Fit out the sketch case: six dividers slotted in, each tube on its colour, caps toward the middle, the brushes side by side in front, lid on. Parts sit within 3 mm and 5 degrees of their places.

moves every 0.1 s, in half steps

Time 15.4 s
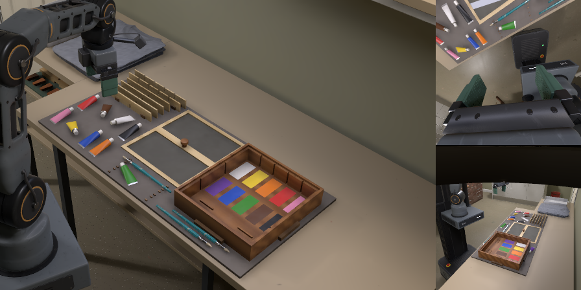C539 R437712574500600500549500413094e406648498

hold
B500500502
B500500509
B500500518
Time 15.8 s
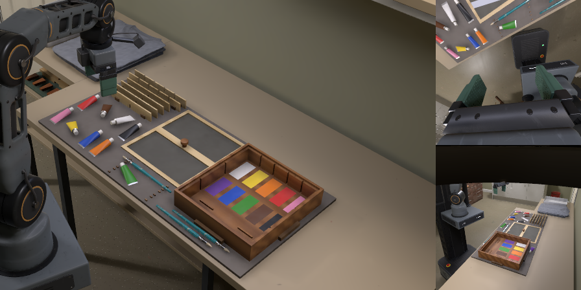C539 R436712575500600500550500413094e405648498

B501500528
B501500536
R499500502 B501500544
B501500551
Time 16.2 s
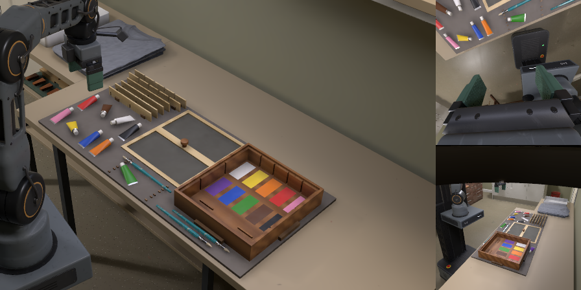C539 R425712580500600500560500420094e404648500

B501500558
B501500563
B502500568
B502500573
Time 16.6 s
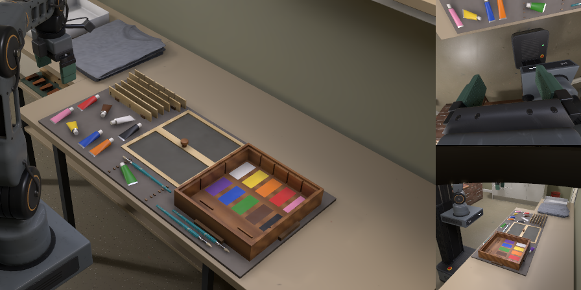C539 R405712586500600500574500433094e400648503

R500500500 B502500577
B501500580
B501500581
B502500582
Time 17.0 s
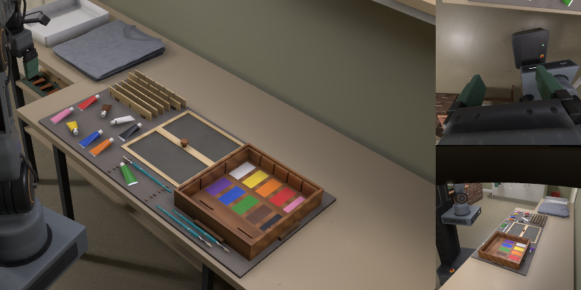C539 R379712587500600500588500453094e395648506

R500500500 B502500581
B502500580
B502500578
B502500575
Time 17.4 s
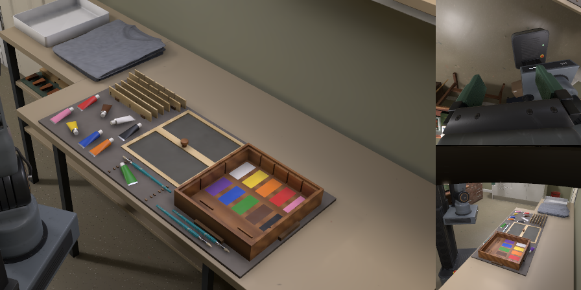C539 R357712583500600500596500473094e389648507

B501500570
B501500564
B501500558
B501500552
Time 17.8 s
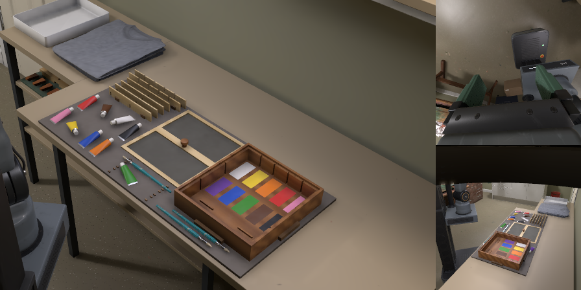C539 R336712574500600500600500495094e384648507

B501500545
B501500536
R502500501 B501500528
B501500519
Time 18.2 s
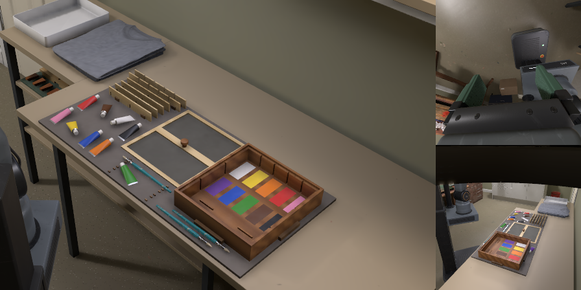C539 R326712569500600500600500505094e381648506

R502500501 B500500511
B501500501
B504500491
R501500503 B509500479
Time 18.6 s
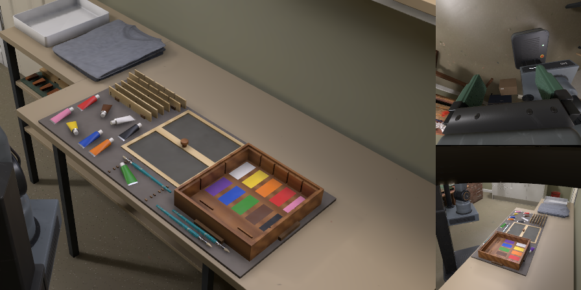C539 R327712570500600500600500505094e381648507

B514500467
R502500504 B518499457
B522499448
R502500501 B526499441
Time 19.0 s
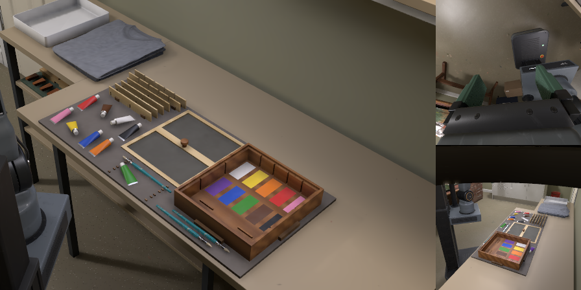C539 R338712584500600500600500493094e384648516

B529498435
B532498429
B534498426
R502500501 B534498424
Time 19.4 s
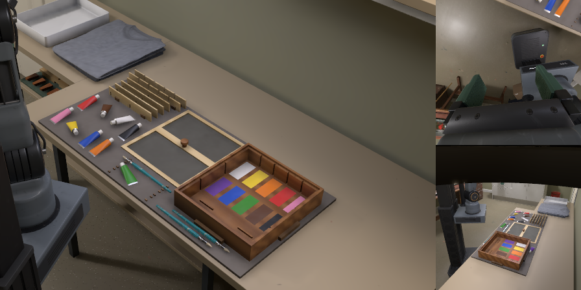C539 R365712610500600500595500469094e392648530

B534497421
B534497423
B533497427
B532498432
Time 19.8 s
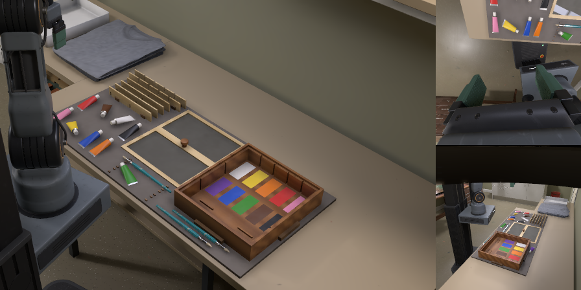C539 R396712627500600500585500448094e404648543

B529498437
B526498443
B522499451
B518499462
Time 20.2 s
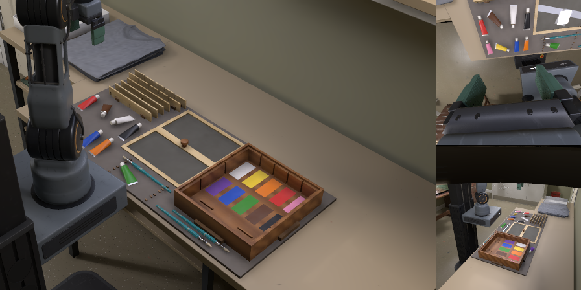C539 R420712634500600499576500434094e415648551

R497500498 B513499471
B508499480
B503499491
R498498499
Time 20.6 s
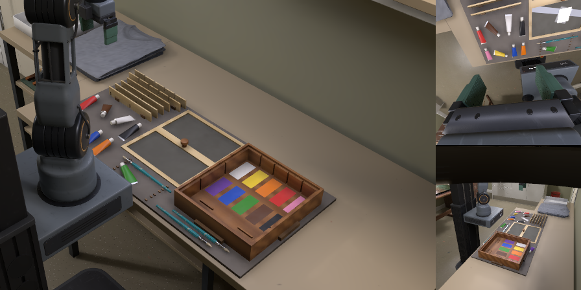C539 R427712636500600500572500431094e419648553

hold
hold
hold
R508512510500510500460 B500500500
R519528523500520500460
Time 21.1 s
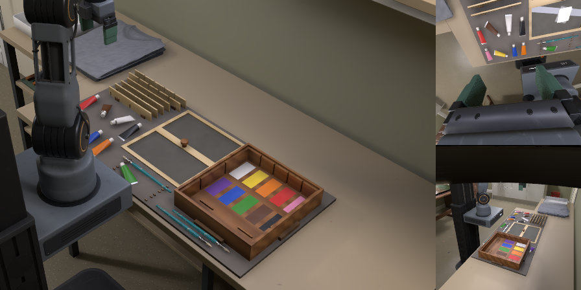C539 R427713636500600500570500429094e419649554

R531546542500534500460
R538560553500546500500
R547572561500554500460
R552580569500558500460
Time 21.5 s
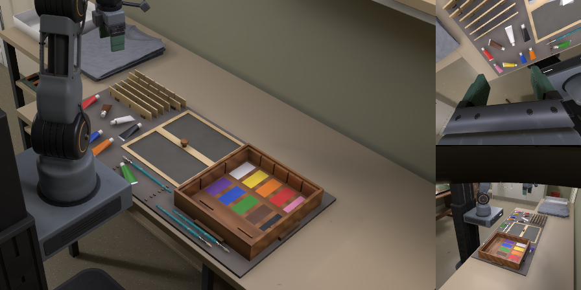C539 R435725647500600499544499410074e422652568

R554582573503562499460
R554584573503562499460
R555582571501562498460
R555582571501562498500
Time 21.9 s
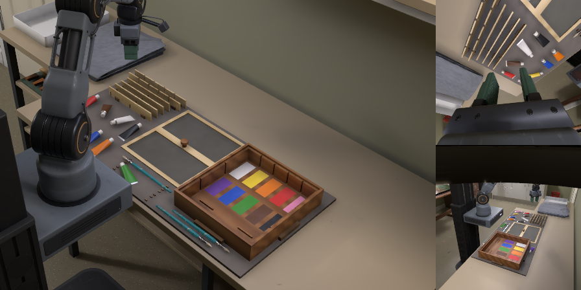C539 R447743663500600499499499400038e429663587

R553582572502562501500
R553582572502562501500
R554584573501562498500
R552582569501558498500
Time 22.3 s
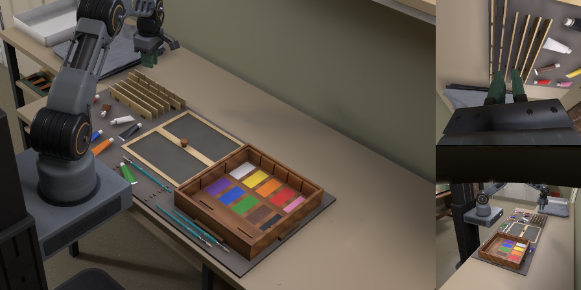C539 R459761679500600499453499411016e436682604

R543578556503548499500
R532570540503538499500
R519554523501522498500
R506538509
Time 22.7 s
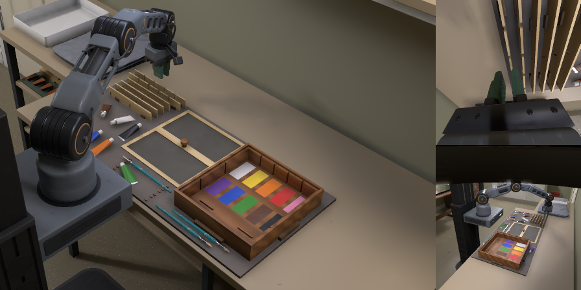C539 R467776688500600499430499428016e441700612

R501520503
hold
hold
hold
hold
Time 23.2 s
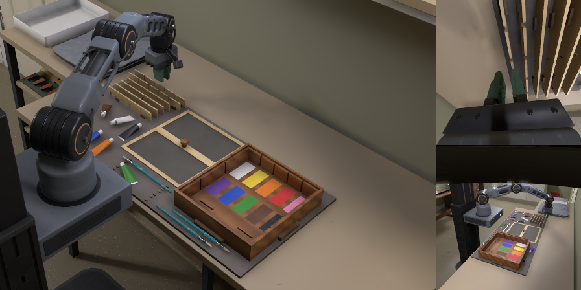C539 R467778688500600500430500428016e441702612

R492512493
R488526488
R489534491
R496538495
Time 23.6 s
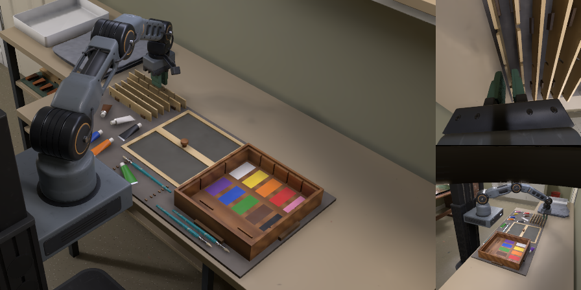C539 R465783687500600500431500428016e440702613

R499536497
R500528500
R500514500
R500504500
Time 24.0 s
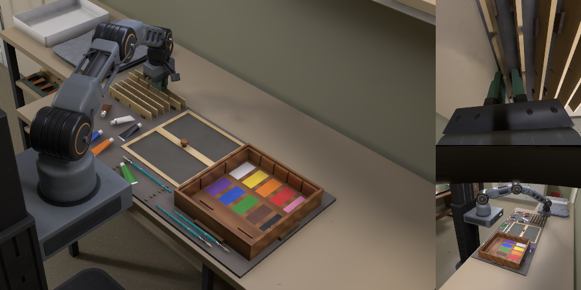C539 R465789686500600500430500428016e441705613

hold
R500500500502500501484
hold
R500498500500500500500
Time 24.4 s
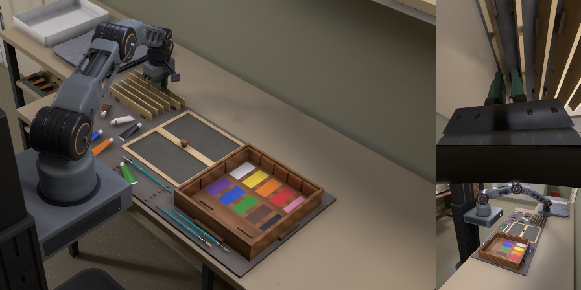C539 R465789686500600500430500428010e441704613

hold
R500500500
hold
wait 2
R500484500
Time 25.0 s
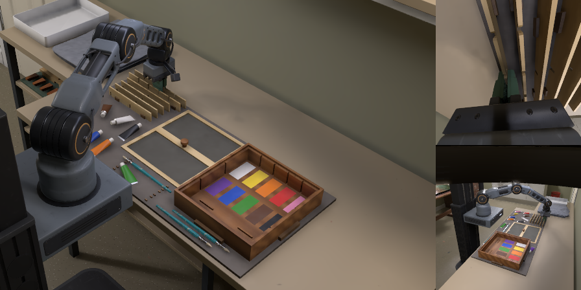C539 R465789687500600500430500428003e441705613

R500466500
R500452500
R502446497
R512440479
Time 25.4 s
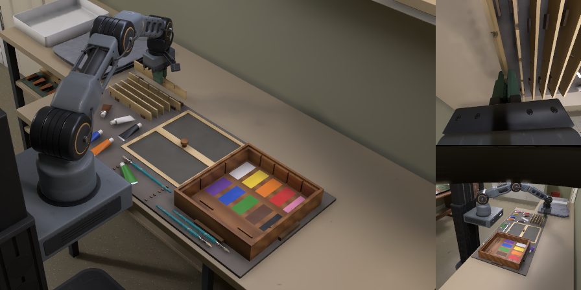C539 R465778686500600500431500428003e440699612

R528438458
R545456429
R557480406
R563492396
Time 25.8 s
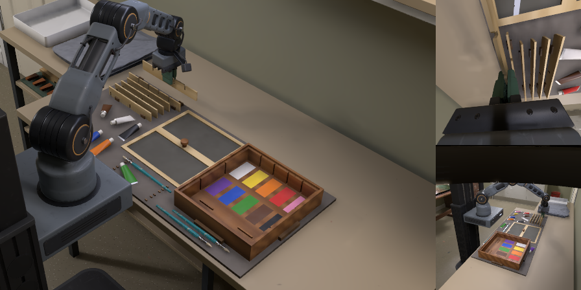C539 R475771669500600501430500428003e443684602

R566494395
R566494395
R567496393
R567496393
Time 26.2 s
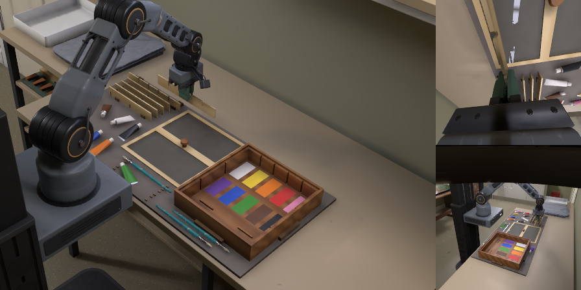C539 R489770645500600501430500428003e449673590

R566496395
R564494394
R567494393
R567496393
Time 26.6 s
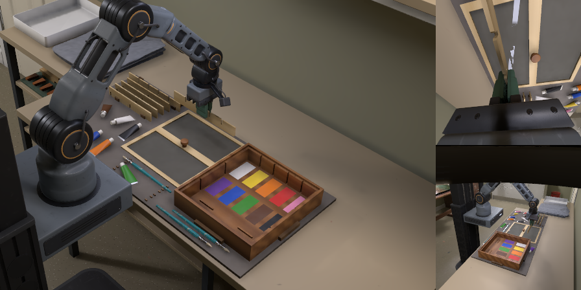C539 R503768622499600501430500428003e454667578

R566496395
R566496395
R567496393
R567496393
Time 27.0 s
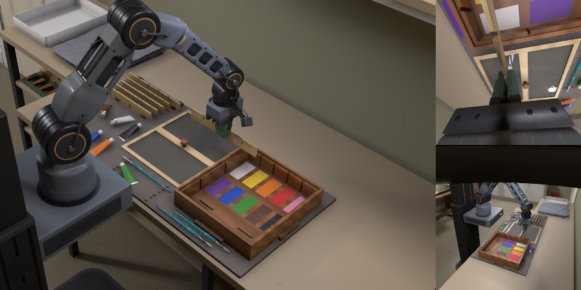C539 R517768598499600501431500428003e460665567

R566496395
R566496395
R568496396
R565496397
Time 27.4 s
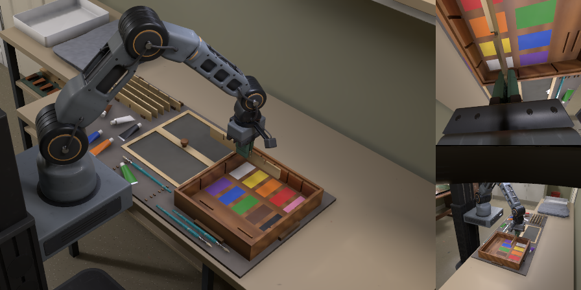C539 R530767578499600501431500428003e466666557

R561500404
R547510426
R533522450
R517526475
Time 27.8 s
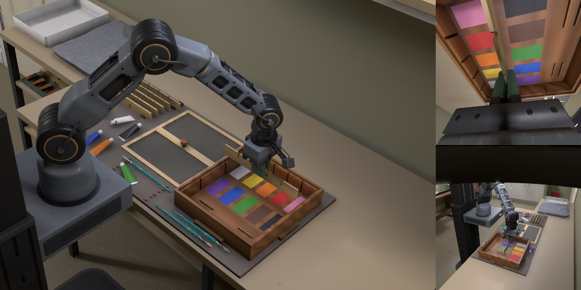C539 R540770561499600501430500428003e472670550

R506524494
R500514500
hold
hold
hold
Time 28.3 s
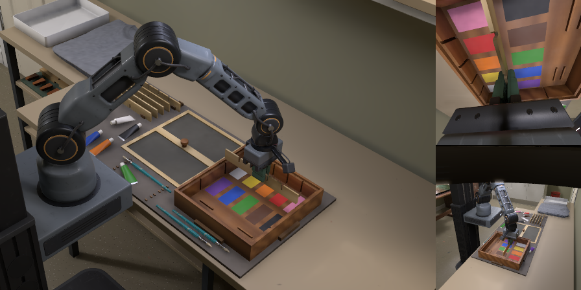C539 R540772560500600500431500428003e474672550

hold
R499512502
R496522502
R496522502
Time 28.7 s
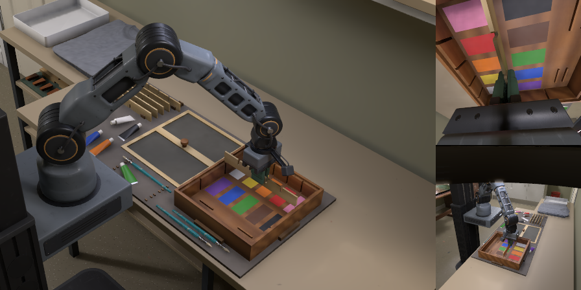C539 R540775561500600500431500428003e474673551

R499514502
R500510500
R500506500
R500502500
R501502503
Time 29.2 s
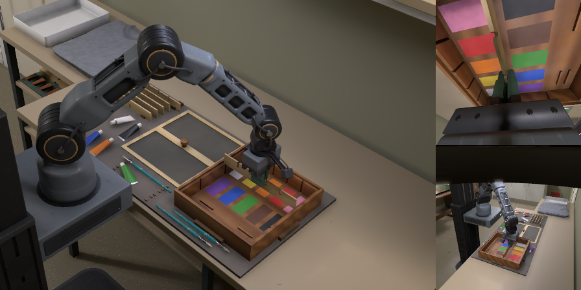C539 R540777561500600501430500428003e475674551

R502502504
R504504505
R502506501
R500508500
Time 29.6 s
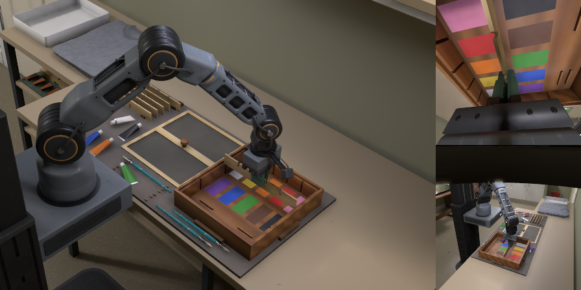C539 R540778561499600500430500428003e476675551

hold
hold
hold
R498518499
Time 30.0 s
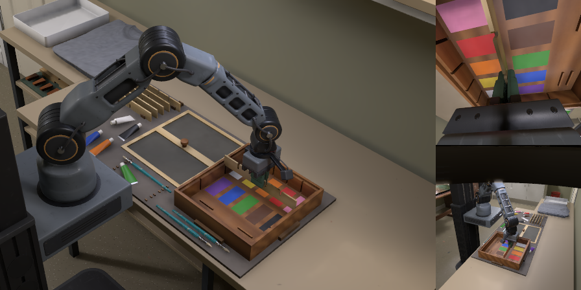C539 R540778561500600500430500428003e476675551

R498536499
R498544499499500502500
R500538500
R500520500
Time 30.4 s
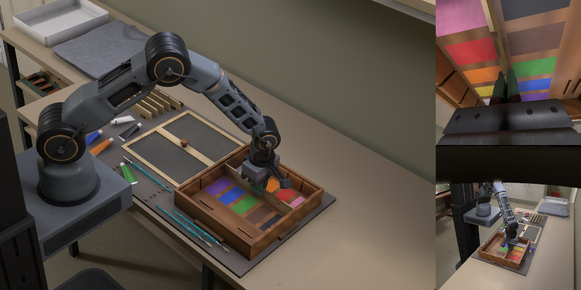C539 R540786561499600500430499428003e480679552

R500506500
hold
hold
R500500500500500500512
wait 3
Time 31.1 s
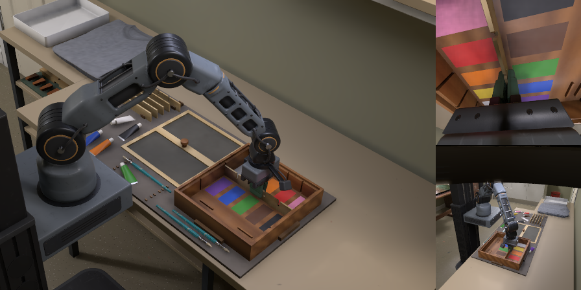C539 R540787561499600500430499428007e480680552

hold
hold
hold
hold
R500480500
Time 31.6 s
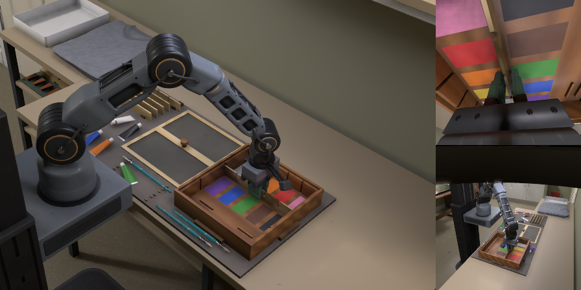C539 R540787561499600500430499428015e480680552

R500458500
R500444500
R497440505
R480450530
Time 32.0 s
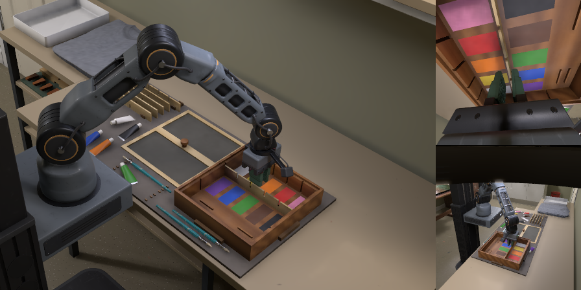C539 R540776561499600500430500428015e475674551

R461464561
R445482586
R436494602
R430500607
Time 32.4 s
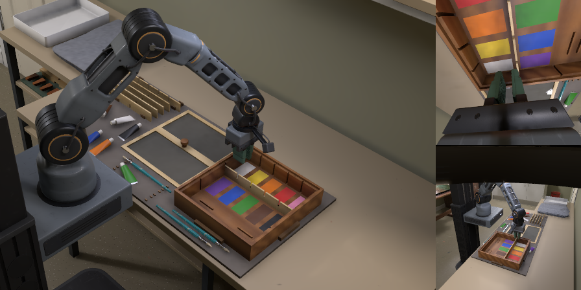C539 R527771582499600500430499428015e468668558

R430500607
R431500606
R430500607
R430500607
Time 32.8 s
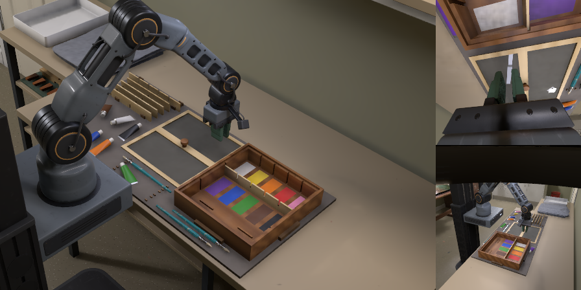C539 R512771605499600499430499428015e460666569

R432500608
R432500608
R430502607
R432502608
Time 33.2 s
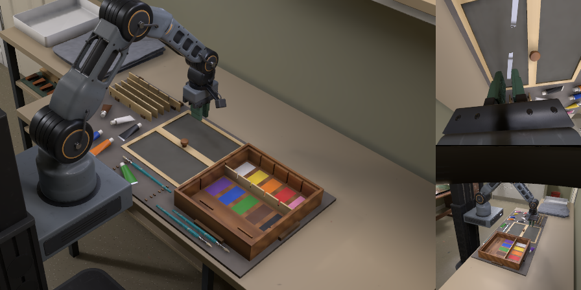C539 R497772629499600499430499428015e454668580

R432500608
R432500608
R432500608
R432502608
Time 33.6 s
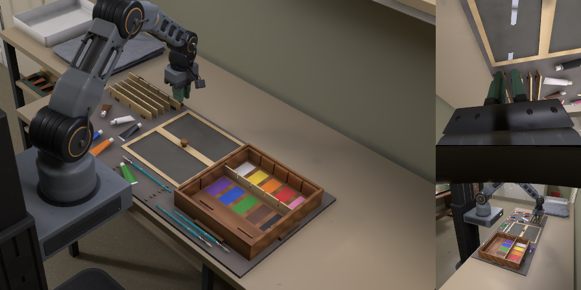C539 R484771650500600499430499428015e448674591

R430502607
R430502607
R434502605
R440512595501500498500
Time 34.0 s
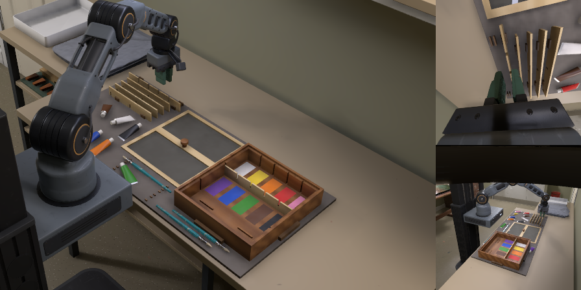C539 R468772676500600499430499428015e442684603

R452522576
R473532544
R492532516502500501500
R501520503
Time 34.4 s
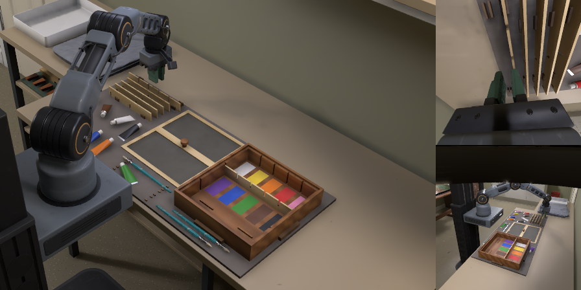C539 R462777684500600499430500428015e439695610

hold
hold
hold
hold
R494514491
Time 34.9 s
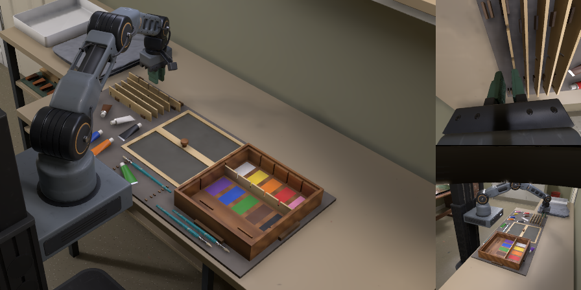C539 R463778684500600500430500428015e439695610

R488528486
R488536488
R494540494
R498538496
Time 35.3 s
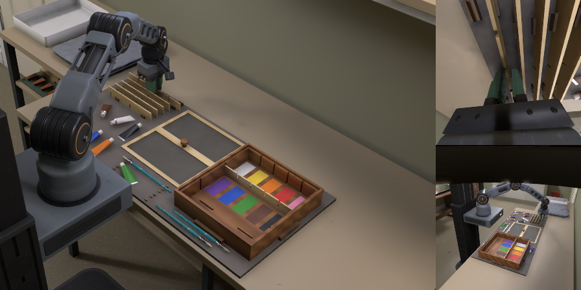C539 R460787682500600500430500428015e438696611

R501530498
R500516500
hold
hold
R500498500500500500485
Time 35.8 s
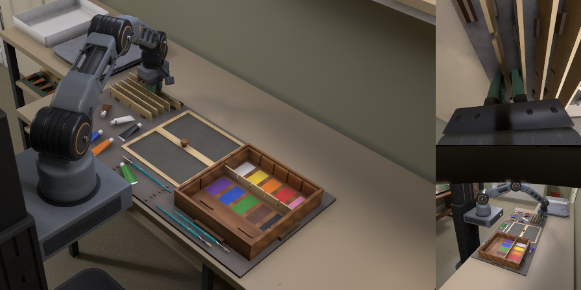C539 R460790682500600500430500428015e439698612

hold
hold
hold
hold
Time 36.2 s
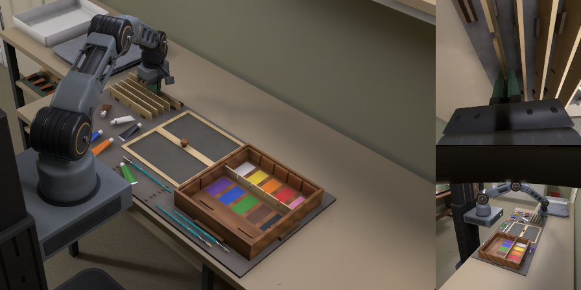C539 R460790682500600500430500428004e439698612

hold
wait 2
R501484498
R500466500
R500452500
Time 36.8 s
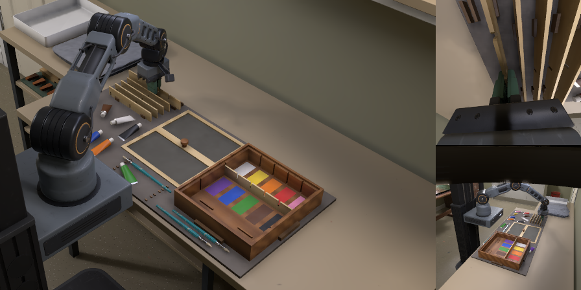C539 R460787682500600500430500428003e438696611

R502446497
R512440477
R524438453
R538456422
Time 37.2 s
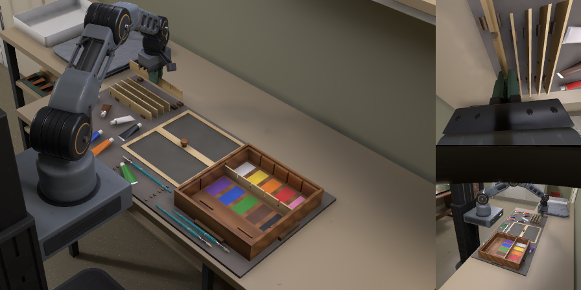C539 R463773677500600500430500428003e439685605

R548480398
R553492385
R554494383
R554496383
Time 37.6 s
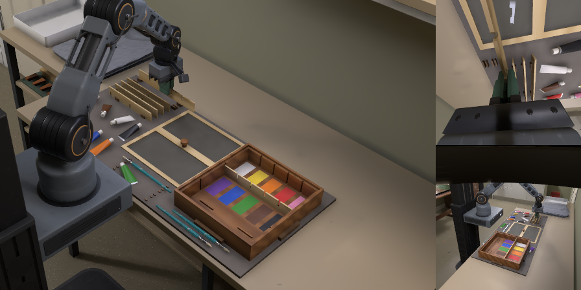C539 R472770656500600500430500428003e443671592

R554496383
R556496384
R556496384
R554496383
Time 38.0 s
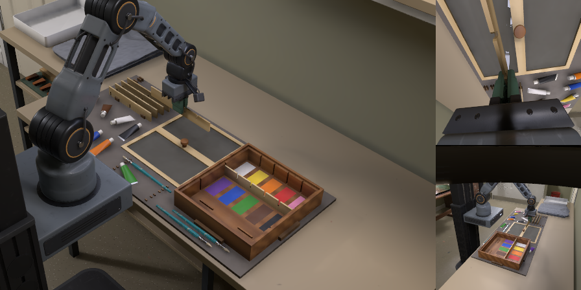C539 R485770627500600500430500428003e446663578

R554496383
R557496383
R557496383
R554496383
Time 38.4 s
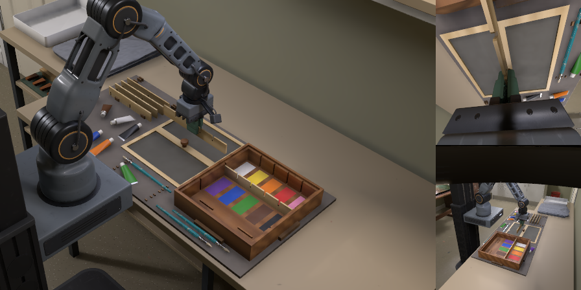C539 R497769602499600501430500428003e450659566

R554496383
R557496383
R557496383
R557496383
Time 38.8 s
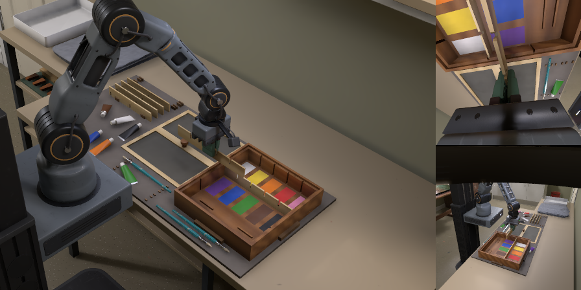C539 R508768576499600501430500428003e453657555

R556496384
R553496385
R552500391
R541510413
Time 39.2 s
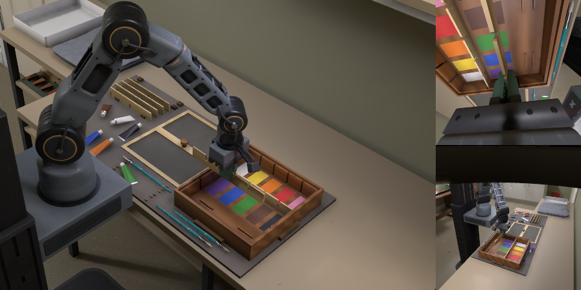C539 R518767554499600501430500428003e458659545

R529522440
R516526470
R508524491
R503514499
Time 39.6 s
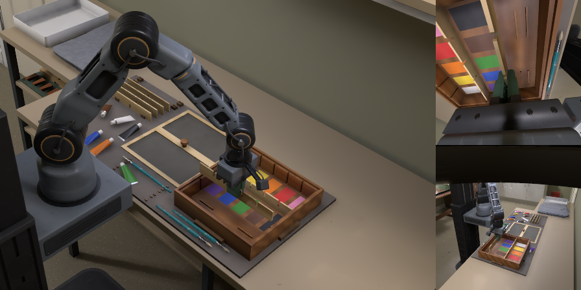C539 R523772543500600500430500428003e463662542

R500504500
hold
hold
hold
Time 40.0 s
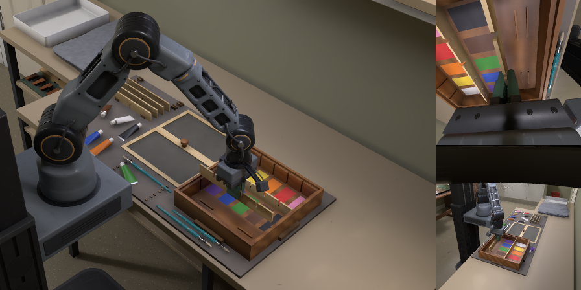C539 R523772543500600500430500428003e464663542

R497512501
R497524501
R497524501
R500514500
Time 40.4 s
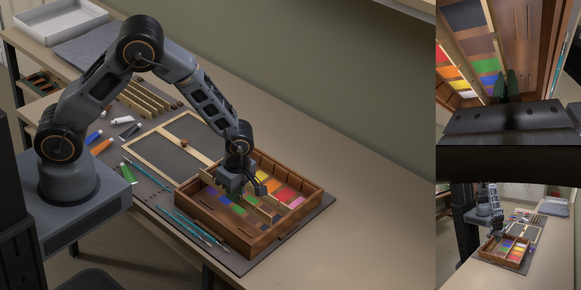C539 R522777543500600500430500428003e466664542

R498508499
R500506500
R502504501
R503504502
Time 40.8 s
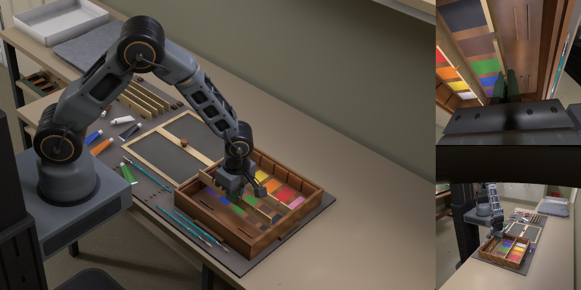C539 R522777543500600500430500428003e466665542

R504504505
hold
R502508501
R499508497
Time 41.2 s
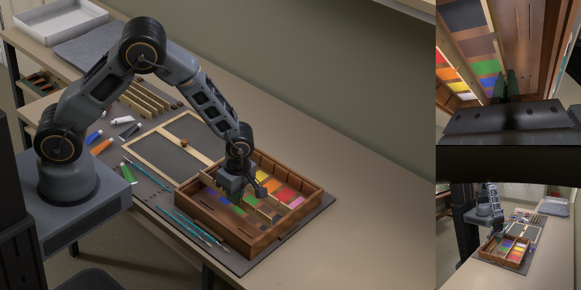C539 R523778544499600500430500428003e467665543

hold
R498502499498500499500
hold
hold
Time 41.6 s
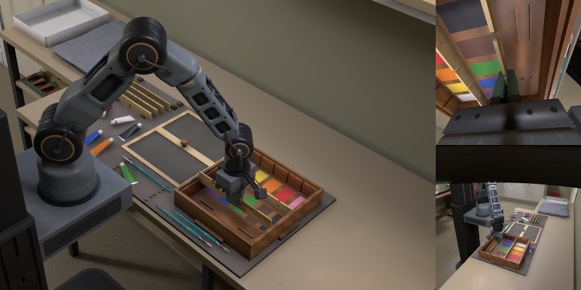C539 R523779543500600500430500428003e467665543

R500518500
R500536500
R500542500
R497536501
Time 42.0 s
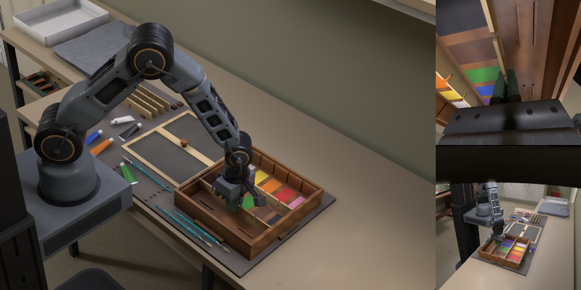C539 R523786543500600500430500428003e471669543

R497520501
R498508499
hold
hold
R498500499500500500512
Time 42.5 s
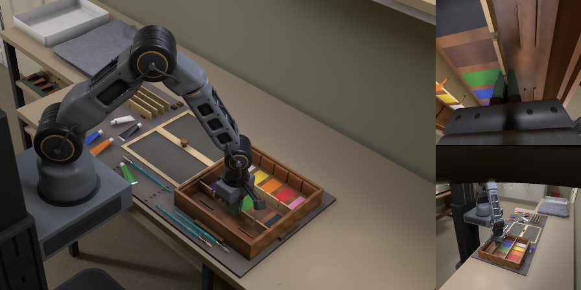C539 R523788543500600500430500428003e473670543

hold
hold
R500500500
hold
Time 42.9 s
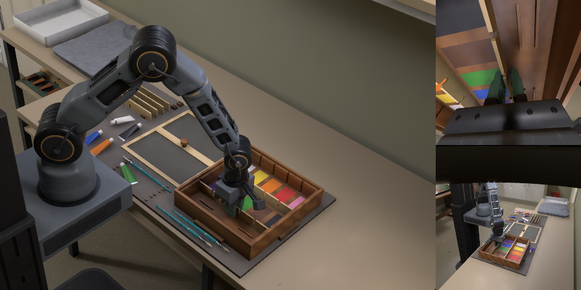C539 R522788543500600500430500428015e473670543

hold
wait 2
R500480500
R500458500
R500442500
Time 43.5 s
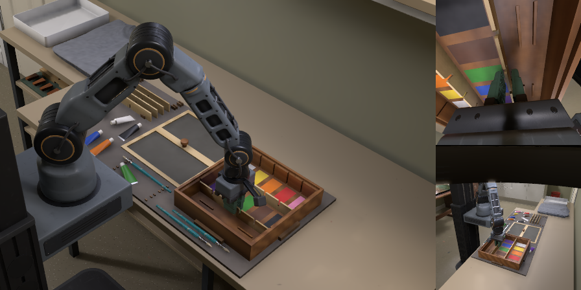C539 R522783543500600500430500428015e470668543

R497438505
R482448529
R465464558
R449482581
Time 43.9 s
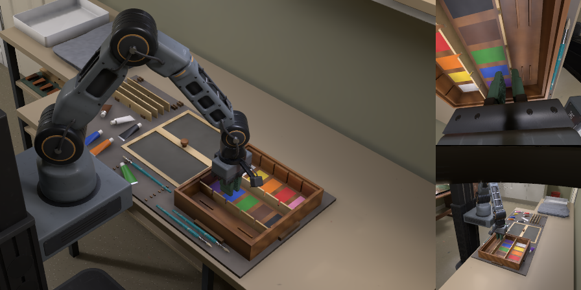C539 R518772550500600500430500428015e461661545

R439494596
R434500601
R433502602
R435500603
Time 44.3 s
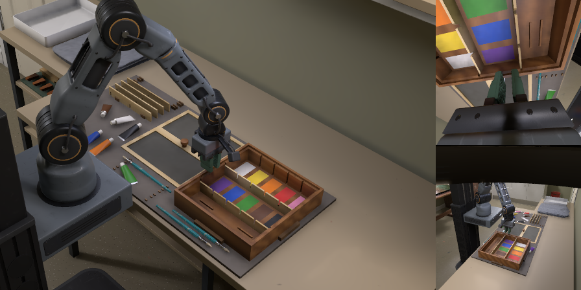C539 R505772571500600499430500428015e453657554

R435500603
R433502602
R434500605
R434500605
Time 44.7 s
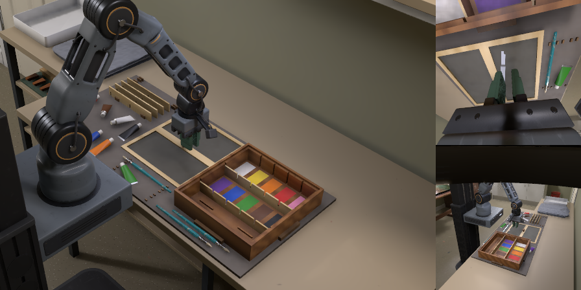C539 R492772591500600499430499428015e447657563

R435500603
R435502603
R434502605
R434502605
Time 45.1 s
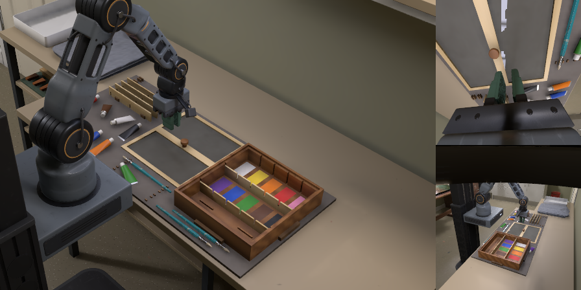C539 R478772614500600499430499428015e442659573

R435500603
R435500603
R434502605
R434502605
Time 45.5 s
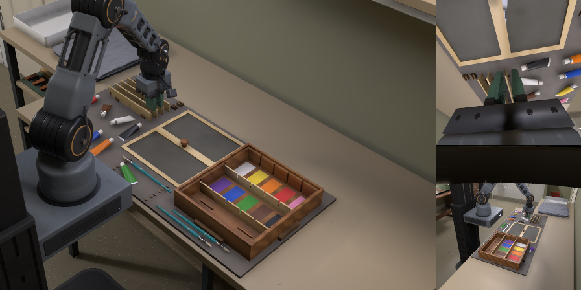C539 R462771639500600499430500428015e437663585

R436504602
R444514588
R455524571
R475530541
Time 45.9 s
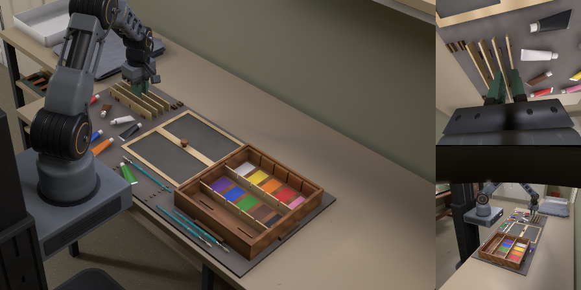C539 R450774659500600499430500428015e432671596

R492530516
R501520503
hold
hold
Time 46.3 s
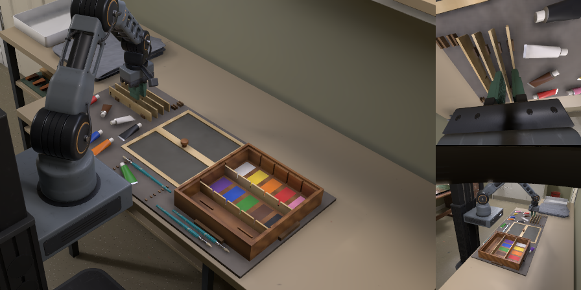C539 R449778660500600499430500428015e432674598

hold
hold
R491512495
R482526491
R484536492
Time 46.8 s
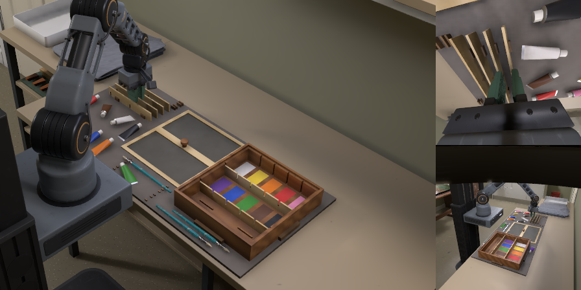C539 R448781660500600500430500428015e432675599

R491540495
R499538497
R500530500
R500516500
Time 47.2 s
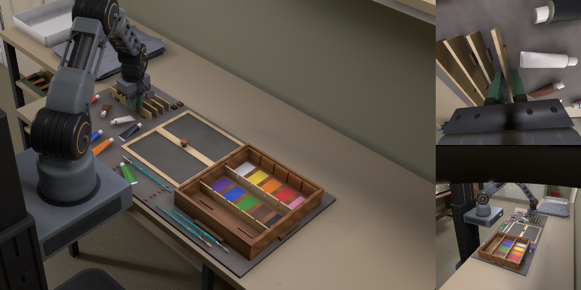C539 R447789659500600500430500428015e432679602

hold
hold
R500498500500500500485
hold
hold
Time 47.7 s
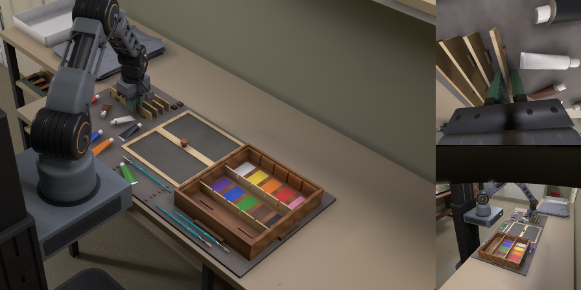C539 R446790659500600500430500428015e432679602

hold
hold
R500500500
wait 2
R500484500
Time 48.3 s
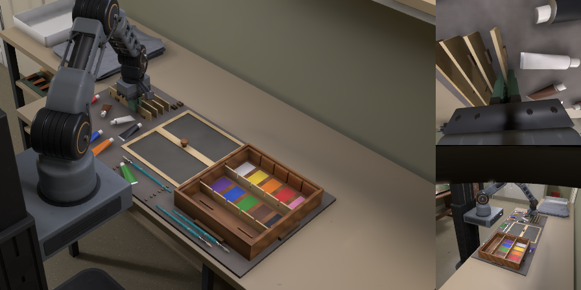C539 R446789659500600500430500428003e432679603

R500466500
R500452500
R504446498500498500500
R517440484500492500500
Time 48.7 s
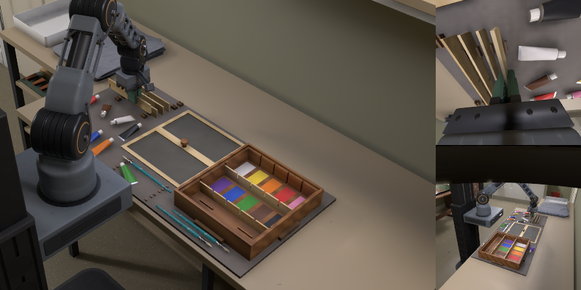C539 R447780659500600500431500428003e431674598

R536440468500482500500
R561458446500470500500
R578480428499460502500
R586492419500454500500
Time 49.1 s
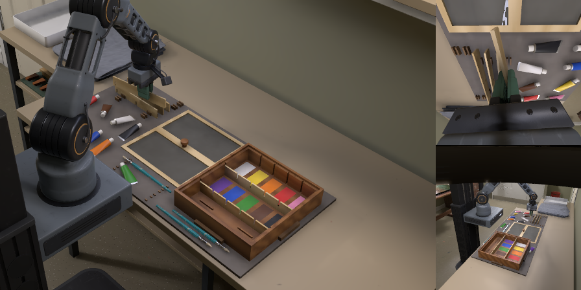C539 R456771650500600500444500417003e436666588

R590494417498452499500
R590494417498452499500
R590496417498452499500
R590496417499452497500
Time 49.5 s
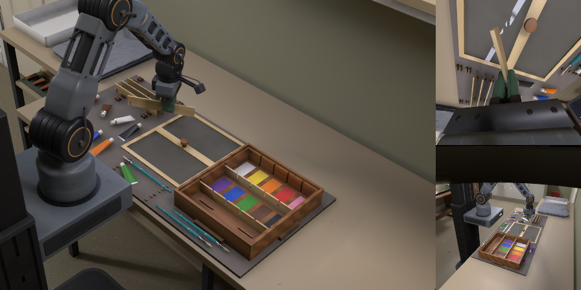C539 R475770631499600500477500403003e443662579

R592494418499454497500
R590494417498454499500
R590496417500452500500
R592496418500452500500
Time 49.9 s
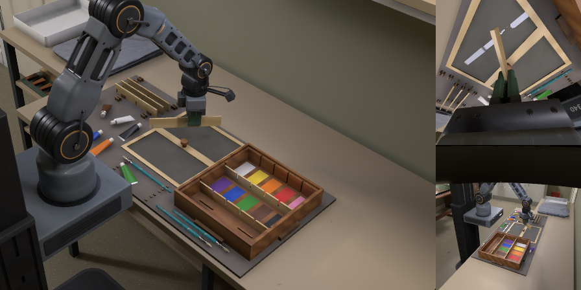C539 R497768611499600501517501402003e451661570

R590496417498452499500
R590496417498452499500
R590496417499454497500
R588498420499454497500
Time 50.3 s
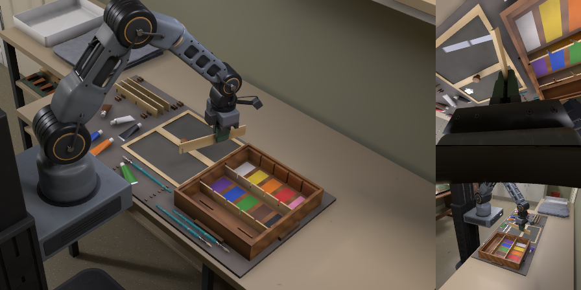C539 R516767592500600501551501414003e459663563

R582502426498458499500
R565512443498468499500
R542522462498478499500
R520526482
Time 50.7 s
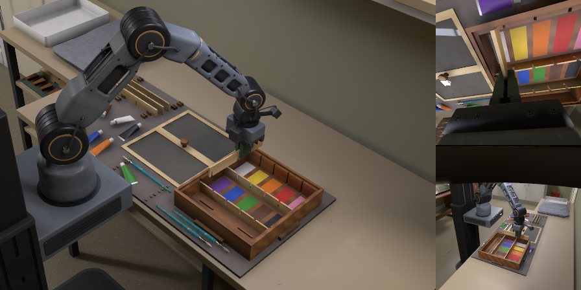C539 R530769579500600500571500429003e467668558

R508524495500496500500
R502512501
hold
hold
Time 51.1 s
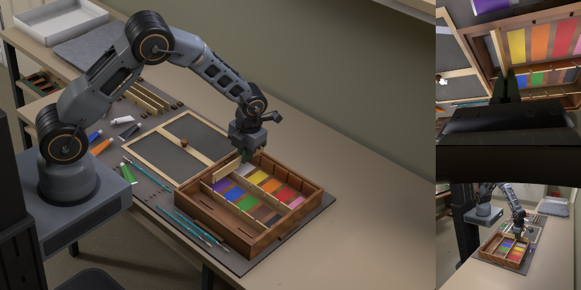C539 R531772579500600500572500431003e469669559

R500500500
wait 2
R501512498500502500500
R501524498
R501522498
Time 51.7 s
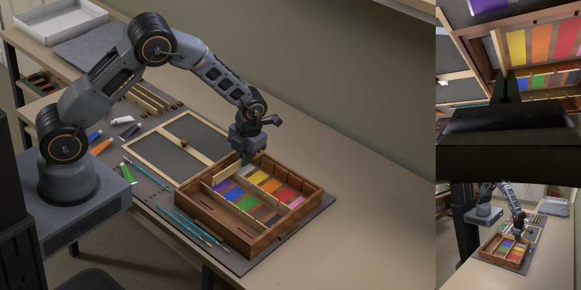C539 R531776579500600500572500430003e470671559

R501514498
R500510500
R502508501
R499504502
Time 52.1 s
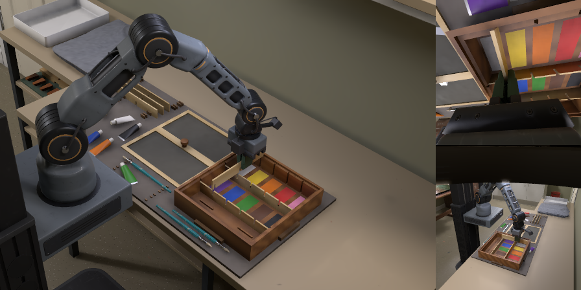C539 R531777578500600500571500430003e471672559

R498504503
hold
R497504505
R498508503
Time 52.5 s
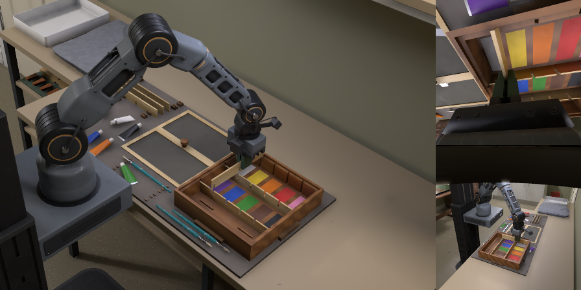C539 R531777579501600500571500429003e471671559

R500510500
R502510501499498502500
hold
hold
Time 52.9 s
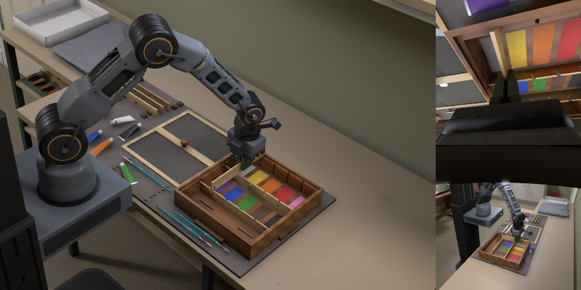C539 R531778578501600501571500430004e471672559

R501494503
R501484503
R502476501
R502476501
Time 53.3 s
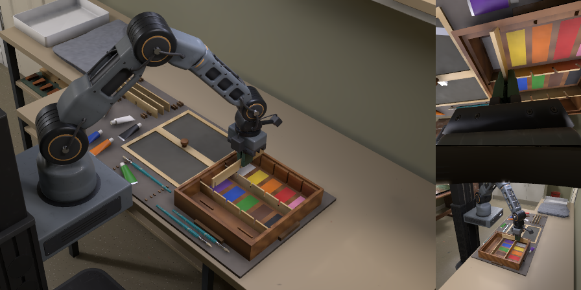C539 R531775579500600500572500430003e470671559

R500486500
hold
hold
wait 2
R500508500496500502500
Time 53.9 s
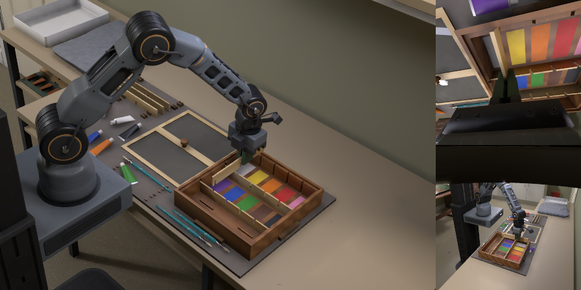C539 R531773579500600500572500430003e469670559

R499516502495500504500
R499516502
R497514501499500502500
R500510500
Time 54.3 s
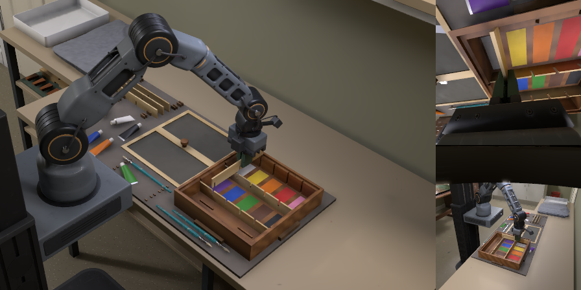C539 R531776579498600498571500430003e471672560

R502508501
R503506499
R504506498
R507504497
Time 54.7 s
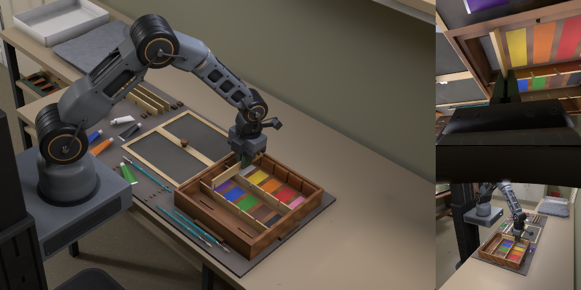C539 R531777578498600498572500430003e472672560

hold
R503506499
R499510502
hold
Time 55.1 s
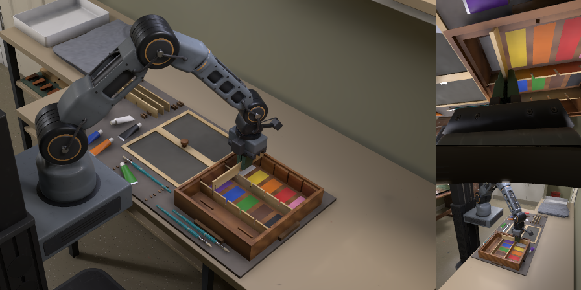C539 R531778578499600499572500430004e472672560

hold
hold
R501518503
R501530503
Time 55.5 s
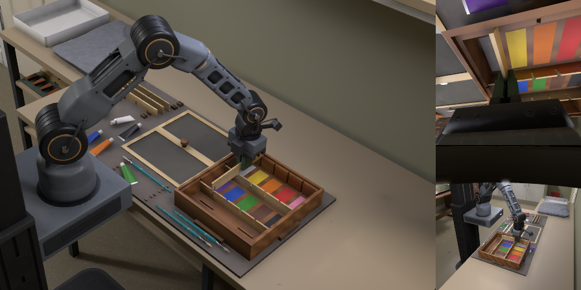C539 R531779578499600499571500430004e472673560

R501536503496498502500
R501542503
R499548502498500503500
R499542502
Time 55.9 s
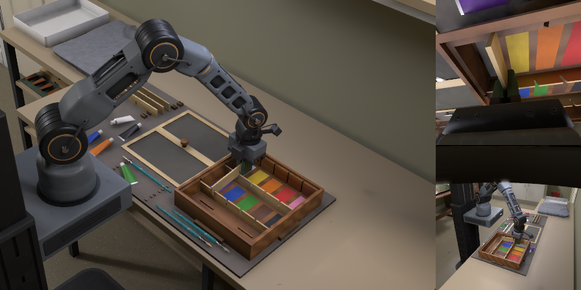C539 R531784579498600497572500430003e475676561

R499534502
hold
hold
hold
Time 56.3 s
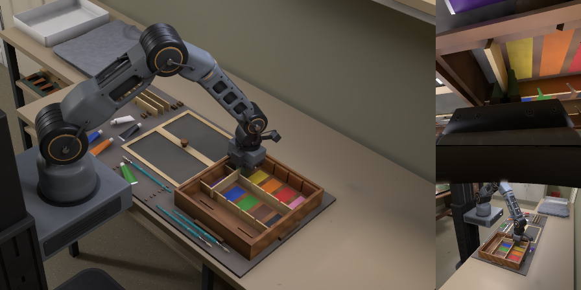C539 R531788579496600496571500430004e477679562

R500500500500500500510
hold
hold
hold
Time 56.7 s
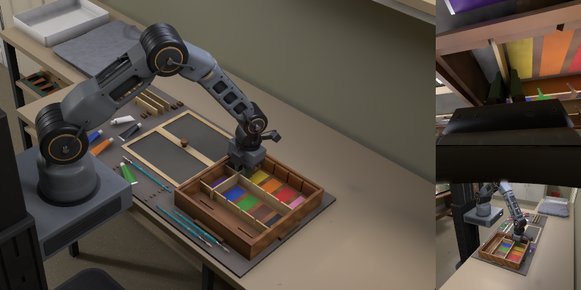C539 R531788579496600496571500430014e477679562

hold
hold
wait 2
R502478501
R502456501
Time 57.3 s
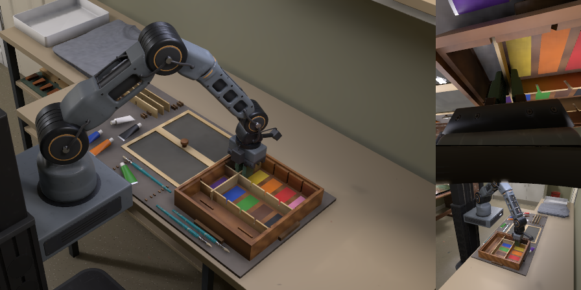C539 R531785579496600496571500430014e476678562

R500440500
R495438504500502500500
R476448528501514498500
R452464553501526498500
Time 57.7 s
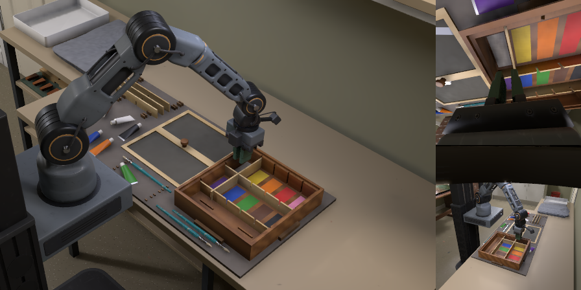C539 R529774581497600497568500427014e469670561

R432482573500538500500
R421494588502546501500
R416500592503548499500
R414500593501550498500
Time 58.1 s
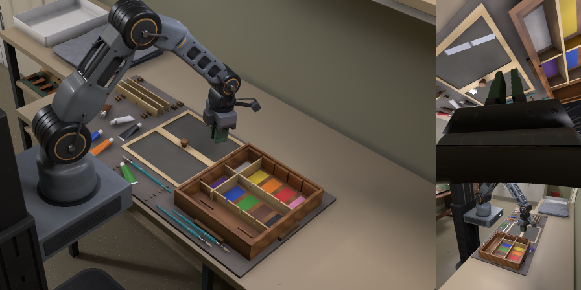C539 R510772602497600499537500407014e460666568

R414500593500550500500
R415500594502550501500
R415502594503550499500
R415502594501548498500
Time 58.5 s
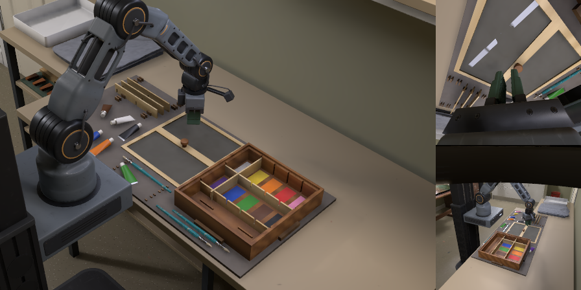C539 R492772622498600500500500400014e452665576

R415500594500548500500
R415500594502550501500
R415500594501550498500
R415502594501550498500
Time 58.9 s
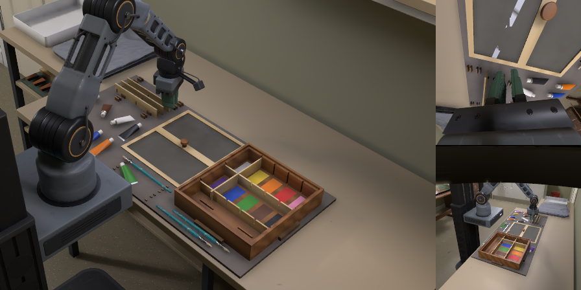C539 R476772640499600500468500405014e443667586

R415502594500548500500
R416504592500548500500
R425512581500542500500
R440522564502534501500
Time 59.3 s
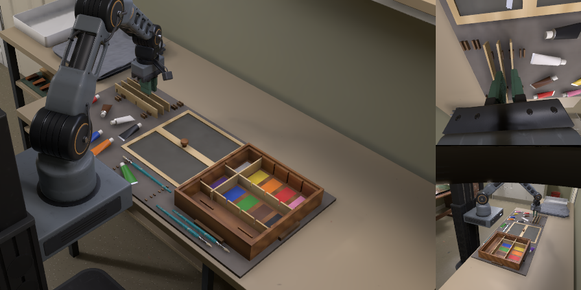C539 R457773662500600499435499424014e436673596

R467530539502520501500
R489532514
R499520502
hold
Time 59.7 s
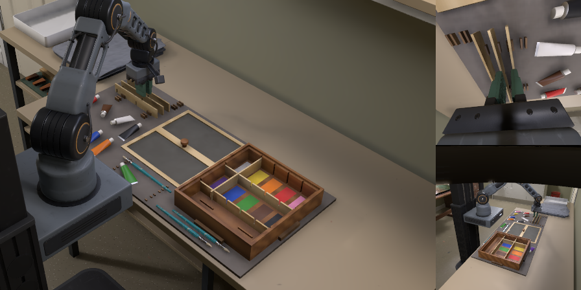C539 R454778665500600500431500428014e435678601

hold
R503500499500502500500
hold
R500500500500500500500
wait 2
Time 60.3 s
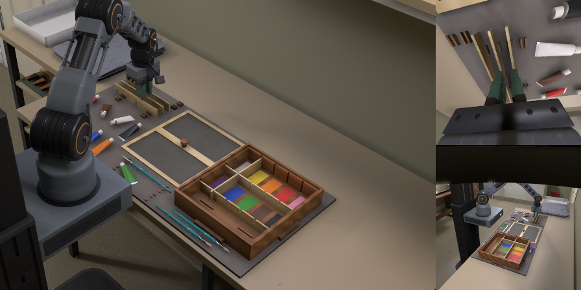C539 R454778665500600500430500428014e435678601

R494512491
R488526486
R490536489501500498500
R496540495
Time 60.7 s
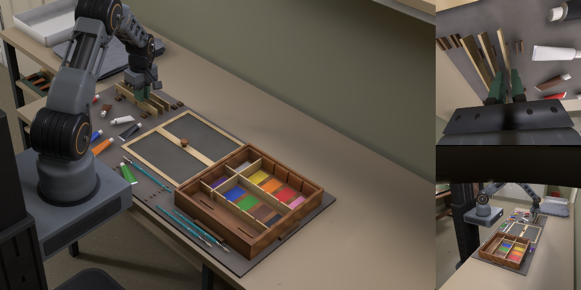C539 R452783663500600500430500428014e434678602

R499536497
R498528499
R500516500
hold
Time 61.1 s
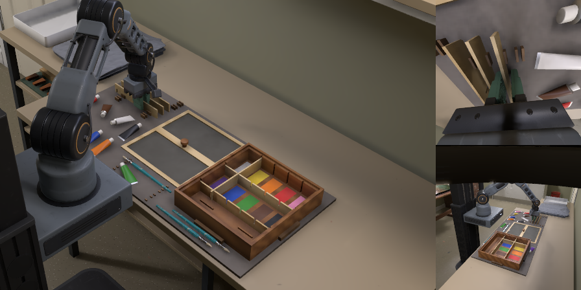C539 R452789663500600500430500428014e435682604

hold
R500500500500500500487
hold
hold
hold
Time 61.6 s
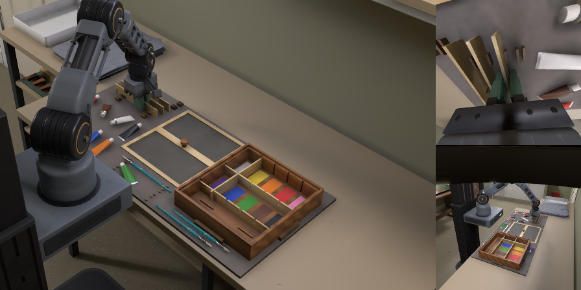C539 R452790663501600500430500428006e435682604

hold
hold
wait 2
R500482500
R500464500
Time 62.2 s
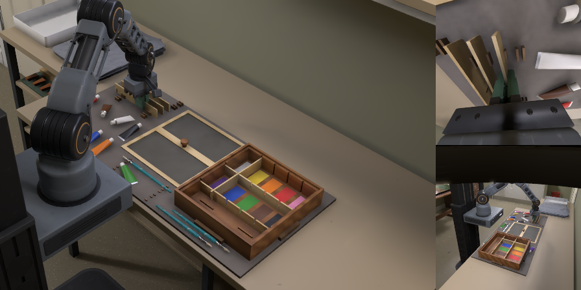C539 R452789663501600500430500428003e435681603

R500452500
R502448497500498500500
R517440484500492500500
R532440466499484502500
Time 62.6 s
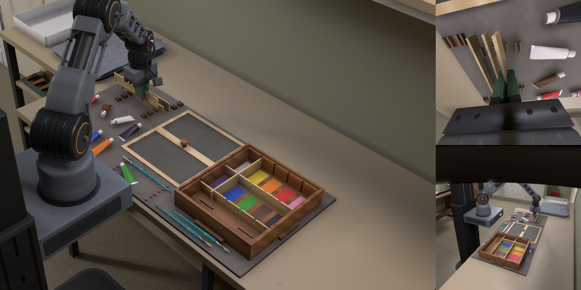C539 R453777661501600500432501426003e434674598

R558458444499472502500
R573480425498462499500
R583492417498460499500
R585496414498458499500
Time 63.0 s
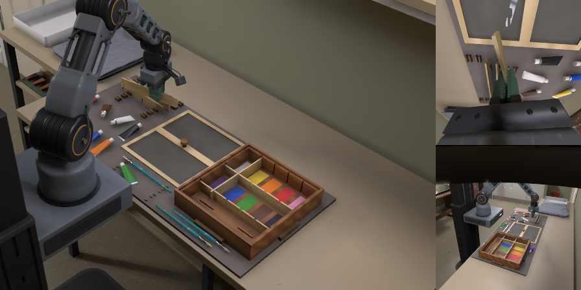C539 R468771646500600500453500412003e440667588

R585496414500458500500
R585496414500458500500
R585496414499458497500
R585496414499458497500
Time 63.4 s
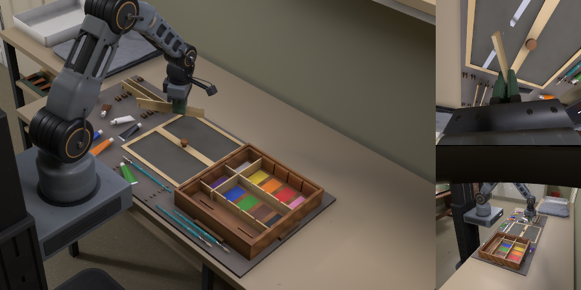C539 R484770629500600501480501402003e447663578

R585496414498458499500
R585496414498458499500
R587496415498458499500
R587496415498458499500
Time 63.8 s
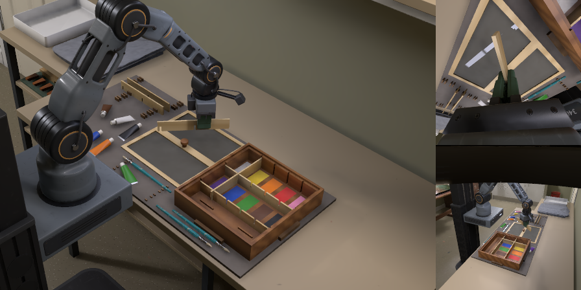C539 R504769608500600501516501401003e454663570

R585496414498456499500
R585496414498456499500
R587496415498458499500
R587498415498458499500
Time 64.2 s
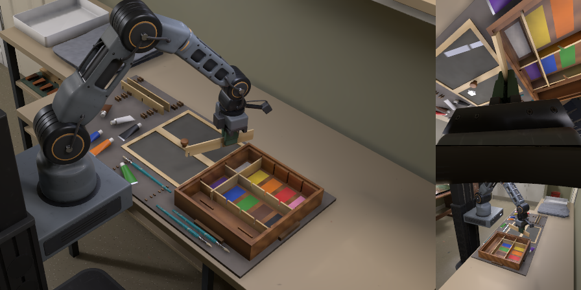C539 R520768591500600500543500410003e463665562

R583498417500460500500
R577502423500464500500
R560512440499472497500
R537522462499480497500
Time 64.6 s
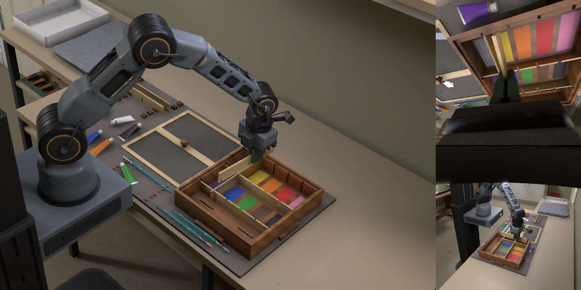C539 R538768572500600501568501427003e471670555

R518526483498490499500
R508524495
R502514501
hold
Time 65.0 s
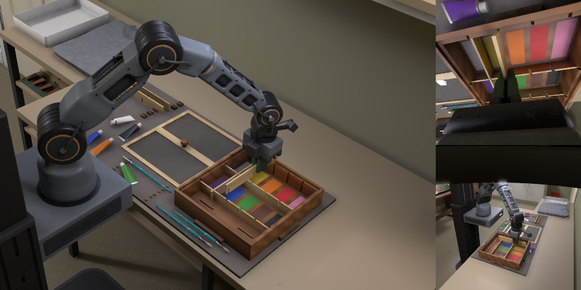C539 R541773570500600500572500430003e474673555

hold
hold
hold
R499510497
R499518497
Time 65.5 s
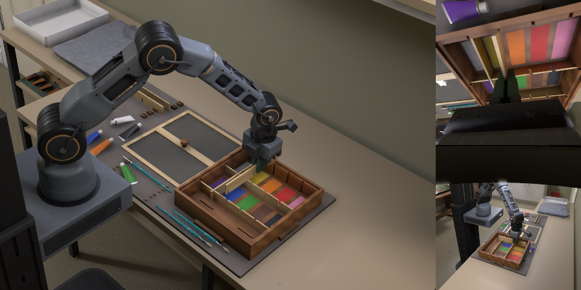C539 R540774570500600500572500430003e474674555

R498518499
R500514500
R500510500
R500506500
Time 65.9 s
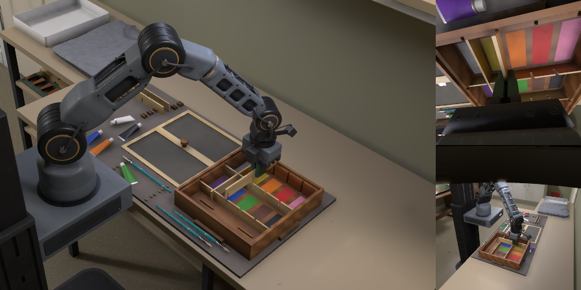C539 R540777570500600500572500430003e476675555

R497504501
R496502502
R496502502
R496502502
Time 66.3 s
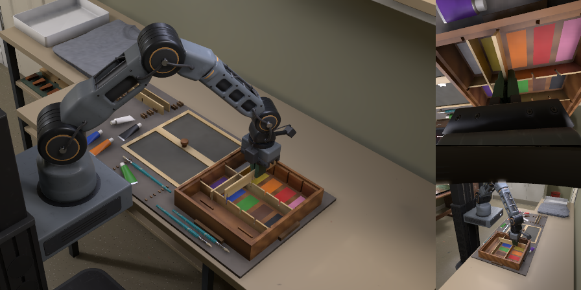C539 R540777570500600500571500430003e476675555

R499504502
R501508498
hold
hold
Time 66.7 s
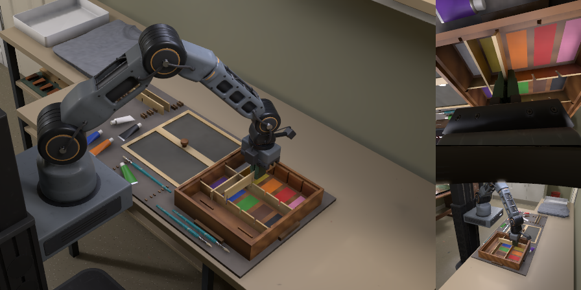C539 R540779570500600500571500430003e476676555

hold
R502512501
R502524501
R500530500
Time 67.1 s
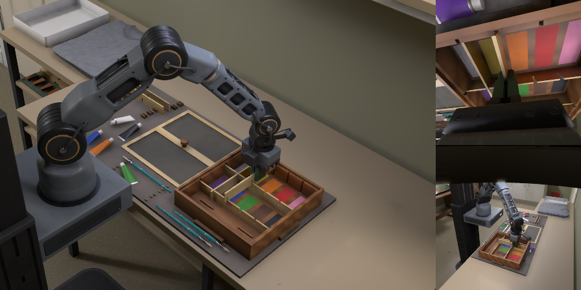C539 R540781570500600500572500430003e477677556

R500528500
R500526500
R500524500
R500514500
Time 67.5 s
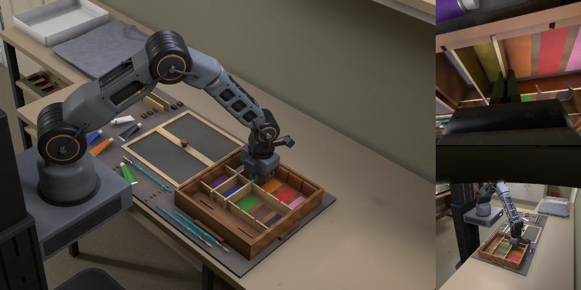C539 R540787570500600500572500430003e480680556

hold
hold
R500500500500500500512
hold
hold
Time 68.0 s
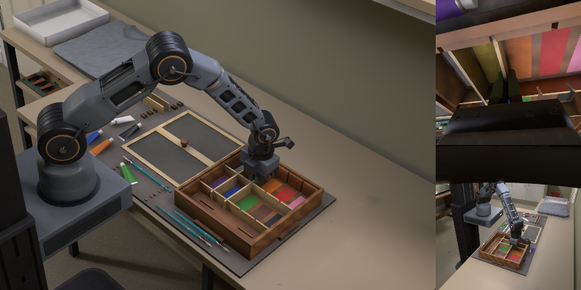C539 R540788570500600500572500430006e480681556

hold
hold
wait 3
R500480500
R500458500
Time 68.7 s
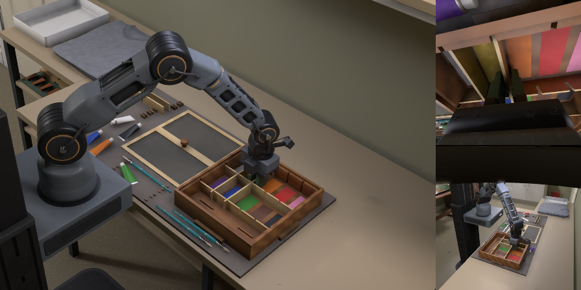C539 R540786570500600500572500430015e479680556

R500442500
R497438505500502500500
R478448529500512500500
R455466555499524502500
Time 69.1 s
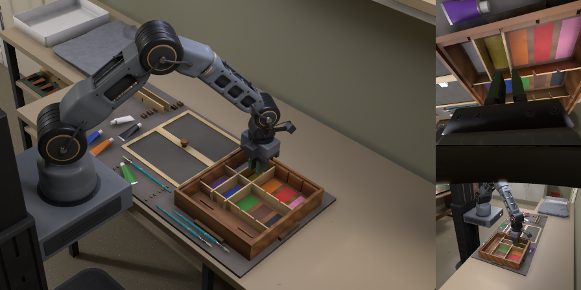C539 R538774573500600500569500427015e473673556

R437482577500534500500
R426494588502540501500
R420500594502544501500
R419500596500544500500
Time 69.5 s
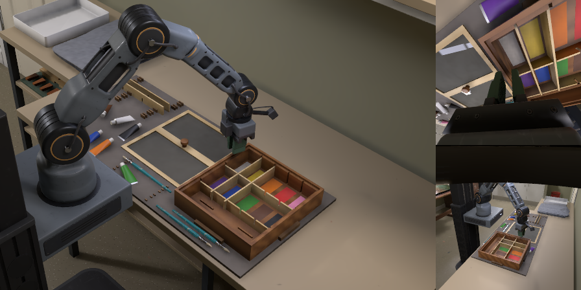C539 R525772589500600500549500413015e465667564

R419500596500544500500
R419500596502544501500
R420500597502544501500
R419502596502544501500
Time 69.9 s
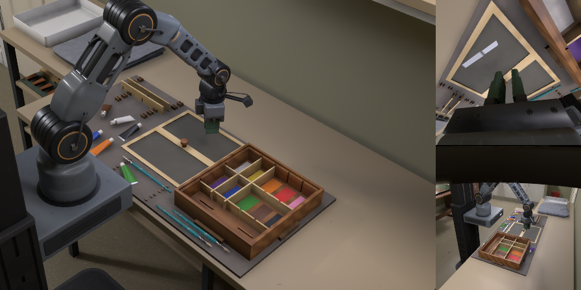C539 R505771612501600500513500401015e456666573

R418502597502544501500
R420500597502544501500
R420500597501544503500
R420502597502544501500
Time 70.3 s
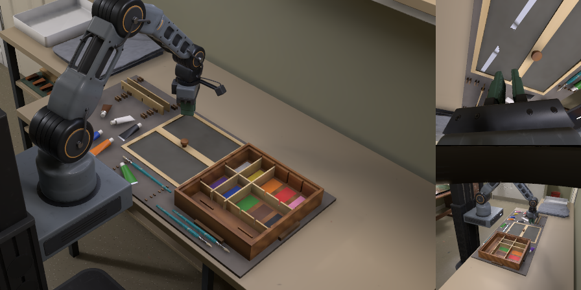C539 R488771634500600500480500402015e449667583

R418502597500544500500
R418500597500544500500
R420500597502542501500
R422504593502542501500
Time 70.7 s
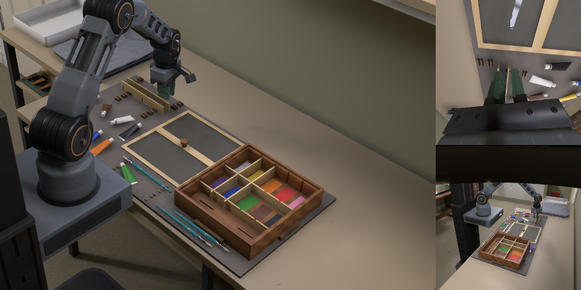C539 R470771655501600500449500414015e441672593

R431512582502538501500
R444522569502530501500
R469530540502518501500
R489532514
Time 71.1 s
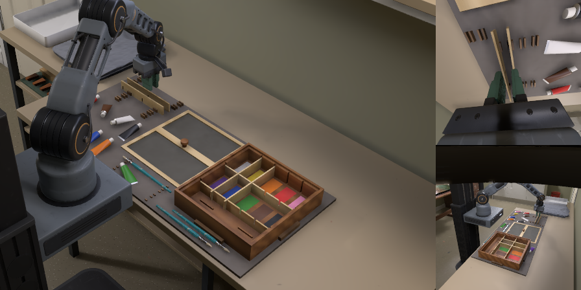C539 R459775669501600500431500427015e437680602

R499520502
hold
hold
R503500499500500500500
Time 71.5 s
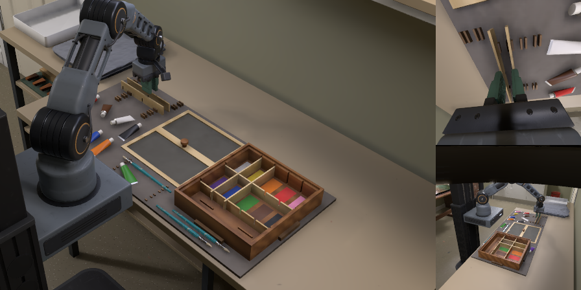C539 R458778670500600500431500428015e437681603

hold
hold
hold
R494512494
R488526488499500502500
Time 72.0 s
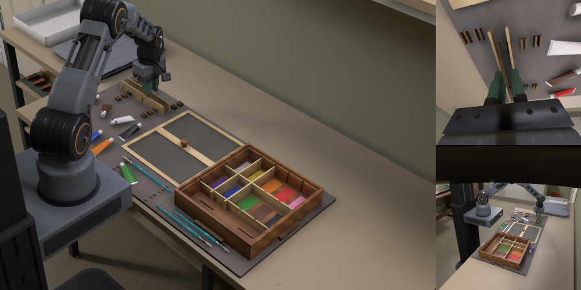C539 R458779669500600500431500428015e437681603

R488536488
R494540494
R498536499
R500528500
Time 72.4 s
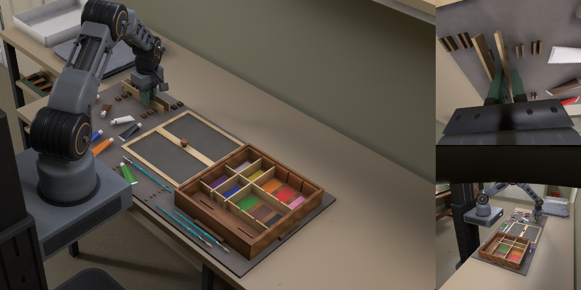C539 R456787668500600499431499428015e437685605

R498516499
hold
R500500500
R502500501500502500485
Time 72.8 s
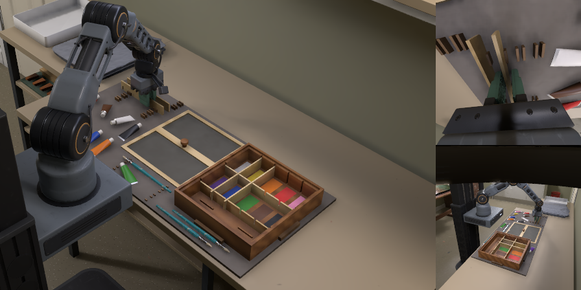C539 R456789668500600499431499428015e437686606

hold
R500500500500500500500
hold
hold
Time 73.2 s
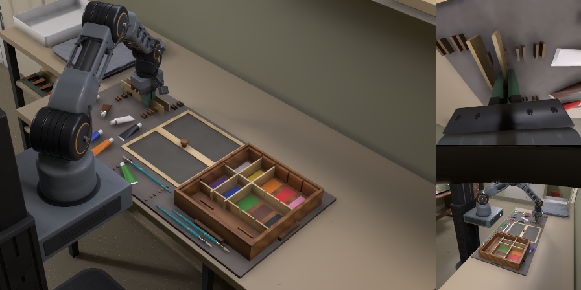C539 R456790668500600499430499429004e437686606

hold
hold
hold
R500482500
R500464500
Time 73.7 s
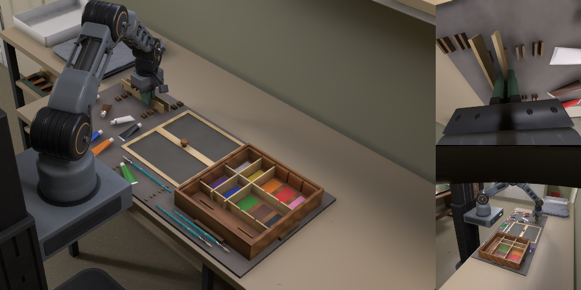C539 R456787668500600500430499428003e437685606

R500452500
R504446498
R515440483500492500500
R531440465500484500500
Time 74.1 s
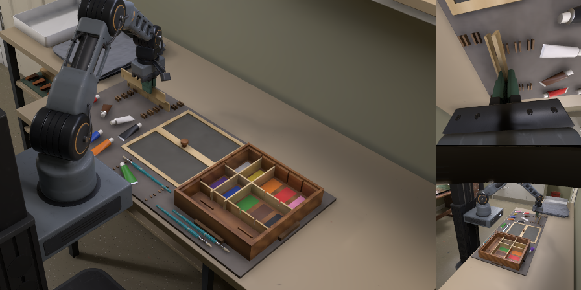C539 R458775665500600500433500426003e436678601

R554460442500476500500
R571480421500468500500
R579492412498462499500
R580494410498462499500
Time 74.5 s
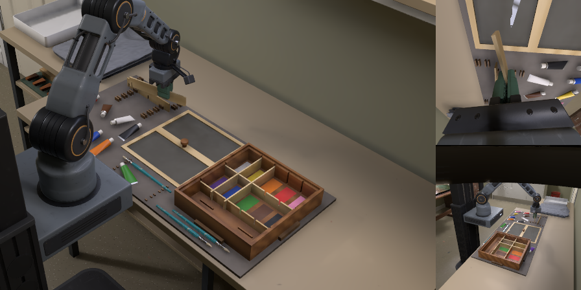C539 R474770648500600500454500411003e442670590

R580496410498462499500
R582496411500462500500
R582496411500462500500
R582494411498462499500
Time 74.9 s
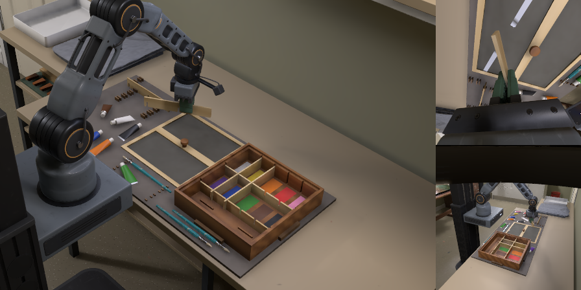C539 R491770628499600500481500402003e449665580

R580496410498460499500
R581496409498460499500
R581496409498462499500
R580496410498462499500
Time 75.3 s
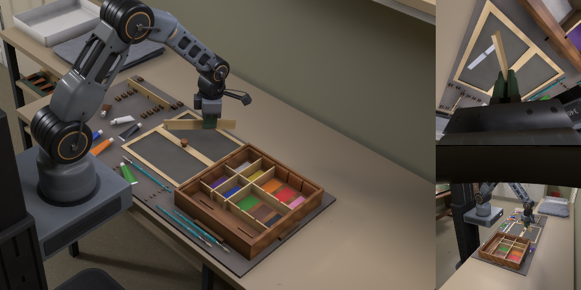C539 R506769610500600500507500400003e456664571

R582496411500462500500
R582496411500462500500
R583496410499462497500
R583496410498462499500
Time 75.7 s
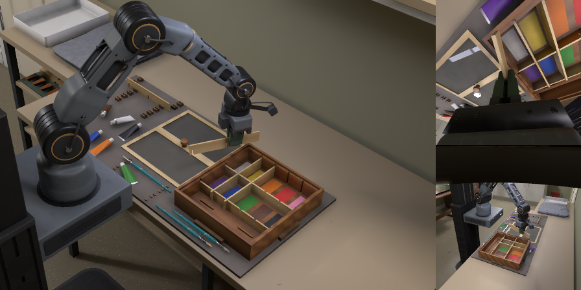C539 R526767588500600500539500408003e463666563

R582496411498462499500
R582496411498462499500
R578498414500462500500
R571502421500466500500
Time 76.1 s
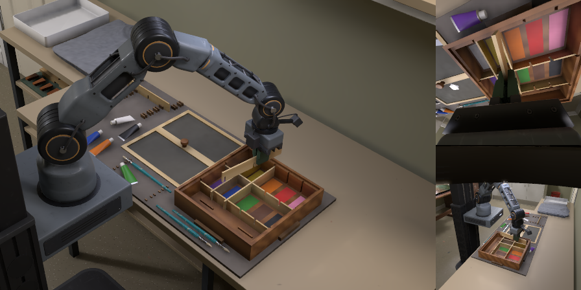C539 R543767569499600500564501423003e472671555

R555512440498474499500
R535522461498482499500
R518526483
R506522494
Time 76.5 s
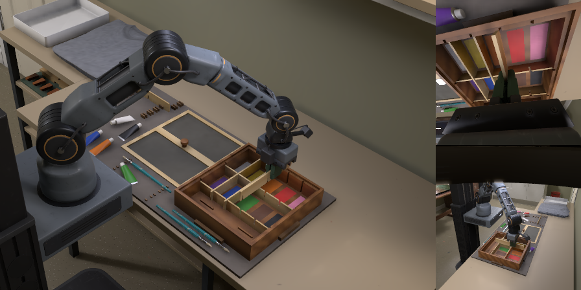C539 R549771561499600500572500430003e478677551

R500512500
hold
hold
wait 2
R498514499
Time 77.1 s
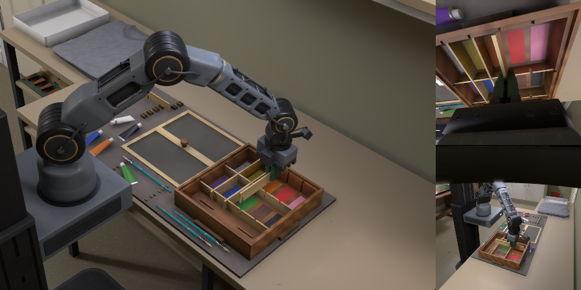C539 R549772562500600500571500430003e479678551

R499526497501498498500
R499524497
R501514498500500500500
R500508500
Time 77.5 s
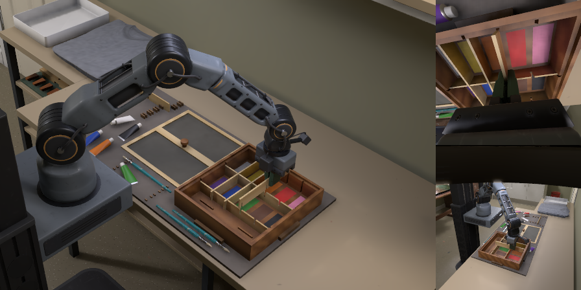C539 R549777561500600500572500430003e480680551

R500506500
R499504502
R496504502
R495504504
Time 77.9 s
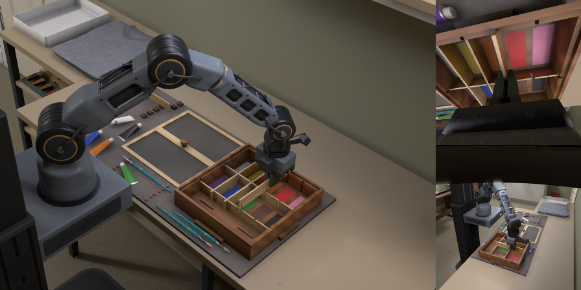C539 R549777561501600500572500430003e480680551

R495504504
R499504502
R501508498
hold
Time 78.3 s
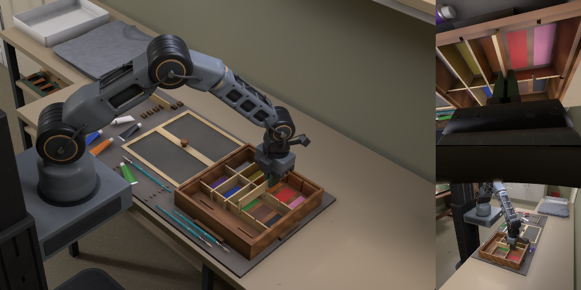C539 R549779561500600500572500430003e481680551

hold
hold
R500510500
R500524500
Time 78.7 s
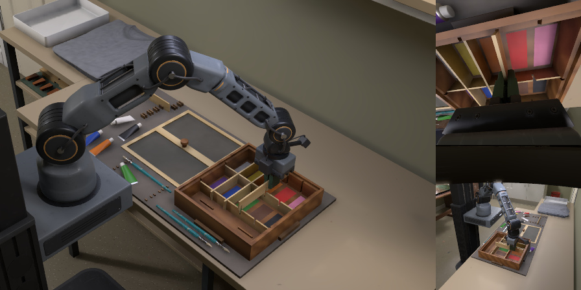C539 R549780561500600500572500430003e481681551

R500530500
R501528503
R499526502
R500524500
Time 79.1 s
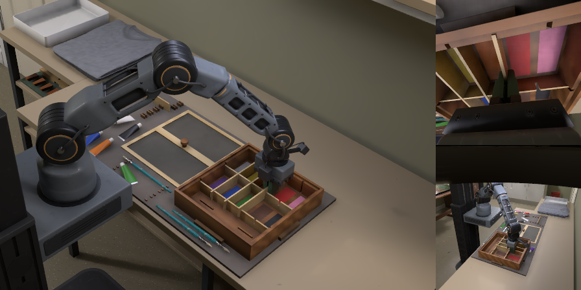C539 R549786561500600500572500430003e483684552

R500514500
hold
hold
R500500500500500500512
hold
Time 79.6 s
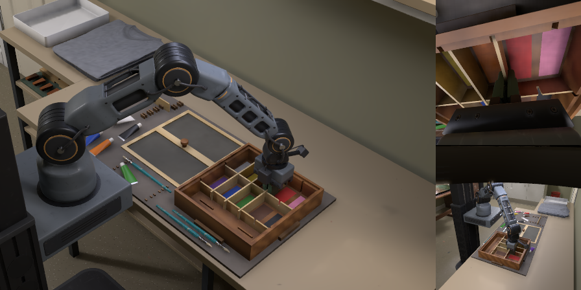C539 R549788561500600500572500430003e484685552

hold
hold
hold
hold
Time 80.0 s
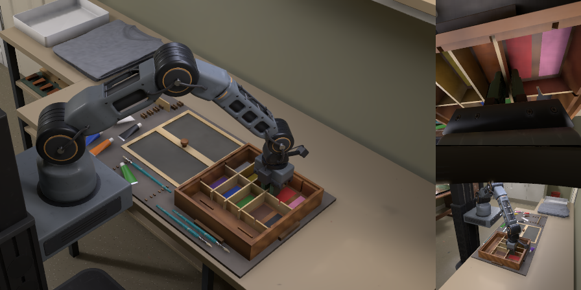C539 R549788561500600500572500430015e484685552

R500480500
R500458500
R500444500
R495440504500502500500
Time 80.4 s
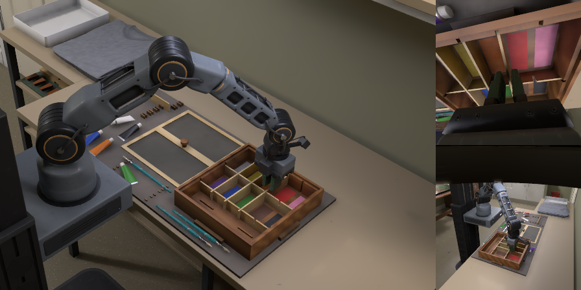C539 R549778561500600500572500430015e481681551

R478448529500512500500
R457464556499522502500
R440482580499530502500
R430494593500536500500
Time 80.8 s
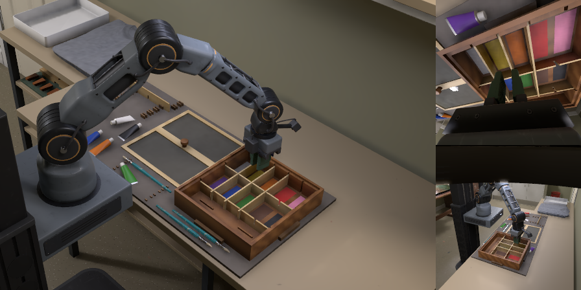C539 R541772572500600499561500420015e474673556

R425500597502540501500
R424500599502540501500
R424500599500540500500
R424500599500540500500
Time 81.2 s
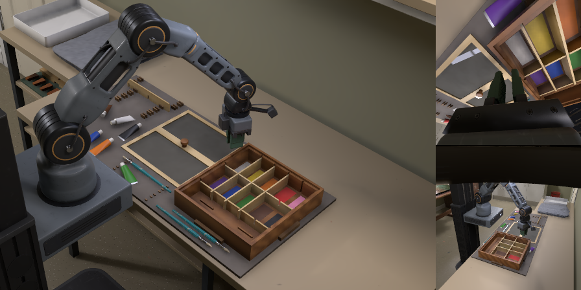C539 R522772597500600499530499405015e465669566

R424500599502540501500
R424500599502540501500
R424500599502540501500
R424502599500540500500
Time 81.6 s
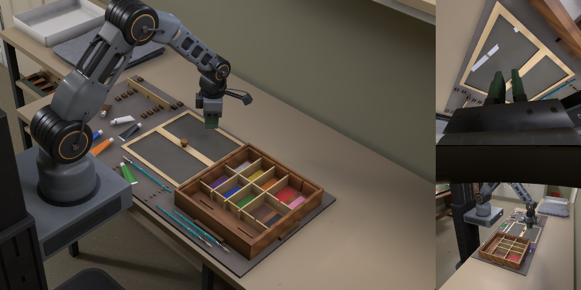C539 R506772619500600500500500400015e458668575

R424502599500540500500
R424500599502538501500
R424500599502538501500
R424500599502540501500
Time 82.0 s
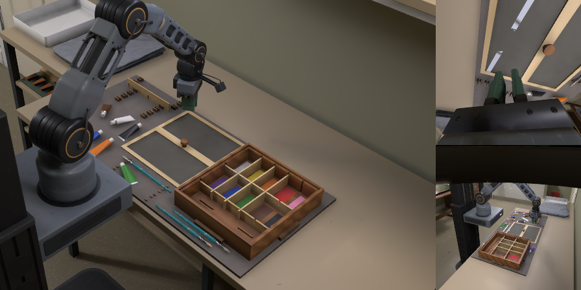C539 R489772640500600499471499404015e451670585

R426500600502540501500
R424500599500540500500
R424502599500540500500
R426504595502538501500
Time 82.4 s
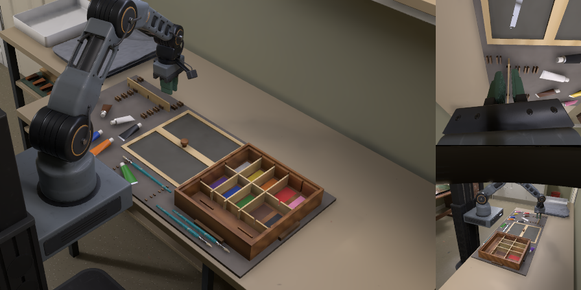C539 R474772659500600499446499416015e443676596

R437512585502534501500
R450522568502528501500
R472532539502516501500
R490532513
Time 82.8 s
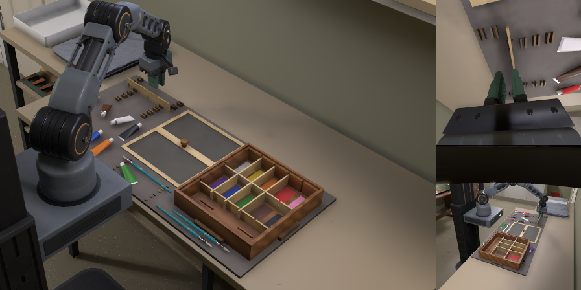C539 R463776674500600499431499428015e439685605

R499520502
R500506500500500500500
hold
hold
hold
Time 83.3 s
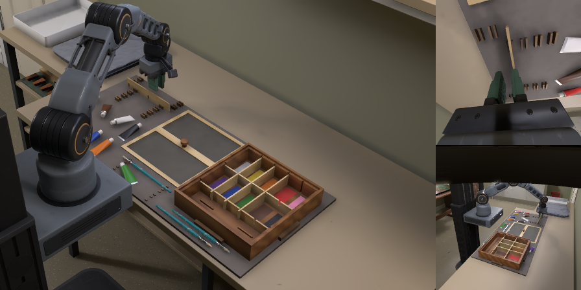C539 R463779674500600499430499428015e439686606

R495512492
R489524484
R489534487
R494538494
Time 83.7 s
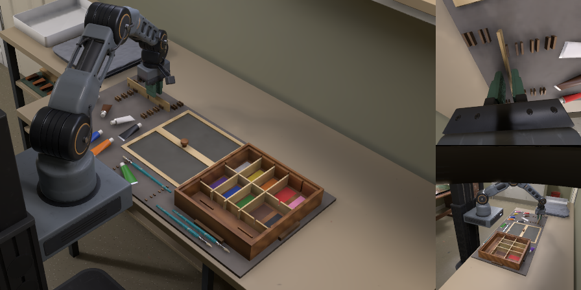C539 R461783672500600499430500428015e439687606

R498538499
R500528500
R501514498
hold
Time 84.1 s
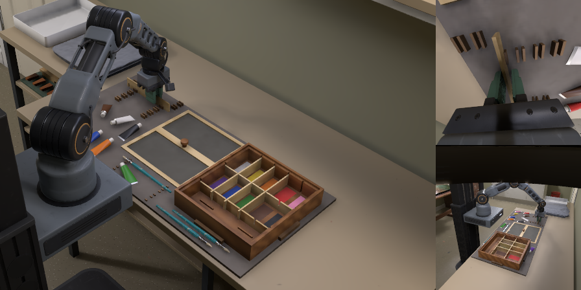C539 R461789672500600499430499428015e439690608

R500500500
R500500500502500501485
hold
R500500500500500500500
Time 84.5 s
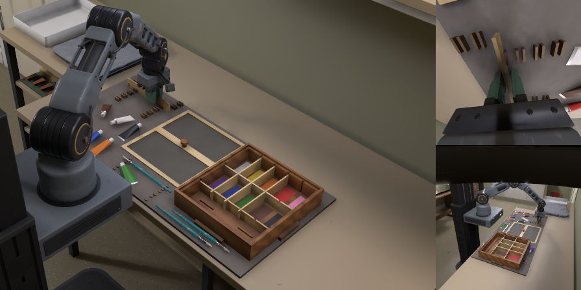C539 R461789672499600500430500428014e439690608

hold
hold
hold
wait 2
R500482500
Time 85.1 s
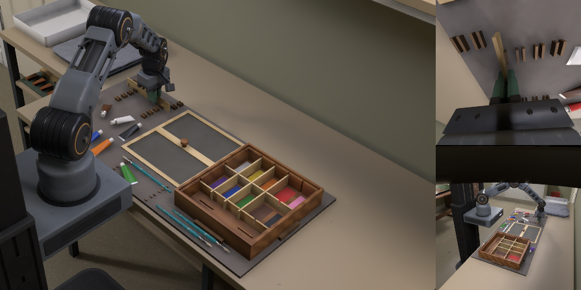C539 R461790672500600500430500428003e439690608

R500464500
R500452500
R504446498
R517440480500494500500
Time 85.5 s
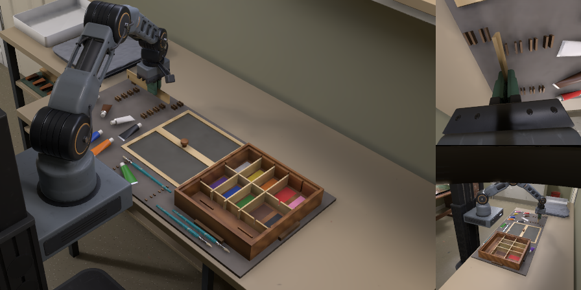C539 R461780672500600500430500428003e439685605

R535440458500484500500
R557458434500474500500
R574480412498466499500
R582492403498464499500
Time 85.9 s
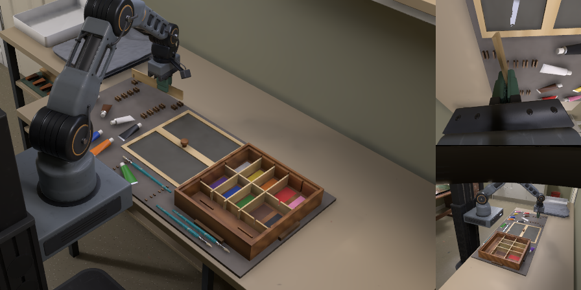C539 R470771661500600500442500419003e442674595

R583496401500462500500
R583496401500462500500
R583496401498462499500
R583496401498462499500
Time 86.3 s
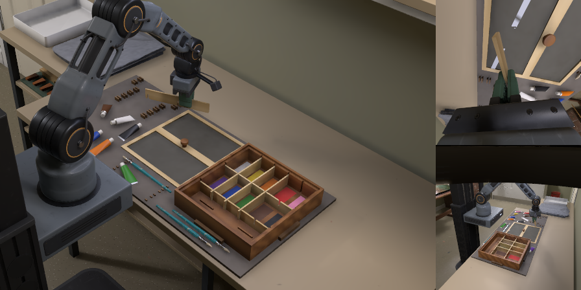C539 R491770636500600500471500404003e450668583

R583496401498462499500
R583496401498462499500
R583496401498462499500
R583496401500462500500
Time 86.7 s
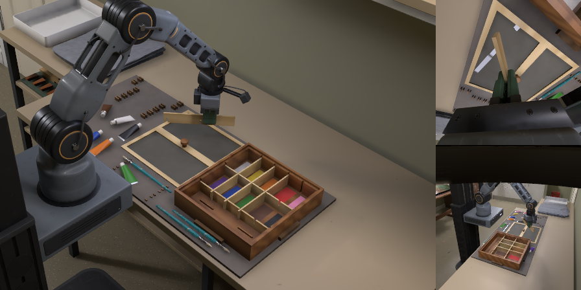C539 R506769617500600500496500400003e457666573

R585496402500462500500
R586496400498462499500
R584496399498462499500
R583496401498464499500
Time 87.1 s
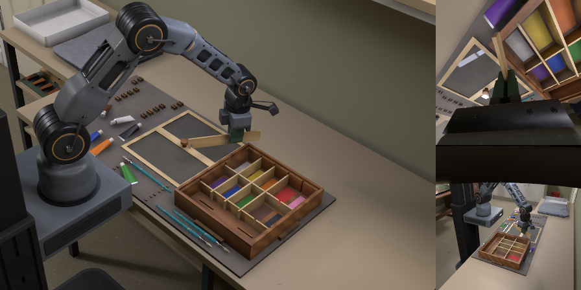C539 R526768592499600500528501404003e465668564

R585498402498464499500
R585498402498462499500
R583498401500462500500
R582496403500462500500
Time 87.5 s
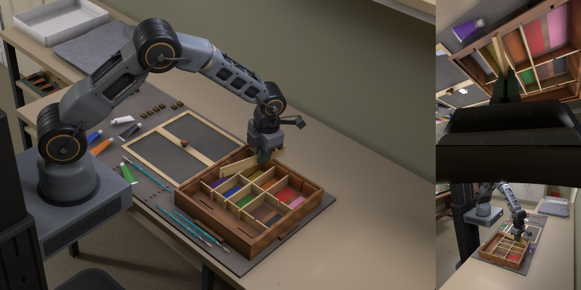C539 R544767570499600500554501416003e474674554

R579500408498464499500
R563512426498472499500
R544522450498482499500
R522526476498490499500
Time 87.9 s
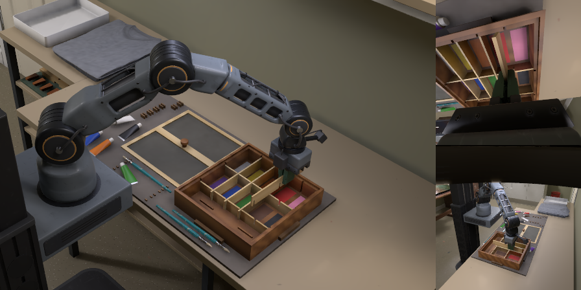C539 R558769554499600500571501429003e483683547

R507524492
R502514501
hold
hold
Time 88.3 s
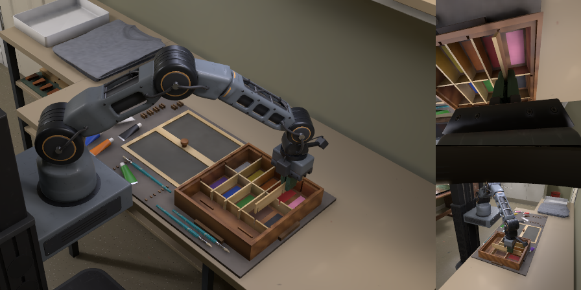C539 R559772553499600499572500431003e484685547

hold
hold
R498512499
R497522498503502499500
R498522499
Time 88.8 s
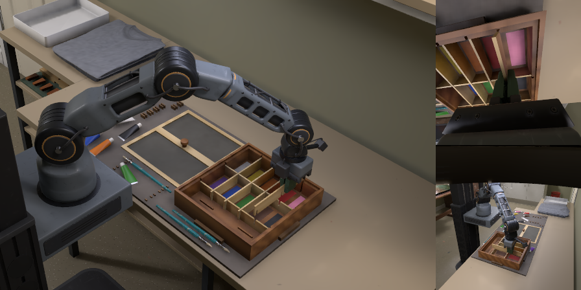C539 R558774553499600500572500430003e484685547

R498514499
R500508500
R500506500
R499504502
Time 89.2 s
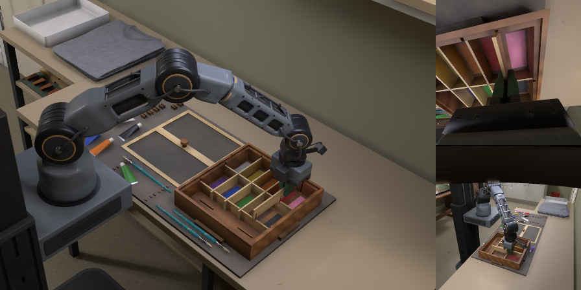C539 R558777553500600501571501430003e485686547

R496502502
R495502504
R495504504
R499506502
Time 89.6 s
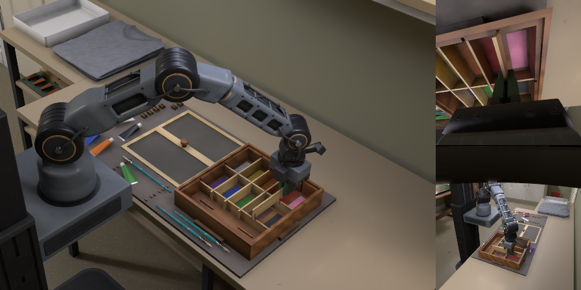C539 R558778553500600501571500430003e485686547

R501508498
hold
hold
hold
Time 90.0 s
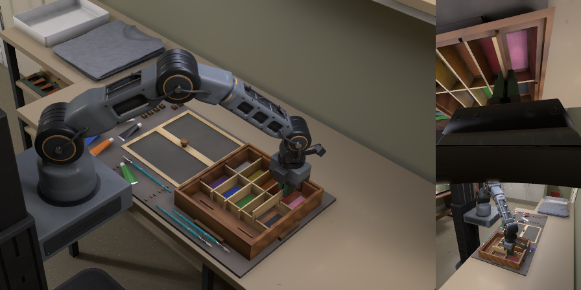C539 R558779553500600501571501430003e485687547

R502512501
R502524501
R500528500498500499500
R500528500
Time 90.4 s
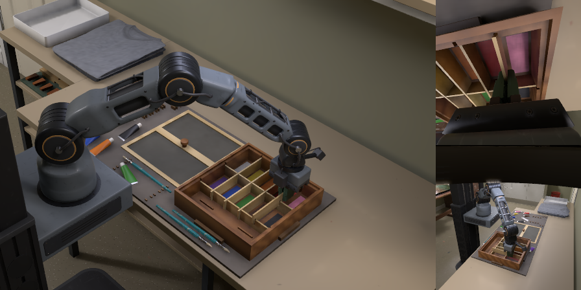C539 R558782553500600500571501430003e486689547

R500526500
R500524500
R500514500
hold
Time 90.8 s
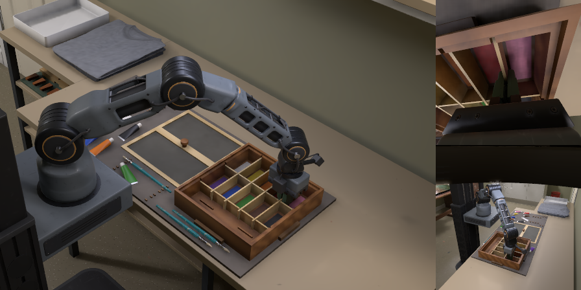C539 R558788553500600500571500430003e488692547

hold
R500500500499500502512
hold
R500500500500500500500
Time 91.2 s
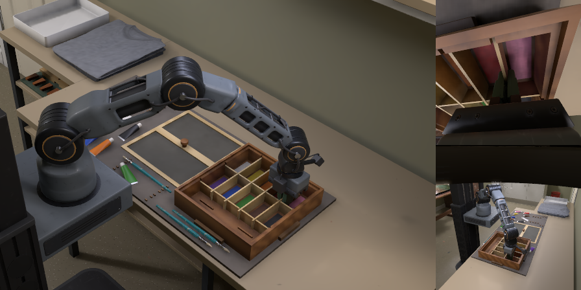C539 R558787553499600499571500430003e488692548

hold
R500500500
hold
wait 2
R500480500
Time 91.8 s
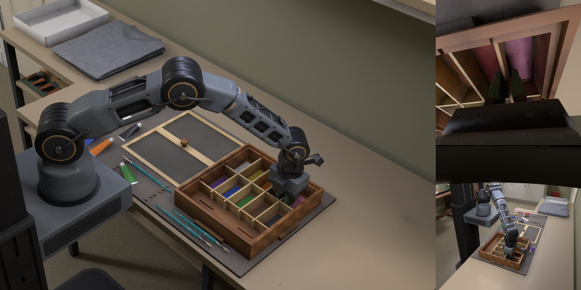C539 R558788553500600500571500430015e488692548

R500458500
R500442500
R495440504500500500516
R469456521
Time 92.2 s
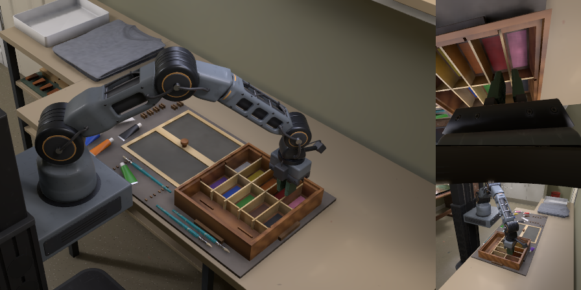C539 R557775554500600500571500430015e484685547

R440476541501502498500
R417488555
R405496564503504499500
R400500568503504499500
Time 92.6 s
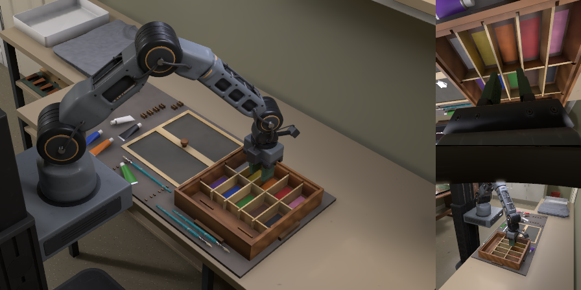C539 R538773567501600501570500428031e474673552

R399500567503502499500
R399498567503502499500
R399498567503504499500
R400500568503504499500
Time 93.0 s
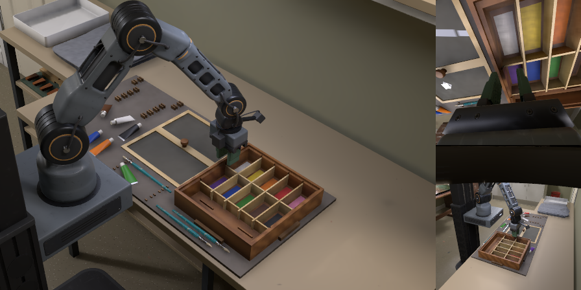C539 R516773581503600502568500427031e462663558

R400500568504504498500
R400500568
R399500570503502499500
R399500570503504499500
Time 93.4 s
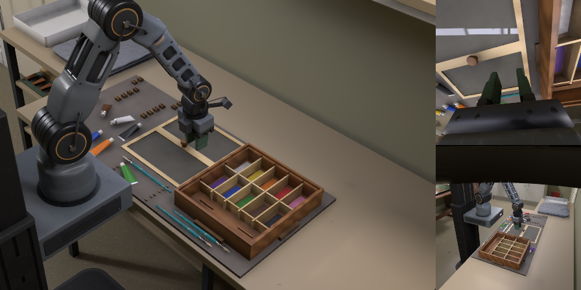C539 R494773597505600504566500425031e450658563

R400500568503504499500
R400500568503502499500
R399500570503502499500
R399500570503504499500
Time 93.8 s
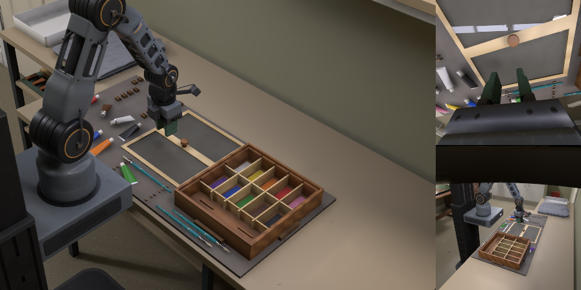C539 R475773610507600505565499424031e440656569

R399500570504504498500
R399500570
R399500570503502499500
R399500570503504499500
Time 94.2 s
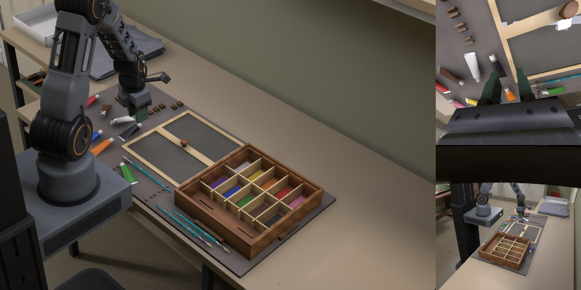C539 R451773627509599506562499422031e430656575

R400502568503504499500
R413512559503502499500
R431520549
R461528530
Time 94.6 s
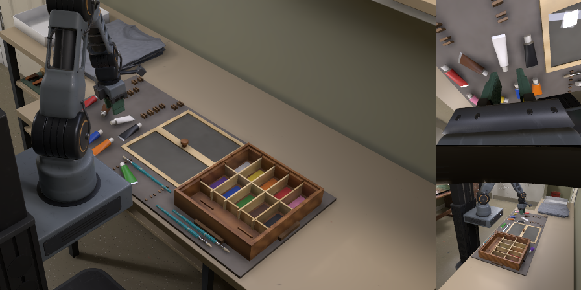C539 R434776638511599507561499421031e423659582

R486530512502500501500
R498520503
hold
hold
hold
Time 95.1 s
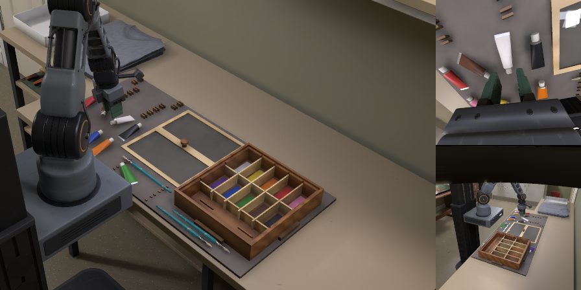C539 R433780639510599508561500421031e422662586

hold
R502516501
R502532504
R504540505
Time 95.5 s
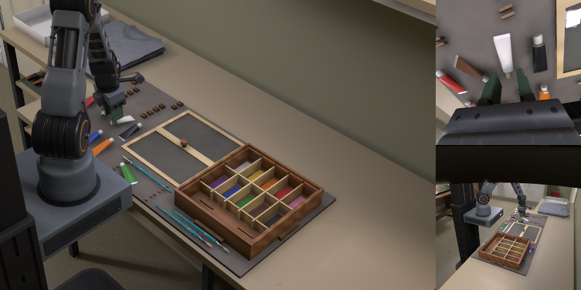C539 R433784639510599508561500421031e423664589

R503540502500498500500
R500534500
R498528499
hold
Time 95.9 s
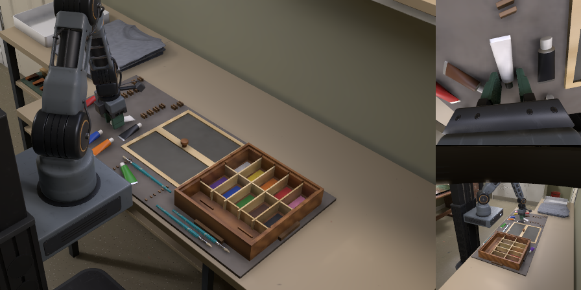C539 R433791640510599508562500421031e423668594

R500504500
hold
R500500500500500500495
hold
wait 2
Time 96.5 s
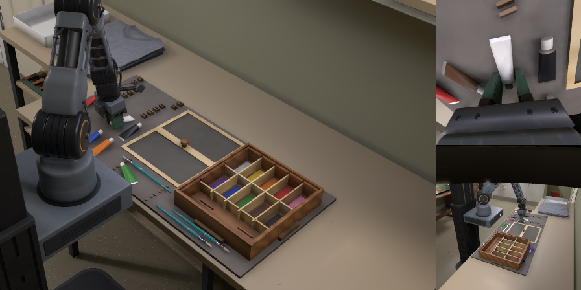C539 R433791640510599508562500421027e423668594

R500500500500500500495
hold
R500500500500500500495
hold
R500500500500500500495
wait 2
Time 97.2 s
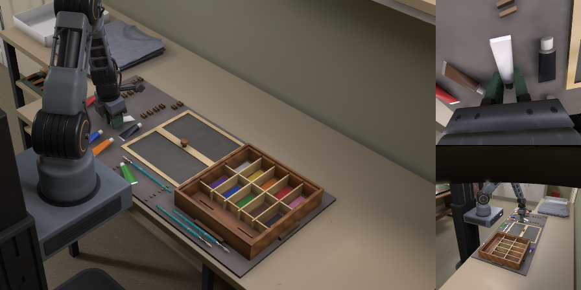C539 R433791640510599508562500421023e423668594

R500482500
R502464501
R501450498
R504442498
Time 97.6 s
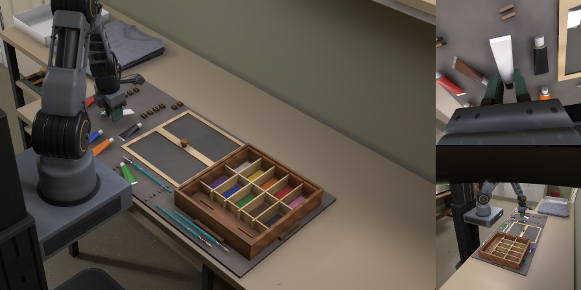C539 R434784640510599508562500421023e423664590

R521436489
R542440477498498503500
R572460459494498506500
R594482445494496506500
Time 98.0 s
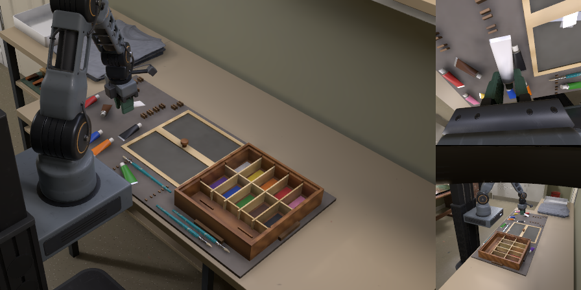C539 R445772633507600506563501422023e426658579

R605494439494496506500
R606498438492496505500
R606498438492496505500
R607498436492496505500
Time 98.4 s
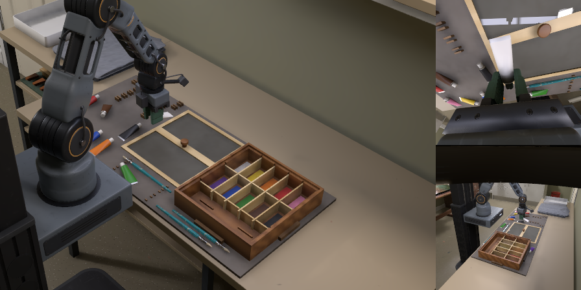C539 R465771620502600502565501424023e436657573

R608496437492496505500
R607498439491496506500
R607498439491496506500
R608498437492496505500
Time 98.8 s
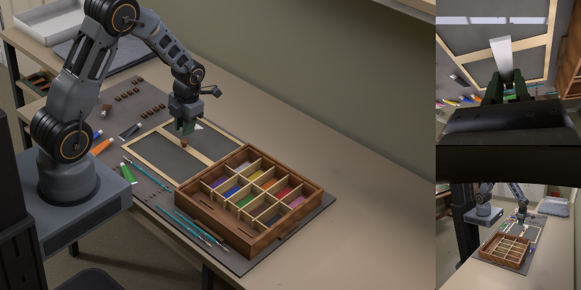C539 R491770605495600497568501426023e448659569

R607498436492494505500
R607498436492494505500
R606498438492496505500
R602500440492496505500
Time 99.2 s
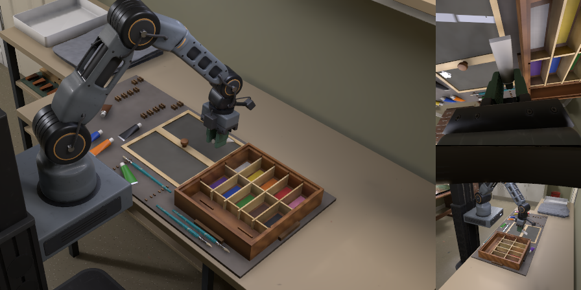C539 R511770592491599492570501429023e460664565

R587500450494496506500
R569500460495498504500
R543506475496498500500
R521512489
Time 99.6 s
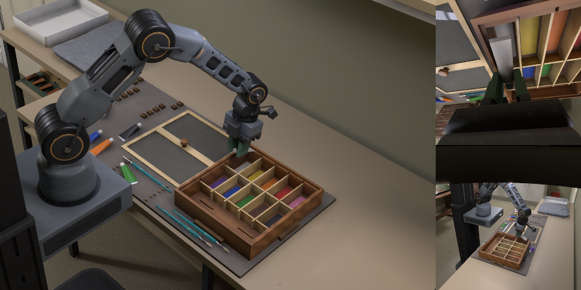C539 R526770583489599489572500430023e469671563

hold
R501502498500500500500
R500500500
hold
hold
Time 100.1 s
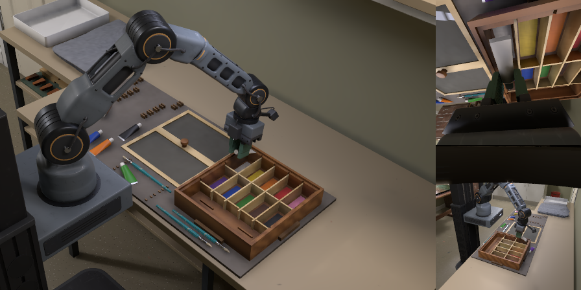C539 R526771583489599489572500430023e470671563

hold
R500520500
R500538500
R500544500
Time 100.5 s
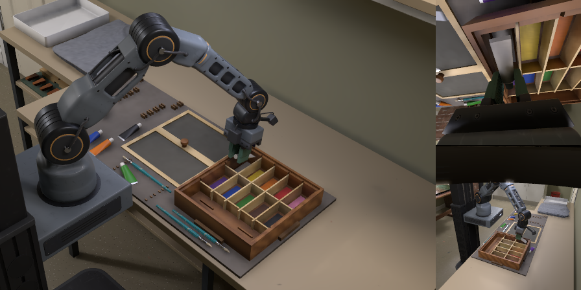C539 R526776583488599488572500430023e471673564

R500542500
R500538500
R500532500
R500518500
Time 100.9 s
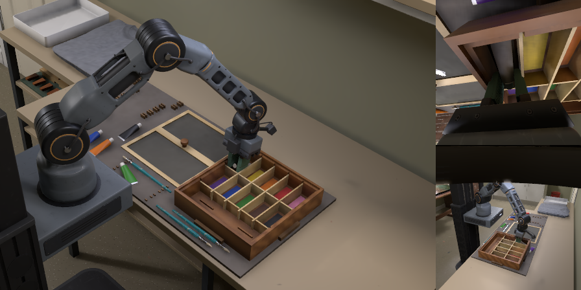C539 R526784583489599488572500430023e474678565

R500506500
hold
hold
R500502500500500500510
R500502500500500500503
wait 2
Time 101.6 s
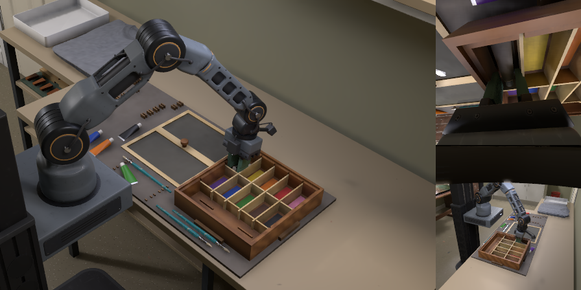C539 R527784583489599489572500430026e475678565

hold
hold
hold
hold
R499502502498500499497
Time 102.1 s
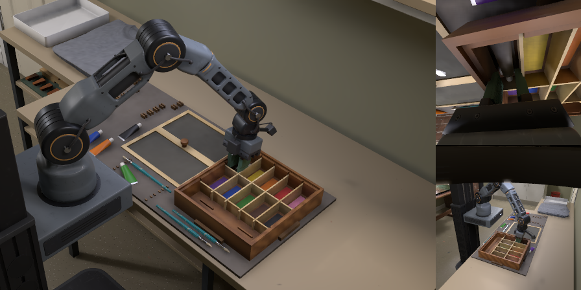C539 R527784583489599489572500430026e475678565

hold
hold
hold
R500486500
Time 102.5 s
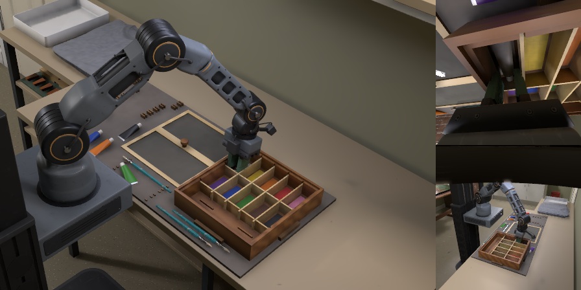C539 R526784583489599489572500430023e475678565

R500470500
R500458500
R495456501499500502508
R465464512
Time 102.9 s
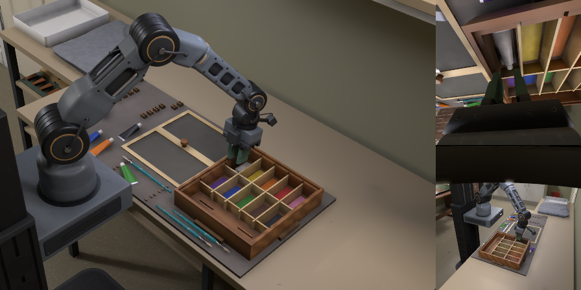C539 R525775584489599488572500430023e471674564

R430476523500500500500
R402488530
R389496533503500499500
R385500536
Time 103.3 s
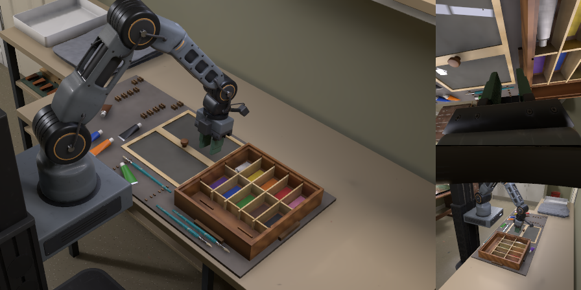C539 R507773589490599489572500430031e460664566

R382500536
R382500536
R382500536
R384500537502500501500
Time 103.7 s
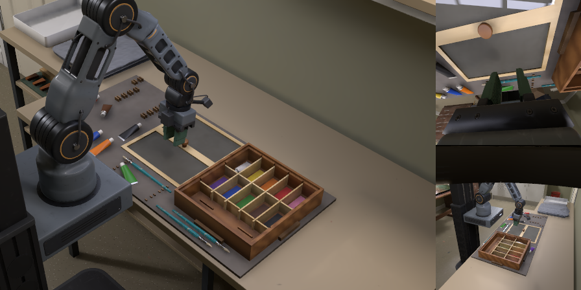C539 R481773598490599489572499431031e447658568

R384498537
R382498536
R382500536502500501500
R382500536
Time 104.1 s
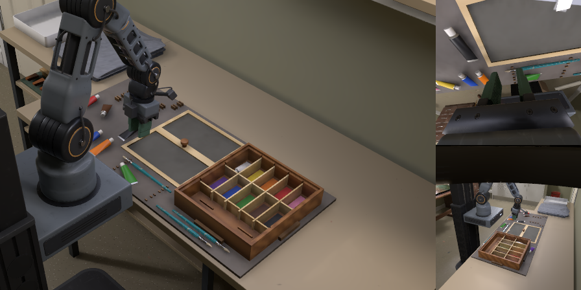C539 R455773606491599490572500431031e435655570

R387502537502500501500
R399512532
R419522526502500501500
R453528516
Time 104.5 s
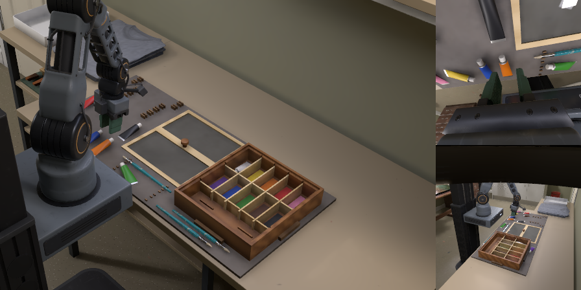C539 R432776613491599490572499431031e426655574

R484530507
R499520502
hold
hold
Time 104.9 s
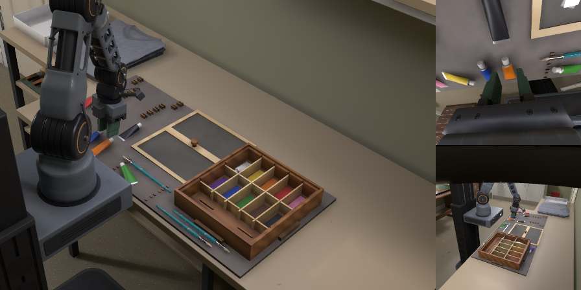C539 R432780613491599491572500431031e426657578

hold
hold
R500516504
R499532506
R499540506
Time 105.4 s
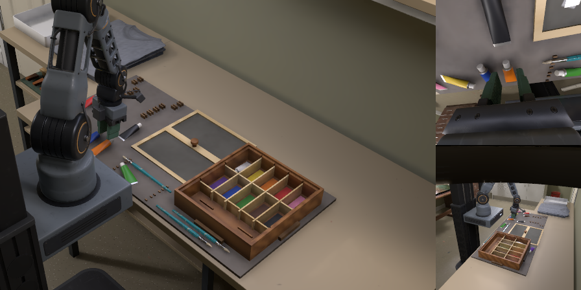C539 R431783614491599491572500431031e427659581

R501540503500502500500
R500536500
R500528500
R500514500
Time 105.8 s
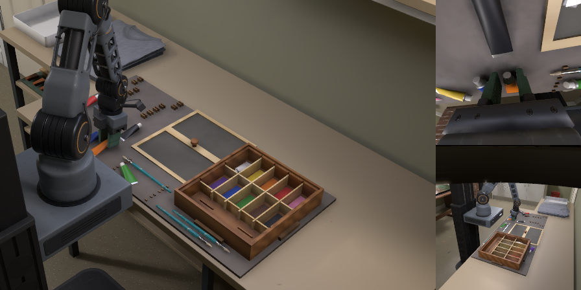C539 R431791615490599490572500430031e428664588

hold
hold
R500500500500500500495
hold
hold
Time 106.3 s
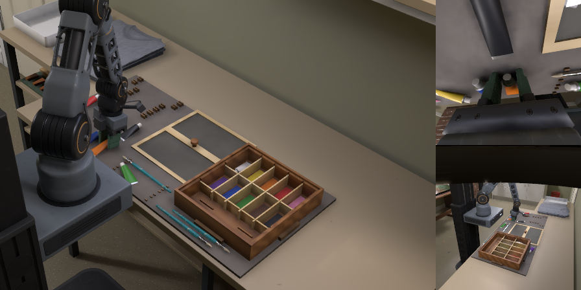C539 R431791615491599491572500430029e429664588

hold
R500500500500500500495
hold
R500500500500500500495
hold
R500500500500500500495
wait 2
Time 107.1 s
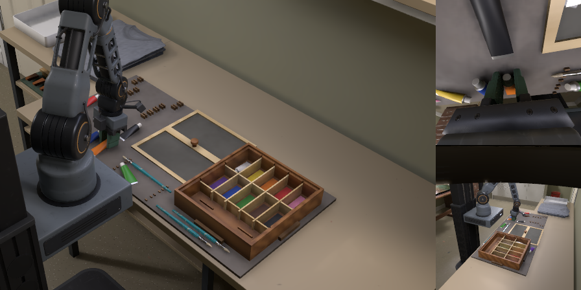C539 R431791615491599491572500430023e429664588

R500482500
R500462500
R500448500
R504442500498502499500
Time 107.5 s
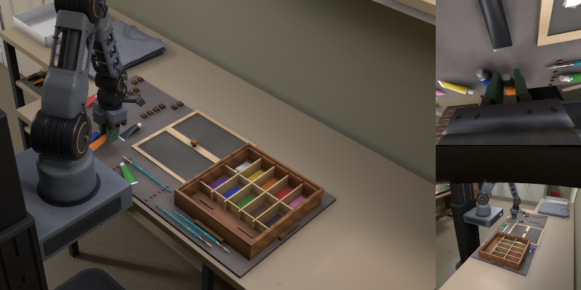C539 R431784615491599491572500430023e427660582

R522438499498514499500
R545440499501530498500
R572462497501550498500
R592486490501566498500
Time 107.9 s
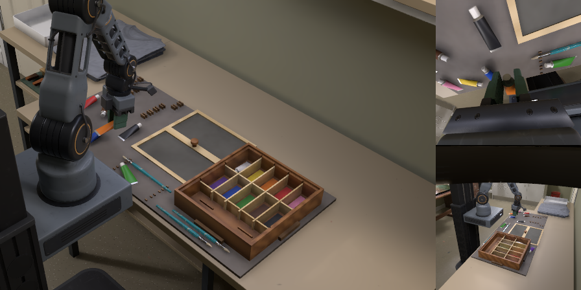C539 R441773614490599493554500416023e429654572

R599498480501572498500
R598498470500574496500
R594500464500574496500
R592502460500574496500
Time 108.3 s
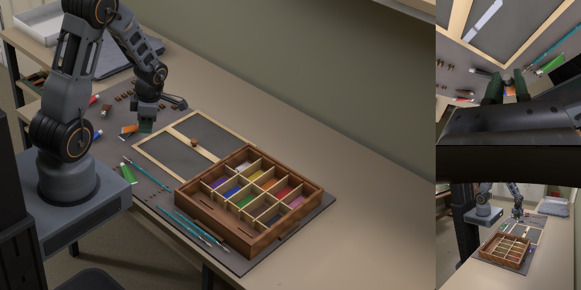C539 R459772609489599499509500400023e437655568

R591502457499574495500
R591500457498576496500
R592502455498576496500
R593502454498574496500
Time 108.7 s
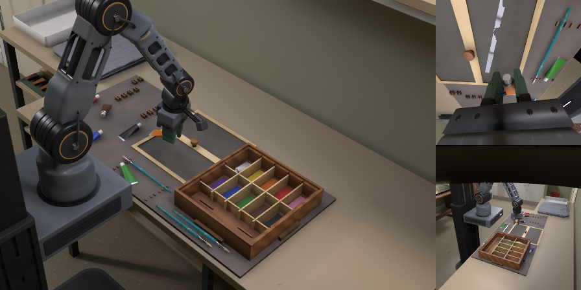C539 R479772600492600504453500411023e445656564

R592502455498574496500
R591502454498574496500
R591502454497574498500
R592500455497574498500
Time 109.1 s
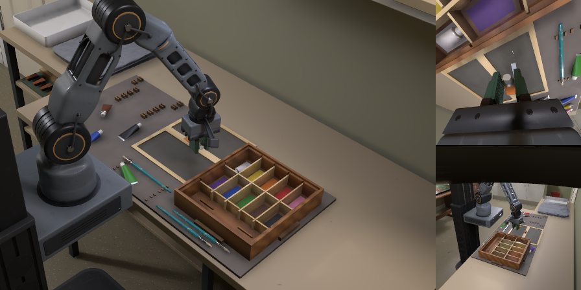C539 R501772588497600505410499456023e454659560

R592502455497574498500
R591502454497576498500
R592502453497576498500
R591502454496574500500
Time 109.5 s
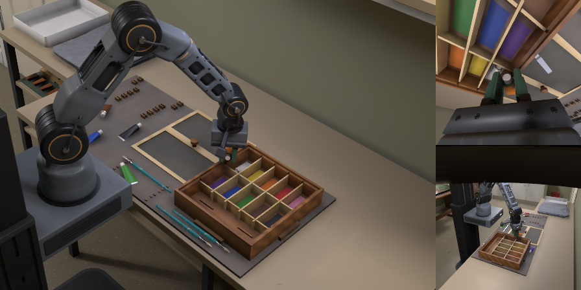C539 R521772578500600504401500512023e463664557

R590502456497572501500
R586502458497570501500
R571502464497560501500
R555504470498546499500
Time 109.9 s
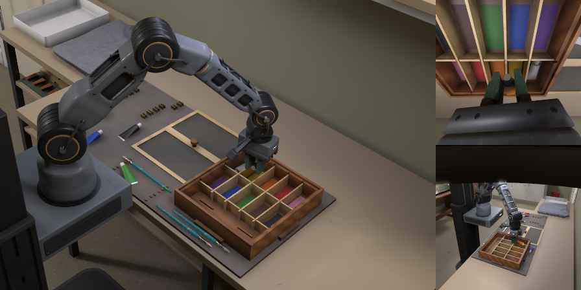C539 R538772569500600501417499555023e473672554

R534510483498528499500
R516514493498512499500
R505510499
hold
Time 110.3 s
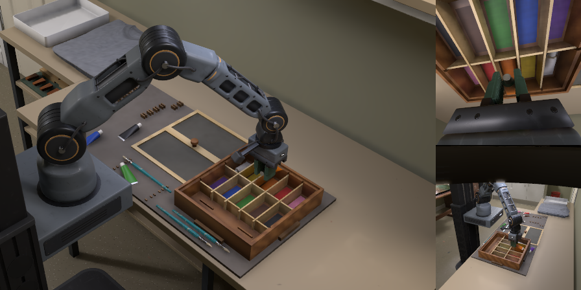C539 R544774566500600500428500570023e476675553

hold
hold
hold
R499516497499502502500
R500534496497502505500
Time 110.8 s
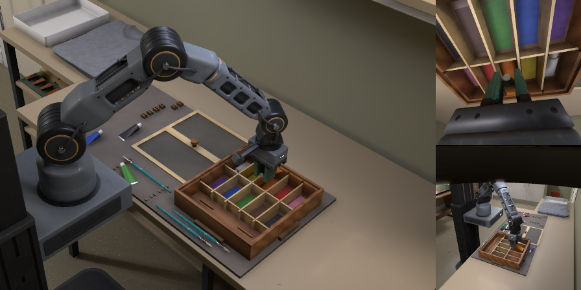C539 R544777565499600500429500570023e477676553

R499542497
R500540500
R500536500
R500532500
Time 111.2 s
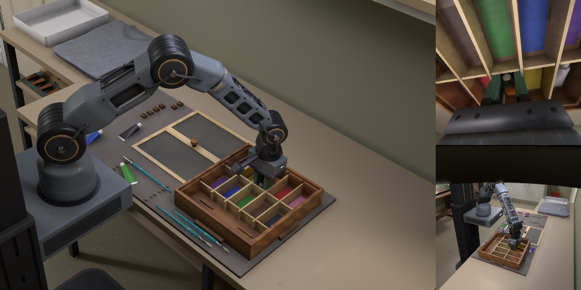C539 R544785565498600499429499570023e481681554

R500518500
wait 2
R500500500500500500510
R500500500500500500503
hold
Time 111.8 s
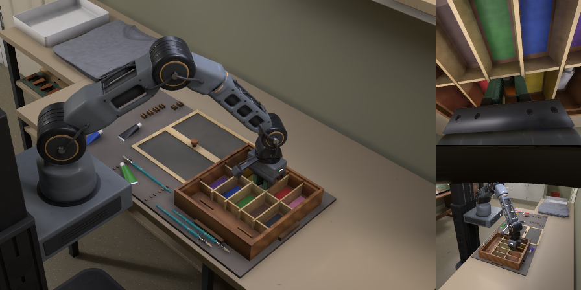C539 R544787565498600499429500570023e482683554

hold
hold
hold
hold
hold
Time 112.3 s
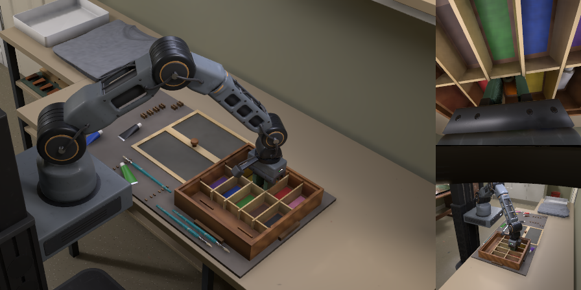C539 R544787565498600499429500570026e482683554

R500500500500500500497
hold
hold
hold
R500482500
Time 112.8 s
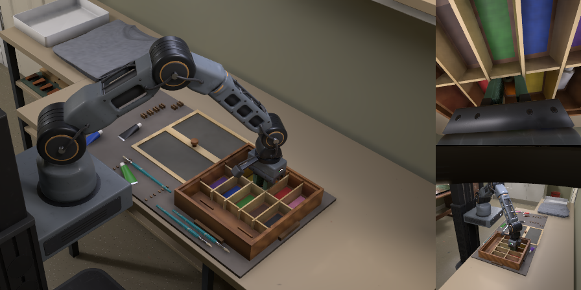C539 R544787565498600499429500570023e482683554

R500460500
R498446499
R495442504500496500508
R472456523500480500500
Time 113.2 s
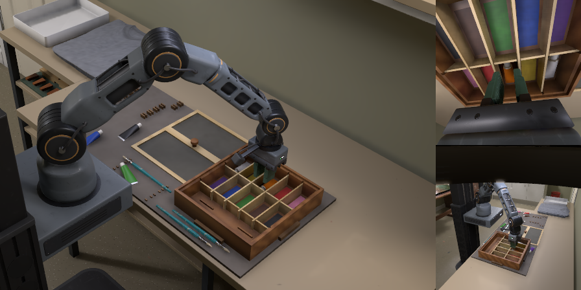C539 R543775566499600499426500568023e477677553

R443474547503460499500
R420488566503444499500
R409496573503438499500
R402500576503434499500
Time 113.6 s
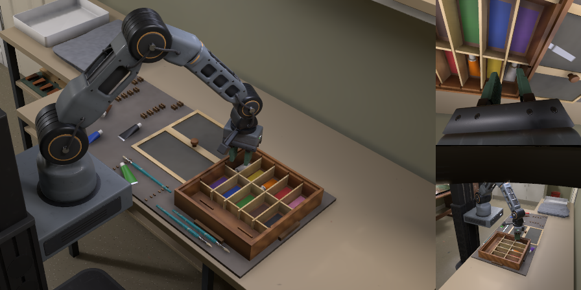C539 R528773579500600500407500537031e468668558

R402500576503432499500
R402500576503432499500
R401500578503434502500
R401500578503434502500
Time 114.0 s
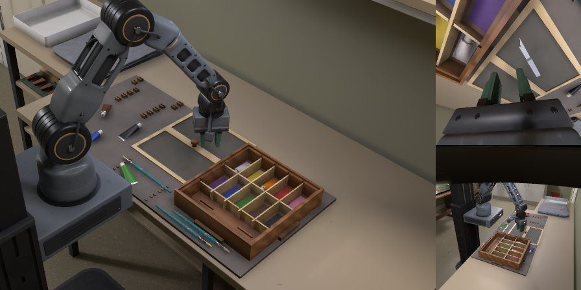C539 R504773598499600502402500481031e457662565

R403500579503432502500
R401500578503432502500
R401500578503432502500
R402500576503432502500
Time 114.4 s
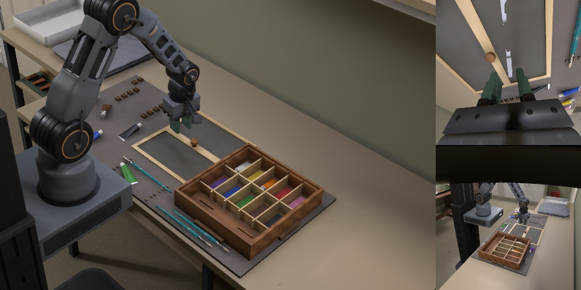C539 R482773615497600503425500434031e447660572

R402500576504434505500
R401500578504434505500
R401500578502432504500
R401500578500432504500
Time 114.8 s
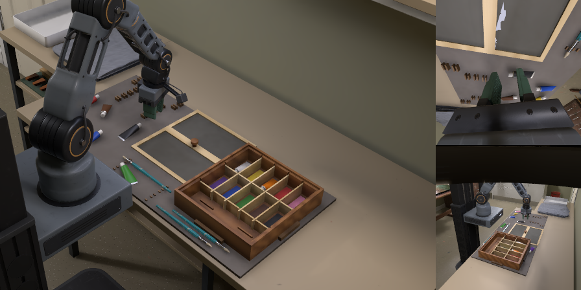C539 R464773630494600503460500408031e439661579

R401500578501432505500
R401502578501432505500
R401502578502434504500
R401502578500434504500
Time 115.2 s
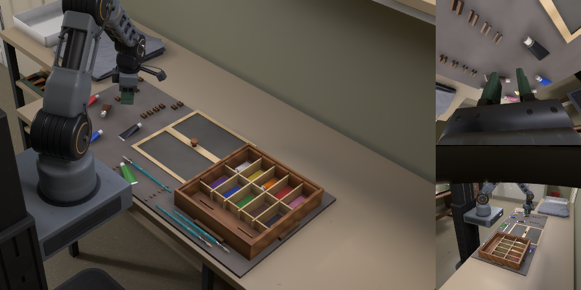C539 R440773649491600498517500401031e430665589

R402500576500432504500
R402500576500432504500
R405502576500434504500
R415512568498442503500
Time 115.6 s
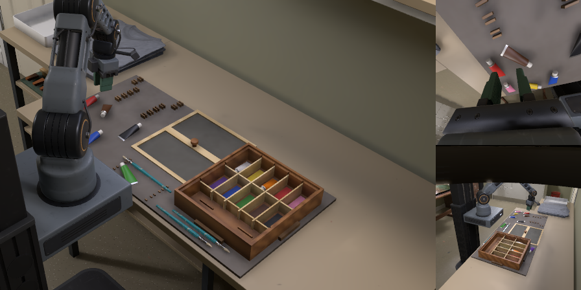C539 R419773665491599492562500422031e421673599

R432524555499454502500
R461530530501474503500
R487530511502490501500
R501520503
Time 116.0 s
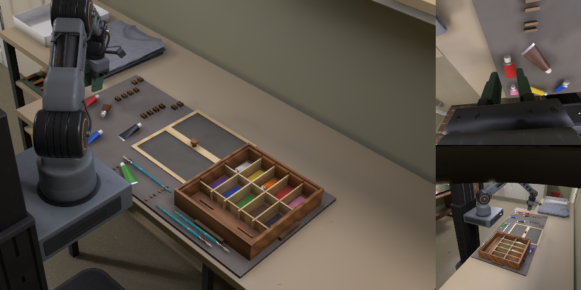C539 R412778670491599490575500434031e417681606

hold
hold
R500500500
hold
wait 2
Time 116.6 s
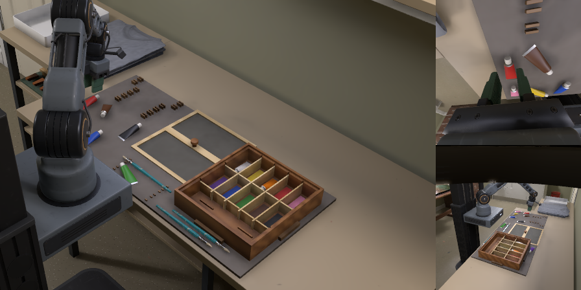C539 R412779671491599491575500434031e417682606

R504514500499504502500
R506530501499508502500
R506540501498508499500
R502540501
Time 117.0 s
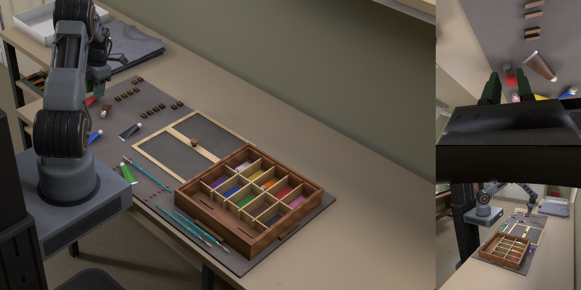C539 R413786671491599490572499430031e417685608

R500536500500502500500
R500528500
R500514500
hold
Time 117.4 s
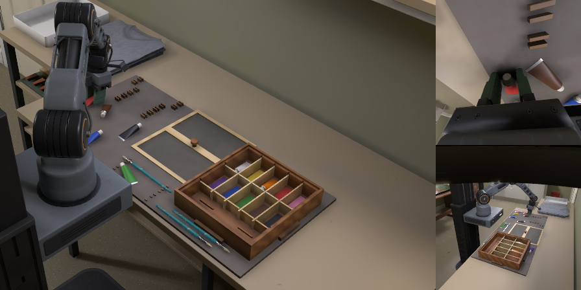C539 R413791671491599490571500430031e417689611

R501500498
R501500498500500500495
hold
hold
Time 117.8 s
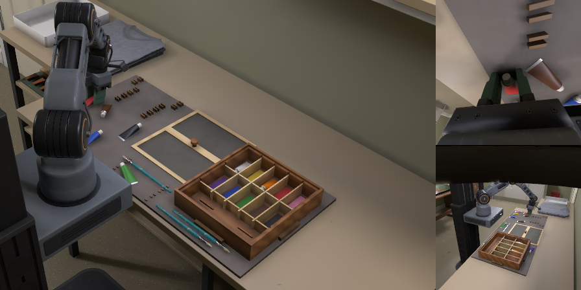C539 R413791671491599490571500430026e417689610

hold
R500500500500500500495
hold
R500500500500500500495
hold
R500500500500500500495
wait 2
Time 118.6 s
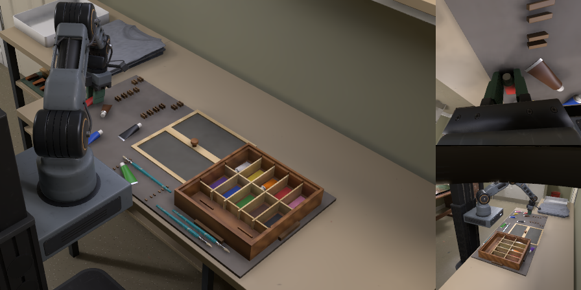C539 R413791671491599490571500430023e417689610

R500482500
R500462500
R500448500
R504442498500502500500
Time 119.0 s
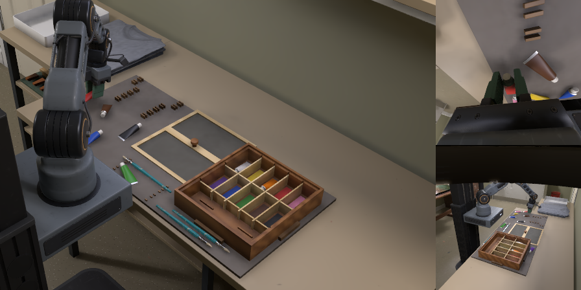C539 R413786671491599490571500430023e417685608

R520438486500512500500
R540440468500524500500
R566460449500542500500
R587484433501556498500
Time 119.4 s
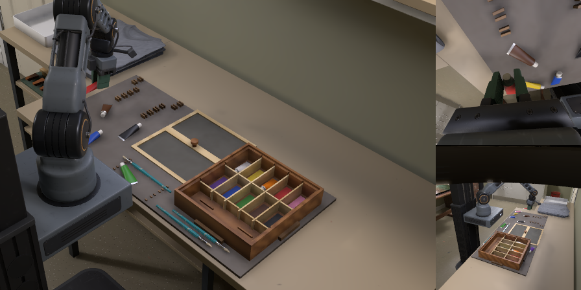C539 R419773666490599492561500421023e422674600

R597496425501560498500
R597498421499562497500
R599500422499562497500
R599500422499562497500
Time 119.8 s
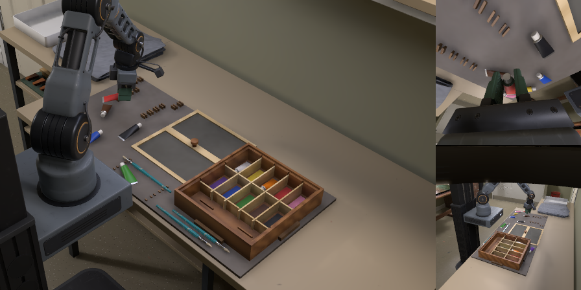C539 R440772649488599498519500402023e431665589

R599500422499562497500
R598500424498562496500
R599500425498562496500
R600500423498562496500
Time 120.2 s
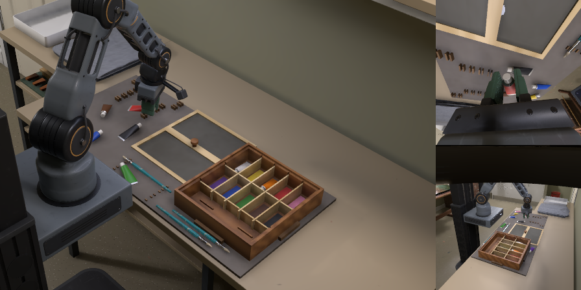C539 R461772632490599503472500404023e439661579

R600500420498562496500
R599500422498562496500
R600500423498562496500
R600500423497562498500
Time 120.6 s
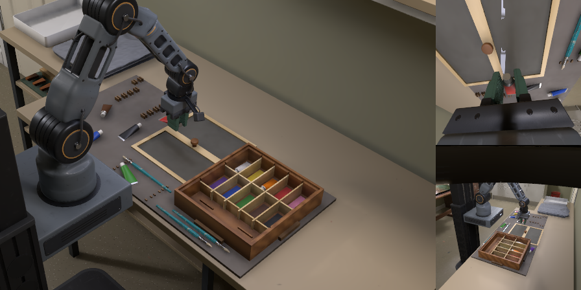C539 R485772612495600505427500432023e447660571

R602500421498564499500
R602502421497564498500
R602502421497562498500
R600500423497562498500
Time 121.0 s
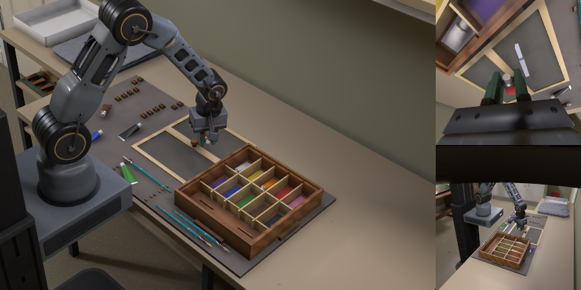C539 R507772595498600506404499473023e457662564

R600500420497562498500
R602500421497562498500
R602500421497562501500
R602502421497562501500
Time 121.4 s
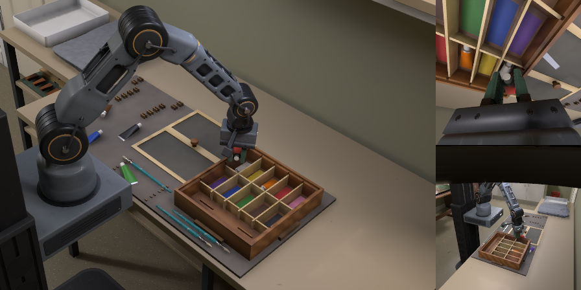C539 R528772577500600504402499521023e467667557

R599502422496562500500
R595500424496560500500
R583500436498550499500
R565504451498540499500
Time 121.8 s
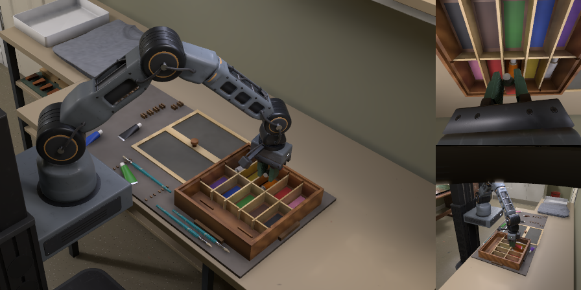C539 R547772561500600502420499560023e477676550

R541508471498526499500
R520512486500512500500
R508508495
hold
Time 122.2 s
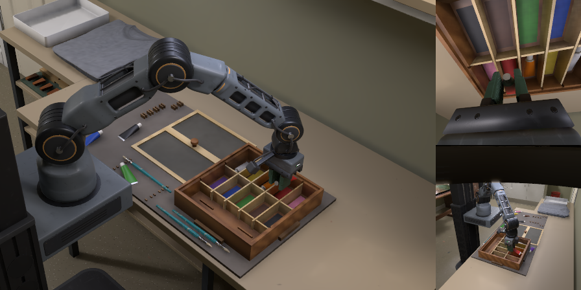C539 R553774556500600502428499570023e481681548

hold
hold
hold
R499518502497500501500
R498538503495500501500
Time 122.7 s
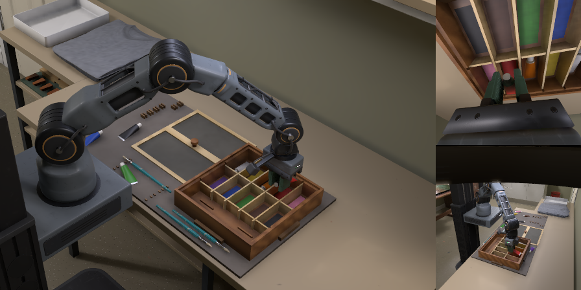C539 R553775557500600501428499570023e482681549

R499544502
R500542500
R498536499
R500532500
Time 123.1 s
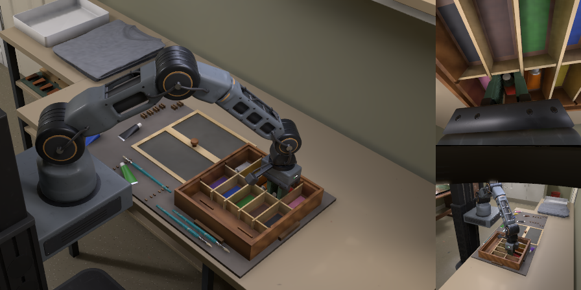C539 R553785557500600499428500570023e485686549

R500518500
R500506500
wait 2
R500500500500500500510
R500500500500500500503
hold
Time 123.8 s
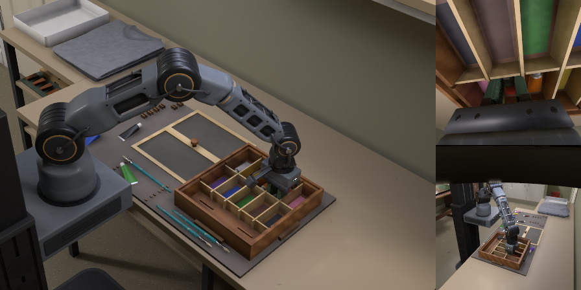C539 R553787557500600500428500570023e485687549

hold
hold
hold
hold
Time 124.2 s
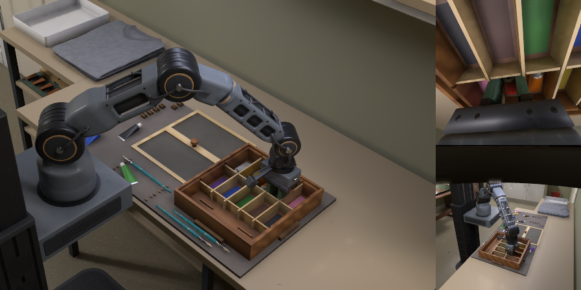C539 R553787557500600500428500570026e485687549

hold
R500500500500500500497
hold
R500500500
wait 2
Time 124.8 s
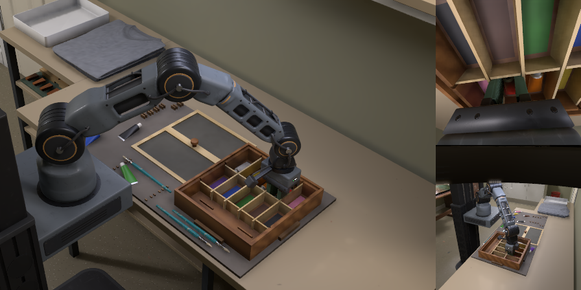C539 R553787557500600500428500570023e485687549

R500482500
R500462500
R500446500
R495442504500496500508
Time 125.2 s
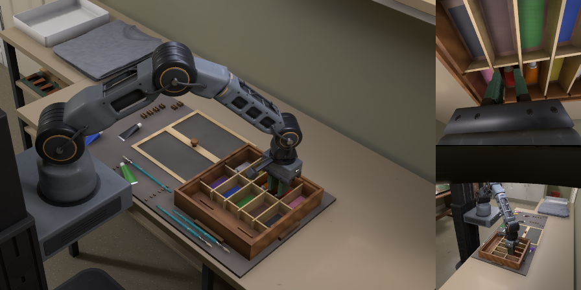C539 R553778557500600500428500569023e483683549

R467456520500480500500
R435474538500464500500
R411488554501450498500
R400496561503442499500
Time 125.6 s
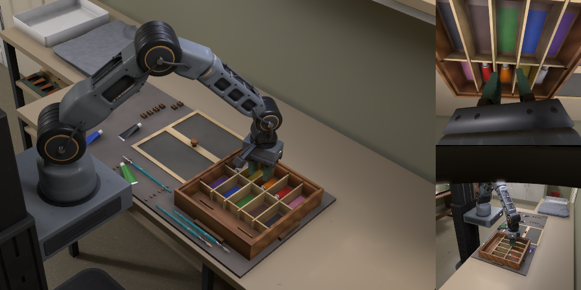C539 R538773566501600500411501545031e474672552

R393500564502438501500
R392500563502438501500
R392500563504440500500
R392500563504438500500
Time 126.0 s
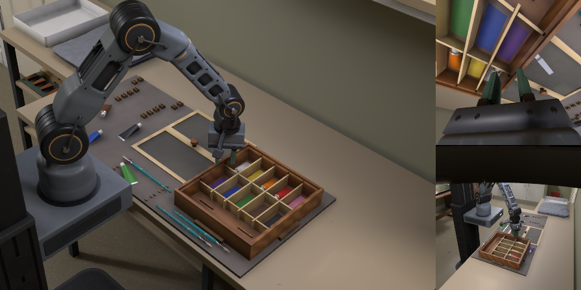C539 R517773579501600503400501506031e461663557

R392500566502438501500
R392500566502438501500
R392500563503438502500
R392498563502440504500
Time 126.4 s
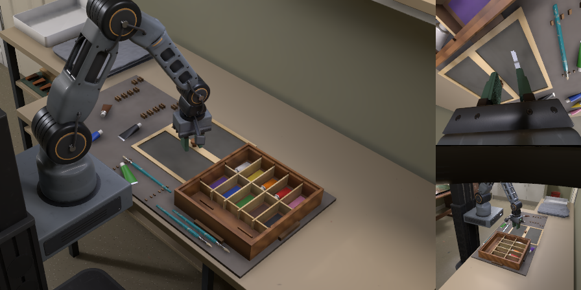C539 R494773593499600504409501459031e450657562

R392498566502440504500
R392500566502438504500
R391502565502438504500
R391500565502438504500
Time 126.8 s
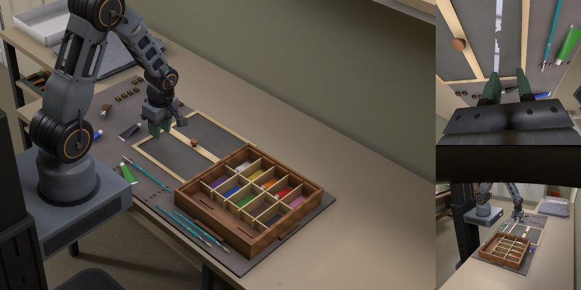C539 R467773609495600504441500419031e440655567

R391500565502438504500
R391500565502440504500
R391500565501440505500
R392500563500438504500
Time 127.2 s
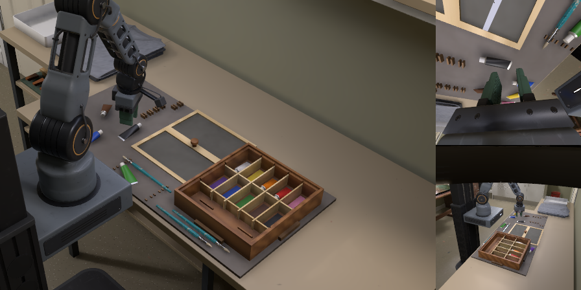C539 R446773621492600502478500402031e431656574

R391500565500438504500
R391500565501438505500
R392500566501438505500
R391500565500438504500
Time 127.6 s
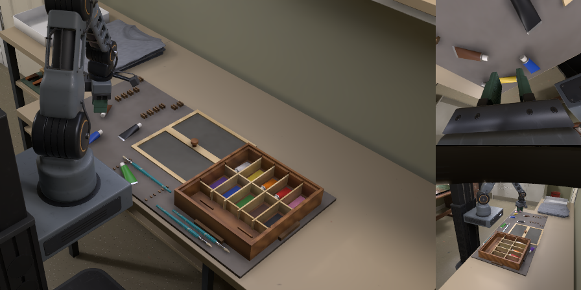C539 R420773636490599497531500405031e422659582

R391502565498440503500
R394504562498440503500
R406510555500446504500
R423520547501458503500
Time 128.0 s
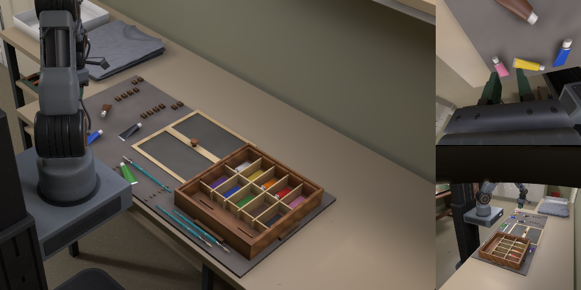C539 R401774648491599492564500423031e412666592

R455528529501476503500
R484530511499490502500
R498520503
hold
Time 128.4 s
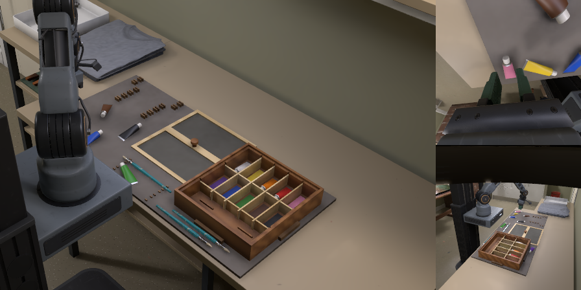C539 R395779651491599490573500431031e408671597

hold
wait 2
R503516502
R504532505501502498500
R504540505
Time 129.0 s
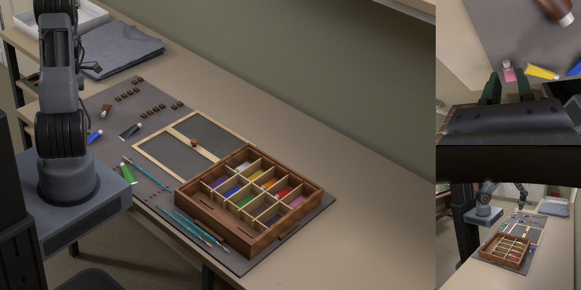C539 R395783652491599490572500431031e408673599

R502540501500502500500
R500536500
R500528500
R500514500
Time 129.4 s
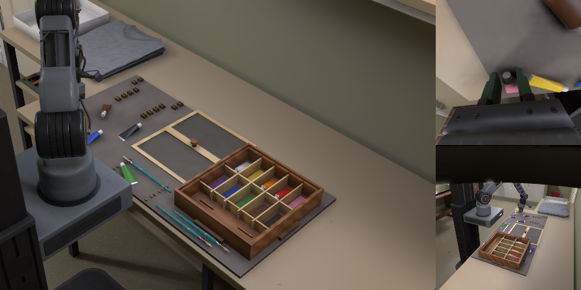C539 R395791652491599490572500430031e408678602

hold
R500500500
R500500500502500501495
hold
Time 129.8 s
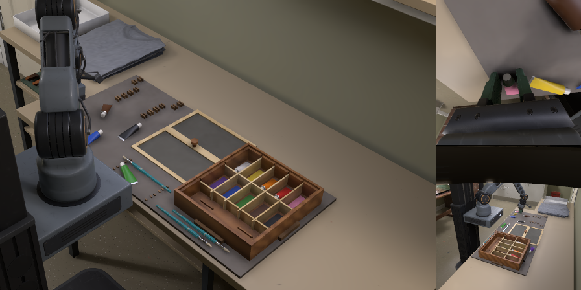C539 R395791652491599491572500430031e408678603

R500500500500500500500
R500500500
R500500500500500500495
hold
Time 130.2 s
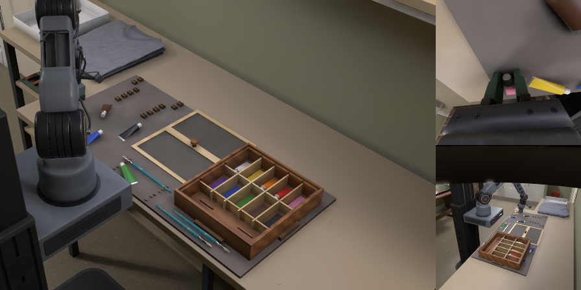C539 R395791652491599491572500430023e408678603

R500500500500500500495
hold
R500500500500500500495
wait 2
R500482500
R500462500
R501448498
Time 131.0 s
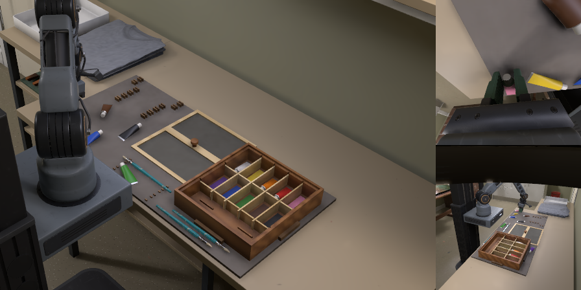C539 R395787652491599491572500430023e408675601

R504442498500502500500
R522438487500512500500
R546440474501524498500
R575460457502538497500
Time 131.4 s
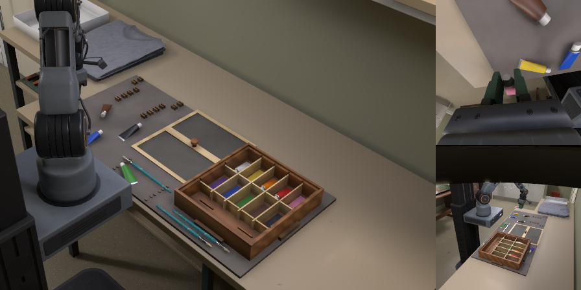C539 R400774649490599493565501424023e412666592

R597482444500550496500
R606496438501556494500
R609498435501558494500
R609498435501558494500
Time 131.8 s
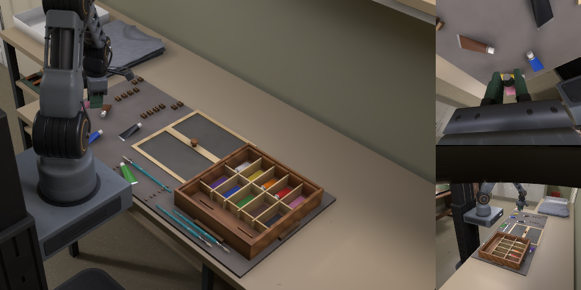C539 R419772638492600497534500406023e421659582

R611498436501558494500
R609498435500558493500
R610498434498558492500
R610500434497558493500
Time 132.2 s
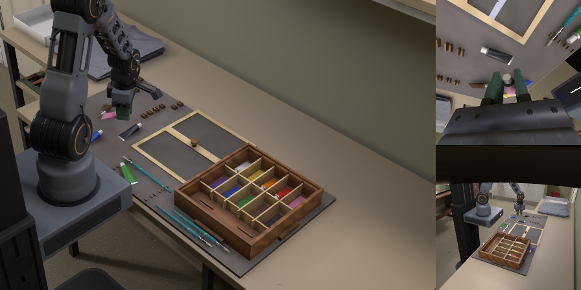C539 R443771623495600501491501400023e429655573

R612500435497558493500
R612498435497558493500
R610498434497560493500
R610498434497560493500
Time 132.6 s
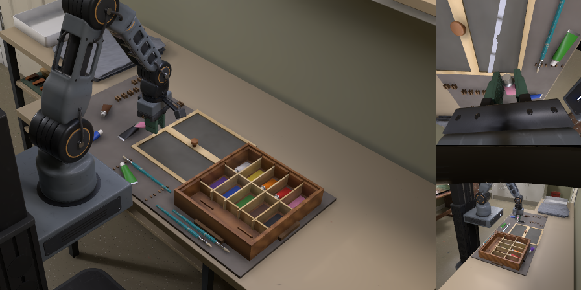C539 R470771607500600500444500417023e438654567

R612500435494558494500
R612500435494558494500
R610500434494558494500
R611498432493558496500
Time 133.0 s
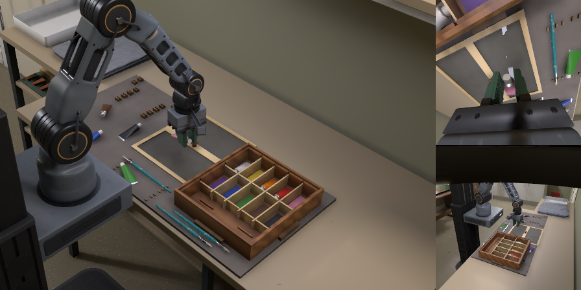C539 R493771592502600496414500449023e448657563

R611498432494558499500
R610500434494558499500
R610500434492558498500
R610500434492558498500
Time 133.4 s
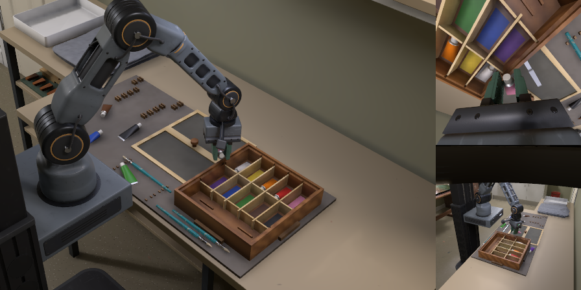C539 R517770577500600491400499491023e460663559

R610500434494558499500
R610500434494558499500
R609500433493558500500
R608500434495558501500
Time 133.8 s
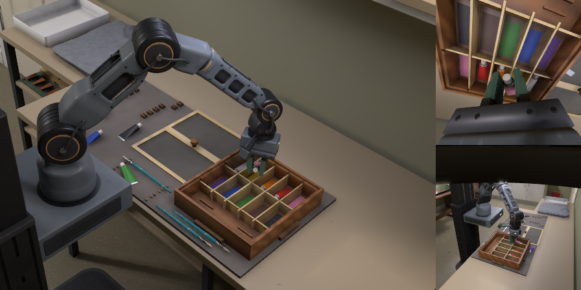C539 R537770564496599488404499530023e475674554

R604500437495556501500
R589500446495548501500
R570502458497536501500
R544508473498522499500
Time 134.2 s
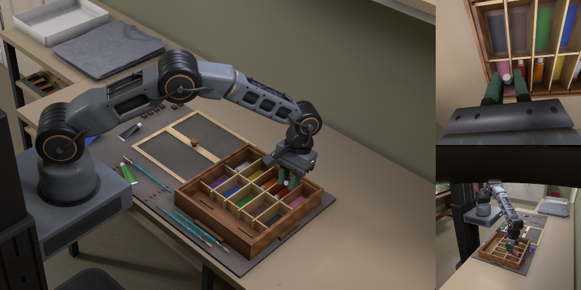C539 R559769550488598487425499566023e487690549

R522512487498512499500
R509508496
hold
hold
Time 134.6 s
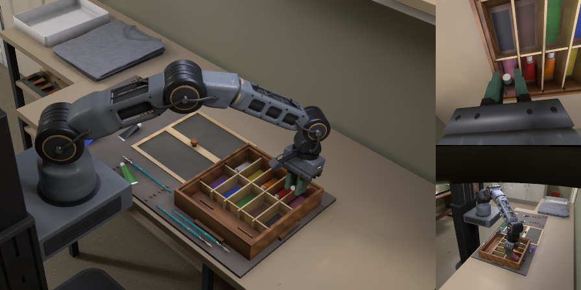C539 R562771548488598487428500570023e489694548

hold
hold
R499518502499500502500
R499536502498500503500
R499542502
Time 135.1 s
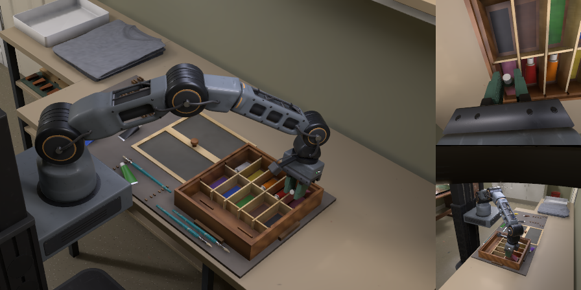C539 R562776548486598486428500570023e490697548

R500540500
R498536499
R500530500
R500518500
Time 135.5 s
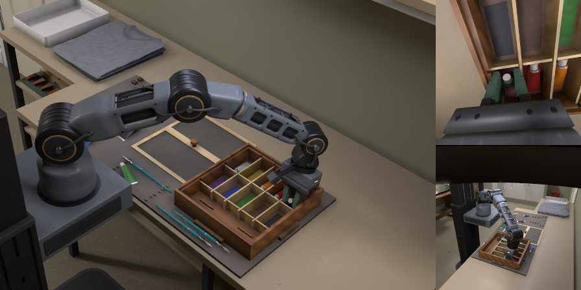C539 R562783548486598486428500570023e492701548

hold
hold
R500500500500500500510
R500500500500500500503
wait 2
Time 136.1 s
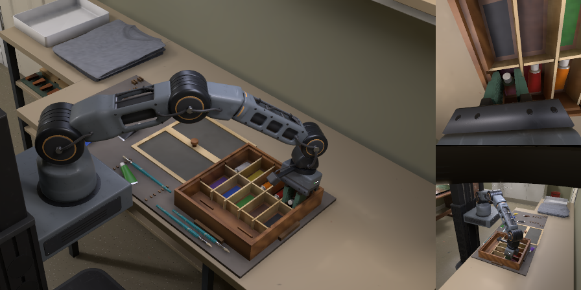C539 R562784548486598486428500570024e492701548

hold
hold
hold
R500500500500500500497
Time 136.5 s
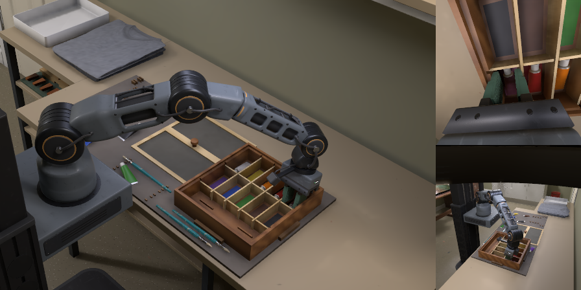C539 R562784548487598486428500570026e492701548

hold
hold
hold
R500486500
R500470500
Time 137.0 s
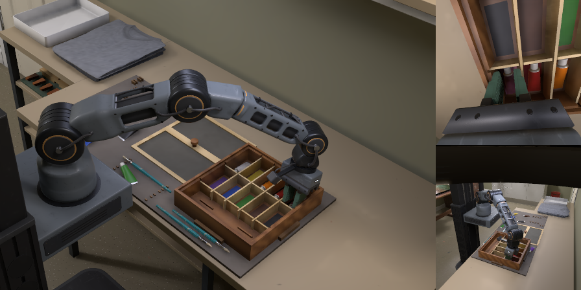C539 R562782548487598486428500570023e491701548

R500458500
R493458503500498500508
R465466519503478499500
R433480537504456498500
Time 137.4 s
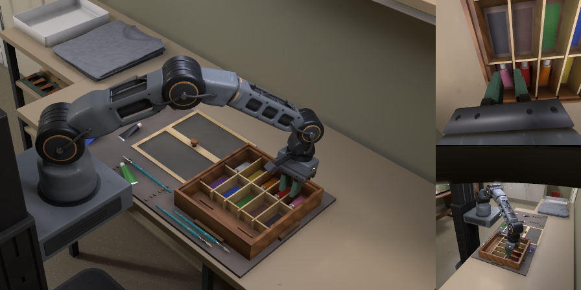C539 R557774551489598486421500561023e488692549

R409488550504440498500
R396496556505432499500
R390500558508430498500
R389500559508428498500
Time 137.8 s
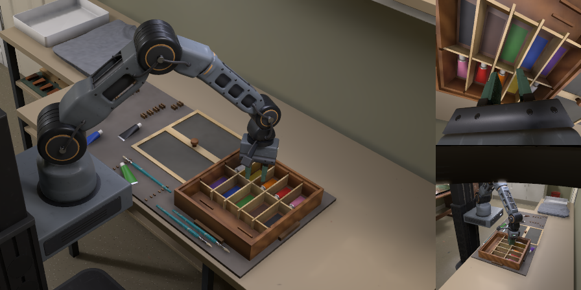C539 R535773563499599487401500514031e474673554

R388498561507428500500
R388498561508430502500
R388500561507430504500
R388500561507428504500
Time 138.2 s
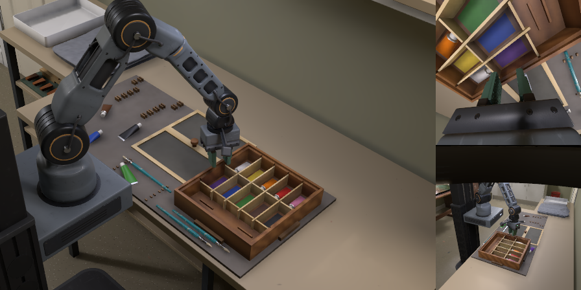C539 R510773577503600493408500460031e459661558

R388500561507428504500
R388500561506428506500
R388500561505428508500
R387500560505428508500
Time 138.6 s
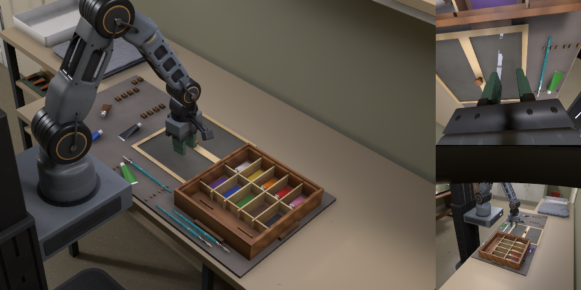C539 R489773589503600498437500422031e446656561

R387500560505428508500
R387500560504430509500
R387500560501430510500
R387500560501428510500
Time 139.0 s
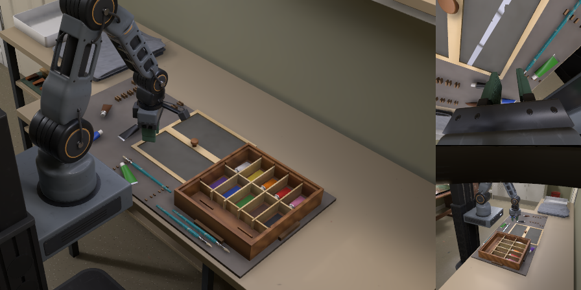C539 R461773603497600500493500400031e436653565

R387500560501428510500
R387500560498428511500
R387500560497428510500
R388502558498430508500
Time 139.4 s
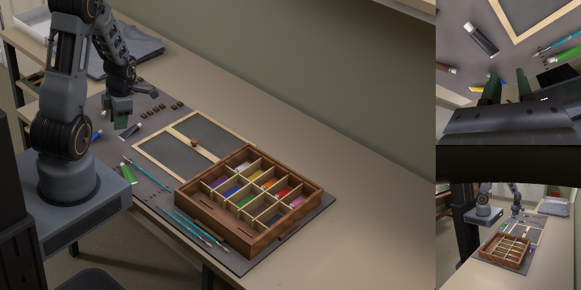C539 R436773616492600495546499411031e427654571

R399510551498438508500
R418518544498448508500
R451528527497470505500
R481530512499488502500
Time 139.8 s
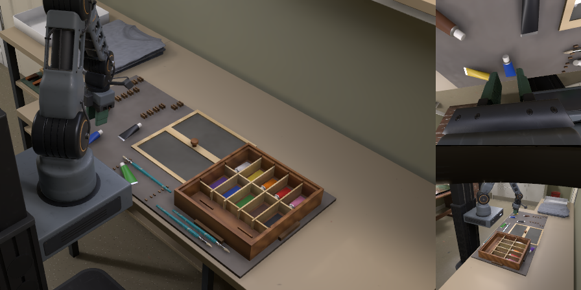C539 R422777623491599490571499430031e421658580

R497520505
hold
hold
hold
hold
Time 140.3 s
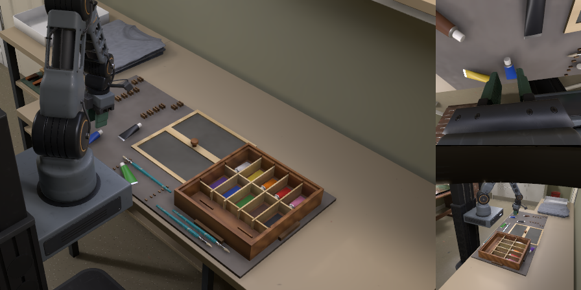C539 R422779624491599491572500431031e421659583

R502516501499502502500
R502532501
R503542499
R501542498
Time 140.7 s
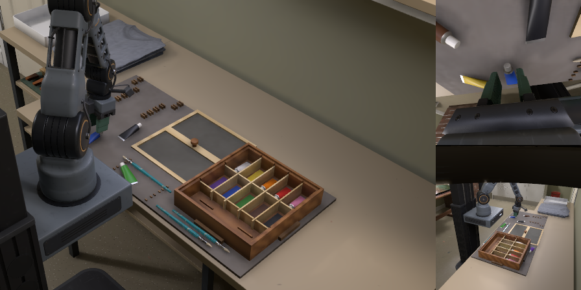C539 R422785624490599490571500430031e422662587

R500536500
R500528500
R500514500
hold
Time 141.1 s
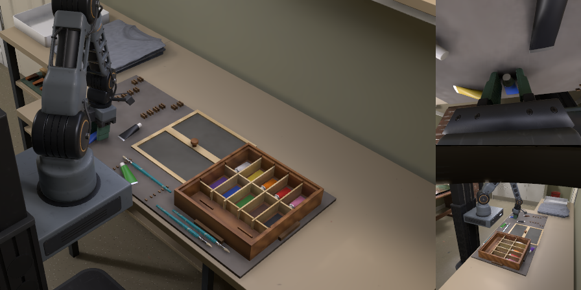C539 R422791624490599490572500430031e423666592

R500500500
R500500500500500500495
hold
hold
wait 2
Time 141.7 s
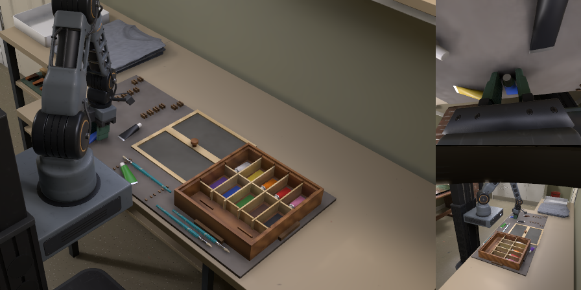C539 R422791624490599490572500430026e423666592

R500500500500500500495
hold
R500500500500500500495
hold
R500500500500500500495
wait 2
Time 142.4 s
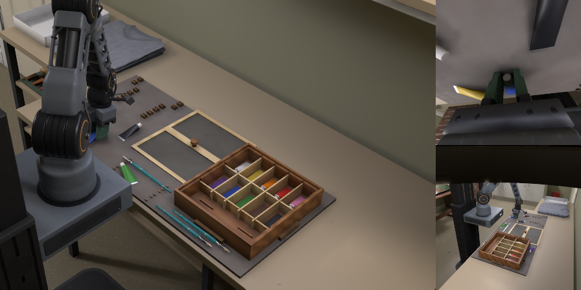C539 R422791624490599490572500430023e423666592

R500482500
R500464500
R501450498
R504442498
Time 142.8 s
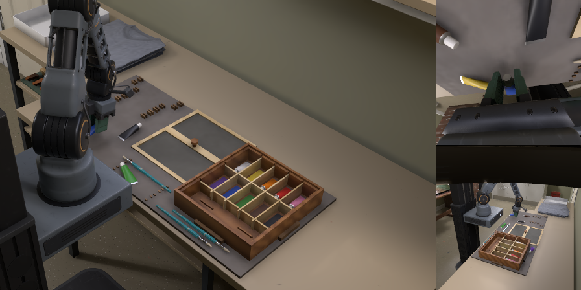C539 R422783624490599490572500430023e422662587

R520438494
R544442485501502498500
R578462472
R600484462501500498500
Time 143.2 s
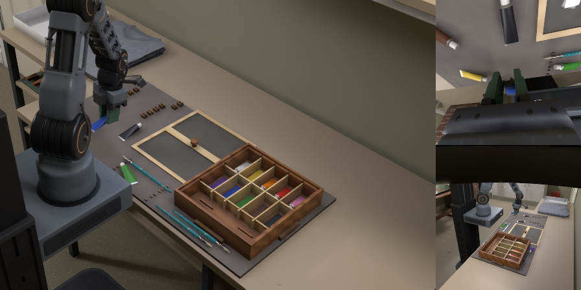C539 R435773619491599491571501430023e425656576

R610496457502498497500
R612498453
R611500448502500497500
R610502445502500497500
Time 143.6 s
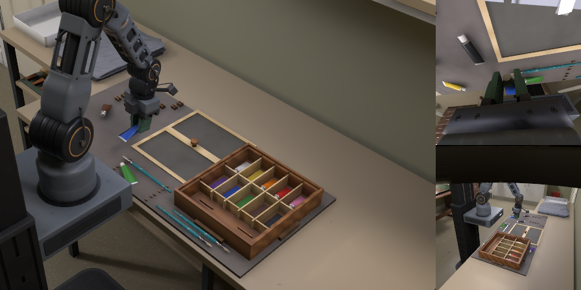C539 R459772608492599494571501430023e434655570

R608500441500500496500
R606500440500500496500
R606502438503500495500
R606502438
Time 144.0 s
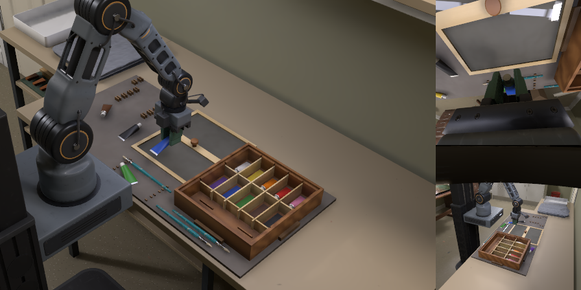C539 R482772595494600496571501430023e443656565

R604500437500500496500
R604500437500500496500
R605502435502498497500
R605502435502498497500
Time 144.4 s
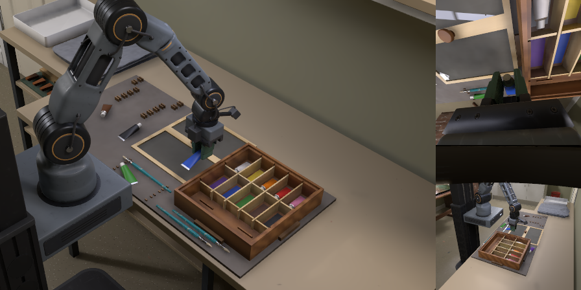C539 R504772580496600497572501430023e453659559

R604502437500500496500
R599502441500500496500
R584502450
R566502460501500498500
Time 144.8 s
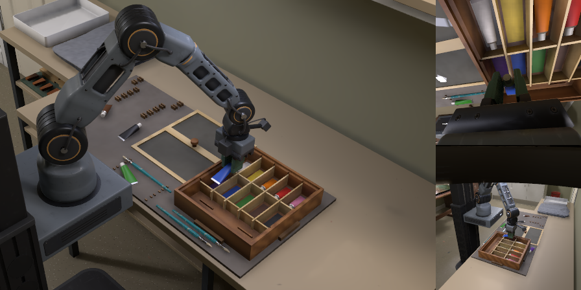C539 R522772569498600498572500430023e464664554

R541506475
R519512488
R507508497
hold
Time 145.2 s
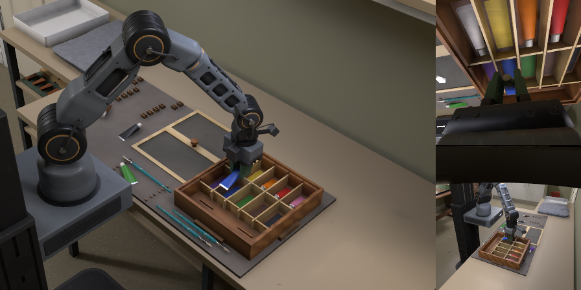C539 R527773566498600498572500430023e468667553

R500500500501500498500
hold
hold
hold
R499520502501500498500
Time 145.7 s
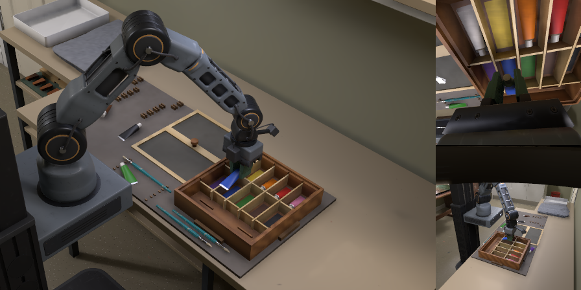C539 R527774566499600499572500430023e467667553

R499538502502500497500
R501546503
R502544501
R500540500
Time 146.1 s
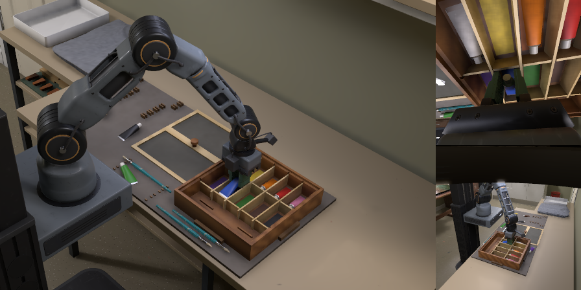C539 R527783566500600500572500430023e472671554

R500532500
R500518500
hold
hold
R500502500500500500510
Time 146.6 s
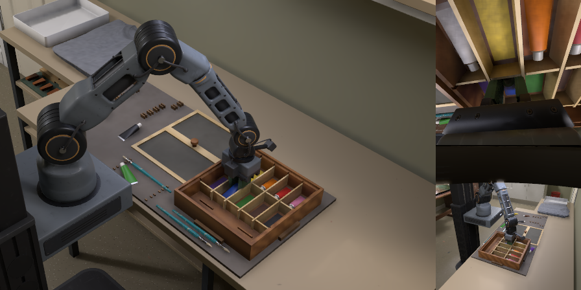C539 R527787566500600500572500430023e474673554

R500502500500500500503
hold
hold
hold
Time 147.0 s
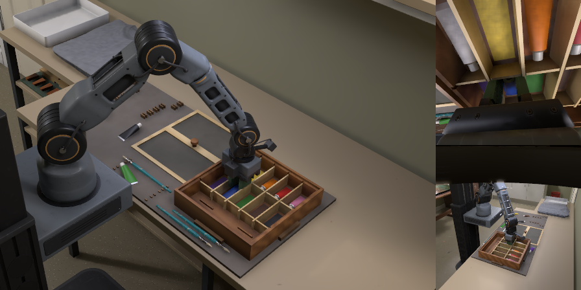C539 R527787566500600500572500430026e474673554

hold
R497502501500500500497
hold
R500502500
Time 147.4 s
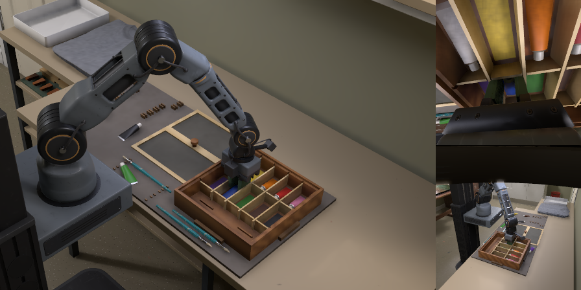C539 R527787566500600500572500430023e474673555

hold
hold
R500482500
R500462500
R500444500
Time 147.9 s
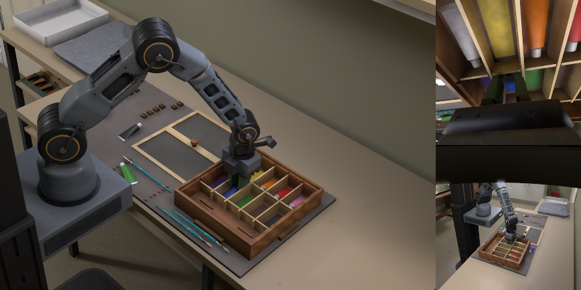C539 R527784566500600500572500430023e472671554

R495440504501500498508
R471454525501494498500
R439474550501488498500
R416490569501484498500
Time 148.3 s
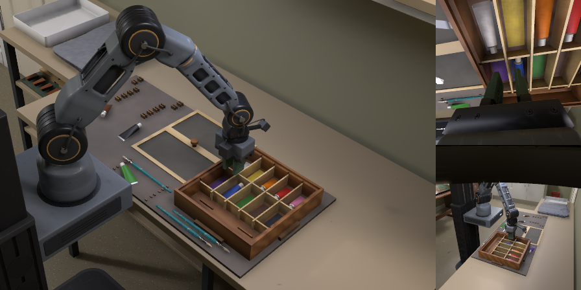C539 R521773572502600501575499433029e463664555

R403498575503482499500
R400500577503480499500
R400500580503480499500
R399500582504480500500
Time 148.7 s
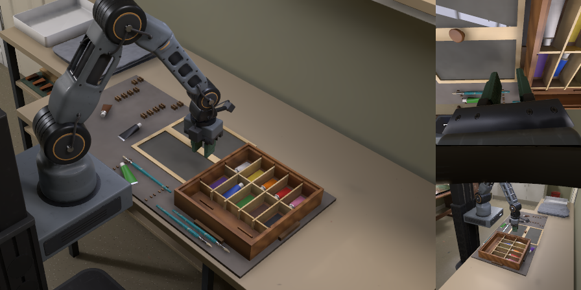C539 R502773587503600502582499443031e452658561

R397500581504480500500
R397500581505480499500
R399500582505480499500
R399500582504480500500
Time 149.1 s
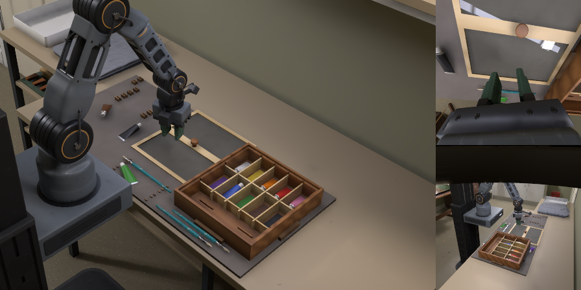C539 R477773607504600506591499458031e441656567

R397500581504480500500
R397500581504480500500
R399500582504480500500
R398500583504480500500
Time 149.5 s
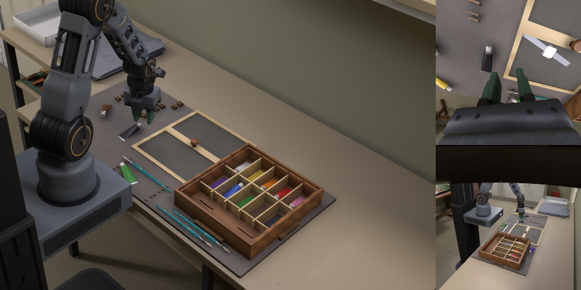C539 R455773624503600508596499472031e432656574

R396500582503480502500
R396500582503480502500
R400502580504482500500
R410512572504484500500
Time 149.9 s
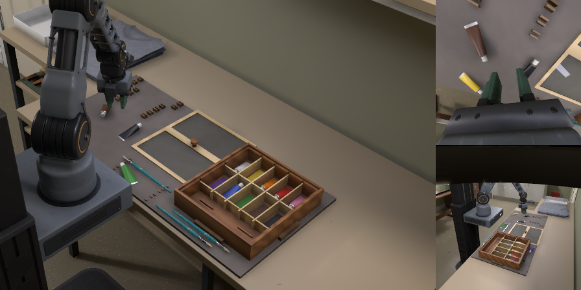C539 R436773640502599511599499485031e424659583

R427522559503486502500
R458530535503490502500
R485532514
R498522503
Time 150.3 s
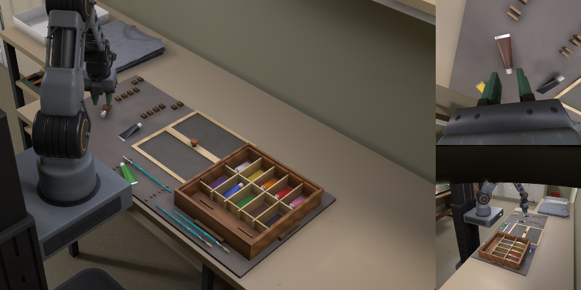C539 R423779650501599513600500494031e420664590

hold
hold
hold
hold
R500514500
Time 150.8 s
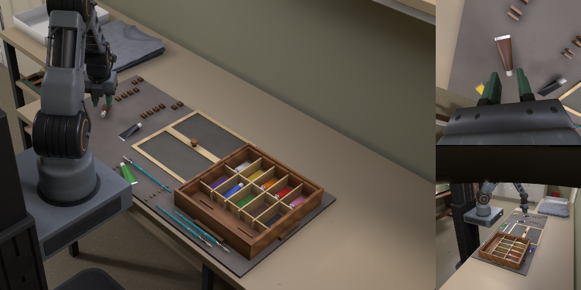C539 R423780651501599513600500494031e420665591

R500530500
R500538500
R500540500
R500534500
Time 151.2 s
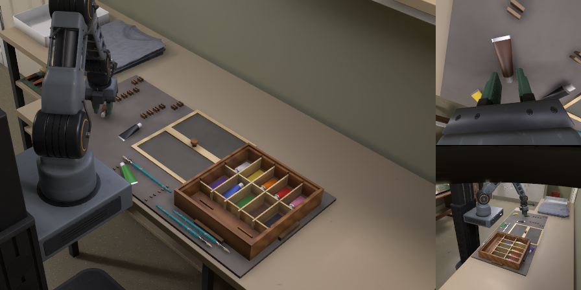C539 R423787651501599513600500494031e420669596

R500526500
R501514498
hold
hold
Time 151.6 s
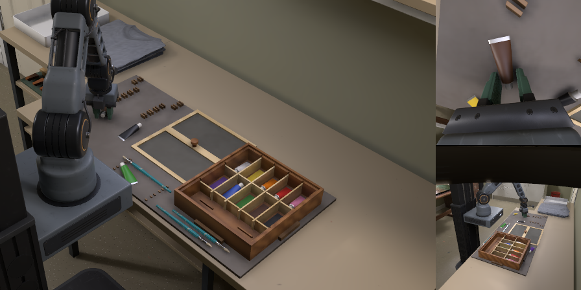C539 R423791650501599513600500494031e420671598

R500500500498500499495
hold
hold
hold
hold
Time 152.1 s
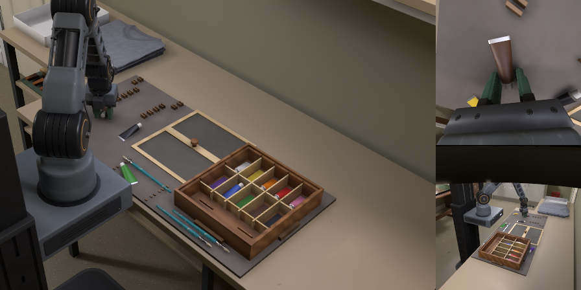C539 R423791651501599512600500493031e420671598

hold
hold
R500500500500500500495
hold
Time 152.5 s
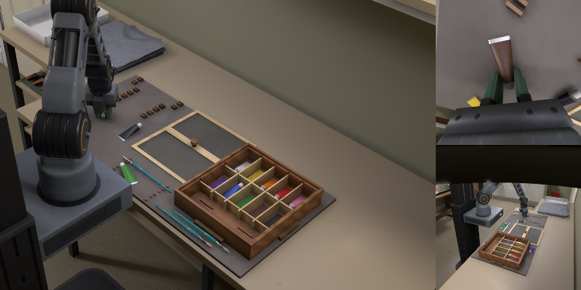C539 R423791651501599512600500494024e420671598

R500500500500500500495
hold
R500500500500500500495
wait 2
R500482500
R500462500
R500448500
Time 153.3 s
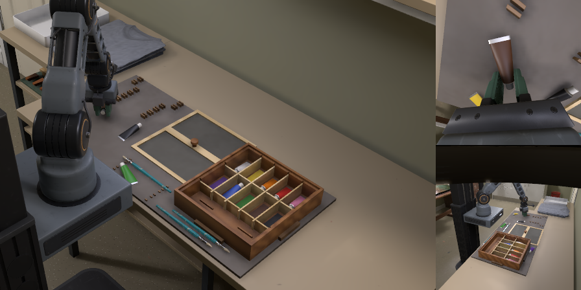C539 R423787651501599513600500493023e420669595

R504442498499502502500
R517438487499516502500
R536440471500534500500
R562462451498554499500
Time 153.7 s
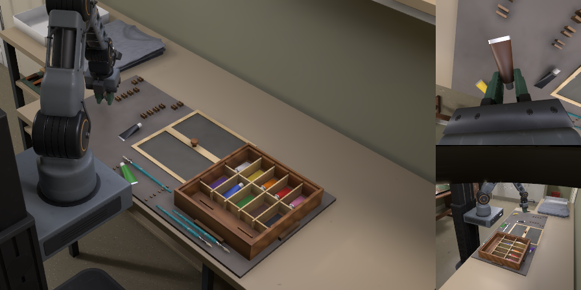C539 R426776648502599512599500485023e421661586

R579486438497568501500
R585498432496574502500
R586500431497576501500
R587500429497578501500
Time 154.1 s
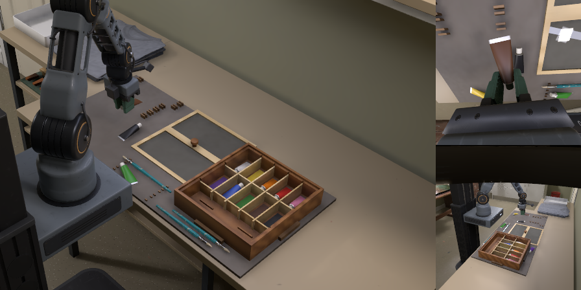C539 R442772635506599508579501438023e427657578

R587500429499578502500
R586500428499576502500
R586500428497576501500
R586500431497578501500
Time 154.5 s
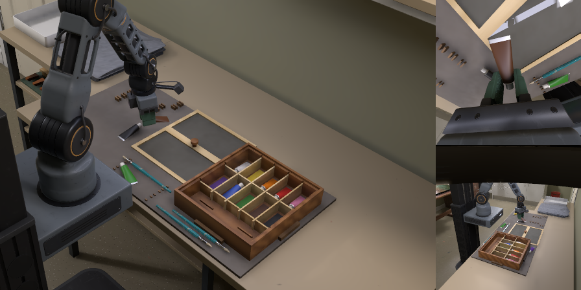C539 R461772619508600503532501405023e434655571

R586502431499578502500
R586502428499578502500
R586500428499578502500
R586500431502576501500
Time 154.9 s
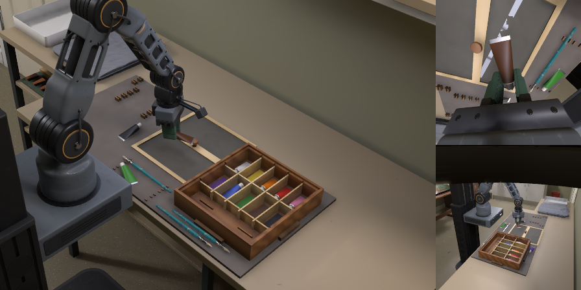C539 R482772601506600498466500406023e442656566

R586500431502576501500
R586500431499578502500
R586502431500578500500
R586502431502576501500
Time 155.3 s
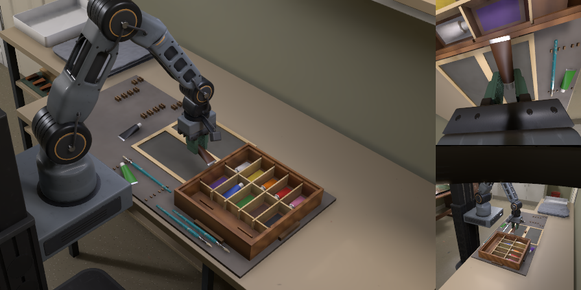C539 R500772586503600497420500440023e451658561

R586500431502576501500
R586500431500578500500
R586502431501578498500
R586502431503576499500
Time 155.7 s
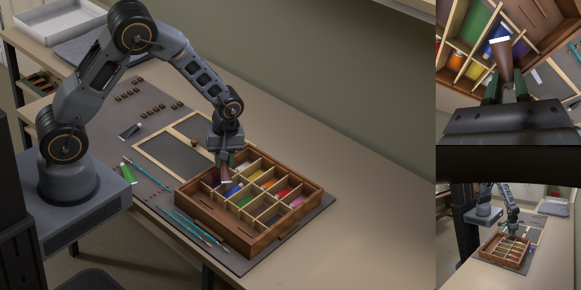C539 R518772571500600497400500494023e461662555

R586502431503576499500
R586502431501576498500
R584502434501572498500
R572502443501562498500
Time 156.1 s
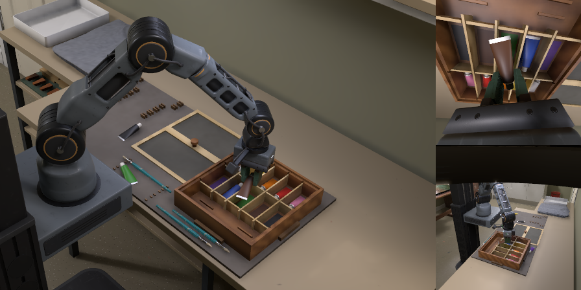C539 R534772557499600499410500543023e471669548

R555504456501550498500
R534508474499532497500
R516514489499514497500
R507510497
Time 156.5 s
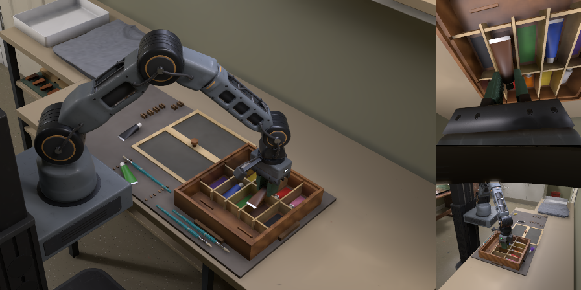C539 R544774549500600500428500570023e476674545

hold
hold
hold
hold
R499518497501500503500
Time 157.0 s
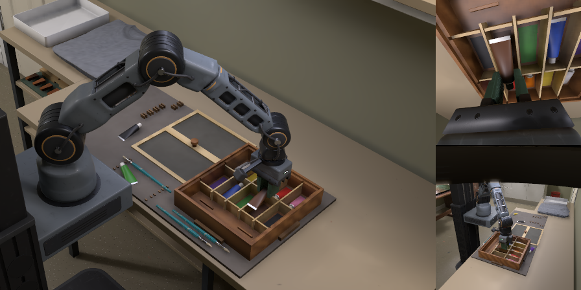C539 R545774549500600500428501570023e477675545

R499536497501502503500
R501544498
R500540500
R500536500
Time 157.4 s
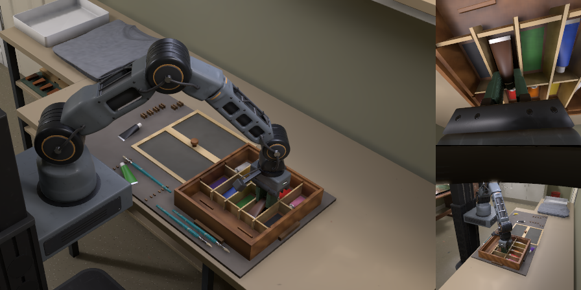C539 R545783548499600500429499570023e480679545

R500532500
R500518500
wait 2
R500500500500500500510
R500500500500500500503
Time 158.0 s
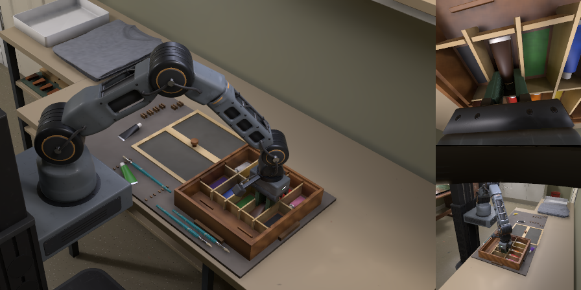C539 R545787548499600500429500570023e482681545

hold
hold
hold
hold
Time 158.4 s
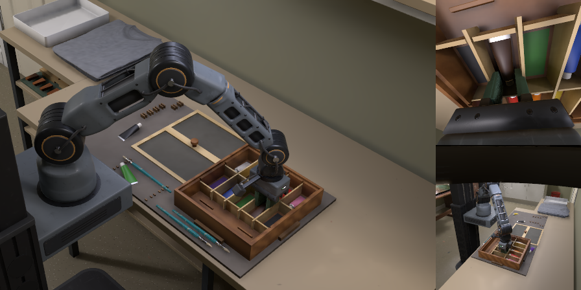C539 R545787548499600500429500570026e482681545

hold
hold
R500500500500500500497
hold
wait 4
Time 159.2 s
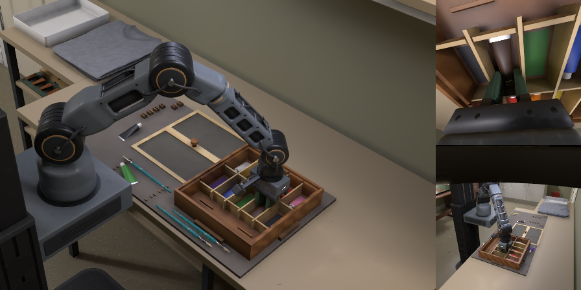C539 R545787548499600500429500570023e482681545

R500482500
R500462500
R500446500
R497442505500496500508
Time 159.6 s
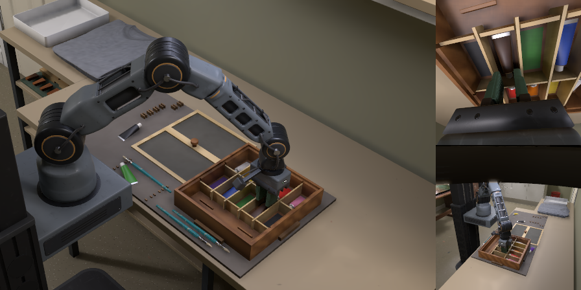C539 R545780548500600500429500570023e479678545

R474456524502474501500
R449476546502452501500
R431490564501436498500
R423496570504426498500
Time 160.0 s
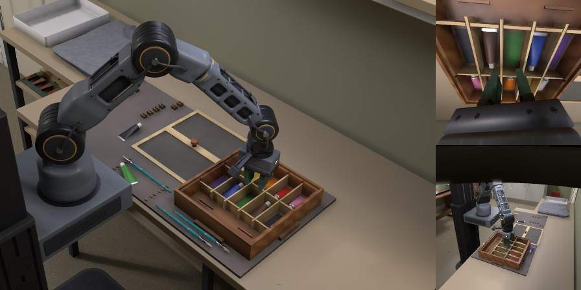C539 R535773558500600501410500544031e471669549

R419498572503422499500
R418500574503420499500
R418500577503420502500
R418500574503422502500
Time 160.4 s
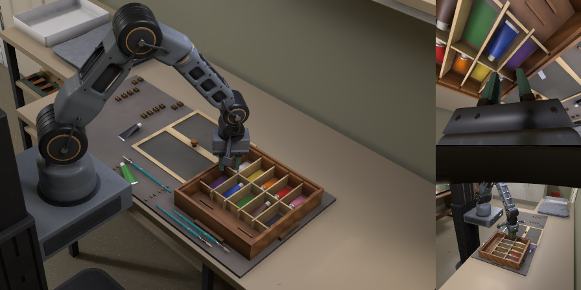C539 R517773574499600503401500485031e462663555

R418500574503422502500
R418500574503422502500
R418500574503422502500
R418500574504422505500
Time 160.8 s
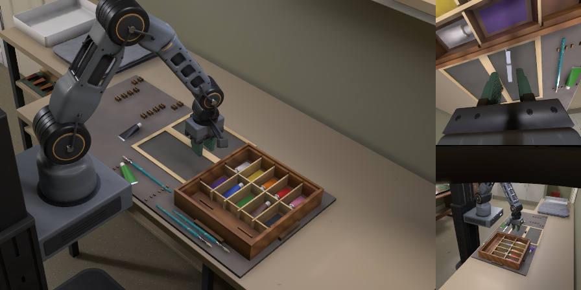C539 R499773590497600504427500432031e453659562

R418500574502422504500
R418500574502422504500
R418500574501422505500
R419500572501422505500
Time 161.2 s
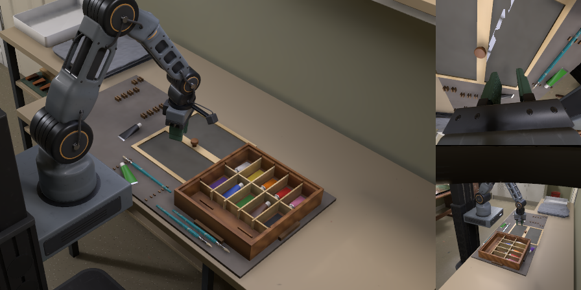C539 R484773604493600502470500404031e446658569

R419500572501422505500
R416502573500422504500
R418502574500422504500
R420502573500424504500
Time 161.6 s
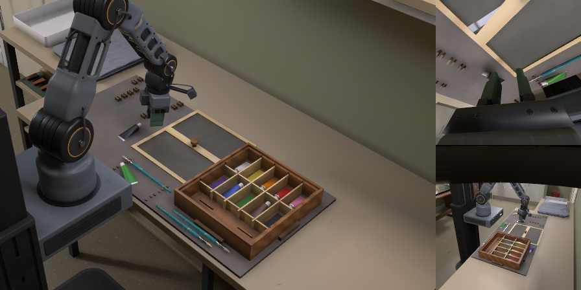C539 R463773622490599495537499407031e439660578

R427510566500432504500
R439520554498442503500
R464528532499464502500
R487532513
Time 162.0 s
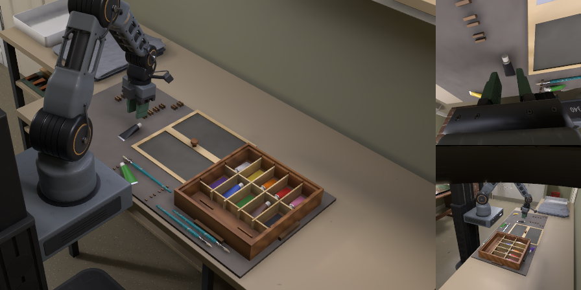C539 R451776633491599490570499429031e435664587

R500520504502498501500
R502506501
hold
R500500500
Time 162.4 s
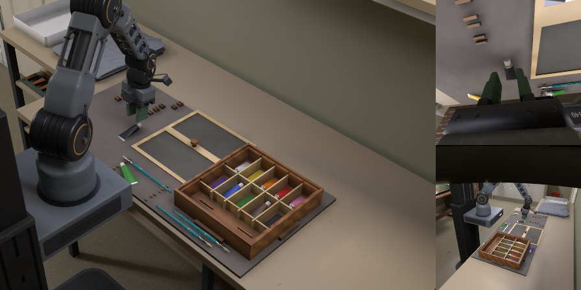C539 R451780634491599491572500431031e435666588

hold
hold
hold
R500516500
R503532499500502500500
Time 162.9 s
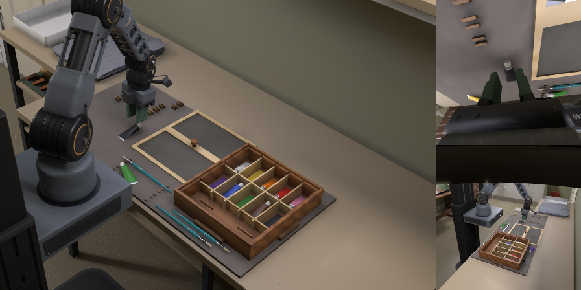C539 R451782634491599491572500431031e436666589

R503538499
R500538500
R500534500
R500528500
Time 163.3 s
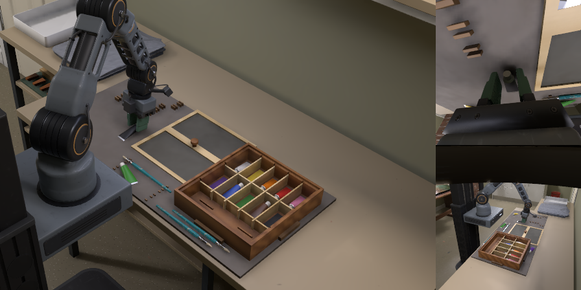C539 R451790634491599491572500430031e438671594

R500516500
R500504500
hold
R500500500500500500495
R500500500
hold
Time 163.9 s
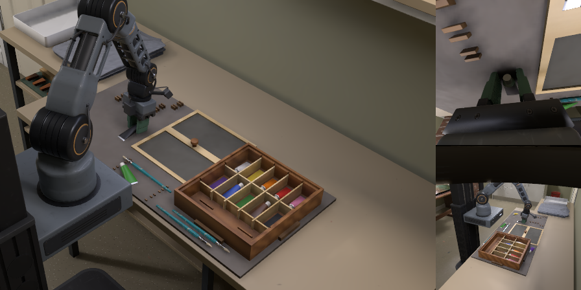C539 R451791634491599491572500430031e438672595

hold
R500500500500500500495
hold
R500500500500500500495
hold
R500500500500500500495
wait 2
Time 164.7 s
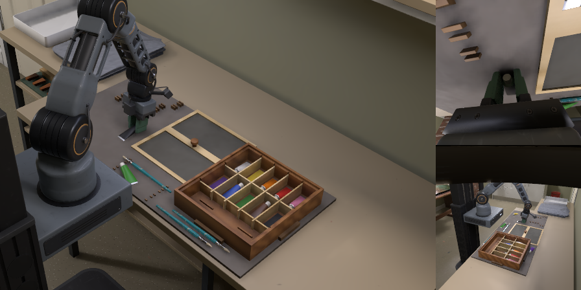C539 R451791634491599491572500430023e438672595

R500482500
R500462500
R500448500
R504442498
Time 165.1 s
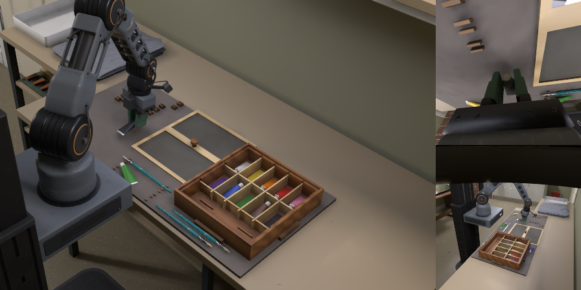C539 R451786634491599491572500430023e436668591

R519438484
R538440464501500498500
R563460442504500498500
R584482427505500496500
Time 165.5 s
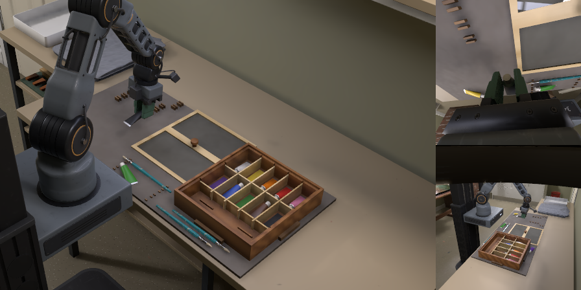C539 R459773627492599493572501430023e437661580

R594496419504500493500
R593498416504500493500
R593498416504500493500
R594498414504500493500
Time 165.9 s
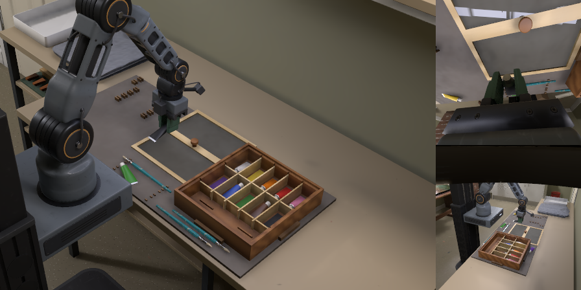C539 R479772608496600497572501430023e444658570

R594498414504500493500
R596498415504500493500
R596498415504500493500
R596498415504500493500
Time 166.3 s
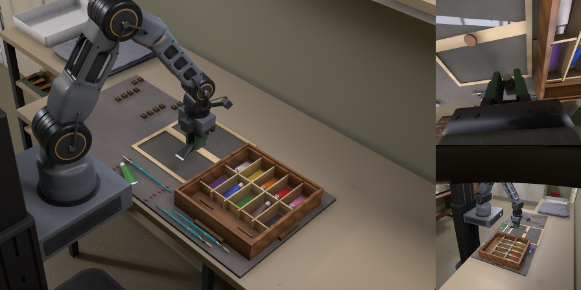C539 R497771592499600500572501430023e451658561

R596498415504500493500
R594498414506500494500
R594498414506500494500
R596498415504500493500
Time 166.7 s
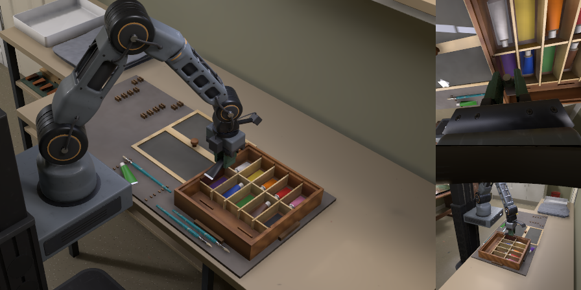C539 R519770571504600506572501430023e460661553

R596500415504500493500
R596500415504500493500
R595498417504500493500
R591498419504500493500
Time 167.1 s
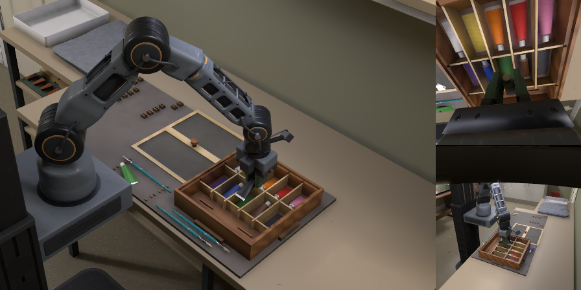C539 R540770552508599509572501430023e470668544

R577500430504500493500
R561500446503500495500
R539506467
R521512485501500498500
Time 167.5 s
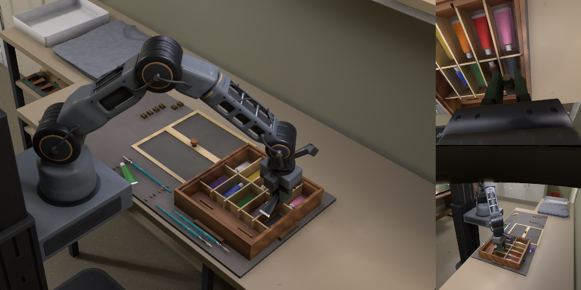C539 R553770540511599512572500430023e477675538

R508508495
hold
hold
hold
hold
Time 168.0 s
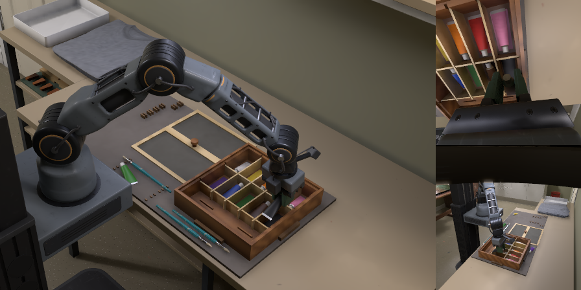C539 R554771539512599512572500430023e478676538

R499518502504500498500
R498536503506500494500
R497542501
R498540499
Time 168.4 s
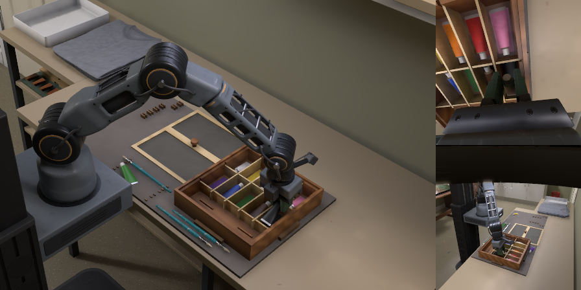C539 R553777539514598515572500430023e479678537

R500536500
R500532500
R499518502
hold
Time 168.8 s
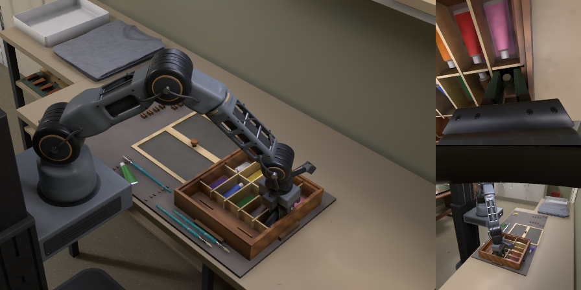C539 R553784539514598515572500430023e482681537

R500498500
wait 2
R500500500500500500510
R500500500500500500503
hold
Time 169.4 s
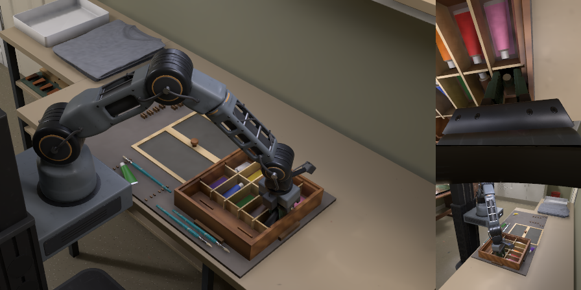C539 R553784540514598515572500430023e482681537

hold
hold
hold
hold
hold
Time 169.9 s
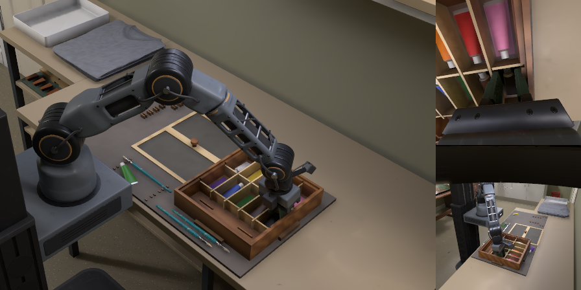C539 R553784539514598515572500430026e482681537

R500500500500500500497
hold
hold
hold
R500486500
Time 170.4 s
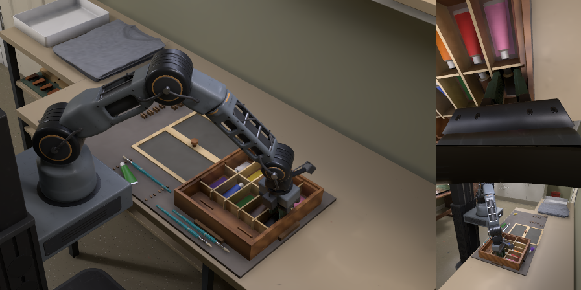C539 R553784539514598515572500430023e482681537

R500470500
R500458500
R500458504500504500508
R502466527497524501500
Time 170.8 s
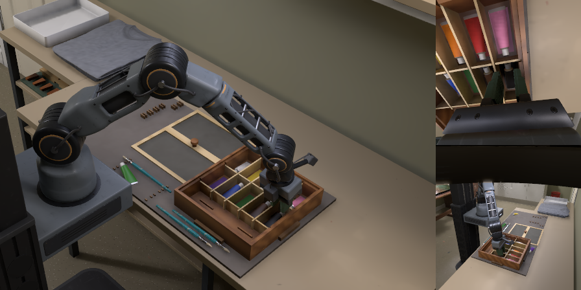C539 R553776540515598514571500429023e479677537

R504476556493548503500
R504490575491564506500
R505498585491572506500
R503500588490576508500
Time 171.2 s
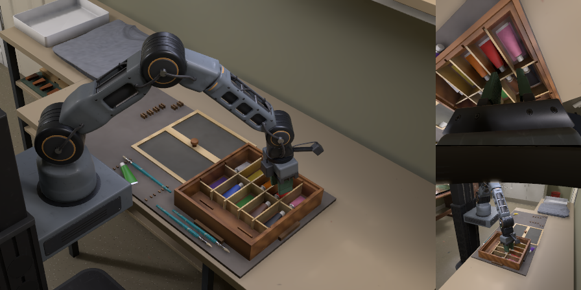C539 R554773554514599502534497406031e478676547

R503500588492578509500
R501502587494578510500
R500502589495578511500
R502500590497578512500
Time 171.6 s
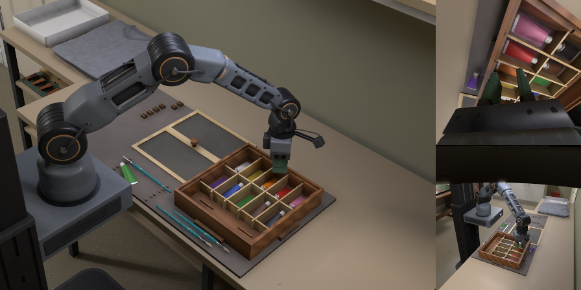C539 R555773574504599490477491403031e481684559

R500502589498576511500
R500502582500568512500
R500502570501558510500
R500506549501542505500
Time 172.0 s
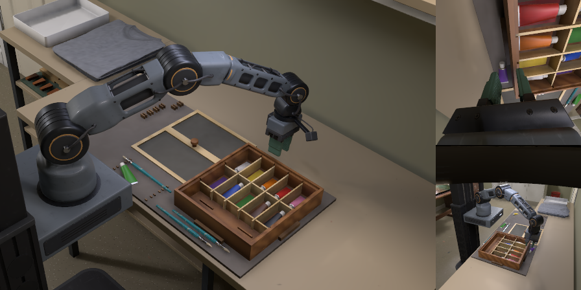C539 R555773592490599491433486427031e485697568

R500508531502524504500
R500506512502512501500
hold
R500500500
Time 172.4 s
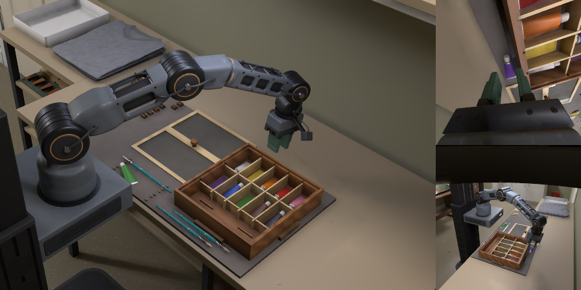C539 R555774596488599493424486436031e486700569

hold
hold
hold
R490500508502500497495
R478500517505498491500
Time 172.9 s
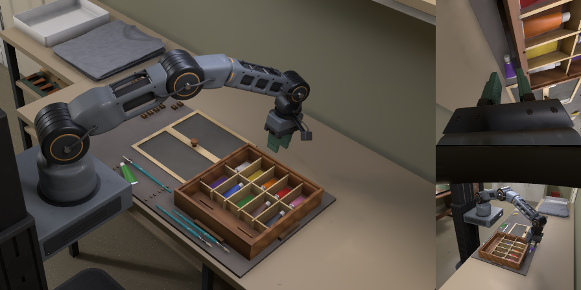C539 R555774596488599493424486436031e486699570

R471498525507498488500
R471498525508500486500
R476498520508500491495
R479498515507500492500
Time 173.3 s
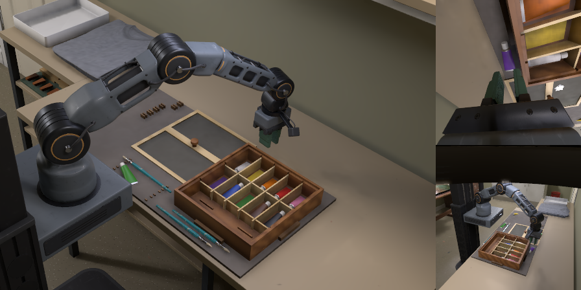C539 R549774601497600498424497435022e480689570

R489500510503500495496
hold
hold
hold
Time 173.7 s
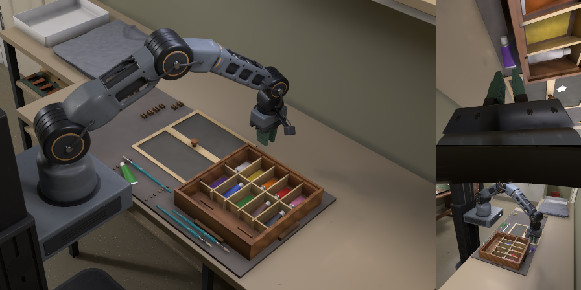C539 R547774603500600500424500435017e479687571

hold
R500516500
R498532499
R500540500
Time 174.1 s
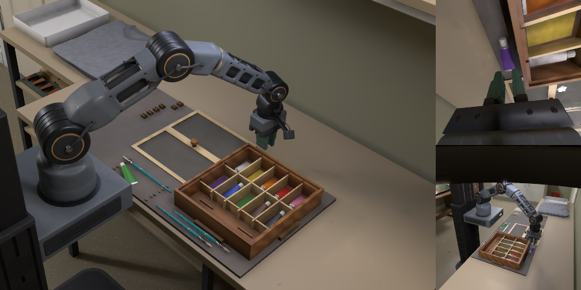C539 R547779603500600500424500435017e480688571

R500542500
R500542500
R500538500
R500528500
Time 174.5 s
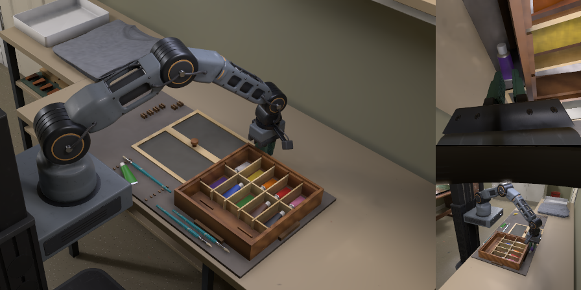C539 R547787603500600500424500435017e482693572

R500518500
R503508502
R506502506
R508502507
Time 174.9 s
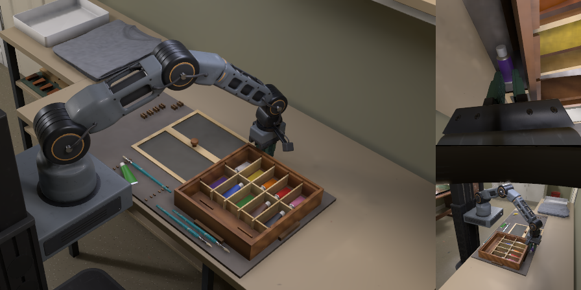C539 R548789603500600500424500435017e483695573

R508502507
R509502508
R509502508
R508502507
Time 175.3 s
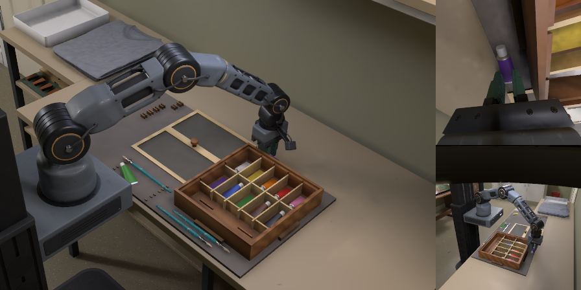C539 R550789605500600500424500435017e483697573

R508502507
R504502505
hold
R499498502
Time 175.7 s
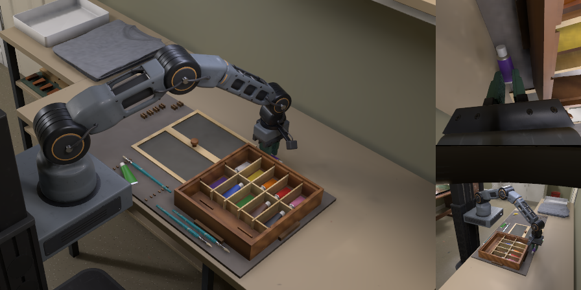C539 R551789605500600500424500435017e484699574

R499492502
R500482500
R500476500
hold
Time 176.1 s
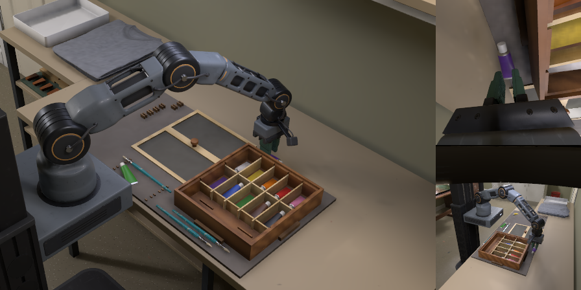C539 R551785606500600500424500435017e483697573

R500496500
hold
hold
R510494492503500502500
R519488481506500506500
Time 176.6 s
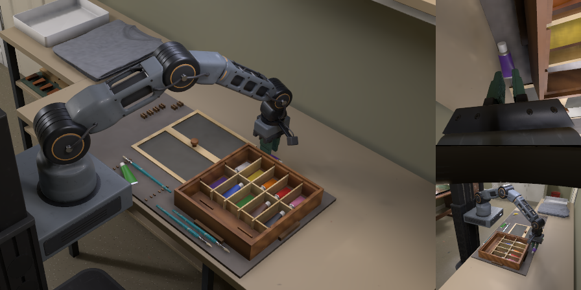C539 R551784605499600501424500435017e483697573

R526482469509500508500
R527480467511502509514
R524482472509502508500
R516488482508500507500
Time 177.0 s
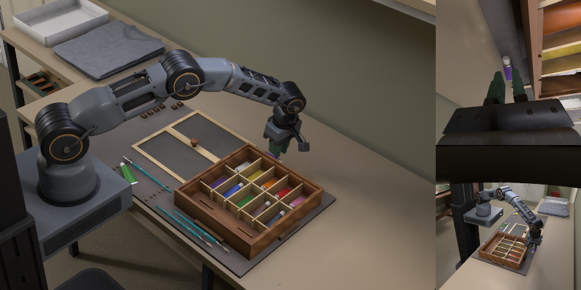C539 R557780598493599508424500435020e487699567

R508494491
hold
hold
hold
hold
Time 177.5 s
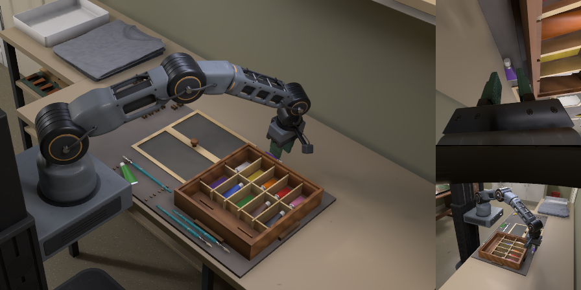C539 R558780597491599510424500435031e487700566

R500514500
R500530500
R500538500
R500540500
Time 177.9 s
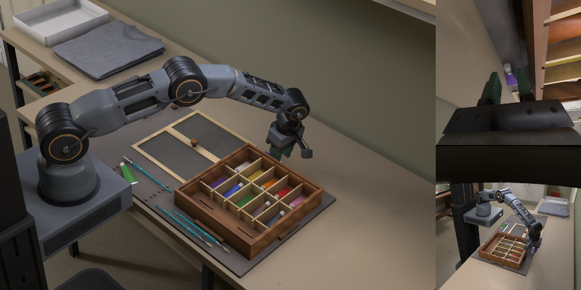C539 R558784597491599510424500435031e488703567

R500536500
R500528500
R500514500
hold
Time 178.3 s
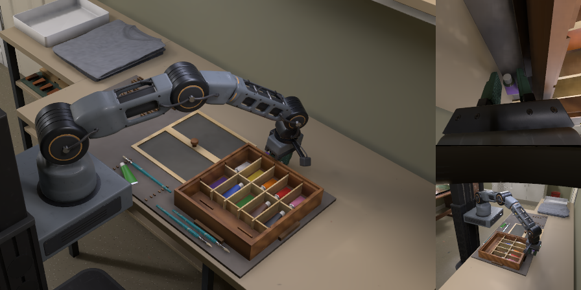C539 R558791597491599510424500435031e489707567

hold
R500500500500500500495
hold
hold
R500500500500500500495
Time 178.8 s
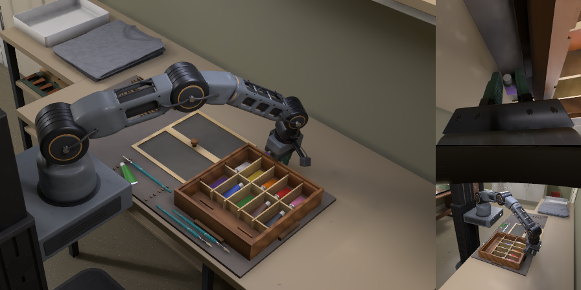C539 R558791597491599510424500435026e489707567

hold
R500500500500500500495
hold
R500500500500500500495
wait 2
R500482500
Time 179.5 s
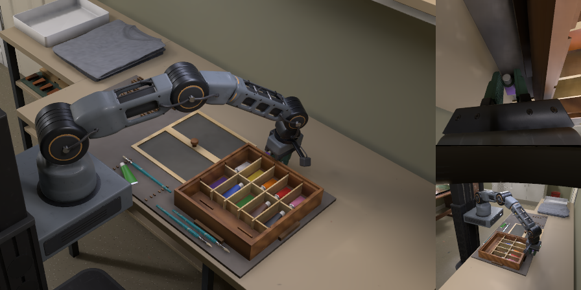C539 R558791597491599510424500435023e489707567

R500462500
R500448500
R498442499499496502500
R488438493498484499500
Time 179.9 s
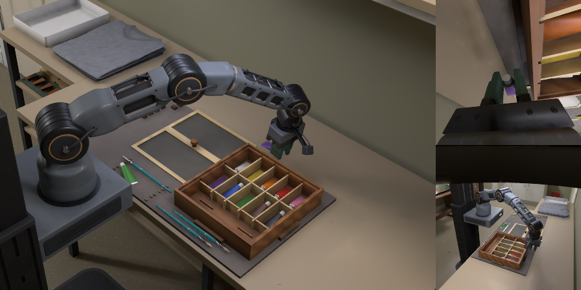C539 R558781597491599510425500434023e488701567

R473440483496470495500
R457458474494450494500
R448480466494436491500
R443492463493430489500
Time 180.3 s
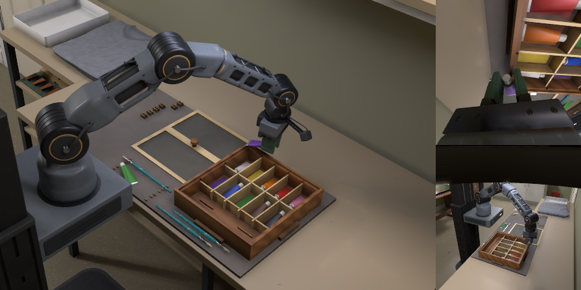C539 R548772591495600503458501409023e481685565

R440494464495430490500
R442494465497430489500
R444494466498428487500
R444494466500428488500
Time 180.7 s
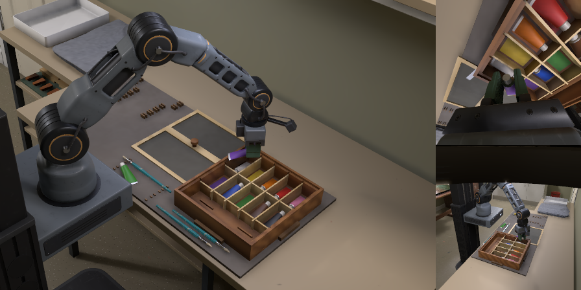C539 R536771584503600500504500400023e470671561

R444494466502430489500
R444494466505432489500
R444494469505434489500
R454496475502444492500
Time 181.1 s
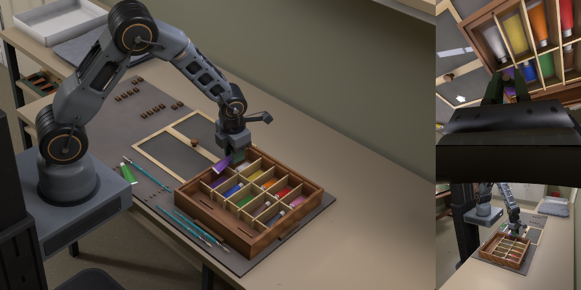C539 R522770577511599508558500419023e460662555

R465498481503456495500
R478504489504472498500
R490510494501488498500
R497508498500496500500
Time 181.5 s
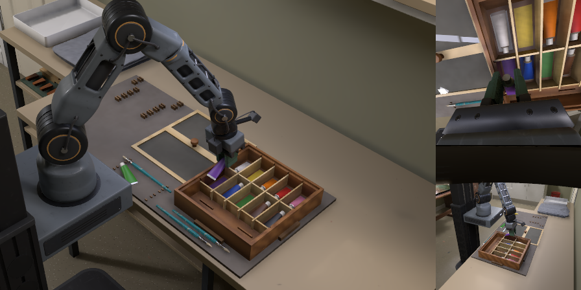C539 R518771574512599511571500430023e458660553

hold
hold
hold
hold
R500518500501500498500
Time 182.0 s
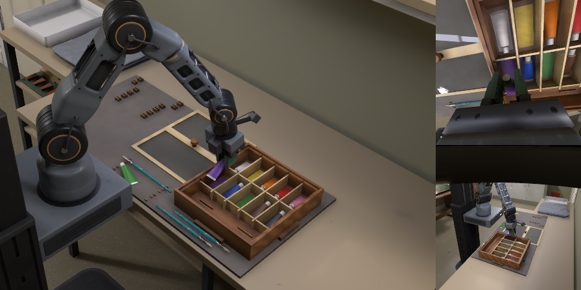C539 R518771574512599512572500430023e458660553

R497538501504500498500
R497546501
R498542499
R500538500
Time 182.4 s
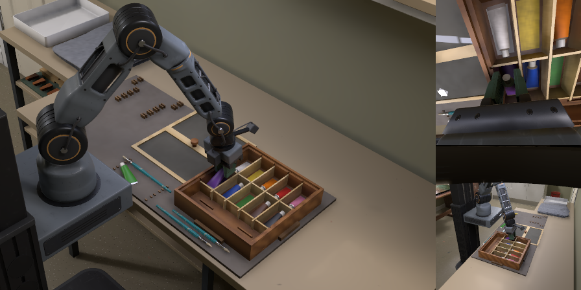C539 R518781575513598513572500430023e463663554

R500532500
R500518500
hold
R500500500
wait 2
R500500500500500500510
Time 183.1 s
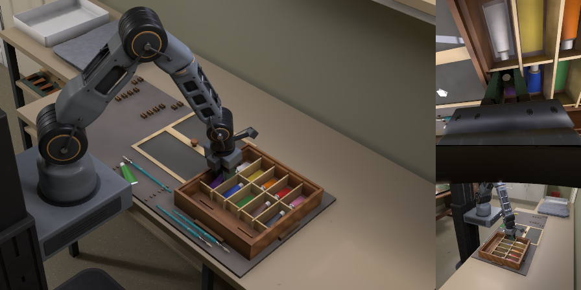C539 R518784575513598513572500430023e466666555

R500500500500500500503
hold
hold
hold
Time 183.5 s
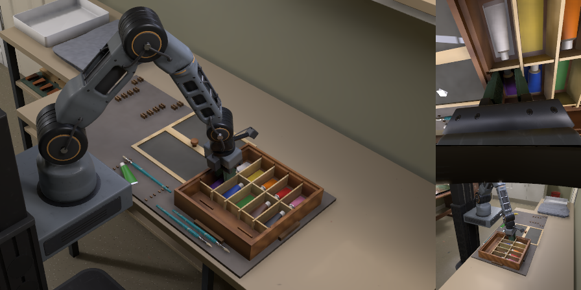C539 R518784575513598513572500430026e466666555

hold
R500500500500500500497
hold
hold
hold
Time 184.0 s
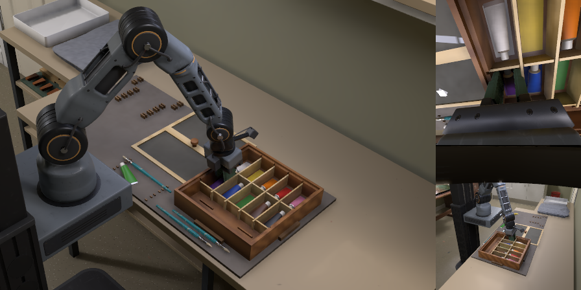C539 R518784575513598513572500430023e466666555

R500486500
R500470500
R500458500
R500458500
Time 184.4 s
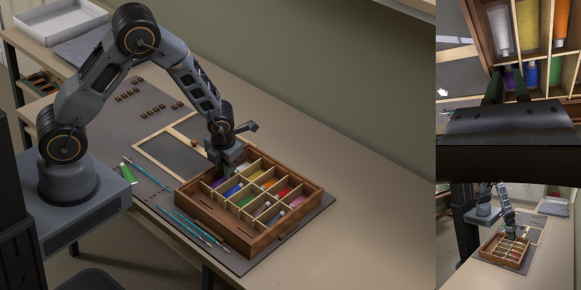C539 R518777575513598513572500430023e462663554

R500472500
hold
hold
hold
B499500500
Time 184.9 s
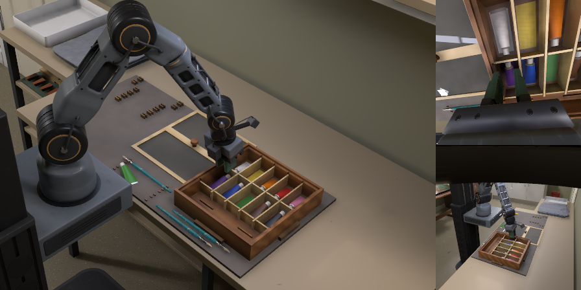C539 R518775575513598513572500430023e460661554

B490500500
B476500500
B464500500
B462500500
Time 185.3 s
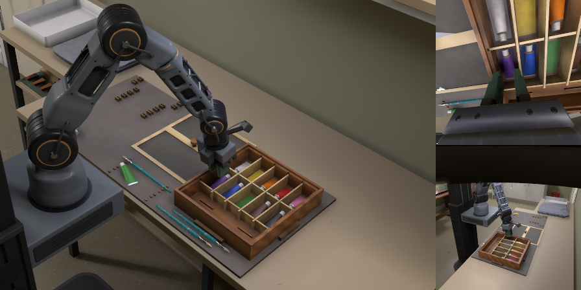C539 R511775568512598513572500430023e454661547

B470500501
B485500501
hold
hold
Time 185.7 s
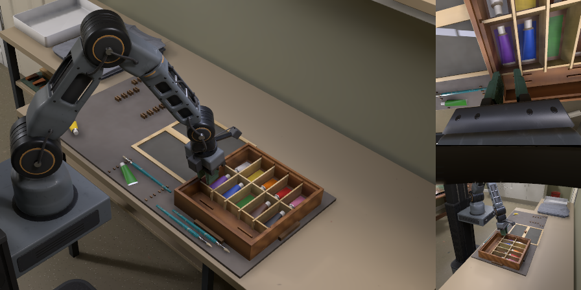C539 R506775562513598513572500430023e448661541

hold
hold
hold
hold
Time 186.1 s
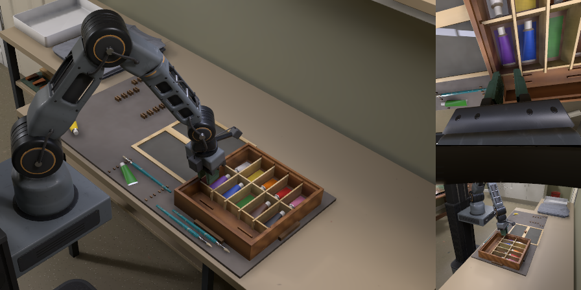C539 R506775562513598513572500430023e448661541

R493498503500504500508
R467492520499518502500
R436486541497536505500
R409488557496550507500
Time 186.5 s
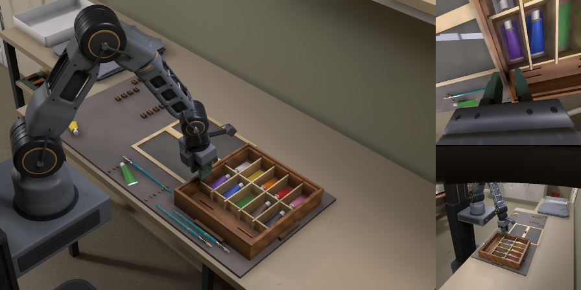C539 R499774567513599510561501421030e443659543

R394496562495558509500
R390500566497560510500
R390500566498562511500
R390500566498562511500
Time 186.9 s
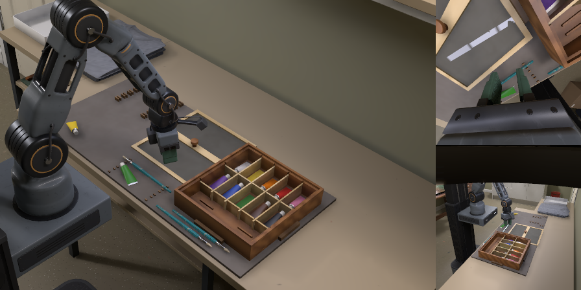C539 R476773581509600502521500402031e432655550

R387502567500562512500
R388500570502562513500
R389500568502562513500
R389500568504560512500
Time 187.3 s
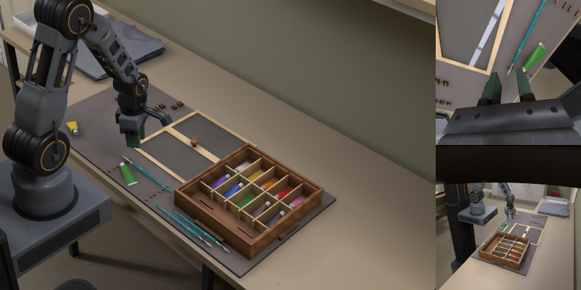C539 R451773596502600499474500403031e423654556

R388502570505560510500
R389500571505562510500
R389500571507562511500
R389500571508562510500
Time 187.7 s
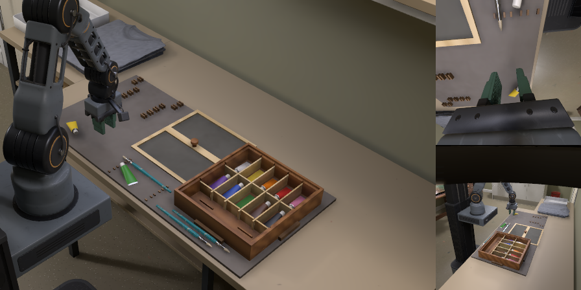C539 R430773610497600503438500421031e415655562

R392502570508560510500
R402510565509554508500
R421520553508544507500
R453528532504526505500
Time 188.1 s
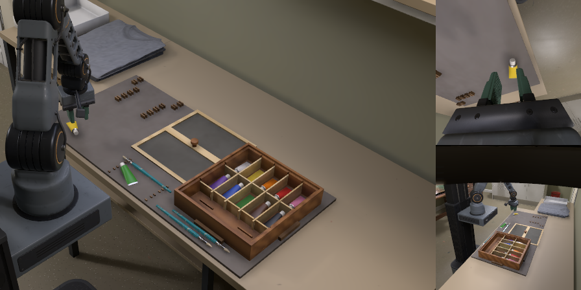C539 R408775624495599510411501454031e407658569

R483532513503510502500
R498522503502504501500
hold
hold
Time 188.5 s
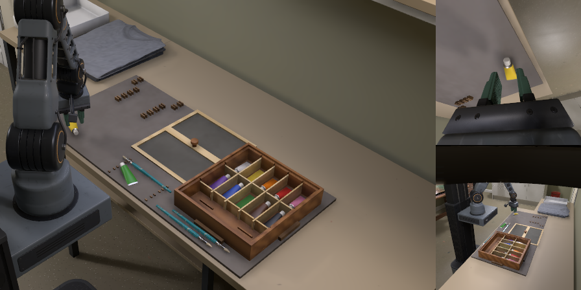C539 R404780627495599512408500461031e406661573

hold
hold
R501514498
R501530498500498500500
R501538498
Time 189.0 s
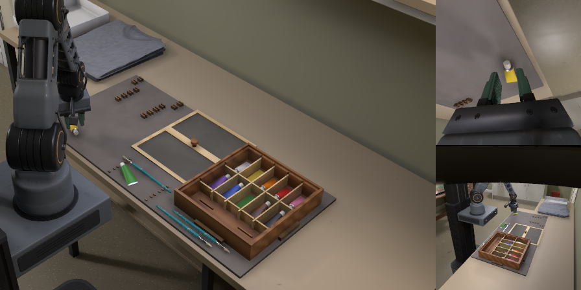C539 R405783626495599512408500461031e406663575

R501540498
R501534498
R500526500
R500514500
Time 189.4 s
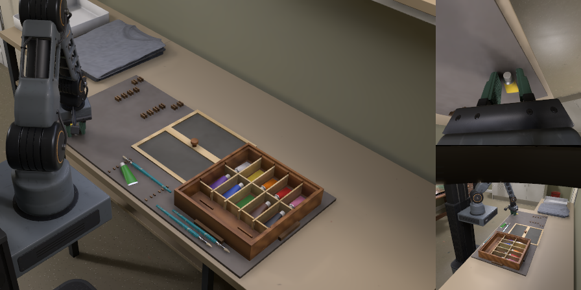C539 R405791626495599512408500461031e406667581

R500504500
hold
R500500500500500500495
hold
hold
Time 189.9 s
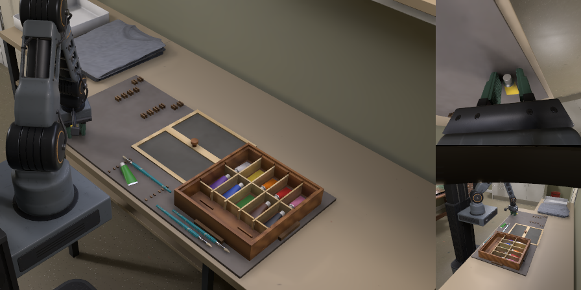C539 R405791626495599512408500461027e406667581

hold
R500500500500500500495
hold
R500500500500500500495
hold
R500500500500500500495
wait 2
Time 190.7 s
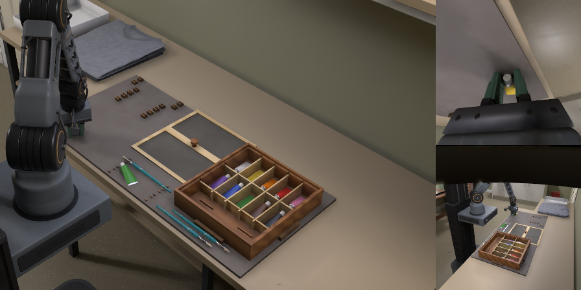C539 R405791626495599512408500461023e406667581

R500482500
R500462500
R500448500
R504442498
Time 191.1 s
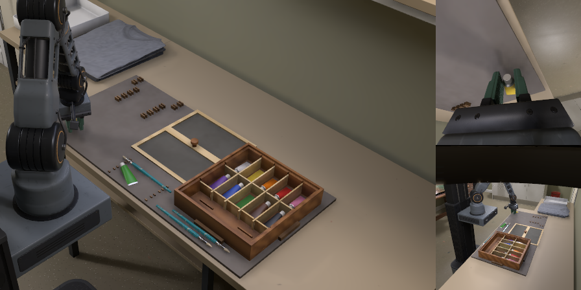C539 R405784626495599512408500461023e406663576

R524438491500506500500
R548442482498514499500
R581462470498520499500
R605486461497526498500
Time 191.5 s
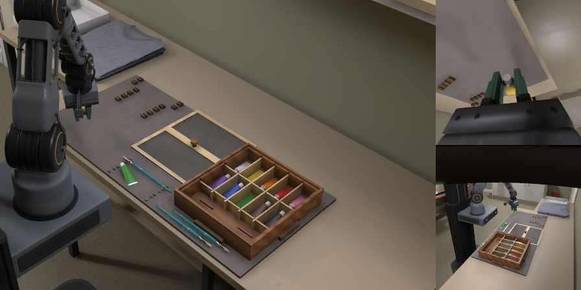C539 R415773622496599512405500469023e410656565

R617496457496530500500
R620500453496532500500
R620500453497532498500
R620502453497530498500
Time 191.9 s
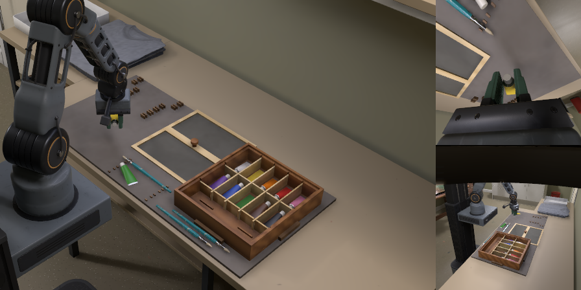C539 R437772613498599510401499489023e420656561

R619502455497530498500
R619500455497530498500
R620500453497530498500
R621502454496532500500
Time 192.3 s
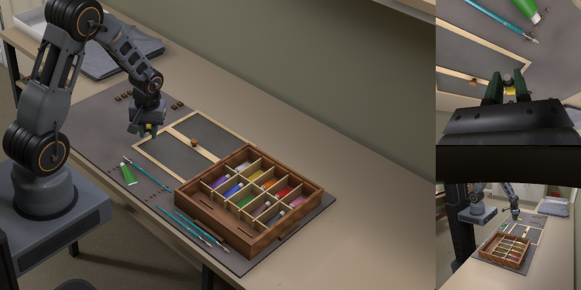C539 R466772602501600508401499514023e430657558

R621502454496532500500
R620502453496530500500
R619502455496530500500
R620502456497532501500
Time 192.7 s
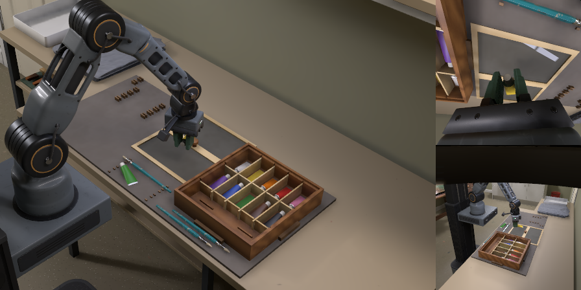C539 R492772591501600505407499537023e443662555

R621502454498530499500
R620500453498530499500
R617500454497530501500
R613502456497530501500
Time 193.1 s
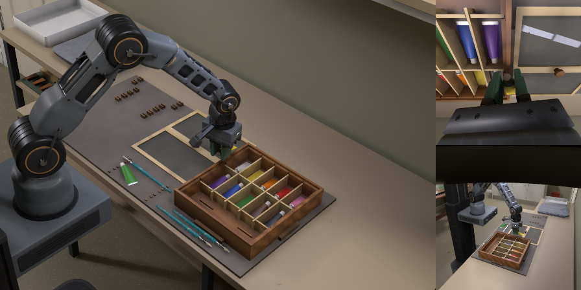C539 R517772581501600503418499557023e456670552

R597504463497526501500
R576504471497520501500
R547510484498512499500
R523516493
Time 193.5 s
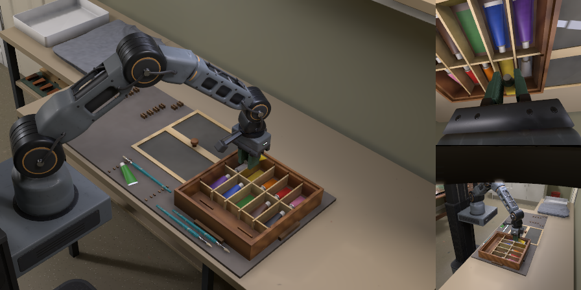C539 R534773574500600501428499569023e465680550

hold
hold
R500500500
hold
hold
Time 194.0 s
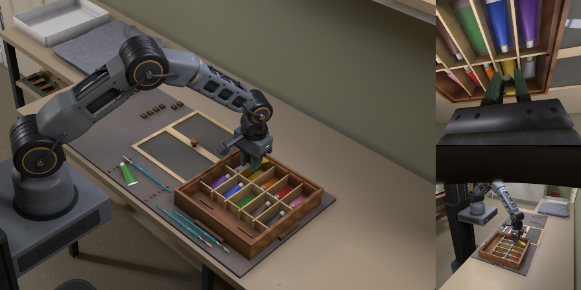C539 R535774574501600501428500569023e466681550

R500518500499502502500
R501536498
R501544498499500502500
R501540498
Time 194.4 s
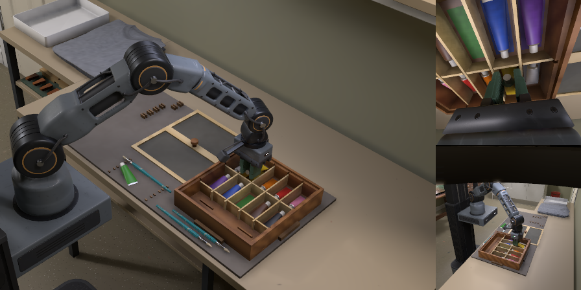C539 R535782574500600500428499570023e468684551

R500536500
R500530500
R499518502
hold
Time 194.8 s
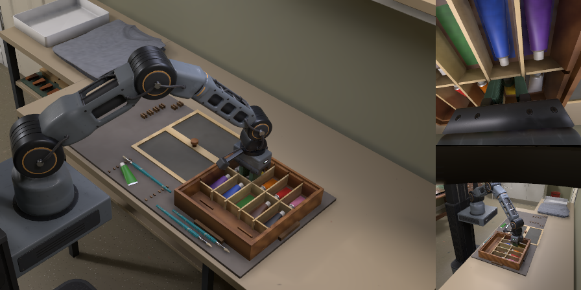C539 R535787574500600500428500570023e470688552

R500500500
hold
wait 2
R500500500500500500510
R500500500500500500503
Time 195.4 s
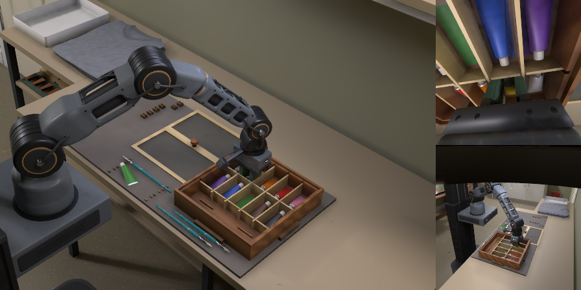C539 R535787574500600500428500570023e470688552

hold
hold
hold
hold
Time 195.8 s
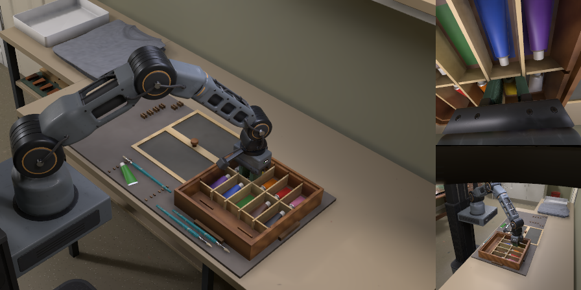C539 R535787574500600500428500570026e470688552

hold
R500500500500500500497
hold
hold
hold
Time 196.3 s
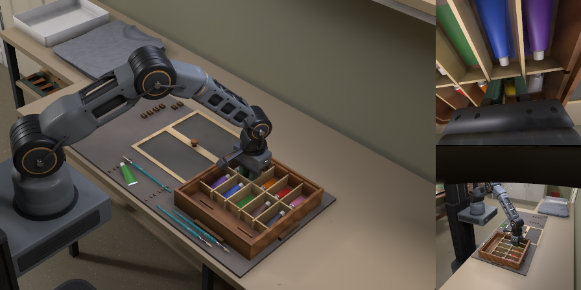C539 R535787574500600500428500570023e470688552

R500482500
R500462500
R500444500
R493442500500498500505
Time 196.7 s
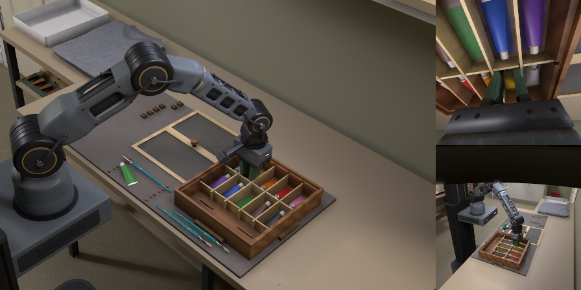C539 R535780574500600500428500570023e468684551

R460458504499484502500
R424478510497468501500
R397490512497458501500
R381496515497452501500
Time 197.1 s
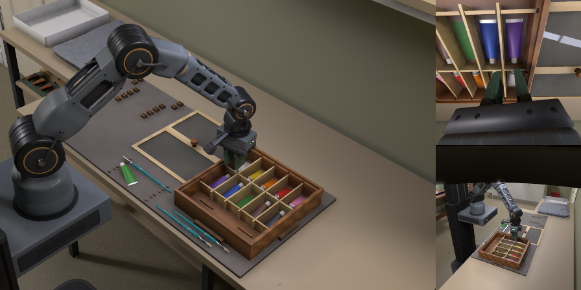C539 R520774576500600499416500554028e459672551

R375500513496448502500
R375500513496448502500
R374500515498448503500
R374498515498448503500
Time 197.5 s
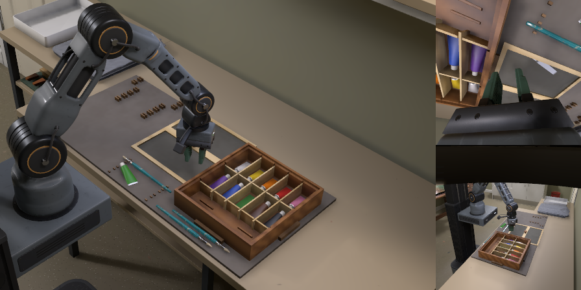C539 R493774579500600497401500517028e444662552

R375498513497448501500
R375500513497448501500
R374500515497448501500
R377502514497450501500
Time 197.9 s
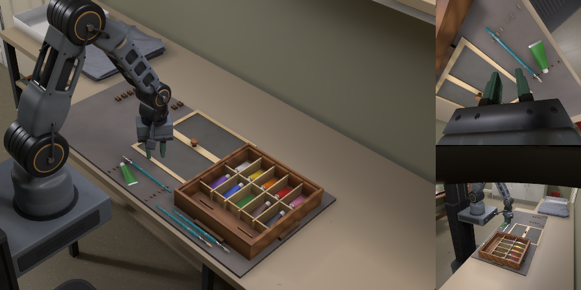C539 R466773583502600495403501477028e429655552

R390508513497454501500
R409516511497462501500
R446526507499478502500
R479530504501492503500
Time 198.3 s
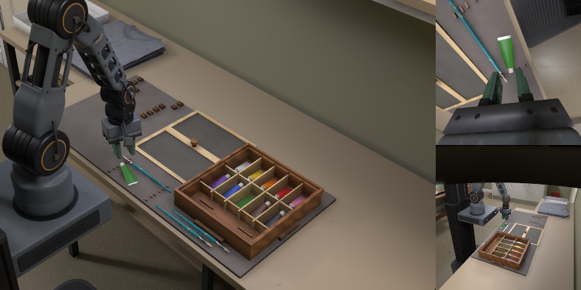C539 R446777585504600494412500452028e422653554

R496520502
hold
R500500500500500500500
hold
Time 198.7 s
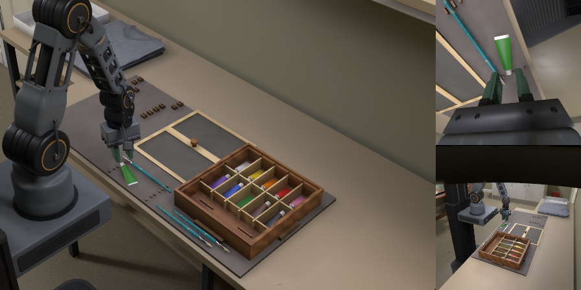C539 R446779585503600494413500451028e423654556

hold
R500512500502500508503
R500526500502502515500
R500536500500502512500
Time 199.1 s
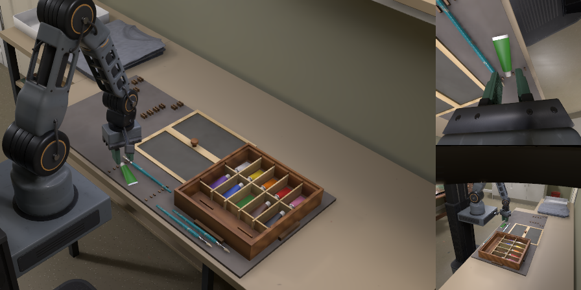C539 R446782585497600495413495452028e426656558

R500542500
R500538500
R500530500
R498518499
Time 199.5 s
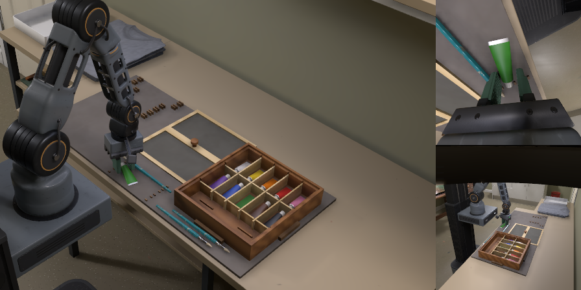C539 R446790585495600494413493452031e431661565

hold
hold
R500498500500500500495
hold
hold
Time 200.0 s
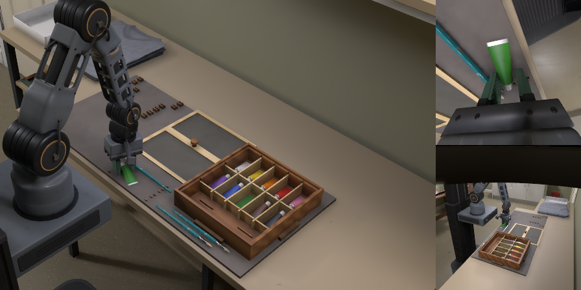C539 R446791585495600494413493452031e432661565

hold
R501500498500500500495
hold
R500500500500500500495
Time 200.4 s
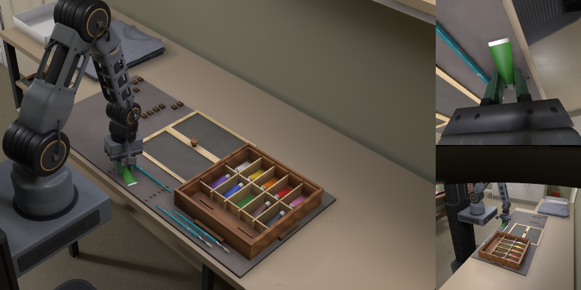C539 R446791585495600494413493452024e432661565

hold
R500500500500500500495
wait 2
R500482500
R500464500
R500450500
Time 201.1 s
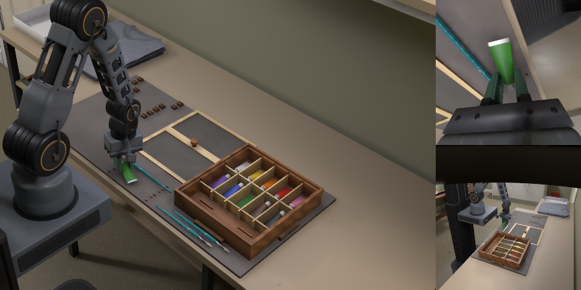C539 R446787585495600495413493452023e429659562

R504442500
R522438495500508500500
R546442486502520501500
R579464478502532501500
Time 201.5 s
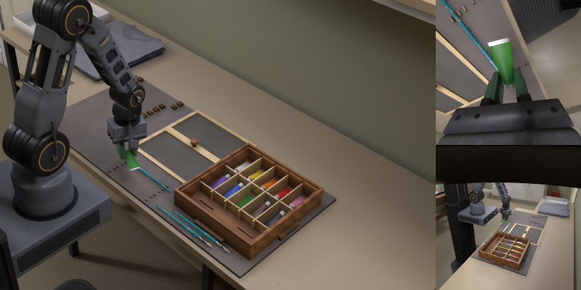C539 R451774583495600496409494458023e424653551

R602486471503540499500
R614498466504546498500
R618500464504548498500
R617500465505548496500
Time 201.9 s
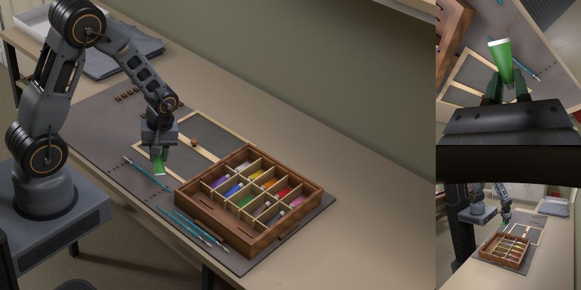C539 R474772576494600501401494490023e434655548

R617502465503548495500
R618502464502548497500
R620502465502548497500
R618502467503546495500
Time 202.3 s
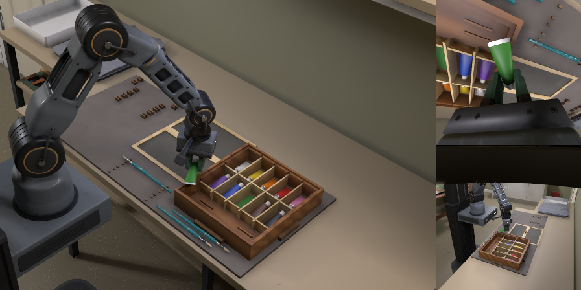C539 R500772568497600505404496526023e447661545

R617502465501546494500
R615502464501548494500
R611502467501546494500
R594502473501538494500
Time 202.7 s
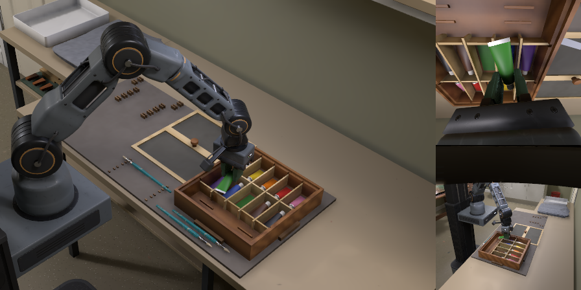C539 R522772561502600506416498554023e459670542

R573504479500530496500
R545508487501518498500
R522512495501508498500
R508510498
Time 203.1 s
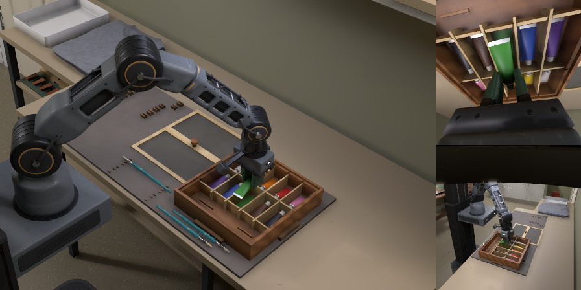C539 R535773557505600506428499569023e464675541

hold
hold
hold
hold
R499518502499502502500
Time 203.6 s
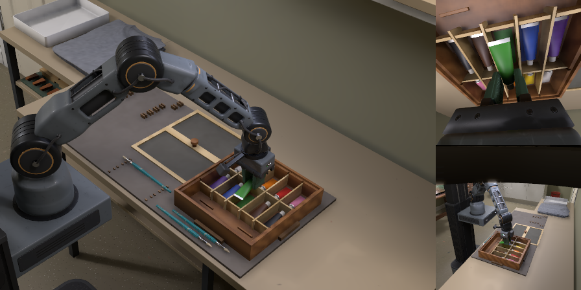C539 R536774557506600506428500570023e465676541

R497536501498502503500
R497546501
R500542500
R500538500
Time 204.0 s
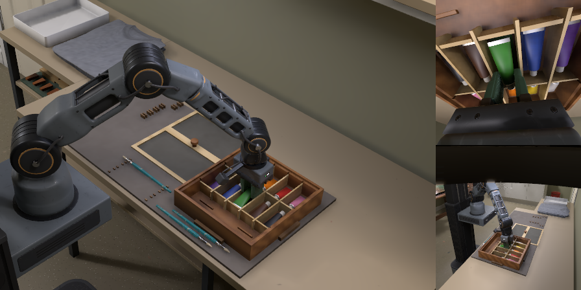C539 R535782557504600505429499570023e468680542

R500532500
R500518500
hold
R500500500
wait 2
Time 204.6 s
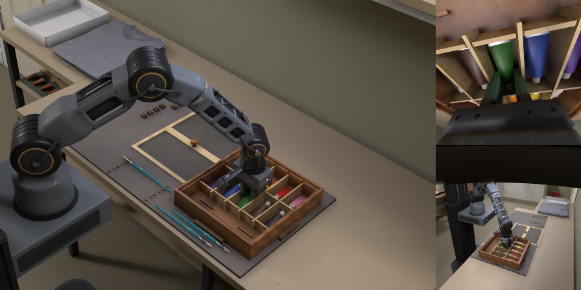C539 R536787557505600505429500570023e470683542

R500500500500500500510
R500500500500500500503
hold
hold
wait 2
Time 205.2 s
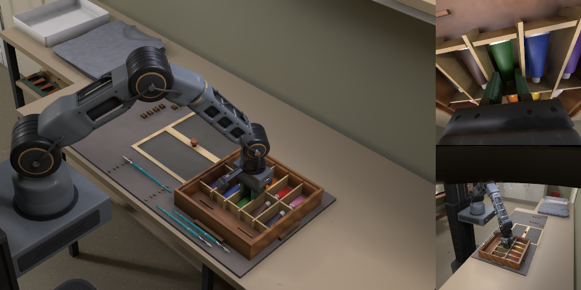C539 R536787557505600505429500570026e470683542

hold
hold
R500500500500500500497
hold
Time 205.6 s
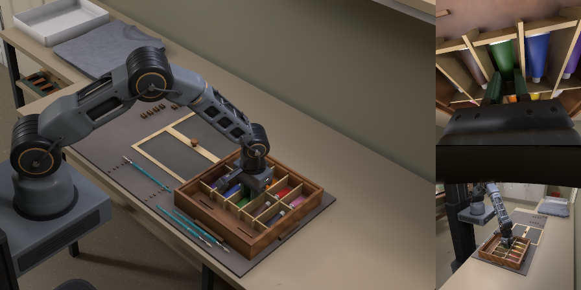C539 R536787557505600505429500570023e470683542

hold
hold
R500482500
R500462500
R498446499
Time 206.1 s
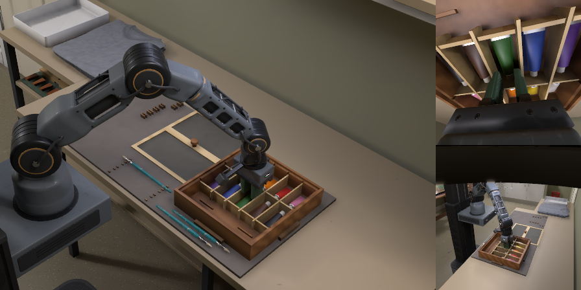C539 R535781557505600505428500570023e468681542

R494444499500496500503
R467458496497476501500
R438478495497454501500
R414490492497438501500
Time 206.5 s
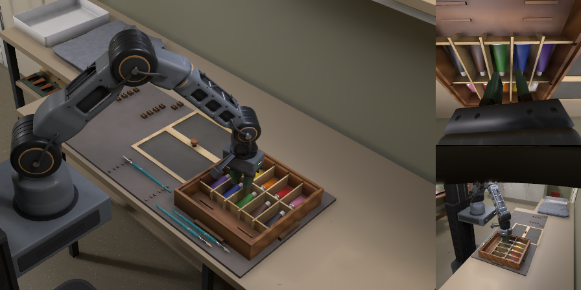C539 R528774556504600505417500556026e461672541

R401496489496428502500
R397498489496424502500
R397500489496424502500
R398500487496424502500
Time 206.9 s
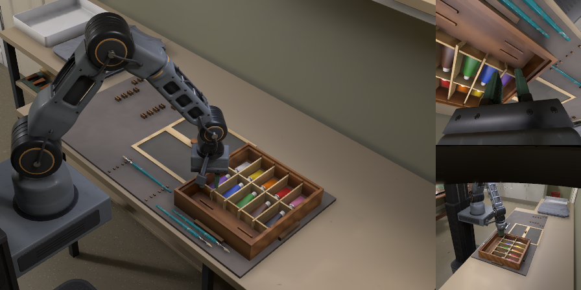C539 R506773554501600504400501503026e450662539

R398500487497424501500
R397500489497424501500
R400502488496426500500
R411512488496436500500
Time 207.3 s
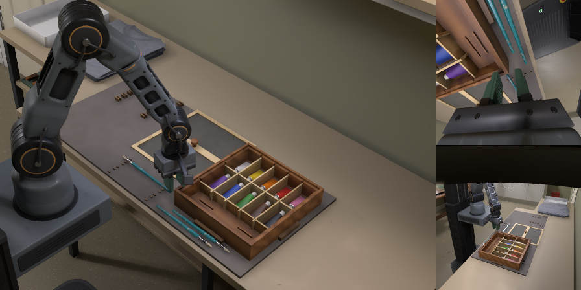C539 R481774551500600501418500443026e437655538

R428524491498448499500
R458530496500468500500
R487530499
R498520499
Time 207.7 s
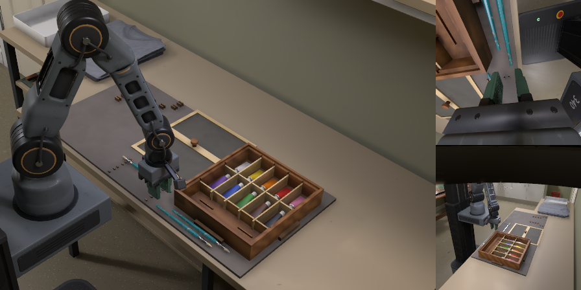C539 R474780550500600500431500428026e437655539

hold
R500500500
hold
hold
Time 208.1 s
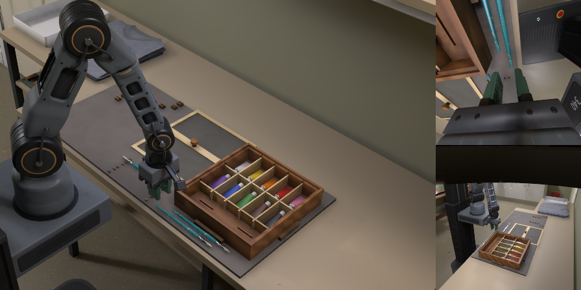C539 R474780550500600500430500428026e438655539

hold
R495514497500500500496
R490530494
R491538495497500501500
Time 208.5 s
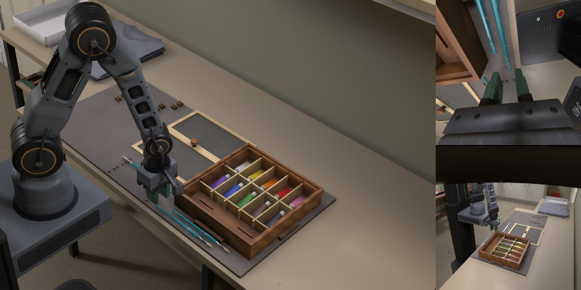C539 R473784550500600500430500428026e440656540

R498540499
R502538501500500500496
R500530500
R498516499
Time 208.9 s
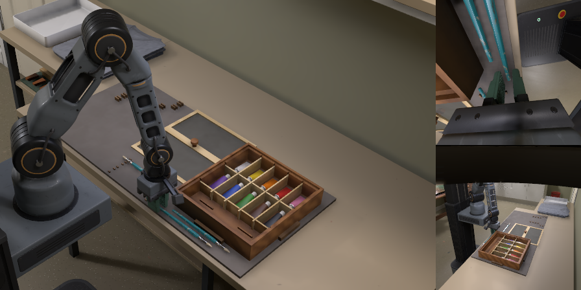C539 R472792550500600499430499428018e448661542

hold
hold
R500500500500500500496
hold
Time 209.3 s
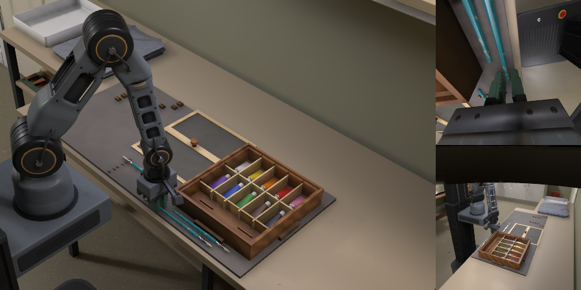C539 R472792550500600499430499428014e449662543

R500500500500500500496
hold
R500500500500500500497
hold
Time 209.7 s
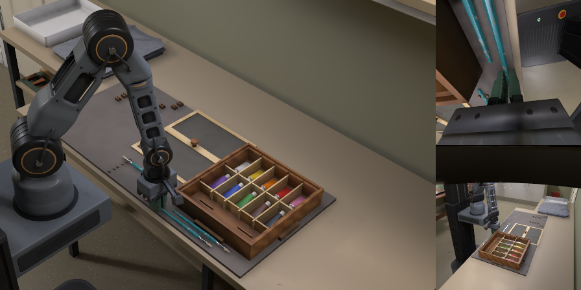C539 R472792550500600499430499428007e449662543

hold
hold
R500500500500500500497
hold
hold
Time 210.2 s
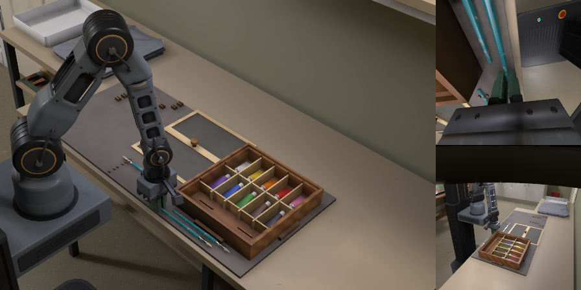C539 R472792550500600499430499428007e449662543

R500482500
R500462500
R500450500
R503444499500496500500
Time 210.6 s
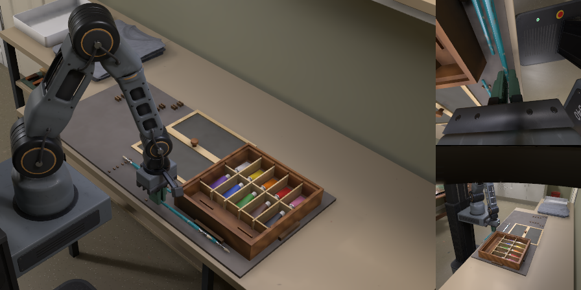C539 R472784550500600500431499428007e442657540

R513438494500482500500
R523438488503466499500
R536460482503448499500
R545484476503434499500
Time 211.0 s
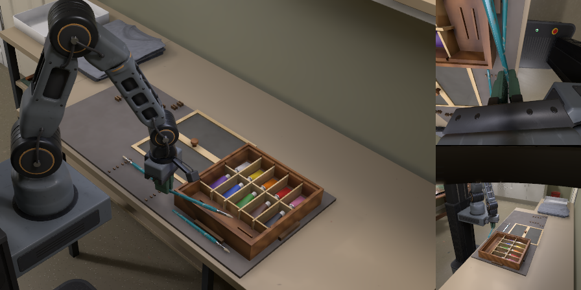C539 R477773547500600501450501413007e433653536

R551496474503426499500
R549498473502424501500
R548498475502426501500
R548498475504426500500
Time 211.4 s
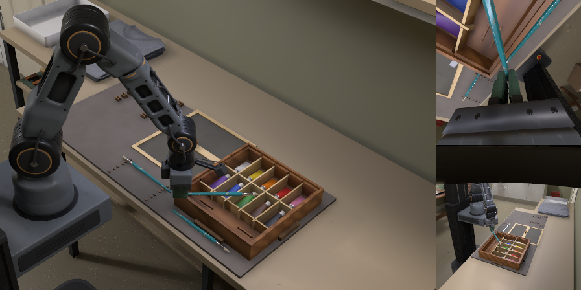C539 R489772541498600504511504401007e439655533

R547498472503424502500
R547498472502424501500
R548498475502426501500
R546496474501426503500
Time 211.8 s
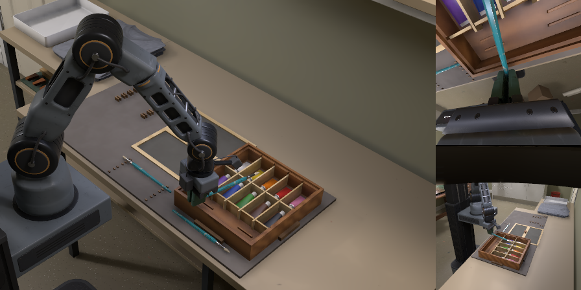C539 R499772535494600504563507423007e446659531

R547496472501424503500
R549498473501424503500
R549498473501426503500
R547498472501426503500
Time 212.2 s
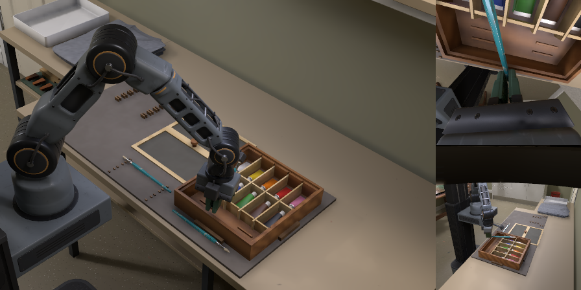C539 R510771529490599500595510469007e453663529

R547498472500426504500
R547498472498426503500
R550498472498424503500
R550496472498424503500
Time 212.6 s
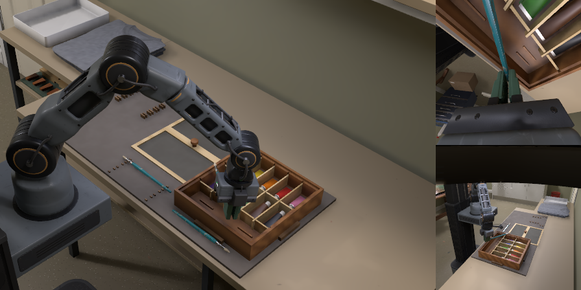C539 R521771522488599493596513525007e459669528

R549498473497426501500
R546498474497430501500
R538504476497442501500
R529512483497454501500
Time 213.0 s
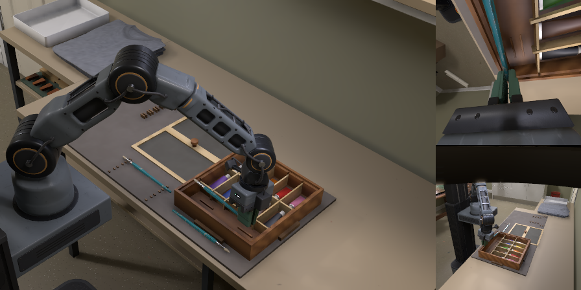C539 R530771517492599487573515567007e464674527

R517520491500474500500
R505522499500492500500
R500514500
hold
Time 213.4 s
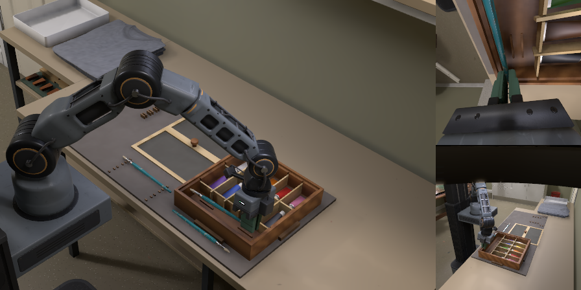C539 R531774516493599486567515572007e466676526

hold
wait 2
R499514502
R497530501
R497540501500502500500
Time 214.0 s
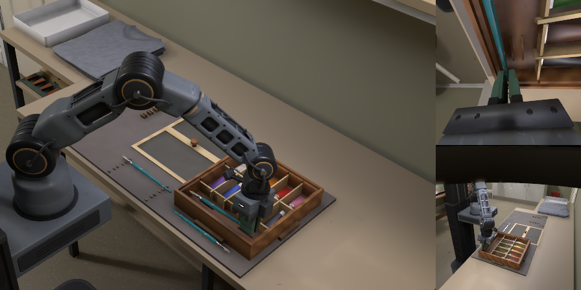C539 R531778516493599486568515572007e467678526

R497540501
R499540502
R500534500
R499524497
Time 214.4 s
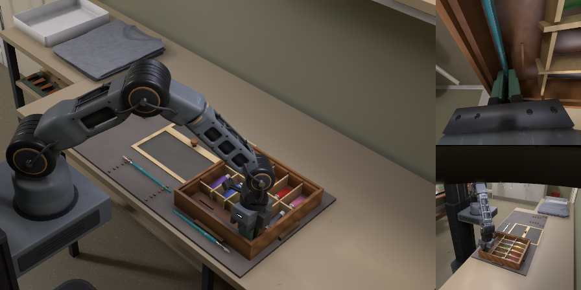C539 R531786516493599486568515571007e471682526

R498512496
R498506499
hold
hold
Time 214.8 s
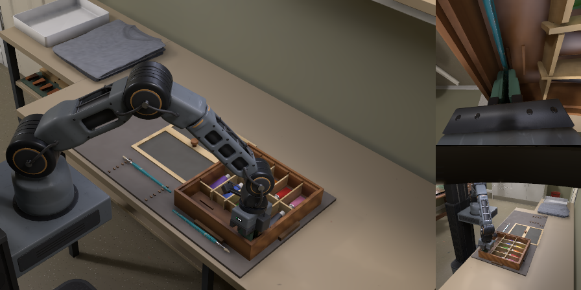C539 R530788516493599486568515571007e471683526

hold
R498500499500500500503
hold
hold
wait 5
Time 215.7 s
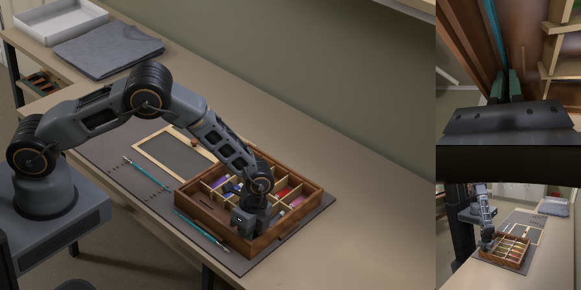C539 R530788516493599486568515571008e471683526

hold
hold
R500498500
R502498501
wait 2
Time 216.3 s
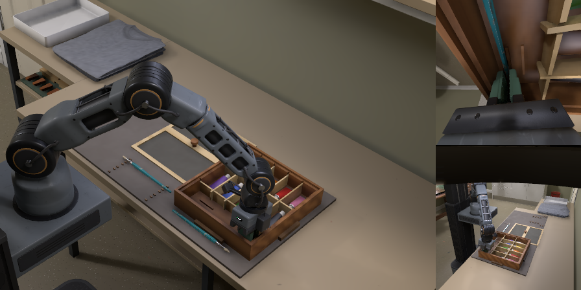C539 R531788516493599486568515571009e471683526

R500478500
R500456500
R500442500
R495440504500500500516
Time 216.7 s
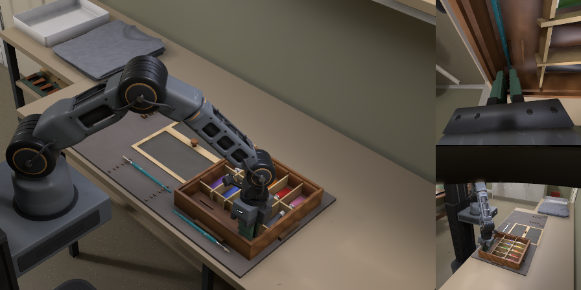C539 R531780516493599486568515571009e468679526

R474454524501500498500
R448474548504500498500
R427490566505500499500
R417498576505500499500
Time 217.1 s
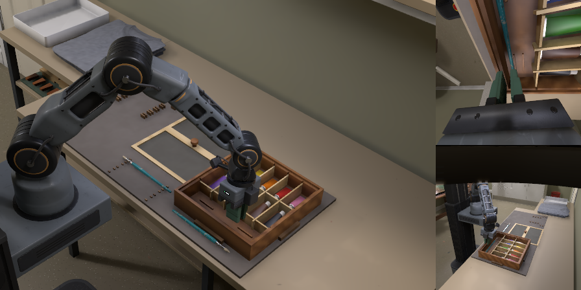C539 R521773525495599488569512572016e459669530

R412500580505500499500
R412500580507500497500
R413500578507502497500
R412500580507502500500
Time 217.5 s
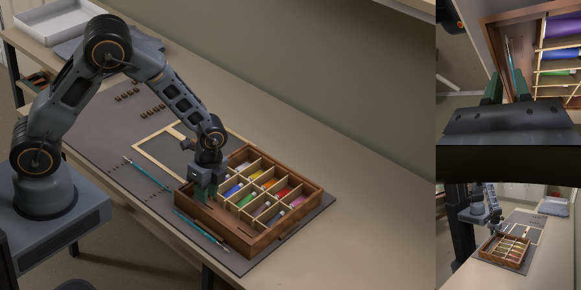C539 R501773543497600492569508572025e448660537

R412500580507500500500
R412498580507500497500
R412500580507500497500
R414502576507502500500
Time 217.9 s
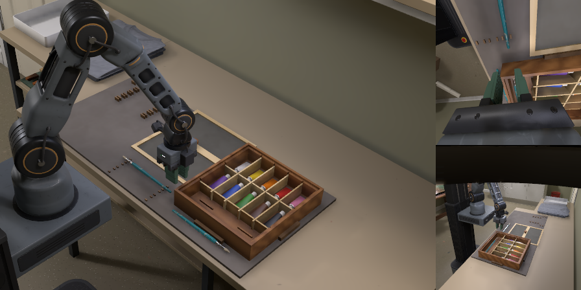C539 R482773561499600497569503572025e437655543

R427514566507502500500
R446526551
R471532529
R489530510
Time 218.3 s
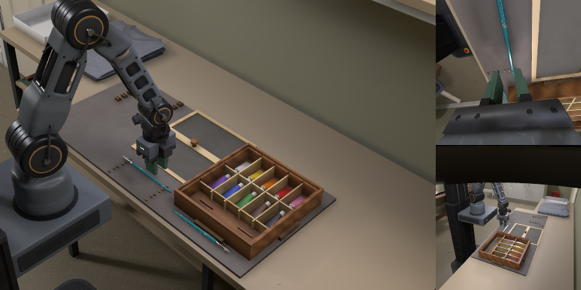C539 R470777571500600499570501572025e434656548

R499518502
hold
hold
hold
hold
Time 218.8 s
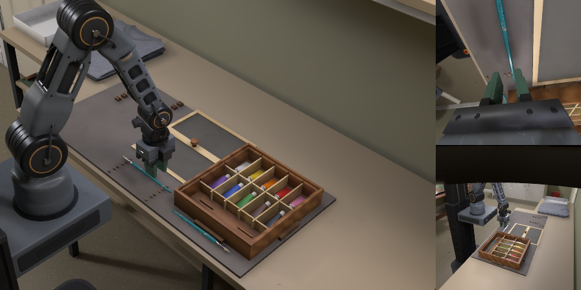C539 R470780572499600500570501572025e436657549

R503516507501500498496
R504530512
R503540511
R500542504
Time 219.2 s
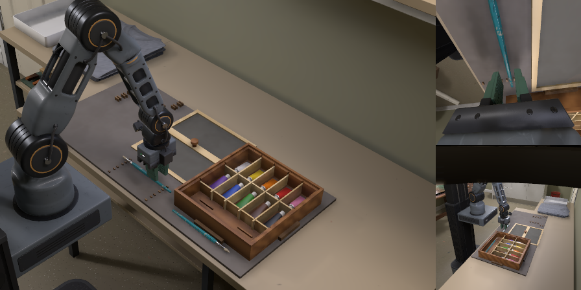C539 R471785573500600500570500572024e440660553

R500538500500500500497
R500530500
R500516500
hold
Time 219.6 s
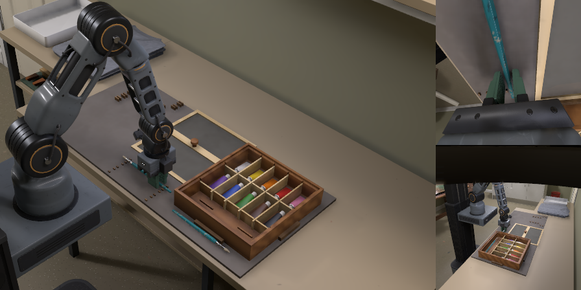C539 R471792574500600500570500572018e445664556

hold
R498500499500500500496
hold
R500500500500500500496
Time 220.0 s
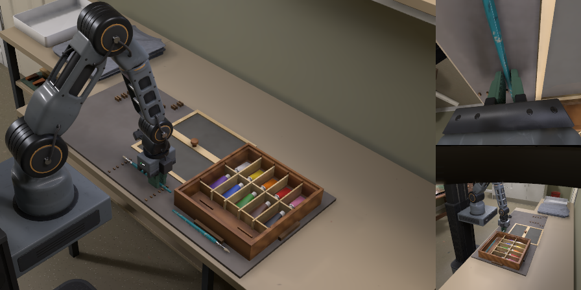C539 R470792574500600500570500572014e445664556

hold
R501500498500500500497
hold
R500500500
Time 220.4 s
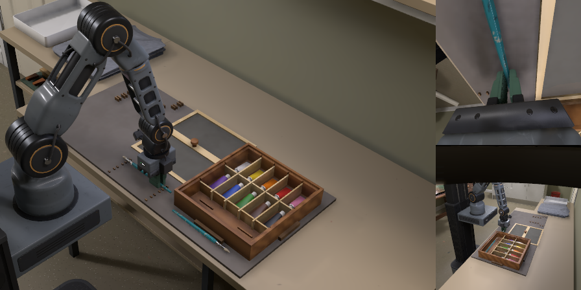C539 R471792573500600500570500572009e445664556

hold
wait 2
R500482500
R500464500
R500450500
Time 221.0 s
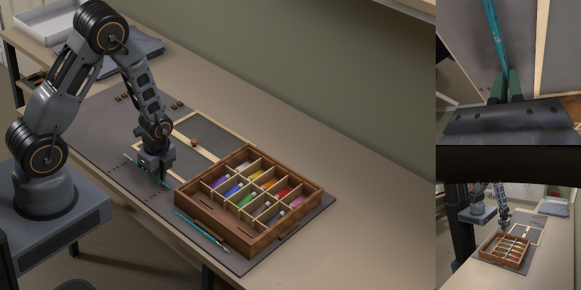C539 R470789573500600500570500572009e442661554

R504442498
R521436485
R541438467
R568458445498498499500
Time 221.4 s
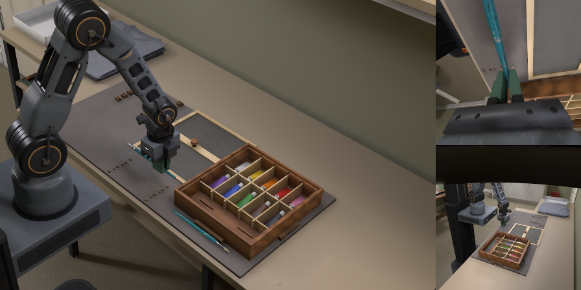C539 R473777571500600500570500572009e435655546

R589482430
R600494420497500498500
R599496417
R599494417498500496500
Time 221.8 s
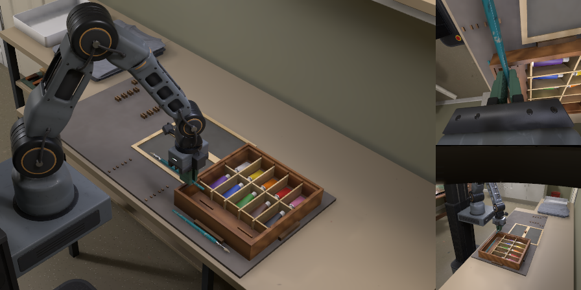C539 R493772555501600499569500572009e442657539

R601496418498498496500
R601496418497498498500
R597498421497500498500
R583506433497500498500
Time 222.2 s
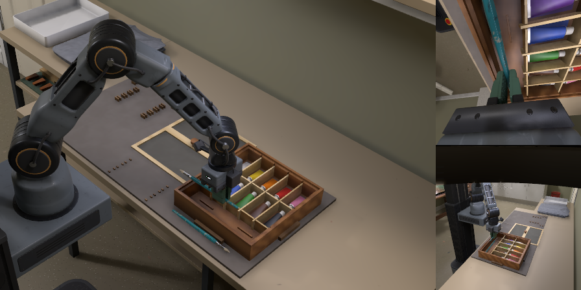C539 R514771537502600498569500572009e453664532

R563514449497500498500
R535522472
R511524490
R500516500
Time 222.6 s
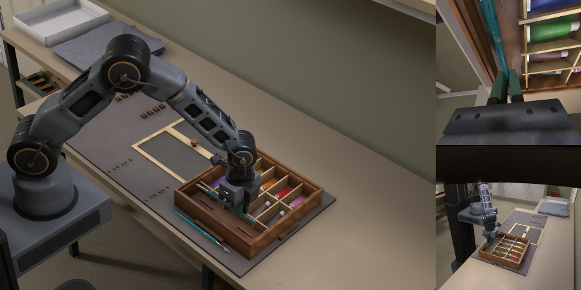C539 R525774528503600496569501572009e460669530

hold
R502502501
hold
hold
hold
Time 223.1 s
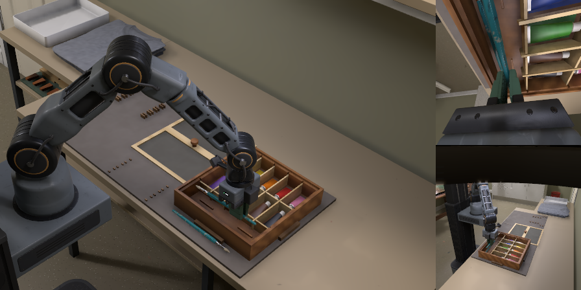C539 R525775528503600496569501572009e460670530

R499514502501500498500
R498530503
R499538502
R500540500
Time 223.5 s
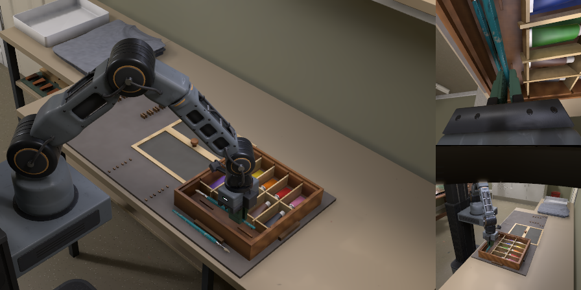C539 R525781529504600497569500572009e463672530

R500538500
R500536500
R500524500
R498514499
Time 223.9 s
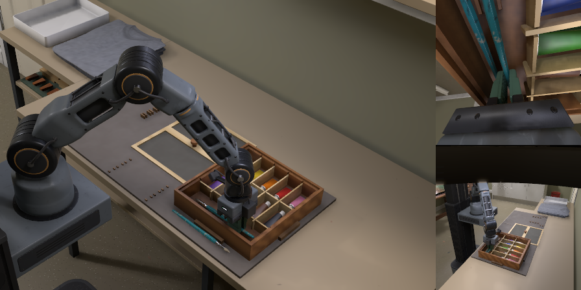C539 R525788528504600497569500572009e466676530

hold
hold
hold
R500500500500500500503
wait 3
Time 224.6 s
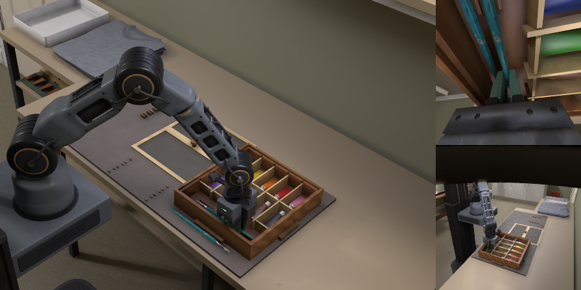C539 R525789528504600497569500572009e466676530

hold
hold
hold
R500480500
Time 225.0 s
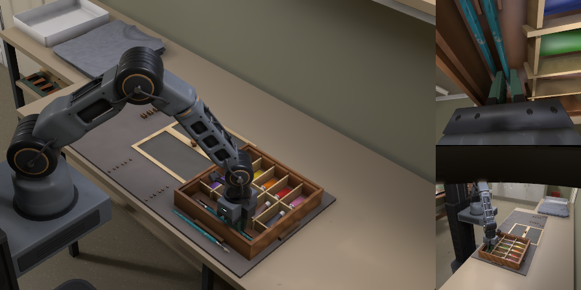C539 R525788528504600497569500572012e466676530

R500456500
R500438500
R495434501500500500513
R469452509503500499500
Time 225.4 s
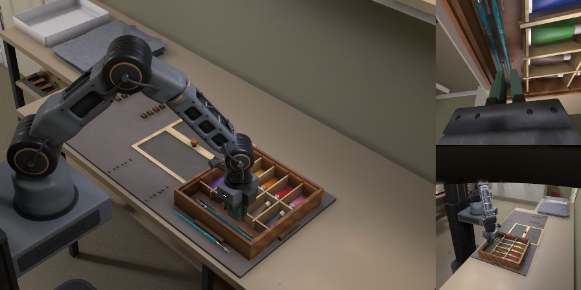C539 R523775529505600497569499572012e460670530

R439474519505500499500
R417490525505500499500
R404496528507500500500
R398498529508500498500
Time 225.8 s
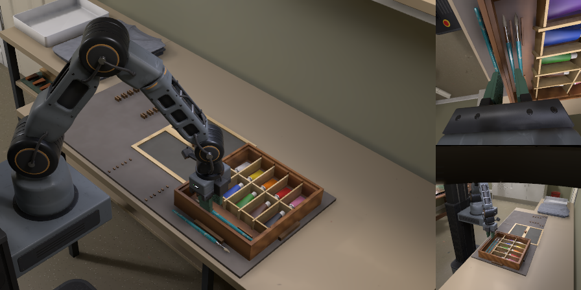C539 R505773535506600502569495572025e449660531

R401500529508500498500
R412502526507500500500
R429504520506500501500
R454506514504500500500
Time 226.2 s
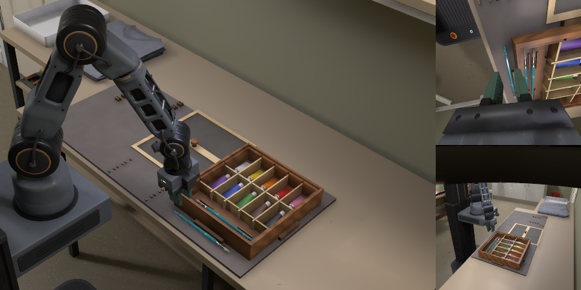C539 R487774540507600507569490572025e438654532

R474510508
R489508503
hold
hold
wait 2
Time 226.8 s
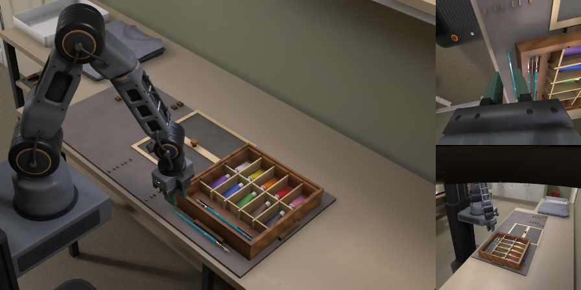C539 R485775541507599507569490572025e437654532

R495500511500500500496
R491500523500502500500
R492500525
R495500520
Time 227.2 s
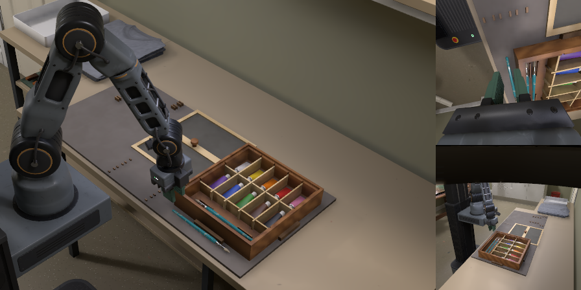C539 R483775544507599507570490571021e436654534

R497500510502500501496
hold
R500500500500500500497
hold
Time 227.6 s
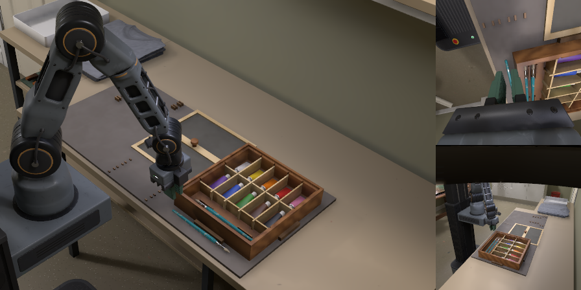C539 R483775546507599508570490571014e436654534

hold
hold
R500514500
R500530500
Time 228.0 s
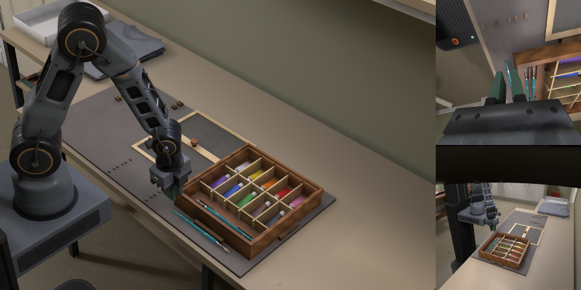C539 R483776546507599507570490571014e437654535

R500540500
R500544500
R500544500
R500542500
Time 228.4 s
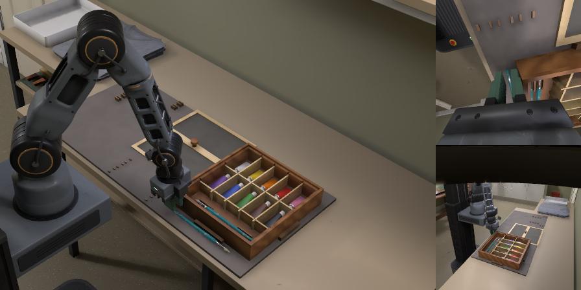C539 R483786546507599508570490571014e446659536

R500538500
R498530499
R498516499
hold
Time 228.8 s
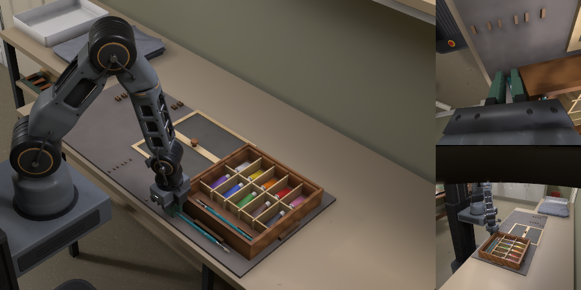C539 R483792546507599508570490571013e452663537

hold
R500500500500500500496
hold
hold
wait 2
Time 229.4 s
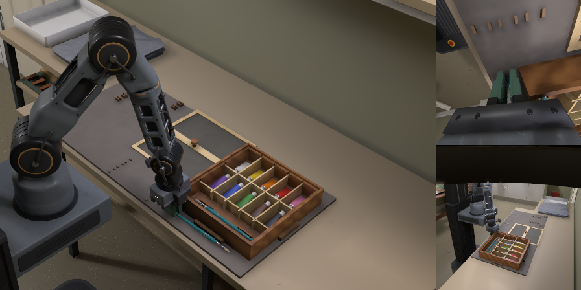C539 R483792546507599508570490571009e452663537

R500500500500500500497
hold
hold
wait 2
R502484501
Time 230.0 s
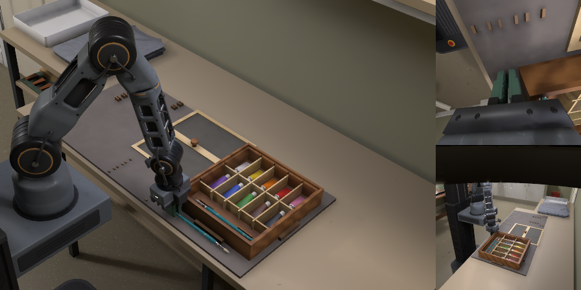C539 R483792546507599508570490571007e452663537

R502464501
R500450500
R501442498500504500500
R512438496499516502500
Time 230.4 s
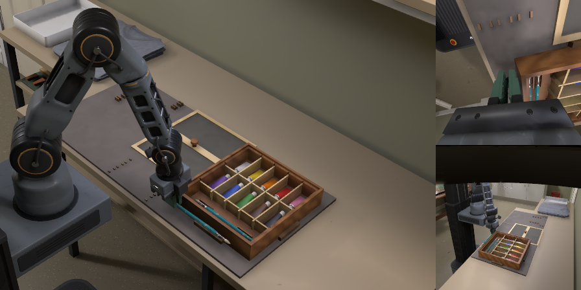C539 R483784546507599508570490571007e442657536

R521440492499532502500
R532460486500552504500
R540484484499568506500
R544496482499574506500
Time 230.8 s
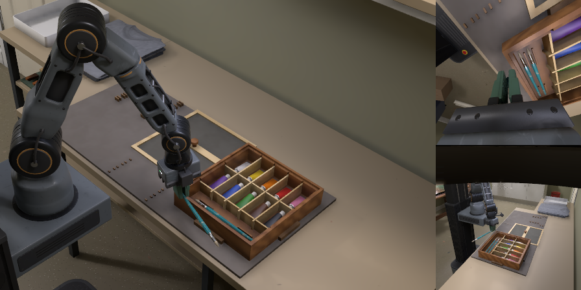C539 R490773543506600504591493540007e438655534

R544498482499574506500
R542498481500574507500
R545498480501574505500
R544498482501574505500
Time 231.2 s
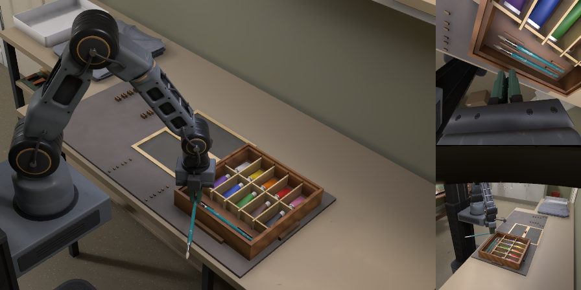C539 R499772538503600501599498485007e444658533

R544498482501574505500
R545498483502574504500
R545498483505574503500
R543496484505574503500
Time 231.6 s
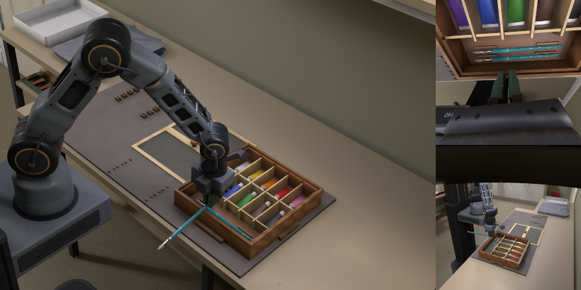C539 R508772535500600502580501440007e450662531

R543496484505574503500
R545498483506574501500
R545498483506574501500
R545498483504574500500
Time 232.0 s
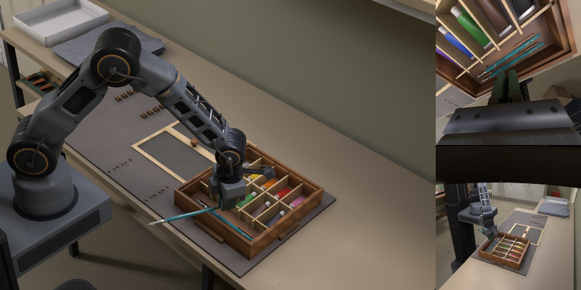C539 R519771531501600507528507404007e455665528

R545498483505574499500
R545498483507574497500
R546496481507574497500
R545496483507572497500
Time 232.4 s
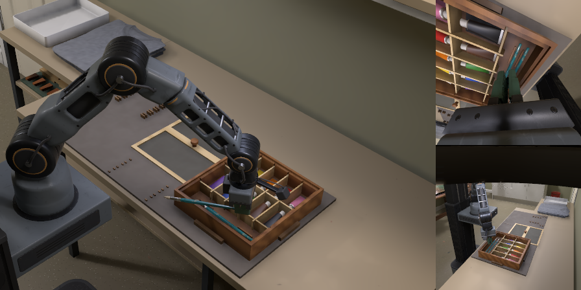C539 R529771527507599509472511405007e459669526

R543500484505568496500
R535508484504558498500
R526514488502544497500
R515520495501524498500
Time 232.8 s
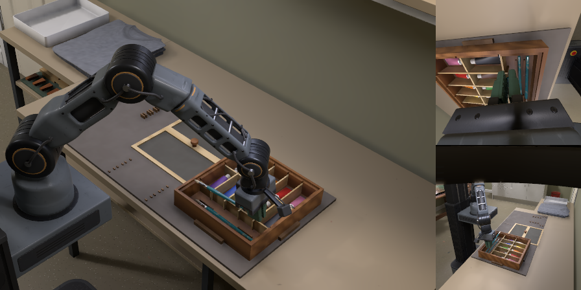C539 R537772523513599508434514426007e463672525

R504522500
R500516500
hold
hold
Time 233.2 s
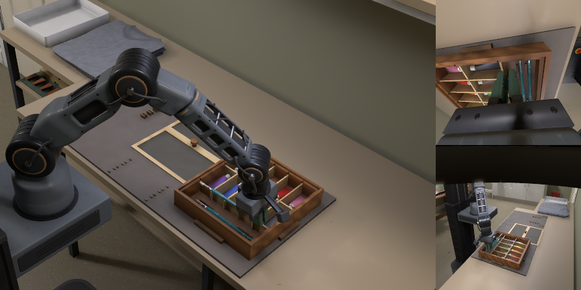C539 R537775523513599508432515428007e464674525

hold
hold
R500518500500502500500
R501538498
R501550498
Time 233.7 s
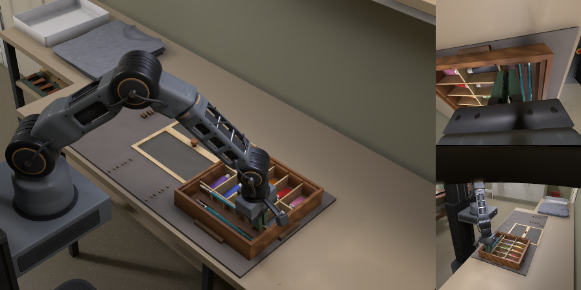C539 R537779523513599508431515429007e466676525

R499548497
R498536499
R500522500
R501510503
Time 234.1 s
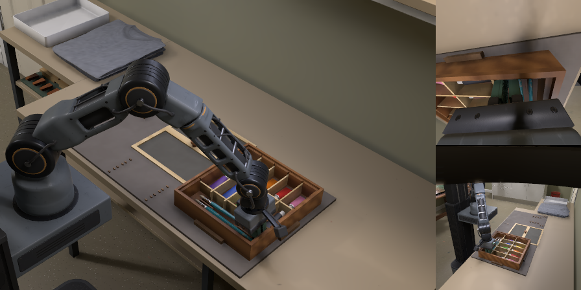C539 R537787523513599508431515429007e469681524

hold
hold
hold
R500500500498500499503
hold
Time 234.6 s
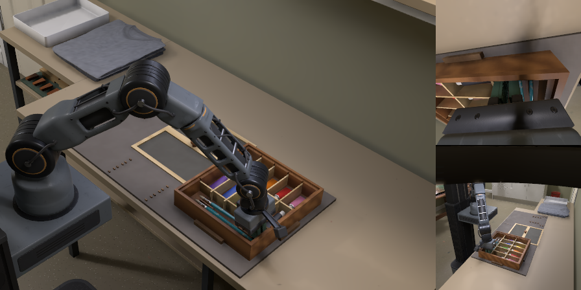C539 R537788523514599507431515429007e470681524

R500500500500500500500
hold
hold
hold
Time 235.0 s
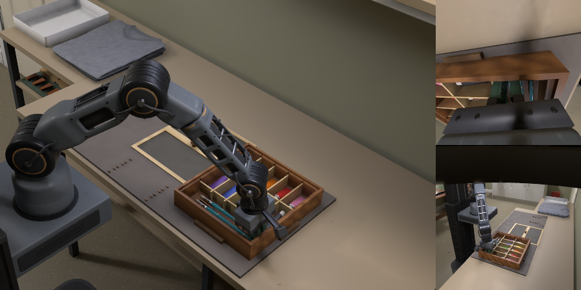C539 R537788523513599507431515429009e470681524

hold
R498498499
hold
hold
hold
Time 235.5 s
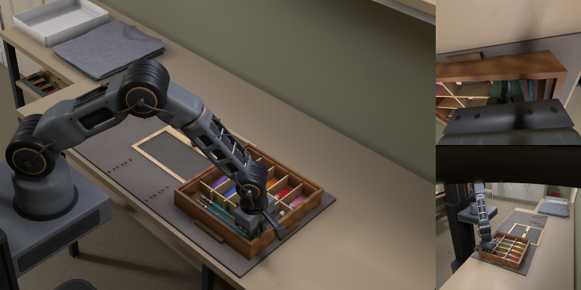C539 R537788523514599507431515429009e469681524

R500480500
R500458500
R500442500
R499438506500500500525
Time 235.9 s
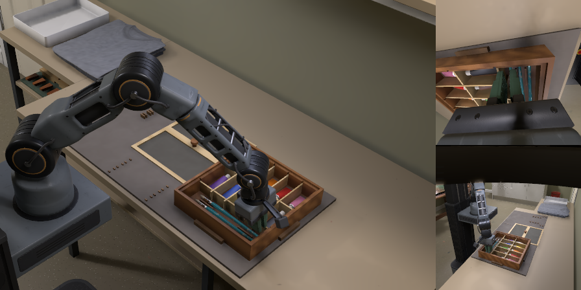C539 R537780523514599507431515429009e466676525

R486452534499500502500
R469474567498500503500
R457492593500500504500
R450498605499500506500
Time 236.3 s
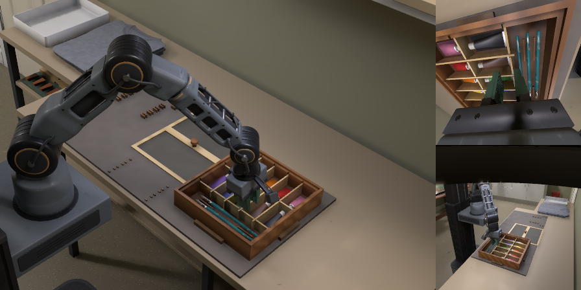C539 R530773539511599506431512429027e461670531

R448500609497500505500
R449500612497500505500
R449500612499500506500
R450500610499500506500
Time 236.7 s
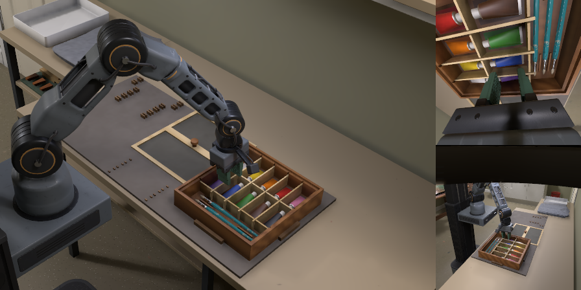C539 R520773560508600504431508428034e456667543

R450500610500500504500
R449500612500500504500
R447500611499500506500
R447500611499500506500
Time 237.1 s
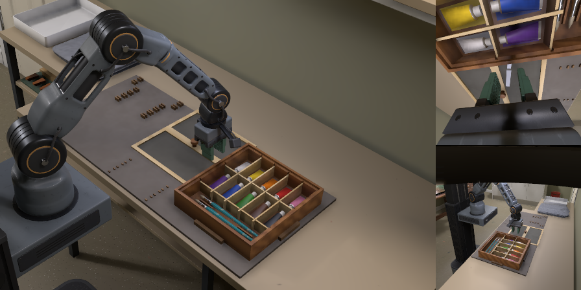C539 R509773585504600502430505428034e451667554

R449500612499500506500
R451502608499500506500
R455508597
R464514579498500503500
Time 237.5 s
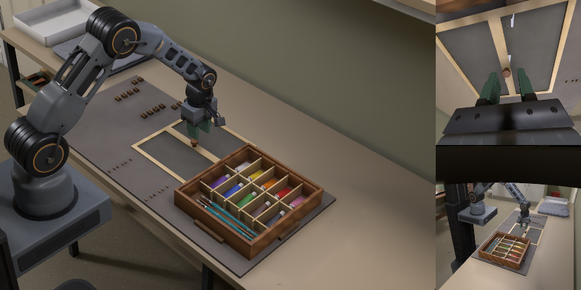C539 R498774610501600500430501428034e448671565

R478522548
R493526519
R500518504
R500506500
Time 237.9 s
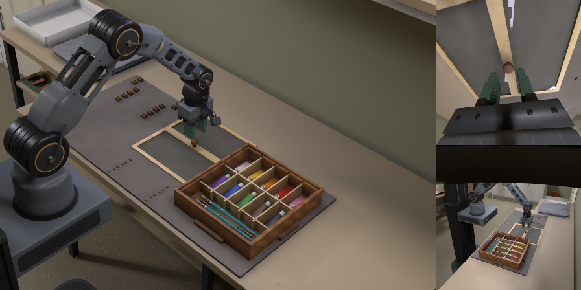C539 R496778615500600499430499429034e449675570

hold
hold
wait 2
R500514500
R499530502
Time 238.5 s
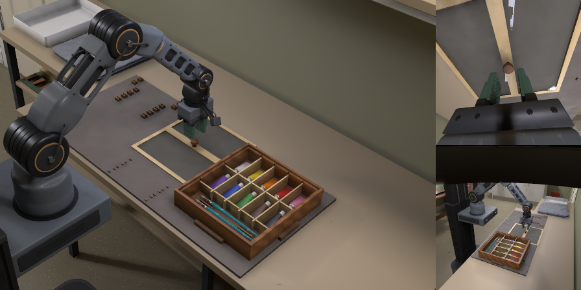C539 R496779614500600500430500428034e449675570

R499540502502498501500
R499540502
R500534500
R500526500
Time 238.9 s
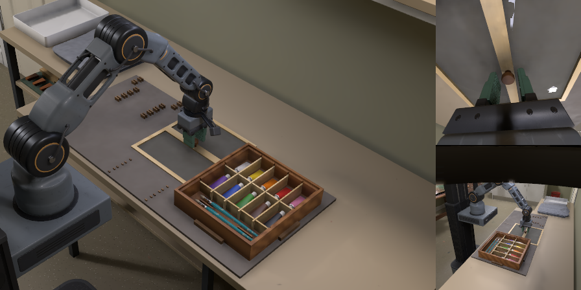C539 R496788615499600500431500428034e451680573

R500514500
hold
hold
R500500500500500500466
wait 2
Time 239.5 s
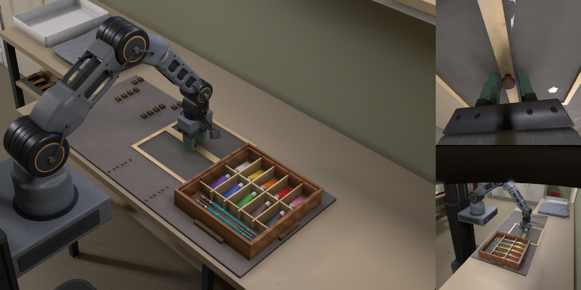C539 R496790615499600500431500428034e452681573

hold
hold
hold
hold
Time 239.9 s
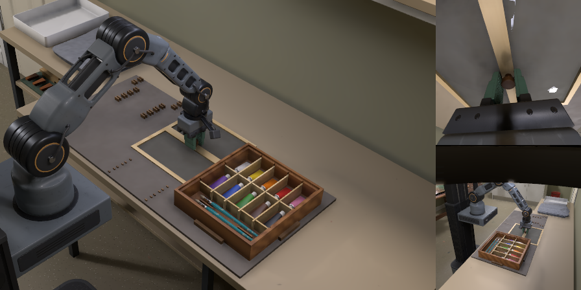C539 R496790615499600500431500428023e452681573

hold
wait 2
R500478500
R500454500
R500434500
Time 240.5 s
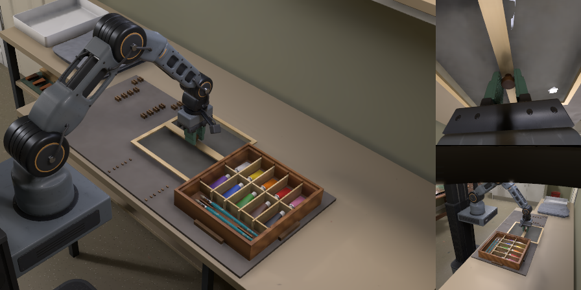C539 R495783615499600500431500428023e451678572

R504426498
R514428481
R528438458
R545464429
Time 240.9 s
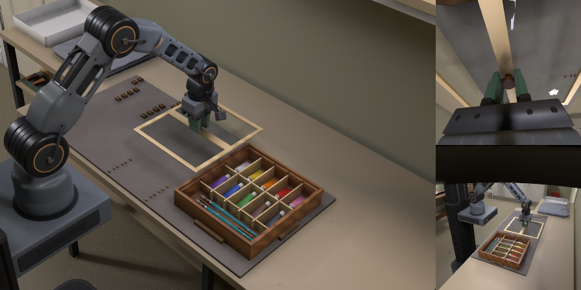C539 R500769608499600501431500428023e447670566

R560486408
R566496399
R567498398
R565498397
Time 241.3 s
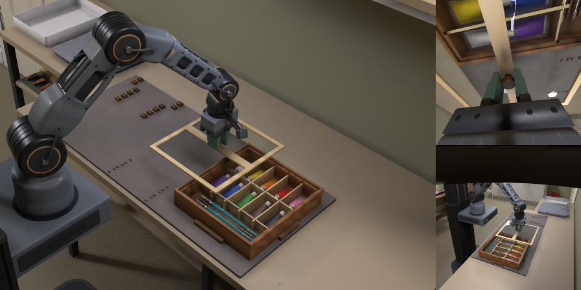C539 R514768586499600501431500428023e453669556

R566500395
R568500396
R566500399
R558502409
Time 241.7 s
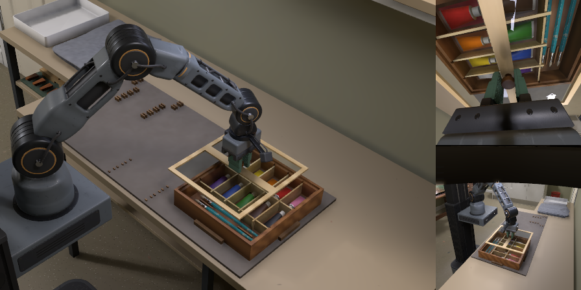C539 R526768566499600501431500428023e460672546

R548508424
R531516453
R515522479
R503516495
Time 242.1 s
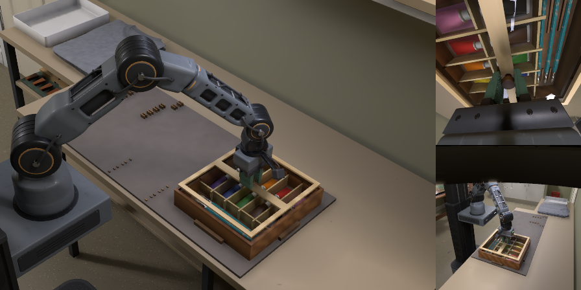C539 R533772555499600501431500428023e465676541

R500504500
hold
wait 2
R501502503503500499500
R501506505504500500500
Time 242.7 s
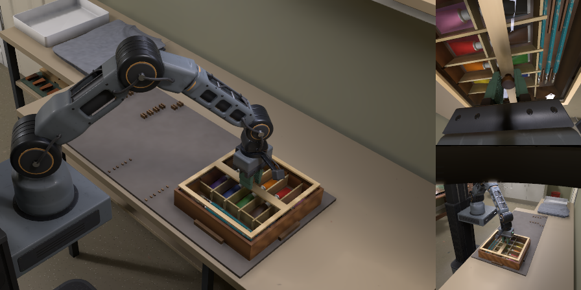C539 R533773555500600501431501428023e465676541

R500510504504500500500
R499510502
hold
R499502497
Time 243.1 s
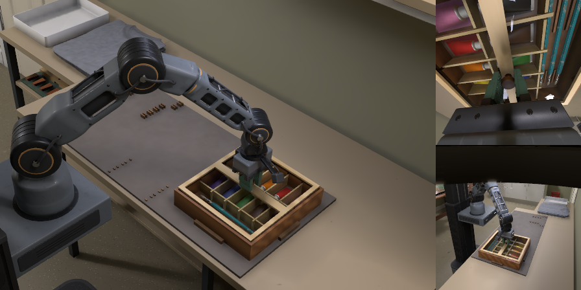C539 R533775555499600503431502428023e466677541

R500500496
R500500493
R500502496497500501500
R501506498496500500500
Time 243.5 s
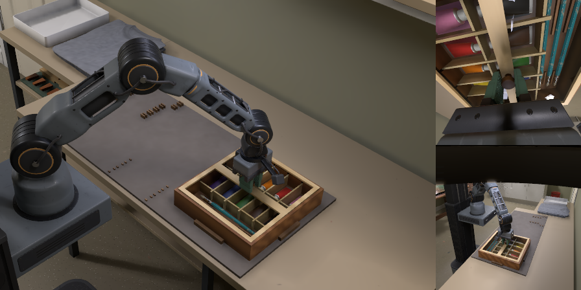C539 R533775554499600503431501428023e466677541

R499510502
R499510502
R499506502
R500502500500500500500
hold
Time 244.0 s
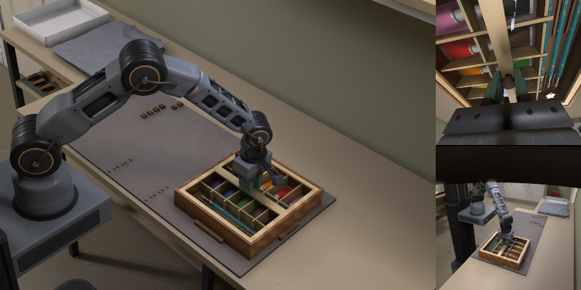C539 R533777555499600501431500428023e467678541

hold
hold
R500504500500500500511
hold
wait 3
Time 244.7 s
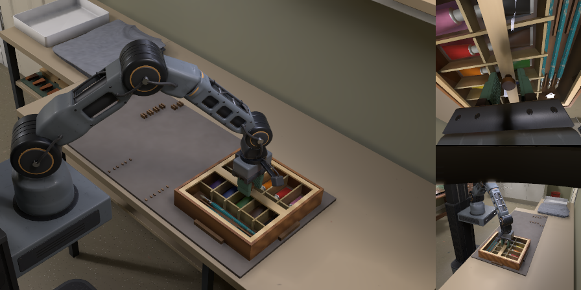C539 R533778555499600501431500428034e467678541

hold
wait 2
R500478500
R498454499500500500540
R491430499500500500540
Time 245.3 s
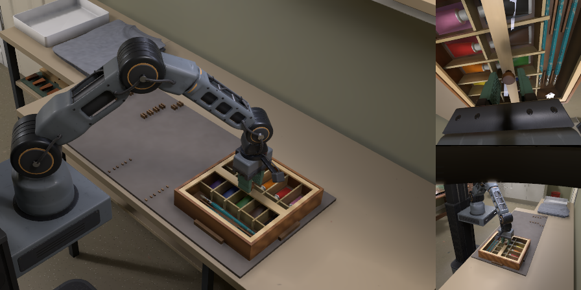C539 R533773555499600501431500428034e465676541

R483418497500500500540
R471416494500500500540
R459424491499500502540
R463442492499500502540
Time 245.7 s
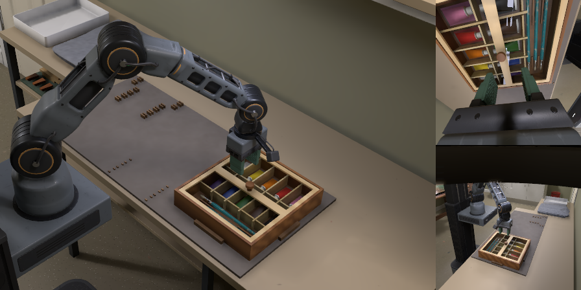C539 R527755553500600501431500428052e454665539

R475462494500500500540
R489482498500500500533
hold
R500500500
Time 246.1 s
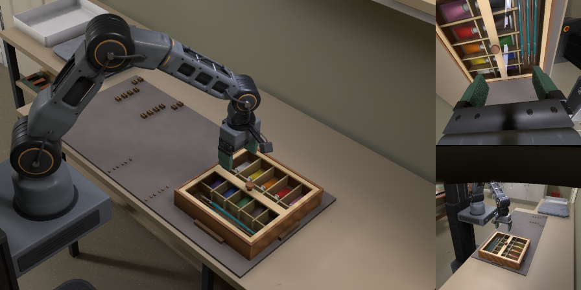C539 R524750553500600501431500428088e450662538

R500500500
hold
hold
hold
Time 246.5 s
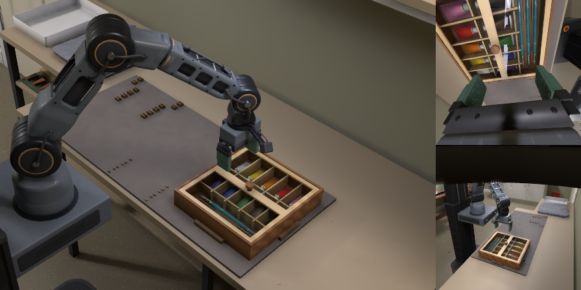C539 R524750553500600501431500428094e450662538

hold
hold
hold
hold
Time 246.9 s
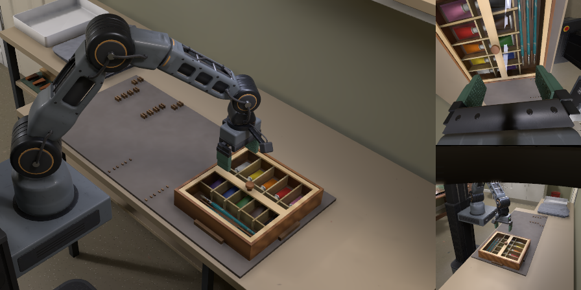C539 R524750553500600501431500428094e450662538

done
